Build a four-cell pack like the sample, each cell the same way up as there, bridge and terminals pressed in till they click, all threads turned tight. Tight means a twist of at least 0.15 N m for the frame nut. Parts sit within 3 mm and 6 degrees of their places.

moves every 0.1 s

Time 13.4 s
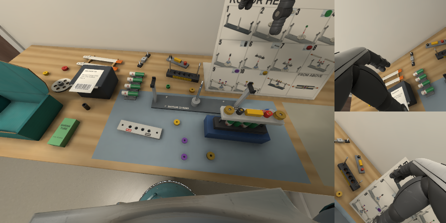C558 R547527321500600500491500600096t515488623i524605624m506606625e614508279 L467509305500600500509500400096t515512623i521394624m504394625e404489262

hold
hold
Ri501500500
Ri502500500m501500500
Rm502500500
Rm502500500
hold
Ri501500500
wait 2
R500498500 L500498500
R500494499e499500503 L500494499e501499504
R500488498e498497504 L500489498e502497506
R500483498501500500500e497492502 L500484498e503492504
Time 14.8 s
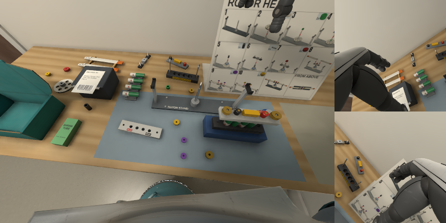C558 R547526322500600500491500600096t515488623i524605624m506606625e614511281 L467508306500600500509500400096t515512623i521394624m504394625e404492265

R500480499e496489501 L500480498501500500500e504488502
R500476500e495486501 L501475499e505485501
R500475499e495484500 L500475499e505484500
R500477499e496484499 L500478500e504484499
R500479500e497484498 L500480500e503484499
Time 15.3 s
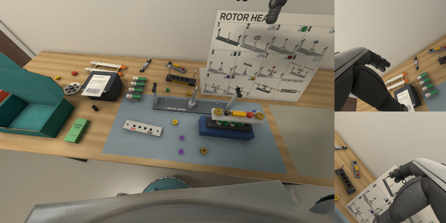C558 R547525327500600501491499600096t515488623i524605624m506606625e611514287 L466507311500600501509501400096t515512623i521394624m504394625e406495271

R500478501e497482497 L500478500e504482498
R500477500e497481497 L500477500e504482498
R500478500e497482497 L500478500e504482497
R500481500e498484497 L500481500e503484497
R500484500e498486497 L500484501e502486498
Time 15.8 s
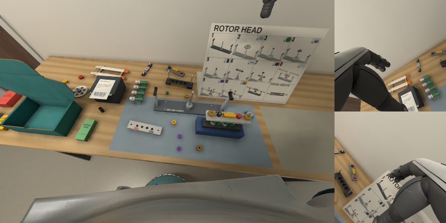C558 R546525332500600501491499600096t515488623i524605624m506606625e609516290 L466507316500600501510501400096t515512623i521394624m504394625e407497274

R500483500e498485498 L500483500e502485498
R500480500e497483498 L500480500e503483498
R500480500e497482497 L500479500e503482498
R500480500e497482497 L500480501e503482498
R500479501e497482497 L500479501e503482498
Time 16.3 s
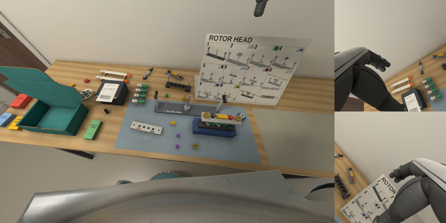C558 R546526337500600501491499600096t515488623i524605624m506606625e607518294 L465508321500600501509501400096t515512623i521394624m504394625e408500278

R500479501e497482498 L500479500e503482498
R500478500e496481498 L500478500e504482498
R500480500e497483498 L500480501e504484499
R500482501e497485499 L500482501e503485499
R500482501e497485499 L500482501e503484499
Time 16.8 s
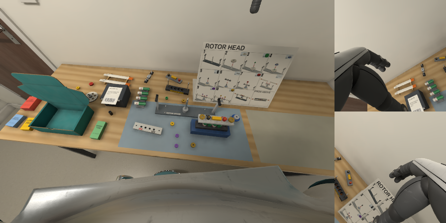C558 R545526342500600501491499600096t515488623i524605624m506606625e605520297 L465508325500600501509501400096t515512623i521394624m504394625e409501281

R500480501e496484499 L500481501e504484500
R499481501e496484499 L500481500499500500500e504485500
R499483501e496486500 L500483501e504487501
R500485501e497488500 L500485501e503488502
R501488501e498491500 L500488501e501491502
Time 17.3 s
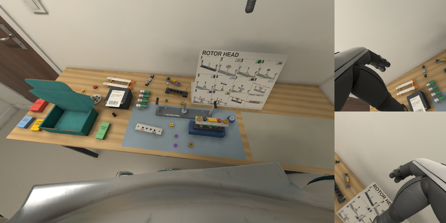C558 R545528346500600501491499600096t515488623i524605624m506606625e602523300 L464509329500600500509500400096t515512623i521394624m504394625e411505285

R500493500499500500500e497497502 L500493501e502496503
Re497502503 Le502501503
hold
hold
hold
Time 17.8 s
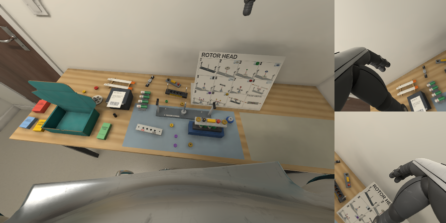C558 R545529346500600500491500600096t515488623i524605624m506606625e601525301 L464511330500600500509500400096t515512623i521394624m504394625e411506287

R500499500
hold
B499506507
B497517522
B494530540
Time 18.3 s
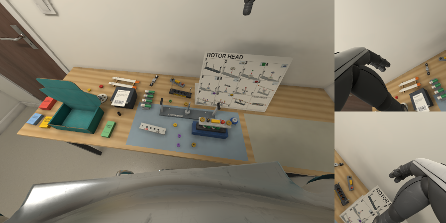C558 R545529346499600499491500600096t515488623i524605624m506606625e603525300 L464510330499600500509500400096t515512623i521394624m504394625e413506288

B492541554
B491547561
B490548563
B491544558
B493536548
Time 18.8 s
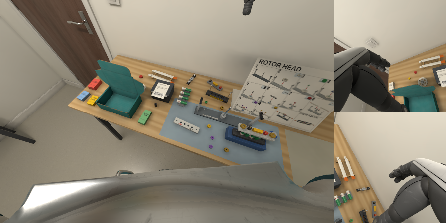C558 R545529346500600499491501600096t515488623i524605624m506606625e605525300 L464510330500600500509500400096t515512623i521394624m504394625e415506289

B495525533
B498511516
hold
hold
hold
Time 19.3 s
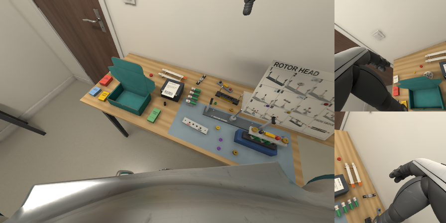C558 R545529346500600500491500600096t515488623i524605624m506606625e600525301 L464510330500600500509500400096t515512623i521394624m504394625e410506286

hold
hold
hold
hold
hold
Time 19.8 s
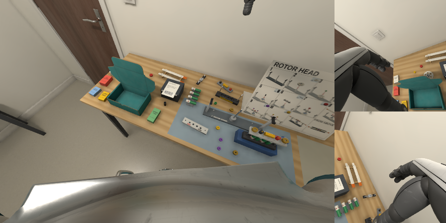C558 R545529346500600500491500600096t515488623i524605624m506606625e601525301 L464510330500600500509500400096t515512623i521394624m504394625e411506287

hold
R505511502500502500500t500504501i500493501m500496500e511501493
R513525505500504500500t500509501i500487501m500490500e519500487
R520538508500507500500t500511501i500486501m500488500e525509484
R524547509500509500500t500513500i500488500m500488500e525519484
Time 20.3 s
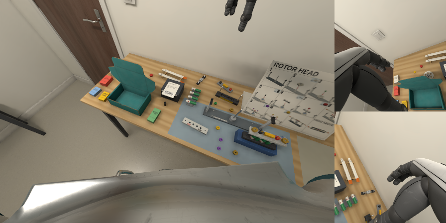C558 R551541349500600500498500600081t515498624i524592626m506596625e608526297 L464511330500600500509500400096t515512623i521394624m504394625e411506287

R526552511500509500500t500512500i500489500m500488500
R527552511500509500500t500512500i500490500m500488500
R527552511500510500500t500506500i500496500m500489500
R527553510500510500500t500505500i500497500m500495500
R527552510500509500500t500499500i500499500m501500500
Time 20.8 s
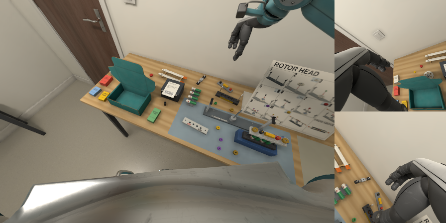C558 R565568355500600499516501599057t515510624i524582626m506582625e618539290 L464510330500600500509500400096t515512623i521394624m504394625e411506287

R527552511500509500500t500511499i499494499m500496499
R527552511501510500500t500501500i500499500m500498500
R526553510501510500500t500508500i500496500m500495500
R527552511500510500500t500498500i500502500m500501500
R526552511500509500500t500499500i500501500m500501500
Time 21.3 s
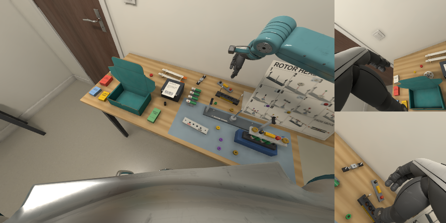C558 R579596361500600499533501595048t515515624i524579625m506579625e622549284 L464510330500600500509500400096t515512623i521394624m504394625e411506287

R527552511501509500500
R527553510501510500500
R526553510500510500500
R526552511500509499500e492515504
R526551511500509499500
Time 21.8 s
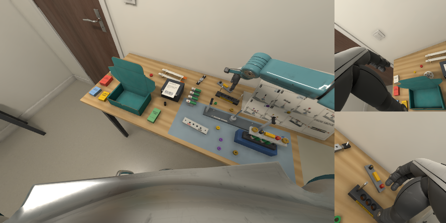C558 R593624366500600499548500588051t515514624i524580625m506580625e620558284 L464510330500600500509500400096t515512623i521394624m504394625e411506287

R524549510501509500500
R517541506501506500500
R509529504501503500500
R502515502
R500505501
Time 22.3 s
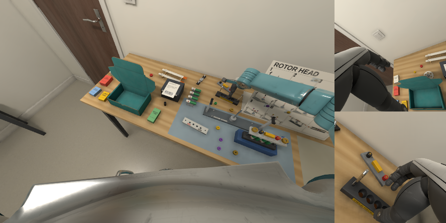C558 R599640369500600500555500584051t515514624i524580625m506580625e615566286 L464511330500600500509500400096t515512623i521394624m504394625e411506287

hold
hold
R500509500
R500519500
R499523500
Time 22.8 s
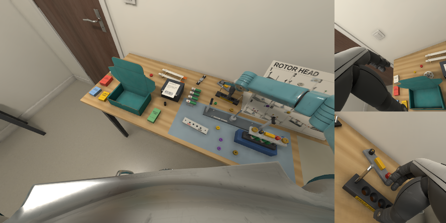C558 R599645369500600500555500584051t515514624i524580625m506580625e614568286 L464511330500600500509500400096t515512623i521394624m504394625e411506287

R500522501500501500500
R500519501
R500515500
R500508499
hold
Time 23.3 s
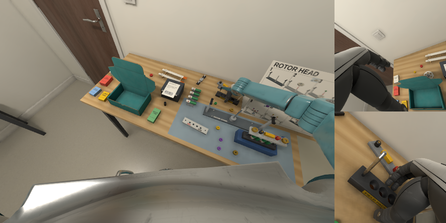C558 R599653369500600500556500583051t515514624i524580625m506580625e610572287 L464511330500600500509500400096t515512623i521394624m504394625e411506287

hold
Rt500503500i500497500m500497500
Rt500505500i500495500m500495500
hold
Rt500505500i500495500m500495500
Rt500504500i500495500m500495500
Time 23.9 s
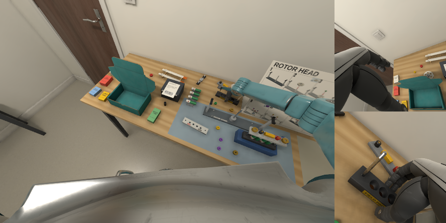C558 R599652369500600500556500583040t515519624i524574625m506574625e610572287 L464511330500600500509500400096t515512623i521394624m504394625e411506287

Rt500504500i500495500m500495500
Rt500504500i500495500m500495500
Rt500504500i500495500m500495500
Rt500499500i500499500m501500500
Rt500508499i500496499m500497499
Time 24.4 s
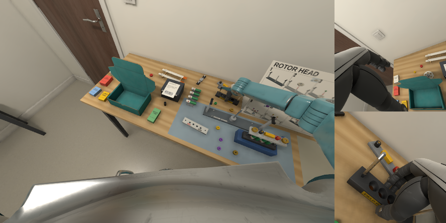C558 R599652369500600500556500583034t515521625i524570626m507570625e610572287 L464511330500600500509500400096t515512623i521394624m504394625e411506287

Rt501518496i499493498m500493497
Rt502524493i499489497m499490496
hold
Rt502523493i499488497m499488496
hold
hold
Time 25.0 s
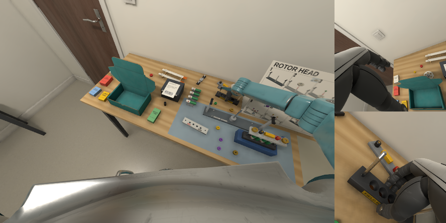C558 R599653369500600500556500583030t515524624i524569625m506569625e610572287 L464511330500600500509500400096t515512623i521394624m504394625e411506287

R500498501
R500496501e502495502
R500493500
R500490500
R500481500
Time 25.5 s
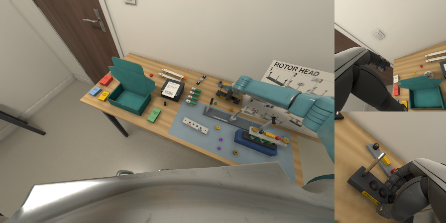C558 R599649369500600500556500583030t515524624i524569625m506569625e611570287 L464510330500600500509500400096t515512623i521394624m504394625e411506287

R500471500
R500458500
R500447500
R499442499
R495443497e512475497
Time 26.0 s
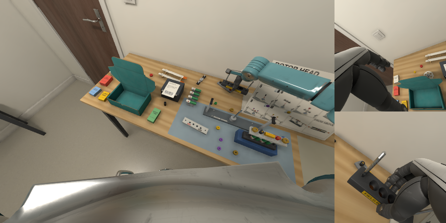C558 R599624369500600500556500583030t515524624i524569625m506569625e618561285 L464510330500600500509500400096t515512623i521394624m504394625e411506287

R482453490499499500500
R467465482499498500500
R456481476500497500500
R451492472500497500500
R448499471499497500500
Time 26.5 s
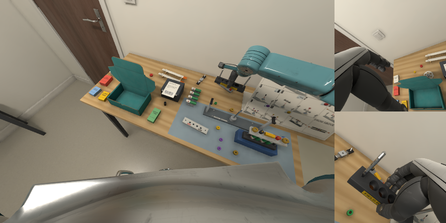C558 R579611358500600500552500585030t515524624i524569625m506569625e620556285 L464510330500600500509500400096t515512623i521394624m504394625e412506287

R448500472499497500500e487506513
R448501472500497500500e484507515
R448500471500497501500e480509517
R448500471499497501500e476511518
R449500472499497500500e471512520
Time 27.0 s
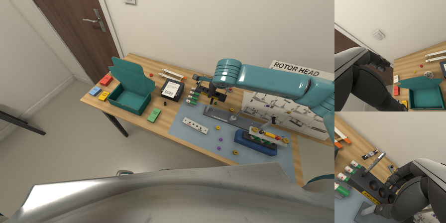C558 R552611342500600500547500588030t515524624i524569625m506569625e610561293 L464510330500600500509500400096t515512623i521394624m504394625e411506287

R449500472500497500500e467514520
R449500471500497500500e463514520
R449499471499497500500e458507522
R448499472499497500500e455496524
R449501472500497500500e452488524
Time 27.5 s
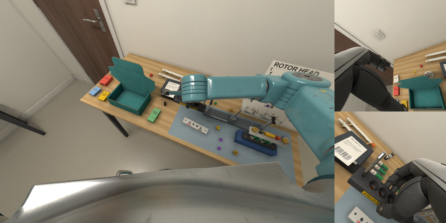C558 R525611327500600500543500591030t515524624i524569625m506569625e590565304 L464510330500600500509500400096t515512623i521394624m504394625e411506287

R452504473500497500500e451484521
R462511479e458486515
R474518486499499500500e469490509
R485525491e480495505
R492527495e487499502
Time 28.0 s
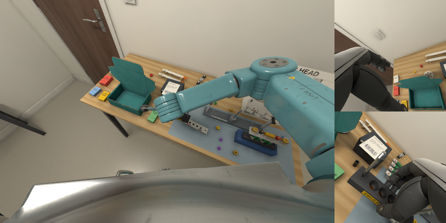C558 R510620318501600500540500592030t515524624i524569625m506569625e570559311 L464510330500600500509500400096t515512623i521394624m504394625e411506287

R497528498e493505499
R500528500t503523494i498487497m500489497e497510497
R500529500e499514496
R500529500e498515496
R500529499e498515495
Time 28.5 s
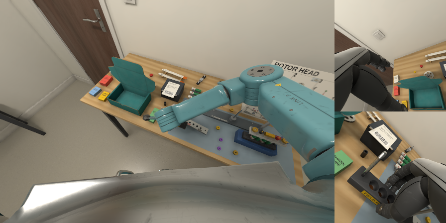C558 R509636318501600500540500592030t516523624i524569626m507569625e567565309 L464510330500600500509500400096t515512623i521394624m504394625e411506287

R500528500e498514495
R500525500
R500521500
R500512500e502511495
R500504500
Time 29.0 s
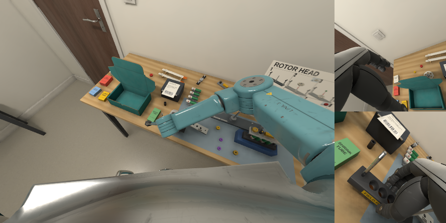C558 R509646318500600500540500592030t516523624i524569626m507569625e566572306 L464510330500600500509500400096t515512623i521394624m504394625e412506287

hold
hold
hold
R500504500501499500500
R500508500
R499509500
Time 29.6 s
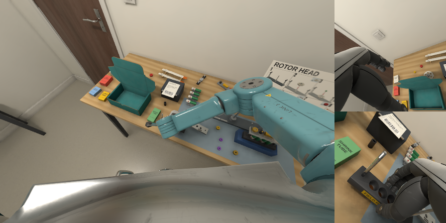C558 R509648318500600501539499592030t516523624i524569626m507569625e566573306 L464510330500600500509500400096t515512623i521394624m504394625e411506287

R500508500500499500500
R500507500
R500506500
R500505500
R500505500
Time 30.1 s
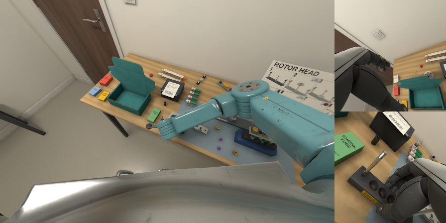C558 R509651318500600501538499592030t516523624i524569626m507569625e565575305 L464510330500600500509500400096t515512623i521394624m504394625e411506287

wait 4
Li501500500
Li502500500m501500500
Lm502500500
Li502500500
hold
Rt501523493
hold
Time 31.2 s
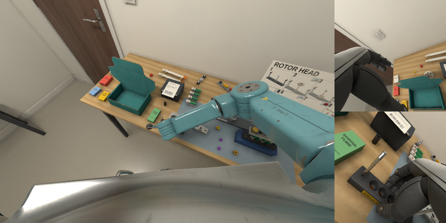C558 R509652318500600501539499592030t516523624i524569626m507569625e565575304 L464510330500600500509500400096t515512623i524395624m506394625e411506287

hold
Rt501512497i499494498m500495498
Rt501500500i500500501m500499500
Rt500499500i500501500m500501500
Rt500499500i500502500m500502500
Rt500499500i500502500m500502500
Rt500498500i500503500m500503500
Rt500492500i500508500m500508500
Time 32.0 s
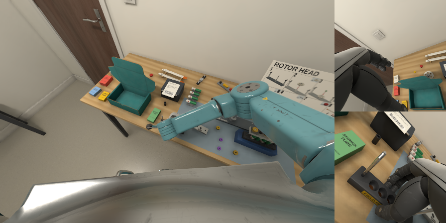C558 R509652318500600501539499592036t516520624i524572626m507572625e565575304 L464510330500600500509500400096t515512623i524395624m506394625e411506287

Ri500509500m500509500
Rt499494500
hold
hold
hold
R500499500
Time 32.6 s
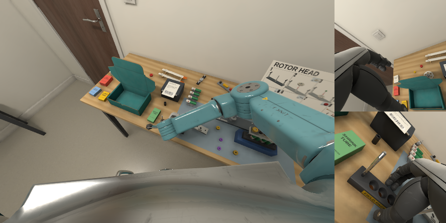C558 R509652318500600501539499592052t515513624i524580626m507580626e565575304 L464510330500600500509500400096t515512623i524395624m506394625e411506287

R500498500
R500496500
R500494500
R500494500
hold
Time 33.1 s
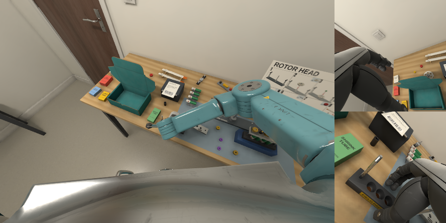C558 R509650318500600501539499592052t515513624i524580626m507580626e566575305 L464510330500600500509500400096t515512623i524395624m506394625e411506287

hold
R500500500
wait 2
Rt500498500i499504500m499495498
Rt500490501i497512501m498479488
Rt500481500i494520499m499466469
Rt500478499i494521498m500469459
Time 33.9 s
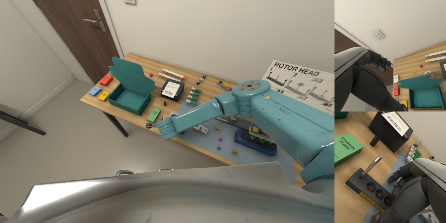C558 R509650318500600501539499592059t515500625i520596626m505553606e566574305 L464510330500600500509500400096t515512623i524395624m506394625e411506287

Rt500484498i494514497m501483465
hold
Rm500499490
hold
R500498500t500502501i500497501m500500496 L500502500t500498501i500506501m500503500
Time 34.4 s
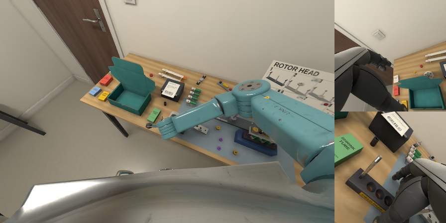C558 R509650318500600501539499592071t515488623i515606624m506543576e566574305 L464510330500600500509500400096t515512623i524395624m506394625e411506287

R500488500t500507501i500492502e500492504 L499511499500500498500t500492501i500511501m500508500e491504498
R500476500t500511501i500489501e502486507 L498523499500500496500t500488501i500514501m500512500e482508494
R500461500t500513501i500488501e505480509 L496537499501500494500t500487501i500512500m500512500e472512489
R501451501i500488500e507476509 L496547498501500492500t500490501i500511500m500512500e466515486
R505448507t500506499i500488500e511472509 L496552497500500491500t500495499i500511500m500512500e467523487
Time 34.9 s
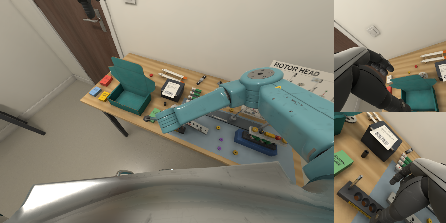C558 R510632318500600501538499592048t515503626i515589626m506543574e568567308 L463527329509600501510501400069t515497626i524414626m506410625e401511283

R511454515t500503498i500489500e517472507 L496554497500500491500t500497498i500511500m500512500e471531491
R521476528500501500500t500507499i500489500e525479503 L496555499500500491500t500493499i500511500m500512500e474536491
R529497539t500511500i500488500e531487498 L496554499501500491500t500490500i500512500m500512500e477540491
R532511543t500512500i500488500e530493495 L496554498501500491500t500489500i500505500m500512500
R532515543t500511500i500495500e526496493 L496554498501500491500t500489500i500506500m500505500
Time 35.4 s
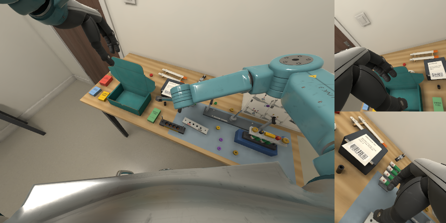C558 R522626335500600501539499592028t515514624i515572626m506543574e581557309 L462556328525597503510500400043t515486625i524428626m506428625e387530277

R532517543t500510500i500494500e522499493 L496554498500500492500t500489500m501505500
R533518543500501500500t500509500e518500494 L496554498500500492500t500494500i500501500m501500500
R532518543t501500500i500495499 L496553498501500491500t500491498i499507498m500508498
R529517540t501508498i501488497m500500498 L496550498501500492500t500499500i500501500m500501500
R520518527t500503500i500499500m500501500 L496540498500500494500t500495499i500503499m500502499
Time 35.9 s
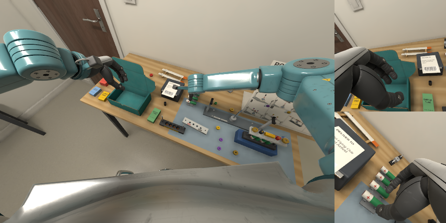C558 R538635357500600500540500592014t516524624i516563624m506543573e589557306 L461583327539592504509500400027t515476624i523434625m506433625e379546267

R510518513t500506499i500496499 L498528498500500496500t501483496i499507498m500507498
R503512504t500513497i501491497m500500498 L499514499t500499500i500499500m500500501
Rt500499500i500501500m500500501 L499504500500500499500t501491498i500503499m500504499
Rt499498501i499506502 Lt499509503i501494502m500495502
R500500499 L500500500t499506502
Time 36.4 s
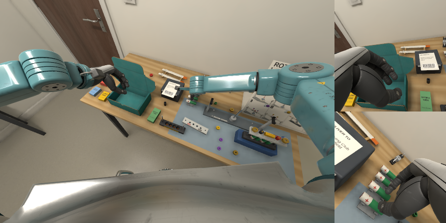C558 R540639359500600501540499592011t515528624i516564625m506544574e589560306 L460588327542591504509500400020t516470624i524435625m507435625e378550264

Rt500497501i499505501
R500505500 Lt500503500m500498500
R500515500
R499521500499499500500e493509500
R500522500e492509500
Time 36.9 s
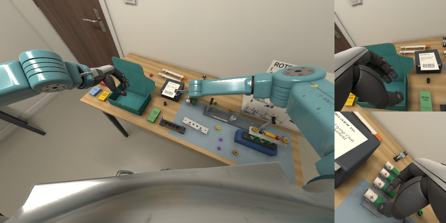C558 R539645359500600500539500592014t515526624i515567625m506544575e587562306 L460588327542591504509500400028t515475624i524432626m507432625e378550264

R500520500e493509499
R500518500
R500512500 L500500500
R500505500
R500501500
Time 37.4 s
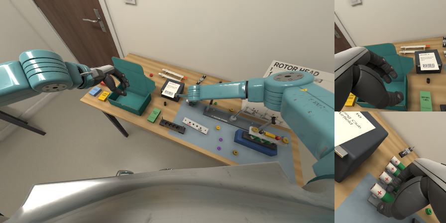C558 R539651359500600500539500592014t515526624i515567625m506544575e585566305 L460589327542591504509500400028t515475624i524432626m507432625e378550264

hold
Rt500505500i500496500
hold
Rt500505500i500495500
Rt500504500i500494500
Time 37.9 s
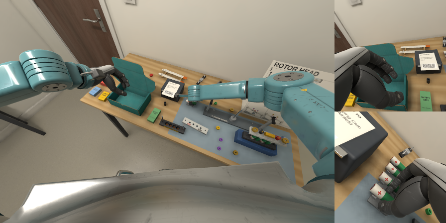C558 R540651359500600500539500592009t515531624i515565626m506544574e585566305 L460589327542591504509500400028t515475624i524432626m507432625e378550264

Rt500502500
Rt500499500i501493500
Ri501492500
Ri501491499
Ri501491499
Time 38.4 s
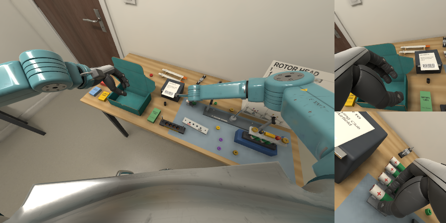C558 R540651360500600500539500592007t515529625i515560627m506544574e585566305 L460589327542591504509500400028t515475624i524432626m507432625e378550264

Rt500506499i501492498m500500499
Rt501511497i502490496m500500497
Rt501514496i502487495
Rm500500497
Rm500500497
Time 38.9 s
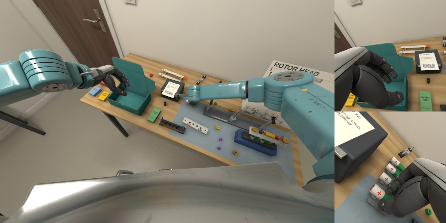C558 R540651360500600500539500592005t515531624i516559626m506544571e585566305 L460589327542591504509500400028t515475624i524432626m507432625e378550264

Rt501511497m500500497
Rm500500497
hold
Rm500500497
Re503510495
Re506519490
Ri502486495m500500497e506523487
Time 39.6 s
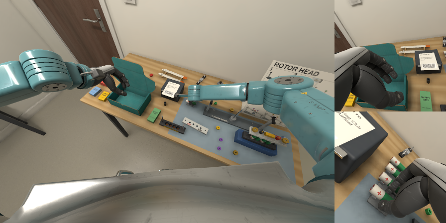C558 R540651359500600500539500592005t515531624i516559626m506544566e586570303 L460588327542591504509500400028t515475624i524432626m507432625e378550264

Re504524486
Re502524485
R500501500m500501498e501524485
Re499523484
Re497523484
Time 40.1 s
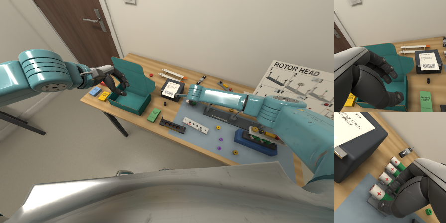C558 R539651359500600500539500592006t515531624i516558626m506545563e587582296 L460588327542591504509500400028t515475624i524432626m507432625e378550264

Re495523483
Re494521485
hold
hold
hold
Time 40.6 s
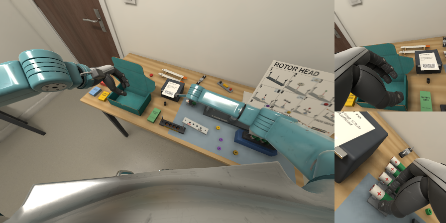C558 R539651359500600500539500592006t515531624i516558626m506545563e586589290 L460588327542591504509500400028t515475624i524432626m507432625e378550264

R500499500
R500495500
R499485499
R497476497501498500500
R494476492505489498500
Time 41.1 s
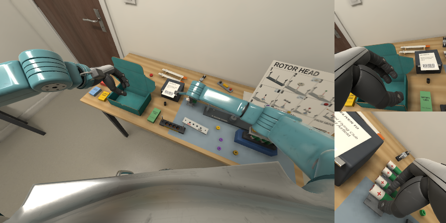C558 R539644358500600501537499593006t515531624i516558626m506545563e587588291 L460588327542591504509500400028t515475624i524432626m507432625e378550264

R491480487508479496500
R488485482510473496500
R487487480511472496500 L502501501
R486489479511471495500 L510504503495502501500
R486490479511471495500 L520507507489505501500
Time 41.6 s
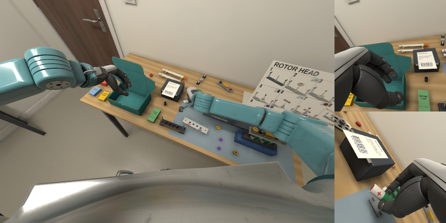C558 R532637349503598522488479597006t515531624i516558626m506545563e600585286 L463589328542591498507495400028t515475624i524432626m507432625e379551266

R487490480511471495500e522489492 L534512511483509502500
R487490480511471495500e521487493 L544516513478512503500
R487489481511471496500 L549517514475513503500
R487489480510472496500 L550518515475513503500
R488490481510472495500 L549518514476513503500
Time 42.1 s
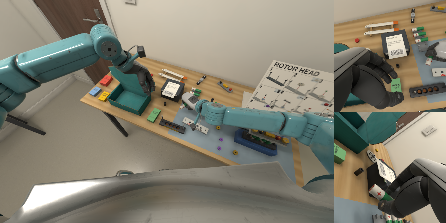C558 R525631339495591541440465572006t515531624i516558626m506545563e610580281 L486598333532582453487455412028t515475624i524432626m507432625e403552290

R489490482510473495500 L547518513477512503500
R490491483509475496500 L542517510480511503500
R490491484508477497500 L536517506483509502500
R490491485508478497500 L530516502486507502500
R489491484509476496500e506483505 L519515495492504501500
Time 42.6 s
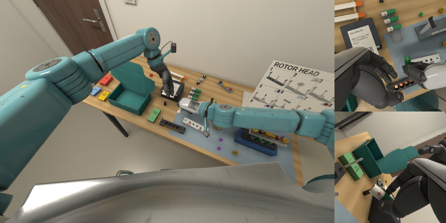C558 R519626331481584551413462532006t515531624i516558626m506545563e616573280 L505605335518562424475428435028t515475624i524432626m507432625e440555301

R488490482511473495500e505479509 L509513490
R488489482511471495500 L502508493
R488490482511471495500 L500503497
R489490483510472495500
R489490483509473496500
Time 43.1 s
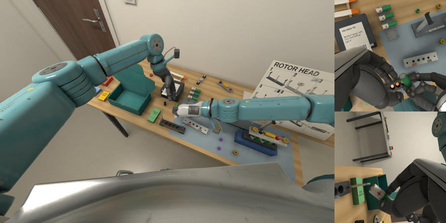C558 R512620321461576552408469477006t515531624i516558626m506545563e616561286 L506608332518562424475428435028t515475624i524432626m507432625e441557300

R491492487507478497500
R494495491505485497500
R497497496503493498500
hold
hold
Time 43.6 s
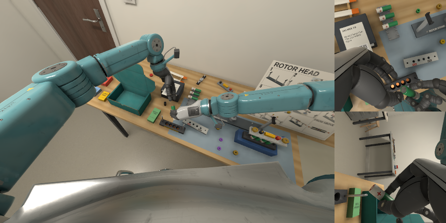C558 R510618318454574550413474459006t515531624i516558626m506545563e614554292 L506608332518562424476428435028t515475624i524432626m507432625e441557300

L502505494502500501500
L504509488503501501500e491502499
L505511485
L504510486501500500500
L503511487
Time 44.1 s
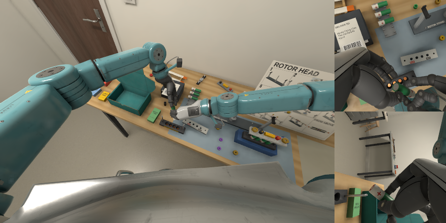C558 R510618318454574550413474459006t515531624i516558626m506545563e614554292 L508613326517565426476430433028t515475624i524432626m507432625e437559300

L502509489
L501505494
hold
Rt502512497i502488496
Lt500495500i500506500m500505500
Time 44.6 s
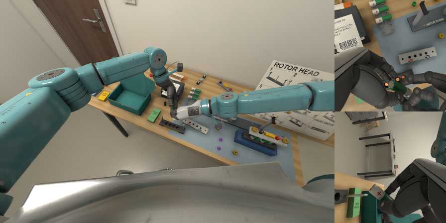C558 R510618318454574550413474459006t516530624i516558626m506545563e614554292 L509615324517565426476430433028t515475624i524432626m507432625e436560299

L500500499
Li500506500m500505500
Lt500496500i500506500m500505500
Lt500497500i500506500m500505500
Lt500497500i500507499m500505500
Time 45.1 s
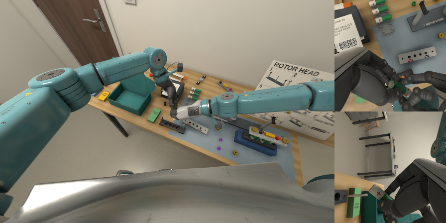C558 R510618318454574550413474459006t516531624i516558626m506545563e614554292 L509615324517565426476430433013t515469624i524441626m507439625e436560299

Lt500496500i500502499m500505500
L500500500t500498499i499503499m500501499
Lt500493498i499504499m500502499
Lt501491497i499506498m499503498
Lt501493498i499505498
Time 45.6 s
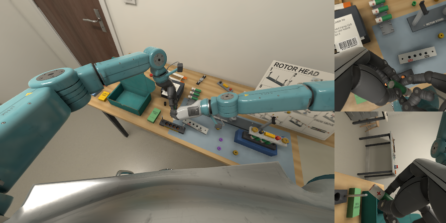C558 R510618318454574550413474459006t516531624i516558626m506545563e614554292 L509615324517565426476430433011t515467624i524442626m506441625e436560299

hold
hold
Rt500506498i501494498
Rt500501500i500499500
R500500499t500499500i500501500
Rt500498500i500501500
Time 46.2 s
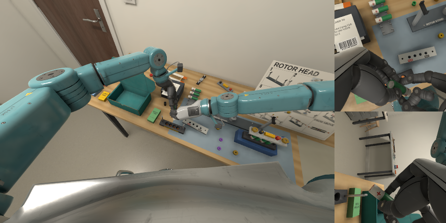C558 R510618318454574550413474459008t516529625i515560627m506545563e614554292 L509615324517565426476430433011t515468624i524442625m506441625e436560299

Rt501498500i500502500
Rt501497500i500503500
Rt500494500i499509499m500498503
Rt499496500i499507499m500499503
Rt499499500m500499508
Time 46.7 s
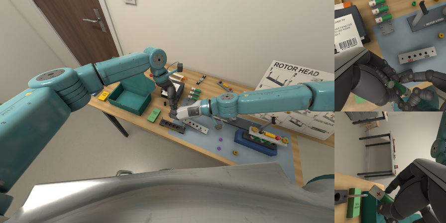C558 R510618318454574550413474459016t516524625i515567626m506544565e614554292 L509615324517565426476430433011t515468624i524442625m506441625e436560299

Rt499502500i500501500m500500505
R500499500
Rt500502500m500500502
R502497498m500500502
R503495497m500500502
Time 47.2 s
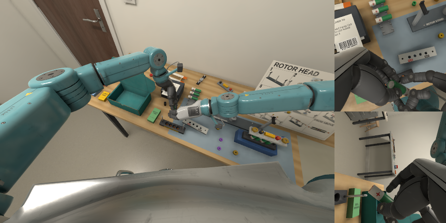C558 R510617318454574550413474459015t515526625i515568626m506543571e614553291 L509615324517565426476430433011t515468624i524442625m506441625e436560299

R504493495499503501500m500500502
R505491494497508502500m500500502
R508490495494515503500m500500502
R511490498491523504500m500500502
R512495506489527505500
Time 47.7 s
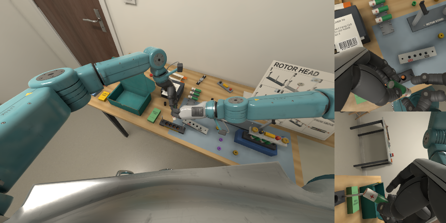C558 R514613316462577552407468480014t515526625i515568626m506543573e620555285 L509615324517565426476430433011t515468624i524442625m506441625e436560299

R513502516489528505500e505517487
R513508524490528505500
R513511527490529505500
R513512527489529505500
R513512527489528505500
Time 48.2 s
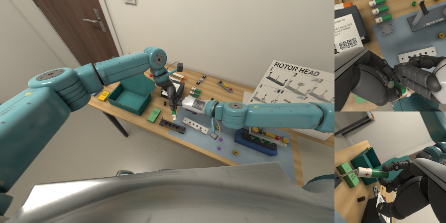C558 R522617327482585550415461536014t515526625i515568626m506543574e620564281 L509615324517565426476430433011t515468624i524442625m506441625e436560299

R513512528490528505500
R513512529490528504500e486511510
R513511528489528504500e485509512 Lt500494498i499504499m501502499
R513511528489528505500e483509512
R513512528489529505500e482510512
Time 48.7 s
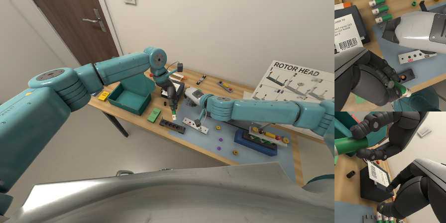C558 R529624342497593537448467579014t515526625i515568626m506543574e613571285 L509615324517565426476430433011t515468624i524442626m506441625e436560299

R514512529490529504500e481509513
R514512528490528504500 L500499500504500501500
R514511529489528505500 L501495499511500503500
R514511528489527505500 L503495488518499505500
R513510526490526504500 L507500470523499505500
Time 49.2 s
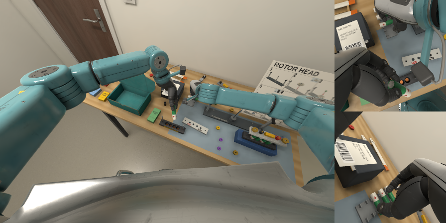C558 R537630356503599517498483599014t515526625i515568626m506543574e602575292 L509614323514576436479439423011t515468624i524442626m507441625e432558299

R513510525491525504500 L510505458526500506500
R513511526491526504500e475502514 L512507456529500506500t501492498i499505498m499503498
R513513524491524503500 L513510466530499506500t501491498m499504498
R509515516494515502500 L514514492531499506500i499506498e530500503
R504515508498507501500 L512519513528499505500e532504501
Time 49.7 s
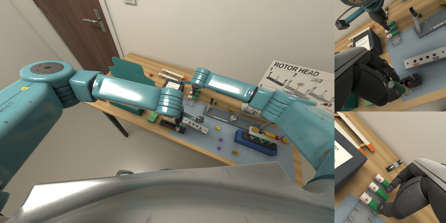C558 R543637367500600500538500592014t515526625i515568626m506543574e590577298 L515620308504598483485484403010t515467624i524442625m506441625e437556300

R502510503 L509525517519499503500t501492498i499505499e523511498
L504530512509500502500t501491498e513517496
L501530506503500501500t501491497e507518495
R500499500500500500500 L500524502501500500500i498506498e504513496
L500513500
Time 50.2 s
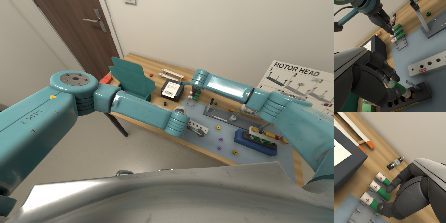C558 R543639368500600500540500592014t515526625i515568626m506543574e588578298 L517634314501600501486501401010t515467624i524442626m506441625e444563298

R500500500 Lt501494498i498504498m500503499
hold
Lt501494499
Lm500502499
R500507499 L500501500500500499500
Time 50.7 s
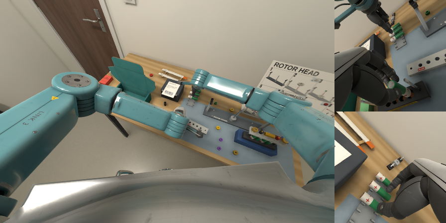C558 R543639368500600500540500592014t515526625i515568626m506543574e588578298 L517635314501600501486501401011t515468624i523442625m506441625e444564298

R500516499 L500501500501500497500
R500521499500499500500 L499502500501500497500
R500521500 L499502500500500497500
R500520500 L500505499
R500516500t500502500i500498500 L500508499500500499500
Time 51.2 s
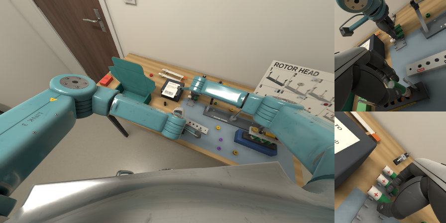C558 R543649368500600499539501592014t515526625i515568626m506543574e586582296 L517636314505600502486503401011t515468624i523442625m506441625e442565298

R500510500t500505500i500494500 L500511500
R500505500t500505500 L500511500
Rt500505500i500494500 L499510500t501492497
R500501499500500500500t500505500i501492500 L499506500t501490497m500504499
Rt500500499
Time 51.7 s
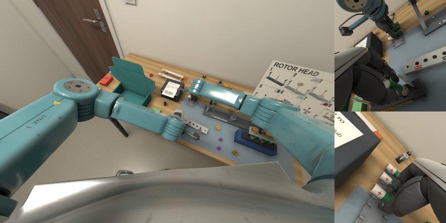C558 R543651368500600500539500592007t515531625i515563626m506543574e585583296 L517640314506600502486503401010t515468624i523443625m506440624e442568297

Ri501491499
Rt500505499i501493498
R500502500t501510498i502490496m500500498 L500502501
Rt501515497i502488496m500500497 L500498501
Ri502488496 L500494500
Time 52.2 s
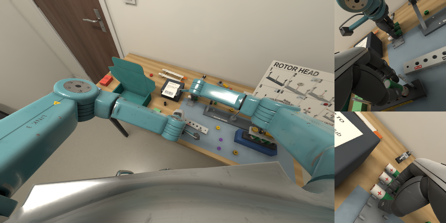C558 R543651368500600500540500592005t515532625i516560626m506543573e585583296 L517639314506600502486503401010t515467624i523443625m506440625e442567297

Rm500500497 L500491500
Rt501511497m500500497 L500492500
Rm500500497
L500498500
Rm500500497 Le501496501
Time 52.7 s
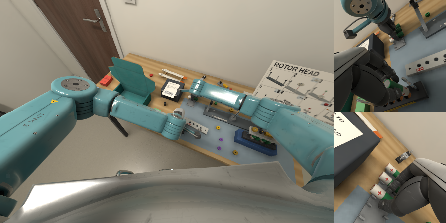C558 R543651368500600500540500592004t515532625i516560626m507544569e585583296 L517637314506600502486503401010t515467624i523443625m506440625e441566297

hold
hold
Rm500500497 L501502501500500503500
L502504501499500505500
L502504500499500506500
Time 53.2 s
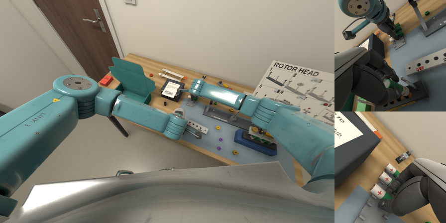C558 R543652368500600500540500592005t515532625i516560626m507544565e585583296 L517637314502600502486502401010t515467624i523443625m506440625e444565298

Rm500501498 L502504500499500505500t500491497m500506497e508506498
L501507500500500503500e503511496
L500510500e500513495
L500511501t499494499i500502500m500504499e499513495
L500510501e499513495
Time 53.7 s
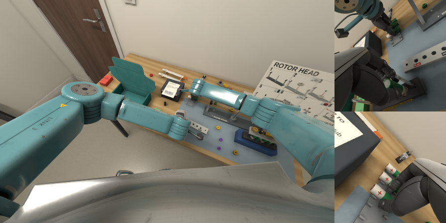C558 R543651368500600500540500592005t515532625i516560626m507545563e585583296 L517641314497600501486501401010t515467624i523443625m506440625e445570296

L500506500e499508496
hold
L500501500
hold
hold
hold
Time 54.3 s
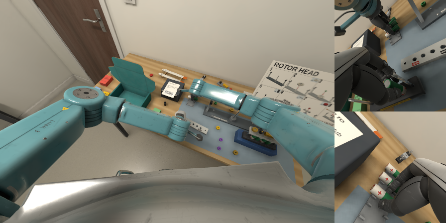C558 R543651368500600500540500592005t515532625i516560626m507545563e585583296 L517643314497600501486501401011t514467624i524443626m506440626e445572295

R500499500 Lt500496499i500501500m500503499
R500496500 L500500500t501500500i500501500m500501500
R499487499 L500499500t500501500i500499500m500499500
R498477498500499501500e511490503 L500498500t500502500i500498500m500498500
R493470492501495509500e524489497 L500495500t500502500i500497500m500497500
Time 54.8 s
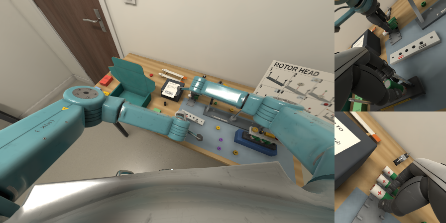C558 R543646367499600500539500592005t515532625i516560626m507545563e587581297 L517642314497600501486501401014t515469624i524442626m506438626e445572295

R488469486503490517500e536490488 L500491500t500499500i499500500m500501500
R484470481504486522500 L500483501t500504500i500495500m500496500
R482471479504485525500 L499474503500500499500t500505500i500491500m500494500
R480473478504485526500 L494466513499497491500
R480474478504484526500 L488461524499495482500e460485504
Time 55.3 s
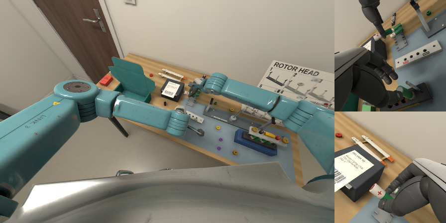C558 R533631358462592502516505599005t515532625i516560626m507545563e605577288 L516632316502600501487501401025t514474624i524434626m506433626e440567297

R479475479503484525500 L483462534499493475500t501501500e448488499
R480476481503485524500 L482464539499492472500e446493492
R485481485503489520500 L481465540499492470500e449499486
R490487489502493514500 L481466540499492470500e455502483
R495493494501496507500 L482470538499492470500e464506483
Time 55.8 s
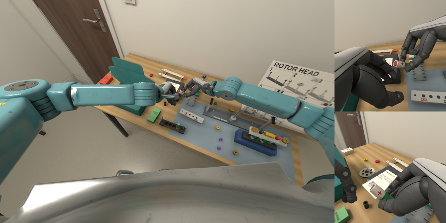C558 R523619349431572494492501600005t515532625i516560626m507545563e614574281 L509612336550587503502502400028t515475624i524432626m506431626e415564292

L487475535499493472500
L498491524499495482500
L509505512500498493500
L511508503
hold
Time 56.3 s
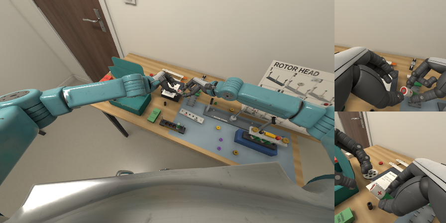C558 R523618348430571493491500600005t515532625i516560626m507545563e614574281 L509607347571571506509500400028t515475624i524432626m506431626e411569289

Rt502512497
L500500500
hold
L503503500
L508508500500499501500
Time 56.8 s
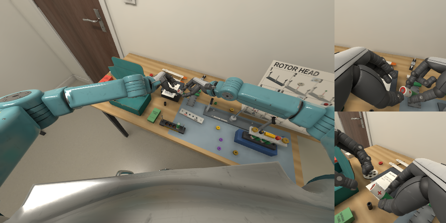C558 R523618348430571493491500600005t516532625i516560626m507545563e614574281 L510607347570571507509500400028t515475624i524432626m506431626e412569289

L512512500500499502500
L514514501
L513513501
L511511500
L507508500
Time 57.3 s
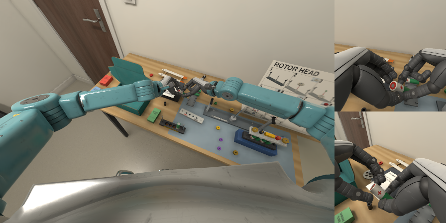C558 R523618348430571493491500600005t516532625i516560626m507545563e614574281 L516614347569572507510500401028t515475624i524432626m506431626e419574290

L504504500
hold
hold
Lt500494500i500506500m500506500
hold
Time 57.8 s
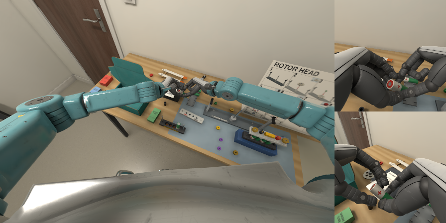C558 R523618348430571493491500600005t516532625i516560626m507545563e614574281 L517615347569572507510500401023t515473624i524434626m506434626e420575289

Li500507500m500506500
Lt500496500i500507499m500506499
Lt500496500i500507499m500506499
Lt500496500i500506500m500506500
Lt500498500i500501500m500501500
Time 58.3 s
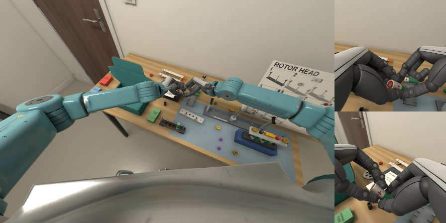C558 R523618348430571493491500600005t516532625i516560626m507545563e615574281 L517615347569572507510500401012t515469625i524442626m506441626e420574289

Lt500494498i499501499m500502498
Lt501490496i499503498m500503497
Lt501489496i499504498m500505497
Lt501489497i499506498m500506498
hold
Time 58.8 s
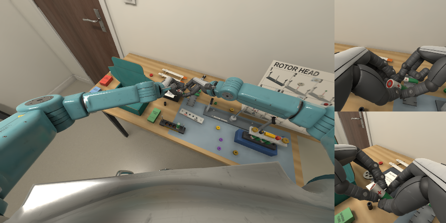C558 R523618348430571493491500600005t516532625i516560626m507545563e614574281 L517615347569572507510500401010t515467624i524442625m507440625e420575289

hold
Rt501506498i501494498
Rt501500500i500499500
Rt500499500i500501500
Rt500498500i500502500
Rt500498500i500502500
Rt500497500i500503500
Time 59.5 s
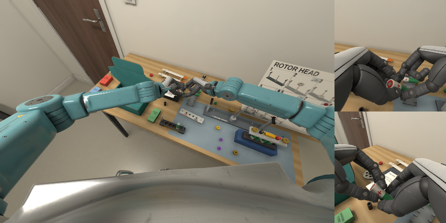C558 R523618348430571493491500600009t516530625i516563626m507545563e615574281 L517615347569572507510500401010t515467624i524442625m507441625e420575289

Rt500494499i500506499m500499504
Rt499496499i499505499
Rm500499508
Rt499500500i499501500
hold
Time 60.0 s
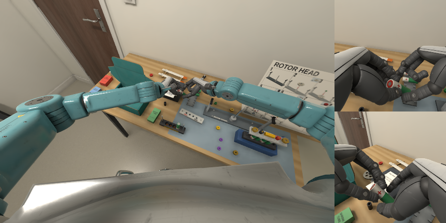C558 R523618348430571493491500600015t515525624i515568626m507543570e615574281 L517615347569572507510500401010t515467624i524442625m507441625e420575289

R501499500i500499500m500500502
R503497500m500500502
R505495501
R508492501499501498500m499500502 L497498498500500502500
R511488501499504493500 L493494495500501504500
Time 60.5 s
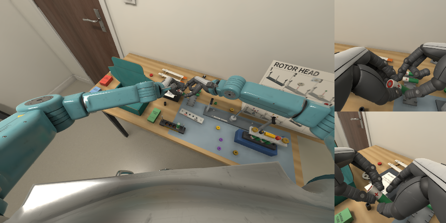C558 R525616348430572493491501600015t515526624i515568626m507543573e616572281 L517615347568573507510500401010t515467624i524442625m507441625e419574290

R515491506498508487500 L493493486501503509500e493484506
R519500516497512481500 L495497475501505518500
R521512526496514478500 L497501467501507524500
R521521532496515477500 L499503464501508527500
R520527534496515476500e469503527 L498503464501508528500e522479514
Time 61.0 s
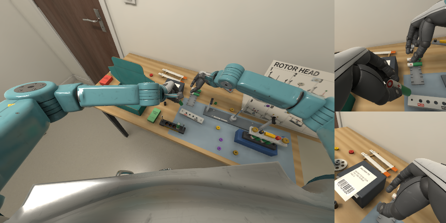C558 R535619358457590501513506599015t515526624i515568626m506543573e610571287 L513614334542591504500504400010t515467624i524442625m507441625e421565294

R519530535496514475500e463503529 L499503463501508528500e528479513
R518530535496514476500e457504528 L499505465501507526500e530484511
R517531534496514476500e452505526 L499509470501506523500e530491508
R514527527498511481500e457505520 L499513479500505516500e523498504
R507523515499506489500e472505510 L500517489500502508500e512505500
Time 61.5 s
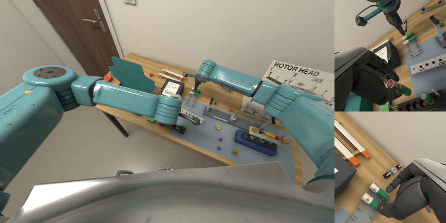C558 R546635375496600500538502592015t515526624i515568626m506543573e589573300 L511618318502600503487503401010t515467624i524442625m507441625e434559299

R503517505 L500519496e505509498
L500519499
L500520500
L500523500
L500523500
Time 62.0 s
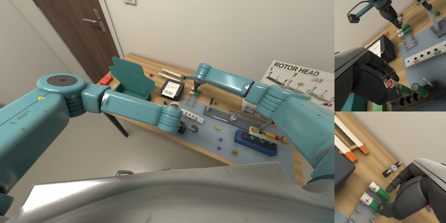C558 R547639377499600500540500592015t515526624i515568626m506543573e586574301 L511629317500600503487503401010t516467624i524442625m507441625e436565298

L500519500
L500512500
L500506500
hold
hold
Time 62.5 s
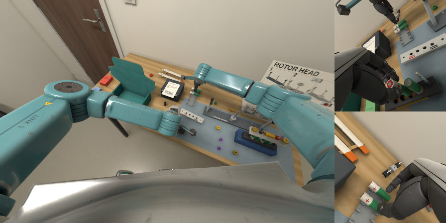C558 R547639377499600500540500592015t515526624i515568626m506543573e586574301 L511635317500600503487503401010t515467624i524442625m507441625e437568296

hold
R500510500500500499500 L502502499500500501500
R500520500 L504504498500500503500
R500524499 L503508499e509500500
R500521499 L502510500
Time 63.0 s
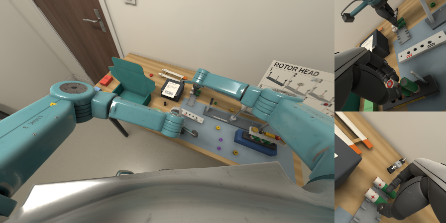C558 R547647377500600500540500592015t515526624i515568626m506543573e583577300 L512638316497600503487502401010t516467624i524442625m507441625e439569296

R500518499 L500511500
R499515500 L500510499
R500509500 L500506500
hold
hold
Rt500503500i500497500
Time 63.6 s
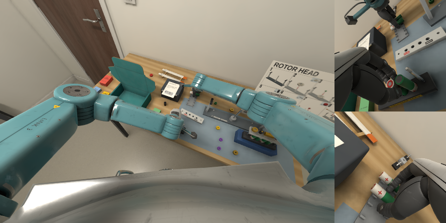C558 R547652377500600500540500592014t515526624i515567625m506543573e581580300 L512641316497600503487502401010t515467624i524442625m507441625e440571296

Rt500505500i500495500
hold
Rt500505500i500494500
Rt500504500i501493499
Rt500499500i501492499
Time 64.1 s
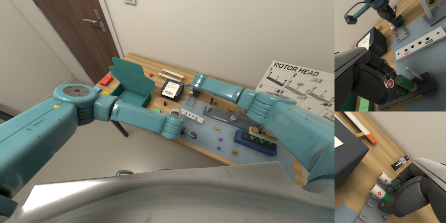C558 R547651377500600500540499592008t515531625i515564626m506543573e581579300 L512641316497600503487502401010t515467624i524442625m507441625e440571295

Ri501492500
Rt500502499i500498499
Rt501507498i501495498
Rt501512497i501492496m500500497
Rt501512497i502489496
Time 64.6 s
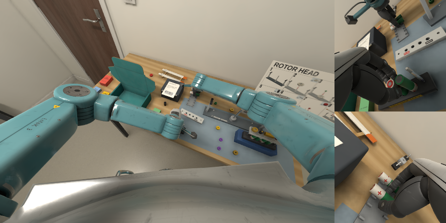C558 R547652377500600500540500592005t515531624i516561626m506543573e581580299 L512641316497600503487502401010t515467624i524442625m507441625e440571295

hold
Rm501500497
Rm501500497
Rm500500497
Rm500500497
R499500500 Lt501495499i500502500m500503499
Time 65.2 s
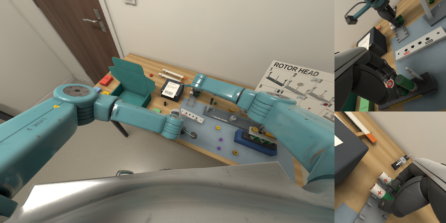C558 R547652377500600500540500592005t516532624i516560625m506544567e581580300 L512641316497600503487502401010t516467624i524442625m507441625e440571295

R499498500m500500497 Lt499500500i500501500m500501500
R499491499500500500500 L500499500t500501500i500499500m500499500
R500480498m500500497 L500498500t500501500i500498500m500498500
R498475494502494499500 L500496500t500502500i500497500m500497500
R494478487506484498500 L500493500t500502500i500497500m500497500
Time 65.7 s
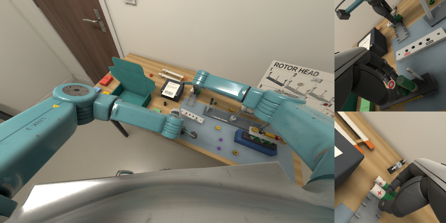C558 R546644375501600503534497594005t515532624i516560625m507544564e585578299 L512640316497600503487502401016t515470625i524439626m507438626e440570296

R492483481509476497500m500501499e536493488 L500493500t500504500i500494500m500495500
R491487476511472496500e537493485
R491489475511471496500e534494483 Lt500502500
R491490474510471497500e531494482
R491490475510471497500e528492483
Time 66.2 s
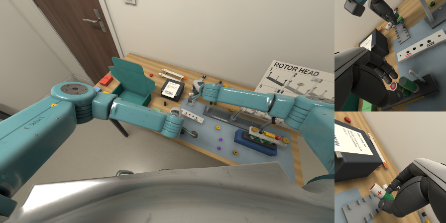C558 R542637363501597523484478596005t515532624i516560625m507545563e603574292 L512638316497600503487502401024t515473625i524434626m507434626e439569296

R491491475511471497500e526492483
R491491475511471497500e523491484 L500494500t500502500i500498500m500498500
R491490475510471497500 L500481502
R491490475510472496500 L501471508494499498500
R492491475511472496500 L502468516483497494500e488479507
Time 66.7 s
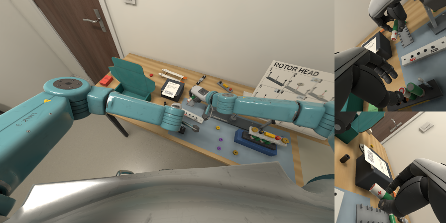C558 R536632350491591540437463569005t515532624i516560625m507545563e615570283 L512630318500600496488496401027t515474625i524432626m507432626e438566297

R492491475511471497500 L503467523474495491500e487479506
R492490476511471497500 L503468527471494489500e491483505
R492490477511471496500 L504469528470494488500
R492491477510471496500 L504470529470494488500
R492490477510471497500 L504472527470494488500
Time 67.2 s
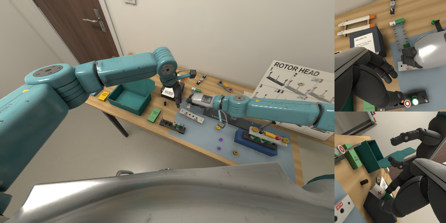C558 R532626338473583548411460519005t515532624i516560625m507545563e622564278 L515613331522583448492448415028t515475625i524432626m507432626e436558300

R492490477510472497500 L504475523471495489500
R493490478510472497500 L506484514477496491500e528492502
R492490478510472496500 L508497500487497495500e515493501
R492491478511472496500 L506506493495498498500e503498500
R491490478511472497500 L503506493e499501500
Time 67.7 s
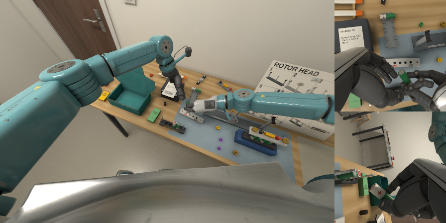C558 R527621326453576545412467465005t515532624i516560625m507545563e623559280 L518608333533562429489428432028t515475625i524432626m507432626e446556300

R492492480509475497500
R495494485506481497500
R497496491504488498500
R498498496502494499500
hold
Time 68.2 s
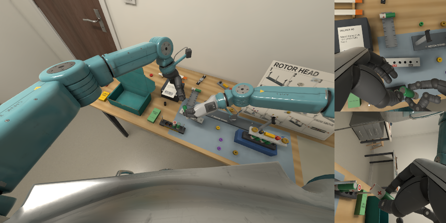C558 R525618320445574539423475441005t515532624i516560625m507545563e621556283 L518608333534562429489428432028t515475625i524432626m507432626e445556300

hold
hold
L502504494502500501500
L504508488504500501500
L505511485503499501500
L504511487502499501500
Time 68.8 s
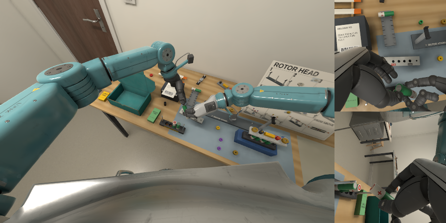C558 R525618320445574539423474441005t515532624i516560625m507545563e621556283 L520611329533565431490430429028t515475625i524432626m507432626e443558300

L505510489
L504509490
L503506494
L501502498
hold
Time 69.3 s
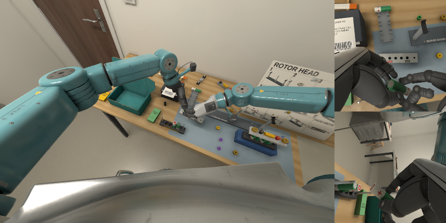C558 R525618320445574539423474441005t515532624i516560625m507545563e621556283 L522615325533566432491431429028t515475625i524432626m507432626e442560299

Lt500496500i500504500m500504500
Lt500494500i500506500m500506500
Lt500494500
Lt500495500i500506500m500506500
Lt500495500i500506500m500506500
Lt500495500i500506500m500506500
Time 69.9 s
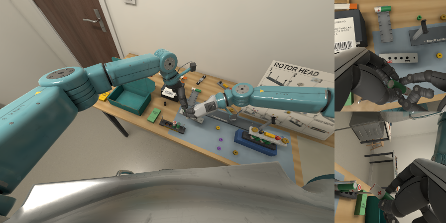C558 R525618320445574539423474441005t515532624i516560625m507545563e621556283 L522615325533566432491431429013t515468625i524440626m507439626e442560299

Lt500500499m500501499
Lt500495498i499503499m499503498
Lt501490497i498503498m499504497
Lt501489497i498504498m499505498
Rt502511497 Lt501491498i499503499
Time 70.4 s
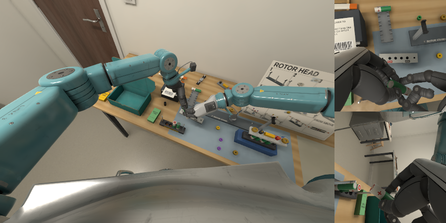C558 R525618320445574539423474441005t515532624i516560625m507545563e621556283 L522615325533566432491431429011t515467624i524441626m506440625e442560299

Lt501493498
Li499504499
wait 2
Rt501505499i500495499
R501499500t501500500i500499500
Rt500499500i500501500
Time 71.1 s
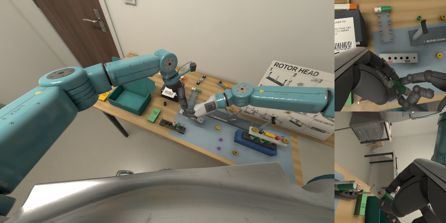C558 R525618320445574539423474441006t516532624i516561626m507545563e621556283 L522615325533566432491431429011t515467624i524441626m506441625e442560299

Rt500498500i500501500
R500500500t500498500i500502500
Rt500497500i500503500
Rt500497500i500504500 Lt499493498m500503499
Rm500500501
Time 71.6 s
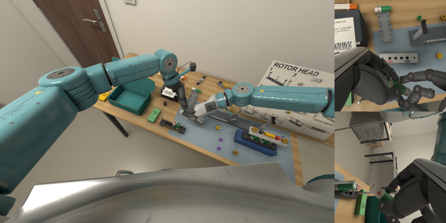C558 R525618320445574539423474441011t515528624i516565626m507545563e621556283 L522615325533566432491431429011t515467624i524441626m506441625e442560299

Rm500499505
Rt500499500m500500506
Rm500500506
Rm500500502
Rm500500502 Lt500492498i500505498m500504498
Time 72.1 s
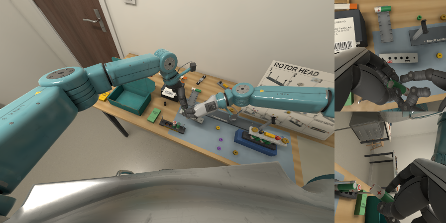C558 R525618320445574539423474441014t515527624i516567626m507544569e622556282 L522615325533566432491431429011t515467624i524441626m506440626e442560299

R501499499m500500502
R502497498 Li499505498
R503495497i499500499m500500502 Lt501491498
R505492496498504501500m500500502 L499498501503501501500
R508489495496510502500 L498495503508502503500t501490497
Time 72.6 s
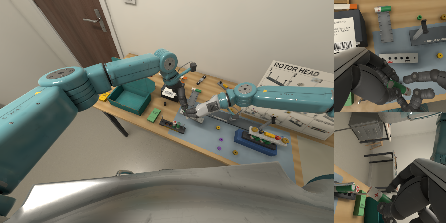C558 R526616319446574540422473443013t515527624i515567625m507544572e623555281 L521615325532567433491432428010t514467625i524442625m506441625e442559299

R510489497493517502500i500501500m499500502 L494494502515503505500m500505498
R512491503491524503500 L489496497521504507500
R511497513489529504500 L485498492525505508500e479481503
R510504524488531504500m500500501 L482500488526506509500e480481502
R509509531488531504500 L481502487526506509500t501490497i499505498e484485501
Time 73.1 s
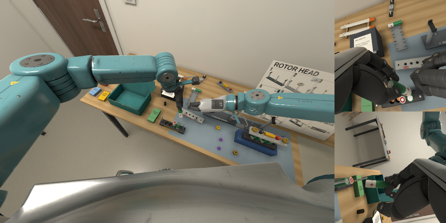C558 R532613324461579547408462487014t515527624i515567625m506544574e628552274 L515614324518591461492462408010t514466624i524441625m506440625e433551301

R509511533488531504500 L481504486526505509500e489490500
R509512533488531504500 L482506486525505509500e495495500
R509512534489530504500 L485508488522505508500
R509512534489530504500 L490512492516504505500
R509511535489531504500e485504520 L495517496508502502500
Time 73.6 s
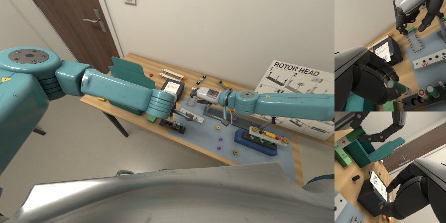C558 R538620341481587545420460545014t515527624i515568625m506544574e624555279 L506618319503600500486501401010t514466624i524441625m506440625e430550301

R509511535488531503500e482503523 L498520498
R508511535488530503500e480505523 L499519500
R509511535489530503500e478506523 L500521500
R509511535489531504500e476506523 L500524500
R509511535489531504500e473505524 L500524500
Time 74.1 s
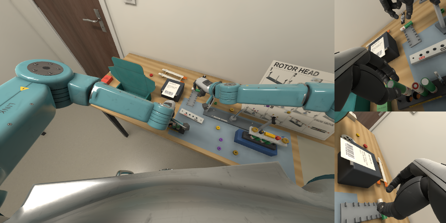C558 R543626359497595531461470587014t515527624i515568625m506544574e613558291 L505629319502600502486502401010t514466624i524441625m506440625e432557299

R510512535488531503500 L500519500
R510511536488530503500 L500512500
R510511536489530504500
R511512535489530503500
R511512534489530503500
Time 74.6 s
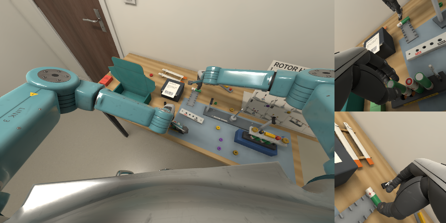C558 R548633377501600509516491598014t515527624i515568625m506544574e595561303 L505635319502600502486502401010t514466624i524441625m506440625e432560299

R508513528491525503500
R504517517495515502500
R502515508498507500500 L500500500
R502507503
hold
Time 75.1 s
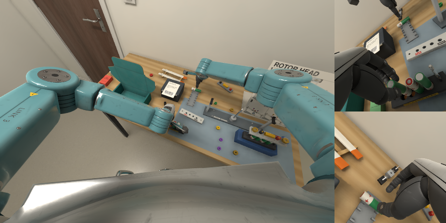C558 R551639385500600499541501591014t515527624i515568625m506544574e581565307 L505635319502600502486502401010t514466624i524441625m506440625e432560299

hold
hold
R500510500500499500500e496502500 L502501500500500502500
R500519500e491507500 L504502500499500504500
R500523500e489510499 L504503500499500504500
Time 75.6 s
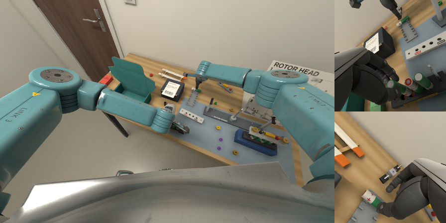C558 R551643385500600499540501592014t515527624i515568625m506544574e579566307 L506635319499600502486502401010t514466624i524441625m506440625e434560299

R500521500501499500500 L503503500499500503500
R499518500 L502506500
R499515500t500503500i500498500 L501510499
R500508500t500505500i500496500 L500511500
L500510500e504503499
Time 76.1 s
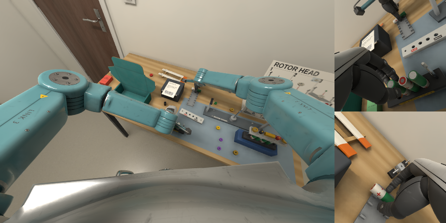C558 R551651385500600500539500592012t515528624i515567625m506544574e575571306 L507639319497600501486500401010t514466624i524441625m506440625e437562298

Rt500505500i500501500 L500507500
Rt500504500
Rt500505500
Rt500505500
Rt500505500
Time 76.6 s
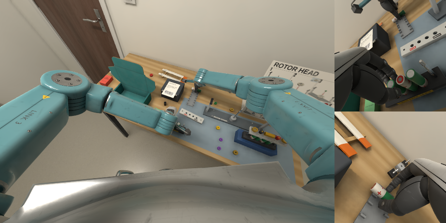C558 R551651385500600500539500592008t515532625i516568625m506544574e575571306 L507641319497600501486500401010t514466624i524442625m506440625e438563299

Rt500507499
Rt500507499
Rt500508499
Rt500505498i500497499
Rt501508497i501493499m500500498
Rt501511496i501490498m500500497
hold
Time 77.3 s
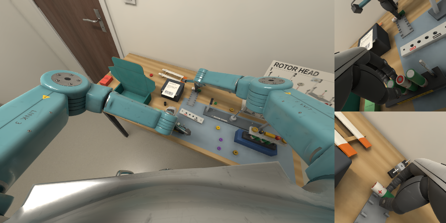C558 R551651385500600500539500592003t515536624i516565625m506544572e575571306 L507641319497600501486500401010t514466624i524442625m506440625e438563299

R501500501t501511497m500500497 Lt501494498i499503499m500503499
R500498501m500500497 Lt500499500i500501500m500501500
R500492501m500500497 L500500500t500501500i500499500m500499500
R499482500m500500497 L500498500t500501500i500498500m500498500
R495474495501498504500 L500497500t500502500i500497500m500497500
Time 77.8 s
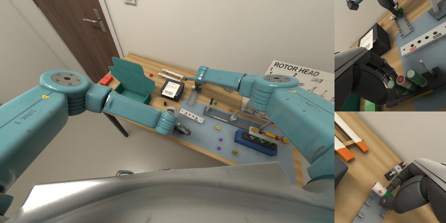C558 R550647385499600500539500592002t515537624i516566625m506544568e577569306 L507640318497600501486500401014t514468624i524440625m506439626e437562298

R486470486502493512500m500500497 L500494500t500502500i500497500m500497500
R479469477503488520500 L501488501t500504500i500496500m500496500
R473470472503486524500m500500497e547489483 L501479502t501505500i500494500m500494500
R471472470504485525500e541492481 L499471510500498495500
R469473470504484526500i501491497m500501497 L496466524499496485500t501503500i500496500
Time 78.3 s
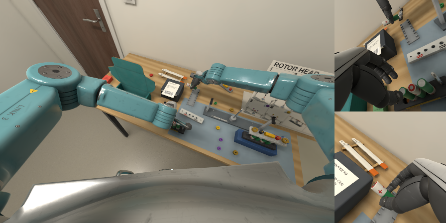C558 R537631372463593502516504599002t515537624i516566625m506544564e599563300 L506630321502600501487501401026t515474625i524433625m506432626e435558300

R469474470504484526500 L494464536499494477500
R470474471503485526500 L493465542499492473500e458493492
R474477474503487523500 L494466545499492471500e463497490
R480483481503490518500 L494466546499492471500e469502489
R487490488502493511500 L494469545499492471500e475507489
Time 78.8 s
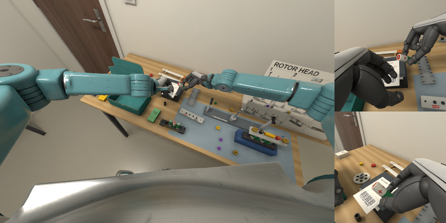C558 R522619359431572495493500600003t515537624i515566625m506545563e610563292 L505611344549587503502502400028t515475624i524432625m506432626e415555295

R494496495500497505500 L495472543500492471500e483511490
L500482535500494477500
L509498521500496488500
L513508508
L509507502
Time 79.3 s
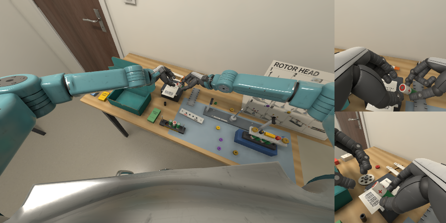C558 R522618358430571494491500600003t515537624i515566625m506545563e610563292 L508607357570571507510500400028t515475624i524432625m506432626e414560293

hold
hold
L504505502498503500500
L509509506496505501500
L513511507496504501500
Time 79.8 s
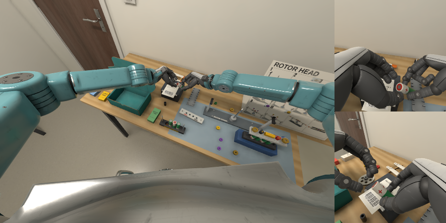C558 R522618358430571494491500600003t515537624i515566625m506545563e610563292 L511609358570572501506497400028t515475624i524432625m506432626e417560295

L513512505497502501500
L511513502
L510511500500501500500
L506507499
L502502500
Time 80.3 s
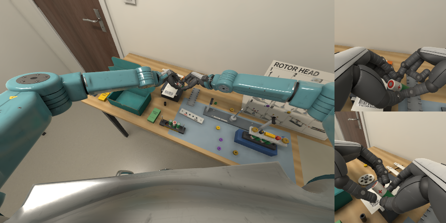C558 R522618358430571494491500600003t515537624i515566625m506545563e610563292 L516614359569572499504495400028t515475624i524432625m506432626e424561296

hold
Lt500496500i500502500m500503500
Lt500494500i500504500m500506500
Lt500494500i500504500
Lt500495500i500505500m500506500
Lt500495500i500505500m500506500
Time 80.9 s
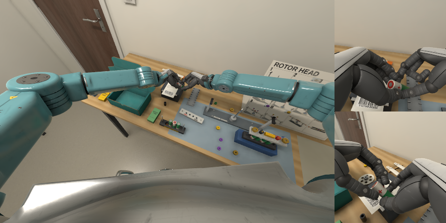C558 R522618358430571494491500600003t515537624i515566625m506545563e610563292 L516614359569572499504495400017t515469625i524436625m506437626e424561296

Lt500496500i500505500m500506500
Lt500501500i500505500m500501499
Lt500501499i500505500
Li500505500
Lt500494498i499500499m500504499
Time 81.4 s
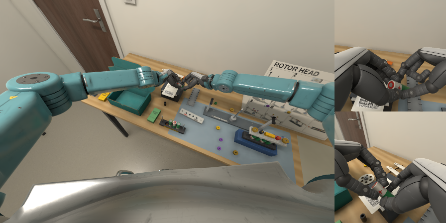C558 R522618358430571494491500600003t515537625i515565625m506545563e610563292 L516614359569572499504495400013t515469624i524442626m506440625e424561296

Lt501489498i499501499m500505499
Lm500505499
Li499503499
Lt500492498
Lm500506498
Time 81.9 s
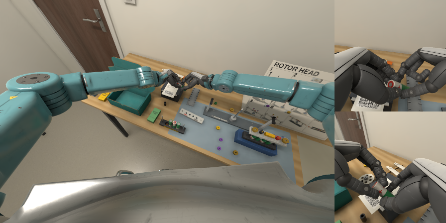C558 R522618358430571494491500600003t515537625i515566625m506545563e610563292 L516614359569572499504495400011t515466624i524441625m506440626e424561296

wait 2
Rt500505498i501495499
Rt500499500i500499500
Ri500501500
Rt500499500i500502500
Rt500498500i500502500
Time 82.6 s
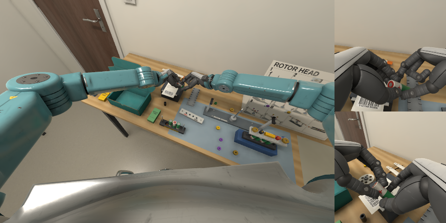C558 R522618358430571494491500600006t515535625i515568625m506545563e610563292 L516614359569572499504495400011t515467624i523441625m506440626e424561296

Rt500497500i500503500
hold
Rt500494500m500499504
Rt500493500i500500501m500498507
Ri500498501m500498508
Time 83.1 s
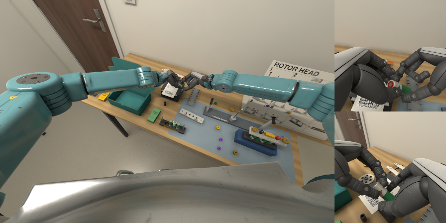C558 R522618358430571494491500600013t515528625i515570625m506543567e610563292 L516614359569572499504495400011t515467624i523441625m506440626e424561296

R501499500i500497500m500499507
Rm500501505
R503497500m500500502
R505496500m500501502 Lt500493498i500503499m500507497
R509492500 L496498496500500502500
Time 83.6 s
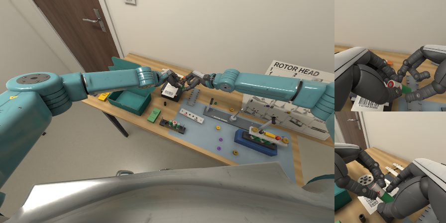C558 R523617358430571494491500600014t515526625i515567625m506543573e611561292 L516614359569572499504495400011t515467624i524441625m507440626e424561296

R513488500 L490494490501501506500
R518485500503498496500 L486494477502504514500e487479502
R521486499507496489500 L485498460503506523500e490472504
R521489497511494483500 L484502448503507530500t500491498i499503499m499507497
R520492495513493479500 L483504444504508532500t501490497i499504499m499508496
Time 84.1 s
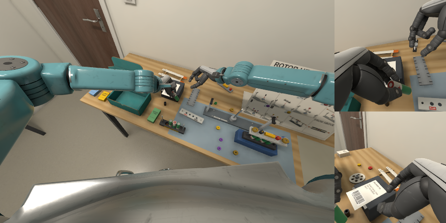C558 R534611358443582499484491598014t515526625i515567625m506544574e617554289 L507614341539592498496500400011t515467625i524441625m507441626e419552297

R519494494514492477500 L484505445504509532500t501489497e515475507
R519495494515492477500 L486508448503509532500e525477509
R519496494515492478500 L489513461502506525500t500489497e526489507
R519497494514493478500 L493520478501503513500e516504503
R516497496512494481500 L497522492e507510501
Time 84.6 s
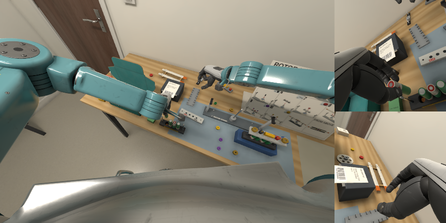C558 R545609356479596518464475590014t515526625i515567625m506544574e621551284 L500621321501600501486501401010t516467625i524442625m506441625e427545300

R511498497508495486500 L499521498t499492498i500502499m500506497
R507499498505497491500 L501521500
L501524500
L500524499e500523496
L499519500e498522495
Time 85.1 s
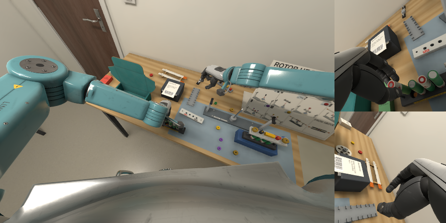C558 R548608355489597524458474587014t515526625i515567625m506544574e622550283 L500633321501600500486500401011t516467625i524442625m507441625e429554300

L499512500e498515496
L500505500e499507498
hold
hold
L502501500498500502500
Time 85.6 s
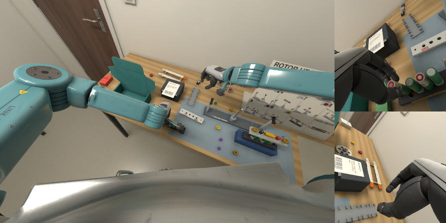C558 R548608355489597524458474587014t515526625i515567625m506544574e622550283 L500635321500600500486500401011t516467625i524442625m507441625e428558298

L504502500495500503500
L505502501494500504500
L504502500495500503500
L503505500
L501509500
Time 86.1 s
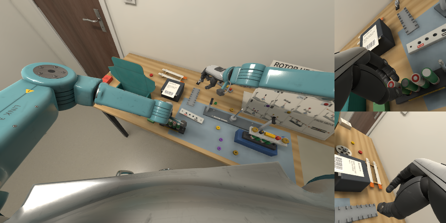C558 R548608355489597524458474587014t515526625i515567625m506544574e622550283 L502637321496600492486492401011t516467625i524442625m507441625e432558299

L500511500
L500510500
L500507500
hold
hold
Lt500494499i500501500m499504499
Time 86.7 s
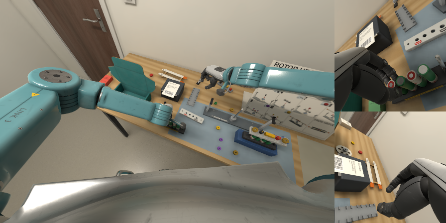C558 R548608355489597524458474587014t515526625i515567625m506544574e622550283 L502640321496600492486492401011t516467625i524442625m507441625e433560299

Lt500498500m500502500
L500499500t500501500i500499500m500499500
Lt500501500i500499500
Lt500502500i500498500m500498500
Lt500502500i500497500m500497500
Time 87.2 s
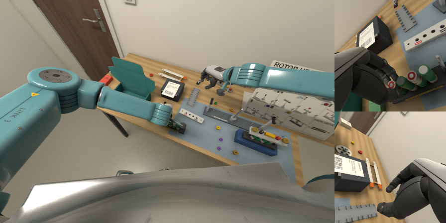C558 R548608355489597524458474587014t515526625i515567625m506544574e622550283 L502640321496600493486492401015t516470625i524440625m507439626e433560299

Lt500505500i500494500m500494500
Lt500504499
Lt500502499m500497500
hold
Li499499500
L500499500
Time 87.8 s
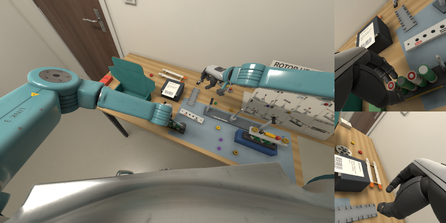C558 R548608355489597524458474587014t515526625i515567625m506544574e622550283 L502640321496600493486492401024t516473624i524434625m507434626e433560299

L500498500
L500495500
L500491500t500503500i500497500m500497500
L502482500t500508500i500491500m500491500e501486503
L506473501500501500500t500511500i500488500m500488500
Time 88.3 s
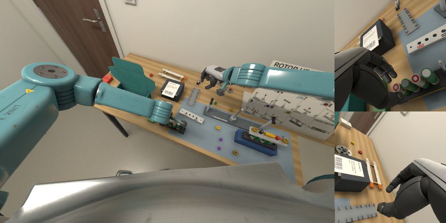C558 R548609355489597524458474587014t515526625i515567625m506544574e622550283 L502635321496600493486492401033t515477624i524429625m507429626e433558299

L520467505503507499500t500509500
L533466508505513497500
L533472508505513496500
L525481506503509497500
L513490503502505499500e507493502
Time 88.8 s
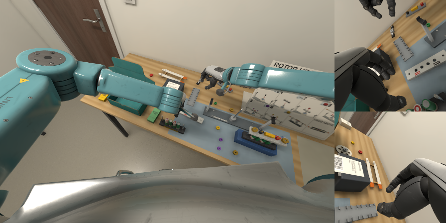C558 R548609355489597523458474587014t515526625i515567625m506544574e622550283 L516621325499600500469499405047t515484624i524422625m507421626e438550301

Le504495501
hold
hold
L500501500
B497500495
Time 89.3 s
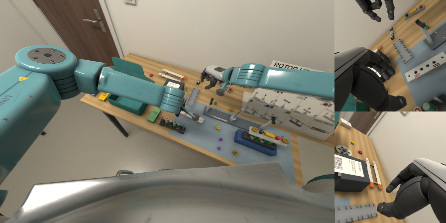C558 R548609355489597523458474587014t515526625i515567625m506544574e622550283 L516621325499600500468500405047t515484624i524422625m507421626e439549301

B487503481
B475506463
R501498496 L500498497 B466509450
B464509445
B467508450
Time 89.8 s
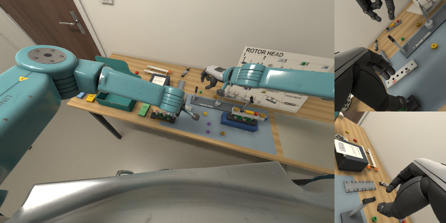C558 R548608355489596524458474587014t515526625i515567625m506544574e621550288 L516620325499600500468500405047t515484624i524422625m507421626e437549303

B476506464
B488503483
hold
hold
hold
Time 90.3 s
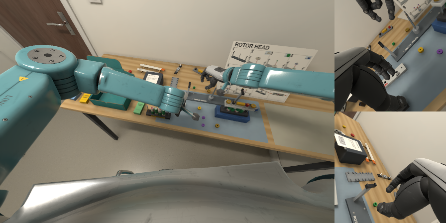C558 R548609355489597523458474587014t515526625i515567625m506544574e623550282 L516621325499600500468500405047t515484624i524422625m507421626e439549301

hold
hold
hold
hold
hold
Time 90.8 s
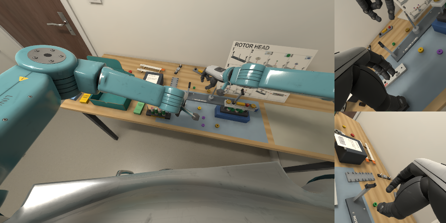C558 R548609355489597523458474587014t515526625i515567625m506544574e622550283 L516620325499600500468500405047t515484624i524422625m507421626e439549301

hold
R500505500e501514497 L500504500e494525497
R500513501e501534494 L501513500e489558492
R500522500e501546493 L500522500e490578487
R500524500e500548493 L499525501500500500500e494579484
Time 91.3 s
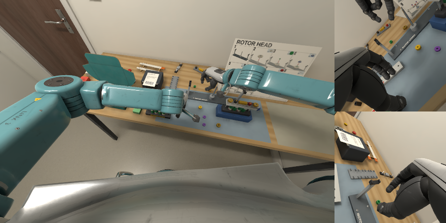C558 R548610354489597523458474587014t515526625i515567625m506544574e623556280 L517621323499600500468500405047t515484624i524422625m507421626e436563297

R500523500e499547494 L499524500e499574481
R500518500e498543494 L500519500e504567481
R500509500e498534495 L500510500e508555479
R501502500e498519496 Le508533484
Re498507498 L500499499
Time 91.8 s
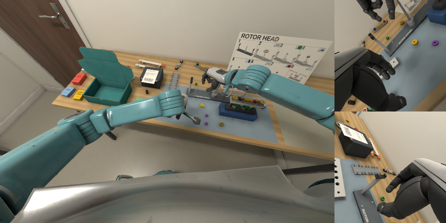C558 R549608351489597523458474587014t515526625i515567625m506544574e622567274 L517620321500600500468500405047t515484624i524422625m507421626e438586285

hold
hold
hold
L500490504
L499480512
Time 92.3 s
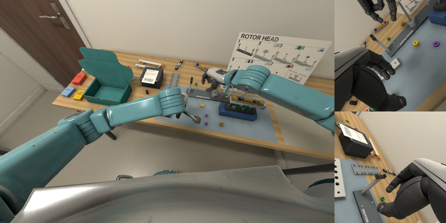C558 R549608351489597523458474587014t515526625i515567625m506544574e622568274 L517617322500600500468500405047t515484624i524422625m507421626e438586285

L498485531
L496498548
L494505557
L494507558
L495514552
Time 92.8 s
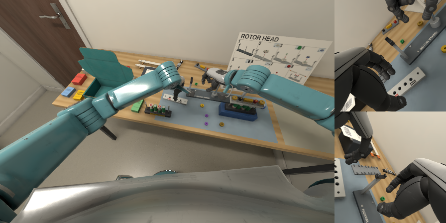C558 R549608351489597523458474587014t515526625i515567625m506544574e622568274 L514617347499600499468499405047t515484624i524422625m507421626e441579290

L497521543
L498526525
L499525509e504504497
L500517501e500503497
hold
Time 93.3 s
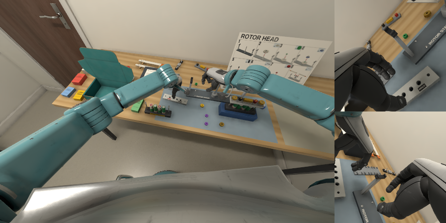C558 R549608351489597523458474587014t515526625i515567625m506544574e622568274 L513628357499600500468500405047t515484624i524422625m507421626e446579290

hold
hold
L500510499e499500500
L500519499e499500500
L500523499500499499500e501502499
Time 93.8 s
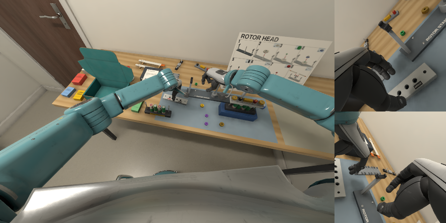C558 R549609351489597523458474587014t515526625i515567625m506544574e622568274 L513633356500600500468500405047t515484624i524422625m507421626e446579290

L500521499e502502499
L500518499e502501499
L500515500e502500500
hold
L500503500
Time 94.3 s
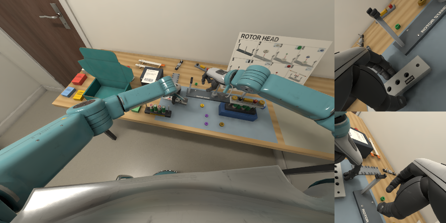C558 R549608351489597523458474587014t515526625i515567625m506544574e622568274 L513640356501600500469500405047t515484624i524422625m507422625e447579290

hold
Lt500496500i500503500m500503500
Lt500494500i500505500m500505500
Lm500505500
Lt500496500i500505500m500505500
Lt500496500i500505500m500505500
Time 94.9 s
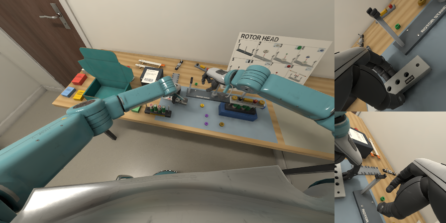C558 R549608351489597523458474587014t515526625i515567625m506544574e622568274 L513640356501600500469500405036t515479624i524427625m507427625e447579290

Lm500505500
Lt500496500i500505500m500505500
Lt500499500i500501500m500501500
Lt500492498i500503499m500503498
Lt501484496i499506498m499506497
Lt501480495i499509498m499509497
hold
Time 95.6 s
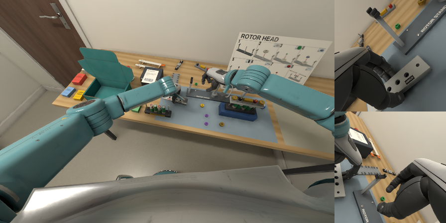C558 R549608351489597523458474587014t515526625i515567625m506544574e622568274 L513640356500600500469500405031t515476624i523430625m506430625e447579290

Lt501481495i499510498
Lm500509497
hold
Li499509498
L500499500
L500497500
L500491501e497492504
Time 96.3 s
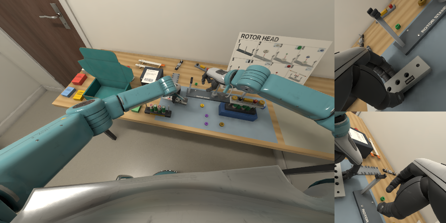C558 R549608351489597523458474587014t515526625i515567625m506544574e622568274 L513639356501600500469500405030t515476624i523431625m506431625e447579290

L500482500
L499470499
L496459496
L488456490500499500500
L478463480500497500500
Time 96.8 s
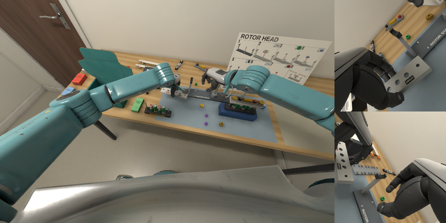C558 R548609351489597523458474587014t515526625i515567625m506544574e622568274 L510622353501600501470501405030t515476624i523431625m506431625e439573293

L469474471500495501500e460495498
L464483467499494501500
L463489466499494500500
L464492468499495500500
L471498474499496500500
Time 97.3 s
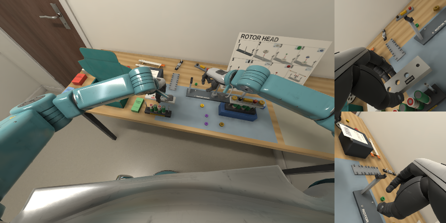C558 R549609351489597523458474587014t515526625i515567625m506544574e622568274 L492614336501600501479501402030t515476624i523431625m506431625e419573289

L484507485
L494511494499499501500
L498507499
L499502500
hold
hold
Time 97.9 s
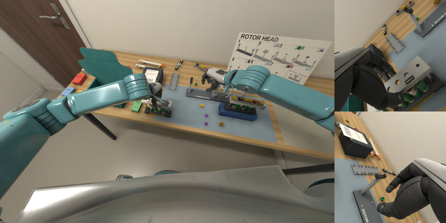C558 R549609351489597523458474587014t515526625i515567625m506544574e622568274 L489617334500600500480500402030t515476624i523431625m506431625e414575286

L500503499500499499500
L500506499500499498500
L500508499
L500508500
L500508500
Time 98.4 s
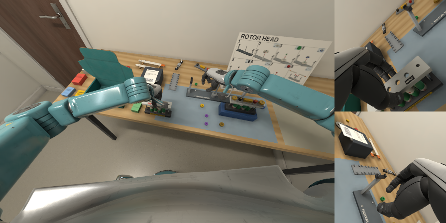C558 R549609351489597523458474587014t515526625i515567625m506544574e622568274 L489620333502600500481500402030t515476624i523431625m506431625e414577285

L500508500
L500508500e500501500
L500508500
L500508500
L500508500
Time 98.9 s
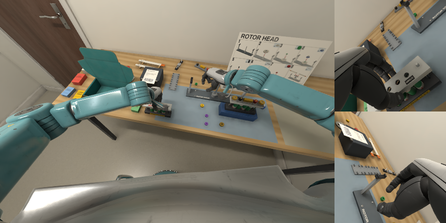C558 R549608351489597523458474587014t515526625i515567625m506544574e622568274 L489624333502600500481500402030t515476624i523431625m506431625e414578284

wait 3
Lt501490498i500505499m500504499
Lt500499500i500501500m500501500
Lt500501500i500499500m500499500
Lt500501500i500498500m500498500
Lt500502500i500497500m500498500
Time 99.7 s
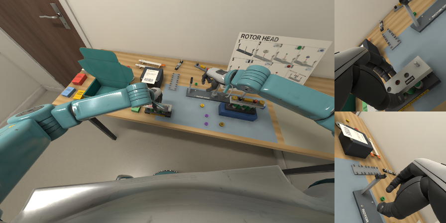C558 R549608351489597523458474587014t515526625i515567625m506544574e622568274 L489625333502600500481500402035t515479624i524429625m506429625e414578284

Lt500502500i500497500m500497500
Lt500504500i500496500m500496500
Lt500503500
hold
Li500499500m500499500
L500499500
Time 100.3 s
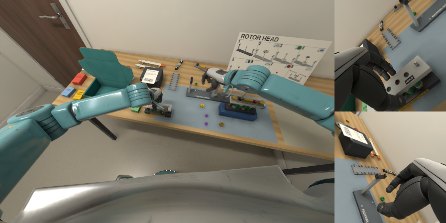C558 R549608351489597523458474587014t515526625i515567625m506544574e622568274 L489625333502600500481500402042t515482624i524424625m506424625e414578284

L500498500
L500496500
L500494500
L500490500
L500485500
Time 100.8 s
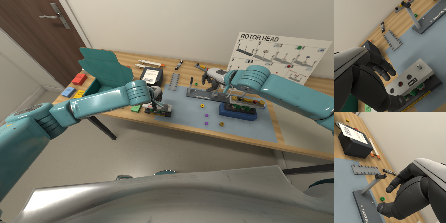C558 R549608351489597523458474587014t515526625i515567625m506544574e622568274 L489621333502600500481500402043t515482624i524424625m506424625e414577284

L500482500
L500482500
L500487500
hold
hold
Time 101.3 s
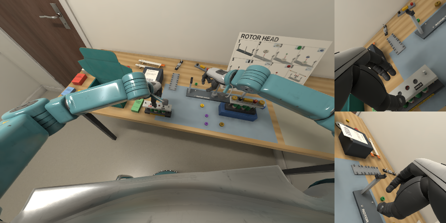C558 R549608351489597523458474587014t515526625i515567625m506544574e622568274 L489615333502600500481500402043t515482624i524424625m506424625e414575286

L500500500
hold
Li500499500
Lt515495501i501489500m500495501
Lt541473493i502468496m500479503
Lt553451477i503445482m499452498
Lt539435460i502449476m498439485
Lt503434453i501463475m498450480
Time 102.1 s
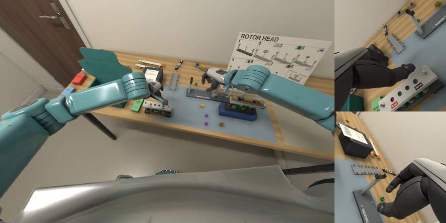C558 R549608351489597523458474587014t515526625i515567625m506544574e622568274 L489615333502600500481500402048t569441607i527374613m506380625e414575286

Lt488456468i500483485
Lt485476481i499495496m499489491
Lt494495497i496511511m499500500
Lt497512508i491540527m499542517
Lt491529514i491571528m500588502
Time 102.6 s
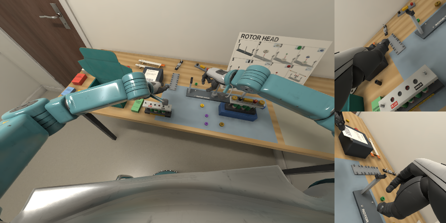C558 R549608351489597523458474587014t515526625i515567625m506544574e622568274 L489615333502600500481500402018t557399577i523370611m504361614e414575286

Lt479542511i495579515m502595466
Lt468546498i498555503m503563453
Lt475533495m502521466
Lt485518494i500509498
Lt494506497i501506498m500501494
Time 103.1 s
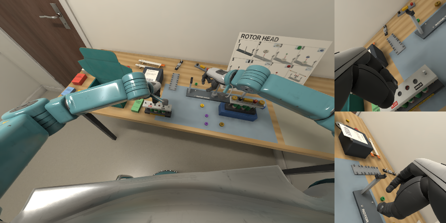C558 R549608351489597523458474587014t515526625i515567625m506544574e622568274 L489615333502600500481500402000t525452582i516446626m506456580e414575286

Lt498502498m500500494
Rt500496501i500506502m500500505 Lt498502499i500502500
Rt500484502i501516503m499504522 Lt498503499i500502500m500500498
Rt500471500i504528501m498526543 Lt498502500i500501500
Rt501467498i507528498m498553545
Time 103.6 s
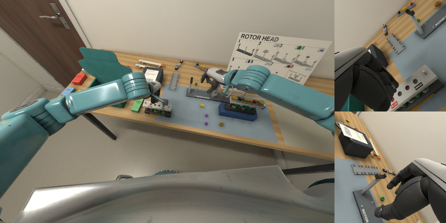C558 R549608351489597523458474587037t515513626i516583628m505547596e622568274 L489615333502600500481500402000t522455580i517452624m506456574e414575286

Rt501475496i506523496m499554529
Ri505513497m502538509
Rm502520501
Rt500498500m502509500
Rt500499500
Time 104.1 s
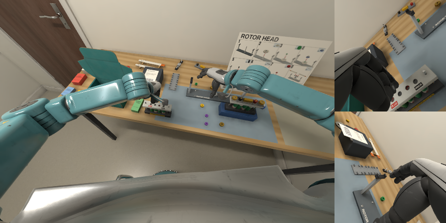C558 R549608351489597523458474587096t515488623i523606624m506605625e622568274 L489615333502600500481500402000t521456580i517452625m506456574e414575286

hold
hold
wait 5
R500490503499499499500t500508501i500494501m500497500
R501482509498498499500t500514501i500489501m500492500
R504488526497498498500t500517501i500486501m500488500
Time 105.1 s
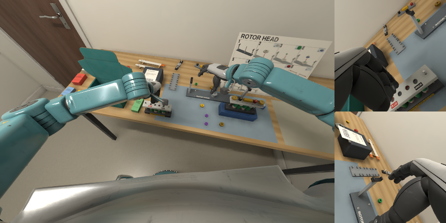C558 R549604354490597522456476587087t516497624i523597625m506601625e622566276 L489615333502600500481500402000t521456580i517452625m506456574e414575286

R508500542496497498500t500514501i500488500m500488500
R509508551495497498500t499514500i500488500m500488500
R510511553496497498500t499513500i500489500m500488500
R510511553497497497500t500512500i500488500m500488500
R510511553497497497500t500510500i500488500m500488500
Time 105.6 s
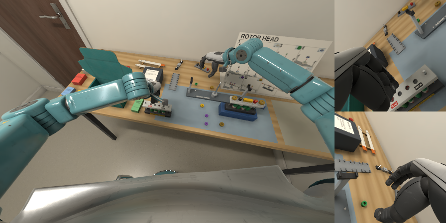C558 R554609380493599513451485586049t515517624i523579626m506583625e609566290 L489615333502600500481500402000t521456580i517452625m506456574e414575286

R512512547496497497500t500509500i500488500m500488500
R513514540496497497500t500502500i500495500m500489500
R518516524496497497500t500502500i500496500m500495500
R526521499496497497500t500498500i500499500m500500499
R532524478496497497500t500504499i500496499m500499499
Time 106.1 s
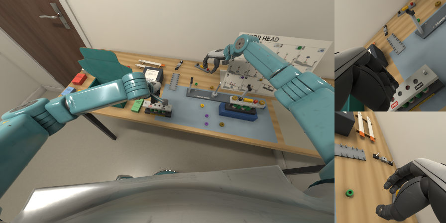C558 R564617391497600504445495583035t515522624i523570626m506572625e594565301 L489615333502600500481500402000t521456580i517452625m506456574e414575286

R533524467496497497500t500501500i500499500m500498500
R525522469496497497500t500502500i500499500m500500501
R514521480t501505500i500498500m500498500
R505517492t501500500i501500500m500500501
R501509498t500500501m500498500
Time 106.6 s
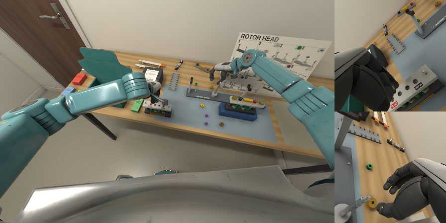C558 R573628380500600500442500582029t516525624i524568625m506571625e604570293 L489615333502600500481500402000t521456580i517452625m506456574e414575286

Rt500498500
Ri500501500
hold
R500501500
R500508500
R500517500e495503502
R500522500
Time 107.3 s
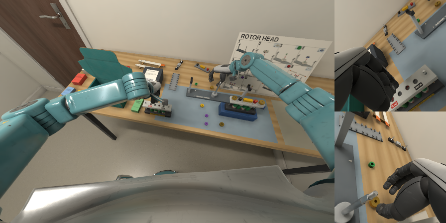C558 R573631380500600500442500582030t515524624i524569625m506569625e603571293 L489615333502600500481500402000t521456580i517452625m506456574e414575286

R500521500500500500500
R499519499
R500515500
R500509500
hold
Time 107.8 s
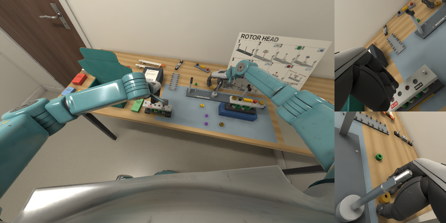C558 R573640380500600500442500582030t515524624i524569625m506569625e599574294 L489615333502600500481500402000t521456580i517452625m506456574e414575286

hold
R500500500t500502500i500498500m500498500
Rt500504500i500495500m500495500
Rt500504500m500495500
Rt500504500i500495500m500495500
Rt500504500i500496500m500496500
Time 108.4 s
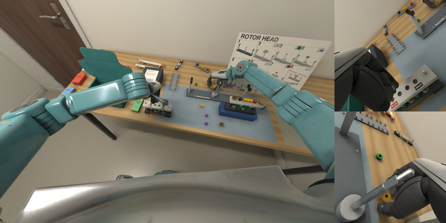C558 R573640380500600500442500582020t516528624i524564625m506564625e599574294 L489615333502600500481500402000t521456580i517452625m506456574e414575286

hold
hold
Rt500508498i499496499m500496498
Rt501515496i498493498m500493497
Rt501517494i498492497m500492496
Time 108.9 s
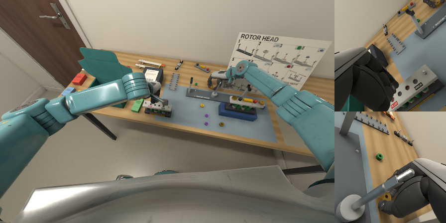C558 R573640380500600500442500582015t515531624i524562625m506561625e599574294 L489615333502600500481500402000t521456580i517452625m506456574e414575286

Rt501517495i499490497m499491497
Ri499490497
hold
Rt502515495i498492497m500492497
Rt501513496i498493498m500494497
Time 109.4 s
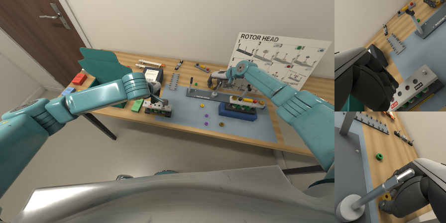C558 R573640380500600500442500582014t515531624i524561625m506561625e599574294 L489615333502600500481500402000t521456580i517452625m506456574e414575286

Rt501510497i499495498m501495498
Rt500506498i500497499m500497499
Rt500501500i500499500m500499500
R500499500t500499500i500501500m499501500
Rt500499500i500502500m499502500
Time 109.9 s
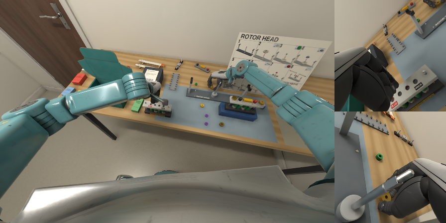C558 R573640380500600500442500582018t515529624i524562625m506562626e599574294 L489615333502600500481500402000t521456580i517452625m506456574e414575286

Rt500499500i500502500m500502500
Rt500498500i500503500m500503500
Rt500495500i500506500m500506500
Rm500506500
Rt500497500m501504500
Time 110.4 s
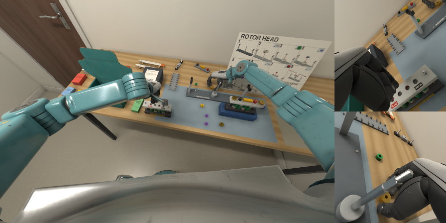C558 R573640380500600500442500582029t515525624i524569625m505568625e599574294 L489615333502600500481500402000t521456580i517452625m506456574e414575286

Rm501502500
hold
R500499500
R500497500
R500494500
R500489500
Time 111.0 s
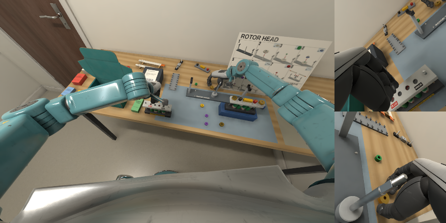C558 R573638380500600500442500582030t515524624i524569625m506569625e600573294 L489615333502600500481500402000t521456580i517452625m506456574e414575286

R500482500
R500477500
R500477500
R500482500
R500490500
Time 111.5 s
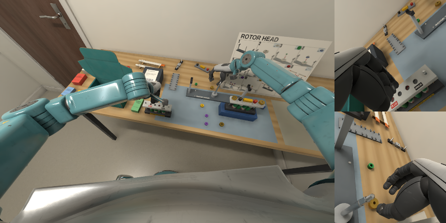C558 R573628380500600500442500582030t515524624i524569625m506569625e604570293 L489615333502600500481500402000t521456580i517452625m506456574e414575286

hold
hold
hold
R500510500
R500520500
R500524500
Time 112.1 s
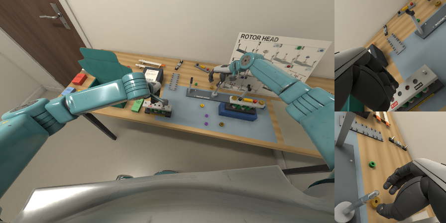C558 R573632380500600500442500582030t515524624i524569625m506569625e603571293 L489615333502600500481500402000t521456580i517452625m506456574e414575286

R499521500
R500519500
R500515500
R500509500
hold
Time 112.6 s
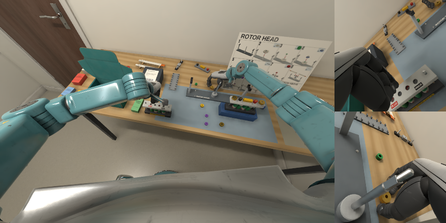C558 R573640380500600500442500582030t515524624i524569625m506569625e599574294 L489615333502600500481500402000t521456580i517452625m506456574e414575286

hold
Rt500503500i500497500m500497500
Rt500505500i500495500m500495500
Rm500495500
Rt500505500i500495500m500495500
Rt500505500
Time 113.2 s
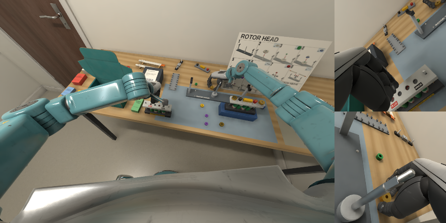C558 R573640380500600500442500582020t515528625i524564625m506563626e599574294 L489615333502600500481500402000t521456580i517452625m506456574e414575286

Rt501506499i499497500m500497499
Rt501513496i499494498m500494497
Rt502518494i498491497m499491496
hold
hold
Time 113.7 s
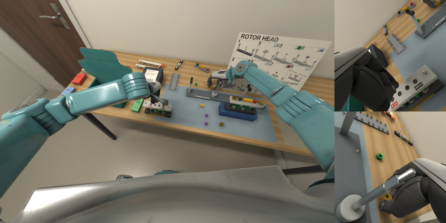C558 R573640380500600500442500582014t515532624i524562625m506562625e599574294 L489615333502600500481500402000t521456580i517452625m506456574e414575286

Rt501508498i499496499m500496499
R500499500t500499500i501500500m501500500
Ri500501500m501501500
Rt500498500i500502500m500502500
Rt500498500i500502500m500503500
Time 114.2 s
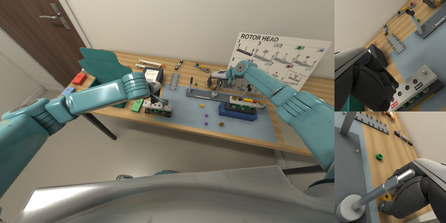C558 R573640380500600500442500582019t515529624i524564625m506564625e599574294 L489615333502600500481500402000t521456580i517452625m506456574e414575286

Rt500498500i500503500m500503500
Rt500496500i500505500m500505500
hold
Rt500497500m500503500
hold
Rt500499500
R500499500
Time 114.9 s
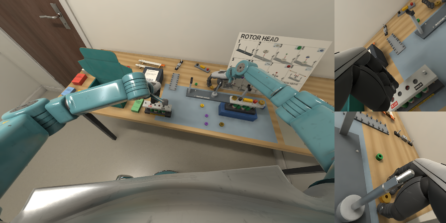C558 R573640380500600500442500582029t515525624i524569625m506569625e599574294 L489615333502600500481500402000t521456580i517452625m506456574e414575286

R500496500
R500493500
R500488500
R500481500
R500477500
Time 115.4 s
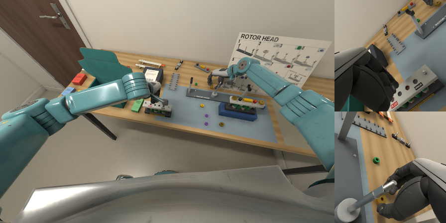C558 R573635380500600500442500582029t515525624i524569625m506569625e601573293 L489615333502600500481500402000t521456580i517452625m506456574e414575286

R500477500e510487501
R501482500e508489501
hold
hold
hold
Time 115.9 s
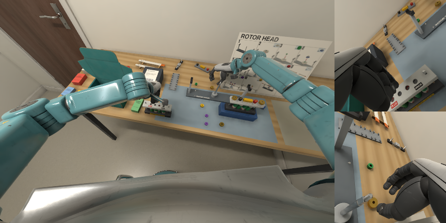C558 R573628380500600500442500582029t515525624i524569625m506569625e604569293 L489615333502600500481500402000t521456580i517452625m506456574e414575286

R499510500
R499519500
R500523500
R500521500
R500519500
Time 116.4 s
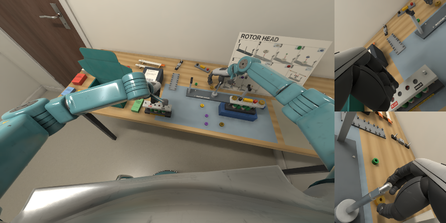C558 R573636380500600500442500582029t515525624i524569625m506569625e601572293 L489615333502600500481500402000t521456580i517452625m506456574e414575286

R500516500
R500509500
hold
hold
Rt500504500i500495500m500495500
hold
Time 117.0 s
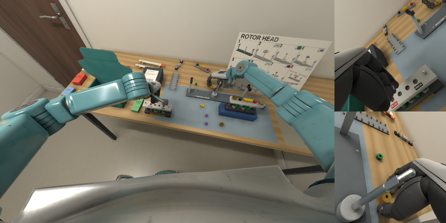C558 R573640380500600500442500582028t515525624i524568625m506568625e599574294 L489615333502600500481500402000t521456580i517452625m506456574e414575286

Ri500495500
Rt500504500i500496500m500496500
hold
Rt500501500i500499500m501500500
Rt501505499i499497499m500498499
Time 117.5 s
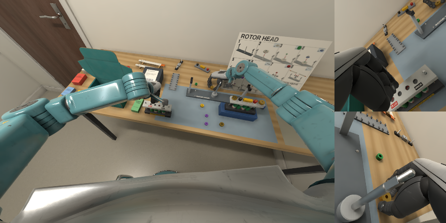C558 R573640380500600500442500582018t515529624i524563626m506563625e599574294 L489615333502600500481500402000t521456580i517452625m506456574e414575286

Rt501512497i499494498m500495498
Rt502517494i498491497m499492496
hold
Rt501516495i499491497m499491497
Ri499490497
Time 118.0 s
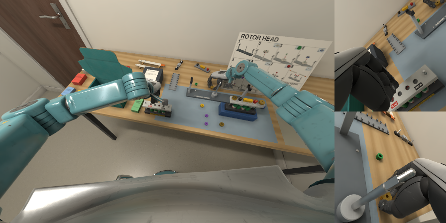C558 R573640380500600500442500582015t515532623i524562625m506562624e599574294 L489615333502600500481500402000t521456580i517452625m506456574e414575286

hold
Rm500492497
hold
hold
R500498500t501515495i498492498m500493497 L498500500504503498500
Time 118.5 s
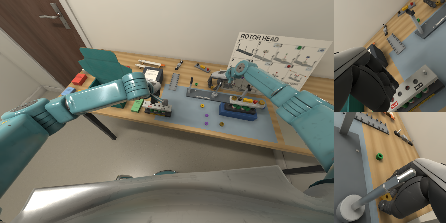C558 R573640380500600500442500582014t515531624i524561625m506561625e599574294 L489615333502600500481500402000t521456580i517452625m506456574e414575286

R500494500 L496501499509506496500
R500483500 L494503498515510495500e474505482
R500471500t501514496i499493498m500494498 L493504497519513493500e469506476
R500457500t501513496 L492505497522515492500
R500447500t501512497m500495498 L491505497523516492500
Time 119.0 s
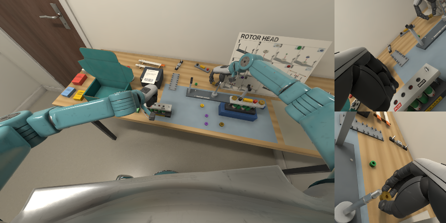C558 R573629380500600500442500582015t515531624i524561625m506561625e604570293 L487616334514595526465530411000t521456580i517452625m506456574e401578275

R499440499t501511497i499494498 L491505498523516492500
R495442493499499500500t501510497 L492505498522516491500
R484456480499497500500t501510497i499495498m500496498e518482492 L493505498520515492500
R473474466500496500500t501509497 L494506498517513494500
R466491457499495501500 L496509499511508496500
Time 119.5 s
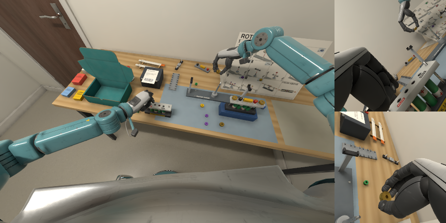C558 R567604372501600500440500580015t515531624i524561625m506561625e613560290 L483618333536577552450563441000t521456580i517452625m506456574e392585257

R464501453499495501500t501512497i499494498m500495498 L498512500505503498500
R463507452499495501500t502516495i498493497m500493497 L499511500
R462508453500495500500i498492498 L499508499501500500500
R460507454500494500500t502517495m499492497 L499508498
R458507457499494501500 L499509498
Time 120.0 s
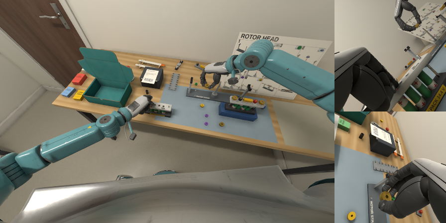C558 R547606348501600500433500574015t515532624i524561625m507561625e618562283 L482623333539574555450567446000t521456580i517451625m506456574e394591252

R453508464499495501500 L499510498
R449509473499495500500t501515496i499491497 L499511499
R444510481499494500500t501512496i499492497m500493497e469516522 L499512499
R442509486500495501500t501511497i499493498m500494498e463516524 L499512499
R443509489500495501500t501509497i499495498m500496498
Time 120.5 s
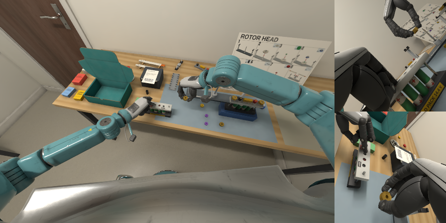C558 R520611334500600500426500567015t515531624i524561625m506561625e606571292 L482624333540573556450568447000t521456580i516445626m506456574e395593249

R448510491500495500500t501509498
R465513494t501508498 Li501509498
R482515497t501510497 Li502510497
R494511500t501513496i499494498m500495498 Li502511497
R499505501500499501500m500494498 Li502512496
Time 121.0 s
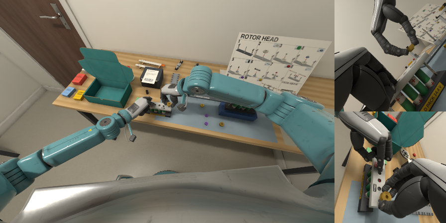C558 R504617330500600500423500564015t515531624i524561625m506561625e593577296 L482624332540573556450568447000t521456580i516445627m506456574e395593249

Rt502514496i498493498 Li502513496
Rt502515496i498492498 L500511501i502514495
Li502514495
Rt501514496 Li503515494
Rt501512497i499493498 Li503517494
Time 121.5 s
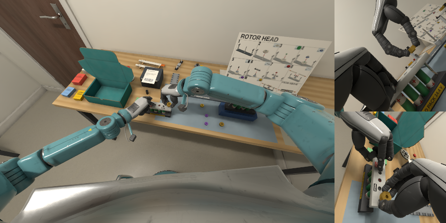C558 R504617330499600500423500563015t515532624i524561626m506562625e593577296 L482624333540573556450568447000t521456580i516447626m506456574e395593249

R500500502t501509497i499494498m500495498 Li503518493
Rt501507498i499495499m500496499
Rt501506498i499496499m500497499
R500500502t501506499 Li500518493
hold
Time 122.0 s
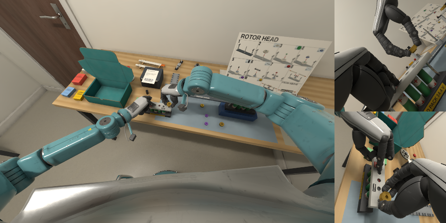C558 R504617330499600500423500563016t515531624i524561626m506562625e593577296 L482623333540572556451569447000t521456580i520450626m506456574e395593250

Li500518492
R499502501500501499500t500506498i500497499m500498499 Li502516493
R499504502t500505499
R499506502t500503499i500498499m500499499 Li504517492
R500507501t500505499m500498499 Li504518492
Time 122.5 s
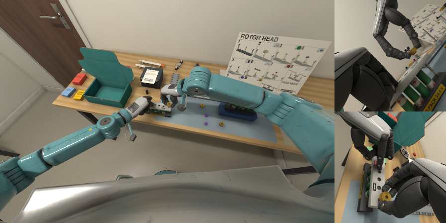C558 R504618331500600500423500564016t515530624i524561626m506562625e592577296 L482623333540572556450569447000t521456580i517450625m506456574e395593250

R500507501t501507498i499497499
R500506501t501509498i499496499m500496499
R500505501t501511497i499494498m500495498 Li504519492
Rt501512497i499493498m500494498
Rt501509497i499494498m500496498 Li504520491
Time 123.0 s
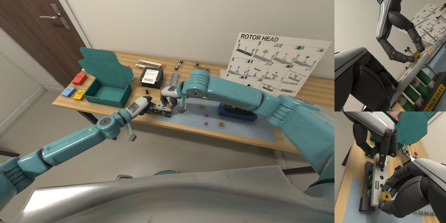C558 R504620331500600500423500564015t515531624i524561625m506562625e592578295 L482623333540572556450569447000t521456580i517451625m506456574e395593250

R500501501
hold
R500500501500504500500t501511497i498494498m500495498 Li504519491
R500501501500523499500t501515496i498492498m500493498
R500501501500543499500t501517495i498491497
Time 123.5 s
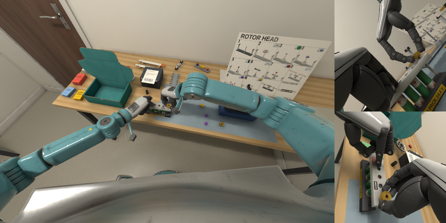C558 R504621331501600500439501579015t515531624i524561625m507561625e590580295 L482623333540572556450569447000t521456580i517451625m506456574e395593250

R500501501500554500500m499492497e464522498 Li505520491
R500500502500553500500t501512497i499493498m500494498
R500500502501533500500t501504499i500498499m500498499
R500500501501507500500t501500500i500501500m500501500
R500500501500478500500t501499500i500502500m500502500 Li504519491
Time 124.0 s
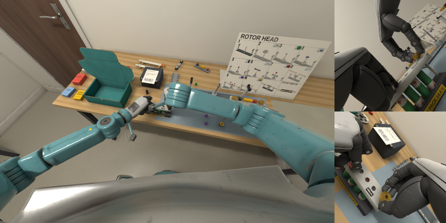C558 R504621331500600500487500599017t515530624i524562625m506562625e577588294 L482623333540572556450569447000t521456580i517452625m506456574e395593250

R500499501499457499500t500499500i500503501m500502500
R501499501499448500500t500498500i500503500m500503500e539475504
R501499501500446500500t499495500i500506500m500506500 Li505519491
R501499501500447501500t500495500
R500499501499447501500t500497500
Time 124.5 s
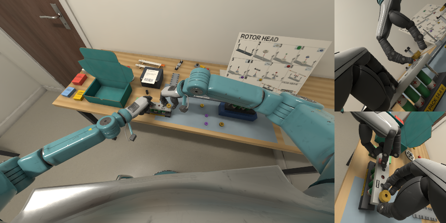C558 R504620331502600500413501550028t515525624i524568625m506568625e593577296 L482623333540572556450569447000t521456580i517452625m506456574e395593250

R499499502499449501500e500476514 Li505520490
R499499502499450501500
R499499502499450501500
R499500502499448501500
R499501501500446501500 Li505521490
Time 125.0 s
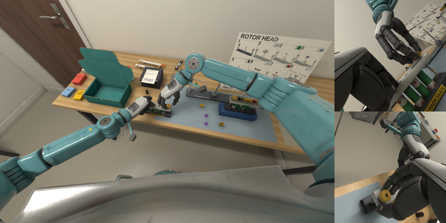C558 R504620331501600500408501461029t515525624i524569626m506569625e585569303 L482623333540572556450569447000t521456580i517452625m506456574e394593250

R499501501500446501500
R499502501500446500500e446486514
R499502501500447500500t500502500i500498500m500499500
R499501501500460500500t500506500i500494500m500495500
R499501501500479499500
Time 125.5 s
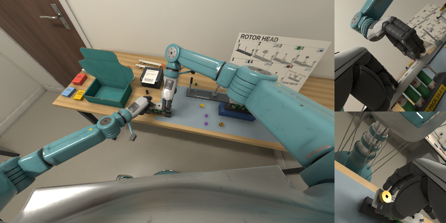C558 R504621331499600499468499405023t515528624i524566626m506566625e560564309 L482623333540572556450569447000t521456580i517452625m506456574e395593250

R500502502501495499500t500505500i500494500m500495500
R500501502501504499500t500502500i499498500m500499500
R501501501500521499500t501506498i499497499m500497499e525503500
R501501501500541499500t501512496i499494497m500494497
R501501501500553500500t502517495i499491497m499492497
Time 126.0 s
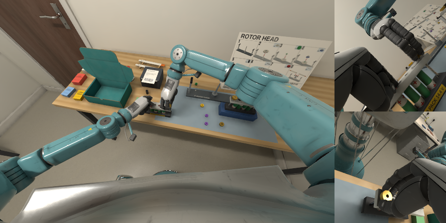C558 R504620331501600500436501423015t515533623i524563625m507564625e567565308 L482623333540572556450569447000t521456580i517452625m506456574e395593250

R501501501501557501500t502515495e558509486
R500500501500556501500i498491498m499491497
R500500500500554501500
R500501500500552501500i498490497
R500501500500550500500m500493497e524506487
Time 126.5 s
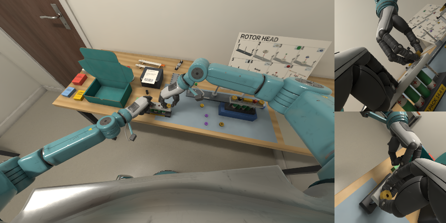C558 R504621331501600500400501510014t515534623i524563625m505563625e591568302 L482623333540572556450569447000t521456580i517452625m506456574e395593250

R500501500500549500500
R500501501500549500500
R500501501501551501500
R499501501501554501500 Li505521489
R499500502501556500500
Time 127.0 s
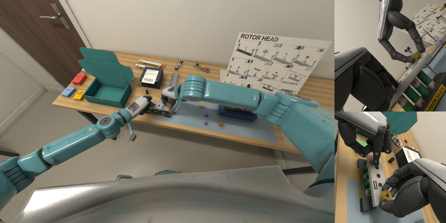C558 R504621330500600499447501585014t515533623i525562625m505563625e591577297 L482623333540572556450569447000t521456580i517452625m506456574e394593250

R499500502500557500500
R500500502500554500500t501512497i498493498m500495498
R500500502501535499500t500505498i499498499m500498499 Li505522489
R500499502501510499500t500500499i500501500m500501500e491499502
R501499502500480499500t500499500i500502500m500502500
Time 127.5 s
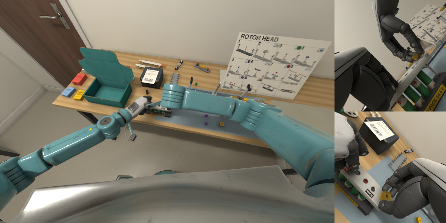C558 R504621331500600500502500600017t515531624i524563625m505563625e574585296 L482623333540572556450569447000t521456580i517452625m506456574e395593250

R501499501500457500500i500503500m500502500
R501499501499445500500t500499500i500503500m500503500
R501500500499442500500t500498500i500504500m500504500e541473501
R501500501499445501500
R500499501499448501500t500497500i500503500e519470508
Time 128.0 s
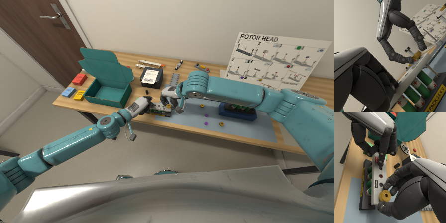C558 R504621331502600499420502560024t515528624i524568625m506567625e592574298 L482623333540572556450569447000t521456580i517452625m506456574e395593250

R500499501499450501500t500497500m500501500
R500499502500452501500m501501500
R500499503500452502500t500498500
R499499502499451501500
R498500502499449501500
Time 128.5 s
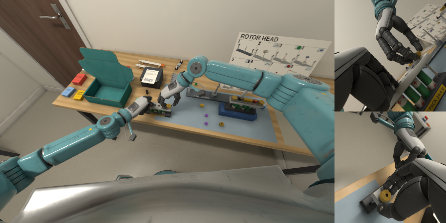C558 R504620331501600500403501477028t515525624i524569625m506568625e589566303 L482623333540572556450569447000t521456580i517452625m506456574e394593250

R498501502500446501500
R499501502500444501500
R499501501500444500500e442488514
R499502501500447499500t500501500i499498500m500499500
R499501502500464499500t500504500i499495500m500496500
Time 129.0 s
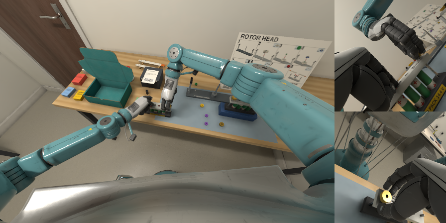C558 R504620331500600499463499407028t515525624i524568625m506568625e562563309 L482623333540572556450569447000t521456580i517452625m506456574e395593250

R500502501500484499500
R501502501501498499500i500496500m500496501
R500501501501508500500t500503501i500496500m500496501e510498501
R500501502501527500500m500501500 Li505521489
R501501502500545500500t500501500i501500500m500499499
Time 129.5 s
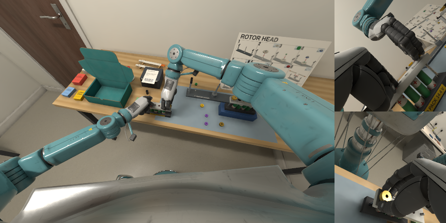C558 R504621331501600500447501415019t515530625i524563626m507565626e563562310 L482623333540572556450569447000t521456580i517452625m506456574e395593250

R502502501500555500500t500503499i500498499m500497499e559509490
R501501501500557500500t501510497i499494498m500493498
R500501501500555500500t501516494i498491497m499490496 Li505521489
R501501501500552500500t501514495m499490496
R501500501500549501500t501514495i498490497m499489496 Li505522489
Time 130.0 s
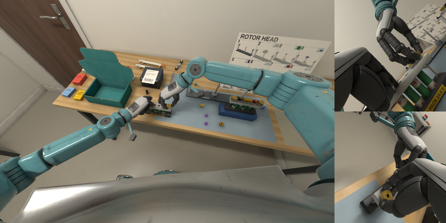C558 R504621331502600500400502495014t516534623i524563625m506564625e589565304 L482623333540572556450569447000t521456580i517452625m506456574e395593250

R500500501501546501500m500490497
R500500501501545501500
R500500501500545500500
R500500501500547500500
R500500502501551500500 Li505521489
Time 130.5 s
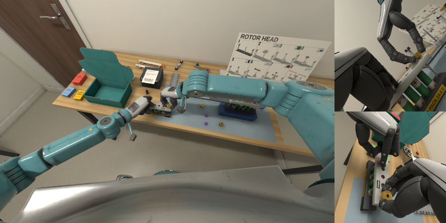C558 R504621330501600499429502570014t516533623i524562625m506563625e594569300 L482623333540572556450569447000t521456580i517452624m506456574e395593250

R500500502501555500500
R500500502501557500500
R500500502501556500500t500513496i498492498m500492497
R501500502501540500500t500506498i499497499m500497499
R501500501501516499500t500501500i500501500m500501500
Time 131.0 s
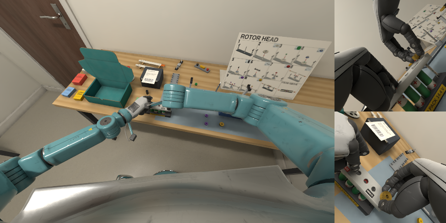C558 R504621331499600500506500600016t516531624i524562625m507562625e576581299 L483623333540572556450569447000t521456580i517452625m506456574e395593250

Rt500500499i500502500m500502500
R501500501500498499500t500499500i500502500m500502500
Rt500499500i500502500m500503500
Rt500497500i500504500m500504500
Rm500504500
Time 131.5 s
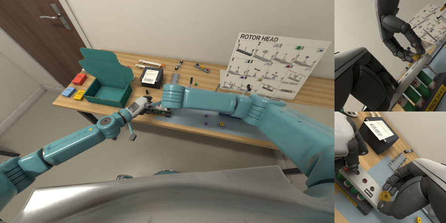C558 R504621331500600500505500600023t516528624i524566625m507567625e575581299 L482623333540572556450569447000t521456580i517453624m506456574e395593250

hold
Ri500502500m500502500
R499501500t499498500
Li505521490
Rt499498501
R499501501
Li504520490
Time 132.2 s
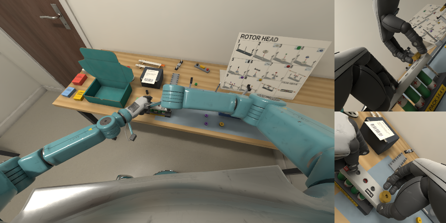C558 R504621331500600500504500600029t515525624i524569625m507569625e575581299 L482623333540572556450569447000t521456580i517453624m506456574e395593250

Li504519491
R500501501500493500500
R500500501499473500500e526488502
R500499501499454500500 Li504519491
R501499501499445500500 Li504519491
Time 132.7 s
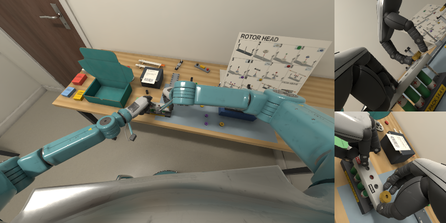C558 R504621330501600499460501592029t515525625i524569625m507569625e584577300 L482623333540572556450569447000t521456580i517453624m506456574e394593250

R501499500500445501500e536473499 Li504518491
R500499501500448501500
R500500501499451501500e513470507 Li504519491
R500500502499454501500
R501499503499456501500
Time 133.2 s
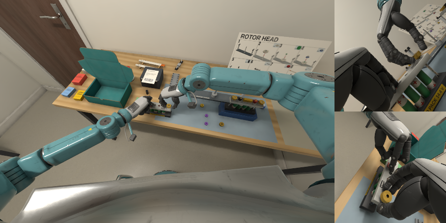C558 R504621330501600500404501526029t515525625i524569625m507569625e595563302 L482623333540572556450569447000t521456580i517452625m506456574e395593250

R500500503499456500500
R499500502500454500500 Li504519491
R498500501500451501500
R498501501499448501500
R498501501499445501500
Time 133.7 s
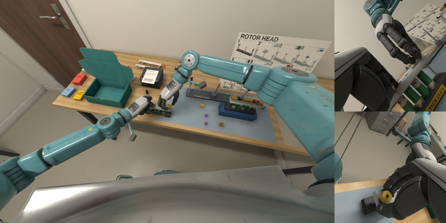C558 R504621331500600500418500443029t515525625i524569625m507569625e581563307 L482623333540572556450569447000t521456580i517453624m506456574e394593250

R498501501500444500500
R499502501500446500500t500503500i500498500m500497500e441487509
R499502501500462500500t500506500i500495500m500495500
R500501502501482499500m500495500
R501501501501497499500t500505500i500495500m500495500
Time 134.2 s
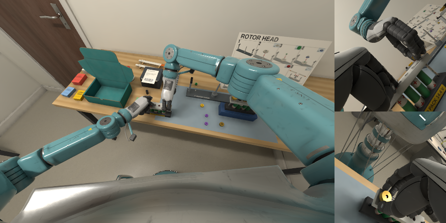C558 R504621331500600500470500405020t515529625i524564625m507565625e558560310 L482623333540572556450569447000t521456580i517452624m506456574e395593250

R500501501500506499500t500502499i499500500m500499499
R500501501500525500500t501507497i499498499m500498498
R500501501501544500500t501514495i499495498m499495497e550505496 Li504518491
R502501500500554500500t502517495i499493498m499494498
R501500499500556500500t502515496i499493498m500494498
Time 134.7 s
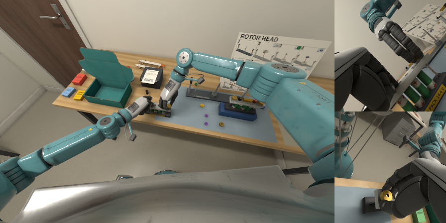C558 R504621331501600500419501441015t514533623i524563625m506563624e574562309 L482623333540572556450569447000t521456580i517452625m506456574e394593250

R500500500500553500500t503514496i499492498m500493498e548497488
R500501500500549501500t504515495m500492497 Li504519490
R500501499500546501500i499491497 Li504520490
R500500499500543501500
R499501499500541501500
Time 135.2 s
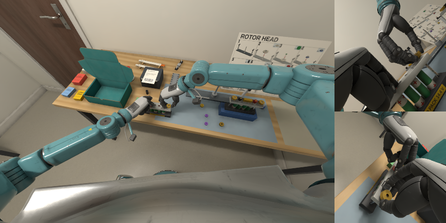C558 R504621331501600500402501522014t514533623i524563625m506562624e593559304 L482623333540572556450569447000t521456580i517452625m506456574e395593250

R499501499500542500500
R499500499500544500500 Li504521490
R499500500500546501500
R498500500501551501500
R498500500501555500500 Li504519491
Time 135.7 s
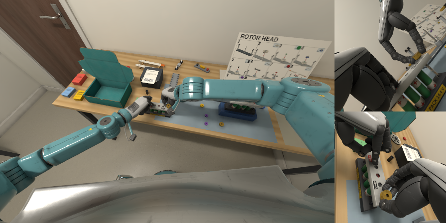C558 R504621330501600499451501587014t515533623i524563625m506562624e591568302 L482623333540572556450569447000t521456580i517453624m506456574e394593250

R498500501501557500500
R498500501501552500500t502510497i498494498m500495498
R499499501501531500500t501503500i500498500m500499500
R499499501501504500500t500499500i500501500m500501500e495498502
R499499501500475499500i500502500m500502500e522486502
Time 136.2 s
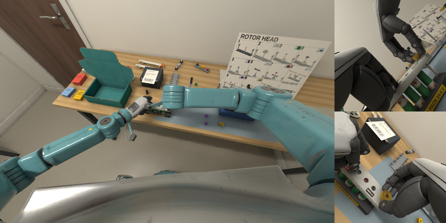C558 R504621330500600500498500600017t514531624i524564625m506563625e576576302 L482623333540572556450569447000t521456580i517453624m506456574e395593250

R500499501500454499500t500499500i500502500m500502500
R501499501499445500500t500499500i500503500m500502500
R501499501499444501500t500497500m500503500e536474498
R500499501499448501500 Li504518491
R500500501500452501500e512470505
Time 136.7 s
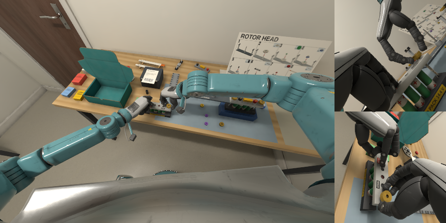C558 R504621330501600499418501557024t514528624i524567625m506567625e593564302 L482623333540572556450569447000t521456580i517452624m506456574e394593250

R500500502500456501500t500497500i500501500m500501500
R501500503500460501500i500502500m500501500
R500500503499461500500t501497500
R499501502499459500500m500501500
R498500501499455500500m500501501
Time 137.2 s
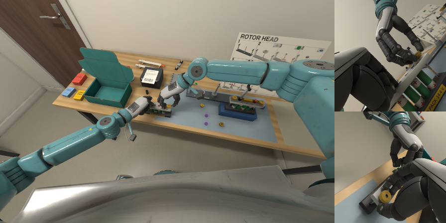C558 R504621331501600500401501487028t515525624i524569625m506568625e590557305 L482623333540572556450569447000t521456580i517452625m506456574e395593250

R499501501500452501500
R499501501500448501500 Li504519491
R499502501500445500500
R498502501500443500500
R499502501500451500500t500503501i499497501m500495500
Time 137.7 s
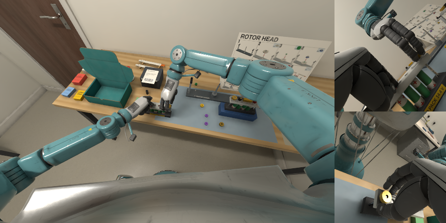C558 R504621331499600499454499411029t515525624i524569625m506569626e567561310 L482623333540572556450569447000t521456580i517452625m506456574e395593250

R499501501500470499500t500504501
R500501502t500504500i500496500m500494499
R501501502501501499500t500506500i500494500m500496500
R501502501500513499500t500505499i500497499m500498499
R500502501500533500500t501510497i499495498m500496498e537502499
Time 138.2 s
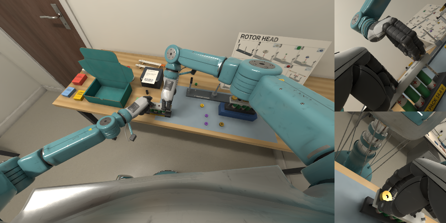C558 R504621331501600500457500410017t515530625i524563625m506563625e560560310 L482623333540572556450569447000t521456580i517452625m506456574e395593250

R501501501500549500500t501512496i499495498m500494497 Li504520490
R501500500500556500500t502513496i499494498
R500500500500555500500t502513496i499493498m500493497e554499488
R500500500500551500500t503514495i499492498m500492497
R500500500500547501500
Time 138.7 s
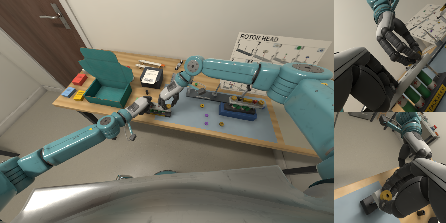C558 R504621331502600500402502482015t515533623i524563625m506562625e586560306 L482623333540572556450569447000t521456580i517452624m506456574e395593250

R500500500500544501500
R500500499500541501500
R500500499500540500500e511504494
R499501499500541500500 Li504519491
R499501500501544500500
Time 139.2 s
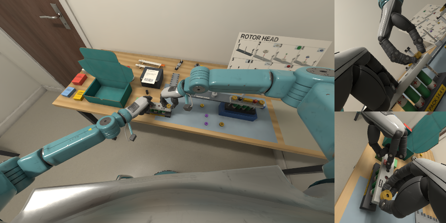C558 R504621330501600499416501553014t515533623i524563625m506562625e594560303 L482623333540572556450569447000t521456580i517452625m506456574e395593250

R499500500501548500500
R499500500501552500500
R498500501501556500500e465524503
R498500501501557500500
R499500501501546500500t501508498i499496499m500496499
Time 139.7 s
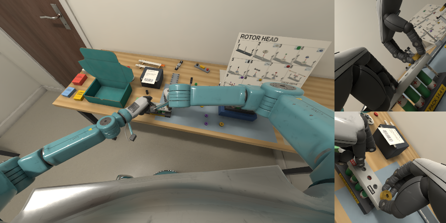C558 R504622330500600499494501600015t515532623i524562625m506562625e581573303 L482623333540572556450569447000t521456580i517452624m506456574e395593250

Rt500501500i500501500m500501500
R499500501t500499500
Ri500502500m500502500
Rt500499500i500502500m500502500
Rt501498500i500503500m500503500
Rt501497500i500504500m500503500
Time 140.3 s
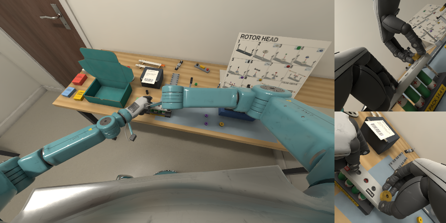C558 R503622330500600500505500600020t515530624i524565625m506565625e576575303 L482623333540572556450569447000t521456580i517452624m506456574e395593250

Ri500503500
R500501501500497500500t500498500m500502500
R500500501500479500500t500498500m500502500e519490501 Li504518491
R500500501499458500500t500498500
R501499500499447500500i499501500
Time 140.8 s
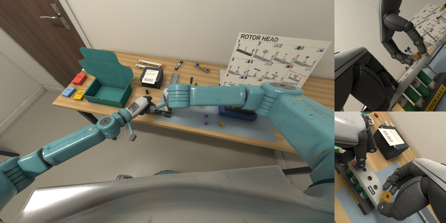C558 R504621331501600500475500597027t515526624i524568625m506568625e583572303 L482623333540572556450569447000t521456580i517452625m506456574e395593250

R501499500500444500500t500498500e537473497
R501499501500448500500t500499501 Li504519491
R501499502499453501500t500499501e514469504
R500500501499456501500
R500500503499459501500
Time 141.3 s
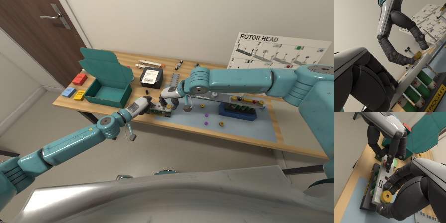C558 R504621330501600500409501541029t515525625i523569625m506569625e594558304 L482624333540572556450569447000t521456580i517452625m506456574e395593250

R500500503499461501500
R500500503500461500500
R499500501500458500500e480516505
R498500501499455501500
R499501501499450501500
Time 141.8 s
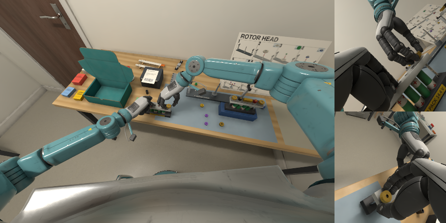C558 R504621331501600500405501468029t515525625i523569625m506569625e586560307 L482623333540572556450569447000t521456580i517452625m506456574e394593250

R499501501500446500500
R499502501500444500500
R499502501500446500500t500503500i500499500m500498500
R499502501500462500500t500506500i500496500m500495500e456493503
R499501501501482499500
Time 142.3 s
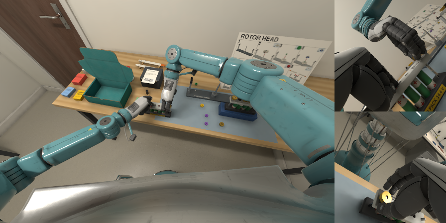C558 R504621331499600499466499406026t515527625i523568625m506567625e560560310 L482623333540572556450569447000t521456580i517452625m506456574e395593250

R500501502501497499500t500505500i500496500m500495500
R501502501500506499500t500500499i500496500
R501502501500524499500t500503499i501500500m500499500
R501501501501544499500t501509497i500498499m500498498
R501501501501555500500t501514497i499496499m500495498e561503492
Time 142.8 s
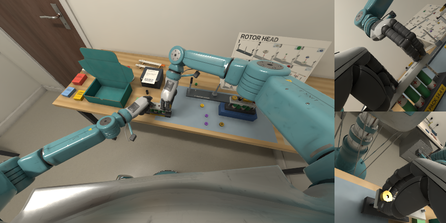C558 R504621331501600500440501420018t515531624i524564625m507564625e569561310 L482623333540572556450569447000t521456580i517452625m506456574e395593250

R501501500500556501500t502515496i499495498m499493497
R500500500500553501500t502514496i499494498m499492497
R500500500500549500500t502515495i499493498m499491496
R500500500500545501500m500491496e528487493 Li504518491
R500501500500542501500e520492494
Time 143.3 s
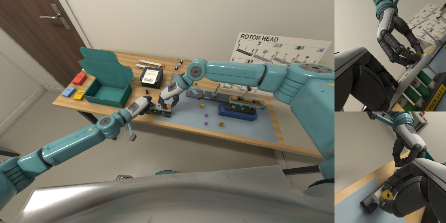C558 R504622331502600500400502499015t515533624i524563625m506563625e591558305 L482623333540572556450569447000t521456580i517452625m506456574e394593250

R500500500500540501500i499493498m500491497
R499501500500541500500
R499501500500543500500 Li504520490
R499500500500546500500
R499500501500550501500
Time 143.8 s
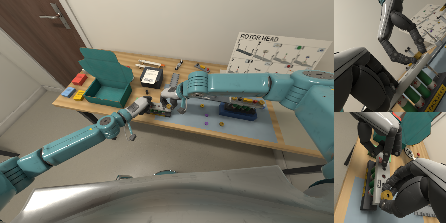C558 R504621330501600500427501568015t514534624i524563625m506564625e593563302 L482623333540572556450569447000t521456580i517452625m506456574e394593250

R499500501500555500500 Li504520490
R499500501500557500500
R499500501501554499500t502511496i499495498m500493497e455521503
R500500501501533499500t501504499i500498499m500498499 Li504521490
R500499501500507499500t500499500i500501500m500501500
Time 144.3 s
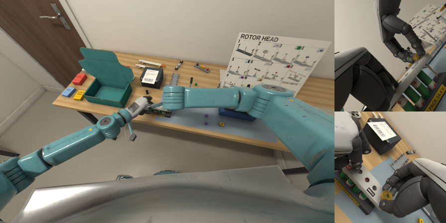C558 R504622330500600500505500600015t514533624i524563624m506563625e576575303 L482623333540572556450569447000t521456580i517452625m506456574e395593250

R501499501499477499500t500499500i500502500m500502500 Li504520490
R501499501499456499500t500499500i500502500m500502500 Li504519491
R501499501500446500500t500498500i500503500m500503500e542475497
R501500501500444500500t500497500i500504500m500503500
R501500501499447500500i500503500 Li504518491
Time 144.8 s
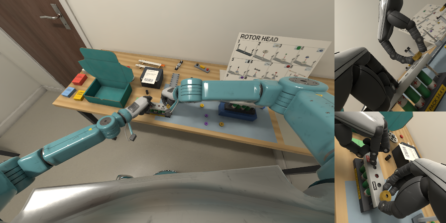C558 R504621330501600500438501579022t515530624i524567625m506567625e591566302 L482623333540572556450569447000t521456580i517453624m506456574e395593250

R500500501499451500500t500496500i500501500m500502500e513470505
R500500502499455501500
R500500503499459501500t501497500i500500501 Li504518491
R500500503499461501500i500501501
R499500503500460500500
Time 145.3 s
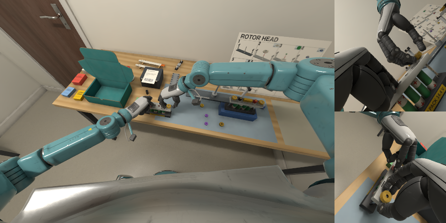C558 R504621331501600500401501511028t515525624i524569625m506569625e592556305 L482623333540572556450569447000t521456580i517452624m506456574e394593250

R499500502500457500500e478517505
R499501501499454501500
R499502501499450501500
R499501501500446500500
R499502501500444500500
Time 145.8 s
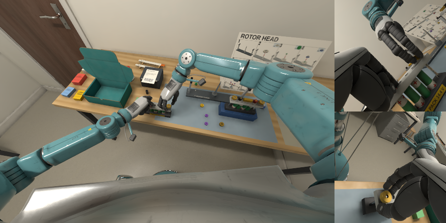C558 R504621331500600500427500432029t515525624i524569626m506569625e575561309 L482623333540572556450569447000t521456580i517452624m506456574e394593250

R499502501500448500500t500502500i500496500m500497500e441492507
R499502501500466499500t500504500i500494500m500495500 Li504518491
R500501502501485499500
R501501502501498499500t500503500i500495500m500495500
R500501502501509499500t500503500 Li504519491
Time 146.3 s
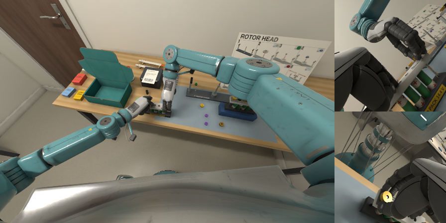C558 R504621331500600500469500405020t515529624i524563626m506564625e558560310 L482623333540572556450569447000t521456580i517452624m506456574e395593250

R500501501500529499500
R501502501500547500500i499497499m500498499
R501501501500555500500t501508498i499494498m500495498e560503491
R501501501500556500500t501515495i498492497m500492496
R500501502500552500500t502516495i498492497m499491496
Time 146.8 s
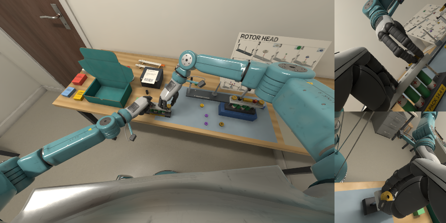C558 R504621331502600500412501453015t515531624i524560625m507563625e581561308 L482623333540572556450569447000t521456580i517452625m506456574e394593250

R501501502501548501500i498491497m499490496
R501501501501545500500e527487493
R501501501500542500500e519493494
R501501501500540500500
R501501501500541500500
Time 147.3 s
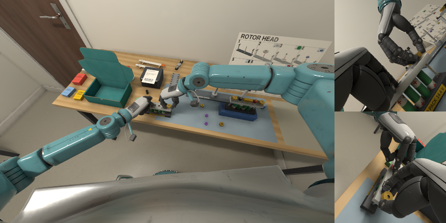C558 R504621330501600499405501530014t515532623i524560625m506563625e594559304 L482623333540572556450569447000t521456580i517452625m506456574e395593250

R501501501501543500500
R501501501501547500500
R501500502501552500500
R501500502501556499500
R501500502501557499500e457524504
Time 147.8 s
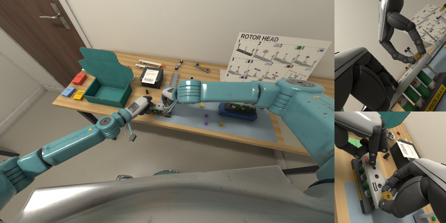C558 R503621330500600499461501592014t516533623i524560625m506563625e587570302 L482623333540572556450569447000t521456580i517452625m506456574e394593250

R501500501501550499500t500509497i499494498m500493497
R501500501501528499500t500502500i500499500m500499500
R501500501500508499500t500499500i500501500m500501500
Rt500499500i500502500m500502500
Rt500499500i499502500m500502500
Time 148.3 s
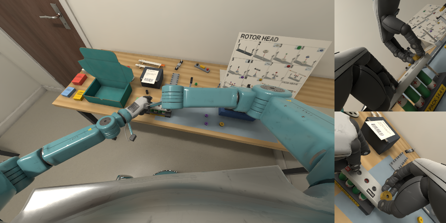C558 R503621330500600500505500600018t516531624i525563626m506565625e576575303 L482623333540573556450569447000t521456580i517452625m506456574e394593250

Rt500498500i499502500m500503500
Rt499495500i499506500m500504500
Rt499494500i500507499
Rt499496501i500505500
Rt500498500i500501500
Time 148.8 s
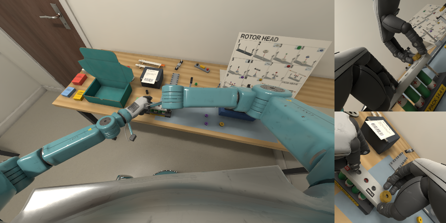C558 R504621330500600500505500600029t515525624i524570625m506569625e576575303 L482623333540572556450569447000t521456580i517452625m506456574e394593250

R500501501500488500500
R500500501500466500500i500499500e531485499
R501500501500450500500
R501499501499444500500
R501499500499446500500e531472498
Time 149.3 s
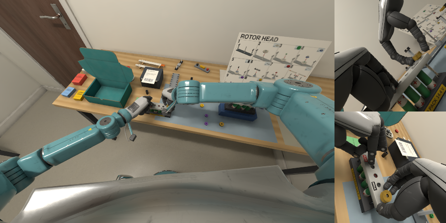C558 R504621330502600500446501584029t516525624i524569625m506569625e589568302 L482623333540572556450569447000t521456580i517452625m506456574e394593250

R500499501499450501500e520468503
R500500502499454501500
R500500503499457501500
R500499503499460501500
R500500503500461501500
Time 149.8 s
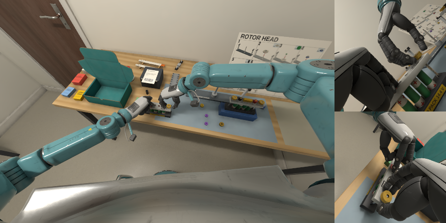C558 R504621330501600500402501518029t516525624i524569625m506569625e593556305 L482623333540572556450569447000t521456580i517452625m506456574e394593250

R499500502500459501500e482512505
R499500501500456501500
R499501501499451500500
R499501501500447500500
R498502501500444500500
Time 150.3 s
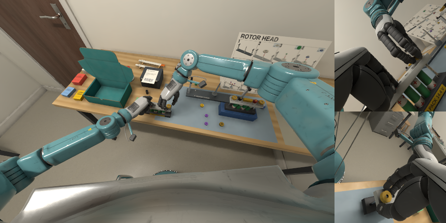C558 R504621331500600500420500439029t516525624i524569625m506569625e578561308 L482623333540573556450569447000t521456580i517452625m506456574e394593250

R499502501500444500500t500499500m500499500
R499502501500456500500t500503500i500495500m500495500 Li504518491
R500501501500476499500
R501501502501493498500i500495500m500495500
R500501502501503499500t500503501i500496500m500496500
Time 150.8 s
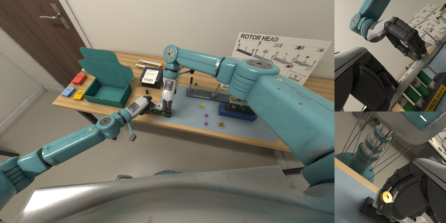C558 R504621331500600500470500405022t516527624i524564625m506564625e558560310 L482623333540572556450569447000t521456580i517452625m506456574e394593250

R500502501500519500500t499503501e521500500 Li504519490
R500502501500539500500t499504500m500500499 Li504520490
R502501501500552499500t500502499m500498499 Li504519491
R501501501500557500500t501508497i499496498m500495498e559502489
R500501501500555500500t502513496i499493498m500491497 Li504519491
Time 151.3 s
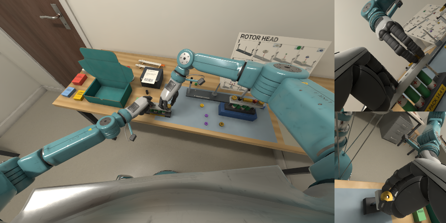C558 R504621331501600500417501445017t515531624i524562625m506564625e579561308 L482623333540572556450569447000t521456580i517452625m506456574e394593250

R501501501500550500500t502516495i499492497m500490496
R501501501501547501500i499492497m499490496
R501501501501544501500m499489496
R501501501500541501500
R501501501499540500500i498492498
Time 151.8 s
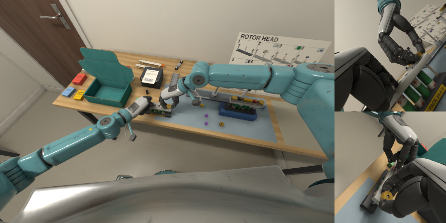C558 R504622330501600500403501523014t515533623i524561625m506563625e594558304 L482623333540572556450569447000t521456580i517452625m506456574e395593250

R501501500500542500500
R501501501500545500500
R501501501501550500500
R501501501501554500500
R501501501501557500500t500513496
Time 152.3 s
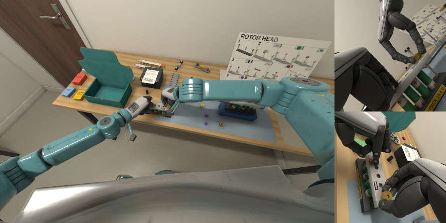C558 R504622330500600500452501588014t516533623i524561625m506563625e589569302 L482623333540572556450569447000t521456580i517452625m506456574e395593250

R501500501500557500500t500512496i498492497m500490496e454523504
R501500501500540499500t500505499i499496499m500496499
R501499501501516499500t499500500i500501500m500501500
R502499500500486499500t500499500
R502499500500461500500t500499500i500502500m500502500
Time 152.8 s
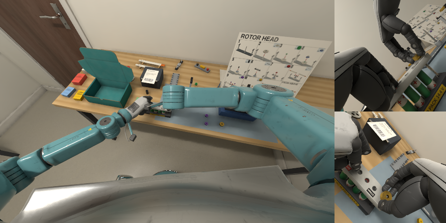C558 R504621330501600500496500600017t516531624i524563626m506564626e578574303 L482623333540572556450569447000t521456580i517452625m506456574e395593250

R501499501500448500500t500498500i500502500m500502500e543476497
R501499501500444500500t500496500i500503500m500504500
R500499500499446500500t500495500i500505499m500504499 Li504519491
R500500501499450501500e517470503
R500500502499454501500
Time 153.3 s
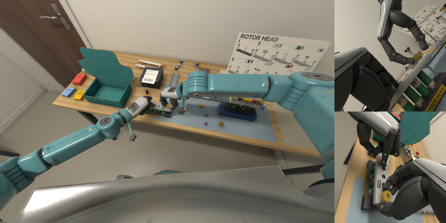C558 R504621330502600499417502556027t516526624i524569625m506569625e594561303 L482623333540572556450569447000t521456580i517453624m506456574e394593250

R501499503500458501500t499498500i500501500m500501500
R500499503500461501500
R500500503500460501500
R499501502499458500500
R498501501499455501500
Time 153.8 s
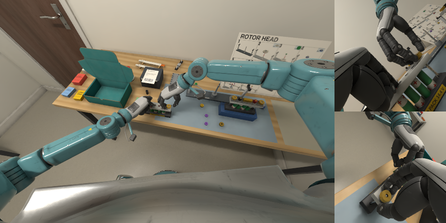C558 R505621331501600500401501486030t515525624i524570625m506569625e589557306 L482623333540573556450569447000t521456580i517453624m506456574e394593250

R498500501499451501500
R499501501500446500500
R499502501500444500500 Li503518491
R499503501500445500500t500501500m500499500
R499501501500460500500t500504500i499496500m500496500
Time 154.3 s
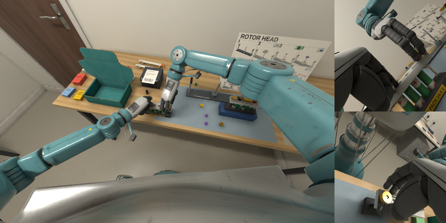C558 R504621331499600499454499411030t515525624i524570625m506569625e564560310 L482623333540573556450569447000t521456580i518452625m506456574e395593250

R499501501500480499500 Li503518491
R501501502501496499500m500496500
R501502502501505499500t500503500i500496500m500496500
R500501502501523499500t500503500m500496500e526499500
R500501501500542499500i500496500
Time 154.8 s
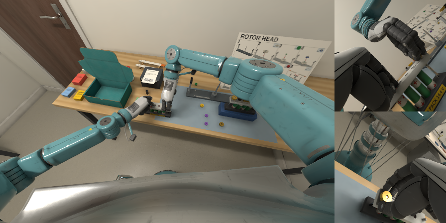C558 R504621331501600500457500410019t515529624i524564625m506563625e563560310 L482623333540572556450569447000t521456580i517452625m506456574e395593250

R501501500500553500500t500501500i500501500m500499500
R501501500500557500500t501507498i499498499m500496498e559500489 Li504519491
R501501501500554501500t502514496i499495498m500493497
R501501501500549501500t502516495i499493498m500492496
R501500501500546500500i499493498m500491496 Li504519491
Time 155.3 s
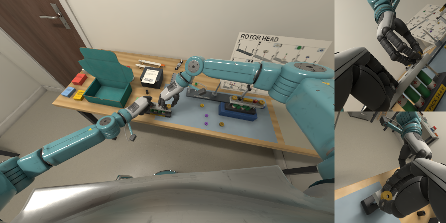C558 R504621330501600500402501481015t516533623i523563625m506564625e588559306 L482623333540572556450569447000t521456580i517452625m506456574e394593250

R500500500500543500500i499493498m500490496
R500500500500540501500t501513496i499492498
R500500500500540501500
R500501500500543500500i499493498
R500500501501546500500
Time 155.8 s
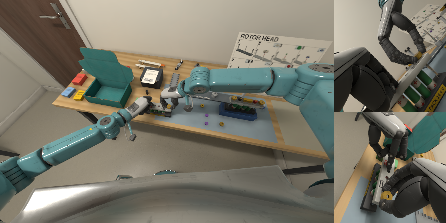C558 R504621330501600499415502553015t515533623i524562625m507564625e594559303 L482623333540572556450569447000t521456580i517452625m506456574e394593250

R500500501501551500500
R500500501501555500500
R500500501501557500500
R500500501501555500500t501511497i499494498m499492497
R500500501501535500500t500504499i500498499m500497499e469512502
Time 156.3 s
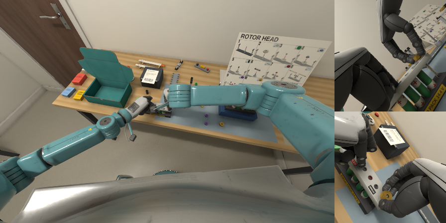C558 R504621330500600499494501600015t516533624i524562625m507563625e579573303 L482623333540573556450569447000t521456580i517452625m506456574e394593250

Rt499500500i500501500m500501500
R501500501500501499500t500499500i500502500m500502500
R501500501t500499500i500502500m500502500
Rt500498500i500502500m500502500
Rt500497500i500503500m500503500
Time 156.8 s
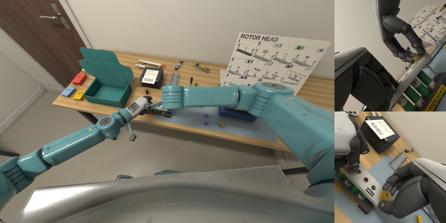C558 R504621330501600500505500600021t516530624i524566625m507566625e576574304 L482623333540572556450569447000t521456580i517452625m506456574e394593250

hold
Rt500497500m500502500
R499500501500489500500t500497500 Li504518491
R500500501500468500500t500497500i500501500
R501500501500451500500
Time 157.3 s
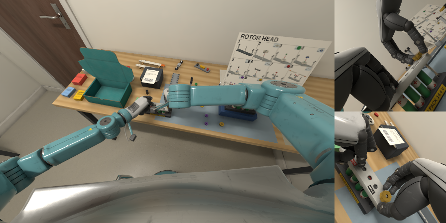C558 R504621330501600500475500597027t515526624i524568625m507569625e581572303 L482623333540572556450569447000t521456580i517452624m506456574e395593250

R501499501499445500500e541474496
R500499501499446501500 Li504519491
R500499501499450501500t500499500e520470502
R500500501499454501500
R500500503499459501500 Li504518491
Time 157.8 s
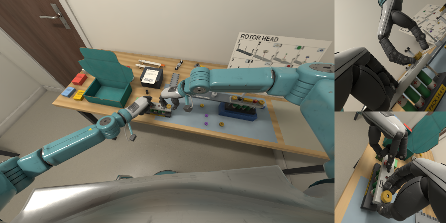C558 R504621330501600500409501540029t515525624i524569625m507569625e594558303 L482623333540572556450569447000t521456580i517453624m506456574e394593250

R500500503500462501500
R500500503500462501500
R499500503500460500500
R498500502499457500500e476520504 Li504519491
R499500501499453500500
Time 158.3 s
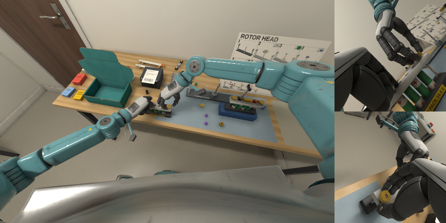C558 R504621331501600500405501470029t515525624i524569625m507569625e588558306 L482623333540572556450569447000t521456580i517452625m506456574e394593250

R500502500499448501500
R499502501500445501500
R498502501500444500500
R498501502501451499500t500503500i500497500m500496500
R499501502501470499500m500495500
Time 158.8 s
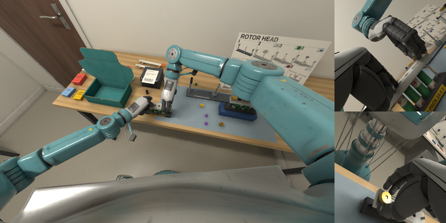C558 R504621331500600499465499406026t515526624i524567625m507567625e562561310 L482623333540572556450569447000t521456580i517452624m506456574e395593250

Rt500504500i500496500
R501501502500500499500i500496500m500496500
R500501501500512499500t500503500e514498500
R500502501501533500500i500497501m499500500
R502501501501550500500t500503501
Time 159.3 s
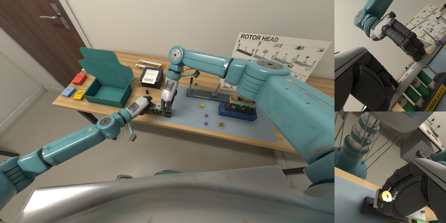C558 R504621331501600501442501419019t515530624i524563626m506564626e565561310 L483623333540572556450569447000t521456580i517452624m506456574e395593250

R502501501500556500500t500504499i499499499m499497499e560503490
R500501501500555500500t501510497i499496498m500492497
R500501501500552501500t501515495i498493497m500489496 Li503518491
R501501501500548501500
R501501501500545501500i499492498m499489497
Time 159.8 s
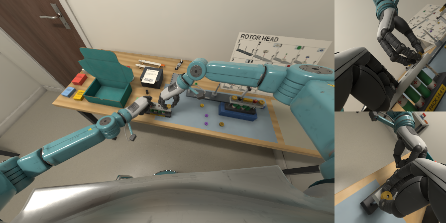C558 R504621330501600500400501497015t516533623i524562625m506564625e590560305 L482623333540572556450569447000t521456580i518452625m506456574e394593250

R500501501500542500500
R501501501500541500500t501514495
R501501501500543500500m500490496
R501501501500545500500 Li503519491
R501501501501549500500t501512496i498494498
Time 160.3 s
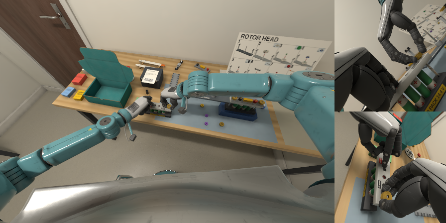C558 R504621330501600499426501568014t516533623i525561625m506563626e594563302 L482623333540572556450569447000t521456580i517452625m506456574e395593250

R501501502501553500500t501511496
R500501502501557500500
R501500502500558500500t500512496e455524503
R501500501500545500500t500507498i499497499m500495498
R501499500501521499500t500501500i501500500m500501500
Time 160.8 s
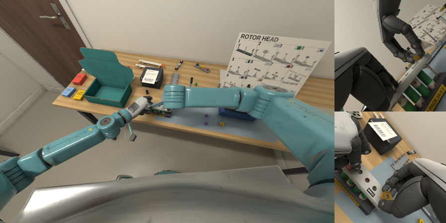C558 R504621330500600499504501600015t516532624i524562625m506563626e577575302 L483623333540572556450569447000t521456580i517452624m506456574e395593250

R501499500501492499500t500499500i500501500m500502500
R502499501500466499500t500499500i500502500m500502500e531484500 Li504518492
R502499501499450500500t500498500i499502500m500502500
R501499501499444500500t500497500i500502500m500503500
R500500501500445501500t499495500i500504500m500504500e531474498 Li503516493
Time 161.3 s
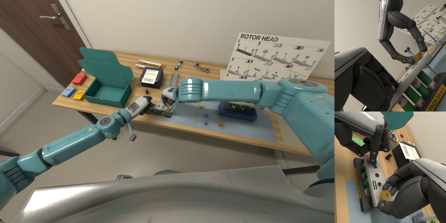C558 R504621330502600499438502579022t516529624i524566626m506567626e590568302 L482623333540572556450569447000t521456580i517453624m506456574e394593250

R500501501500450501500i500504499e520471502
R500501502500456501500t499502501i500497500m500496500
R500500503500471501500m500494500e502480505
R500500503500487501500i500496500
R499501501500499501500t500501500i499499500m500499499 Li503515493
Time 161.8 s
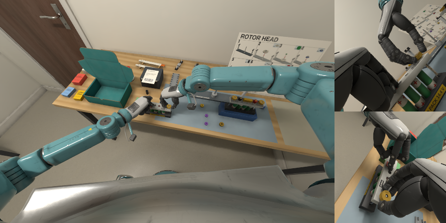C558 R504621330500600500407500537019t515530625i524565626m506564626e595557304 L482623333540572556450569447000t521456580i517453624m506456574e395593250

R499501500499507500500t500504498i499498499m500497498
R500501500499523499500t501510496i499495498m500495497e501516495
R500501500500539499500t501514495i499493498m500492497
R500501501501550500500t501511496
R499500501501556501500t502512497i499493498m499491497e473526501
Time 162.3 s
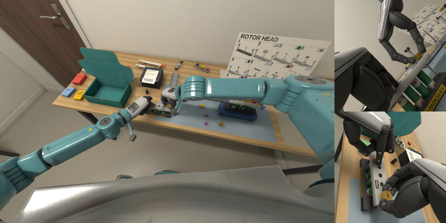C558 R504622330501600499443501582015t515534623i524564625m507564625e592566302 L482623333540573556450569447000t521456580i517452625m506456574e394593250

R499500502501558500500
R500500502501557500500m499492497
R500500501501539500500t500506498i499497499m500497499
Rt499500499i500501500m501502500
R501500501500501499500t499499499i500502500m501502500
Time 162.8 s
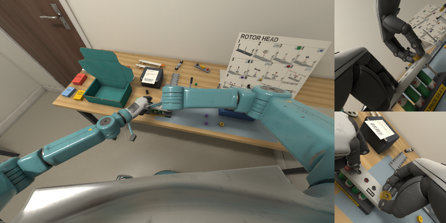C558 R504621330500600500505500600017t516532623i524564625m506564625e576576302 L482623333540572556450569447000t521456580i517452625m506456574e395593250

Rt500499499i500502500m501503500e501495502 Li504517492
Rt500498500i500502500m500503500
Ri500503500m500503500
R499501501t500498500i500502500 Li504517492
R499500501t500498500m500502500 Li504518492
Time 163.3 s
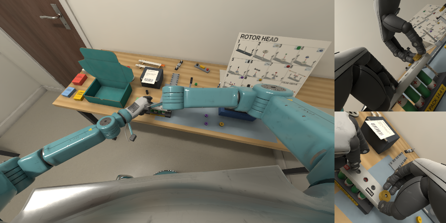C558 R504621330501600500504500600023t516529623i524568625m507568625e576575303 L482623333540572556450569447000t521456580i517452625m506456574e395593250

R499497501t500497501i500501500
R502493501t500496501
R509489499500497500500 Li503516492
R521489497500493500500 Li503516493
R538496493499487500500t500498500i500501500
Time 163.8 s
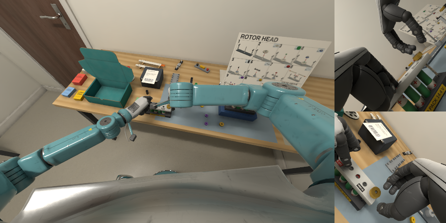C558 R510617329500600500497500600028t515526624i524569625m507569625e582573303 L482623333540572556450569447000t521456580i517452625m506456574e395593250

R552504489499482500500e569486476
R559507487500479500500e574480466
R559507487500479500500 Li503516493
R559508488499479500500 Li503515493
R560508488499480500500
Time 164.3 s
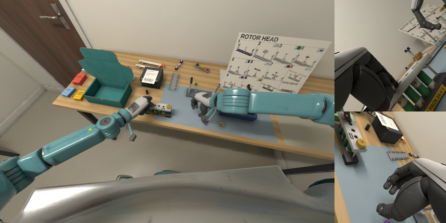C558 R541620322501600500460500592030t515524624i524569625m507569625e618562284 L482623333540573556450569447000t521456580i517452624m506456574e394593250

R560508488499480500500
R558508488499480500500
R556507489499480500500
R551508490500482500500
R536511494501487500500
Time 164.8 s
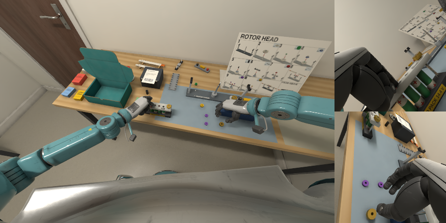C558 R570624316500600500432500574030t515524624i524569625m507569625e635547257 L482623333540572556450569447000t521456580i517452625m506456574e394593250

R521515498500493500500
R509512500499497500500 Li503517492
hold
hold
Li503517492
hold
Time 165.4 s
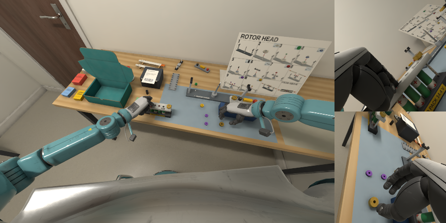C558 R573628315500600500429500571030t515524624i524569625m507569625e636546255 L482623333540572556450569447000t521456580i517452625m506456574e394593250

hold
R499510501500499500500
R498520502
R499524502
R499522502
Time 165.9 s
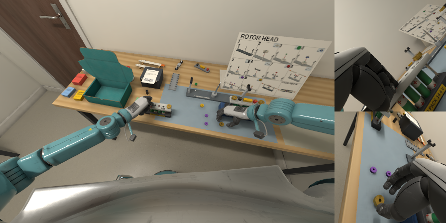C558 R573635316500600500429500570030t515524624i524569625m507569625e635549257 L482623333540572556450569447000t521456580i517452625m506456574e394593250

R500519501
R500516501
R500510501
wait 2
Rt500502500i500499500m500498500
Rt500504500i500496500m500496500 Li504518492
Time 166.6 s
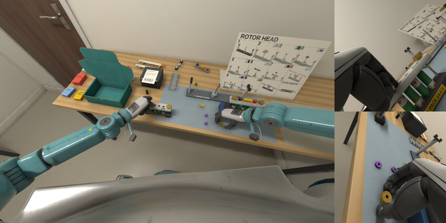C558 R573640316500600500429500570030t515524624i524569625m507569625e634552260 L482623333540572556450569447000t521456580i517452625m506456574e394593250

hold
Rm500496500
Rt500503500i500496500m500496500
Li503516493
Rt500503500i500496500
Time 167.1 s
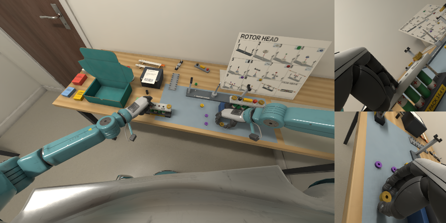C558 R573640316500600500429500570020t515529624i524564625m507563625e634552260 L482623333540572556450569447000t521456580i517453624m506456574e394593250

Rt500500501m499500500 Li503515493
Rt500505499i499499500m500497499
Rt501512497i499496499m500494498
Rt501517495i499494498m500492497
Rt501516495i499493498
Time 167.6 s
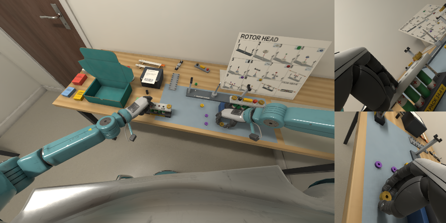C558 R573640316500600500429500570016t516531624i524562625m507562625e634552260 L482623333540573556450569447000t521456580i517452625m506456574e394593250

Rt501516495i499491498m499491497
Ri498491497
Rm499490496 Li503517492
Ri498492497m500491496
Rt501515496i499493498m500492497
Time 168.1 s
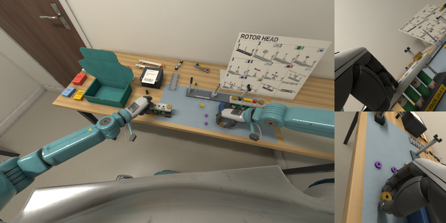C558 R573640316500600500429500570014t516531624i523561625m506561625e634552260 L482623333540572556450569447000t521456580i518452625m506456574e394593250

Rt501514496i499494498
R500500502m500493497
Rt500512496 Li503517492
Rt500511497i499495499m500494498
Rt500510497
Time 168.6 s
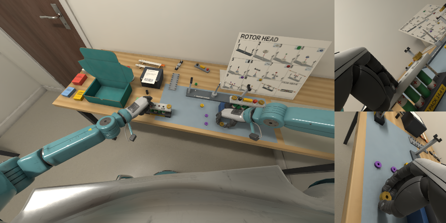C558 R573640316500600500429500570015t516531624i524561625m506561625e634552260 L482623333540572556450569447000t521456580i517452625m506456574e394593250

Ri499496499m500495498
Rt500509498
R500500501t500508498i500497499m500495498 L499511501
R500498501t500507498m500496498 L499507502
R499490502 L500502503
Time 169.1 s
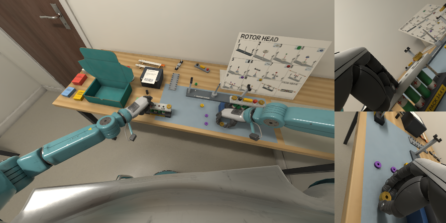C558 R573640316500600500429500570016t515530624i524561625m506561625e634551259 L483623333540573556450568446000t521456580i517454624m506456574e394592250

R497479503t500507498 L500497503
R485474508t500508498 L503493501500498501500i503514493
R467477517500499500500t500510497i499496498m500495498e492503522 L507489499501495502500i502509496e501497508
R454482525t501511497m500494498 L518490496505490503500i501504498e514509506
R450486529500498500500t501512497i499495499m500493498 L528496493508483505500i499497502
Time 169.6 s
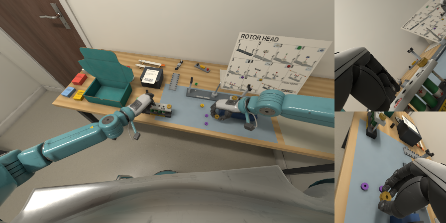C558 R561629322500600500428500569015t515531624i524561625m506561625e632551266 L486619333533573560452568444000t521457581i519461621m506456574e396591254

R448488529t501515495i499493498m499492497 L528502491508483504500i499497501
R448488528t501517495m499491496 L518507494505489503500
R448487528501499500500t501515496 L507511498503495501500i499496502
R447488528501498500500t501513496i498494498m500492497 L501511499i499496502
R446487524t501512497i498495499m500493498e459505539 L500509498i499495502
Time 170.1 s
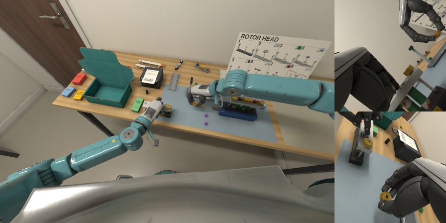C558 R533622337500600500426500567014t515531624i524561625m506561625e615559289 L494622331519568571459571442000t521456580i518455623m506456574e409602250

R445486517500499500500t501510497i499496499m500494498e458502535 L499509498
R443486508500499500500t501509498m500494498e458502530 L498510498i500498501
R442486500501498501500t500507498i500497499m500495498e457502526 L498511499
R442486495t500506498m500496498 L498512499
R443486493500499500500t500505499i499498500 L498512500i500503499
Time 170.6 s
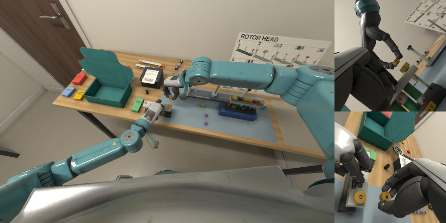C558 R503615340500600500424500565016t515530624i524561625m506561626e592559304 L493624330519567571460572443000t521456580i516446626m506456574e409603249

R443486493500499500500t500504499i499499500m500497499
R443486493t500507498i499497499m500496498 L499510502498500501500
R451493493500499501500e456498509 Li501508498
R464506495 Li502510497
R480517498500499500500t500509498m500495498 Li502511497
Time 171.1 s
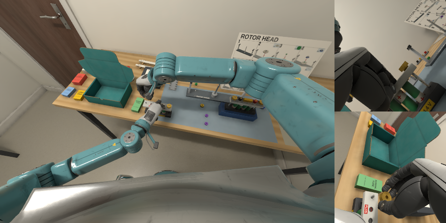C558 R477611336500600500423500564016t515530624i524561625m506561625e568560310 L493624330519567572460572443000t521456580i516443627m506456574e409603248

R492522500t501513497i499495499m500494498 Li502512497
R498518501t501514496i499494498m500493497 Li502512496
R500510501 Li502513496
Rt501510497i499495498m500493497 Li502514496
Rt500509498i499496499m500494498 Li502514495
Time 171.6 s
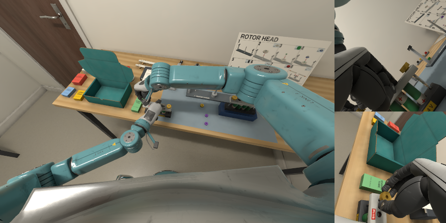C558 R475617336500600500423500564015t515531624i524561625m506561625e565563309 L493624330520567572460572444000t521456580i516447626m506456574e409603249

Rt500508498m500495498 Li503515494
Li503515495
Ri499497499e500512496
Rt500507498m500496498e499526490
Rt500506498i500498499e497532486 Li501517494
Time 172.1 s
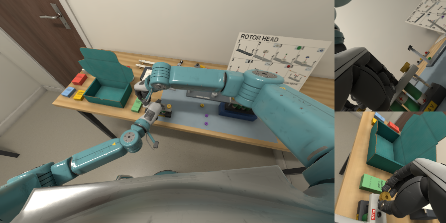C558 R475617336500600500423500564016t515530624i524561625m506561625e566568307 L493624330519567572460572444000t521456580i518448626m506456574e409603249

Rm500496499e495531485 Li501518493
Rt501508498i500497499e493531484 Li502518493
Rt501512497i499495499m499494498e490530482
Rt501515496i499493498m499492497e488527482
Re492518487
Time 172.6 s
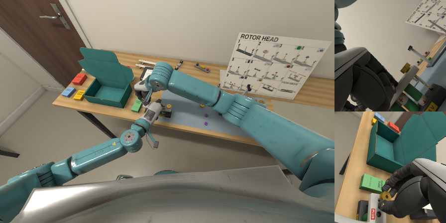C558 R475617336500600500423500564015t515531624i524561625m506561626e561584299 L493623330520567572460572444000t521456580i517451625m506456574e409603249

R500501501t501512497i499494498
R500500502t501510497i499496498m500494497
Rt500508498i499497499m500495498
Rt500507498 Li503516493
hold
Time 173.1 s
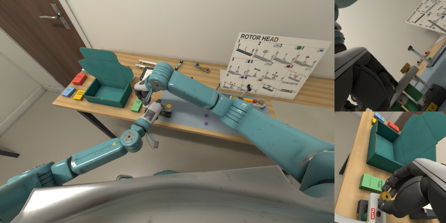C558 R475617336500600500423500564015t516531624i524561625m506561626e560586297 L493623330520567572460572444000t521456580i517451625m506456574e409603249

R500501501t500508498
R499503501
R499505501
R499506501
R500506501
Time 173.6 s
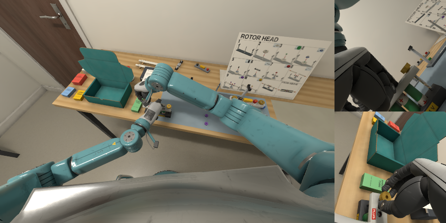C558 R474619336500600500423500564015t516531624i524561625m506561626e560586297 L493623330520567572460572444000t521456580i517452625m506456574e409603249

R500506501 Li503515494
R500506501
hold
Li503516493
hold
Rt500507498
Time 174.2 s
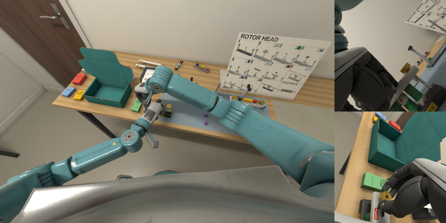C558 R474620336500600500423500564015t516531624i524561625m506561626e560587296 L493623330520567572460572444000t521456580i517451625m506456574e409603249

R501501501500504500500 Li504517492
R500501501500523500500t500506498
R500501501500543500500t500507498
R500501500500554500500t500508498e465509486 Li504518491
R500501500500553500500t500507498m500496498e465496497
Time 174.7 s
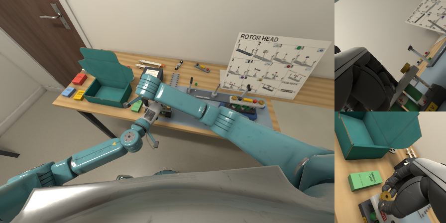C558 R474621336500600500473500596015t515531624i524562625m506561626e552591292 L493624330520567572460572444000t521456580i517451625m506456574e409603249

R500500501500533500500t500502500i500499500m500498500e480489505
R500500501500507500500t500499500i500501500m500501500e500489510 Li504520490
R500500501500478500500t501498500i500502500e523489513
R501500501500458499500t501498500i500502500m500502500
R501499501500448500500t500498500i500503500m500503500
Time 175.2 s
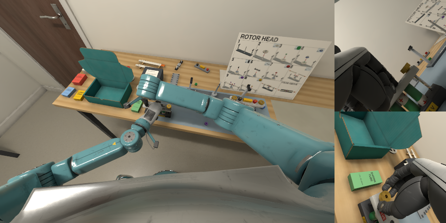C558 R475621336501600500454500589020t516529624i525564625m506563626e554585297 L493624330520567572460572444000t521456580i517451625m506456574e409603249

R500499501500446500500t500495500i500506500m500507500 Li505521490
R500498501500446501500t500497500i499506500
R500499501499447501500t500497500i499504500
R500500501499448501500e503472517
R499500502500450501500e492468517
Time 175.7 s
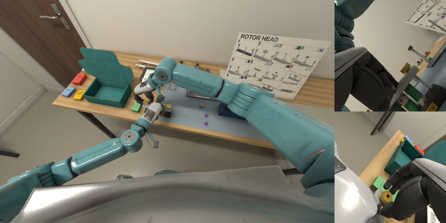C558 R475621335501600500401501515030t515525624i524570625m506570626e564575304 L493623330520567572460572444000t521456580i517451625m506456574e409603249

R500500504500451501500i500499500
R499500503500451501500t500501500m500498499 Li505521490
R498501501500463501500t500505500i500495500m500494499
R499500500500480501500i500495500
R500500501500495500500i500495500
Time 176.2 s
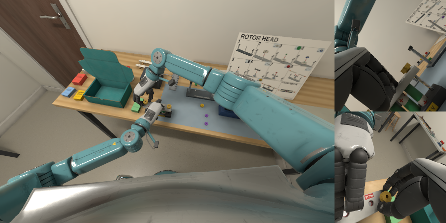C558 R475620336499600500411499455021t516529624i524565625m506565625e551568307 L493623330520567572460572444000t521456580i517452625m506456574e409603249

R500501502500503500500t500504500i500496500m500496500
R500501502500519499500t500501500i500499500m501500500
R501502501500536499500t500507498i500497499m500498499e537506501
R501501500500545500500t501513496i499493498m500495498
R501501500500547501500t501515495i499492497m499493497e530508497
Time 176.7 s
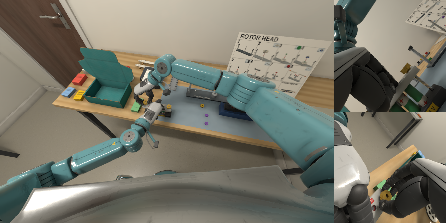C558 R475621336501600500400501505015t515533623i524563625m506564625e561569307 L493623330520567572460572444000t521456580i517452625m506456574e409603249

R500501500500546501500t502515495i498490497m500491497
R500501500500547501500
R499500500500549501500
R499500501500551500500
R499500501500554500500
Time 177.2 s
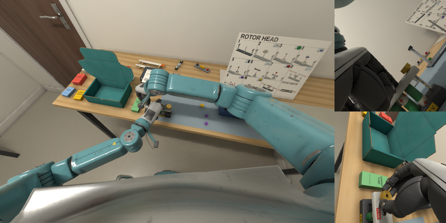C558 R475621336500600500440500580015t515533623i524563625m507563625e563576304 L493623330520567572460572444000t521456580i517452625m506456574e409603249

R499500501500557500500
R499501501500557500500t502512497i499492498m499493498e454505491
R499500501500542500500t501506499i499496499m500497499e465493499
R500499501501517500500t500501500i500501500m500501500
R501499501500488500500t500500499e512491508
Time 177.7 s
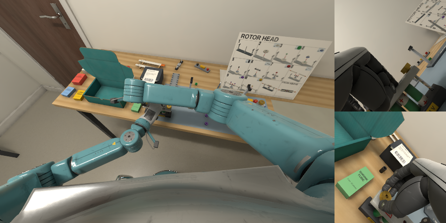C558 R474620335500600500501500600017t515531624i524564625m506564625e547578301 L494623330520567572460572444000t521456580i517452625m506456574e409603249

R501499501500463500500t500499500i500502500m500502500
R501499501500448500500t500498500i500502500m500502500
R501500501500443500500t500497500i500503500m500504500e541485510
R500500501500445500500i500504500
R500500501499449500500
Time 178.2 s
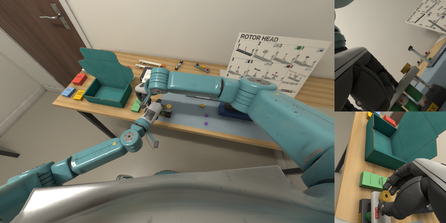C558 R475620335501600500422500563024t515528624i524568625m506568625e564571306 L493623330520567572460572444000t521456580i517452625m506456574e409603249

R500500501499452500500t500498500m500502500
R500500502500454501500t500497500
R500500503500456501500
R499501503499456501500
R499501502499454501500t500499501
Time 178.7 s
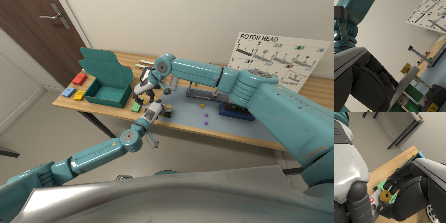C558 R475620336501600500401501487029t515525624i524569625m506569625e562566308 L493623330520567572460572444000t521456580i517452625m506456574e409603249

R499501501500458501500t500503501i500496500m500496500
R499501501500473501500i500495500m500495500
R499501501500489500500t500505500i500495500
R500501501500500500500t500505500i500495500m500495500
R500501501501510500500t501505499i499498500m500499500 Li504520491
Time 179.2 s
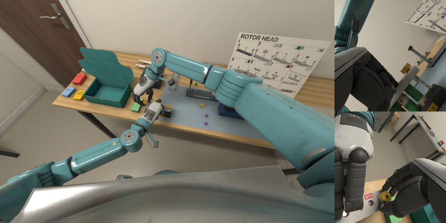C558 R475620336499600500409499458018t515530625i524563626m506564625e551565307 L493623330520567572460572444000t521456580i517452625m506456574e409603249

R501502501501527499500t501510497i499495498m500496498
R501502501500540499500t502516495i498493498m499493497e537500502
R501501500499545500500t502516495i499491497m499492497e533500501
R500500500500544501500t502515495i499490497m499492497 Li504519490
R500501500500544501500m500492497
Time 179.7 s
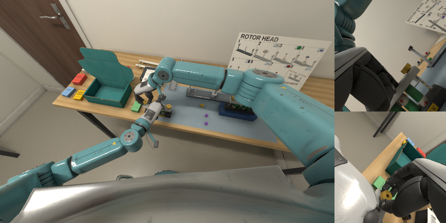C558 R475621336501600501404501527014t515533624i525563625m506563625e565566308 L493623330520567572460572444000t521456580i517453624m506456574e409603249

R500501500500545501500 Li504518491
R499500501500547501500
R499500501500551500500
R499500501500555500500
R499500502500557500500
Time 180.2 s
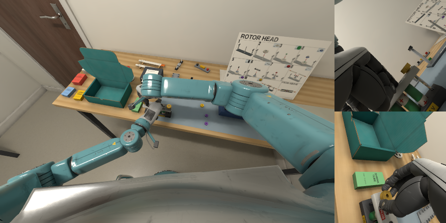C558 R474621335500600500461500592014t515533624i525562625m506563625e560573305 L493623330520567572460572444000t521456580i517452625m506456574e409603249

R499500502500556500500t502513496i498492497m500493497e454508490
R500500501500538500500t501506498i499497499m500497499
R500500501500514500500t500501500i500501500m500501500
R501500501500500500500t500499500i500502500m500502500e500496502
Rt500499500i500502500m500502500
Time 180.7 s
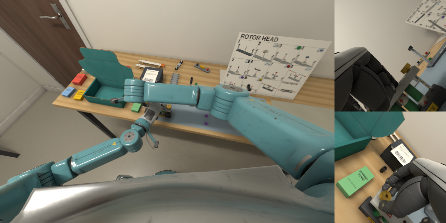C558 R474621335500600500502500600018t514531624i525564625m506564625e547575302 L493623330520567572460572444000t521456580i517452625m506456574e409603249

Rt500499500i500502500m500503500
Rt500496500i500505500m500505500
Rt501494500m500504500
Ri499503500
R499501501500498500500
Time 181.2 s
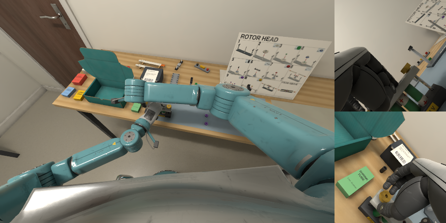C558 R474621336500600500502500600029t515525624i524569625m506569625e547575303 L493623330520567572460572444000t521456580i517452625m506456574e409603249

R500501501500480500500t500499500
R501500501500458500500
R502499501500446500500e544487511
R501499501500444500500
R500499501499448500500
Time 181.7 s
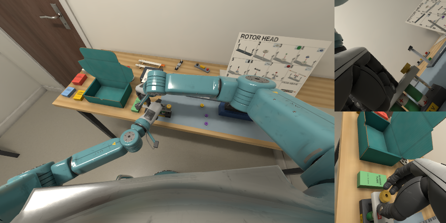C558 R475620335501600500431500572029t515524624i524569625m506569625e563570307 L493623330520567572460572444000t521456580i517452625m506456574e409603249

R500500501499452500500e516478508
R500500502500455501500
R501500503500457501500
R500501503499458500500
R499501502500457500500
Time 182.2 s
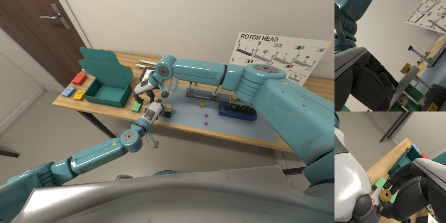C558 R475620336501600500400501501029t515524624i524569625m506569625e564563309 L493623330520567572460572444000t521456580i517452625m506456574e409603249

R499501501500455501500
R499501501500459501500t500504500i500496500m500496500
R499501500500474501500
R499501500500490500500t500504500i500496500m500496500
R500501501500501500500t500504500i500496500m500496500
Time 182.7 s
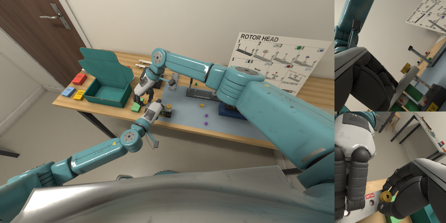C558 R475621336499600500410499456022t515528624i524565625m506565625e551564308 L493623330520567572460572444000t521456580i517452625m506456574e409603249

R500501502500511499500t500504500i500496500m500496500
R501502502500527499500t500501500i499500500m500499500
R502501502500540499500t500505499i499498499m500498499e537496503
R502501500500543500500t501511496i499495498m500495497
R501501500500542501500t502515495i499491498m500492497e523496501 Li504520490
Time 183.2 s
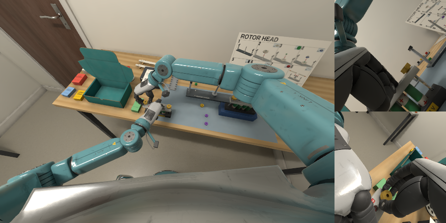C558 R475621336501600500401501511016t515533623i524564625m506565625e563563309 L493623330520567572460572444000t521456580i517452625m506456574e409603249

R500501500500541501500i499492498
R500501500500543501500t501513496i498491498m499491497
R500500501500544500500i498491497 Li504520491
R500500501500548500500
R500500502500553500500 Li504519491
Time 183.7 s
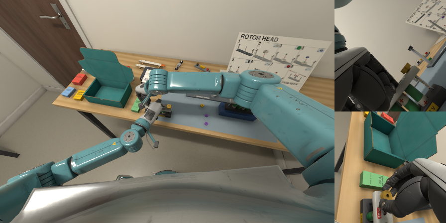C558 R475621335500600499439501579014t515534623i524563625m506563625e564567308 L493623330520567572460572444000t521456580i517453624m506456574e409603249

R500500502500556500500 Li504519491
R500500502501557500500e455512491
R500500501501544500500t501507498i499496499m500497499 Li504518492
Rt500501500i500501500m500501500
R501499501500491500500t500499500m500502500
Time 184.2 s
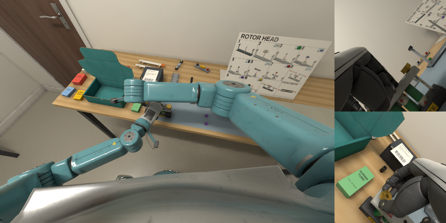C558 R474621335499600500502500600017t515532624i524564625m506564625e547572304 L494623330520567572460572444000t521456580i517453624m506456574e409603249

R501499502500465499500i500502500m500502500
R501500501500449499500t500499499i500502500m500503500e543487510
R501500501500443500500t500498499i500503500m500503500
R501500500499445500500t500497500i500503500m500503500
R500499500499450501500e522479507
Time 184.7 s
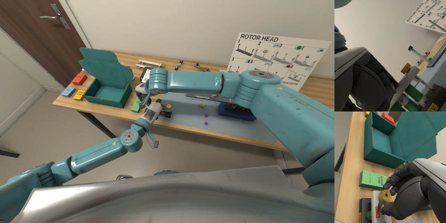C558 R475621336501600500424501566024t515529623i524568625m506567625e564567308 L493623330520567572460572444000t521456580i517453624m506456574e409603249

R500499500499454501500t500497501i500502500
R500500502500457501500m500501500
R500501502500460501500t500498500m501501500
R499501502500461501500t500498500
R499501502500459501500 Li503517492
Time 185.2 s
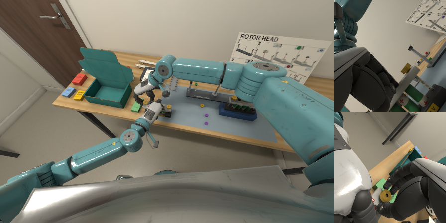C558 R475621336501600500400501497028t515526624i524569625m506569625e564562310 L493623330520567572460572444000t521456580i517453624m506456574e409603249

R499501502500456500500
R499501501500463501500t500504500i500495500m500495500
R499501500500478501500 Li503516493
R500502501500493500500i500495500
R500501501500502499500t500503500i500496500m500496500
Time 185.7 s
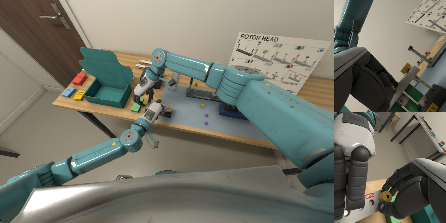C558 R475621336499600500410499456020t515529624i524564625m506565625e551563308 L493623330520567572460572444000t521456580i517452625m506456574e409603249

R500501501500514499500t500503500m500501500 Li503516493
R501501502500529499500t500501500i500499500m500499500e531496504
R502501501500540500500t500506499i499497499m500497499
R501501500500542501500t501512496i498494497m500493497
R501501501500540501500t501515495i498491497m499491496e520494501
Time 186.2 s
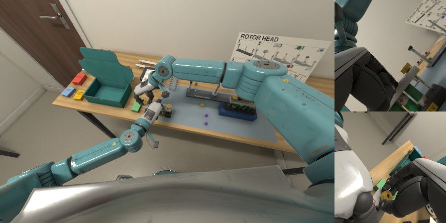C558 R475621336500600500401500512015t515533623i524563625m507565625e564561310 L493623330520567572460572444000t521456580i517452625m506456574e409603249

R501501501500539500500m499491496
R500501501500541500500t501513496i499490498m499489497 Li503515493
R500500502500543500500
R500500502500547500500 Li503516493
R501501502501552500500i498492497m500490496
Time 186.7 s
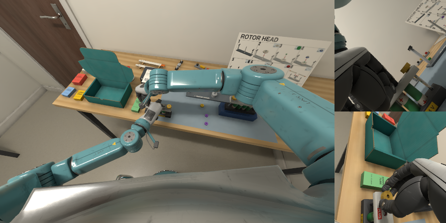C558 R475621335500600499437501578014t515533623i524561625m506564626e564564309 L493624330520567572460572444000t521456580i517451625m506456574e409603249

R501501502501556500500
R501500502500557500500t501512496i498493497m500491496e456513491
R501500502500546499500t500507498i499496499m500495498
Rt500501500i500499500m499500500
Rt499500500i500501500m500501500 Li503517492
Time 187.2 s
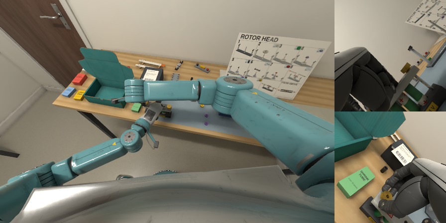C558 R474621336499600500503500600016t516532624i524562625m506564626e548570305 L494624330520567572460572444000t521456580i517451625m506456574e409603249

Rt500499500i500501500m500502500
Rt500499500i500502500m500503500
R501501501t500498499i500502500m500503500
Rt500495500i500506500m500504500 Li503518492
Rt500494500
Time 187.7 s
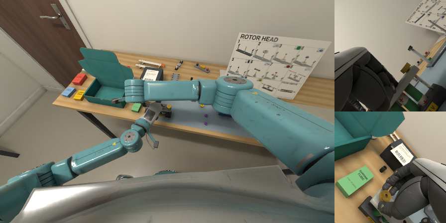C558 R475621336500600500503500600025t515528624i524567626m506568626e548570305 L493624330520567572460572444000t521456580i517451625m506456574e409603249

Rt500496501
R500501501500489500500i499501500
R500500501500468500500
R501499501500452500500e540488510
R501499501500445500500
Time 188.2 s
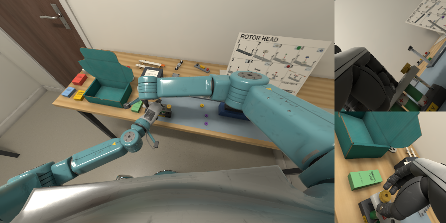C558 R475621336501600500455500589029t515525624i523569626m506569626e557567307 L493623330520567572460572444000t521456580i517452625m506456574e409603249

R500499501500446500500
R500499501499451501500e521480506
R500499501499456501500
R500500502500460501500
R500501503500462500500
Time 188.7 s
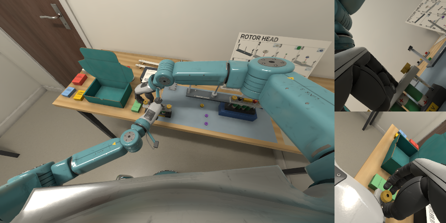C558 R475621336500600500404500528029t515525625i523569626m506569626e567559310 L493623330520567572460572444000t521456580i517452625m506456574e409603249

R500501503500462500500
R499501503500460500500
R499502501500457500500 Li503516492
R499501500500460501500t500505500i500496500m500495500
R499501500499474501500t500506500i500495500m500494500 Li504517492
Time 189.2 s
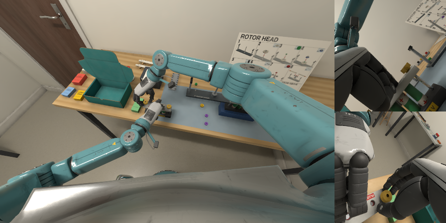C558 R475621336499600500408500460026t515527625i523568626m506567626e555562309 L493623330520567572460572444000t521456580i517451625m506456574e409603249

R500501501500489500500i500495500 Li504518491
R500501501500499500500t500501500i500499500m500499500
R501501501500509500500t500504498i500498499m500497498e512497503
R501501502500525499500t501510496i500495498m500494497
R501501502501538499500t501512496
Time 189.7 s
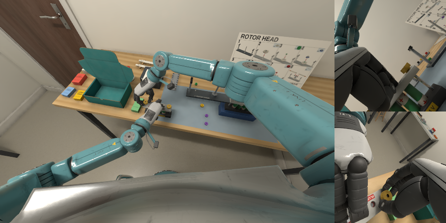C558 R475621336501600500403501478016t516533623i524564625m506564625e556561310 L493623330520567572460572444000t521456580i517451625m506456574e409603249

R501501501500542500500t501512496i499494498m500493497 Li504520490
R501500500500540501500t501512496i498493498m500492497e523492502
R500501500500538501500t501512496i498492498e515505498 Li504519491
R500501500500540500500e508520494
R500500501500544500500
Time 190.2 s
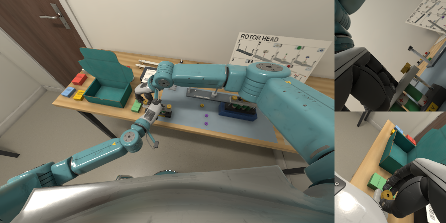C558 R475621335501600500412501548015t516534623i523564625m506564625e567562309 L493623330520567572460572444000t521456580i517451625m506456574e409603249

R500500501500548501500
R500500501501553501500
R500500502501556500500 Li504520491
R500500502500557500500
R500500502500550500500t500508498i499495499m500495498e458508490
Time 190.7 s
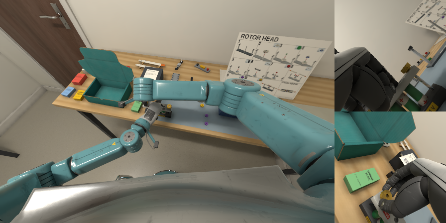C558 R475621335499600500489500599015t516533623i523563625m506563625e554572305 L494623330520567572460572444000t521456580i517452625m506456574e409603249

R501500501500528499500t500502500i500499500m500499500
R501499501501500499500t500500499i500501500m500501500 Li504518492
R502499501500472500500t500500499i500502500m500502500
R502499501500453500500t500499500i500503500m500503500e541489510
R501500501500444500500t499499500i500503500m500504500 Li503517492
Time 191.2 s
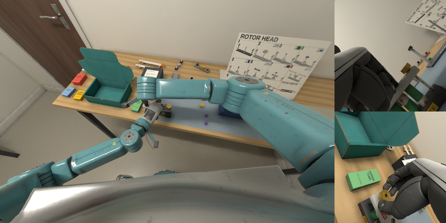C558 R475621336500600500460500592020t516531623i524566625m507566625e556571306 L493623330520567572460572444000t521456580i517453624m506456574e409603249

R500500501500443500500t499498500i500503500
R500499500499448500500i500502500e524481507
R500499500499453501500t500497500i500501500m500501500e513477508 Li503517492
R500500501500457501500t500496501m500501500
R500500503500459501500
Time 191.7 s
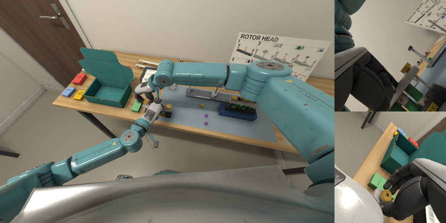C558 R476621336501600500404501529026t516527624i524569625m507568625e567561310 L493623330520567572460572444000t521456580i517452625m506456574e409603249

R500500502500460501500
R499500502500459501500t500498500 Li504518492
R499502502500457500500
R499502501500460501500t500503500i500496500m500497500
R499501500500474501500i500495500m500496500 Li504517492
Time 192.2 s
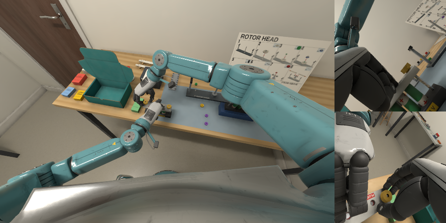C558 R475621336499600500408500460026t516526624i524567625m507568625e555563309 L493623330520567572460572444000t521456580i517452624m506456574e409603249

R499501501500489500500m500496500
R500501501500500500500t499503500i500496500m500496500
R500501502500509500500t499503500i500497500m500501500
R501502502500525499500t500503500m500501500
R501502502500538499500t500501500m500499500e535494504
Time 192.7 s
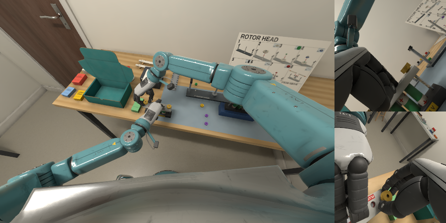C558 R475621336501600500402501478019t515531624i524563626m507566625e556564309 L493623330520567572460572444000t521456580i517451625m506456574e409603249

R501501501500542500500t501506498i499496498m500495498 Li504518492
R501501500500541501500t501512496i498492497m499491497e524495501
R501501500500541501500t502515495i498491497m499490496e516508497
R501500501500542500500t501513496
R501500502500545500500
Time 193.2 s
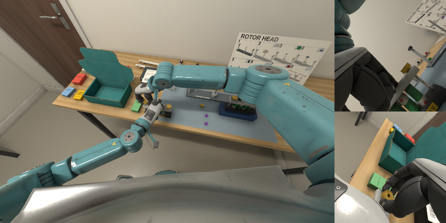C558 R475621335501600499413501550014t515534623i524563625m506565625e567564309 L493623330520567572460572444000t521456580i517452625m506456574e409603249

R500500502501548500500i499490497
R500500502501552500500
R500500502501556500500
R501500502500557500500
R501500502500548500500t500507498i498495499m500495499e460508491
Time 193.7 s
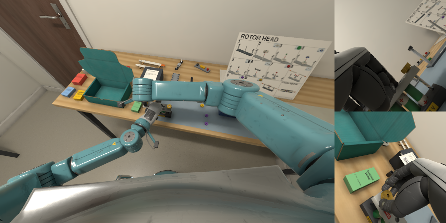C558 R475621335499600499490501600014t516534623i525562625m506564625e553572305 L494623330520567572460572444000t521456580i517452625m506456574e409603249

R501500502501525500500t500502500i500499500m500499500
R502500502501506499500t499500500i500501500m500501500 Li504517492
Rt500499500i500502500m500502500
Rt499499500i500502500m500503500
Rt500498499i500502499m500504500
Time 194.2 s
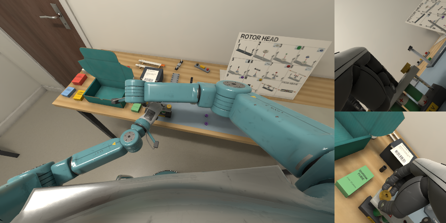C558 R475621336500600500503500600020t516530624i525565626m506566625e548573304 L493623330520567572460572444000t521456580i517452625m506456574e409603249

Rt500498499i500503499
Rt500498499m500501500
R499500500500498500500
R500500501500481500500t500498501i499502501m500501500
R500500501500460500500t500497501
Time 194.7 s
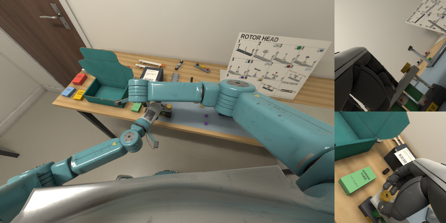C558 R475621336500600501485500599025t515528623i525568625m506568625e551572305 L494623330520567572460572444000t521456580i517451625m506456574e409603249

R501500501499447500500e543487509 Li504518491
R501499501499444500500t500498501
R500499501500448500500 Li504519491
R500500501500453501500t500499500e517478508 Li504518492
R500500501499456501500t500499500
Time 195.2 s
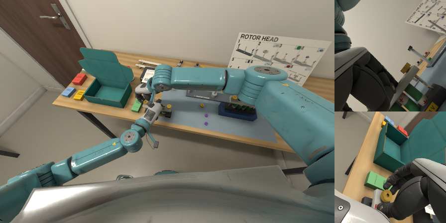C558 R475621336501600500412501548029t515525624i524569626m506569625e566564309 L493623330520567572460572444000t521456580i517451625m506456574e409603249

R501499503499459501500 Li504519491
R500500503500461501500
R499501503500460500500
R499502502500457500500
R499502501500456500500t500502500i500498500m501499500
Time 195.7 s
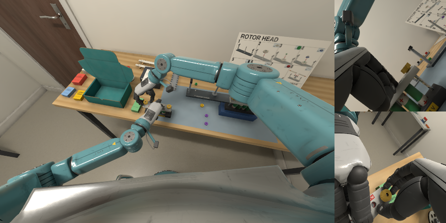C558 R475621336500600500403500476029t515525624i524569626m506569625e560563309 L493623330520567572460572444000t521456580i517452625m506456574e409603249

R499501500500468501500t500505500i500494500m501496500
R499501500500484501500
R500501501500496500500t500504500i500495500m500496500
R500501501500504499500t500504500m500496500
R501501502500519499500t500502499i499497499m500499499
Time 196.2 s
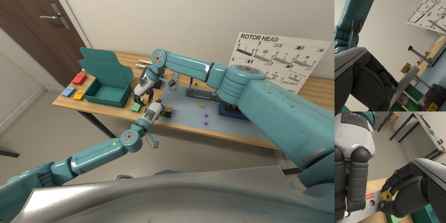C558 R475621336500600500408500460018t515530624i524563626m507565625e552563308 L493623330520567572460572444000t521456580i517452625m506456574e409603249

R502502502500534499500t501508497i499495498m499497498e534496504
R501502501500541500500t501514495i498492497m499494497
R501501501500542500500t501514495i498491497m499492497e527492502
R501501501500541501500t501513496e519504498 Li504519491
R501501501500542501500e511512496
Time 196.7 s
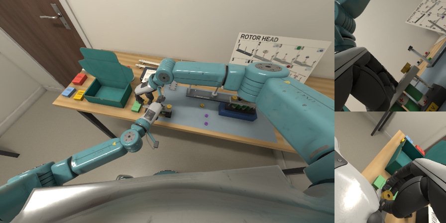C558 R475622336500600500405500530014t515534623i524562625m506565624e566562310 L494623330520567572460572444000t521456580i517452625m506456574e409603249

R501501502500544500500i499491497
R501500502501546500500
R501500502501550500500
R500501502500555500500
R500500503500557500500
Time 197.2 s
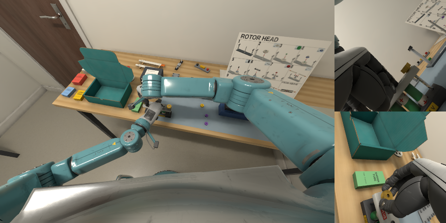C558 R475621335499600499463501593014t516534623i525562625m506564624e560570306 L493623330520567572460572444000t521456580i517452625m506456574e409603249

R501500502501555500500t501510497i498493498m500494498e455510490
R501500502501535499500t500504499i499497500m500498500
R502499502501509499500t499500500i500501500m500501500
R502499502500480499500t500499500i500501500m500502500
R502500502500457500500i500502500m500503500
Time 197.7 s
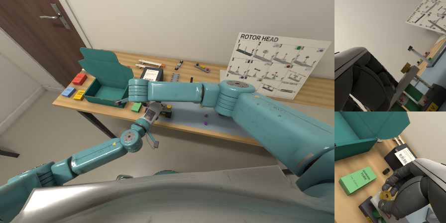C558 R475621336500600500484500599018t516531624i525564625m506565624e550573304 L494623330520567572460572444000t521456580i517452625m506456574e409603249

R502500501500445500500t500499499i500502500m500504500e545486510
R501499500500443500500t499499499i500503499
R500499500500447500500t499498499i500502499m500501500
R500499501499452501500m500499500e517478508
R500500501499455501500t500499500
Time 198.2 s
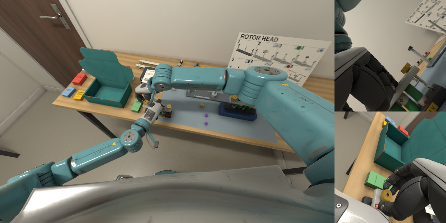C558 R475621336501600500412501547023t515529623i525567625m506568624e566564309 L493623330520567572460572444000t521456580i517452625m506456574e409603249

R500499502500458501500
R500500503500459501500
R499500503500459501500 Li504520490
R499501502500457501500
R499502501500457501500t500498502i499502501m501499501
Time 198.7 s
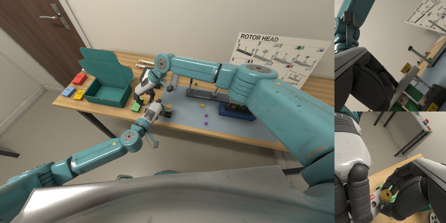C558 R476621336500600500404500474023t515529623i525568625m506567625e559563309 L493623330520567572460572444000t521456580i517452624m506456574e409603249

R499501500500470501500t500500502m501497501
R499501500500486500500t500501501m500496500
R500501501500499500500t500504500m500495500 Li504519491
R500501502500507500500t500503499i500497499m500498499
R501502502501522499500t500509497i499494498m500496498e524498503
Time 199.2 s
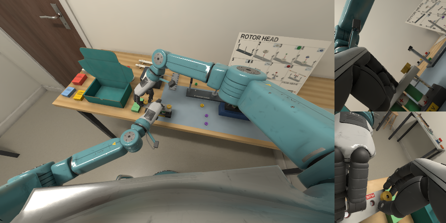C558 R475621336500600500407500462020t516531624i524568625m507564625e553564308 L494623330520567572460572444000t521456580i517452624m506456574e409603249

R502502502500535499500t501513496i499492498m499494497
R501501500500542500500t501511497
R500500499500542501500t501510497i499495499m500492497e526495502
R500500499500541501500t502511497i499494499m500492497e517505498
R500501500499541501500
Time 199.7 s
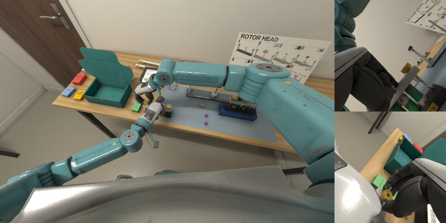C558 R475622336500600500406500534015t515534623i523565625m506564625e566563309 L493623330520567572460572444000t521456580i517453624m506456574e409603249

R500500500500544500500t502513496i499493498m500491496 Li504518491
R499500501500546500500m500491497
R499500501500551500500t501512496
R499500501500555500500
R499500501501557500500
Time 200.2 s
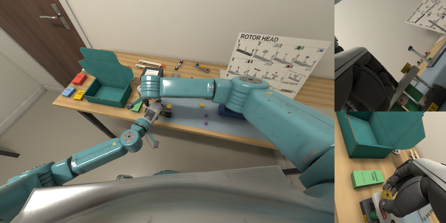C558 R475622336500600499468501595015t516534623i523564624m507563625e559571306 L493623330520567572460572444000t521456580i517452625m506456574e409603249

R500500501501551500500t501509497i499495499m499494498
R500500501501530500500t500503499i500499500m500499499
R500500502500509500500t500500499i500501500m500501500
R501500502t500499500i500502500m500502500 Li504519490
Rt500499500i500503500m500503500 Li504520490
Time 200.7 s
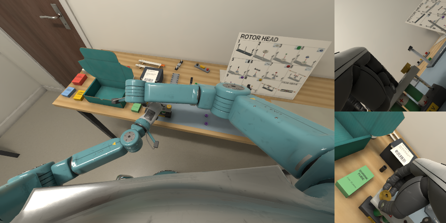C558 R475621336499600500503500600019t516531624i523566625m506565625e548574303 L493623330520567572460572444000t521456580i517452624m506456574e409603249

R500501501500499499500t500499500i500503500m500503500
Rt500499500m500503500 Li504519491
R500501501500499500500t500499500i500499500
R500500501500486500500e514495506 Li504520490
R500500501500464500500
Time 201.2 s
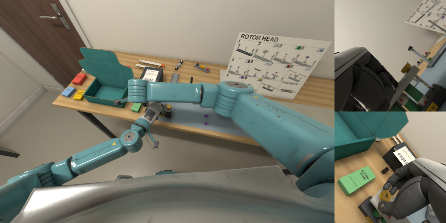C558 R475621336500600500488500599023t515530624i524567625m506568625e550573304 L494623330520567572460572444000t521456580i517452625m506456574e409603249

R501500501500449500500t500498500m500501500
R501500501499444500500t500497500i500501500e541484508
R501499500499446500500t500496500 Li504519491
R500499501499452500500i500502500e519477508
R500500501499456501500
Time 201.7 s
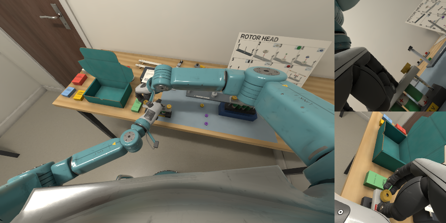C558 R475621336501600500414501550028t515526624i524568625m506569625e566565309 L493623330520567572460572444000t521456580i517452624m506456574e409603249

R500500502500458501500
R500501503500459501500
R499501503500459500500t500499501i500500501
R499502502500457500500
R499501501500456500500i500501500m500499500
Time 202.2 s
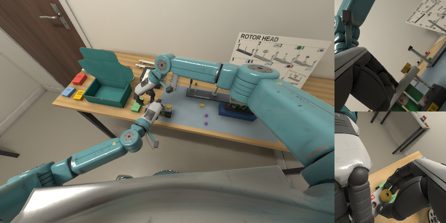C558 R476621337501600500403501478029t515524624i524569626m506569625e560563309 L493623330520567572460572444000t521456580i517453624m506456574e409603249

R499501500500466501500t500505500i500495500m500496500
R499501500500482501500t500506500
R500502501500496500500m500496500
R500501501500504500500t500501500i500499500m500500501
R501501501500517499500t500504499i500498499m500498499e519498502 Li504518491
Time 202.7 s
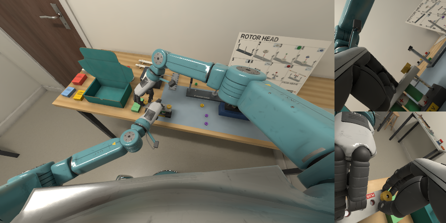C558 R475621336499600500408500460020t515530624i524565626m506566626e552564308 L493623330520567572460572444000t521456580i517453624m506456574e409603249

R502501502500533499500t501510497i499495498m500495498
R501501501500542500500t502516494i499492497m499492496
R501501501500543500500
R500501500500541501500t501513496i499491498m500491497e519503499 Li504519491
R500500501500542501500m500491497
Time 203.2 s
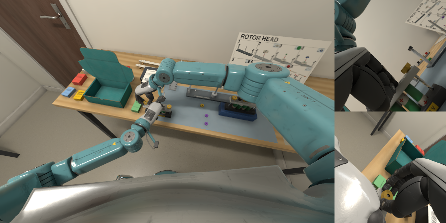C558 R475622336500600500405500530014t515534623i524563625m506565625e566562309 L494623330520567572460572444000t521456580i517452625m506456574e409603249

R500500501500544500500
R500500501500545500500
R500500502500550500500
R500500502500555500500
R500500502501557500500
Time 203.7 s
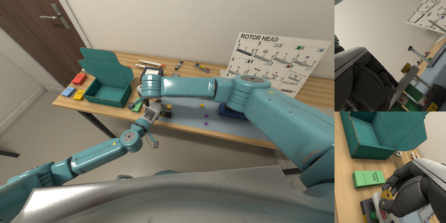C558 R475621336500600499464501593014t516534623i524563625m506564625e560570307 L494623330520567572460572444000t521456580i517452625m506456574e409603249

R500500502501554500500t500511497i498493498m500494498
R501500502501535500500t500504498i499498499m500498499
R502499501500509499500t500501500i500501500m500501500
R502499502500479499500t500500499i500502500m500502500
R502499502500457500500t500499500i500502500m500503500e538489511
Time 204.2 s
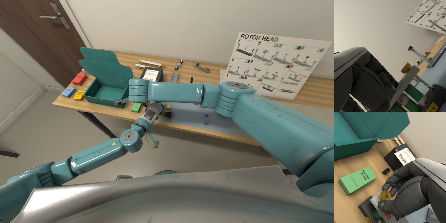C558 R475621336500600500484500599018t516531624i524565625m506565625e551573304 L494623330520567572460572444000t521456580i517452625m506456574e409603249

R502500501500446500500t499499499i500502500m500503500
R501500500500443500500t499498500i500504500m500504500
R500500500499446500500t499497500m500502500e528481507
R500500500499450500500t500498500e517475508
R500499501499454501500t500497500
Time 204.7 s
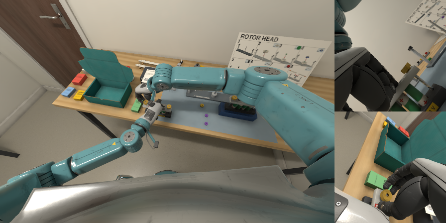C558 R475621336502600500411501546025t515528624i524569625m506568625e566564309 L493623330520567572460572444000t521456580i517452625m506456574e409603249

R500500502500457501500t500497500
R500500503500459501500t500497501m500501501
R499501503500459501500
R499501502500456501500
R499501501500458501500t500502500i499497500m500497500
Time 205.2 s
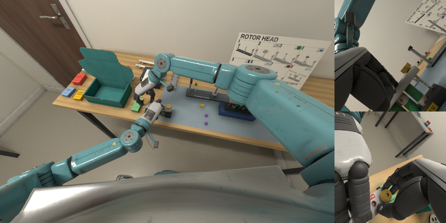C558 R475621336500600500404500472029t515525624i524569625m506569626e559563309 L493623330520567572460572444000t521456580i517452625m506456574e409603249

R499501500500472501500t500505500i499495500m500494500
R500502501500488500500
R500501501500499500500t500504500i500495500m500495500
R500501502500508499500t500501500i500499500m500498499
R501502502500524499500t500506498i500498499m500496498
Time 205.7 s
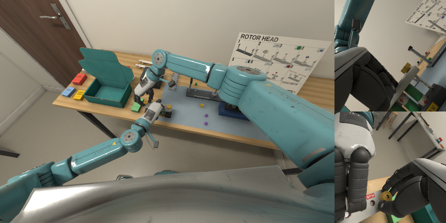C558 R475621336500600500407500463019t515530624i524564625m506564626e553564308 L494623330520567572460572444000t521456580i517452625m506456574e409603249

R502501502500538499500t501512496i499495498m500494497e537495504
R502501501500544500500t501515495i499493497m500492496
R501501500500543501500i499492498m500491497e525496501
R501501500500541501500m500491496e516508496
R501500500500542501500
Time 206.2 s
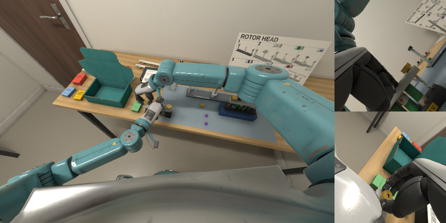C558 R475622336500600500407500536015t515534623i524563625m507564625e567563309 L493624330520567572460572444000t521456580i517452625m506456574e409603249

R500500501500544500500 Li504519490
R500500501500548500500
R500500501500552500500
R500500502501556500500 Li504521489
R500500502501557500500
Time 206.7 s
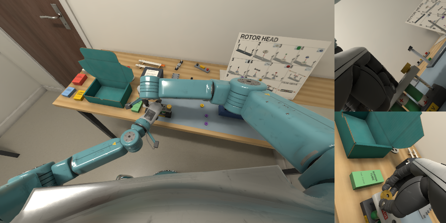C558 R475622336500600499471500596015t516534623i524563625m507564625e558572306 L494623330520567572460572444000t521456580i517452624m506456574e409603249

R501500502501548500500t501507498i499496499m499495499e460508491 Li504521490
R501500501501525499500t500502500i500499500m500499500
R501500501500506499500t499500500i500501500m500502500
Rt500499500i500502500m500503500 Li504519491
Ri500503500m500503500
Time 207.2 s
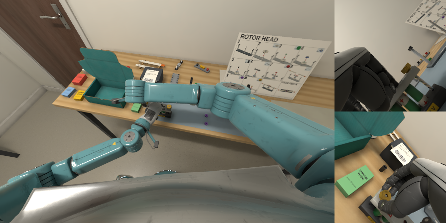C558 R475622336500600500503500600019t516531624i525565625m507565625e548574303 L493623330520567572460572444000t521456580i517453624m506456574e409603249

R500501501500499500500t500498499i500503500m500503500
Ri500503500
Rt499498500
R500500501500498500500t500499500
R500500501500482500500t500497501m500501500
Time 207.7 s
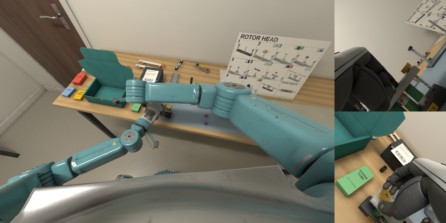C558 R475621336500600500499500600024t516529623i525568625m507568625e548574303 L494623330520567572460572444000t521456580i517453624m506456574e409603249

R500500501500460500500t500497501i499501500
R501500501500447500500t500497501e543487510 Li504518491
R501499501500444500500t500497500
R500499501499447500500
R500500501499451500500t500499500e517478508
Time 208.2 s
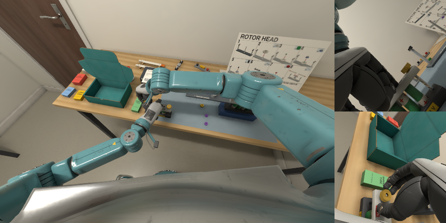C558 R475621336501600500420501560029t515525624i524569625m507569625e565567308 L493623330520567572460572444000t521456580i517452624m506456574e409603249

R500500502499455501500
R500500503500458501500
R500500503500459501500
R499500502500459500500
R499502502500457500500
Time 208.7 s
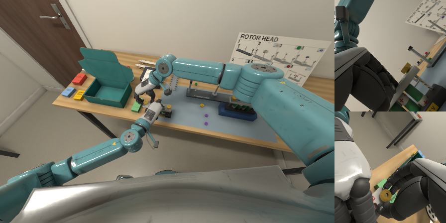C558 R476621336501600500401501489029t515525624i524569625m507569625e563563309 L493623330520567572460572444000t521456580i517452624m506456574e409603249

R499502501500458500500t500502500i500497500m500498500
R499501500500470501500t500504500i500495500m500496500
R499501500500486501500i500495500
R500501501500498500500t500504500i500495500m500496500
R500501501500507499500t500504500m500501500
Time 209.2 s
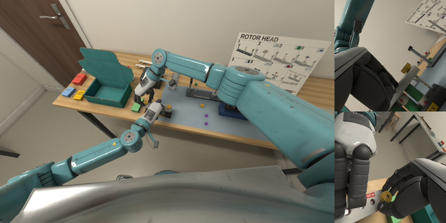C558 R475621336499600500410500457020t516529624i524564626m507565625e552564308 L493623330520567572460572444000t521456580i517452624m506456574e409603249

R501501502500522499500t500499500i500499500m499500500
R502502502500537499500t500503499i500498499m500498499e536496504
R501501501500543500500t500508497i499495498m500494498
R501501500500543501500t501515495i498491497m500491497e526495501
R501501501500541501500t501514496e517508496
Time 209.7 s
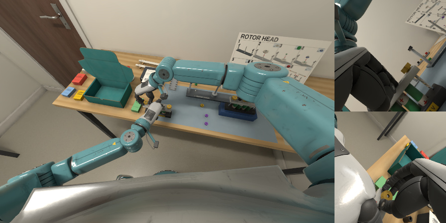C558 R475622336501600500402501521015t516534623i524563625m507565625e565562310 L494623330520567572460572444000t521456580i517452625m506456574e409603249

R501501501500542501500i498491497m499491497
R501501502500545500500
R500500502500547500500
R501500503501552500500
R501500503501556500500
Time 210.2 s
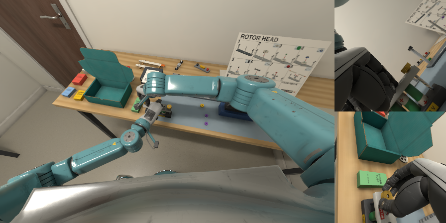C558 R475622336500600499450500587014t516534623i524563625m506564625e562570307 L494623330520567572460572444000t521456580i517452625m506456574e409603249

R501500503501558500500e457514491
R501500502501551499500t500508497i499494498m500495498
R502499502501528499500t500502500i500499500m500499500 Li504519491
R502499502500501499500t499500500i500501500m500501500
R503499502500473500500t500499500i500502500m500502500
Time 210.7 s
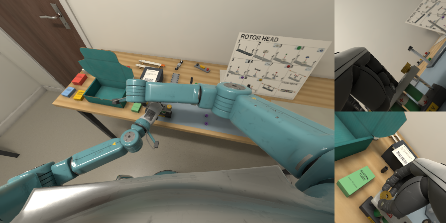C558 R475621336500600500495500600017t517532624i524564625m506564625e548574303 L494623330520567572460572444000t521456580i517452625m506456574e409603249

R503499502500453500500t499499500i500502500m500503500e542489511
R502499501500444500500t499498499i500502500m500504500
R501499501500444500500t499498500i500503500
R500500501500448500500e524479507
R500500501500452501500t500499500
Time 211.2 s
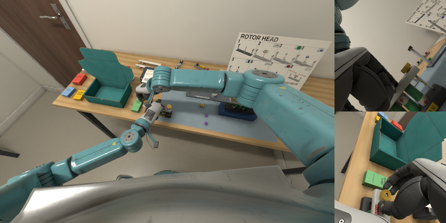C558 R476621336501600500417501555024t516529624i524568625m506569625e566567308 L493623330520567572460572444000t521456580i517452625m506456574e409603249

R500500502500456501500
R500500503500458501500t500498500
R499500503500459501500t499497501
R499501503500458500500t499496501
R499502501500456500500
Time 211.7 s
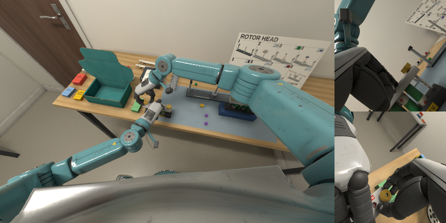C558 R476621337501600500402501482027t516526624i524568625m506569625e561564309 L493623330520567572460572444000t521456580i517452625m506456574e409603249

R499502500500462501500t499504500i500495500m501496500
R499501500500477501500
Rt500505500i500495500m500496500
R500501502500502500500t500503500i500496500m500496500
R501501502500513499500t501502499i499499499m500499499
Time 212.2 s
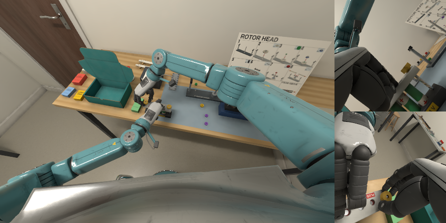C558 R475621336499600500409499459018t515531624i524563626m506565625e552564308 L494623330520567572460572444000t521456580i517452625m506456574e409603249

R501502502500529499500t501508497i499496498m500496498e530497504
R501502501500540499500t502514495i498493498m499493497
R501501501500543500500t501514495i499492498
R501500500500542501500t501513496i499491498m500492497e523502499
R501501500500541501500e514512495
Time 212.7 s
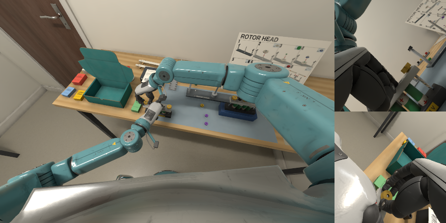C558 R476622336501600500403501526014t515534623i524563625m506565625e566562309 L494623330520567572460572444000t521456580i517452625m506456574e409603249

R500501501500543501500i498491497m500492497
R500500501500545500500
R500500501500549500500
R500500502501554500500
R501500502501557500500
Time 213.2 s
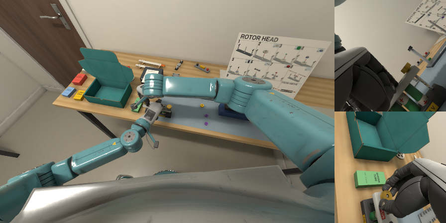C558 R475622336500600499458500591015t515534623i524563625m506564625e561571306 L494623330520567572460572444000t521456580i517452625m506456574e409603249

R501500502501557500500t501512496e455512491
R501500502501542500500t500506498i499496499m500497499
Rt499500500i500501500m500501500
R501500501500502499500t499500500m500502500
Rt500499500i500502500m500503500
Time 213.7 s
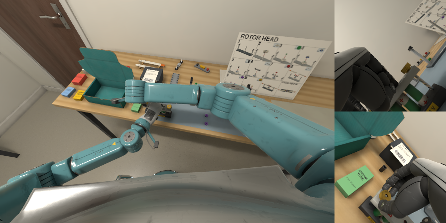C558 R475621336500600500503500600018t516532624i524565625m506565625e548574303 L493623330520567572460572444000t521456580i517452625m506456574e409603249

Rt500499500i500502500m500503500
Rt500497500i500503500m500503500
hold
R500501501500495500500
R500500501500475500500t500497500i500501500
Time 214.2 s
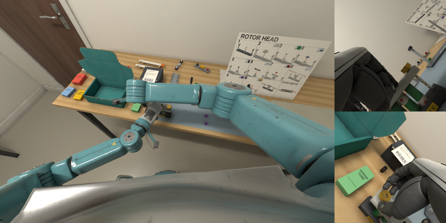C558 R475621336500600500496500600024t515529624i524568625m506568625e549574303 L494623330520567572460572444000t521456580i517452625m506456574e409603249

R501500501499455500500e540490510
R502499501499446500500t500497501m500501501
R501499501500445500500i500501500
R500499501500448501500t500498501e526480507
R500500501499452501500t500499500
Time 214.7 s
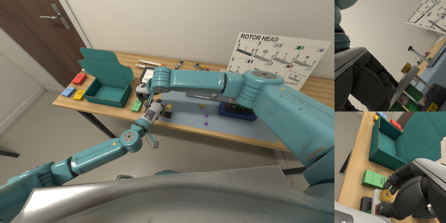C558 R476621336501600500418500557029t515525625i524569625m506569625e566567308 L493623330520567572460572444000t521456580i517452625m506456574e409603249

R500500502499455501500
R500501503500458500500
R499500503500460501500
R499501502500458500500
R499502502500456500500
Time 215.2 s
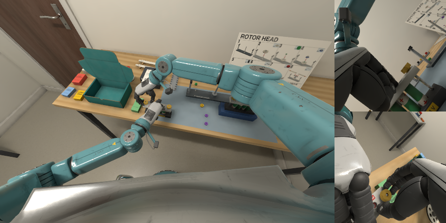C558 R476621337501600501401501484029t515525624i524569625m506569626e562564309 L493623330520567572460572444000t521456580i517452625m506456574e409603249

R499501501500461501500t500504500i500496500m500495500
R499501500499475501500t500505500i500495500
Rm500494500
R500501501500501500500t500504500i500495500m500499500
R501501502501511499500t500502500i499499500m500498499
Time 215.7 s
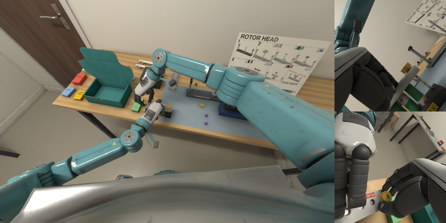C558 R475621336499600500409499458019t515530624i524564626m506565626e552564308 L494623330520567572460572444000t521456580i517452625m506456574e409603249

R501502502501527499500t501507498i499497499m500495498e529498504
R501502501500540499500t501513496i498494498m500492497
R501501501500543500500t501515494i499492497m500491496
R501501500500541501500t501514495i499491497m500490496e523495501
R501501500500540501500t501513496
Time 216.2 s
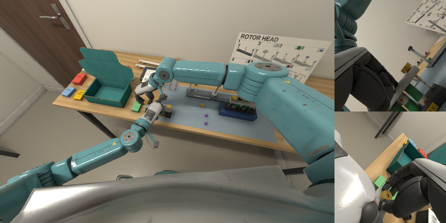C558 R476622336501600500403501524014t515534623i524563625m507564625e566562310 L494623330520567572460572444000t521456580i517452625m506456574e409603249

R501500500500541501500
R501500501500543500500
R500500501500546500500m499490496
R500500501500551501500
R500500502500556501500
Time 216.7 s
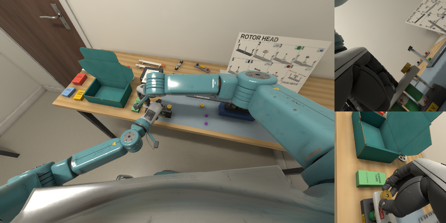C558 R475622336500600499452500588014t516534623i525563625m506563625e562567308 L494623330520567572460572444000t521456580i517452625m506456574e409603249

R500500502500558500500e457513491
R501500501501548499500t501508497i499495498m500495498
R501500501501525499500t500502499i500499500m501500500
R501500501501506500500t499500500i500501500m500502500
Rt499499500i500502500m500503500
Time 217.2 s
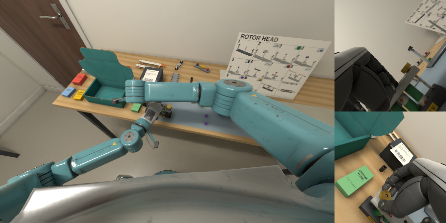C558 R475621336499600500504500600018t516531624i525564625m506564625e548572304 L493623330520567572460572444000t521456580i517452625m506456574e409603249

Rt499499500i500502500m500503500
Rt500498500i500503500m500503500
Rt500497500i500504500m500503500
Ri500502500
Rt500497500
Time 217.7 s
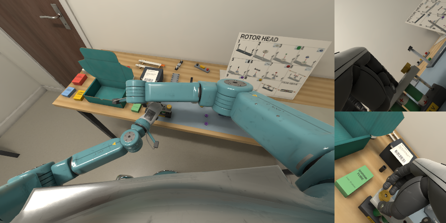C558 R475621336499600501503499600025t516528624i525568625m506568625e548572304 L493623330520567572460572444000t521456580i517452625m506456574e409603249

Rt500497500i499500500
Rm500501500
Rt500498500i499501500
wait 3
R499500501499478499500t500498500i500501500m500501500
R499500501500456499500e537490510
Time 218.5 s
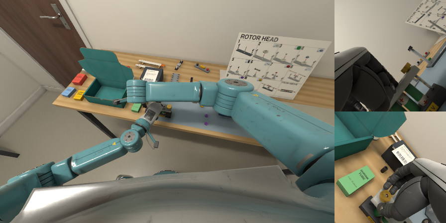C558 R475621336500600500492500600029t515525624i524569625m506569625e551571305 L494623330520567572460572444000t521456580i517452625m506456574e409603249

R501500502500446500500
R501500501500445500500
R500499501500448501500e527482506
R500499501499453501500
R501500502499457500500e505479506
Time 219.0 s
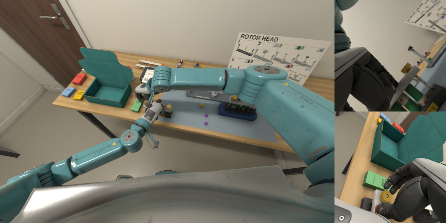C558 R475621336501600500415500553031t515524624i524570625m506570625e566563309 L493623330520567572460572444000t521456580i517452625m506456574e409603249

R500500503500460500500
R500500503500462501500
R500501502500461501500
R499502501500458500500
R499501501500460501500
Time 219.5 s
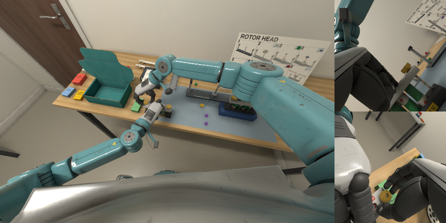C558 R475621337500600501401500484031t515524624i524570625m506570625e560562310 L493623330520567572460572444000t521456580i517452625m506456574e409603249

R499502500501474503500
R501502500502490505500
hold
Rt500500501
hold
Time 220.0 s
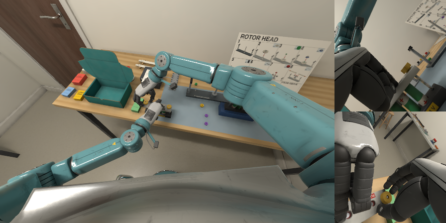C558 R475621336495600502408496462031t515524624i524570625m506570625e557564309 L493623330520567572460572444000t521456580i517452625m506456574e409603249

Rt500501501i500498500m500497500
Rt500504500i500496500m500496500
Rt500505500m500496500
Rt500505500i500496500m500496500
Rt500505500i500496500m500496500 Li503520490
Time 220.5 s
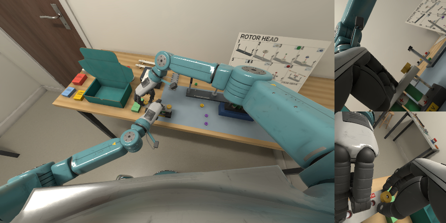C558 R475621336495600502408496462024t515526625i524565625m506566625e557564309 L493623330520567572460572444000t521456580i517452625m506456574e409603249

Rt500506499i500496500m500496500
Rt500506500i500496500m500501500
Rt500505500i500496500
Rt500499500i500498500
Rt501507498i499497499m500494499 Li502519490
Rt502515494i498493497m500490497
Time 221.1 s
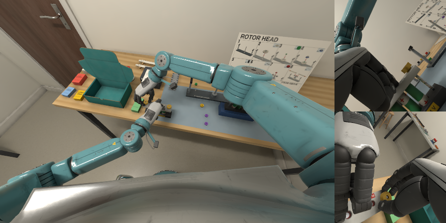C558 R475621336495600502408496462018t515531624i524562625m506565625e557564309 L493623330520567572460572444000t521456580i518452625m506456574e409603249

Rt502522492i498490496m499488496 Li503519491
R500502502500503501500 Li503520490
R500502501499515501500
R500502501499527500500i498490497e525496502 Li504519491
R500502501499533500500m500489496
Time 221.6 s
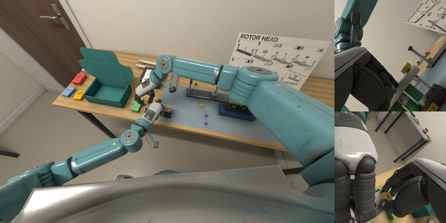C558 R475621336495600502402496480014t515533624i524561625m506563625e562564309 L493623330520567572460572444000t521456580i517453624m506456574e409603249

R500502502498535501500
R500502502498535501500
R500502501498534501500
R500502501498534501500
R500502501498534501500
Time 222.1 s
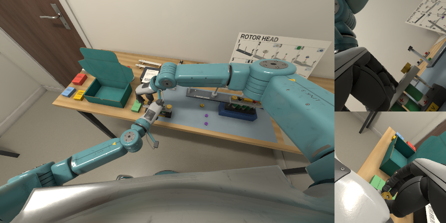C558 R475621336496600502409495540014t515533624i523561625m506564625e569561310 L494623330520567572460572444000t521456580i517452624m506456574e409603249

R500502502499534501500
R500501502499534501500
R500501502498534501500
R501501502498531501500t502513496i499493498m500492497e484510497
R501501502500520500500t500504499i500498499m500498499
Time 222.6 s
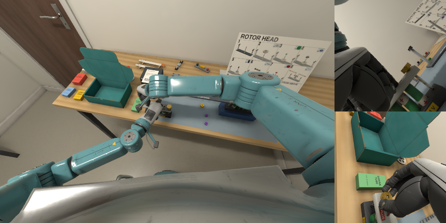C558 R475621336494600501447496585014t515533624i524561625m506563625e564568308 L494623330520567572460572444000t521456580i517452624m506456574e409603249

Rt499500500i500501500m500501500
Rt499499500i500501500m500502500
Rt499499500i499502500m500502500
Rt499498500i499502500m500503500
Rt499494500i499506500m500505500 Li504518491
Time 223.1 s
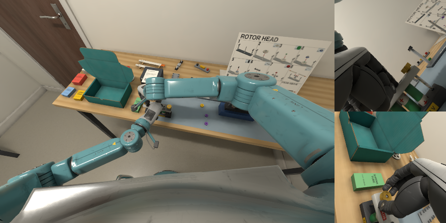C558 R475621336495600502453495588020t515531624i523565625m506567625e562568307 L494623330520567572460572444000t521456580i517452624m506456574e409603249

Rt500492500i500507500m500504500
Rt500491500i500505500
Rt500492500
Li504519490
Ri500499500
Rt500498501 Li504519491
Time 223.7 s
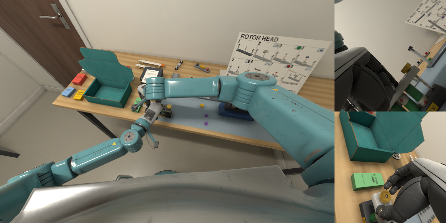C558 R475621336495600502453496588035t515520624i523570625m506570625e562568307 L493623330520567572460572444000t521456580i517452625m506456574e409603249

Rt500499501 Li504518491
Rt500502501
Rt501504500 Li504520490
R500501501500487500500
R500500501501467499500 Li504521490
R501500502502457499500
R501500502502457499500t497502500e512473508 Li504520490
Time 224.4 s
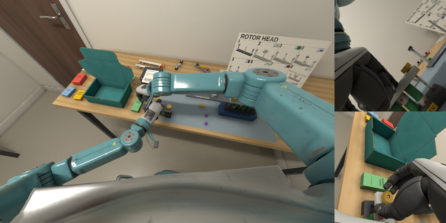C558 R475622335495600502424495564033t520522625i523570625m506570625e567565309 L493623330520567572460572444000t521456580i517453624m506456574e409603249

R502500504502460499500t494503499 Li504519491
R502499506502463500500t491502499
R503499508502466500500t488501499
R502499509503466500500
R502499508503462499500t485498500
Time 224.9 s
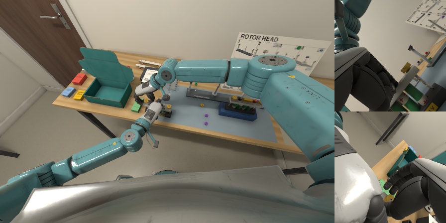C558 R475621336496600502400495504029t516526624i523569625m506570625e566558311 L493623331520567572460572444000t521456580i517452625m506456574e409603249

R500501501502458500500t496498500
R499500500502468501500t502499501
R499502500501484500500
Li504520490
Rt502500500
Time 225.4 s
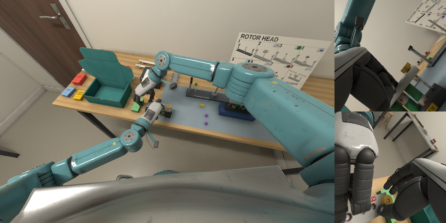C558 R475621336495600502408496461031t513524624i523569625m506570625e557562309 L493623330519567572460572444000t521456580i517452625m506456574e409603249

Rt503500500
Rt502504500i500497500m500497500
Rt501505500i500495500m500495500 Li504521490
Rt501505500
Rt501505500i500495500m500495500
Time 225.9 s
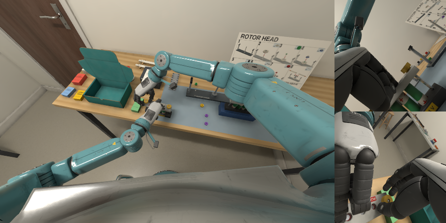C558 R475621336495600502408496461023t515527624i523565625m506565625e556562309 L493623330519567572460572444000t521456580i517451625m506456574e409603249

Rt501505500i500495500m500495500 Li504521489
Rt501500500i500495500m500495500
Rt500499500i500495500m500495500 Li504521489
Ri500495500m500500499 Li505522489
Ri500495500
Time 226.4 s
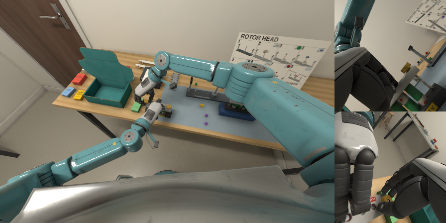C558 R475621336495600502408496461017t515527625i523558626m506562625e557562309 L493623330520567572460572444000t521456580i517451625m506456574e409603249

Ri500494500
Ri500494500
Rt500503499i500498499
Rt501511498i499497498m500496499
Rt502519494i498494496m500492497 Li505523489
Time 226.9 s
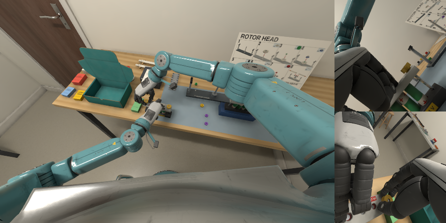C558 R475621336495600502408496462013t515530624i523552625m506562625e556562309 L493623330519567572460572444000t521456580i517451625m506456574e409603249

R500502501500504500500t502523492i498492496m500490496
R499502501499515501500t502521493
R499501501499527501500m499489496 Li504521490
R499501502499533501500t499517494m499489495
R500501503499535501500t496512496i499496499m499488495
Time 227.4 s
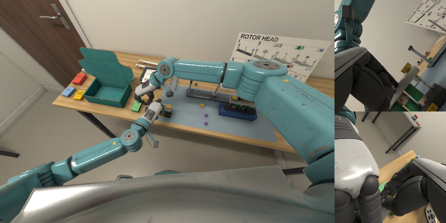C558 R475622336495600502400495498002t519538622i522548623m506562625e564561310 L493623331520567572460572444000t521456580i517452624m506456574e409603249

R501501503498535501500m499487495 Li504520490
R502501503498534501500t499515494i499495498m499489496
R503501503498534500500t500516494i499494498m499488496
R503501503498535500500t500515494m500487495 Li504522489
R503502503499535501500
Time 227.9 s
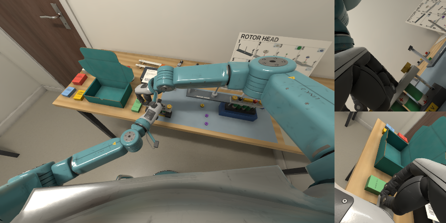C558 R474621335495600501417495555001t517541622i523549624m507564626e568559310 L494623330520567572460572444000t521456580i517451625m506456574e409603249

R504502504499535501500
R505502503499536500500
R506502503499533500500t500509497i499495498m498490496e486510497 Li504522489
R506502502499521500500t500502499i500498499m499496498
Rt500499500i500501500m499499499 Li505523488
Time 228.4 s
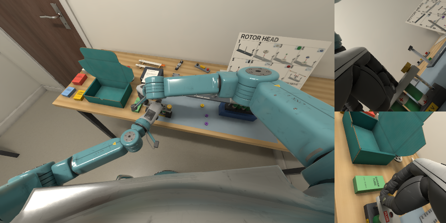C558 R474621336494600502452496587004t518540622i523550624m508568627e562565309 L494623330520567572460572444000t521456580i517451625m506456574e409603249

Rt499498500m500499499
Rt499498500i500502500m499498499
Rt499498500i500502500m499498499
Rt499492500i501509500m499501498
Rt499487502i500518501m498504498
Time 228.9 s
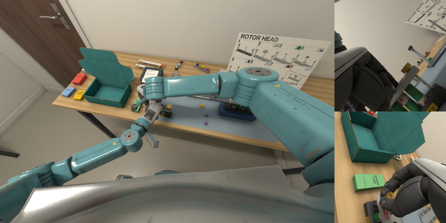C558 R474621336494600502452496588014t516535622i523555624m508572626e562565309 L493623331520567572460572444000t521456580i517452625m506456574e409603249

R502502502i501522500m498503498
Ri500520499m498502498
Rt499496501i499510500m499499500
Ri500499500m500497500
Ri500494501m500496500
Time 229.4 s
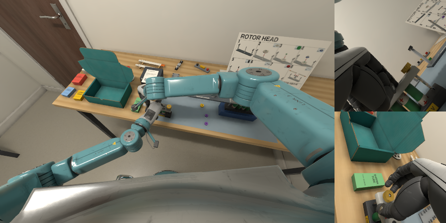C558 R475622336495600502452496588034t515524624i524575625m506572625e562565308 L493623331520567572460572444000t521456580i517452624m506456574e409603249

Rm501497500
hold
Li505522489
Rm500498500
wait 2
R500497500 L498510500
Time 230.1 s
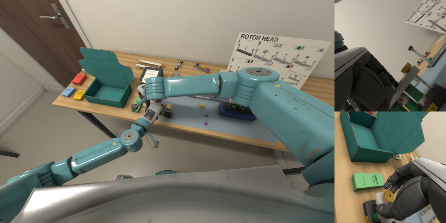C558 R475622336494600502452496588031t515524625i524570625m507571625e562565309 L493623330520567572460572444000t521456580i517452624m506456574e409603249

R500493501500499499500t500501500i500499500 L499505501
R503489503500493499500t500504499m500498499 L500500502
R507488507500485499500t500501500m500499500 L500496502i504519489
R519490516500476498500 L498493502498502501500i503515492
R531493524500470497500 L494490503498504500500
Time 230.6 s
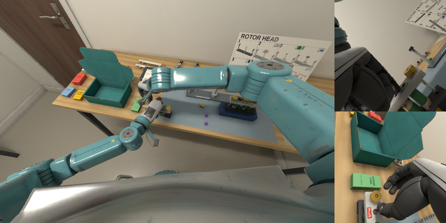C558 R479617339497600501436497576029t515525624i524569625m507569625e568560310 L493621331519569570459570442000t521457581i520465619m506456574e408602251

R534494527500469498500t500499500 L488491505497510498500i501504498
R532494526499470498500e521477501 L483496508494516497500i499494503
R529494517500470498500e516483500 L480499509493518497500i498492503
R527493504500468499500 L480500509493518497500i499492503
R525495487500465500500 L484503506495514497500i499495502
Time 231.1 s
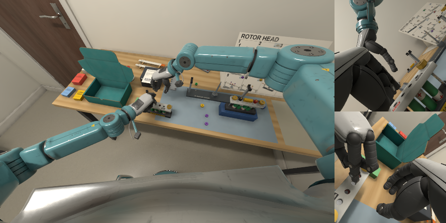C558 R495613349500600500405500531030t515524624i524569625m507569625e581551309 L486618334539573556447567448000t521457581i518456623m506456574e394589256

R521498473500464500500 L491508503497507498500i499495502
R516502465500464500500 L497511501i500498501
R513507462500465500500 L499509500i500498501
R510511467500470499500e502508497 L499508499
R506513478499480499500e498506499 L499509498
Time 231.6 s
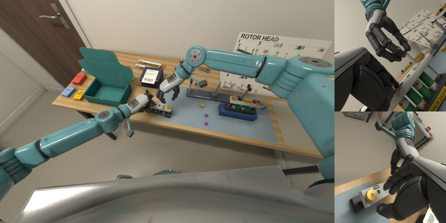C558 R504614333499600501404500471030t515524624i524569625m507569625e586557307 L483623334543574551445567450000t521456580i518452624m506456574e393589254

R502510488499489499500 L499510498
R501506495 L498511498i500501500
R500502500500499500500 L499512498i500503499
L499512499499500501500
Li501508498
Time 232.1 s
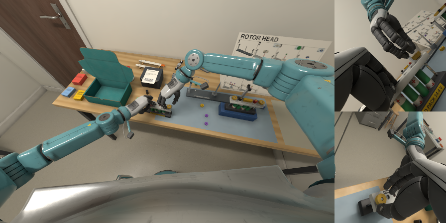C558 R504617330500600500408500462030t515524624i524569625m507569625e586558307 L483624334544573552446568451000t521456580i516445626m506456574e394591252

Li501510497
L500511501i502511497
Li501509497
Li501510497
R500501501
R500505501
R500508501 Li502512496
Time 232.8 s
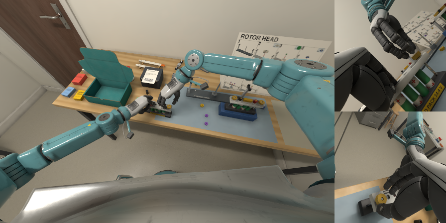C558 R504618330500600500408500462030t515524624i524569625m507569625e586558307 L483624334544573552446568451000t521456580i516446626m506456574e394591252

R500510501 Li502513496
R500509502t500499500i500501500m500501500 Li502514495
R500506501501501502500 Li503516494
R501503501502501505500 Li503515495
hold
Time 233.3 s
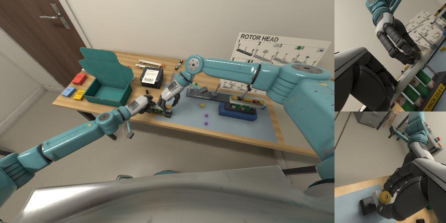C558 R504621330497600502407497463031t515524624i524570625m507570625e587561306 L483624334545573552446568451000t521456580i517447626m506456574e394591252

R500501501 Li502515494
Li502518493
Rt500505500i500496500m500495500
hold
Rt500505500m500495500 Li503518493
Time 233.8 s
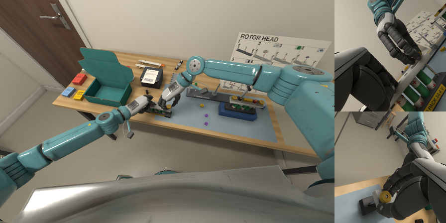C558 R504621330495600502407496463025t515527624i524568625m507567625e587561306 L483623334545573552446568451000t521456580i517450625m506456574e394591252

Rt500504500i500496500m500495500
Rt500504500i500496500m500495500
Rt500504500i500496500m500495500 Li502515494
Rt500504500i500496500m500500499
Rt500503499i500499500m500497499
Rt501512496i499496498m499493497 Li503516493
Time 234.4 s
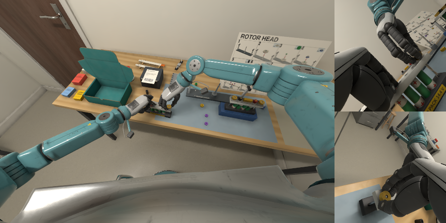C558 R504621330495600502407497463017t515531625i524563626m507563626e587561306 L483623334545573552446568451000t521456580i517451625m506456574e394591253

Rt502519493i499492497m499489496
R500501501499507500500t501515495i499493498m499491496
R500501500499520501500 Li504517492
R500501500499530501500e520492494
R500501500498533501500t502515496m500491497
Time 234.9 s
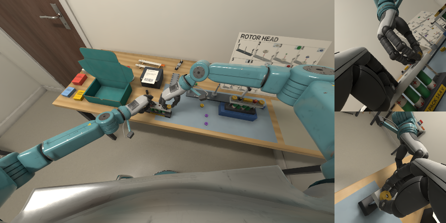C558 R504622330496600502400496492014t515532624i524562625m506562625e592560304 L483623334545573552446568451000t521456580i517451625m506456574e394591253

R500501501498533501500t503517494i498492497m500490496 Li504518492
R500501500498533501500t503519494i498491497m500489496
R499501500498534501500t503520493i498490497m499489495
R499501500497534501500 Li504519491
R499500500498534501500
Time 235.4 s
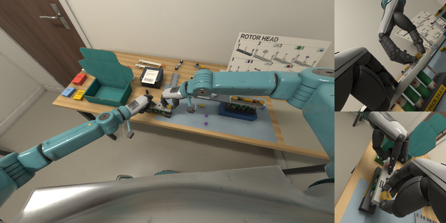C558 R504622330495600501414495550014t514533624i524562625m505561625e597560302 L483623334545573552446568451000t521456580i517451625m506456574e394591252

R499500501498534500500 Li504519491
R498500501498535500500 Li504519491
R499500502498535501500 Li504520491
R499500502499527501500t502510497i499495499m500494498
R499500502500514500500t501500500i500501500m500500501
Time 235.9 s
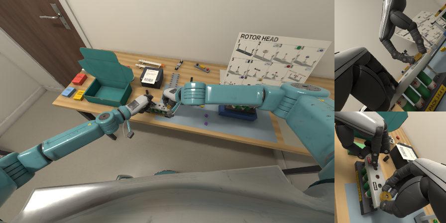C558 R504621330495600502451496587014t512532624i524562625m505561625e592570300 L483623334545573552446568451000t521456580i517452624m506456574e394591253

Rt501499500m500501500 Li504518491
Rt502499500i500502500m500502500 Li504518492
Rt501499500i500503500m500503500
Rt501499500i500503500m500503500
Rt502495500i500506500m500506500
Rt502494500 Li504517492
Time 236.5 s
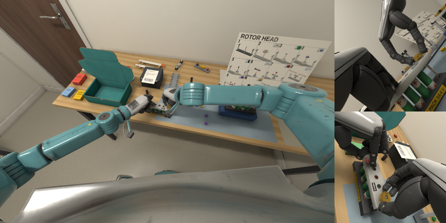C558 R504621330495600502453496588023t513528624i524566625m505566626e591571300 L483623334545573552446568451000t521456580i517452624m506456574e394591253

Rm501504500
Rt501498500
Li504518491
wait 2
Li504520491
Li504519491
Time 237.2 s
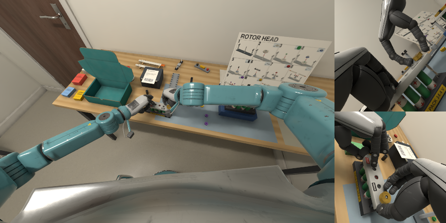C558 R504621330495600502453496588031t515524624i524570625m506569626e591571300 L483623334545573552446568451000t521456580i517451625m506456574e394591252

Li504520491
Li504519491
R500501501500497500500
R500501500501480499500e511486501
R501500500501462499500
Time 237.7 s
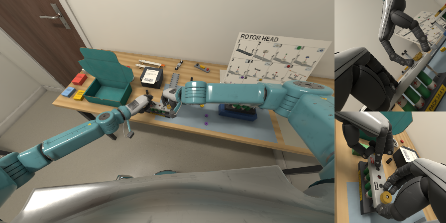C558 R504622330496600502437496577031t515524624i524570625m506569626e593569300 L483623334545573552446568451000t521456580i517452624m506456574e394591253

R501499501501455499500
R500499501502457500500e507468508
R500499502502460500500
R501499503501464500500
R500500503501465500500
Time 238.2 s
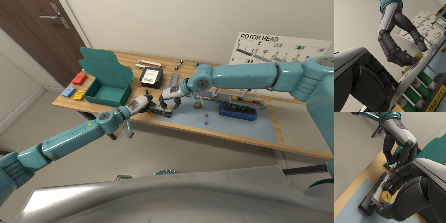C558 R504621330496600502401496516031t515524624i524570625m506569626e596554304 L483623334545573552446568451000t521456580i517452624m506456574e394591253

R500500502502462500500e487513503
R499501500502457500500e480524502
R500501500501463500500
R499502500501480500500
Li504518491
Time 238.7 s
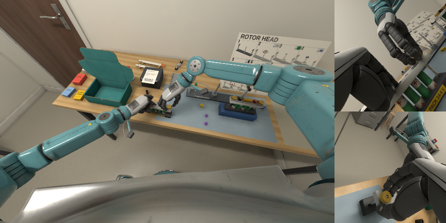C558 R504622330495600502407496463031t515524624i524570625m506569626e587561306 L483623334545573552446568451000t521456580i517452625m506456574e394591253

R500501501500499500500
hold
R500501501t500505500i500496500m500494500
Li504519491
Rt500505500i500496500
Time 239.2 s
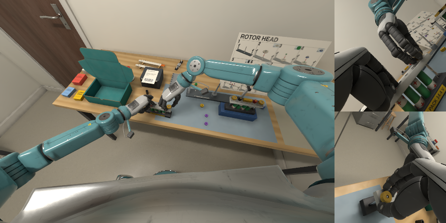C558 R504622330495600501408496462023t515527624i524566625m506565626e587561306 L483623334545573552446568451000t521456580i517452625m506456574e394591252

Rt500504500i500495500m500494500
Rt500504500m500499499
Rt500504500i500495500
Rt500499500i500495500m500500499
Rt500503499i499499499m500497499
Rt501511497i499495498m500492498
Rt501520493i498492496m499489496 Li504520490
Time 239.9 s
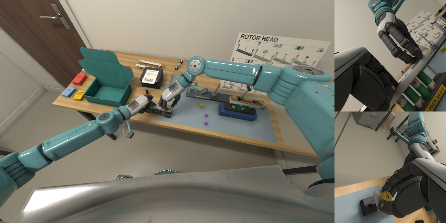C558 R504622330495600501408496462017t516530624i524562625m506564625e587561306 L483624334545573552446568451000t521456580i517451625m506456574e394591253

R500501501500506500500t502522492i498489496m499489495
R500501501499519500500t501520493m499488495
R500501501499529500500
R500501501498533500500 Li504520490
R500501502498534501500
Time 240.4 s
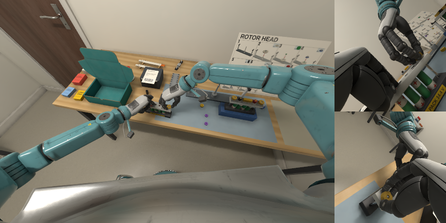C558 R504622330496600502400496497014t514533624i524561625m506563625e593559304 L483623334545573552446568451000t521456580i517452625m506456574e394591253

R500501502498534501500 Li505521490
R500501501499534501500
R500501501499534501500
R500501502498534501500t506519494
R500500502498535500500 Li504519491
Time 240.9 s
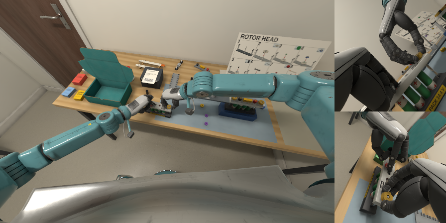C558 R504622329495600501416495554014t512533623i524560624m506564626e597563301 L483623334545573552446568451000t521456580i517453624m506456574e394591253

R500500503498535500500
R500501503499535501500e486518500
R501500503499528501500t504511497i499495499m500492497
R501500503499516500500t500501500i500499500m500499500
Rt501500500i500501500m500502500 Li504518491
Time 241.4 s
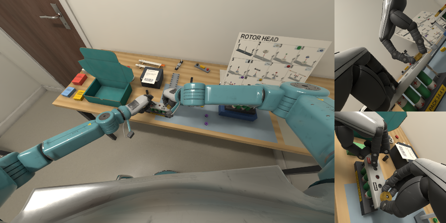C558 R504621330495600502452496588015t512532624i524561625m506563625e592570300 L483623334545573552446568451000t521456580i517453624m506456574e394591253

Rt501499499i500501499m500503500
Rt501499499i499502499m500503500 Li504518491
Rt500498499i499502499m500503500
Rt501494500i499507500m500505500
Rt502493501i500508501
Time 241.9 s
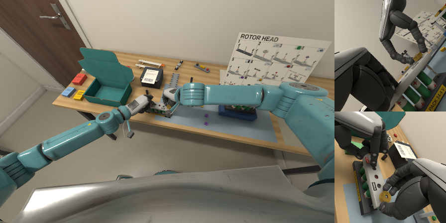C558 R504621330495600502453496588023t512528623i524565624m506567626e591570300 L483623334545573552446568451000t521456580i517452624m506456574e394591253

Rt502495501i500505501
Rt502498501 Li504519491
hold
hold
R500501500501479499500
R500501500502460499500
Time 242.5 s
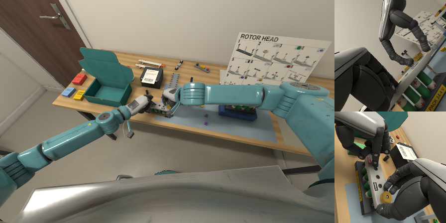C558 R504622329496600501444496583031t515524625i524570625m506570626e593569300 L483623334545573552446568451000t521456580i517452625m506456574e394591253

R501500502502454499500
R500499501501457500500e508466508
R500499502501460500500
R501499503502463500500
R500500503502465500500
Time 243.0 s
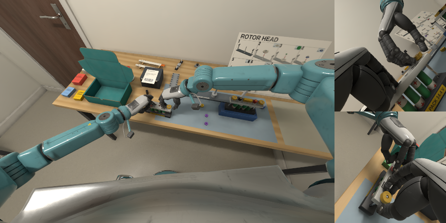C558 R504621330496600502402496521031t515524625i524570625m506570625e596555304 L483623334545573552446568451000t521456580i517452625m506456574e394591253

R500500502502463500500e487512503
R499501501502458500500e480523503
R500501500501463500500
R499502500501479500500
hold
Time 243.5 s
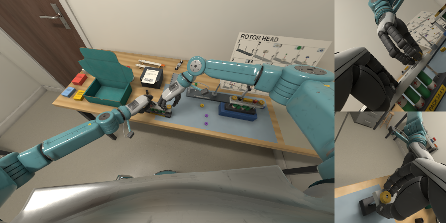C558 R504621330495600502407496463031t515524625i524570625m506570625e588561305 L483623334545573552446568451000t521456580i517452625m506456574e394591252

hold
hold
Rt500506500i500496500m500495500
hold
Rt500506500i500496500m500495500
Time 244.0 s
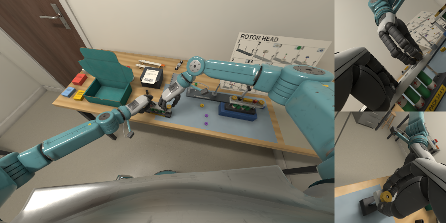C558 R504622330495600502407496462023t515528625i524567625m506566626e587561306 L483623334545573552446568451000t521456580i517452625m506456574e394591253

Rt500505500i500496500m500495500
Rt500505500i500496500m500495500
Rt500500499i500496500m500494499
Rt500500499i500496500m500500499
Ri500495500 Li504518491
Rt500510498i500498499m500496498
Rt501517495i499495498m500491497
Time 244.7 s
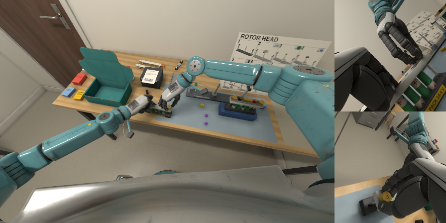C558 R504622330495600502407496462016t515531624i524562625m506563625e587561306 L483623334545573552446568451000t521456580i517452625m506456574e394591253

Rt502519495i499494498m500490497
Rt501516495i499494498m500491497 Li504519490
R500501501499506500500i499493498 Li504520490
R500501500498518500500t501516495
R500501500498529500500m500490496
R500501501499533500500
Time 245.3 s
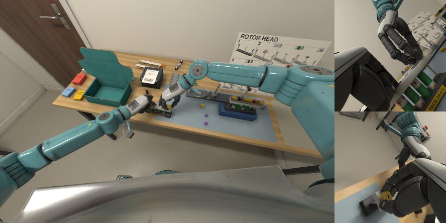C558 R504622330496600502401496485014t513533624i524561625m507563626e592560304 L483623334545573552446569451000t521456580i517452625m506456574e394591252

R500501501499534501500t505518494i498493497m499489495
R500501500498534501500t506519494i498492497m499488495 Li504521490
R500501501498534501500t507521493i498492497m499486494
R499501501498534501500t508521493 Li504520490
R500501502498534501500
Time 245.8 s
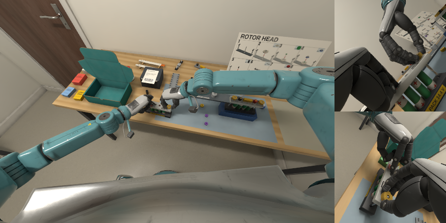C558 R504622329496600502410495543013t513533624i524560624m507564626e597560301 L483623334545573552446569451000t521456580i517453624m506456574e394591253

R500501503498535501500
R500501503498535500500
R501501504499535500500
R501501504499529501500t504512496i499498499m499491496e486513501
R502501504499517500500t504502500i500499500m500499500
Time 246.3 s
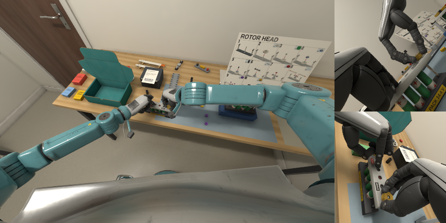C558 R504621329495600502448496586014t511533624i524559624m507565626e592570300 L483623334545573552446569451000t521456580i517452624m506456574e394591253

Rt504500500i499500500m500501500
Rt504500500i499500500m500502500
Rt503499500i499501500m500503500 Li504519491
R500501501500500500500t503499499i500501499m500503500
R500501501t503493500i500507500m500506500
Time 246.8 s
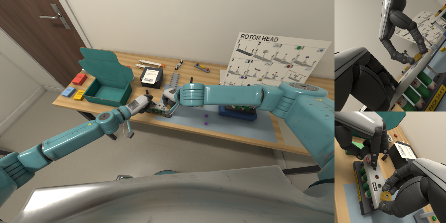C558 R504621330495600502453496588020t514530625i524563625m507568626e591570300 L483623334545573552446568451000t521456580i517452624m506456574e394591253

Rt502492500i500508500m499503500
Rt501493500i499509500m499501499
Rt500498500i499503500
hold
hold
R500498501t499501500 L499510499
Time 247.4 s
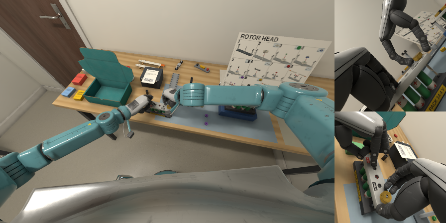C558 R504622330495600502453496588032t516523624i523570625m506570625e591570300 L483623334545573552446568451000t521456580i517453624m506456574e394591253

R501493501t499503500i500499501m500498500 L499505500i504518491
R507486502500503500500t499504500i500497501m500496500 L500500502
R516482503500507500500t500504500i500496500 L500495502
R534482506499515499500i500499500m500499500 L500489500496498502500i503512494
R549485507499522499500t501510498i500495499m500496499 L502482498493495503500i502508496e489469525
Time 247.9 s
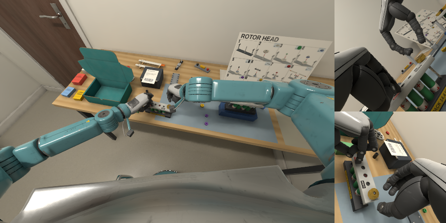C558 R512614331496600502463497593024t515527624i523567625m506567625e597567299 L484620334543575550445566448000t521457580i520465619m506456574e392586257

R558486508499525500500t500503500i500498500m500499500 L503478496486489506500i500499501e492459536
R560487508499525500500t501509498i500495499m500495499 L503479494479483510500i499496502e501458541
R559486509499525499500t499495501i500501501m500501501 L503481492475481513500i499496502
R558486509499526499500i500501500e526483483 L503482491474482513500i499496501
R558487509499526499500t499494501 L503483491474482512500i499495502
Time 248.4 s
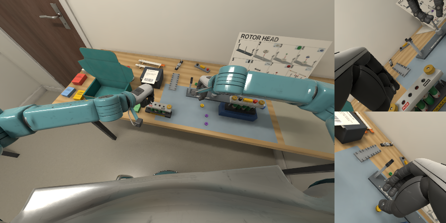C558 R542607335496600502508498600019t515531624i524565626m506565625e613561289 L484610331518594528456533416000t521457581i518457623m506456574e394567276

R559487509499525499500m500501500 L503483492476482512500
R559486509499525499500 L502486494480485510500i499496501
R559486509499525499500 L502489496486489507500
R558486509499525499500 L501494498492494504500
R558486508499526499500
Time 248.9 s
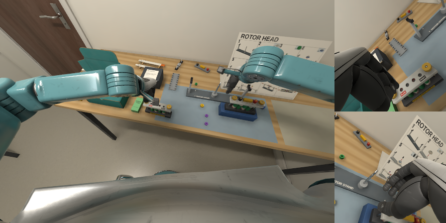C558 R573599340498600502552500586022t515528624i524566625m506566625e624554279 L485604326500600500475500403000t521456580i518454624m506456574e406559289

R559486508499526499500e511486487 Li500498501
R559487509499525499500
R558487509499525499500
R555487508499524499500
R545489507499519499500
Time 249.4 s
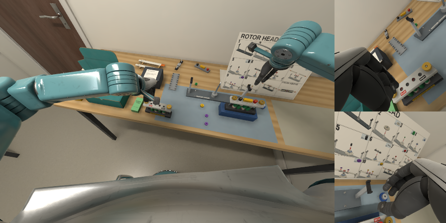C558 R604592345499600500585501553022t515528624i524566625m506566625e628548274 L485603327500600500475500403000t521456580i518452624m506456574e406559289

R532492505500514499500
R516496502
R505499501
R500500500500500500500
hold
hold
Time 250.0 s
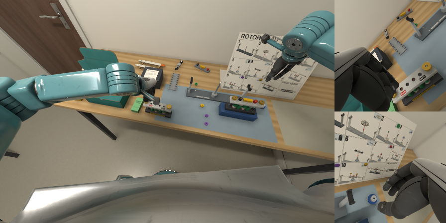C558 R613590346500600500591501542022t515528624i524566625m506566625e629548273 L485604327500600500475500403000t521456580i518452625m506456574e406559289

R500498500 L500498500e500504497
R500490500e497501500 L500490500e503511492
R500481500e495501500 L500481500e506513487
R500477499e493499500 L500476499501500500500e509510485
R500475500e492497500 L500475500e510506485
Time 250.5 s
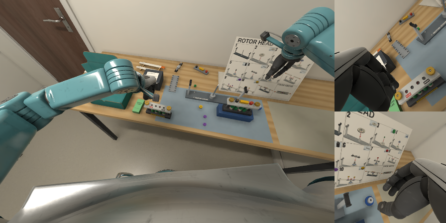C558 R612589349499600500591501542022t515528624i524566625m506566625e627555276 L484602329500600500475500403000t521456580i518452625m506456574e408571287

R500478500e491498501 L500479500500500500500e511504486
R500485501e491501501 L500485500e512505486
R500494501e491509501 Le511511488
Re494511501
hold
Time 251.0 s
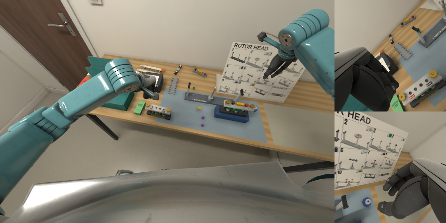C558 R612590351499600499591501542022t515528624i524566625m506566625e622563278 L484604331500600500475500403000t521456580i518452625m506456574e413581283

L500499501500500500500
hold
L500500500
R500500500 B502499503
B508495514
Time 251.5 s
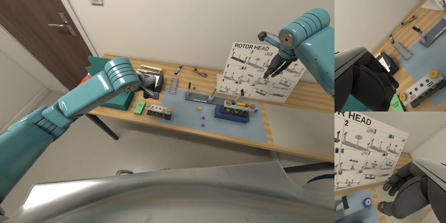C558 R612590351500600500591500542022t515528624i524566625m506566625e622563278 L484604331500600500475500403000t521456580i518452625m506456574e413581283

B518490529
B528486545
B535482557
B540480564
B542479568
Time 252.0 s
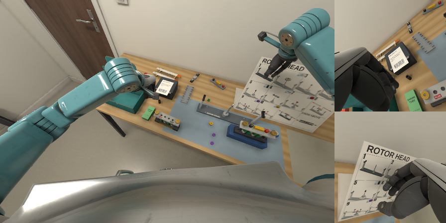C558 R612590351500600500591501542022t515528624i524566625m506566625e622563273 L484604331500600500475500403000t521456580i518452625m506456574e414581283

B542479567
B538481563
B533484554
B525487541
B516492526
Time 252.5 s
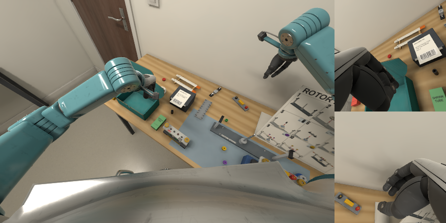C558 R612590351500600499591501542022t515528624i524566625m506566625e622563276 L484604331500600500475500403000t521456580i518452625m506456574e413581282

B506497511
hold
hold
hold
hold
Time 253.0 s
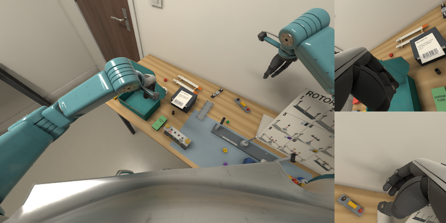C558 R612590351500600500591501542022t515528624i524566625m506566625e622563278 L484604331500600500475500403000t521456580i518452625m506456574e413581283

hold
hold
R502513501
R505528504
R509543505
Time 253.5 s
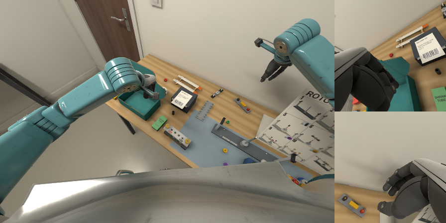C558 R614598352500600500591501542022t515528624i524566625m506566625e622565277 L484604331500600500475500403000t521456580i518452625m506456574e413581283

R510552506
R511558507
R511559507
R511558507
R510556506e490516500
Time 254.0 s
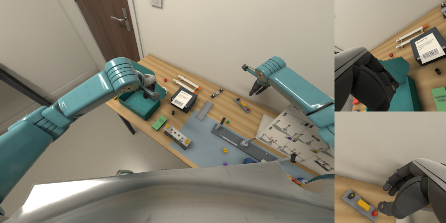C558 R619628355499600499591501542022t515528624i524566625m506566625e619574274 L484604331500600500475500403000t521456580i518452625m506456574e413581283

R507545504e491512501
R504531502
R502517501
hold
R500500500
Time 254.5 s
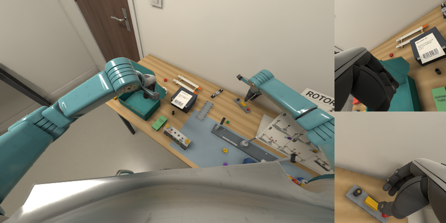C558 R621639356500600500591501542022t515528624i524566625m506566625e616579275 L484604331500600500475500403000t521456580i518452625m506456574e413581283

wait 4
R501499500
hold
R500499500
hold
hold
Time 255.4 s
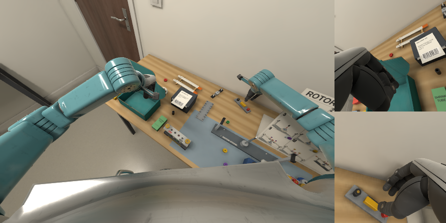C558 R621639356500600500591500542022t515528624i524566625m506566625e616579275 L484604331500600500475500403000t521456580i518452625m506456574e413581283

R499510500
R499520500501500499500
R498524500
R499522500500499500500
R499519500500499500500
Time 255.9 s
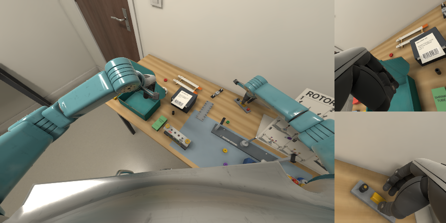C558 R621648356500600500590500543022t515528624i524566625m506566625e613582275 L484604331500600500475500403000t521456580i518452625m506456574e413581283

R500515500
R500509500
hold
hold
Rt500503500i500498500m500497500
Rt500505500i500496500m500495500
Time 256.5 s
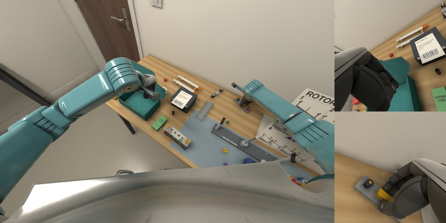C558 R621652356501600500590499543022t515529624i524565625m506565625e611584275 L484604331500600500475500403000t521456580i518452625m506456574e413581283

Rt500505500m500495500
Rt500505500i500496500m500495500
Rt500504500i500496500m500495500
Rt500504500i500496500m500495500
Rt500501500i500499500m500499500
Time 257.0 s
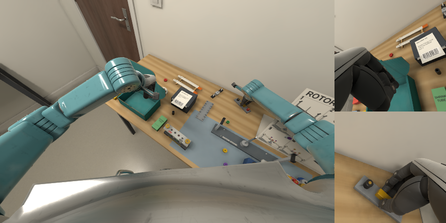C558 R621652356501600501590499543011t515533625i524560626m507559626e611584275 L484604331500600500475500403000t521456580i518452625m506456574e413581283

Rt500505498m500498498
Rt501510497i499498499m500497498
Rt501512496i499496498m499495497
Ri499495498
Rm499494498
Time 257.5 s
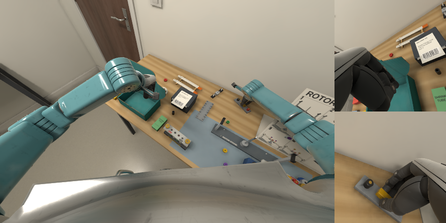C558 R621652356501600500590499543009t515535624i523560625m506559625e611584275 L484604331500600500475500403000t521456580i518452625m506456574e413581283

Rm500494498
hold
hold
R500498500
R500496500
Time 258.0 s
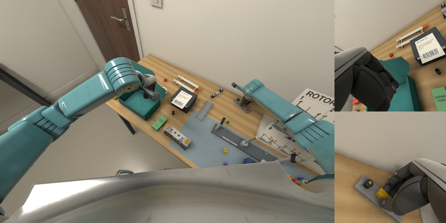C558 R621651356501600500590499543009t515535624i523560625m506559625e611584275 L484604331500600500475500403000t521456580i518452625m506456574e413581283

R500493500
R500490500
R500484500
R499480500500498500500
R495482501500491500500
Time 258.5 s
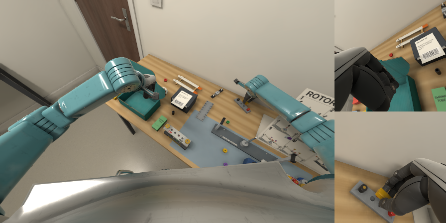C558 R620644356501600501589499545009t515535624i523560625m506559625e614581274 L484604331500600500475500403000t521456580i518452625m506456574e413581283

R492487501500483500500
R489493501500477500500e515488490
R489497501500476500500
R491500501500480500500
R494501500500486501500
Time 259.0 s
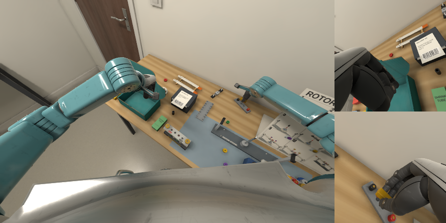C558 R615641357501600501567499575009t515535624i523560625m506559625e620576270 L484604331500600500475500403000t521456580i518452625m506456574e413581283

R497500500
hold
R500500500500500500500
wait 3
Rt500509497
R500496500 L500496500e503500498
R500489501e496498497 L500489500e505498495
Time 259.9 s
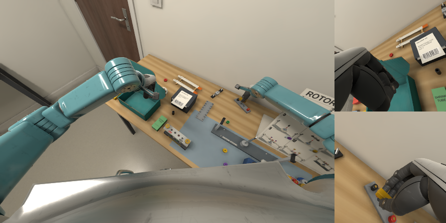C558 R615641357500600501564499577010t515535624i523560625m506559625e621576269 L484604331500600500475500403000t521456580i518452625m506456574e414581283

R500482501e494495495 L500483499e507492493
R500478499e493491495 L500477499e507487494
R500472500e495486495 L500473500e507483495
R500475500e495485496 L500475500e506482495
R500477500e495485497 L500477500e505482495
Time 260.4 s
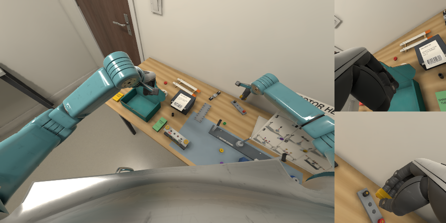C558 R615639360500600501564499577010t515535624i523560625m506559625e618580270 L484602333500600500475500403000t521456580i518452625m506456574e417584282

R500479500e495485497 L500479500e504482495
R500479500e495485498 L500479500e504482495
R500480500e494485498 L500480500e504482495
R500478500e495484498 L500479501e504482495
R500478500e495484498 L500478501e504482496
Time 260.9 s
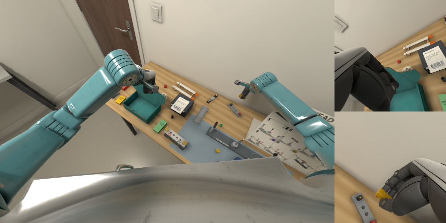C558 R614639362500600501564499577010t515535624i523560625m506559625e615584271 L484602336500600500475500403000t521456580i518452625m506456574e419586282

R500480500e494485498 L500480500e504483496
R500481500e493486498 L500481500e504483495
R500482500e492487498 L500481500e505484494
R500484500e491488498 L500484500e505485493
R499490500e491494499 L500491500e504492493
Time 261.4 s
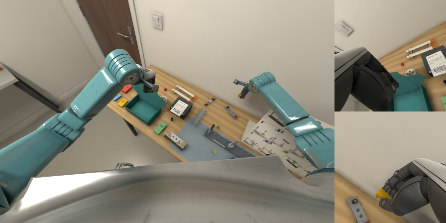C558 R614641363500600501564499577010t515535624i523560625m506559625e611588271 L484603338500600500475500403000t521456580i518452625m506456574e421589281

R500497500e493500499 Le504499496
hold
hold
hold
hold
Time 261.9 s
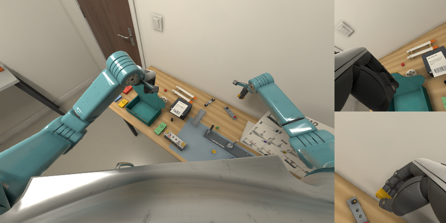C558 R614642363500600501564499577010t515535624i523560625m506559625e609590271 L484604338500600500475500403000t521456580i518452625m506456574e422590280

R489501494
R477504488
R463508480
R455509475
R450510473t499510497
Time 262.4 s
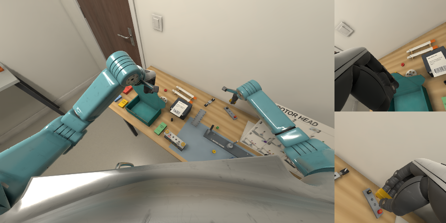C558 R598645354500600501564499577010t515535624i523560625m506559625e607594266 L484604338500600500475500403000t521456580i518452625m506456574e422590280

R449510473
R449511473
R449511472e482515490
R449510472e480515491
R449510473e477515491
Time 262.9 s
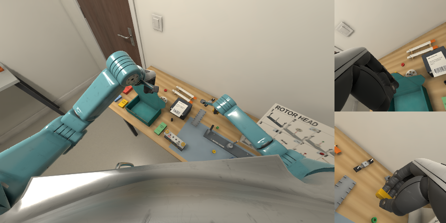C558 R571650340500600501564499577009t514535624i523560625m506559625e598603259 L484604338500600500475500403000t521456580i518452625m506456574e422590280

R449511473e474515492
R449511473e473515492
R449510472e471514491
R450510473e469512491
R449510473e467511491
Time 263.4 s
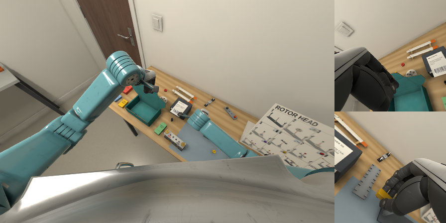C558 R544656325500600501564499577009t514535624i523560625m506559625e583611255 L484604338500600500475500403000t521456580i518452625m506456574e422590280

R449511472e466510492
R449511472e465508492
R450510473e465506492
R453511475e465504492
R458512478e469502492
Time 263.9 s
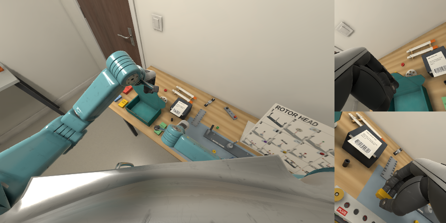C558 R519661311501600501564499577009t514535624i523560625m506559625e565614250 L484604338500600500475500403000t521456580i518452625m506456574e422590280

R472515485e479500495
R487516493
R497511498
hold
R500501500
hold
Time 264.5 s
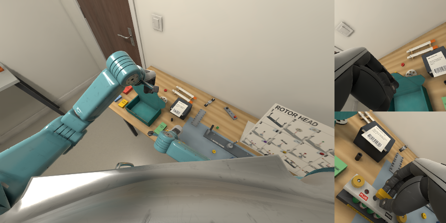C558 R513667307500600501564499577009t514535624i523560625m506559625e559615248 L484604338500600500475500403000t521456580i518452625m506456574e422590280

hold
Re505499508
Re512497522
R500499500e516494532
Re515492536
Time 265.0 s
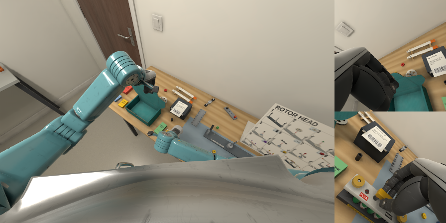C558 R513667307500600501564499577009t514535624i523560625m506559625e563613256 L484604338500600500475500403000t521456580i518452625m506456574e422590280

R500500500t501509497i500496499m499493497e512489536
Re510487535
Re507485535
Re504484534
Re502483532
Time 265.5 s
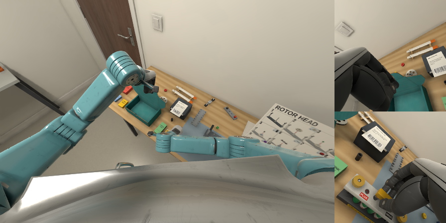C558 R513667307500600501564499577010t515534624i524560625m506558625e567606274 L484604338500600500475500403000t521456580i518452625m506456574e422590280

Re500488521
hold
hold
hold
R500502500499498500500
R500503499499497501500
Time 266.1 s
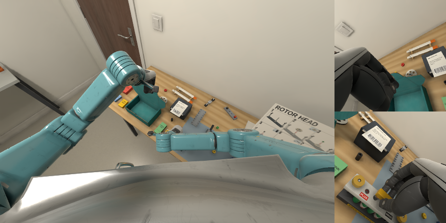C558 R513667308500600501563499577010t515534624i524560625m506558625e568603280 L484604338500600500475500403000t521456580i518452625m506456574e422590280

R501503499499497501500
R500503499499497501500
R500504500
R500505501
R500505500
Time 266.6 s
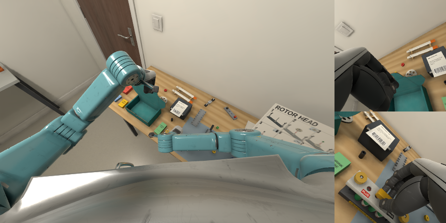C558 R513669307499600499560501580010t515534624i524560625m506558625e569603280 L484604338500600500475500403000t521456580i518452625m506456574e422590280

R500504500
hold
R500502499
hold
hold
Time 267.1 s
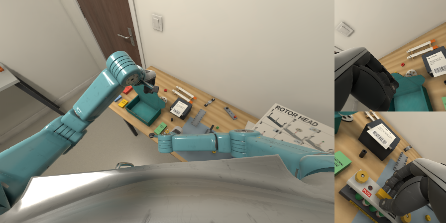C558 R513670307499600499560501580009t515534624i524560625m506558625e569604279 L484604338500600500475500403000t521456580i518452625m506456574e422590280

hold
Rt500505499i500498500m500497499
R499499500t499500500i500499500m500499500
Rt500499500i500501500m500501500
Rt500499500i500502500m500502500
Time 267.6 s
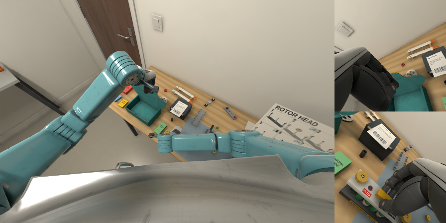C558 R513670307499600499560501580012t515533624i524560625m506559626e568604279 L484604338500600500475500403000t521456580i518452625m506456574e422590280

R500500500t500498500i500503500m500502500
Rm500502500
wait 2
Rm500502500
hold
Rt501499500
R500498500i500501500
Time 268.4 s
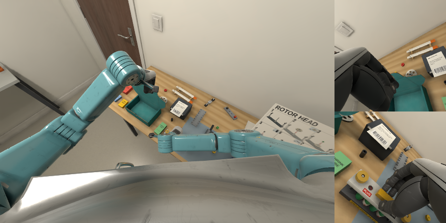C558 R513670307499600499560501580017t515531624i524563625m506563626e568604279 L484604338500600500475500403000t521456580i518452625m506456574e422590280

R500496500 L503505497501503499500
R500494500 L507515491502507498500
R503488501t500499500i500501500m501501500 L513528484504513497500
R508480503e511494508 L519539478505518495500
R521478508e523490510 L522546475506522494500
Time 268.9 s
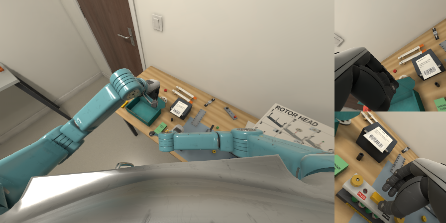C558 R515665308499600499560501580019t515530624i524564625m507564626e571602281 L489615332505600504459506409000t521456580i518452625m506456574e419596273

R538482516500499500500e538486508 L522548474506523494500
R550485521e548482505 L523548473506523494500
R555486522e550478502 L523548473506523493500
R555487522e548476499 L523548474507523493500
R554486522500499499500e546473496 L522548474507523493500
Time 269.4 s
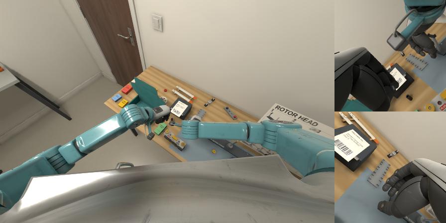C558 R539656318499600499560501580020t515529624i524564625m507564626e594592283 L502640319519598511427521435000t521456580i518452625m506456574e413602260

R554486522e544472494 L523548474506523494500
R555486522e541471491 L523547475506522494500
R555487523e538470489 L519541480505518494500
R555486522501499500500e535469487 L511532488503511496500
R555486522e531469486 L504520496502505498500
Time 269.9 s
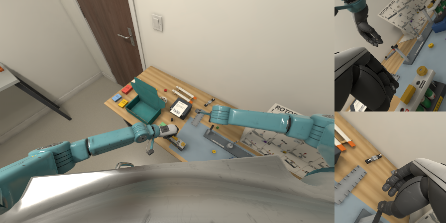C558 R568649330500600500559500581020t515529624i524564625m507564626e615577278 L512662307532594512412534466000t521456580i518452625m506456574e415600265

R554486522 L501509498
R555486523 L500501500
R555486521500499500500
R555486522
R554486522
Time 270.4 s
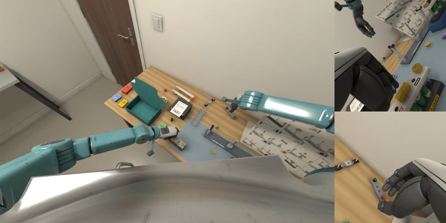C558 R597642342499600500557500582020t515529624i524564625m507564626e627563271 L512665307532594512412535467000t521456580i518452625m506456574e416599266

R554486522 L500500500
R554486521
R548488519501499499500
R536491515
R522494509
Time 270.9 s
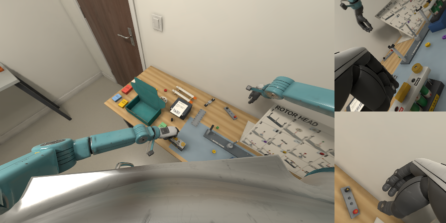C558 R622635352500600500557500582020t515529624i524564625m507564626e630557268 L512665307532594512412535467000t521456580i518452625m506456574e416599266

R509497504
hold
hold
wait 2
R500501499
R499502499
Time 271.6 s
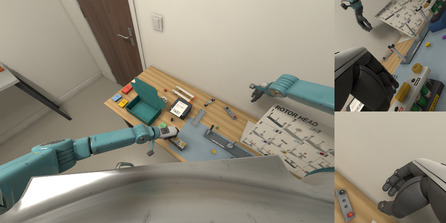C558 R624634353500600501557499582020t515529624i524564625m507564626e630557268 L512665307532594512412535467000t521456580i518452625m506456574e416599266

hold
hold
hold
L501504501500500501500
L501508502
L501509501
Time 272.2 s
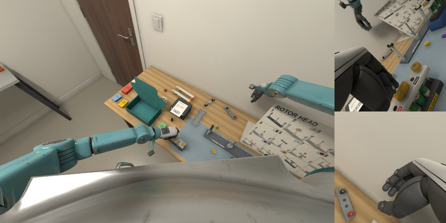C558 R624635353500600501557499582020t515529624i524564625m507564626e630557268 L513666307532594512412534467000t521456580i518452625m506456574e417599267

L500507500
L497507498
L494508496
L492511495
L492514494i500502499
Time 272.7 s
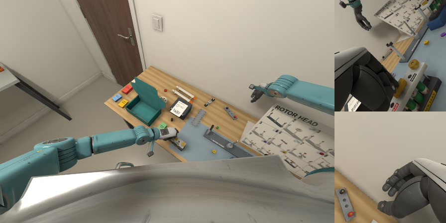C558 R624635353500600501557499582020t515529624i524564625m507564626e630557268 L512668307533593513412536467000t521456580i517449626m506456574e417599268

L492515494i500504499
L493515494
L493515495
L493515495i501507498
L493514494i501508498
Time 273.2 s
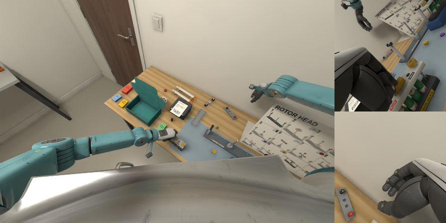C558 R624635353500600501557499582020t515529624i524564625m507564626e630557269 L511669306534593514413537468000t521456580i516444627m506456574e416598267

Li501509497
L497511497i501510497
L501508500i502513496
L504504502i502515495
L505501503i503515495
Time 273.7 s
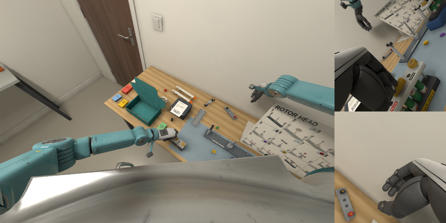C558 R624635353500600501557499582020t515529624i524564625m507564626e630557268 L512668307533593513413536467000t521456580i516447626m506456574e416599267

L504497502i502513496
L501492502i502511496
L496484503500498500500
L487481504501495500500i500498501
L472480507503489500500i499497501
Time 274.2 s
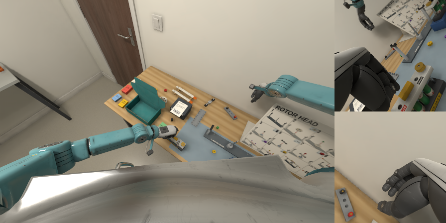C558 R624635353500600501557499582020t515529624i524564625m507564626e630557268 L510662308531594514413534465000t521456580i518459622m506456574e414600263

L458479510504484500500i499496502
L450479512505481500500i499498501
L449479513505480500500
L450479514506480500500i500498501
L451479514506481500500
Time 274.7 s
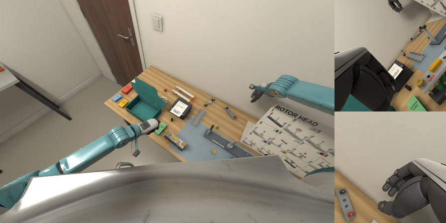C558 R624635353500600501557499582020t515529624i524564625m507564626e630557268 L485651315524592531429538441000t521456580i517454624m506456574e403603240

L451479513505481500500
L451479513505481500500
L451479513506480500500
L451479513506480500500
L452479513505481500500
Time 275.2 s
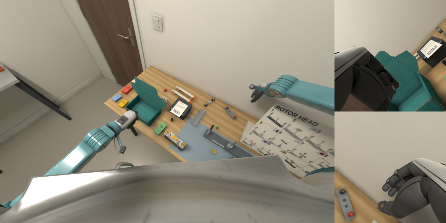C558 R624635353500600501557499582020t515529624i524564625m507564626e630557268 L459640322511588545452545424000t521456580i518453624m506456574e401602222

L455480513505482500500
R500500500 L464484511504485500500
L475490508503489500500
L488494504
hold
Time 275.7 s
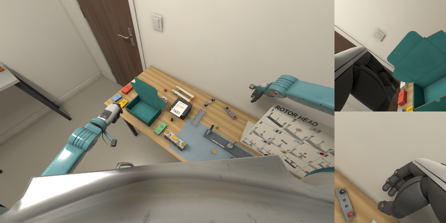C558 R624635353500600501557499582020t515529624i524564625m507564626e630557268 L441632327500585552470550418000t521456580i518453624m506456574e404603216

hold
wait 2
L500501500
R500504500e500503501 L500504500e502505500
R500510500e500512500 L500510500e503512499
R500517500e500522498 L500517500e503519500
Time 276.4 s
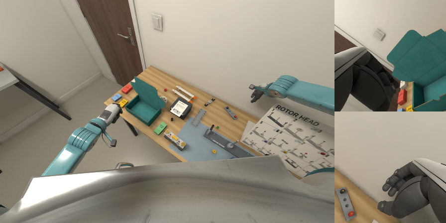C558 R624635353500600501557499582020t515529624i524564625m507564626e630557268 L441632326500585552470550418000t521456580i518453624m506456574e405604216

R500523500499500500500e500529498 L501523501e503523500
R500528500e499532499 L501528501e504524499
R500527500e499529499 L500527500e504523499
R500523500e500526499 L499523500e502522499
R500521500e500524499 L500521500e501522500
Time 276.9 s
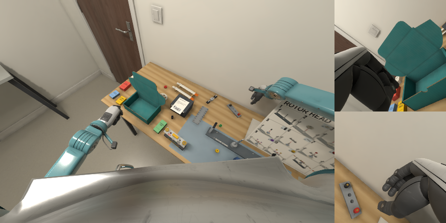C558 R624637351500600500557500582020t515529624i524564625m507564626e630561266 L442634325500585552470550418000t521456580i518453624m506456574e407604213

R500521500e501524499 L500521500e501522500
R500522500e500525499 L500522500e501522500
R500522500e501524499 L500521500e501522500
R500522500e500525499 L500522500e502522500
R500521501e501524499 L500522500e501521500
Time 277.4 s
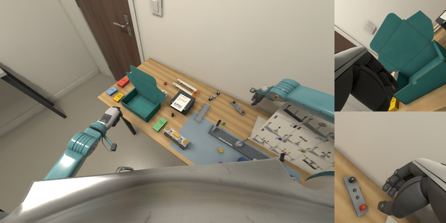C558 R625636349500600500557500582020t515529624i524564625m507564626e631562263 L442634323500585552470550418000t521456580i518453624m506456574e407604211

R500521500e501524499 L500521500e501521500
R500518500e501523498 L500519500e501521500
R500514500e502520498 L500514500e500520500
R500507500e501513498 L500507500e500513500
Re501506498 Le500505500
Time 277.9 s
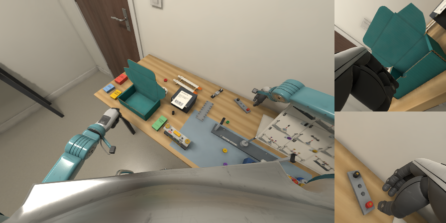C558 R625634346500600500557500582020t515529624i524564625m507564626e631562259 L442632320500586552470550418000t521456580i518453624m506456574e408604208

hold
hold
hold
R500515500
R501527501
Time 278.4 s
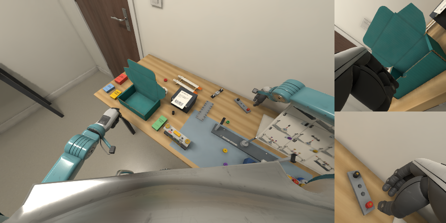C558 R625636346500600500557500582020t515529624i524564625m507564626e631564259 L442632320500585552470550418000t521456580i518453624m506456574e408604208

R500534501 L500500500
R500533501
R500528500
R501520500501500500500
R500511500
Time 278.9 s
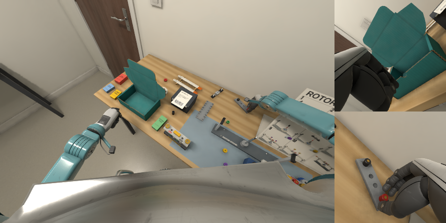C558 R625651347500600500557500582020t515529624i524564625m507564626e627573261 L442632320500585552470550418000t521456580i518453624m506456574e408604208

hold
hold
Rt500503500i500498500m500497500
Rt500505500i500495500m500495500
Rm500495500
Rt500505500i500495500
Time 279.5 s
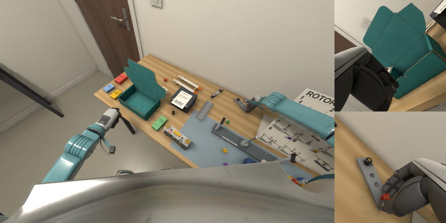C558 R625652347500600501557499582013t515532625i524561625m507562626e626573261 L442632320500585552470550418000t521456580i518453624m506456574e408604208

Rt500505500i500495500m500500499
R500502499t500505500i500495500
Rt501500500
Rt501504498i499498499m499496499
Rt501508497i499497498m499494499
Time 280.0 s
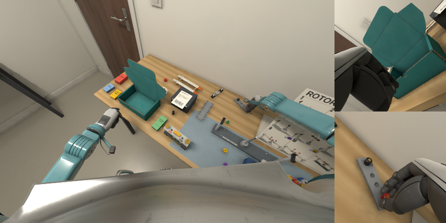C558 R625652347500600501557500582009t515534625i524557626m507561625e626573261 L442632320500585552470550418000t521456580i518453624m506456574e408604208

Rt501512496i498496498m499493498
Rm500496499
Rt501511497
hold
hold
R500500500
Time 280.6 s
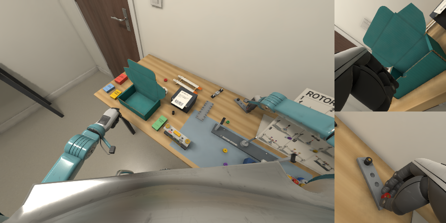C558 R625652347500600501557500582007t515536624i523557625m506558625e626573261 L442632320500585552470550418000t521456580i518453624m506456574e408604208

R500497500
R501494500
R501490500
R499486500
R497482500
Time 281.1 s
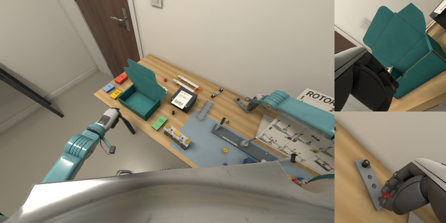C558 R625648347500600500557500582007t515536624i523557625m506558625e628571260 L442632320500585552470550418000t521456580i518453624m506456574e408604208

R487481497500499500500
R477484494499498500500
R476491494499497500500
R481497496t500509497m500495498
R490500498
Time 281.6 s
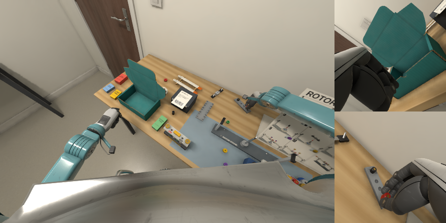C558 R616641344500600500554500584007t515536624i523557625m506558625e629569259 L442632320500585552470550418000t521456580i518453624m506456574e408604208

hold
Rt500507497m500496498
Rt500506499i500497499m500497499
hold
hold
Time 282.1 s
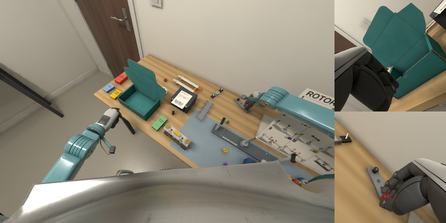C558 R615641344500600500554500584007t515535625i524557625m507558625e629569259 L442632320500585552470550418000t521456580i518453624m506456574e408604208

Rt500507498
hold
hold
R500498501 L500498500
R500493501e499496498 L500493500e502494499
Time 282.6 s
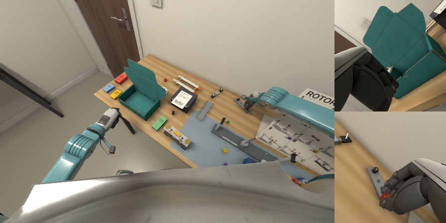C558 R615641344500600500554500584007t515536625i524557625m507559625e629569259 L442632320500585552470550418000t521456580i518453624m506456574e408604208

R500486500e498492495 L500486500e502487499
R500479499501500500500e497489494 L500480499e502481499
R500475499e497486494 L500476499e500479500
R500472500e497484495 L500472500e499478500
R500475501e497485496 L500475500e500478500
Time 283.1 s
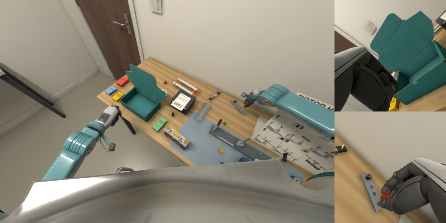C558 R615639347500600501554499584007t515536625i524557625m507559625e628572259 L442630322500585552470550418000t521456580i518453624m506456574e408605211

R500479500e496486497 L500478500e501479500
R500479500t500506498m500496498e496485497 L500479500e500479500
R501478500e497485497 L500478500e500479500
R500480500e496485497 L500480500e500479500
R500480500e496485498 L500480500e501479500
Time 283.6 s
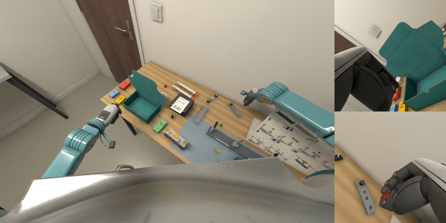C558 R615640349500600501554500584007t515535624i524557625m507558625e625576260 L442630325500585552470550418000t521456580i518453624m506456574e408605213

R500479500e496485498 L500479500e501479500
R500479500e495487497 L500479500e501479500
R500480500e495488497 L500480500e501479500
R500483500e493489497 L500483500e502480499
R500488500e492493497 L500488500e502482499
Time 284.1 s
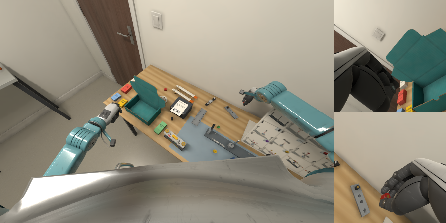C558 R615640351500600501554500584007t515535624i524557625m507558625e623580260 L441631326500585552470550418000t521456580i518453624m506456574e408605214

Re493500498 Le502491499
hold
hold
hold
hold
hold
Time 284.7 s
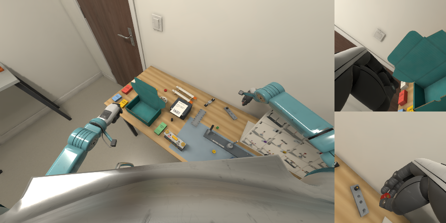C558 R614642351500600501554500584007t515535624i524557625m507558625e621583260 L441632327500585552470550418000t521456580i518453624m506456574e409606214

R489501496
R475504491
R461508486
R452509483
R447510481
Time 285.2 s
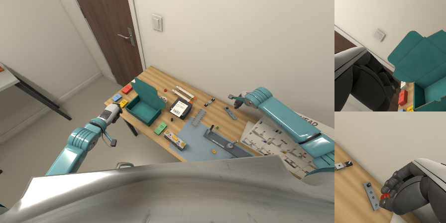C558 R600644346500600501554499584007t515535624i524557625m507558625e617588258 L441632327500585552470550418000t521456580i518453624m506456574e409606214

R446511481499500500500
R446510481
R446510481
R446510481e474520501
R446511481
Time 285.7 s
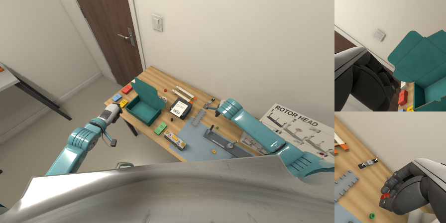C558 R572650335500600500554500584007t515535624i524557625m507558625e605600257 L441632327500585552470550418000t521456580i518453624m506456574e409606214

R446510482500499500500
R446510481
R446510481
R446511481e463514500
R446510481e462512501
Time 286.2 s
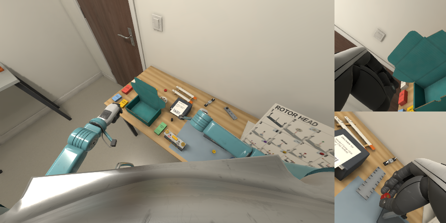C558 R543655325500600500553500585007t515535624i524557625m507558625e586609256 L441632327500585552470550418000t521456580i518453624m506456574e409606215

R446510481e461511500
R446511481e459509498
R447510482e458506498
R450510482e460504498
R455511484e464502498
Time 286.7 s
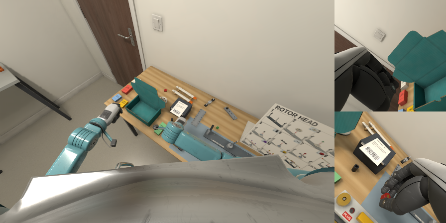C558 R515661315500600500553500585007t515535624i524557625m507558625e565613256 L441632327500585552470550418000t521456580i518453624m506456574e409606214

R471515490
R486517496t501508497m499495497
R497512498t501507498i499498499m499496498
Rt501506498
hold
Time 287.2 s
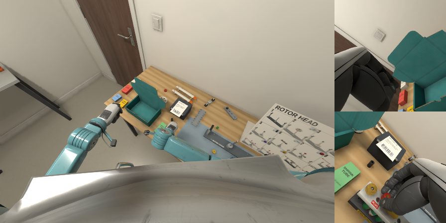C558 R507667312500600500553500585007t515535624i524557625m506558624e558613255 L441632327500585552470550418000t521456580i518453624m506456574e409606214

Rt500506498
hold
R500501501500500501500
R499503501501501502500
R499504500502501502500
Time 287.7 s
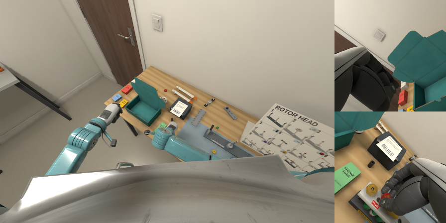C558 R507667312499600501554500584007t515535624i524557625m506558624e558614254 L441632327500585552470550418000t521456580i518453624m506456574e409606214

R498504500502500502500
R499504500
R500505500501500501500
R500505500
R500505500
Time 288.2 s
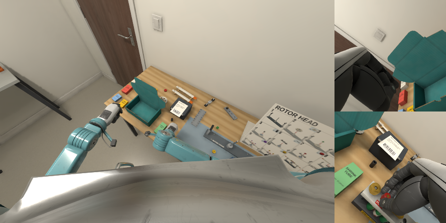C558 R507670312497600503554499584007t515535624i524557625m506558624e558614253 L441632327500585552470550418000t521456580i518453624m506456574e409606214

R500504500
hold
hold
Rt499505499i500498500m500497499
R500500500t500502500i500499500m500499500
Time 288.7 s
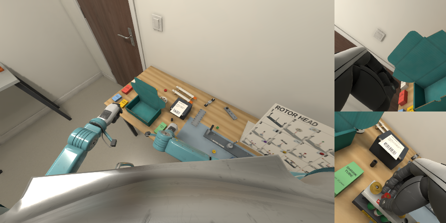C558 R507670312496600503554499584007t515535624i524557625m506558624e558614253 L441632327500585552470550418000t521456580i518453624m506456574e409606214

Rt500499500i500501500m500501500
Rt500499500i500502500
Rt500498500i500503500m500502500
Rt500498500m500502500
Rm500502500
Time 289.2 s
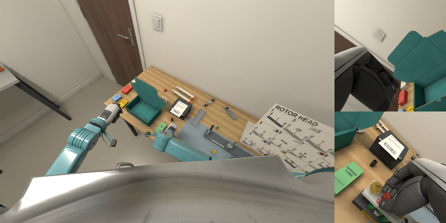C558 R507671312497600503554499584013t515532624i524560625m506560624e558614253 L441632327500585552470550418000t521456580i518453624m506456574e409606214

Ri500502500
Rm500501501 L502501500
R500498500t500499500m500501501 L511505498499504500500
R500497500i500501500m500501501 L523510495497510500500
R500495500 L537517492496516500500
R501492500t500497500i500502500m501503500 L546522490495520500500
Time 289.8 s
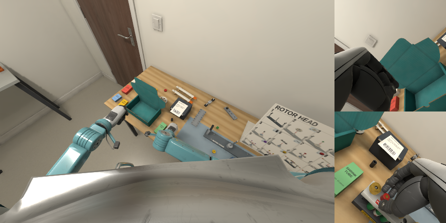C558 R506669312496600503554499584015t515531624i524562625m506562625e558614253 L451636325506587549460547421000t521456580i518453624m506456574e406605218

R506485502500501500500i500502500 L551524489494522500500
R513479506500502500500i500502500 L552524489494523500500
R528480514499503500500m500501500 L552524489494523500500
R543484522499505499500e528497510 L552524489494523500500
R551486527500506499500e533495512 L553524489494523500500
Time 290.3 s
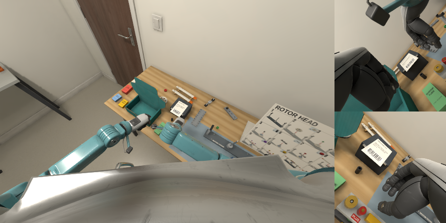C558 R518660318497600502558500582021t515529624i524564625m507565625e566613255 L479649319523591534431539439000t521456580i518453624m506456574e402603237

R553487528500506500500 L554524489493523499500
R553487528499506500500 L553524489493523499500
R552487527499506499500 L549523490494521500500
R552487528500506499500 L535521493496515500500
R552487527500506499500e527489512 L520519496498509500500
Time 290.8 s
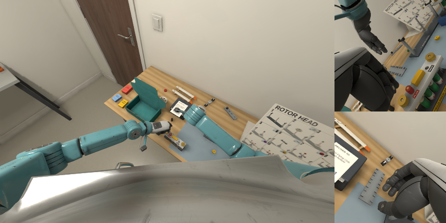C558 R545654333498600502566500575021t515529624i524564625m507565625e581610260 L504662313532594514413535464000t521456580i518453624m506456574e411598264

R552486527500506499500 L508512499
R552486527499506499500
R552487527499506500500
R552487527500506500500
R553487528500506499500e519484514
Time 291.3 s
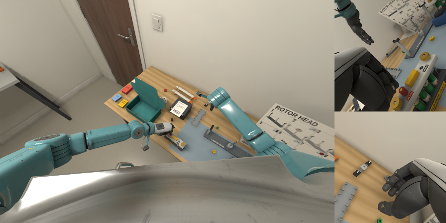C558 R573647347498600501574501567021t515529624i524564625m507565625e593603267 L506665313532594513412535467000t521456580i518453624m506456574e413596269

R553487528500506499500e518483516
R553486527500506499500
R552487527500505499500
R551487527500505500500
R549487525500506500500
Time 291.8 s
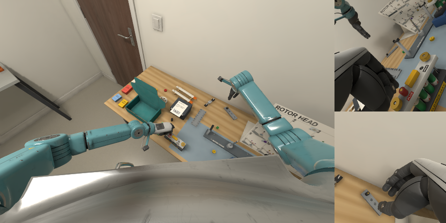C558 R600640362499600500581501559021t515529624i524564625m507565625e600594276 L506665313532594513412535467000t521456580i518453624m506456574e413596269

R540489520500505499500
R528492515500503499500
R515496508
hold
hold
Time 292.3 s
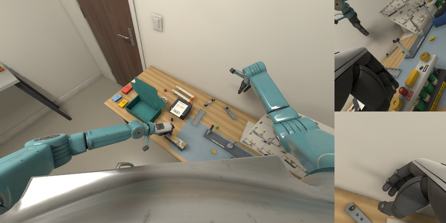C558 R613636369499600500583501555021t515529624i524564625m507565625e600589282 L506665313532594513412535467000t521456580i518453624m506456574e413596269

hold
L501504499499501500500
L501507499
L500507500
L499507500500500501500e503502499
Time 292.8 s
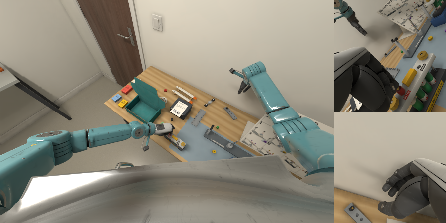C558 R613636369500600500583500555021t515529624i524564625m507565625e600590281 L506667312532594511412534467000t521456580i518453624m506456574e414594272

L497507498e501504495
L495508495e499504494
L493511494
L492512494
L492514493i500504499
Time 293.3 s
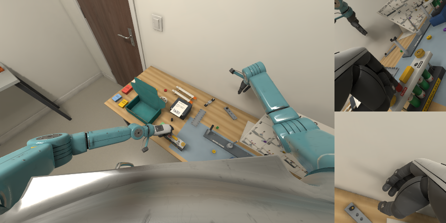C558 R613636369500600500583500555021t515529624i524564625m507565625e600590282 L505668312533594512412535467000t521456580i517447626m506456574e414596270

L493514493
L494514494
L495513494
L494513494i501509498
Li501510497
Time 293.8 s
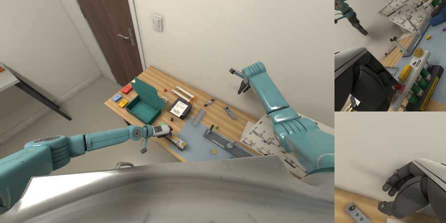C558 R613636369500600500583500555021t515529624i524564625m507565625e600590282 L504669311534593513413536467000t521456580i516443627m506456574e412596268

L498510497i502512497
L502507500i502515496
L505504502i503516495e507501503
L505500503i502515495e506502501
L503496502i502513495
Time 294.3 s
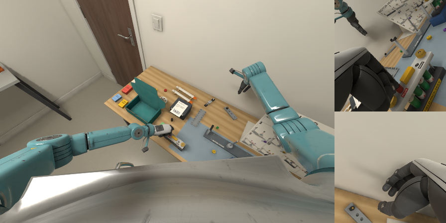C558 R613636369500600500583500555021t515529624i524564625m507565625e600590281 L506668312533594512412535467000t521456580i518454624m506456574e414596269

L501491502i502511495
L495484503501497500500i501504498
L485480504502493500500i500499501
L469477506503487499500i499497501
L455476509505481499500
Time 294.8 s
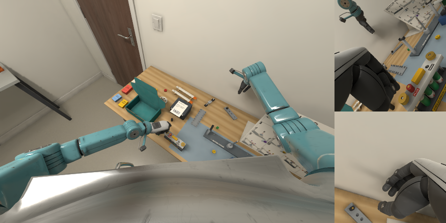C558 R613636369500600500583500555021t515529624i524564625m507565625e600590281 L499659314531594517416535459000t521456580i518458622m506456574e408599259

L448476511506478500500i499497501
L446476511506477501500i499496502
L446476512506477500500
L447476512507477500500
L447476511507478500500
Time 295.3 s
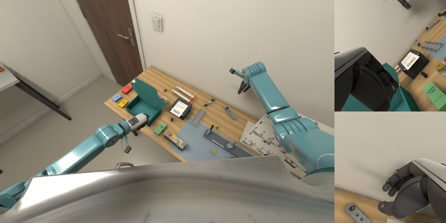C558 R613636369500600500583500555021t515529624i524564625m507565625e600590282 L471646320520591537438541433000t521456580i517453624m506456574e401602232

L448476511506478500500
L449476512506477500500
L452477511506478500500
L460482508505482500500
L472487506504487500500
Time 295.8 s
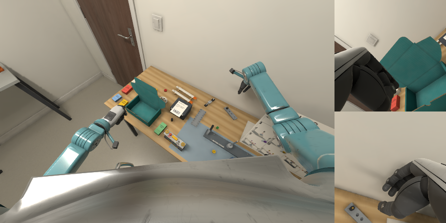C558 R613636369500600500583500555021t515529624i524564625m507565625e600590282 L445634326504586550466549419000t521456580i517454624m506456574e405604216

L486494504
L496498502
hold
hold
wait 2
R500502500 L500502500
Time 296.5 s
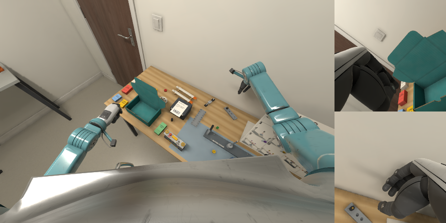C558 R613636369500600500583500555021t515529624i524564625m507565625e600590282 L441633327501585552470550419000t521456580i517454624m506456574e407605215

R500507500e497509501 L500507500e503508500
R500514500e494519501 L500514500e503516500
R500521500e493527501 L500520500e501521500
R500525501e492529501 L500525500e501522500
R500527500e492529500 L500527500e502523500
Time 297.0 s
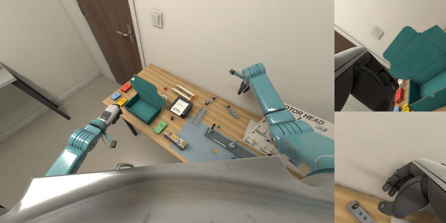C558 R613638368500600500583500555021t515529624i524564625m507565625e598592281 L441633326501585552470550419000t521456580i517454624m506456574e408605214

R500525499e494527500 L500525500e502522500
R500521500e496525501 L500521500e500521501
R500521500e496525501 L500521500e500521501
R500521500e496525501 L500521500e500521501
R500522500e496525501 L500521500e501521501
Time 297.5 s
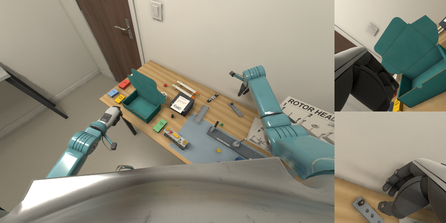C558 R613639366500600500583500555021t515529624i524564625m507565625e595595279 L442635324501585552470550419000t521456580i517454624m506456574e409605212

R500520500e497524501 L500520500e501521501
R500521500e496525501 L500521500e501521501
R500520500e496525501 L500520500e500521501
R500520500e495526502 L500520500e500521501
R500518500e494526502 L500518500e500521501
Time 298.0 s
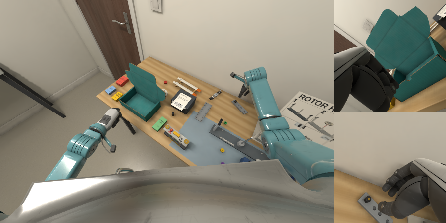C558 R613638364500600500583500555021t515529624i524564625m507565625e594597276 L442634321501585552470550419000t521456580i517454624m506456574e409605209

R500514500e494526502 L500514500e499520501
R500507500e494517502 L500507500e499513501
Re495507501 L500502500e500504501
Le500499500
hold
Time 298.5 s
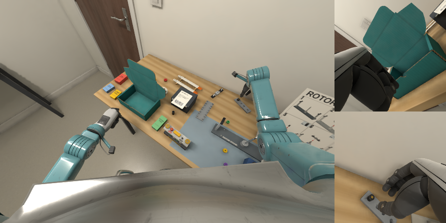C558 R614636362500600500583500555021t515529624i524564625m507565625e591599276 L442632320501585552470550419000t521456580i517454624m506456574e409605208

hold
hold
hold
Re513494499
Re525487498
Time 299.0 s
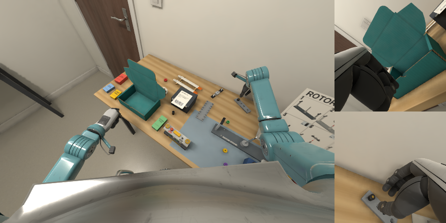C558 R614636362500600500583500555021t515529624i524564625m507565625e593598275 L442632320501585552470550419000t521456580i517454624m506456574e409605208

R501500500e529483499
R500500500e527482500
Re525480502
Re522479503
Re520478503
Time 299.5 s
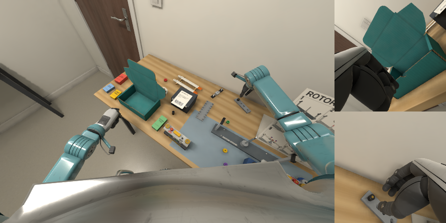C558 R614636362500600500583500555021t515529624i524564625m507565625e607588276 L442632320501585552470550419000t521456580i517454624m506456574e409605208

Re518478504
R500500500e516478505
Re514478506
Re512478506
R500500499e508484505
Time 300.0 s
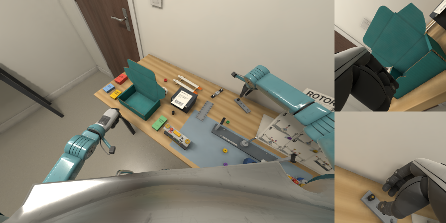C558 R614636362500600500584500555021t515529624i524564625m507565625e614577279 L442632320501585552470550419000t521456580i517454624m506456574e409605208

Re504493502
hold
hold
hold
R502508504
R504517507
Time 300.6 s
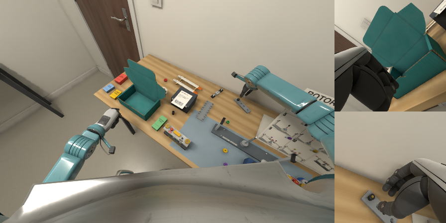C558 R614637362500600500584500555021t515529624i524564625m507565625e615575279 L442632320501585552470550419000t521456580i517454624m506456574e409605208

R505523508
R505523507500501500500
R503521505
R501518503
R501516501
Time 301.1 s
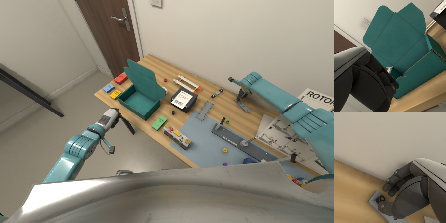C558 R616648366500600500584500554021t515529624i524564625m507565625e609579282 L442632320501585552470550419000t521456580i517454624m506456574e409605208

R500514499
R500508499
R500503500
hold
Rt501503500i500498500m500497500
Rt501505500i500496500m500495500
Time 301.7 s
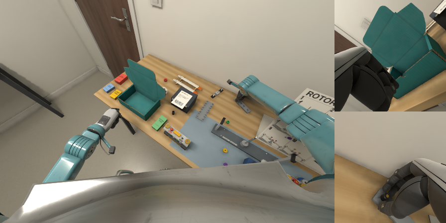C558 R616652366500600500584500554020t515529624i524564625m507564625e607581283 L442632320501585552470550419000t521456580i517454624m506456574e409605208

Ri500496500
Rt500504500i500495500m500495500
Rt500504500i500495500m500495500
Rt500504500i500495500m500495500
Rt500499500i500494500m500499500
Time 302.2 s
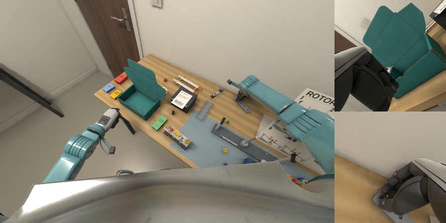C558 R616652366500600500584500554009t515534625i524558626m507557626e608581283 L442632320501585552470550419000t521456580i517454624m506456574e409605208

Rt500504499i499498499m500499499
Rt501509497i499498498m500497498
Rt501513496i499497498m499496498
hold
Ri499495499m499495498
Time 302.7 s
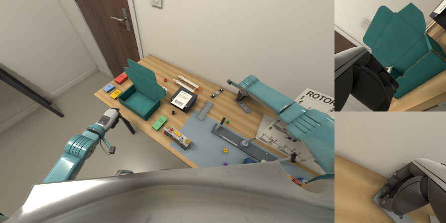C558 R616652366500600500584500554007t515536624i524558625m506557625e607581283 L442632320501585552470550419000t521456580i517454624m506456574e409605208

R500501500i499494498m500495498
hold
hold
R500499500
R500497500
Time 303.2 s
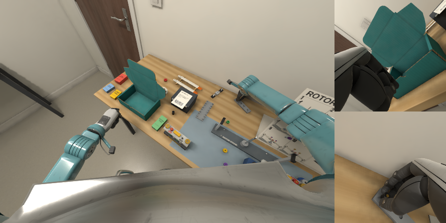C558 R616652365500600500584500554006t515536624i524558625m506557625e608581283 L442632320501585552470550419000t521456580i517454624m506456574e409605208

R500493500
R499490500
R497486498
R495482495500499500500
R497482488500494500500
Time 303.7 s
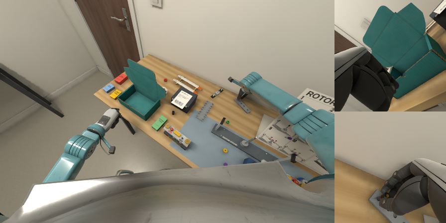C558 R615646364500600500584500555006t515536624i524558625m506557625e611579281 L442632320501585552470550419000t521456580i517454624m506456574e409605208

R500484481500489500500
R503491481499487500500e525485479
R504497486499489500500
R503500493500494500500
hold
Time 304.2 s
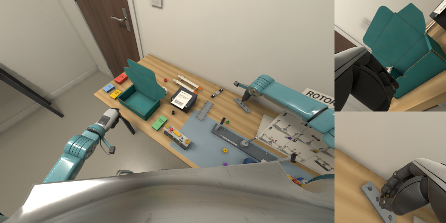C558 R616641357500600500573500569006t515536624i524558625m506557625e621573273 L442632320501585552470550419000t521456580i517454624m506456574e409605208

hold
hold
R500498500 L500498500
R500493500e497499497 L500493500e501494500
R500486500e495496495 L500486500e501487500
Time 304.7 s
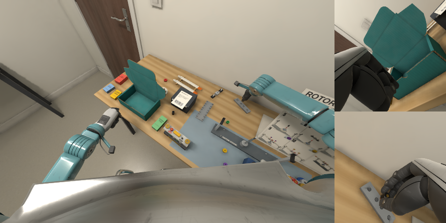C558 R616641357500600500573500569006t515536624i524558625m506557625e621575272 L442632320501585552470550419000t521456580i517454624m506456574e409606208

R500480500e494492495 L500479500e501481500
R500475500e494489495 L500475500e499479500
R500473500e495487495 L500473500e499478501
R500477500e495486496 L500477500e499479500
R500479500e495486497 L500479500e500480500
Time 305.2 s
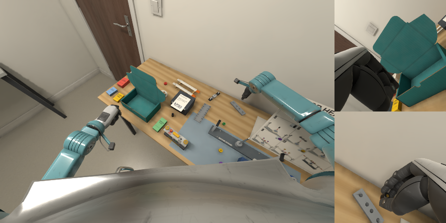C558 R615639360500600500573500569006t515536624i524558625m506557625e617580273 L442630323501585552470550419000t521456580i517454624m506456574e409606211

R500480500e495486497 L500480500e500480500
R501479500e495485497 L500480500e500480500
R500480500e495485498 L500480500e500479500
R500481500e495485498 L500480500e501479500
R500480500e494485498 L500480500e501479500
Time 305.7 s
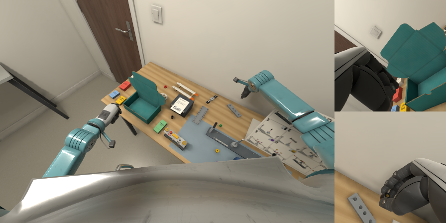C558 R615640362500600500573500569006t515536624i524558625m506557625e615583274 L441630325501585552470550419000t521456580i517454624m506456574e408606213

R500479500e494486498 L500479500e500479500
R500480500e493486498 L500480500e500479500
R499482500e492487498 L500482500e501479500
R500485500e490489498 L500486500e502480499
R500492500e491496498 L500492500e501487499
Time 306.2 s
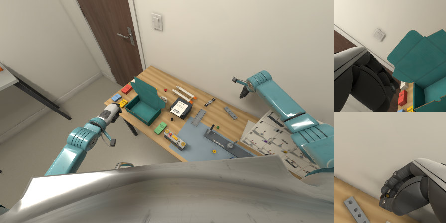C558 R615641364500600500573500569006t515536624i524558625m506557625e610587274 L441632327501585552470550419000t521456580i517454624m506456574e409607215

Re494502499 Le500495500
hold
L500499500
hold
hold
R490502494
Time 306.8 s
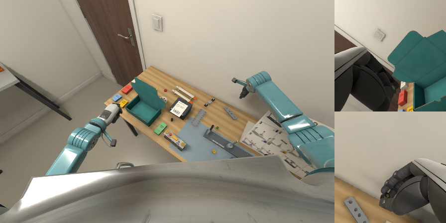C558 R615642364500600500573500569006t515536624i524558625m506557625e609588274 L441632327501585552470550419000t521456580i517454624m506456574e409606214

R478504486
R465507478
R457509473
R453510470
R452510469
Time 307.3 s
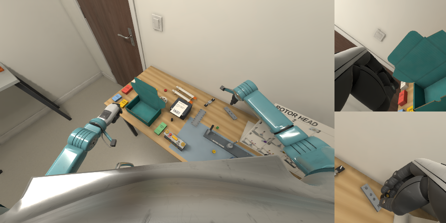C558 R597645352500600500573499569006t515536624i524558625m506557625e607595266 L441632327501585552470550419000t521456580i517454624m506456574e409606214

R452511469
R451511469e486515488
R451510470
R452510470
R452510470
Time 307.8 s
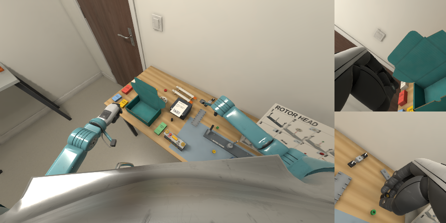C558 R572651336500600500573499569006t515536624i524558625m506557625e598603260 L441632327501585552470550419000t521456580i517454624m506456574e409606214

R452511469
R452511469e475513491
R452510470
R452510470
R452511469500500501500
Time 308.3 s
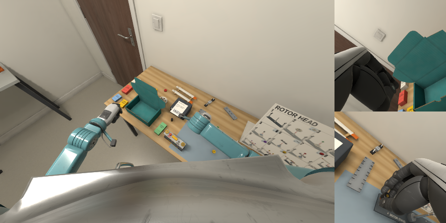C558 R546656319500600500573500569006t515536624i524558625m506557625e584611254 L441632327501585552470550419000t521456580i517454624m506456574e409606214

R452511469
R452510470e468508491
R455510472e469506493
R461511476e471504493
R474515484
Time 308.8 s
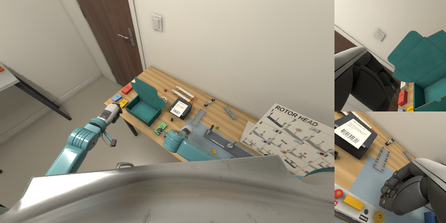C558 R523662304500600501573500569006t515536624i524558625m506557625e568614248 L441632327501585552470550419000t521456580i517454624m506456574e409606214

R488517492
R497512497
hold
hold
hold
R500503500501500500500
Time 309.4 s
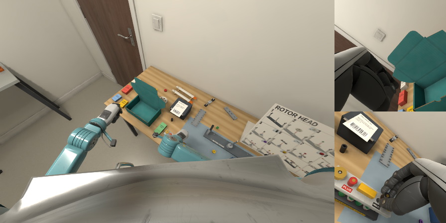C558 R520667302500600500573500569006t515536624i524558625m506557625e565615247 L441632327501585552470550419000t521456580i517454624m506456574e409606214

R499507499502500500500
R498508499
R499506499
R500505500
R501504500
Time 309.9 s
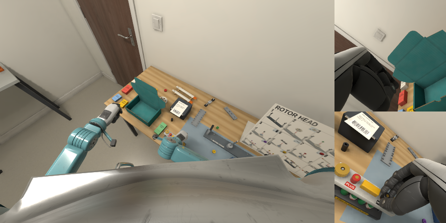C558 R519670301500600502573499569006t515536624i524558625m506557625e564615246 L441632327501585552470550419000t521456580i517454624m506456574e409606214

R500503500
hold
hold
hold
Rt500505499i499497499m500497499 L512505496499504500500
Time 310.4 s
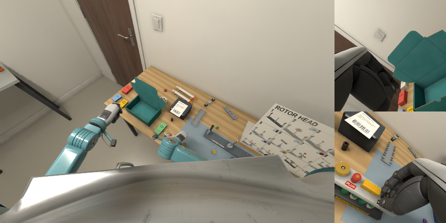C558 R519671301500600502573499569006t515536624i524558625m506557625e564615246 L441632327501585552470550419000t521456580i517454624m506456574e409606214

R500499500t500501500i500499500m500499500 L525510492497508500500
R500498500t500499500i500501500m500501500 L538515488496513501500
R500498500t500499500i500502500m500502500 L547518485496517501500
R500495500t500498500i500502500m500503500 L552520483495519500500
R501492500t500501500i500499500m500499500 L553520482495519499500
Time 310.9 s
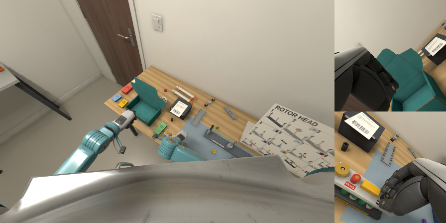C558 R519669301500600502573499569011t515534624i524560625m506559625e564615246 L462640320512589545451544425000t521456580i517454624m506456574e407606219

R503485502500498500500t500496500i500504500m500505500 L553521482495519500500
R506479505501495500500t500490500i500510500m500511500 L553520483495519500500
R514479515503485499500t500484500i500516500m500516500e529496511 L553520484495519500500
R523482524505475498500t500481500i499518500m500518500e547492516 L553520483494520500500
R528484529506470498500t500483500i499517500m500517500e557486516 L554520483494520500500
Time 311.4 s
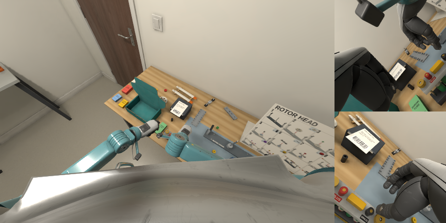C558 R525660307500600506557495582039t515520625i524574626m506574626e576613250 L491651311524592530428538443000t521456580i517454624m506456574e410607234

R529485529506470499500e559480516 L554520484495519500500
R529485529506470499500e560473516 L554520484495519500500
R529485530507469499500 L550520484495518500500
R530484531507469499500 L536519489496513500500
R530485530506469499500 L521518494497507499500
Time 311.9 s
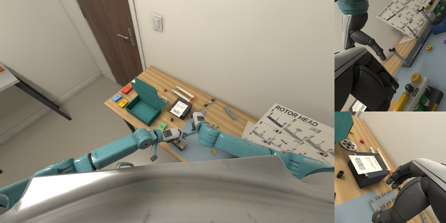C558 R540652324496598517504483598061t515509625i524585626m506585626e606598258 L516662303531594514413534465000t521456580i517454624m506456574e420607253

R529485529506470498500 L509511497499503499500
R527486528506471499500
R522489523505477500500
R516492516503484500500
R508495509502491500500
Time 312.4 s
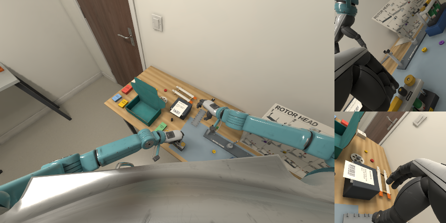C558 R552645337489597523461475588061t515509625i524585626m506585626e622579264 L519665302532594512412534467000t521456580i517454624m506456574e422607256

hold
R500500500
hold
hold
L500503500
L500507501499501500500
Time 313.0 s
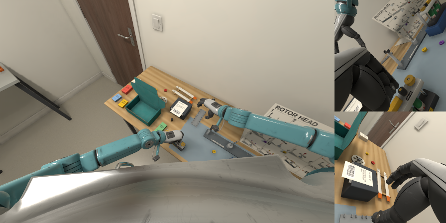C558 R553645338489597523458474587061t515509625i524585626m506585626e623578264 L519665302532594512412534467000t521456580i517454624m506456574e422607256

L500507501
L500506500
L498507497
L495508496
L492511495500500501500i500498501
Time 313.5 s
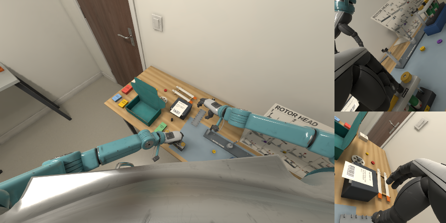C558 R553645338489597523458474587061t515509625i524585626m506585626e623578264 L518668302533594512412535467000t521456580i517452625m506456574e422606258

L492513495
L492514494
L493515495i501504499
L495515495i501505499
L495514495i501506498
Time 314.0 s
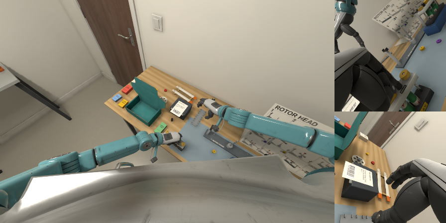C558 R553645338489597523458474587061t515509625i524585626m506585626e623578264 L517668301534593513413537467000t521456580i516445627m506456574e420606258

L495514495i501507498
Li501510497
L498511497i502511497
L501508500i502512496
L504504502i502512496
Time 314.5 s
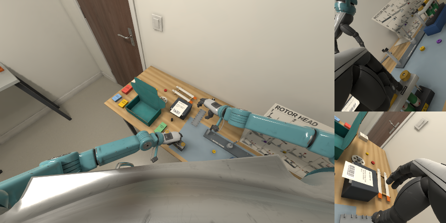C558 R553645338489597523458474587061t515509625i524585626m506585626e623578264 L518668301534593512413536467000t521456580i517449626m506456574e421606257

L504501502i502512496
L503497501
L502492502i501508497
L500486506i500502499
L497483512i500499500
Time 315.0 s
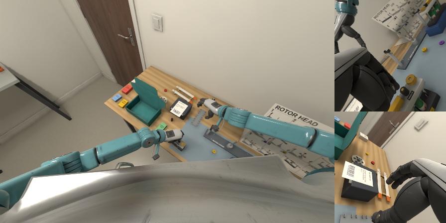C558 R553645338489597523458474587061t515509625i524585626m506585626e623578264 L518664303532594512412534467000t521456580i518457623m506456574e422606258

L493484527i500498501
L489486540
L487486547
L487487546i499498501
L490489536i499498501
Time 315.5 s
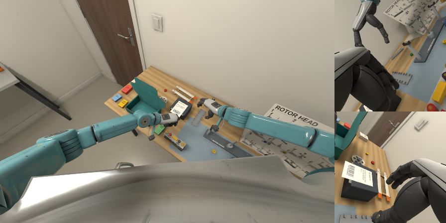C558 R553645338489597523458474587061t515509625i524585626m506585626e623578264 L512656324532594512412534467000t521456580i518454624m506456574e420596273

L493492524
L497497511
L499499504
hold
L500500500
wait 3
L500501499
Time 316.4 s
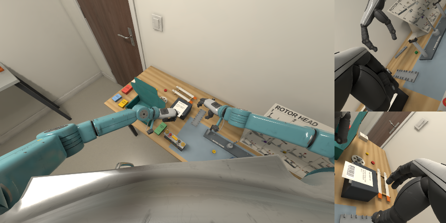C558 R553645338489597523458474587061t515509625i524585626m506585626e623578264 L511655329532594512412534467000t521456580i517453624m506456574e421594276

hold
hold
hold
hold
hold
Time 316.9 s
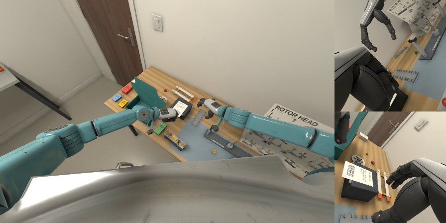C558 R553645338489597523458474587061t515509625i524585626m506585626e623578264 L511655328532594512412534467000t521456580i517453624m506456574e421594276

hold
hold
hold
hold
hold
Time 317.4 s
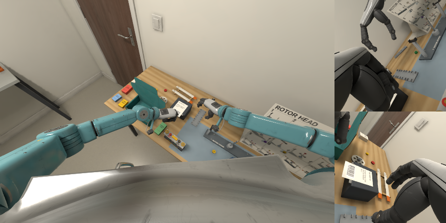C558 R553645338489597523458474587061t515509625i524585626m506585626e623578264 L511655328532594512412534467000t521456580i517453624m506456574e421594276

done
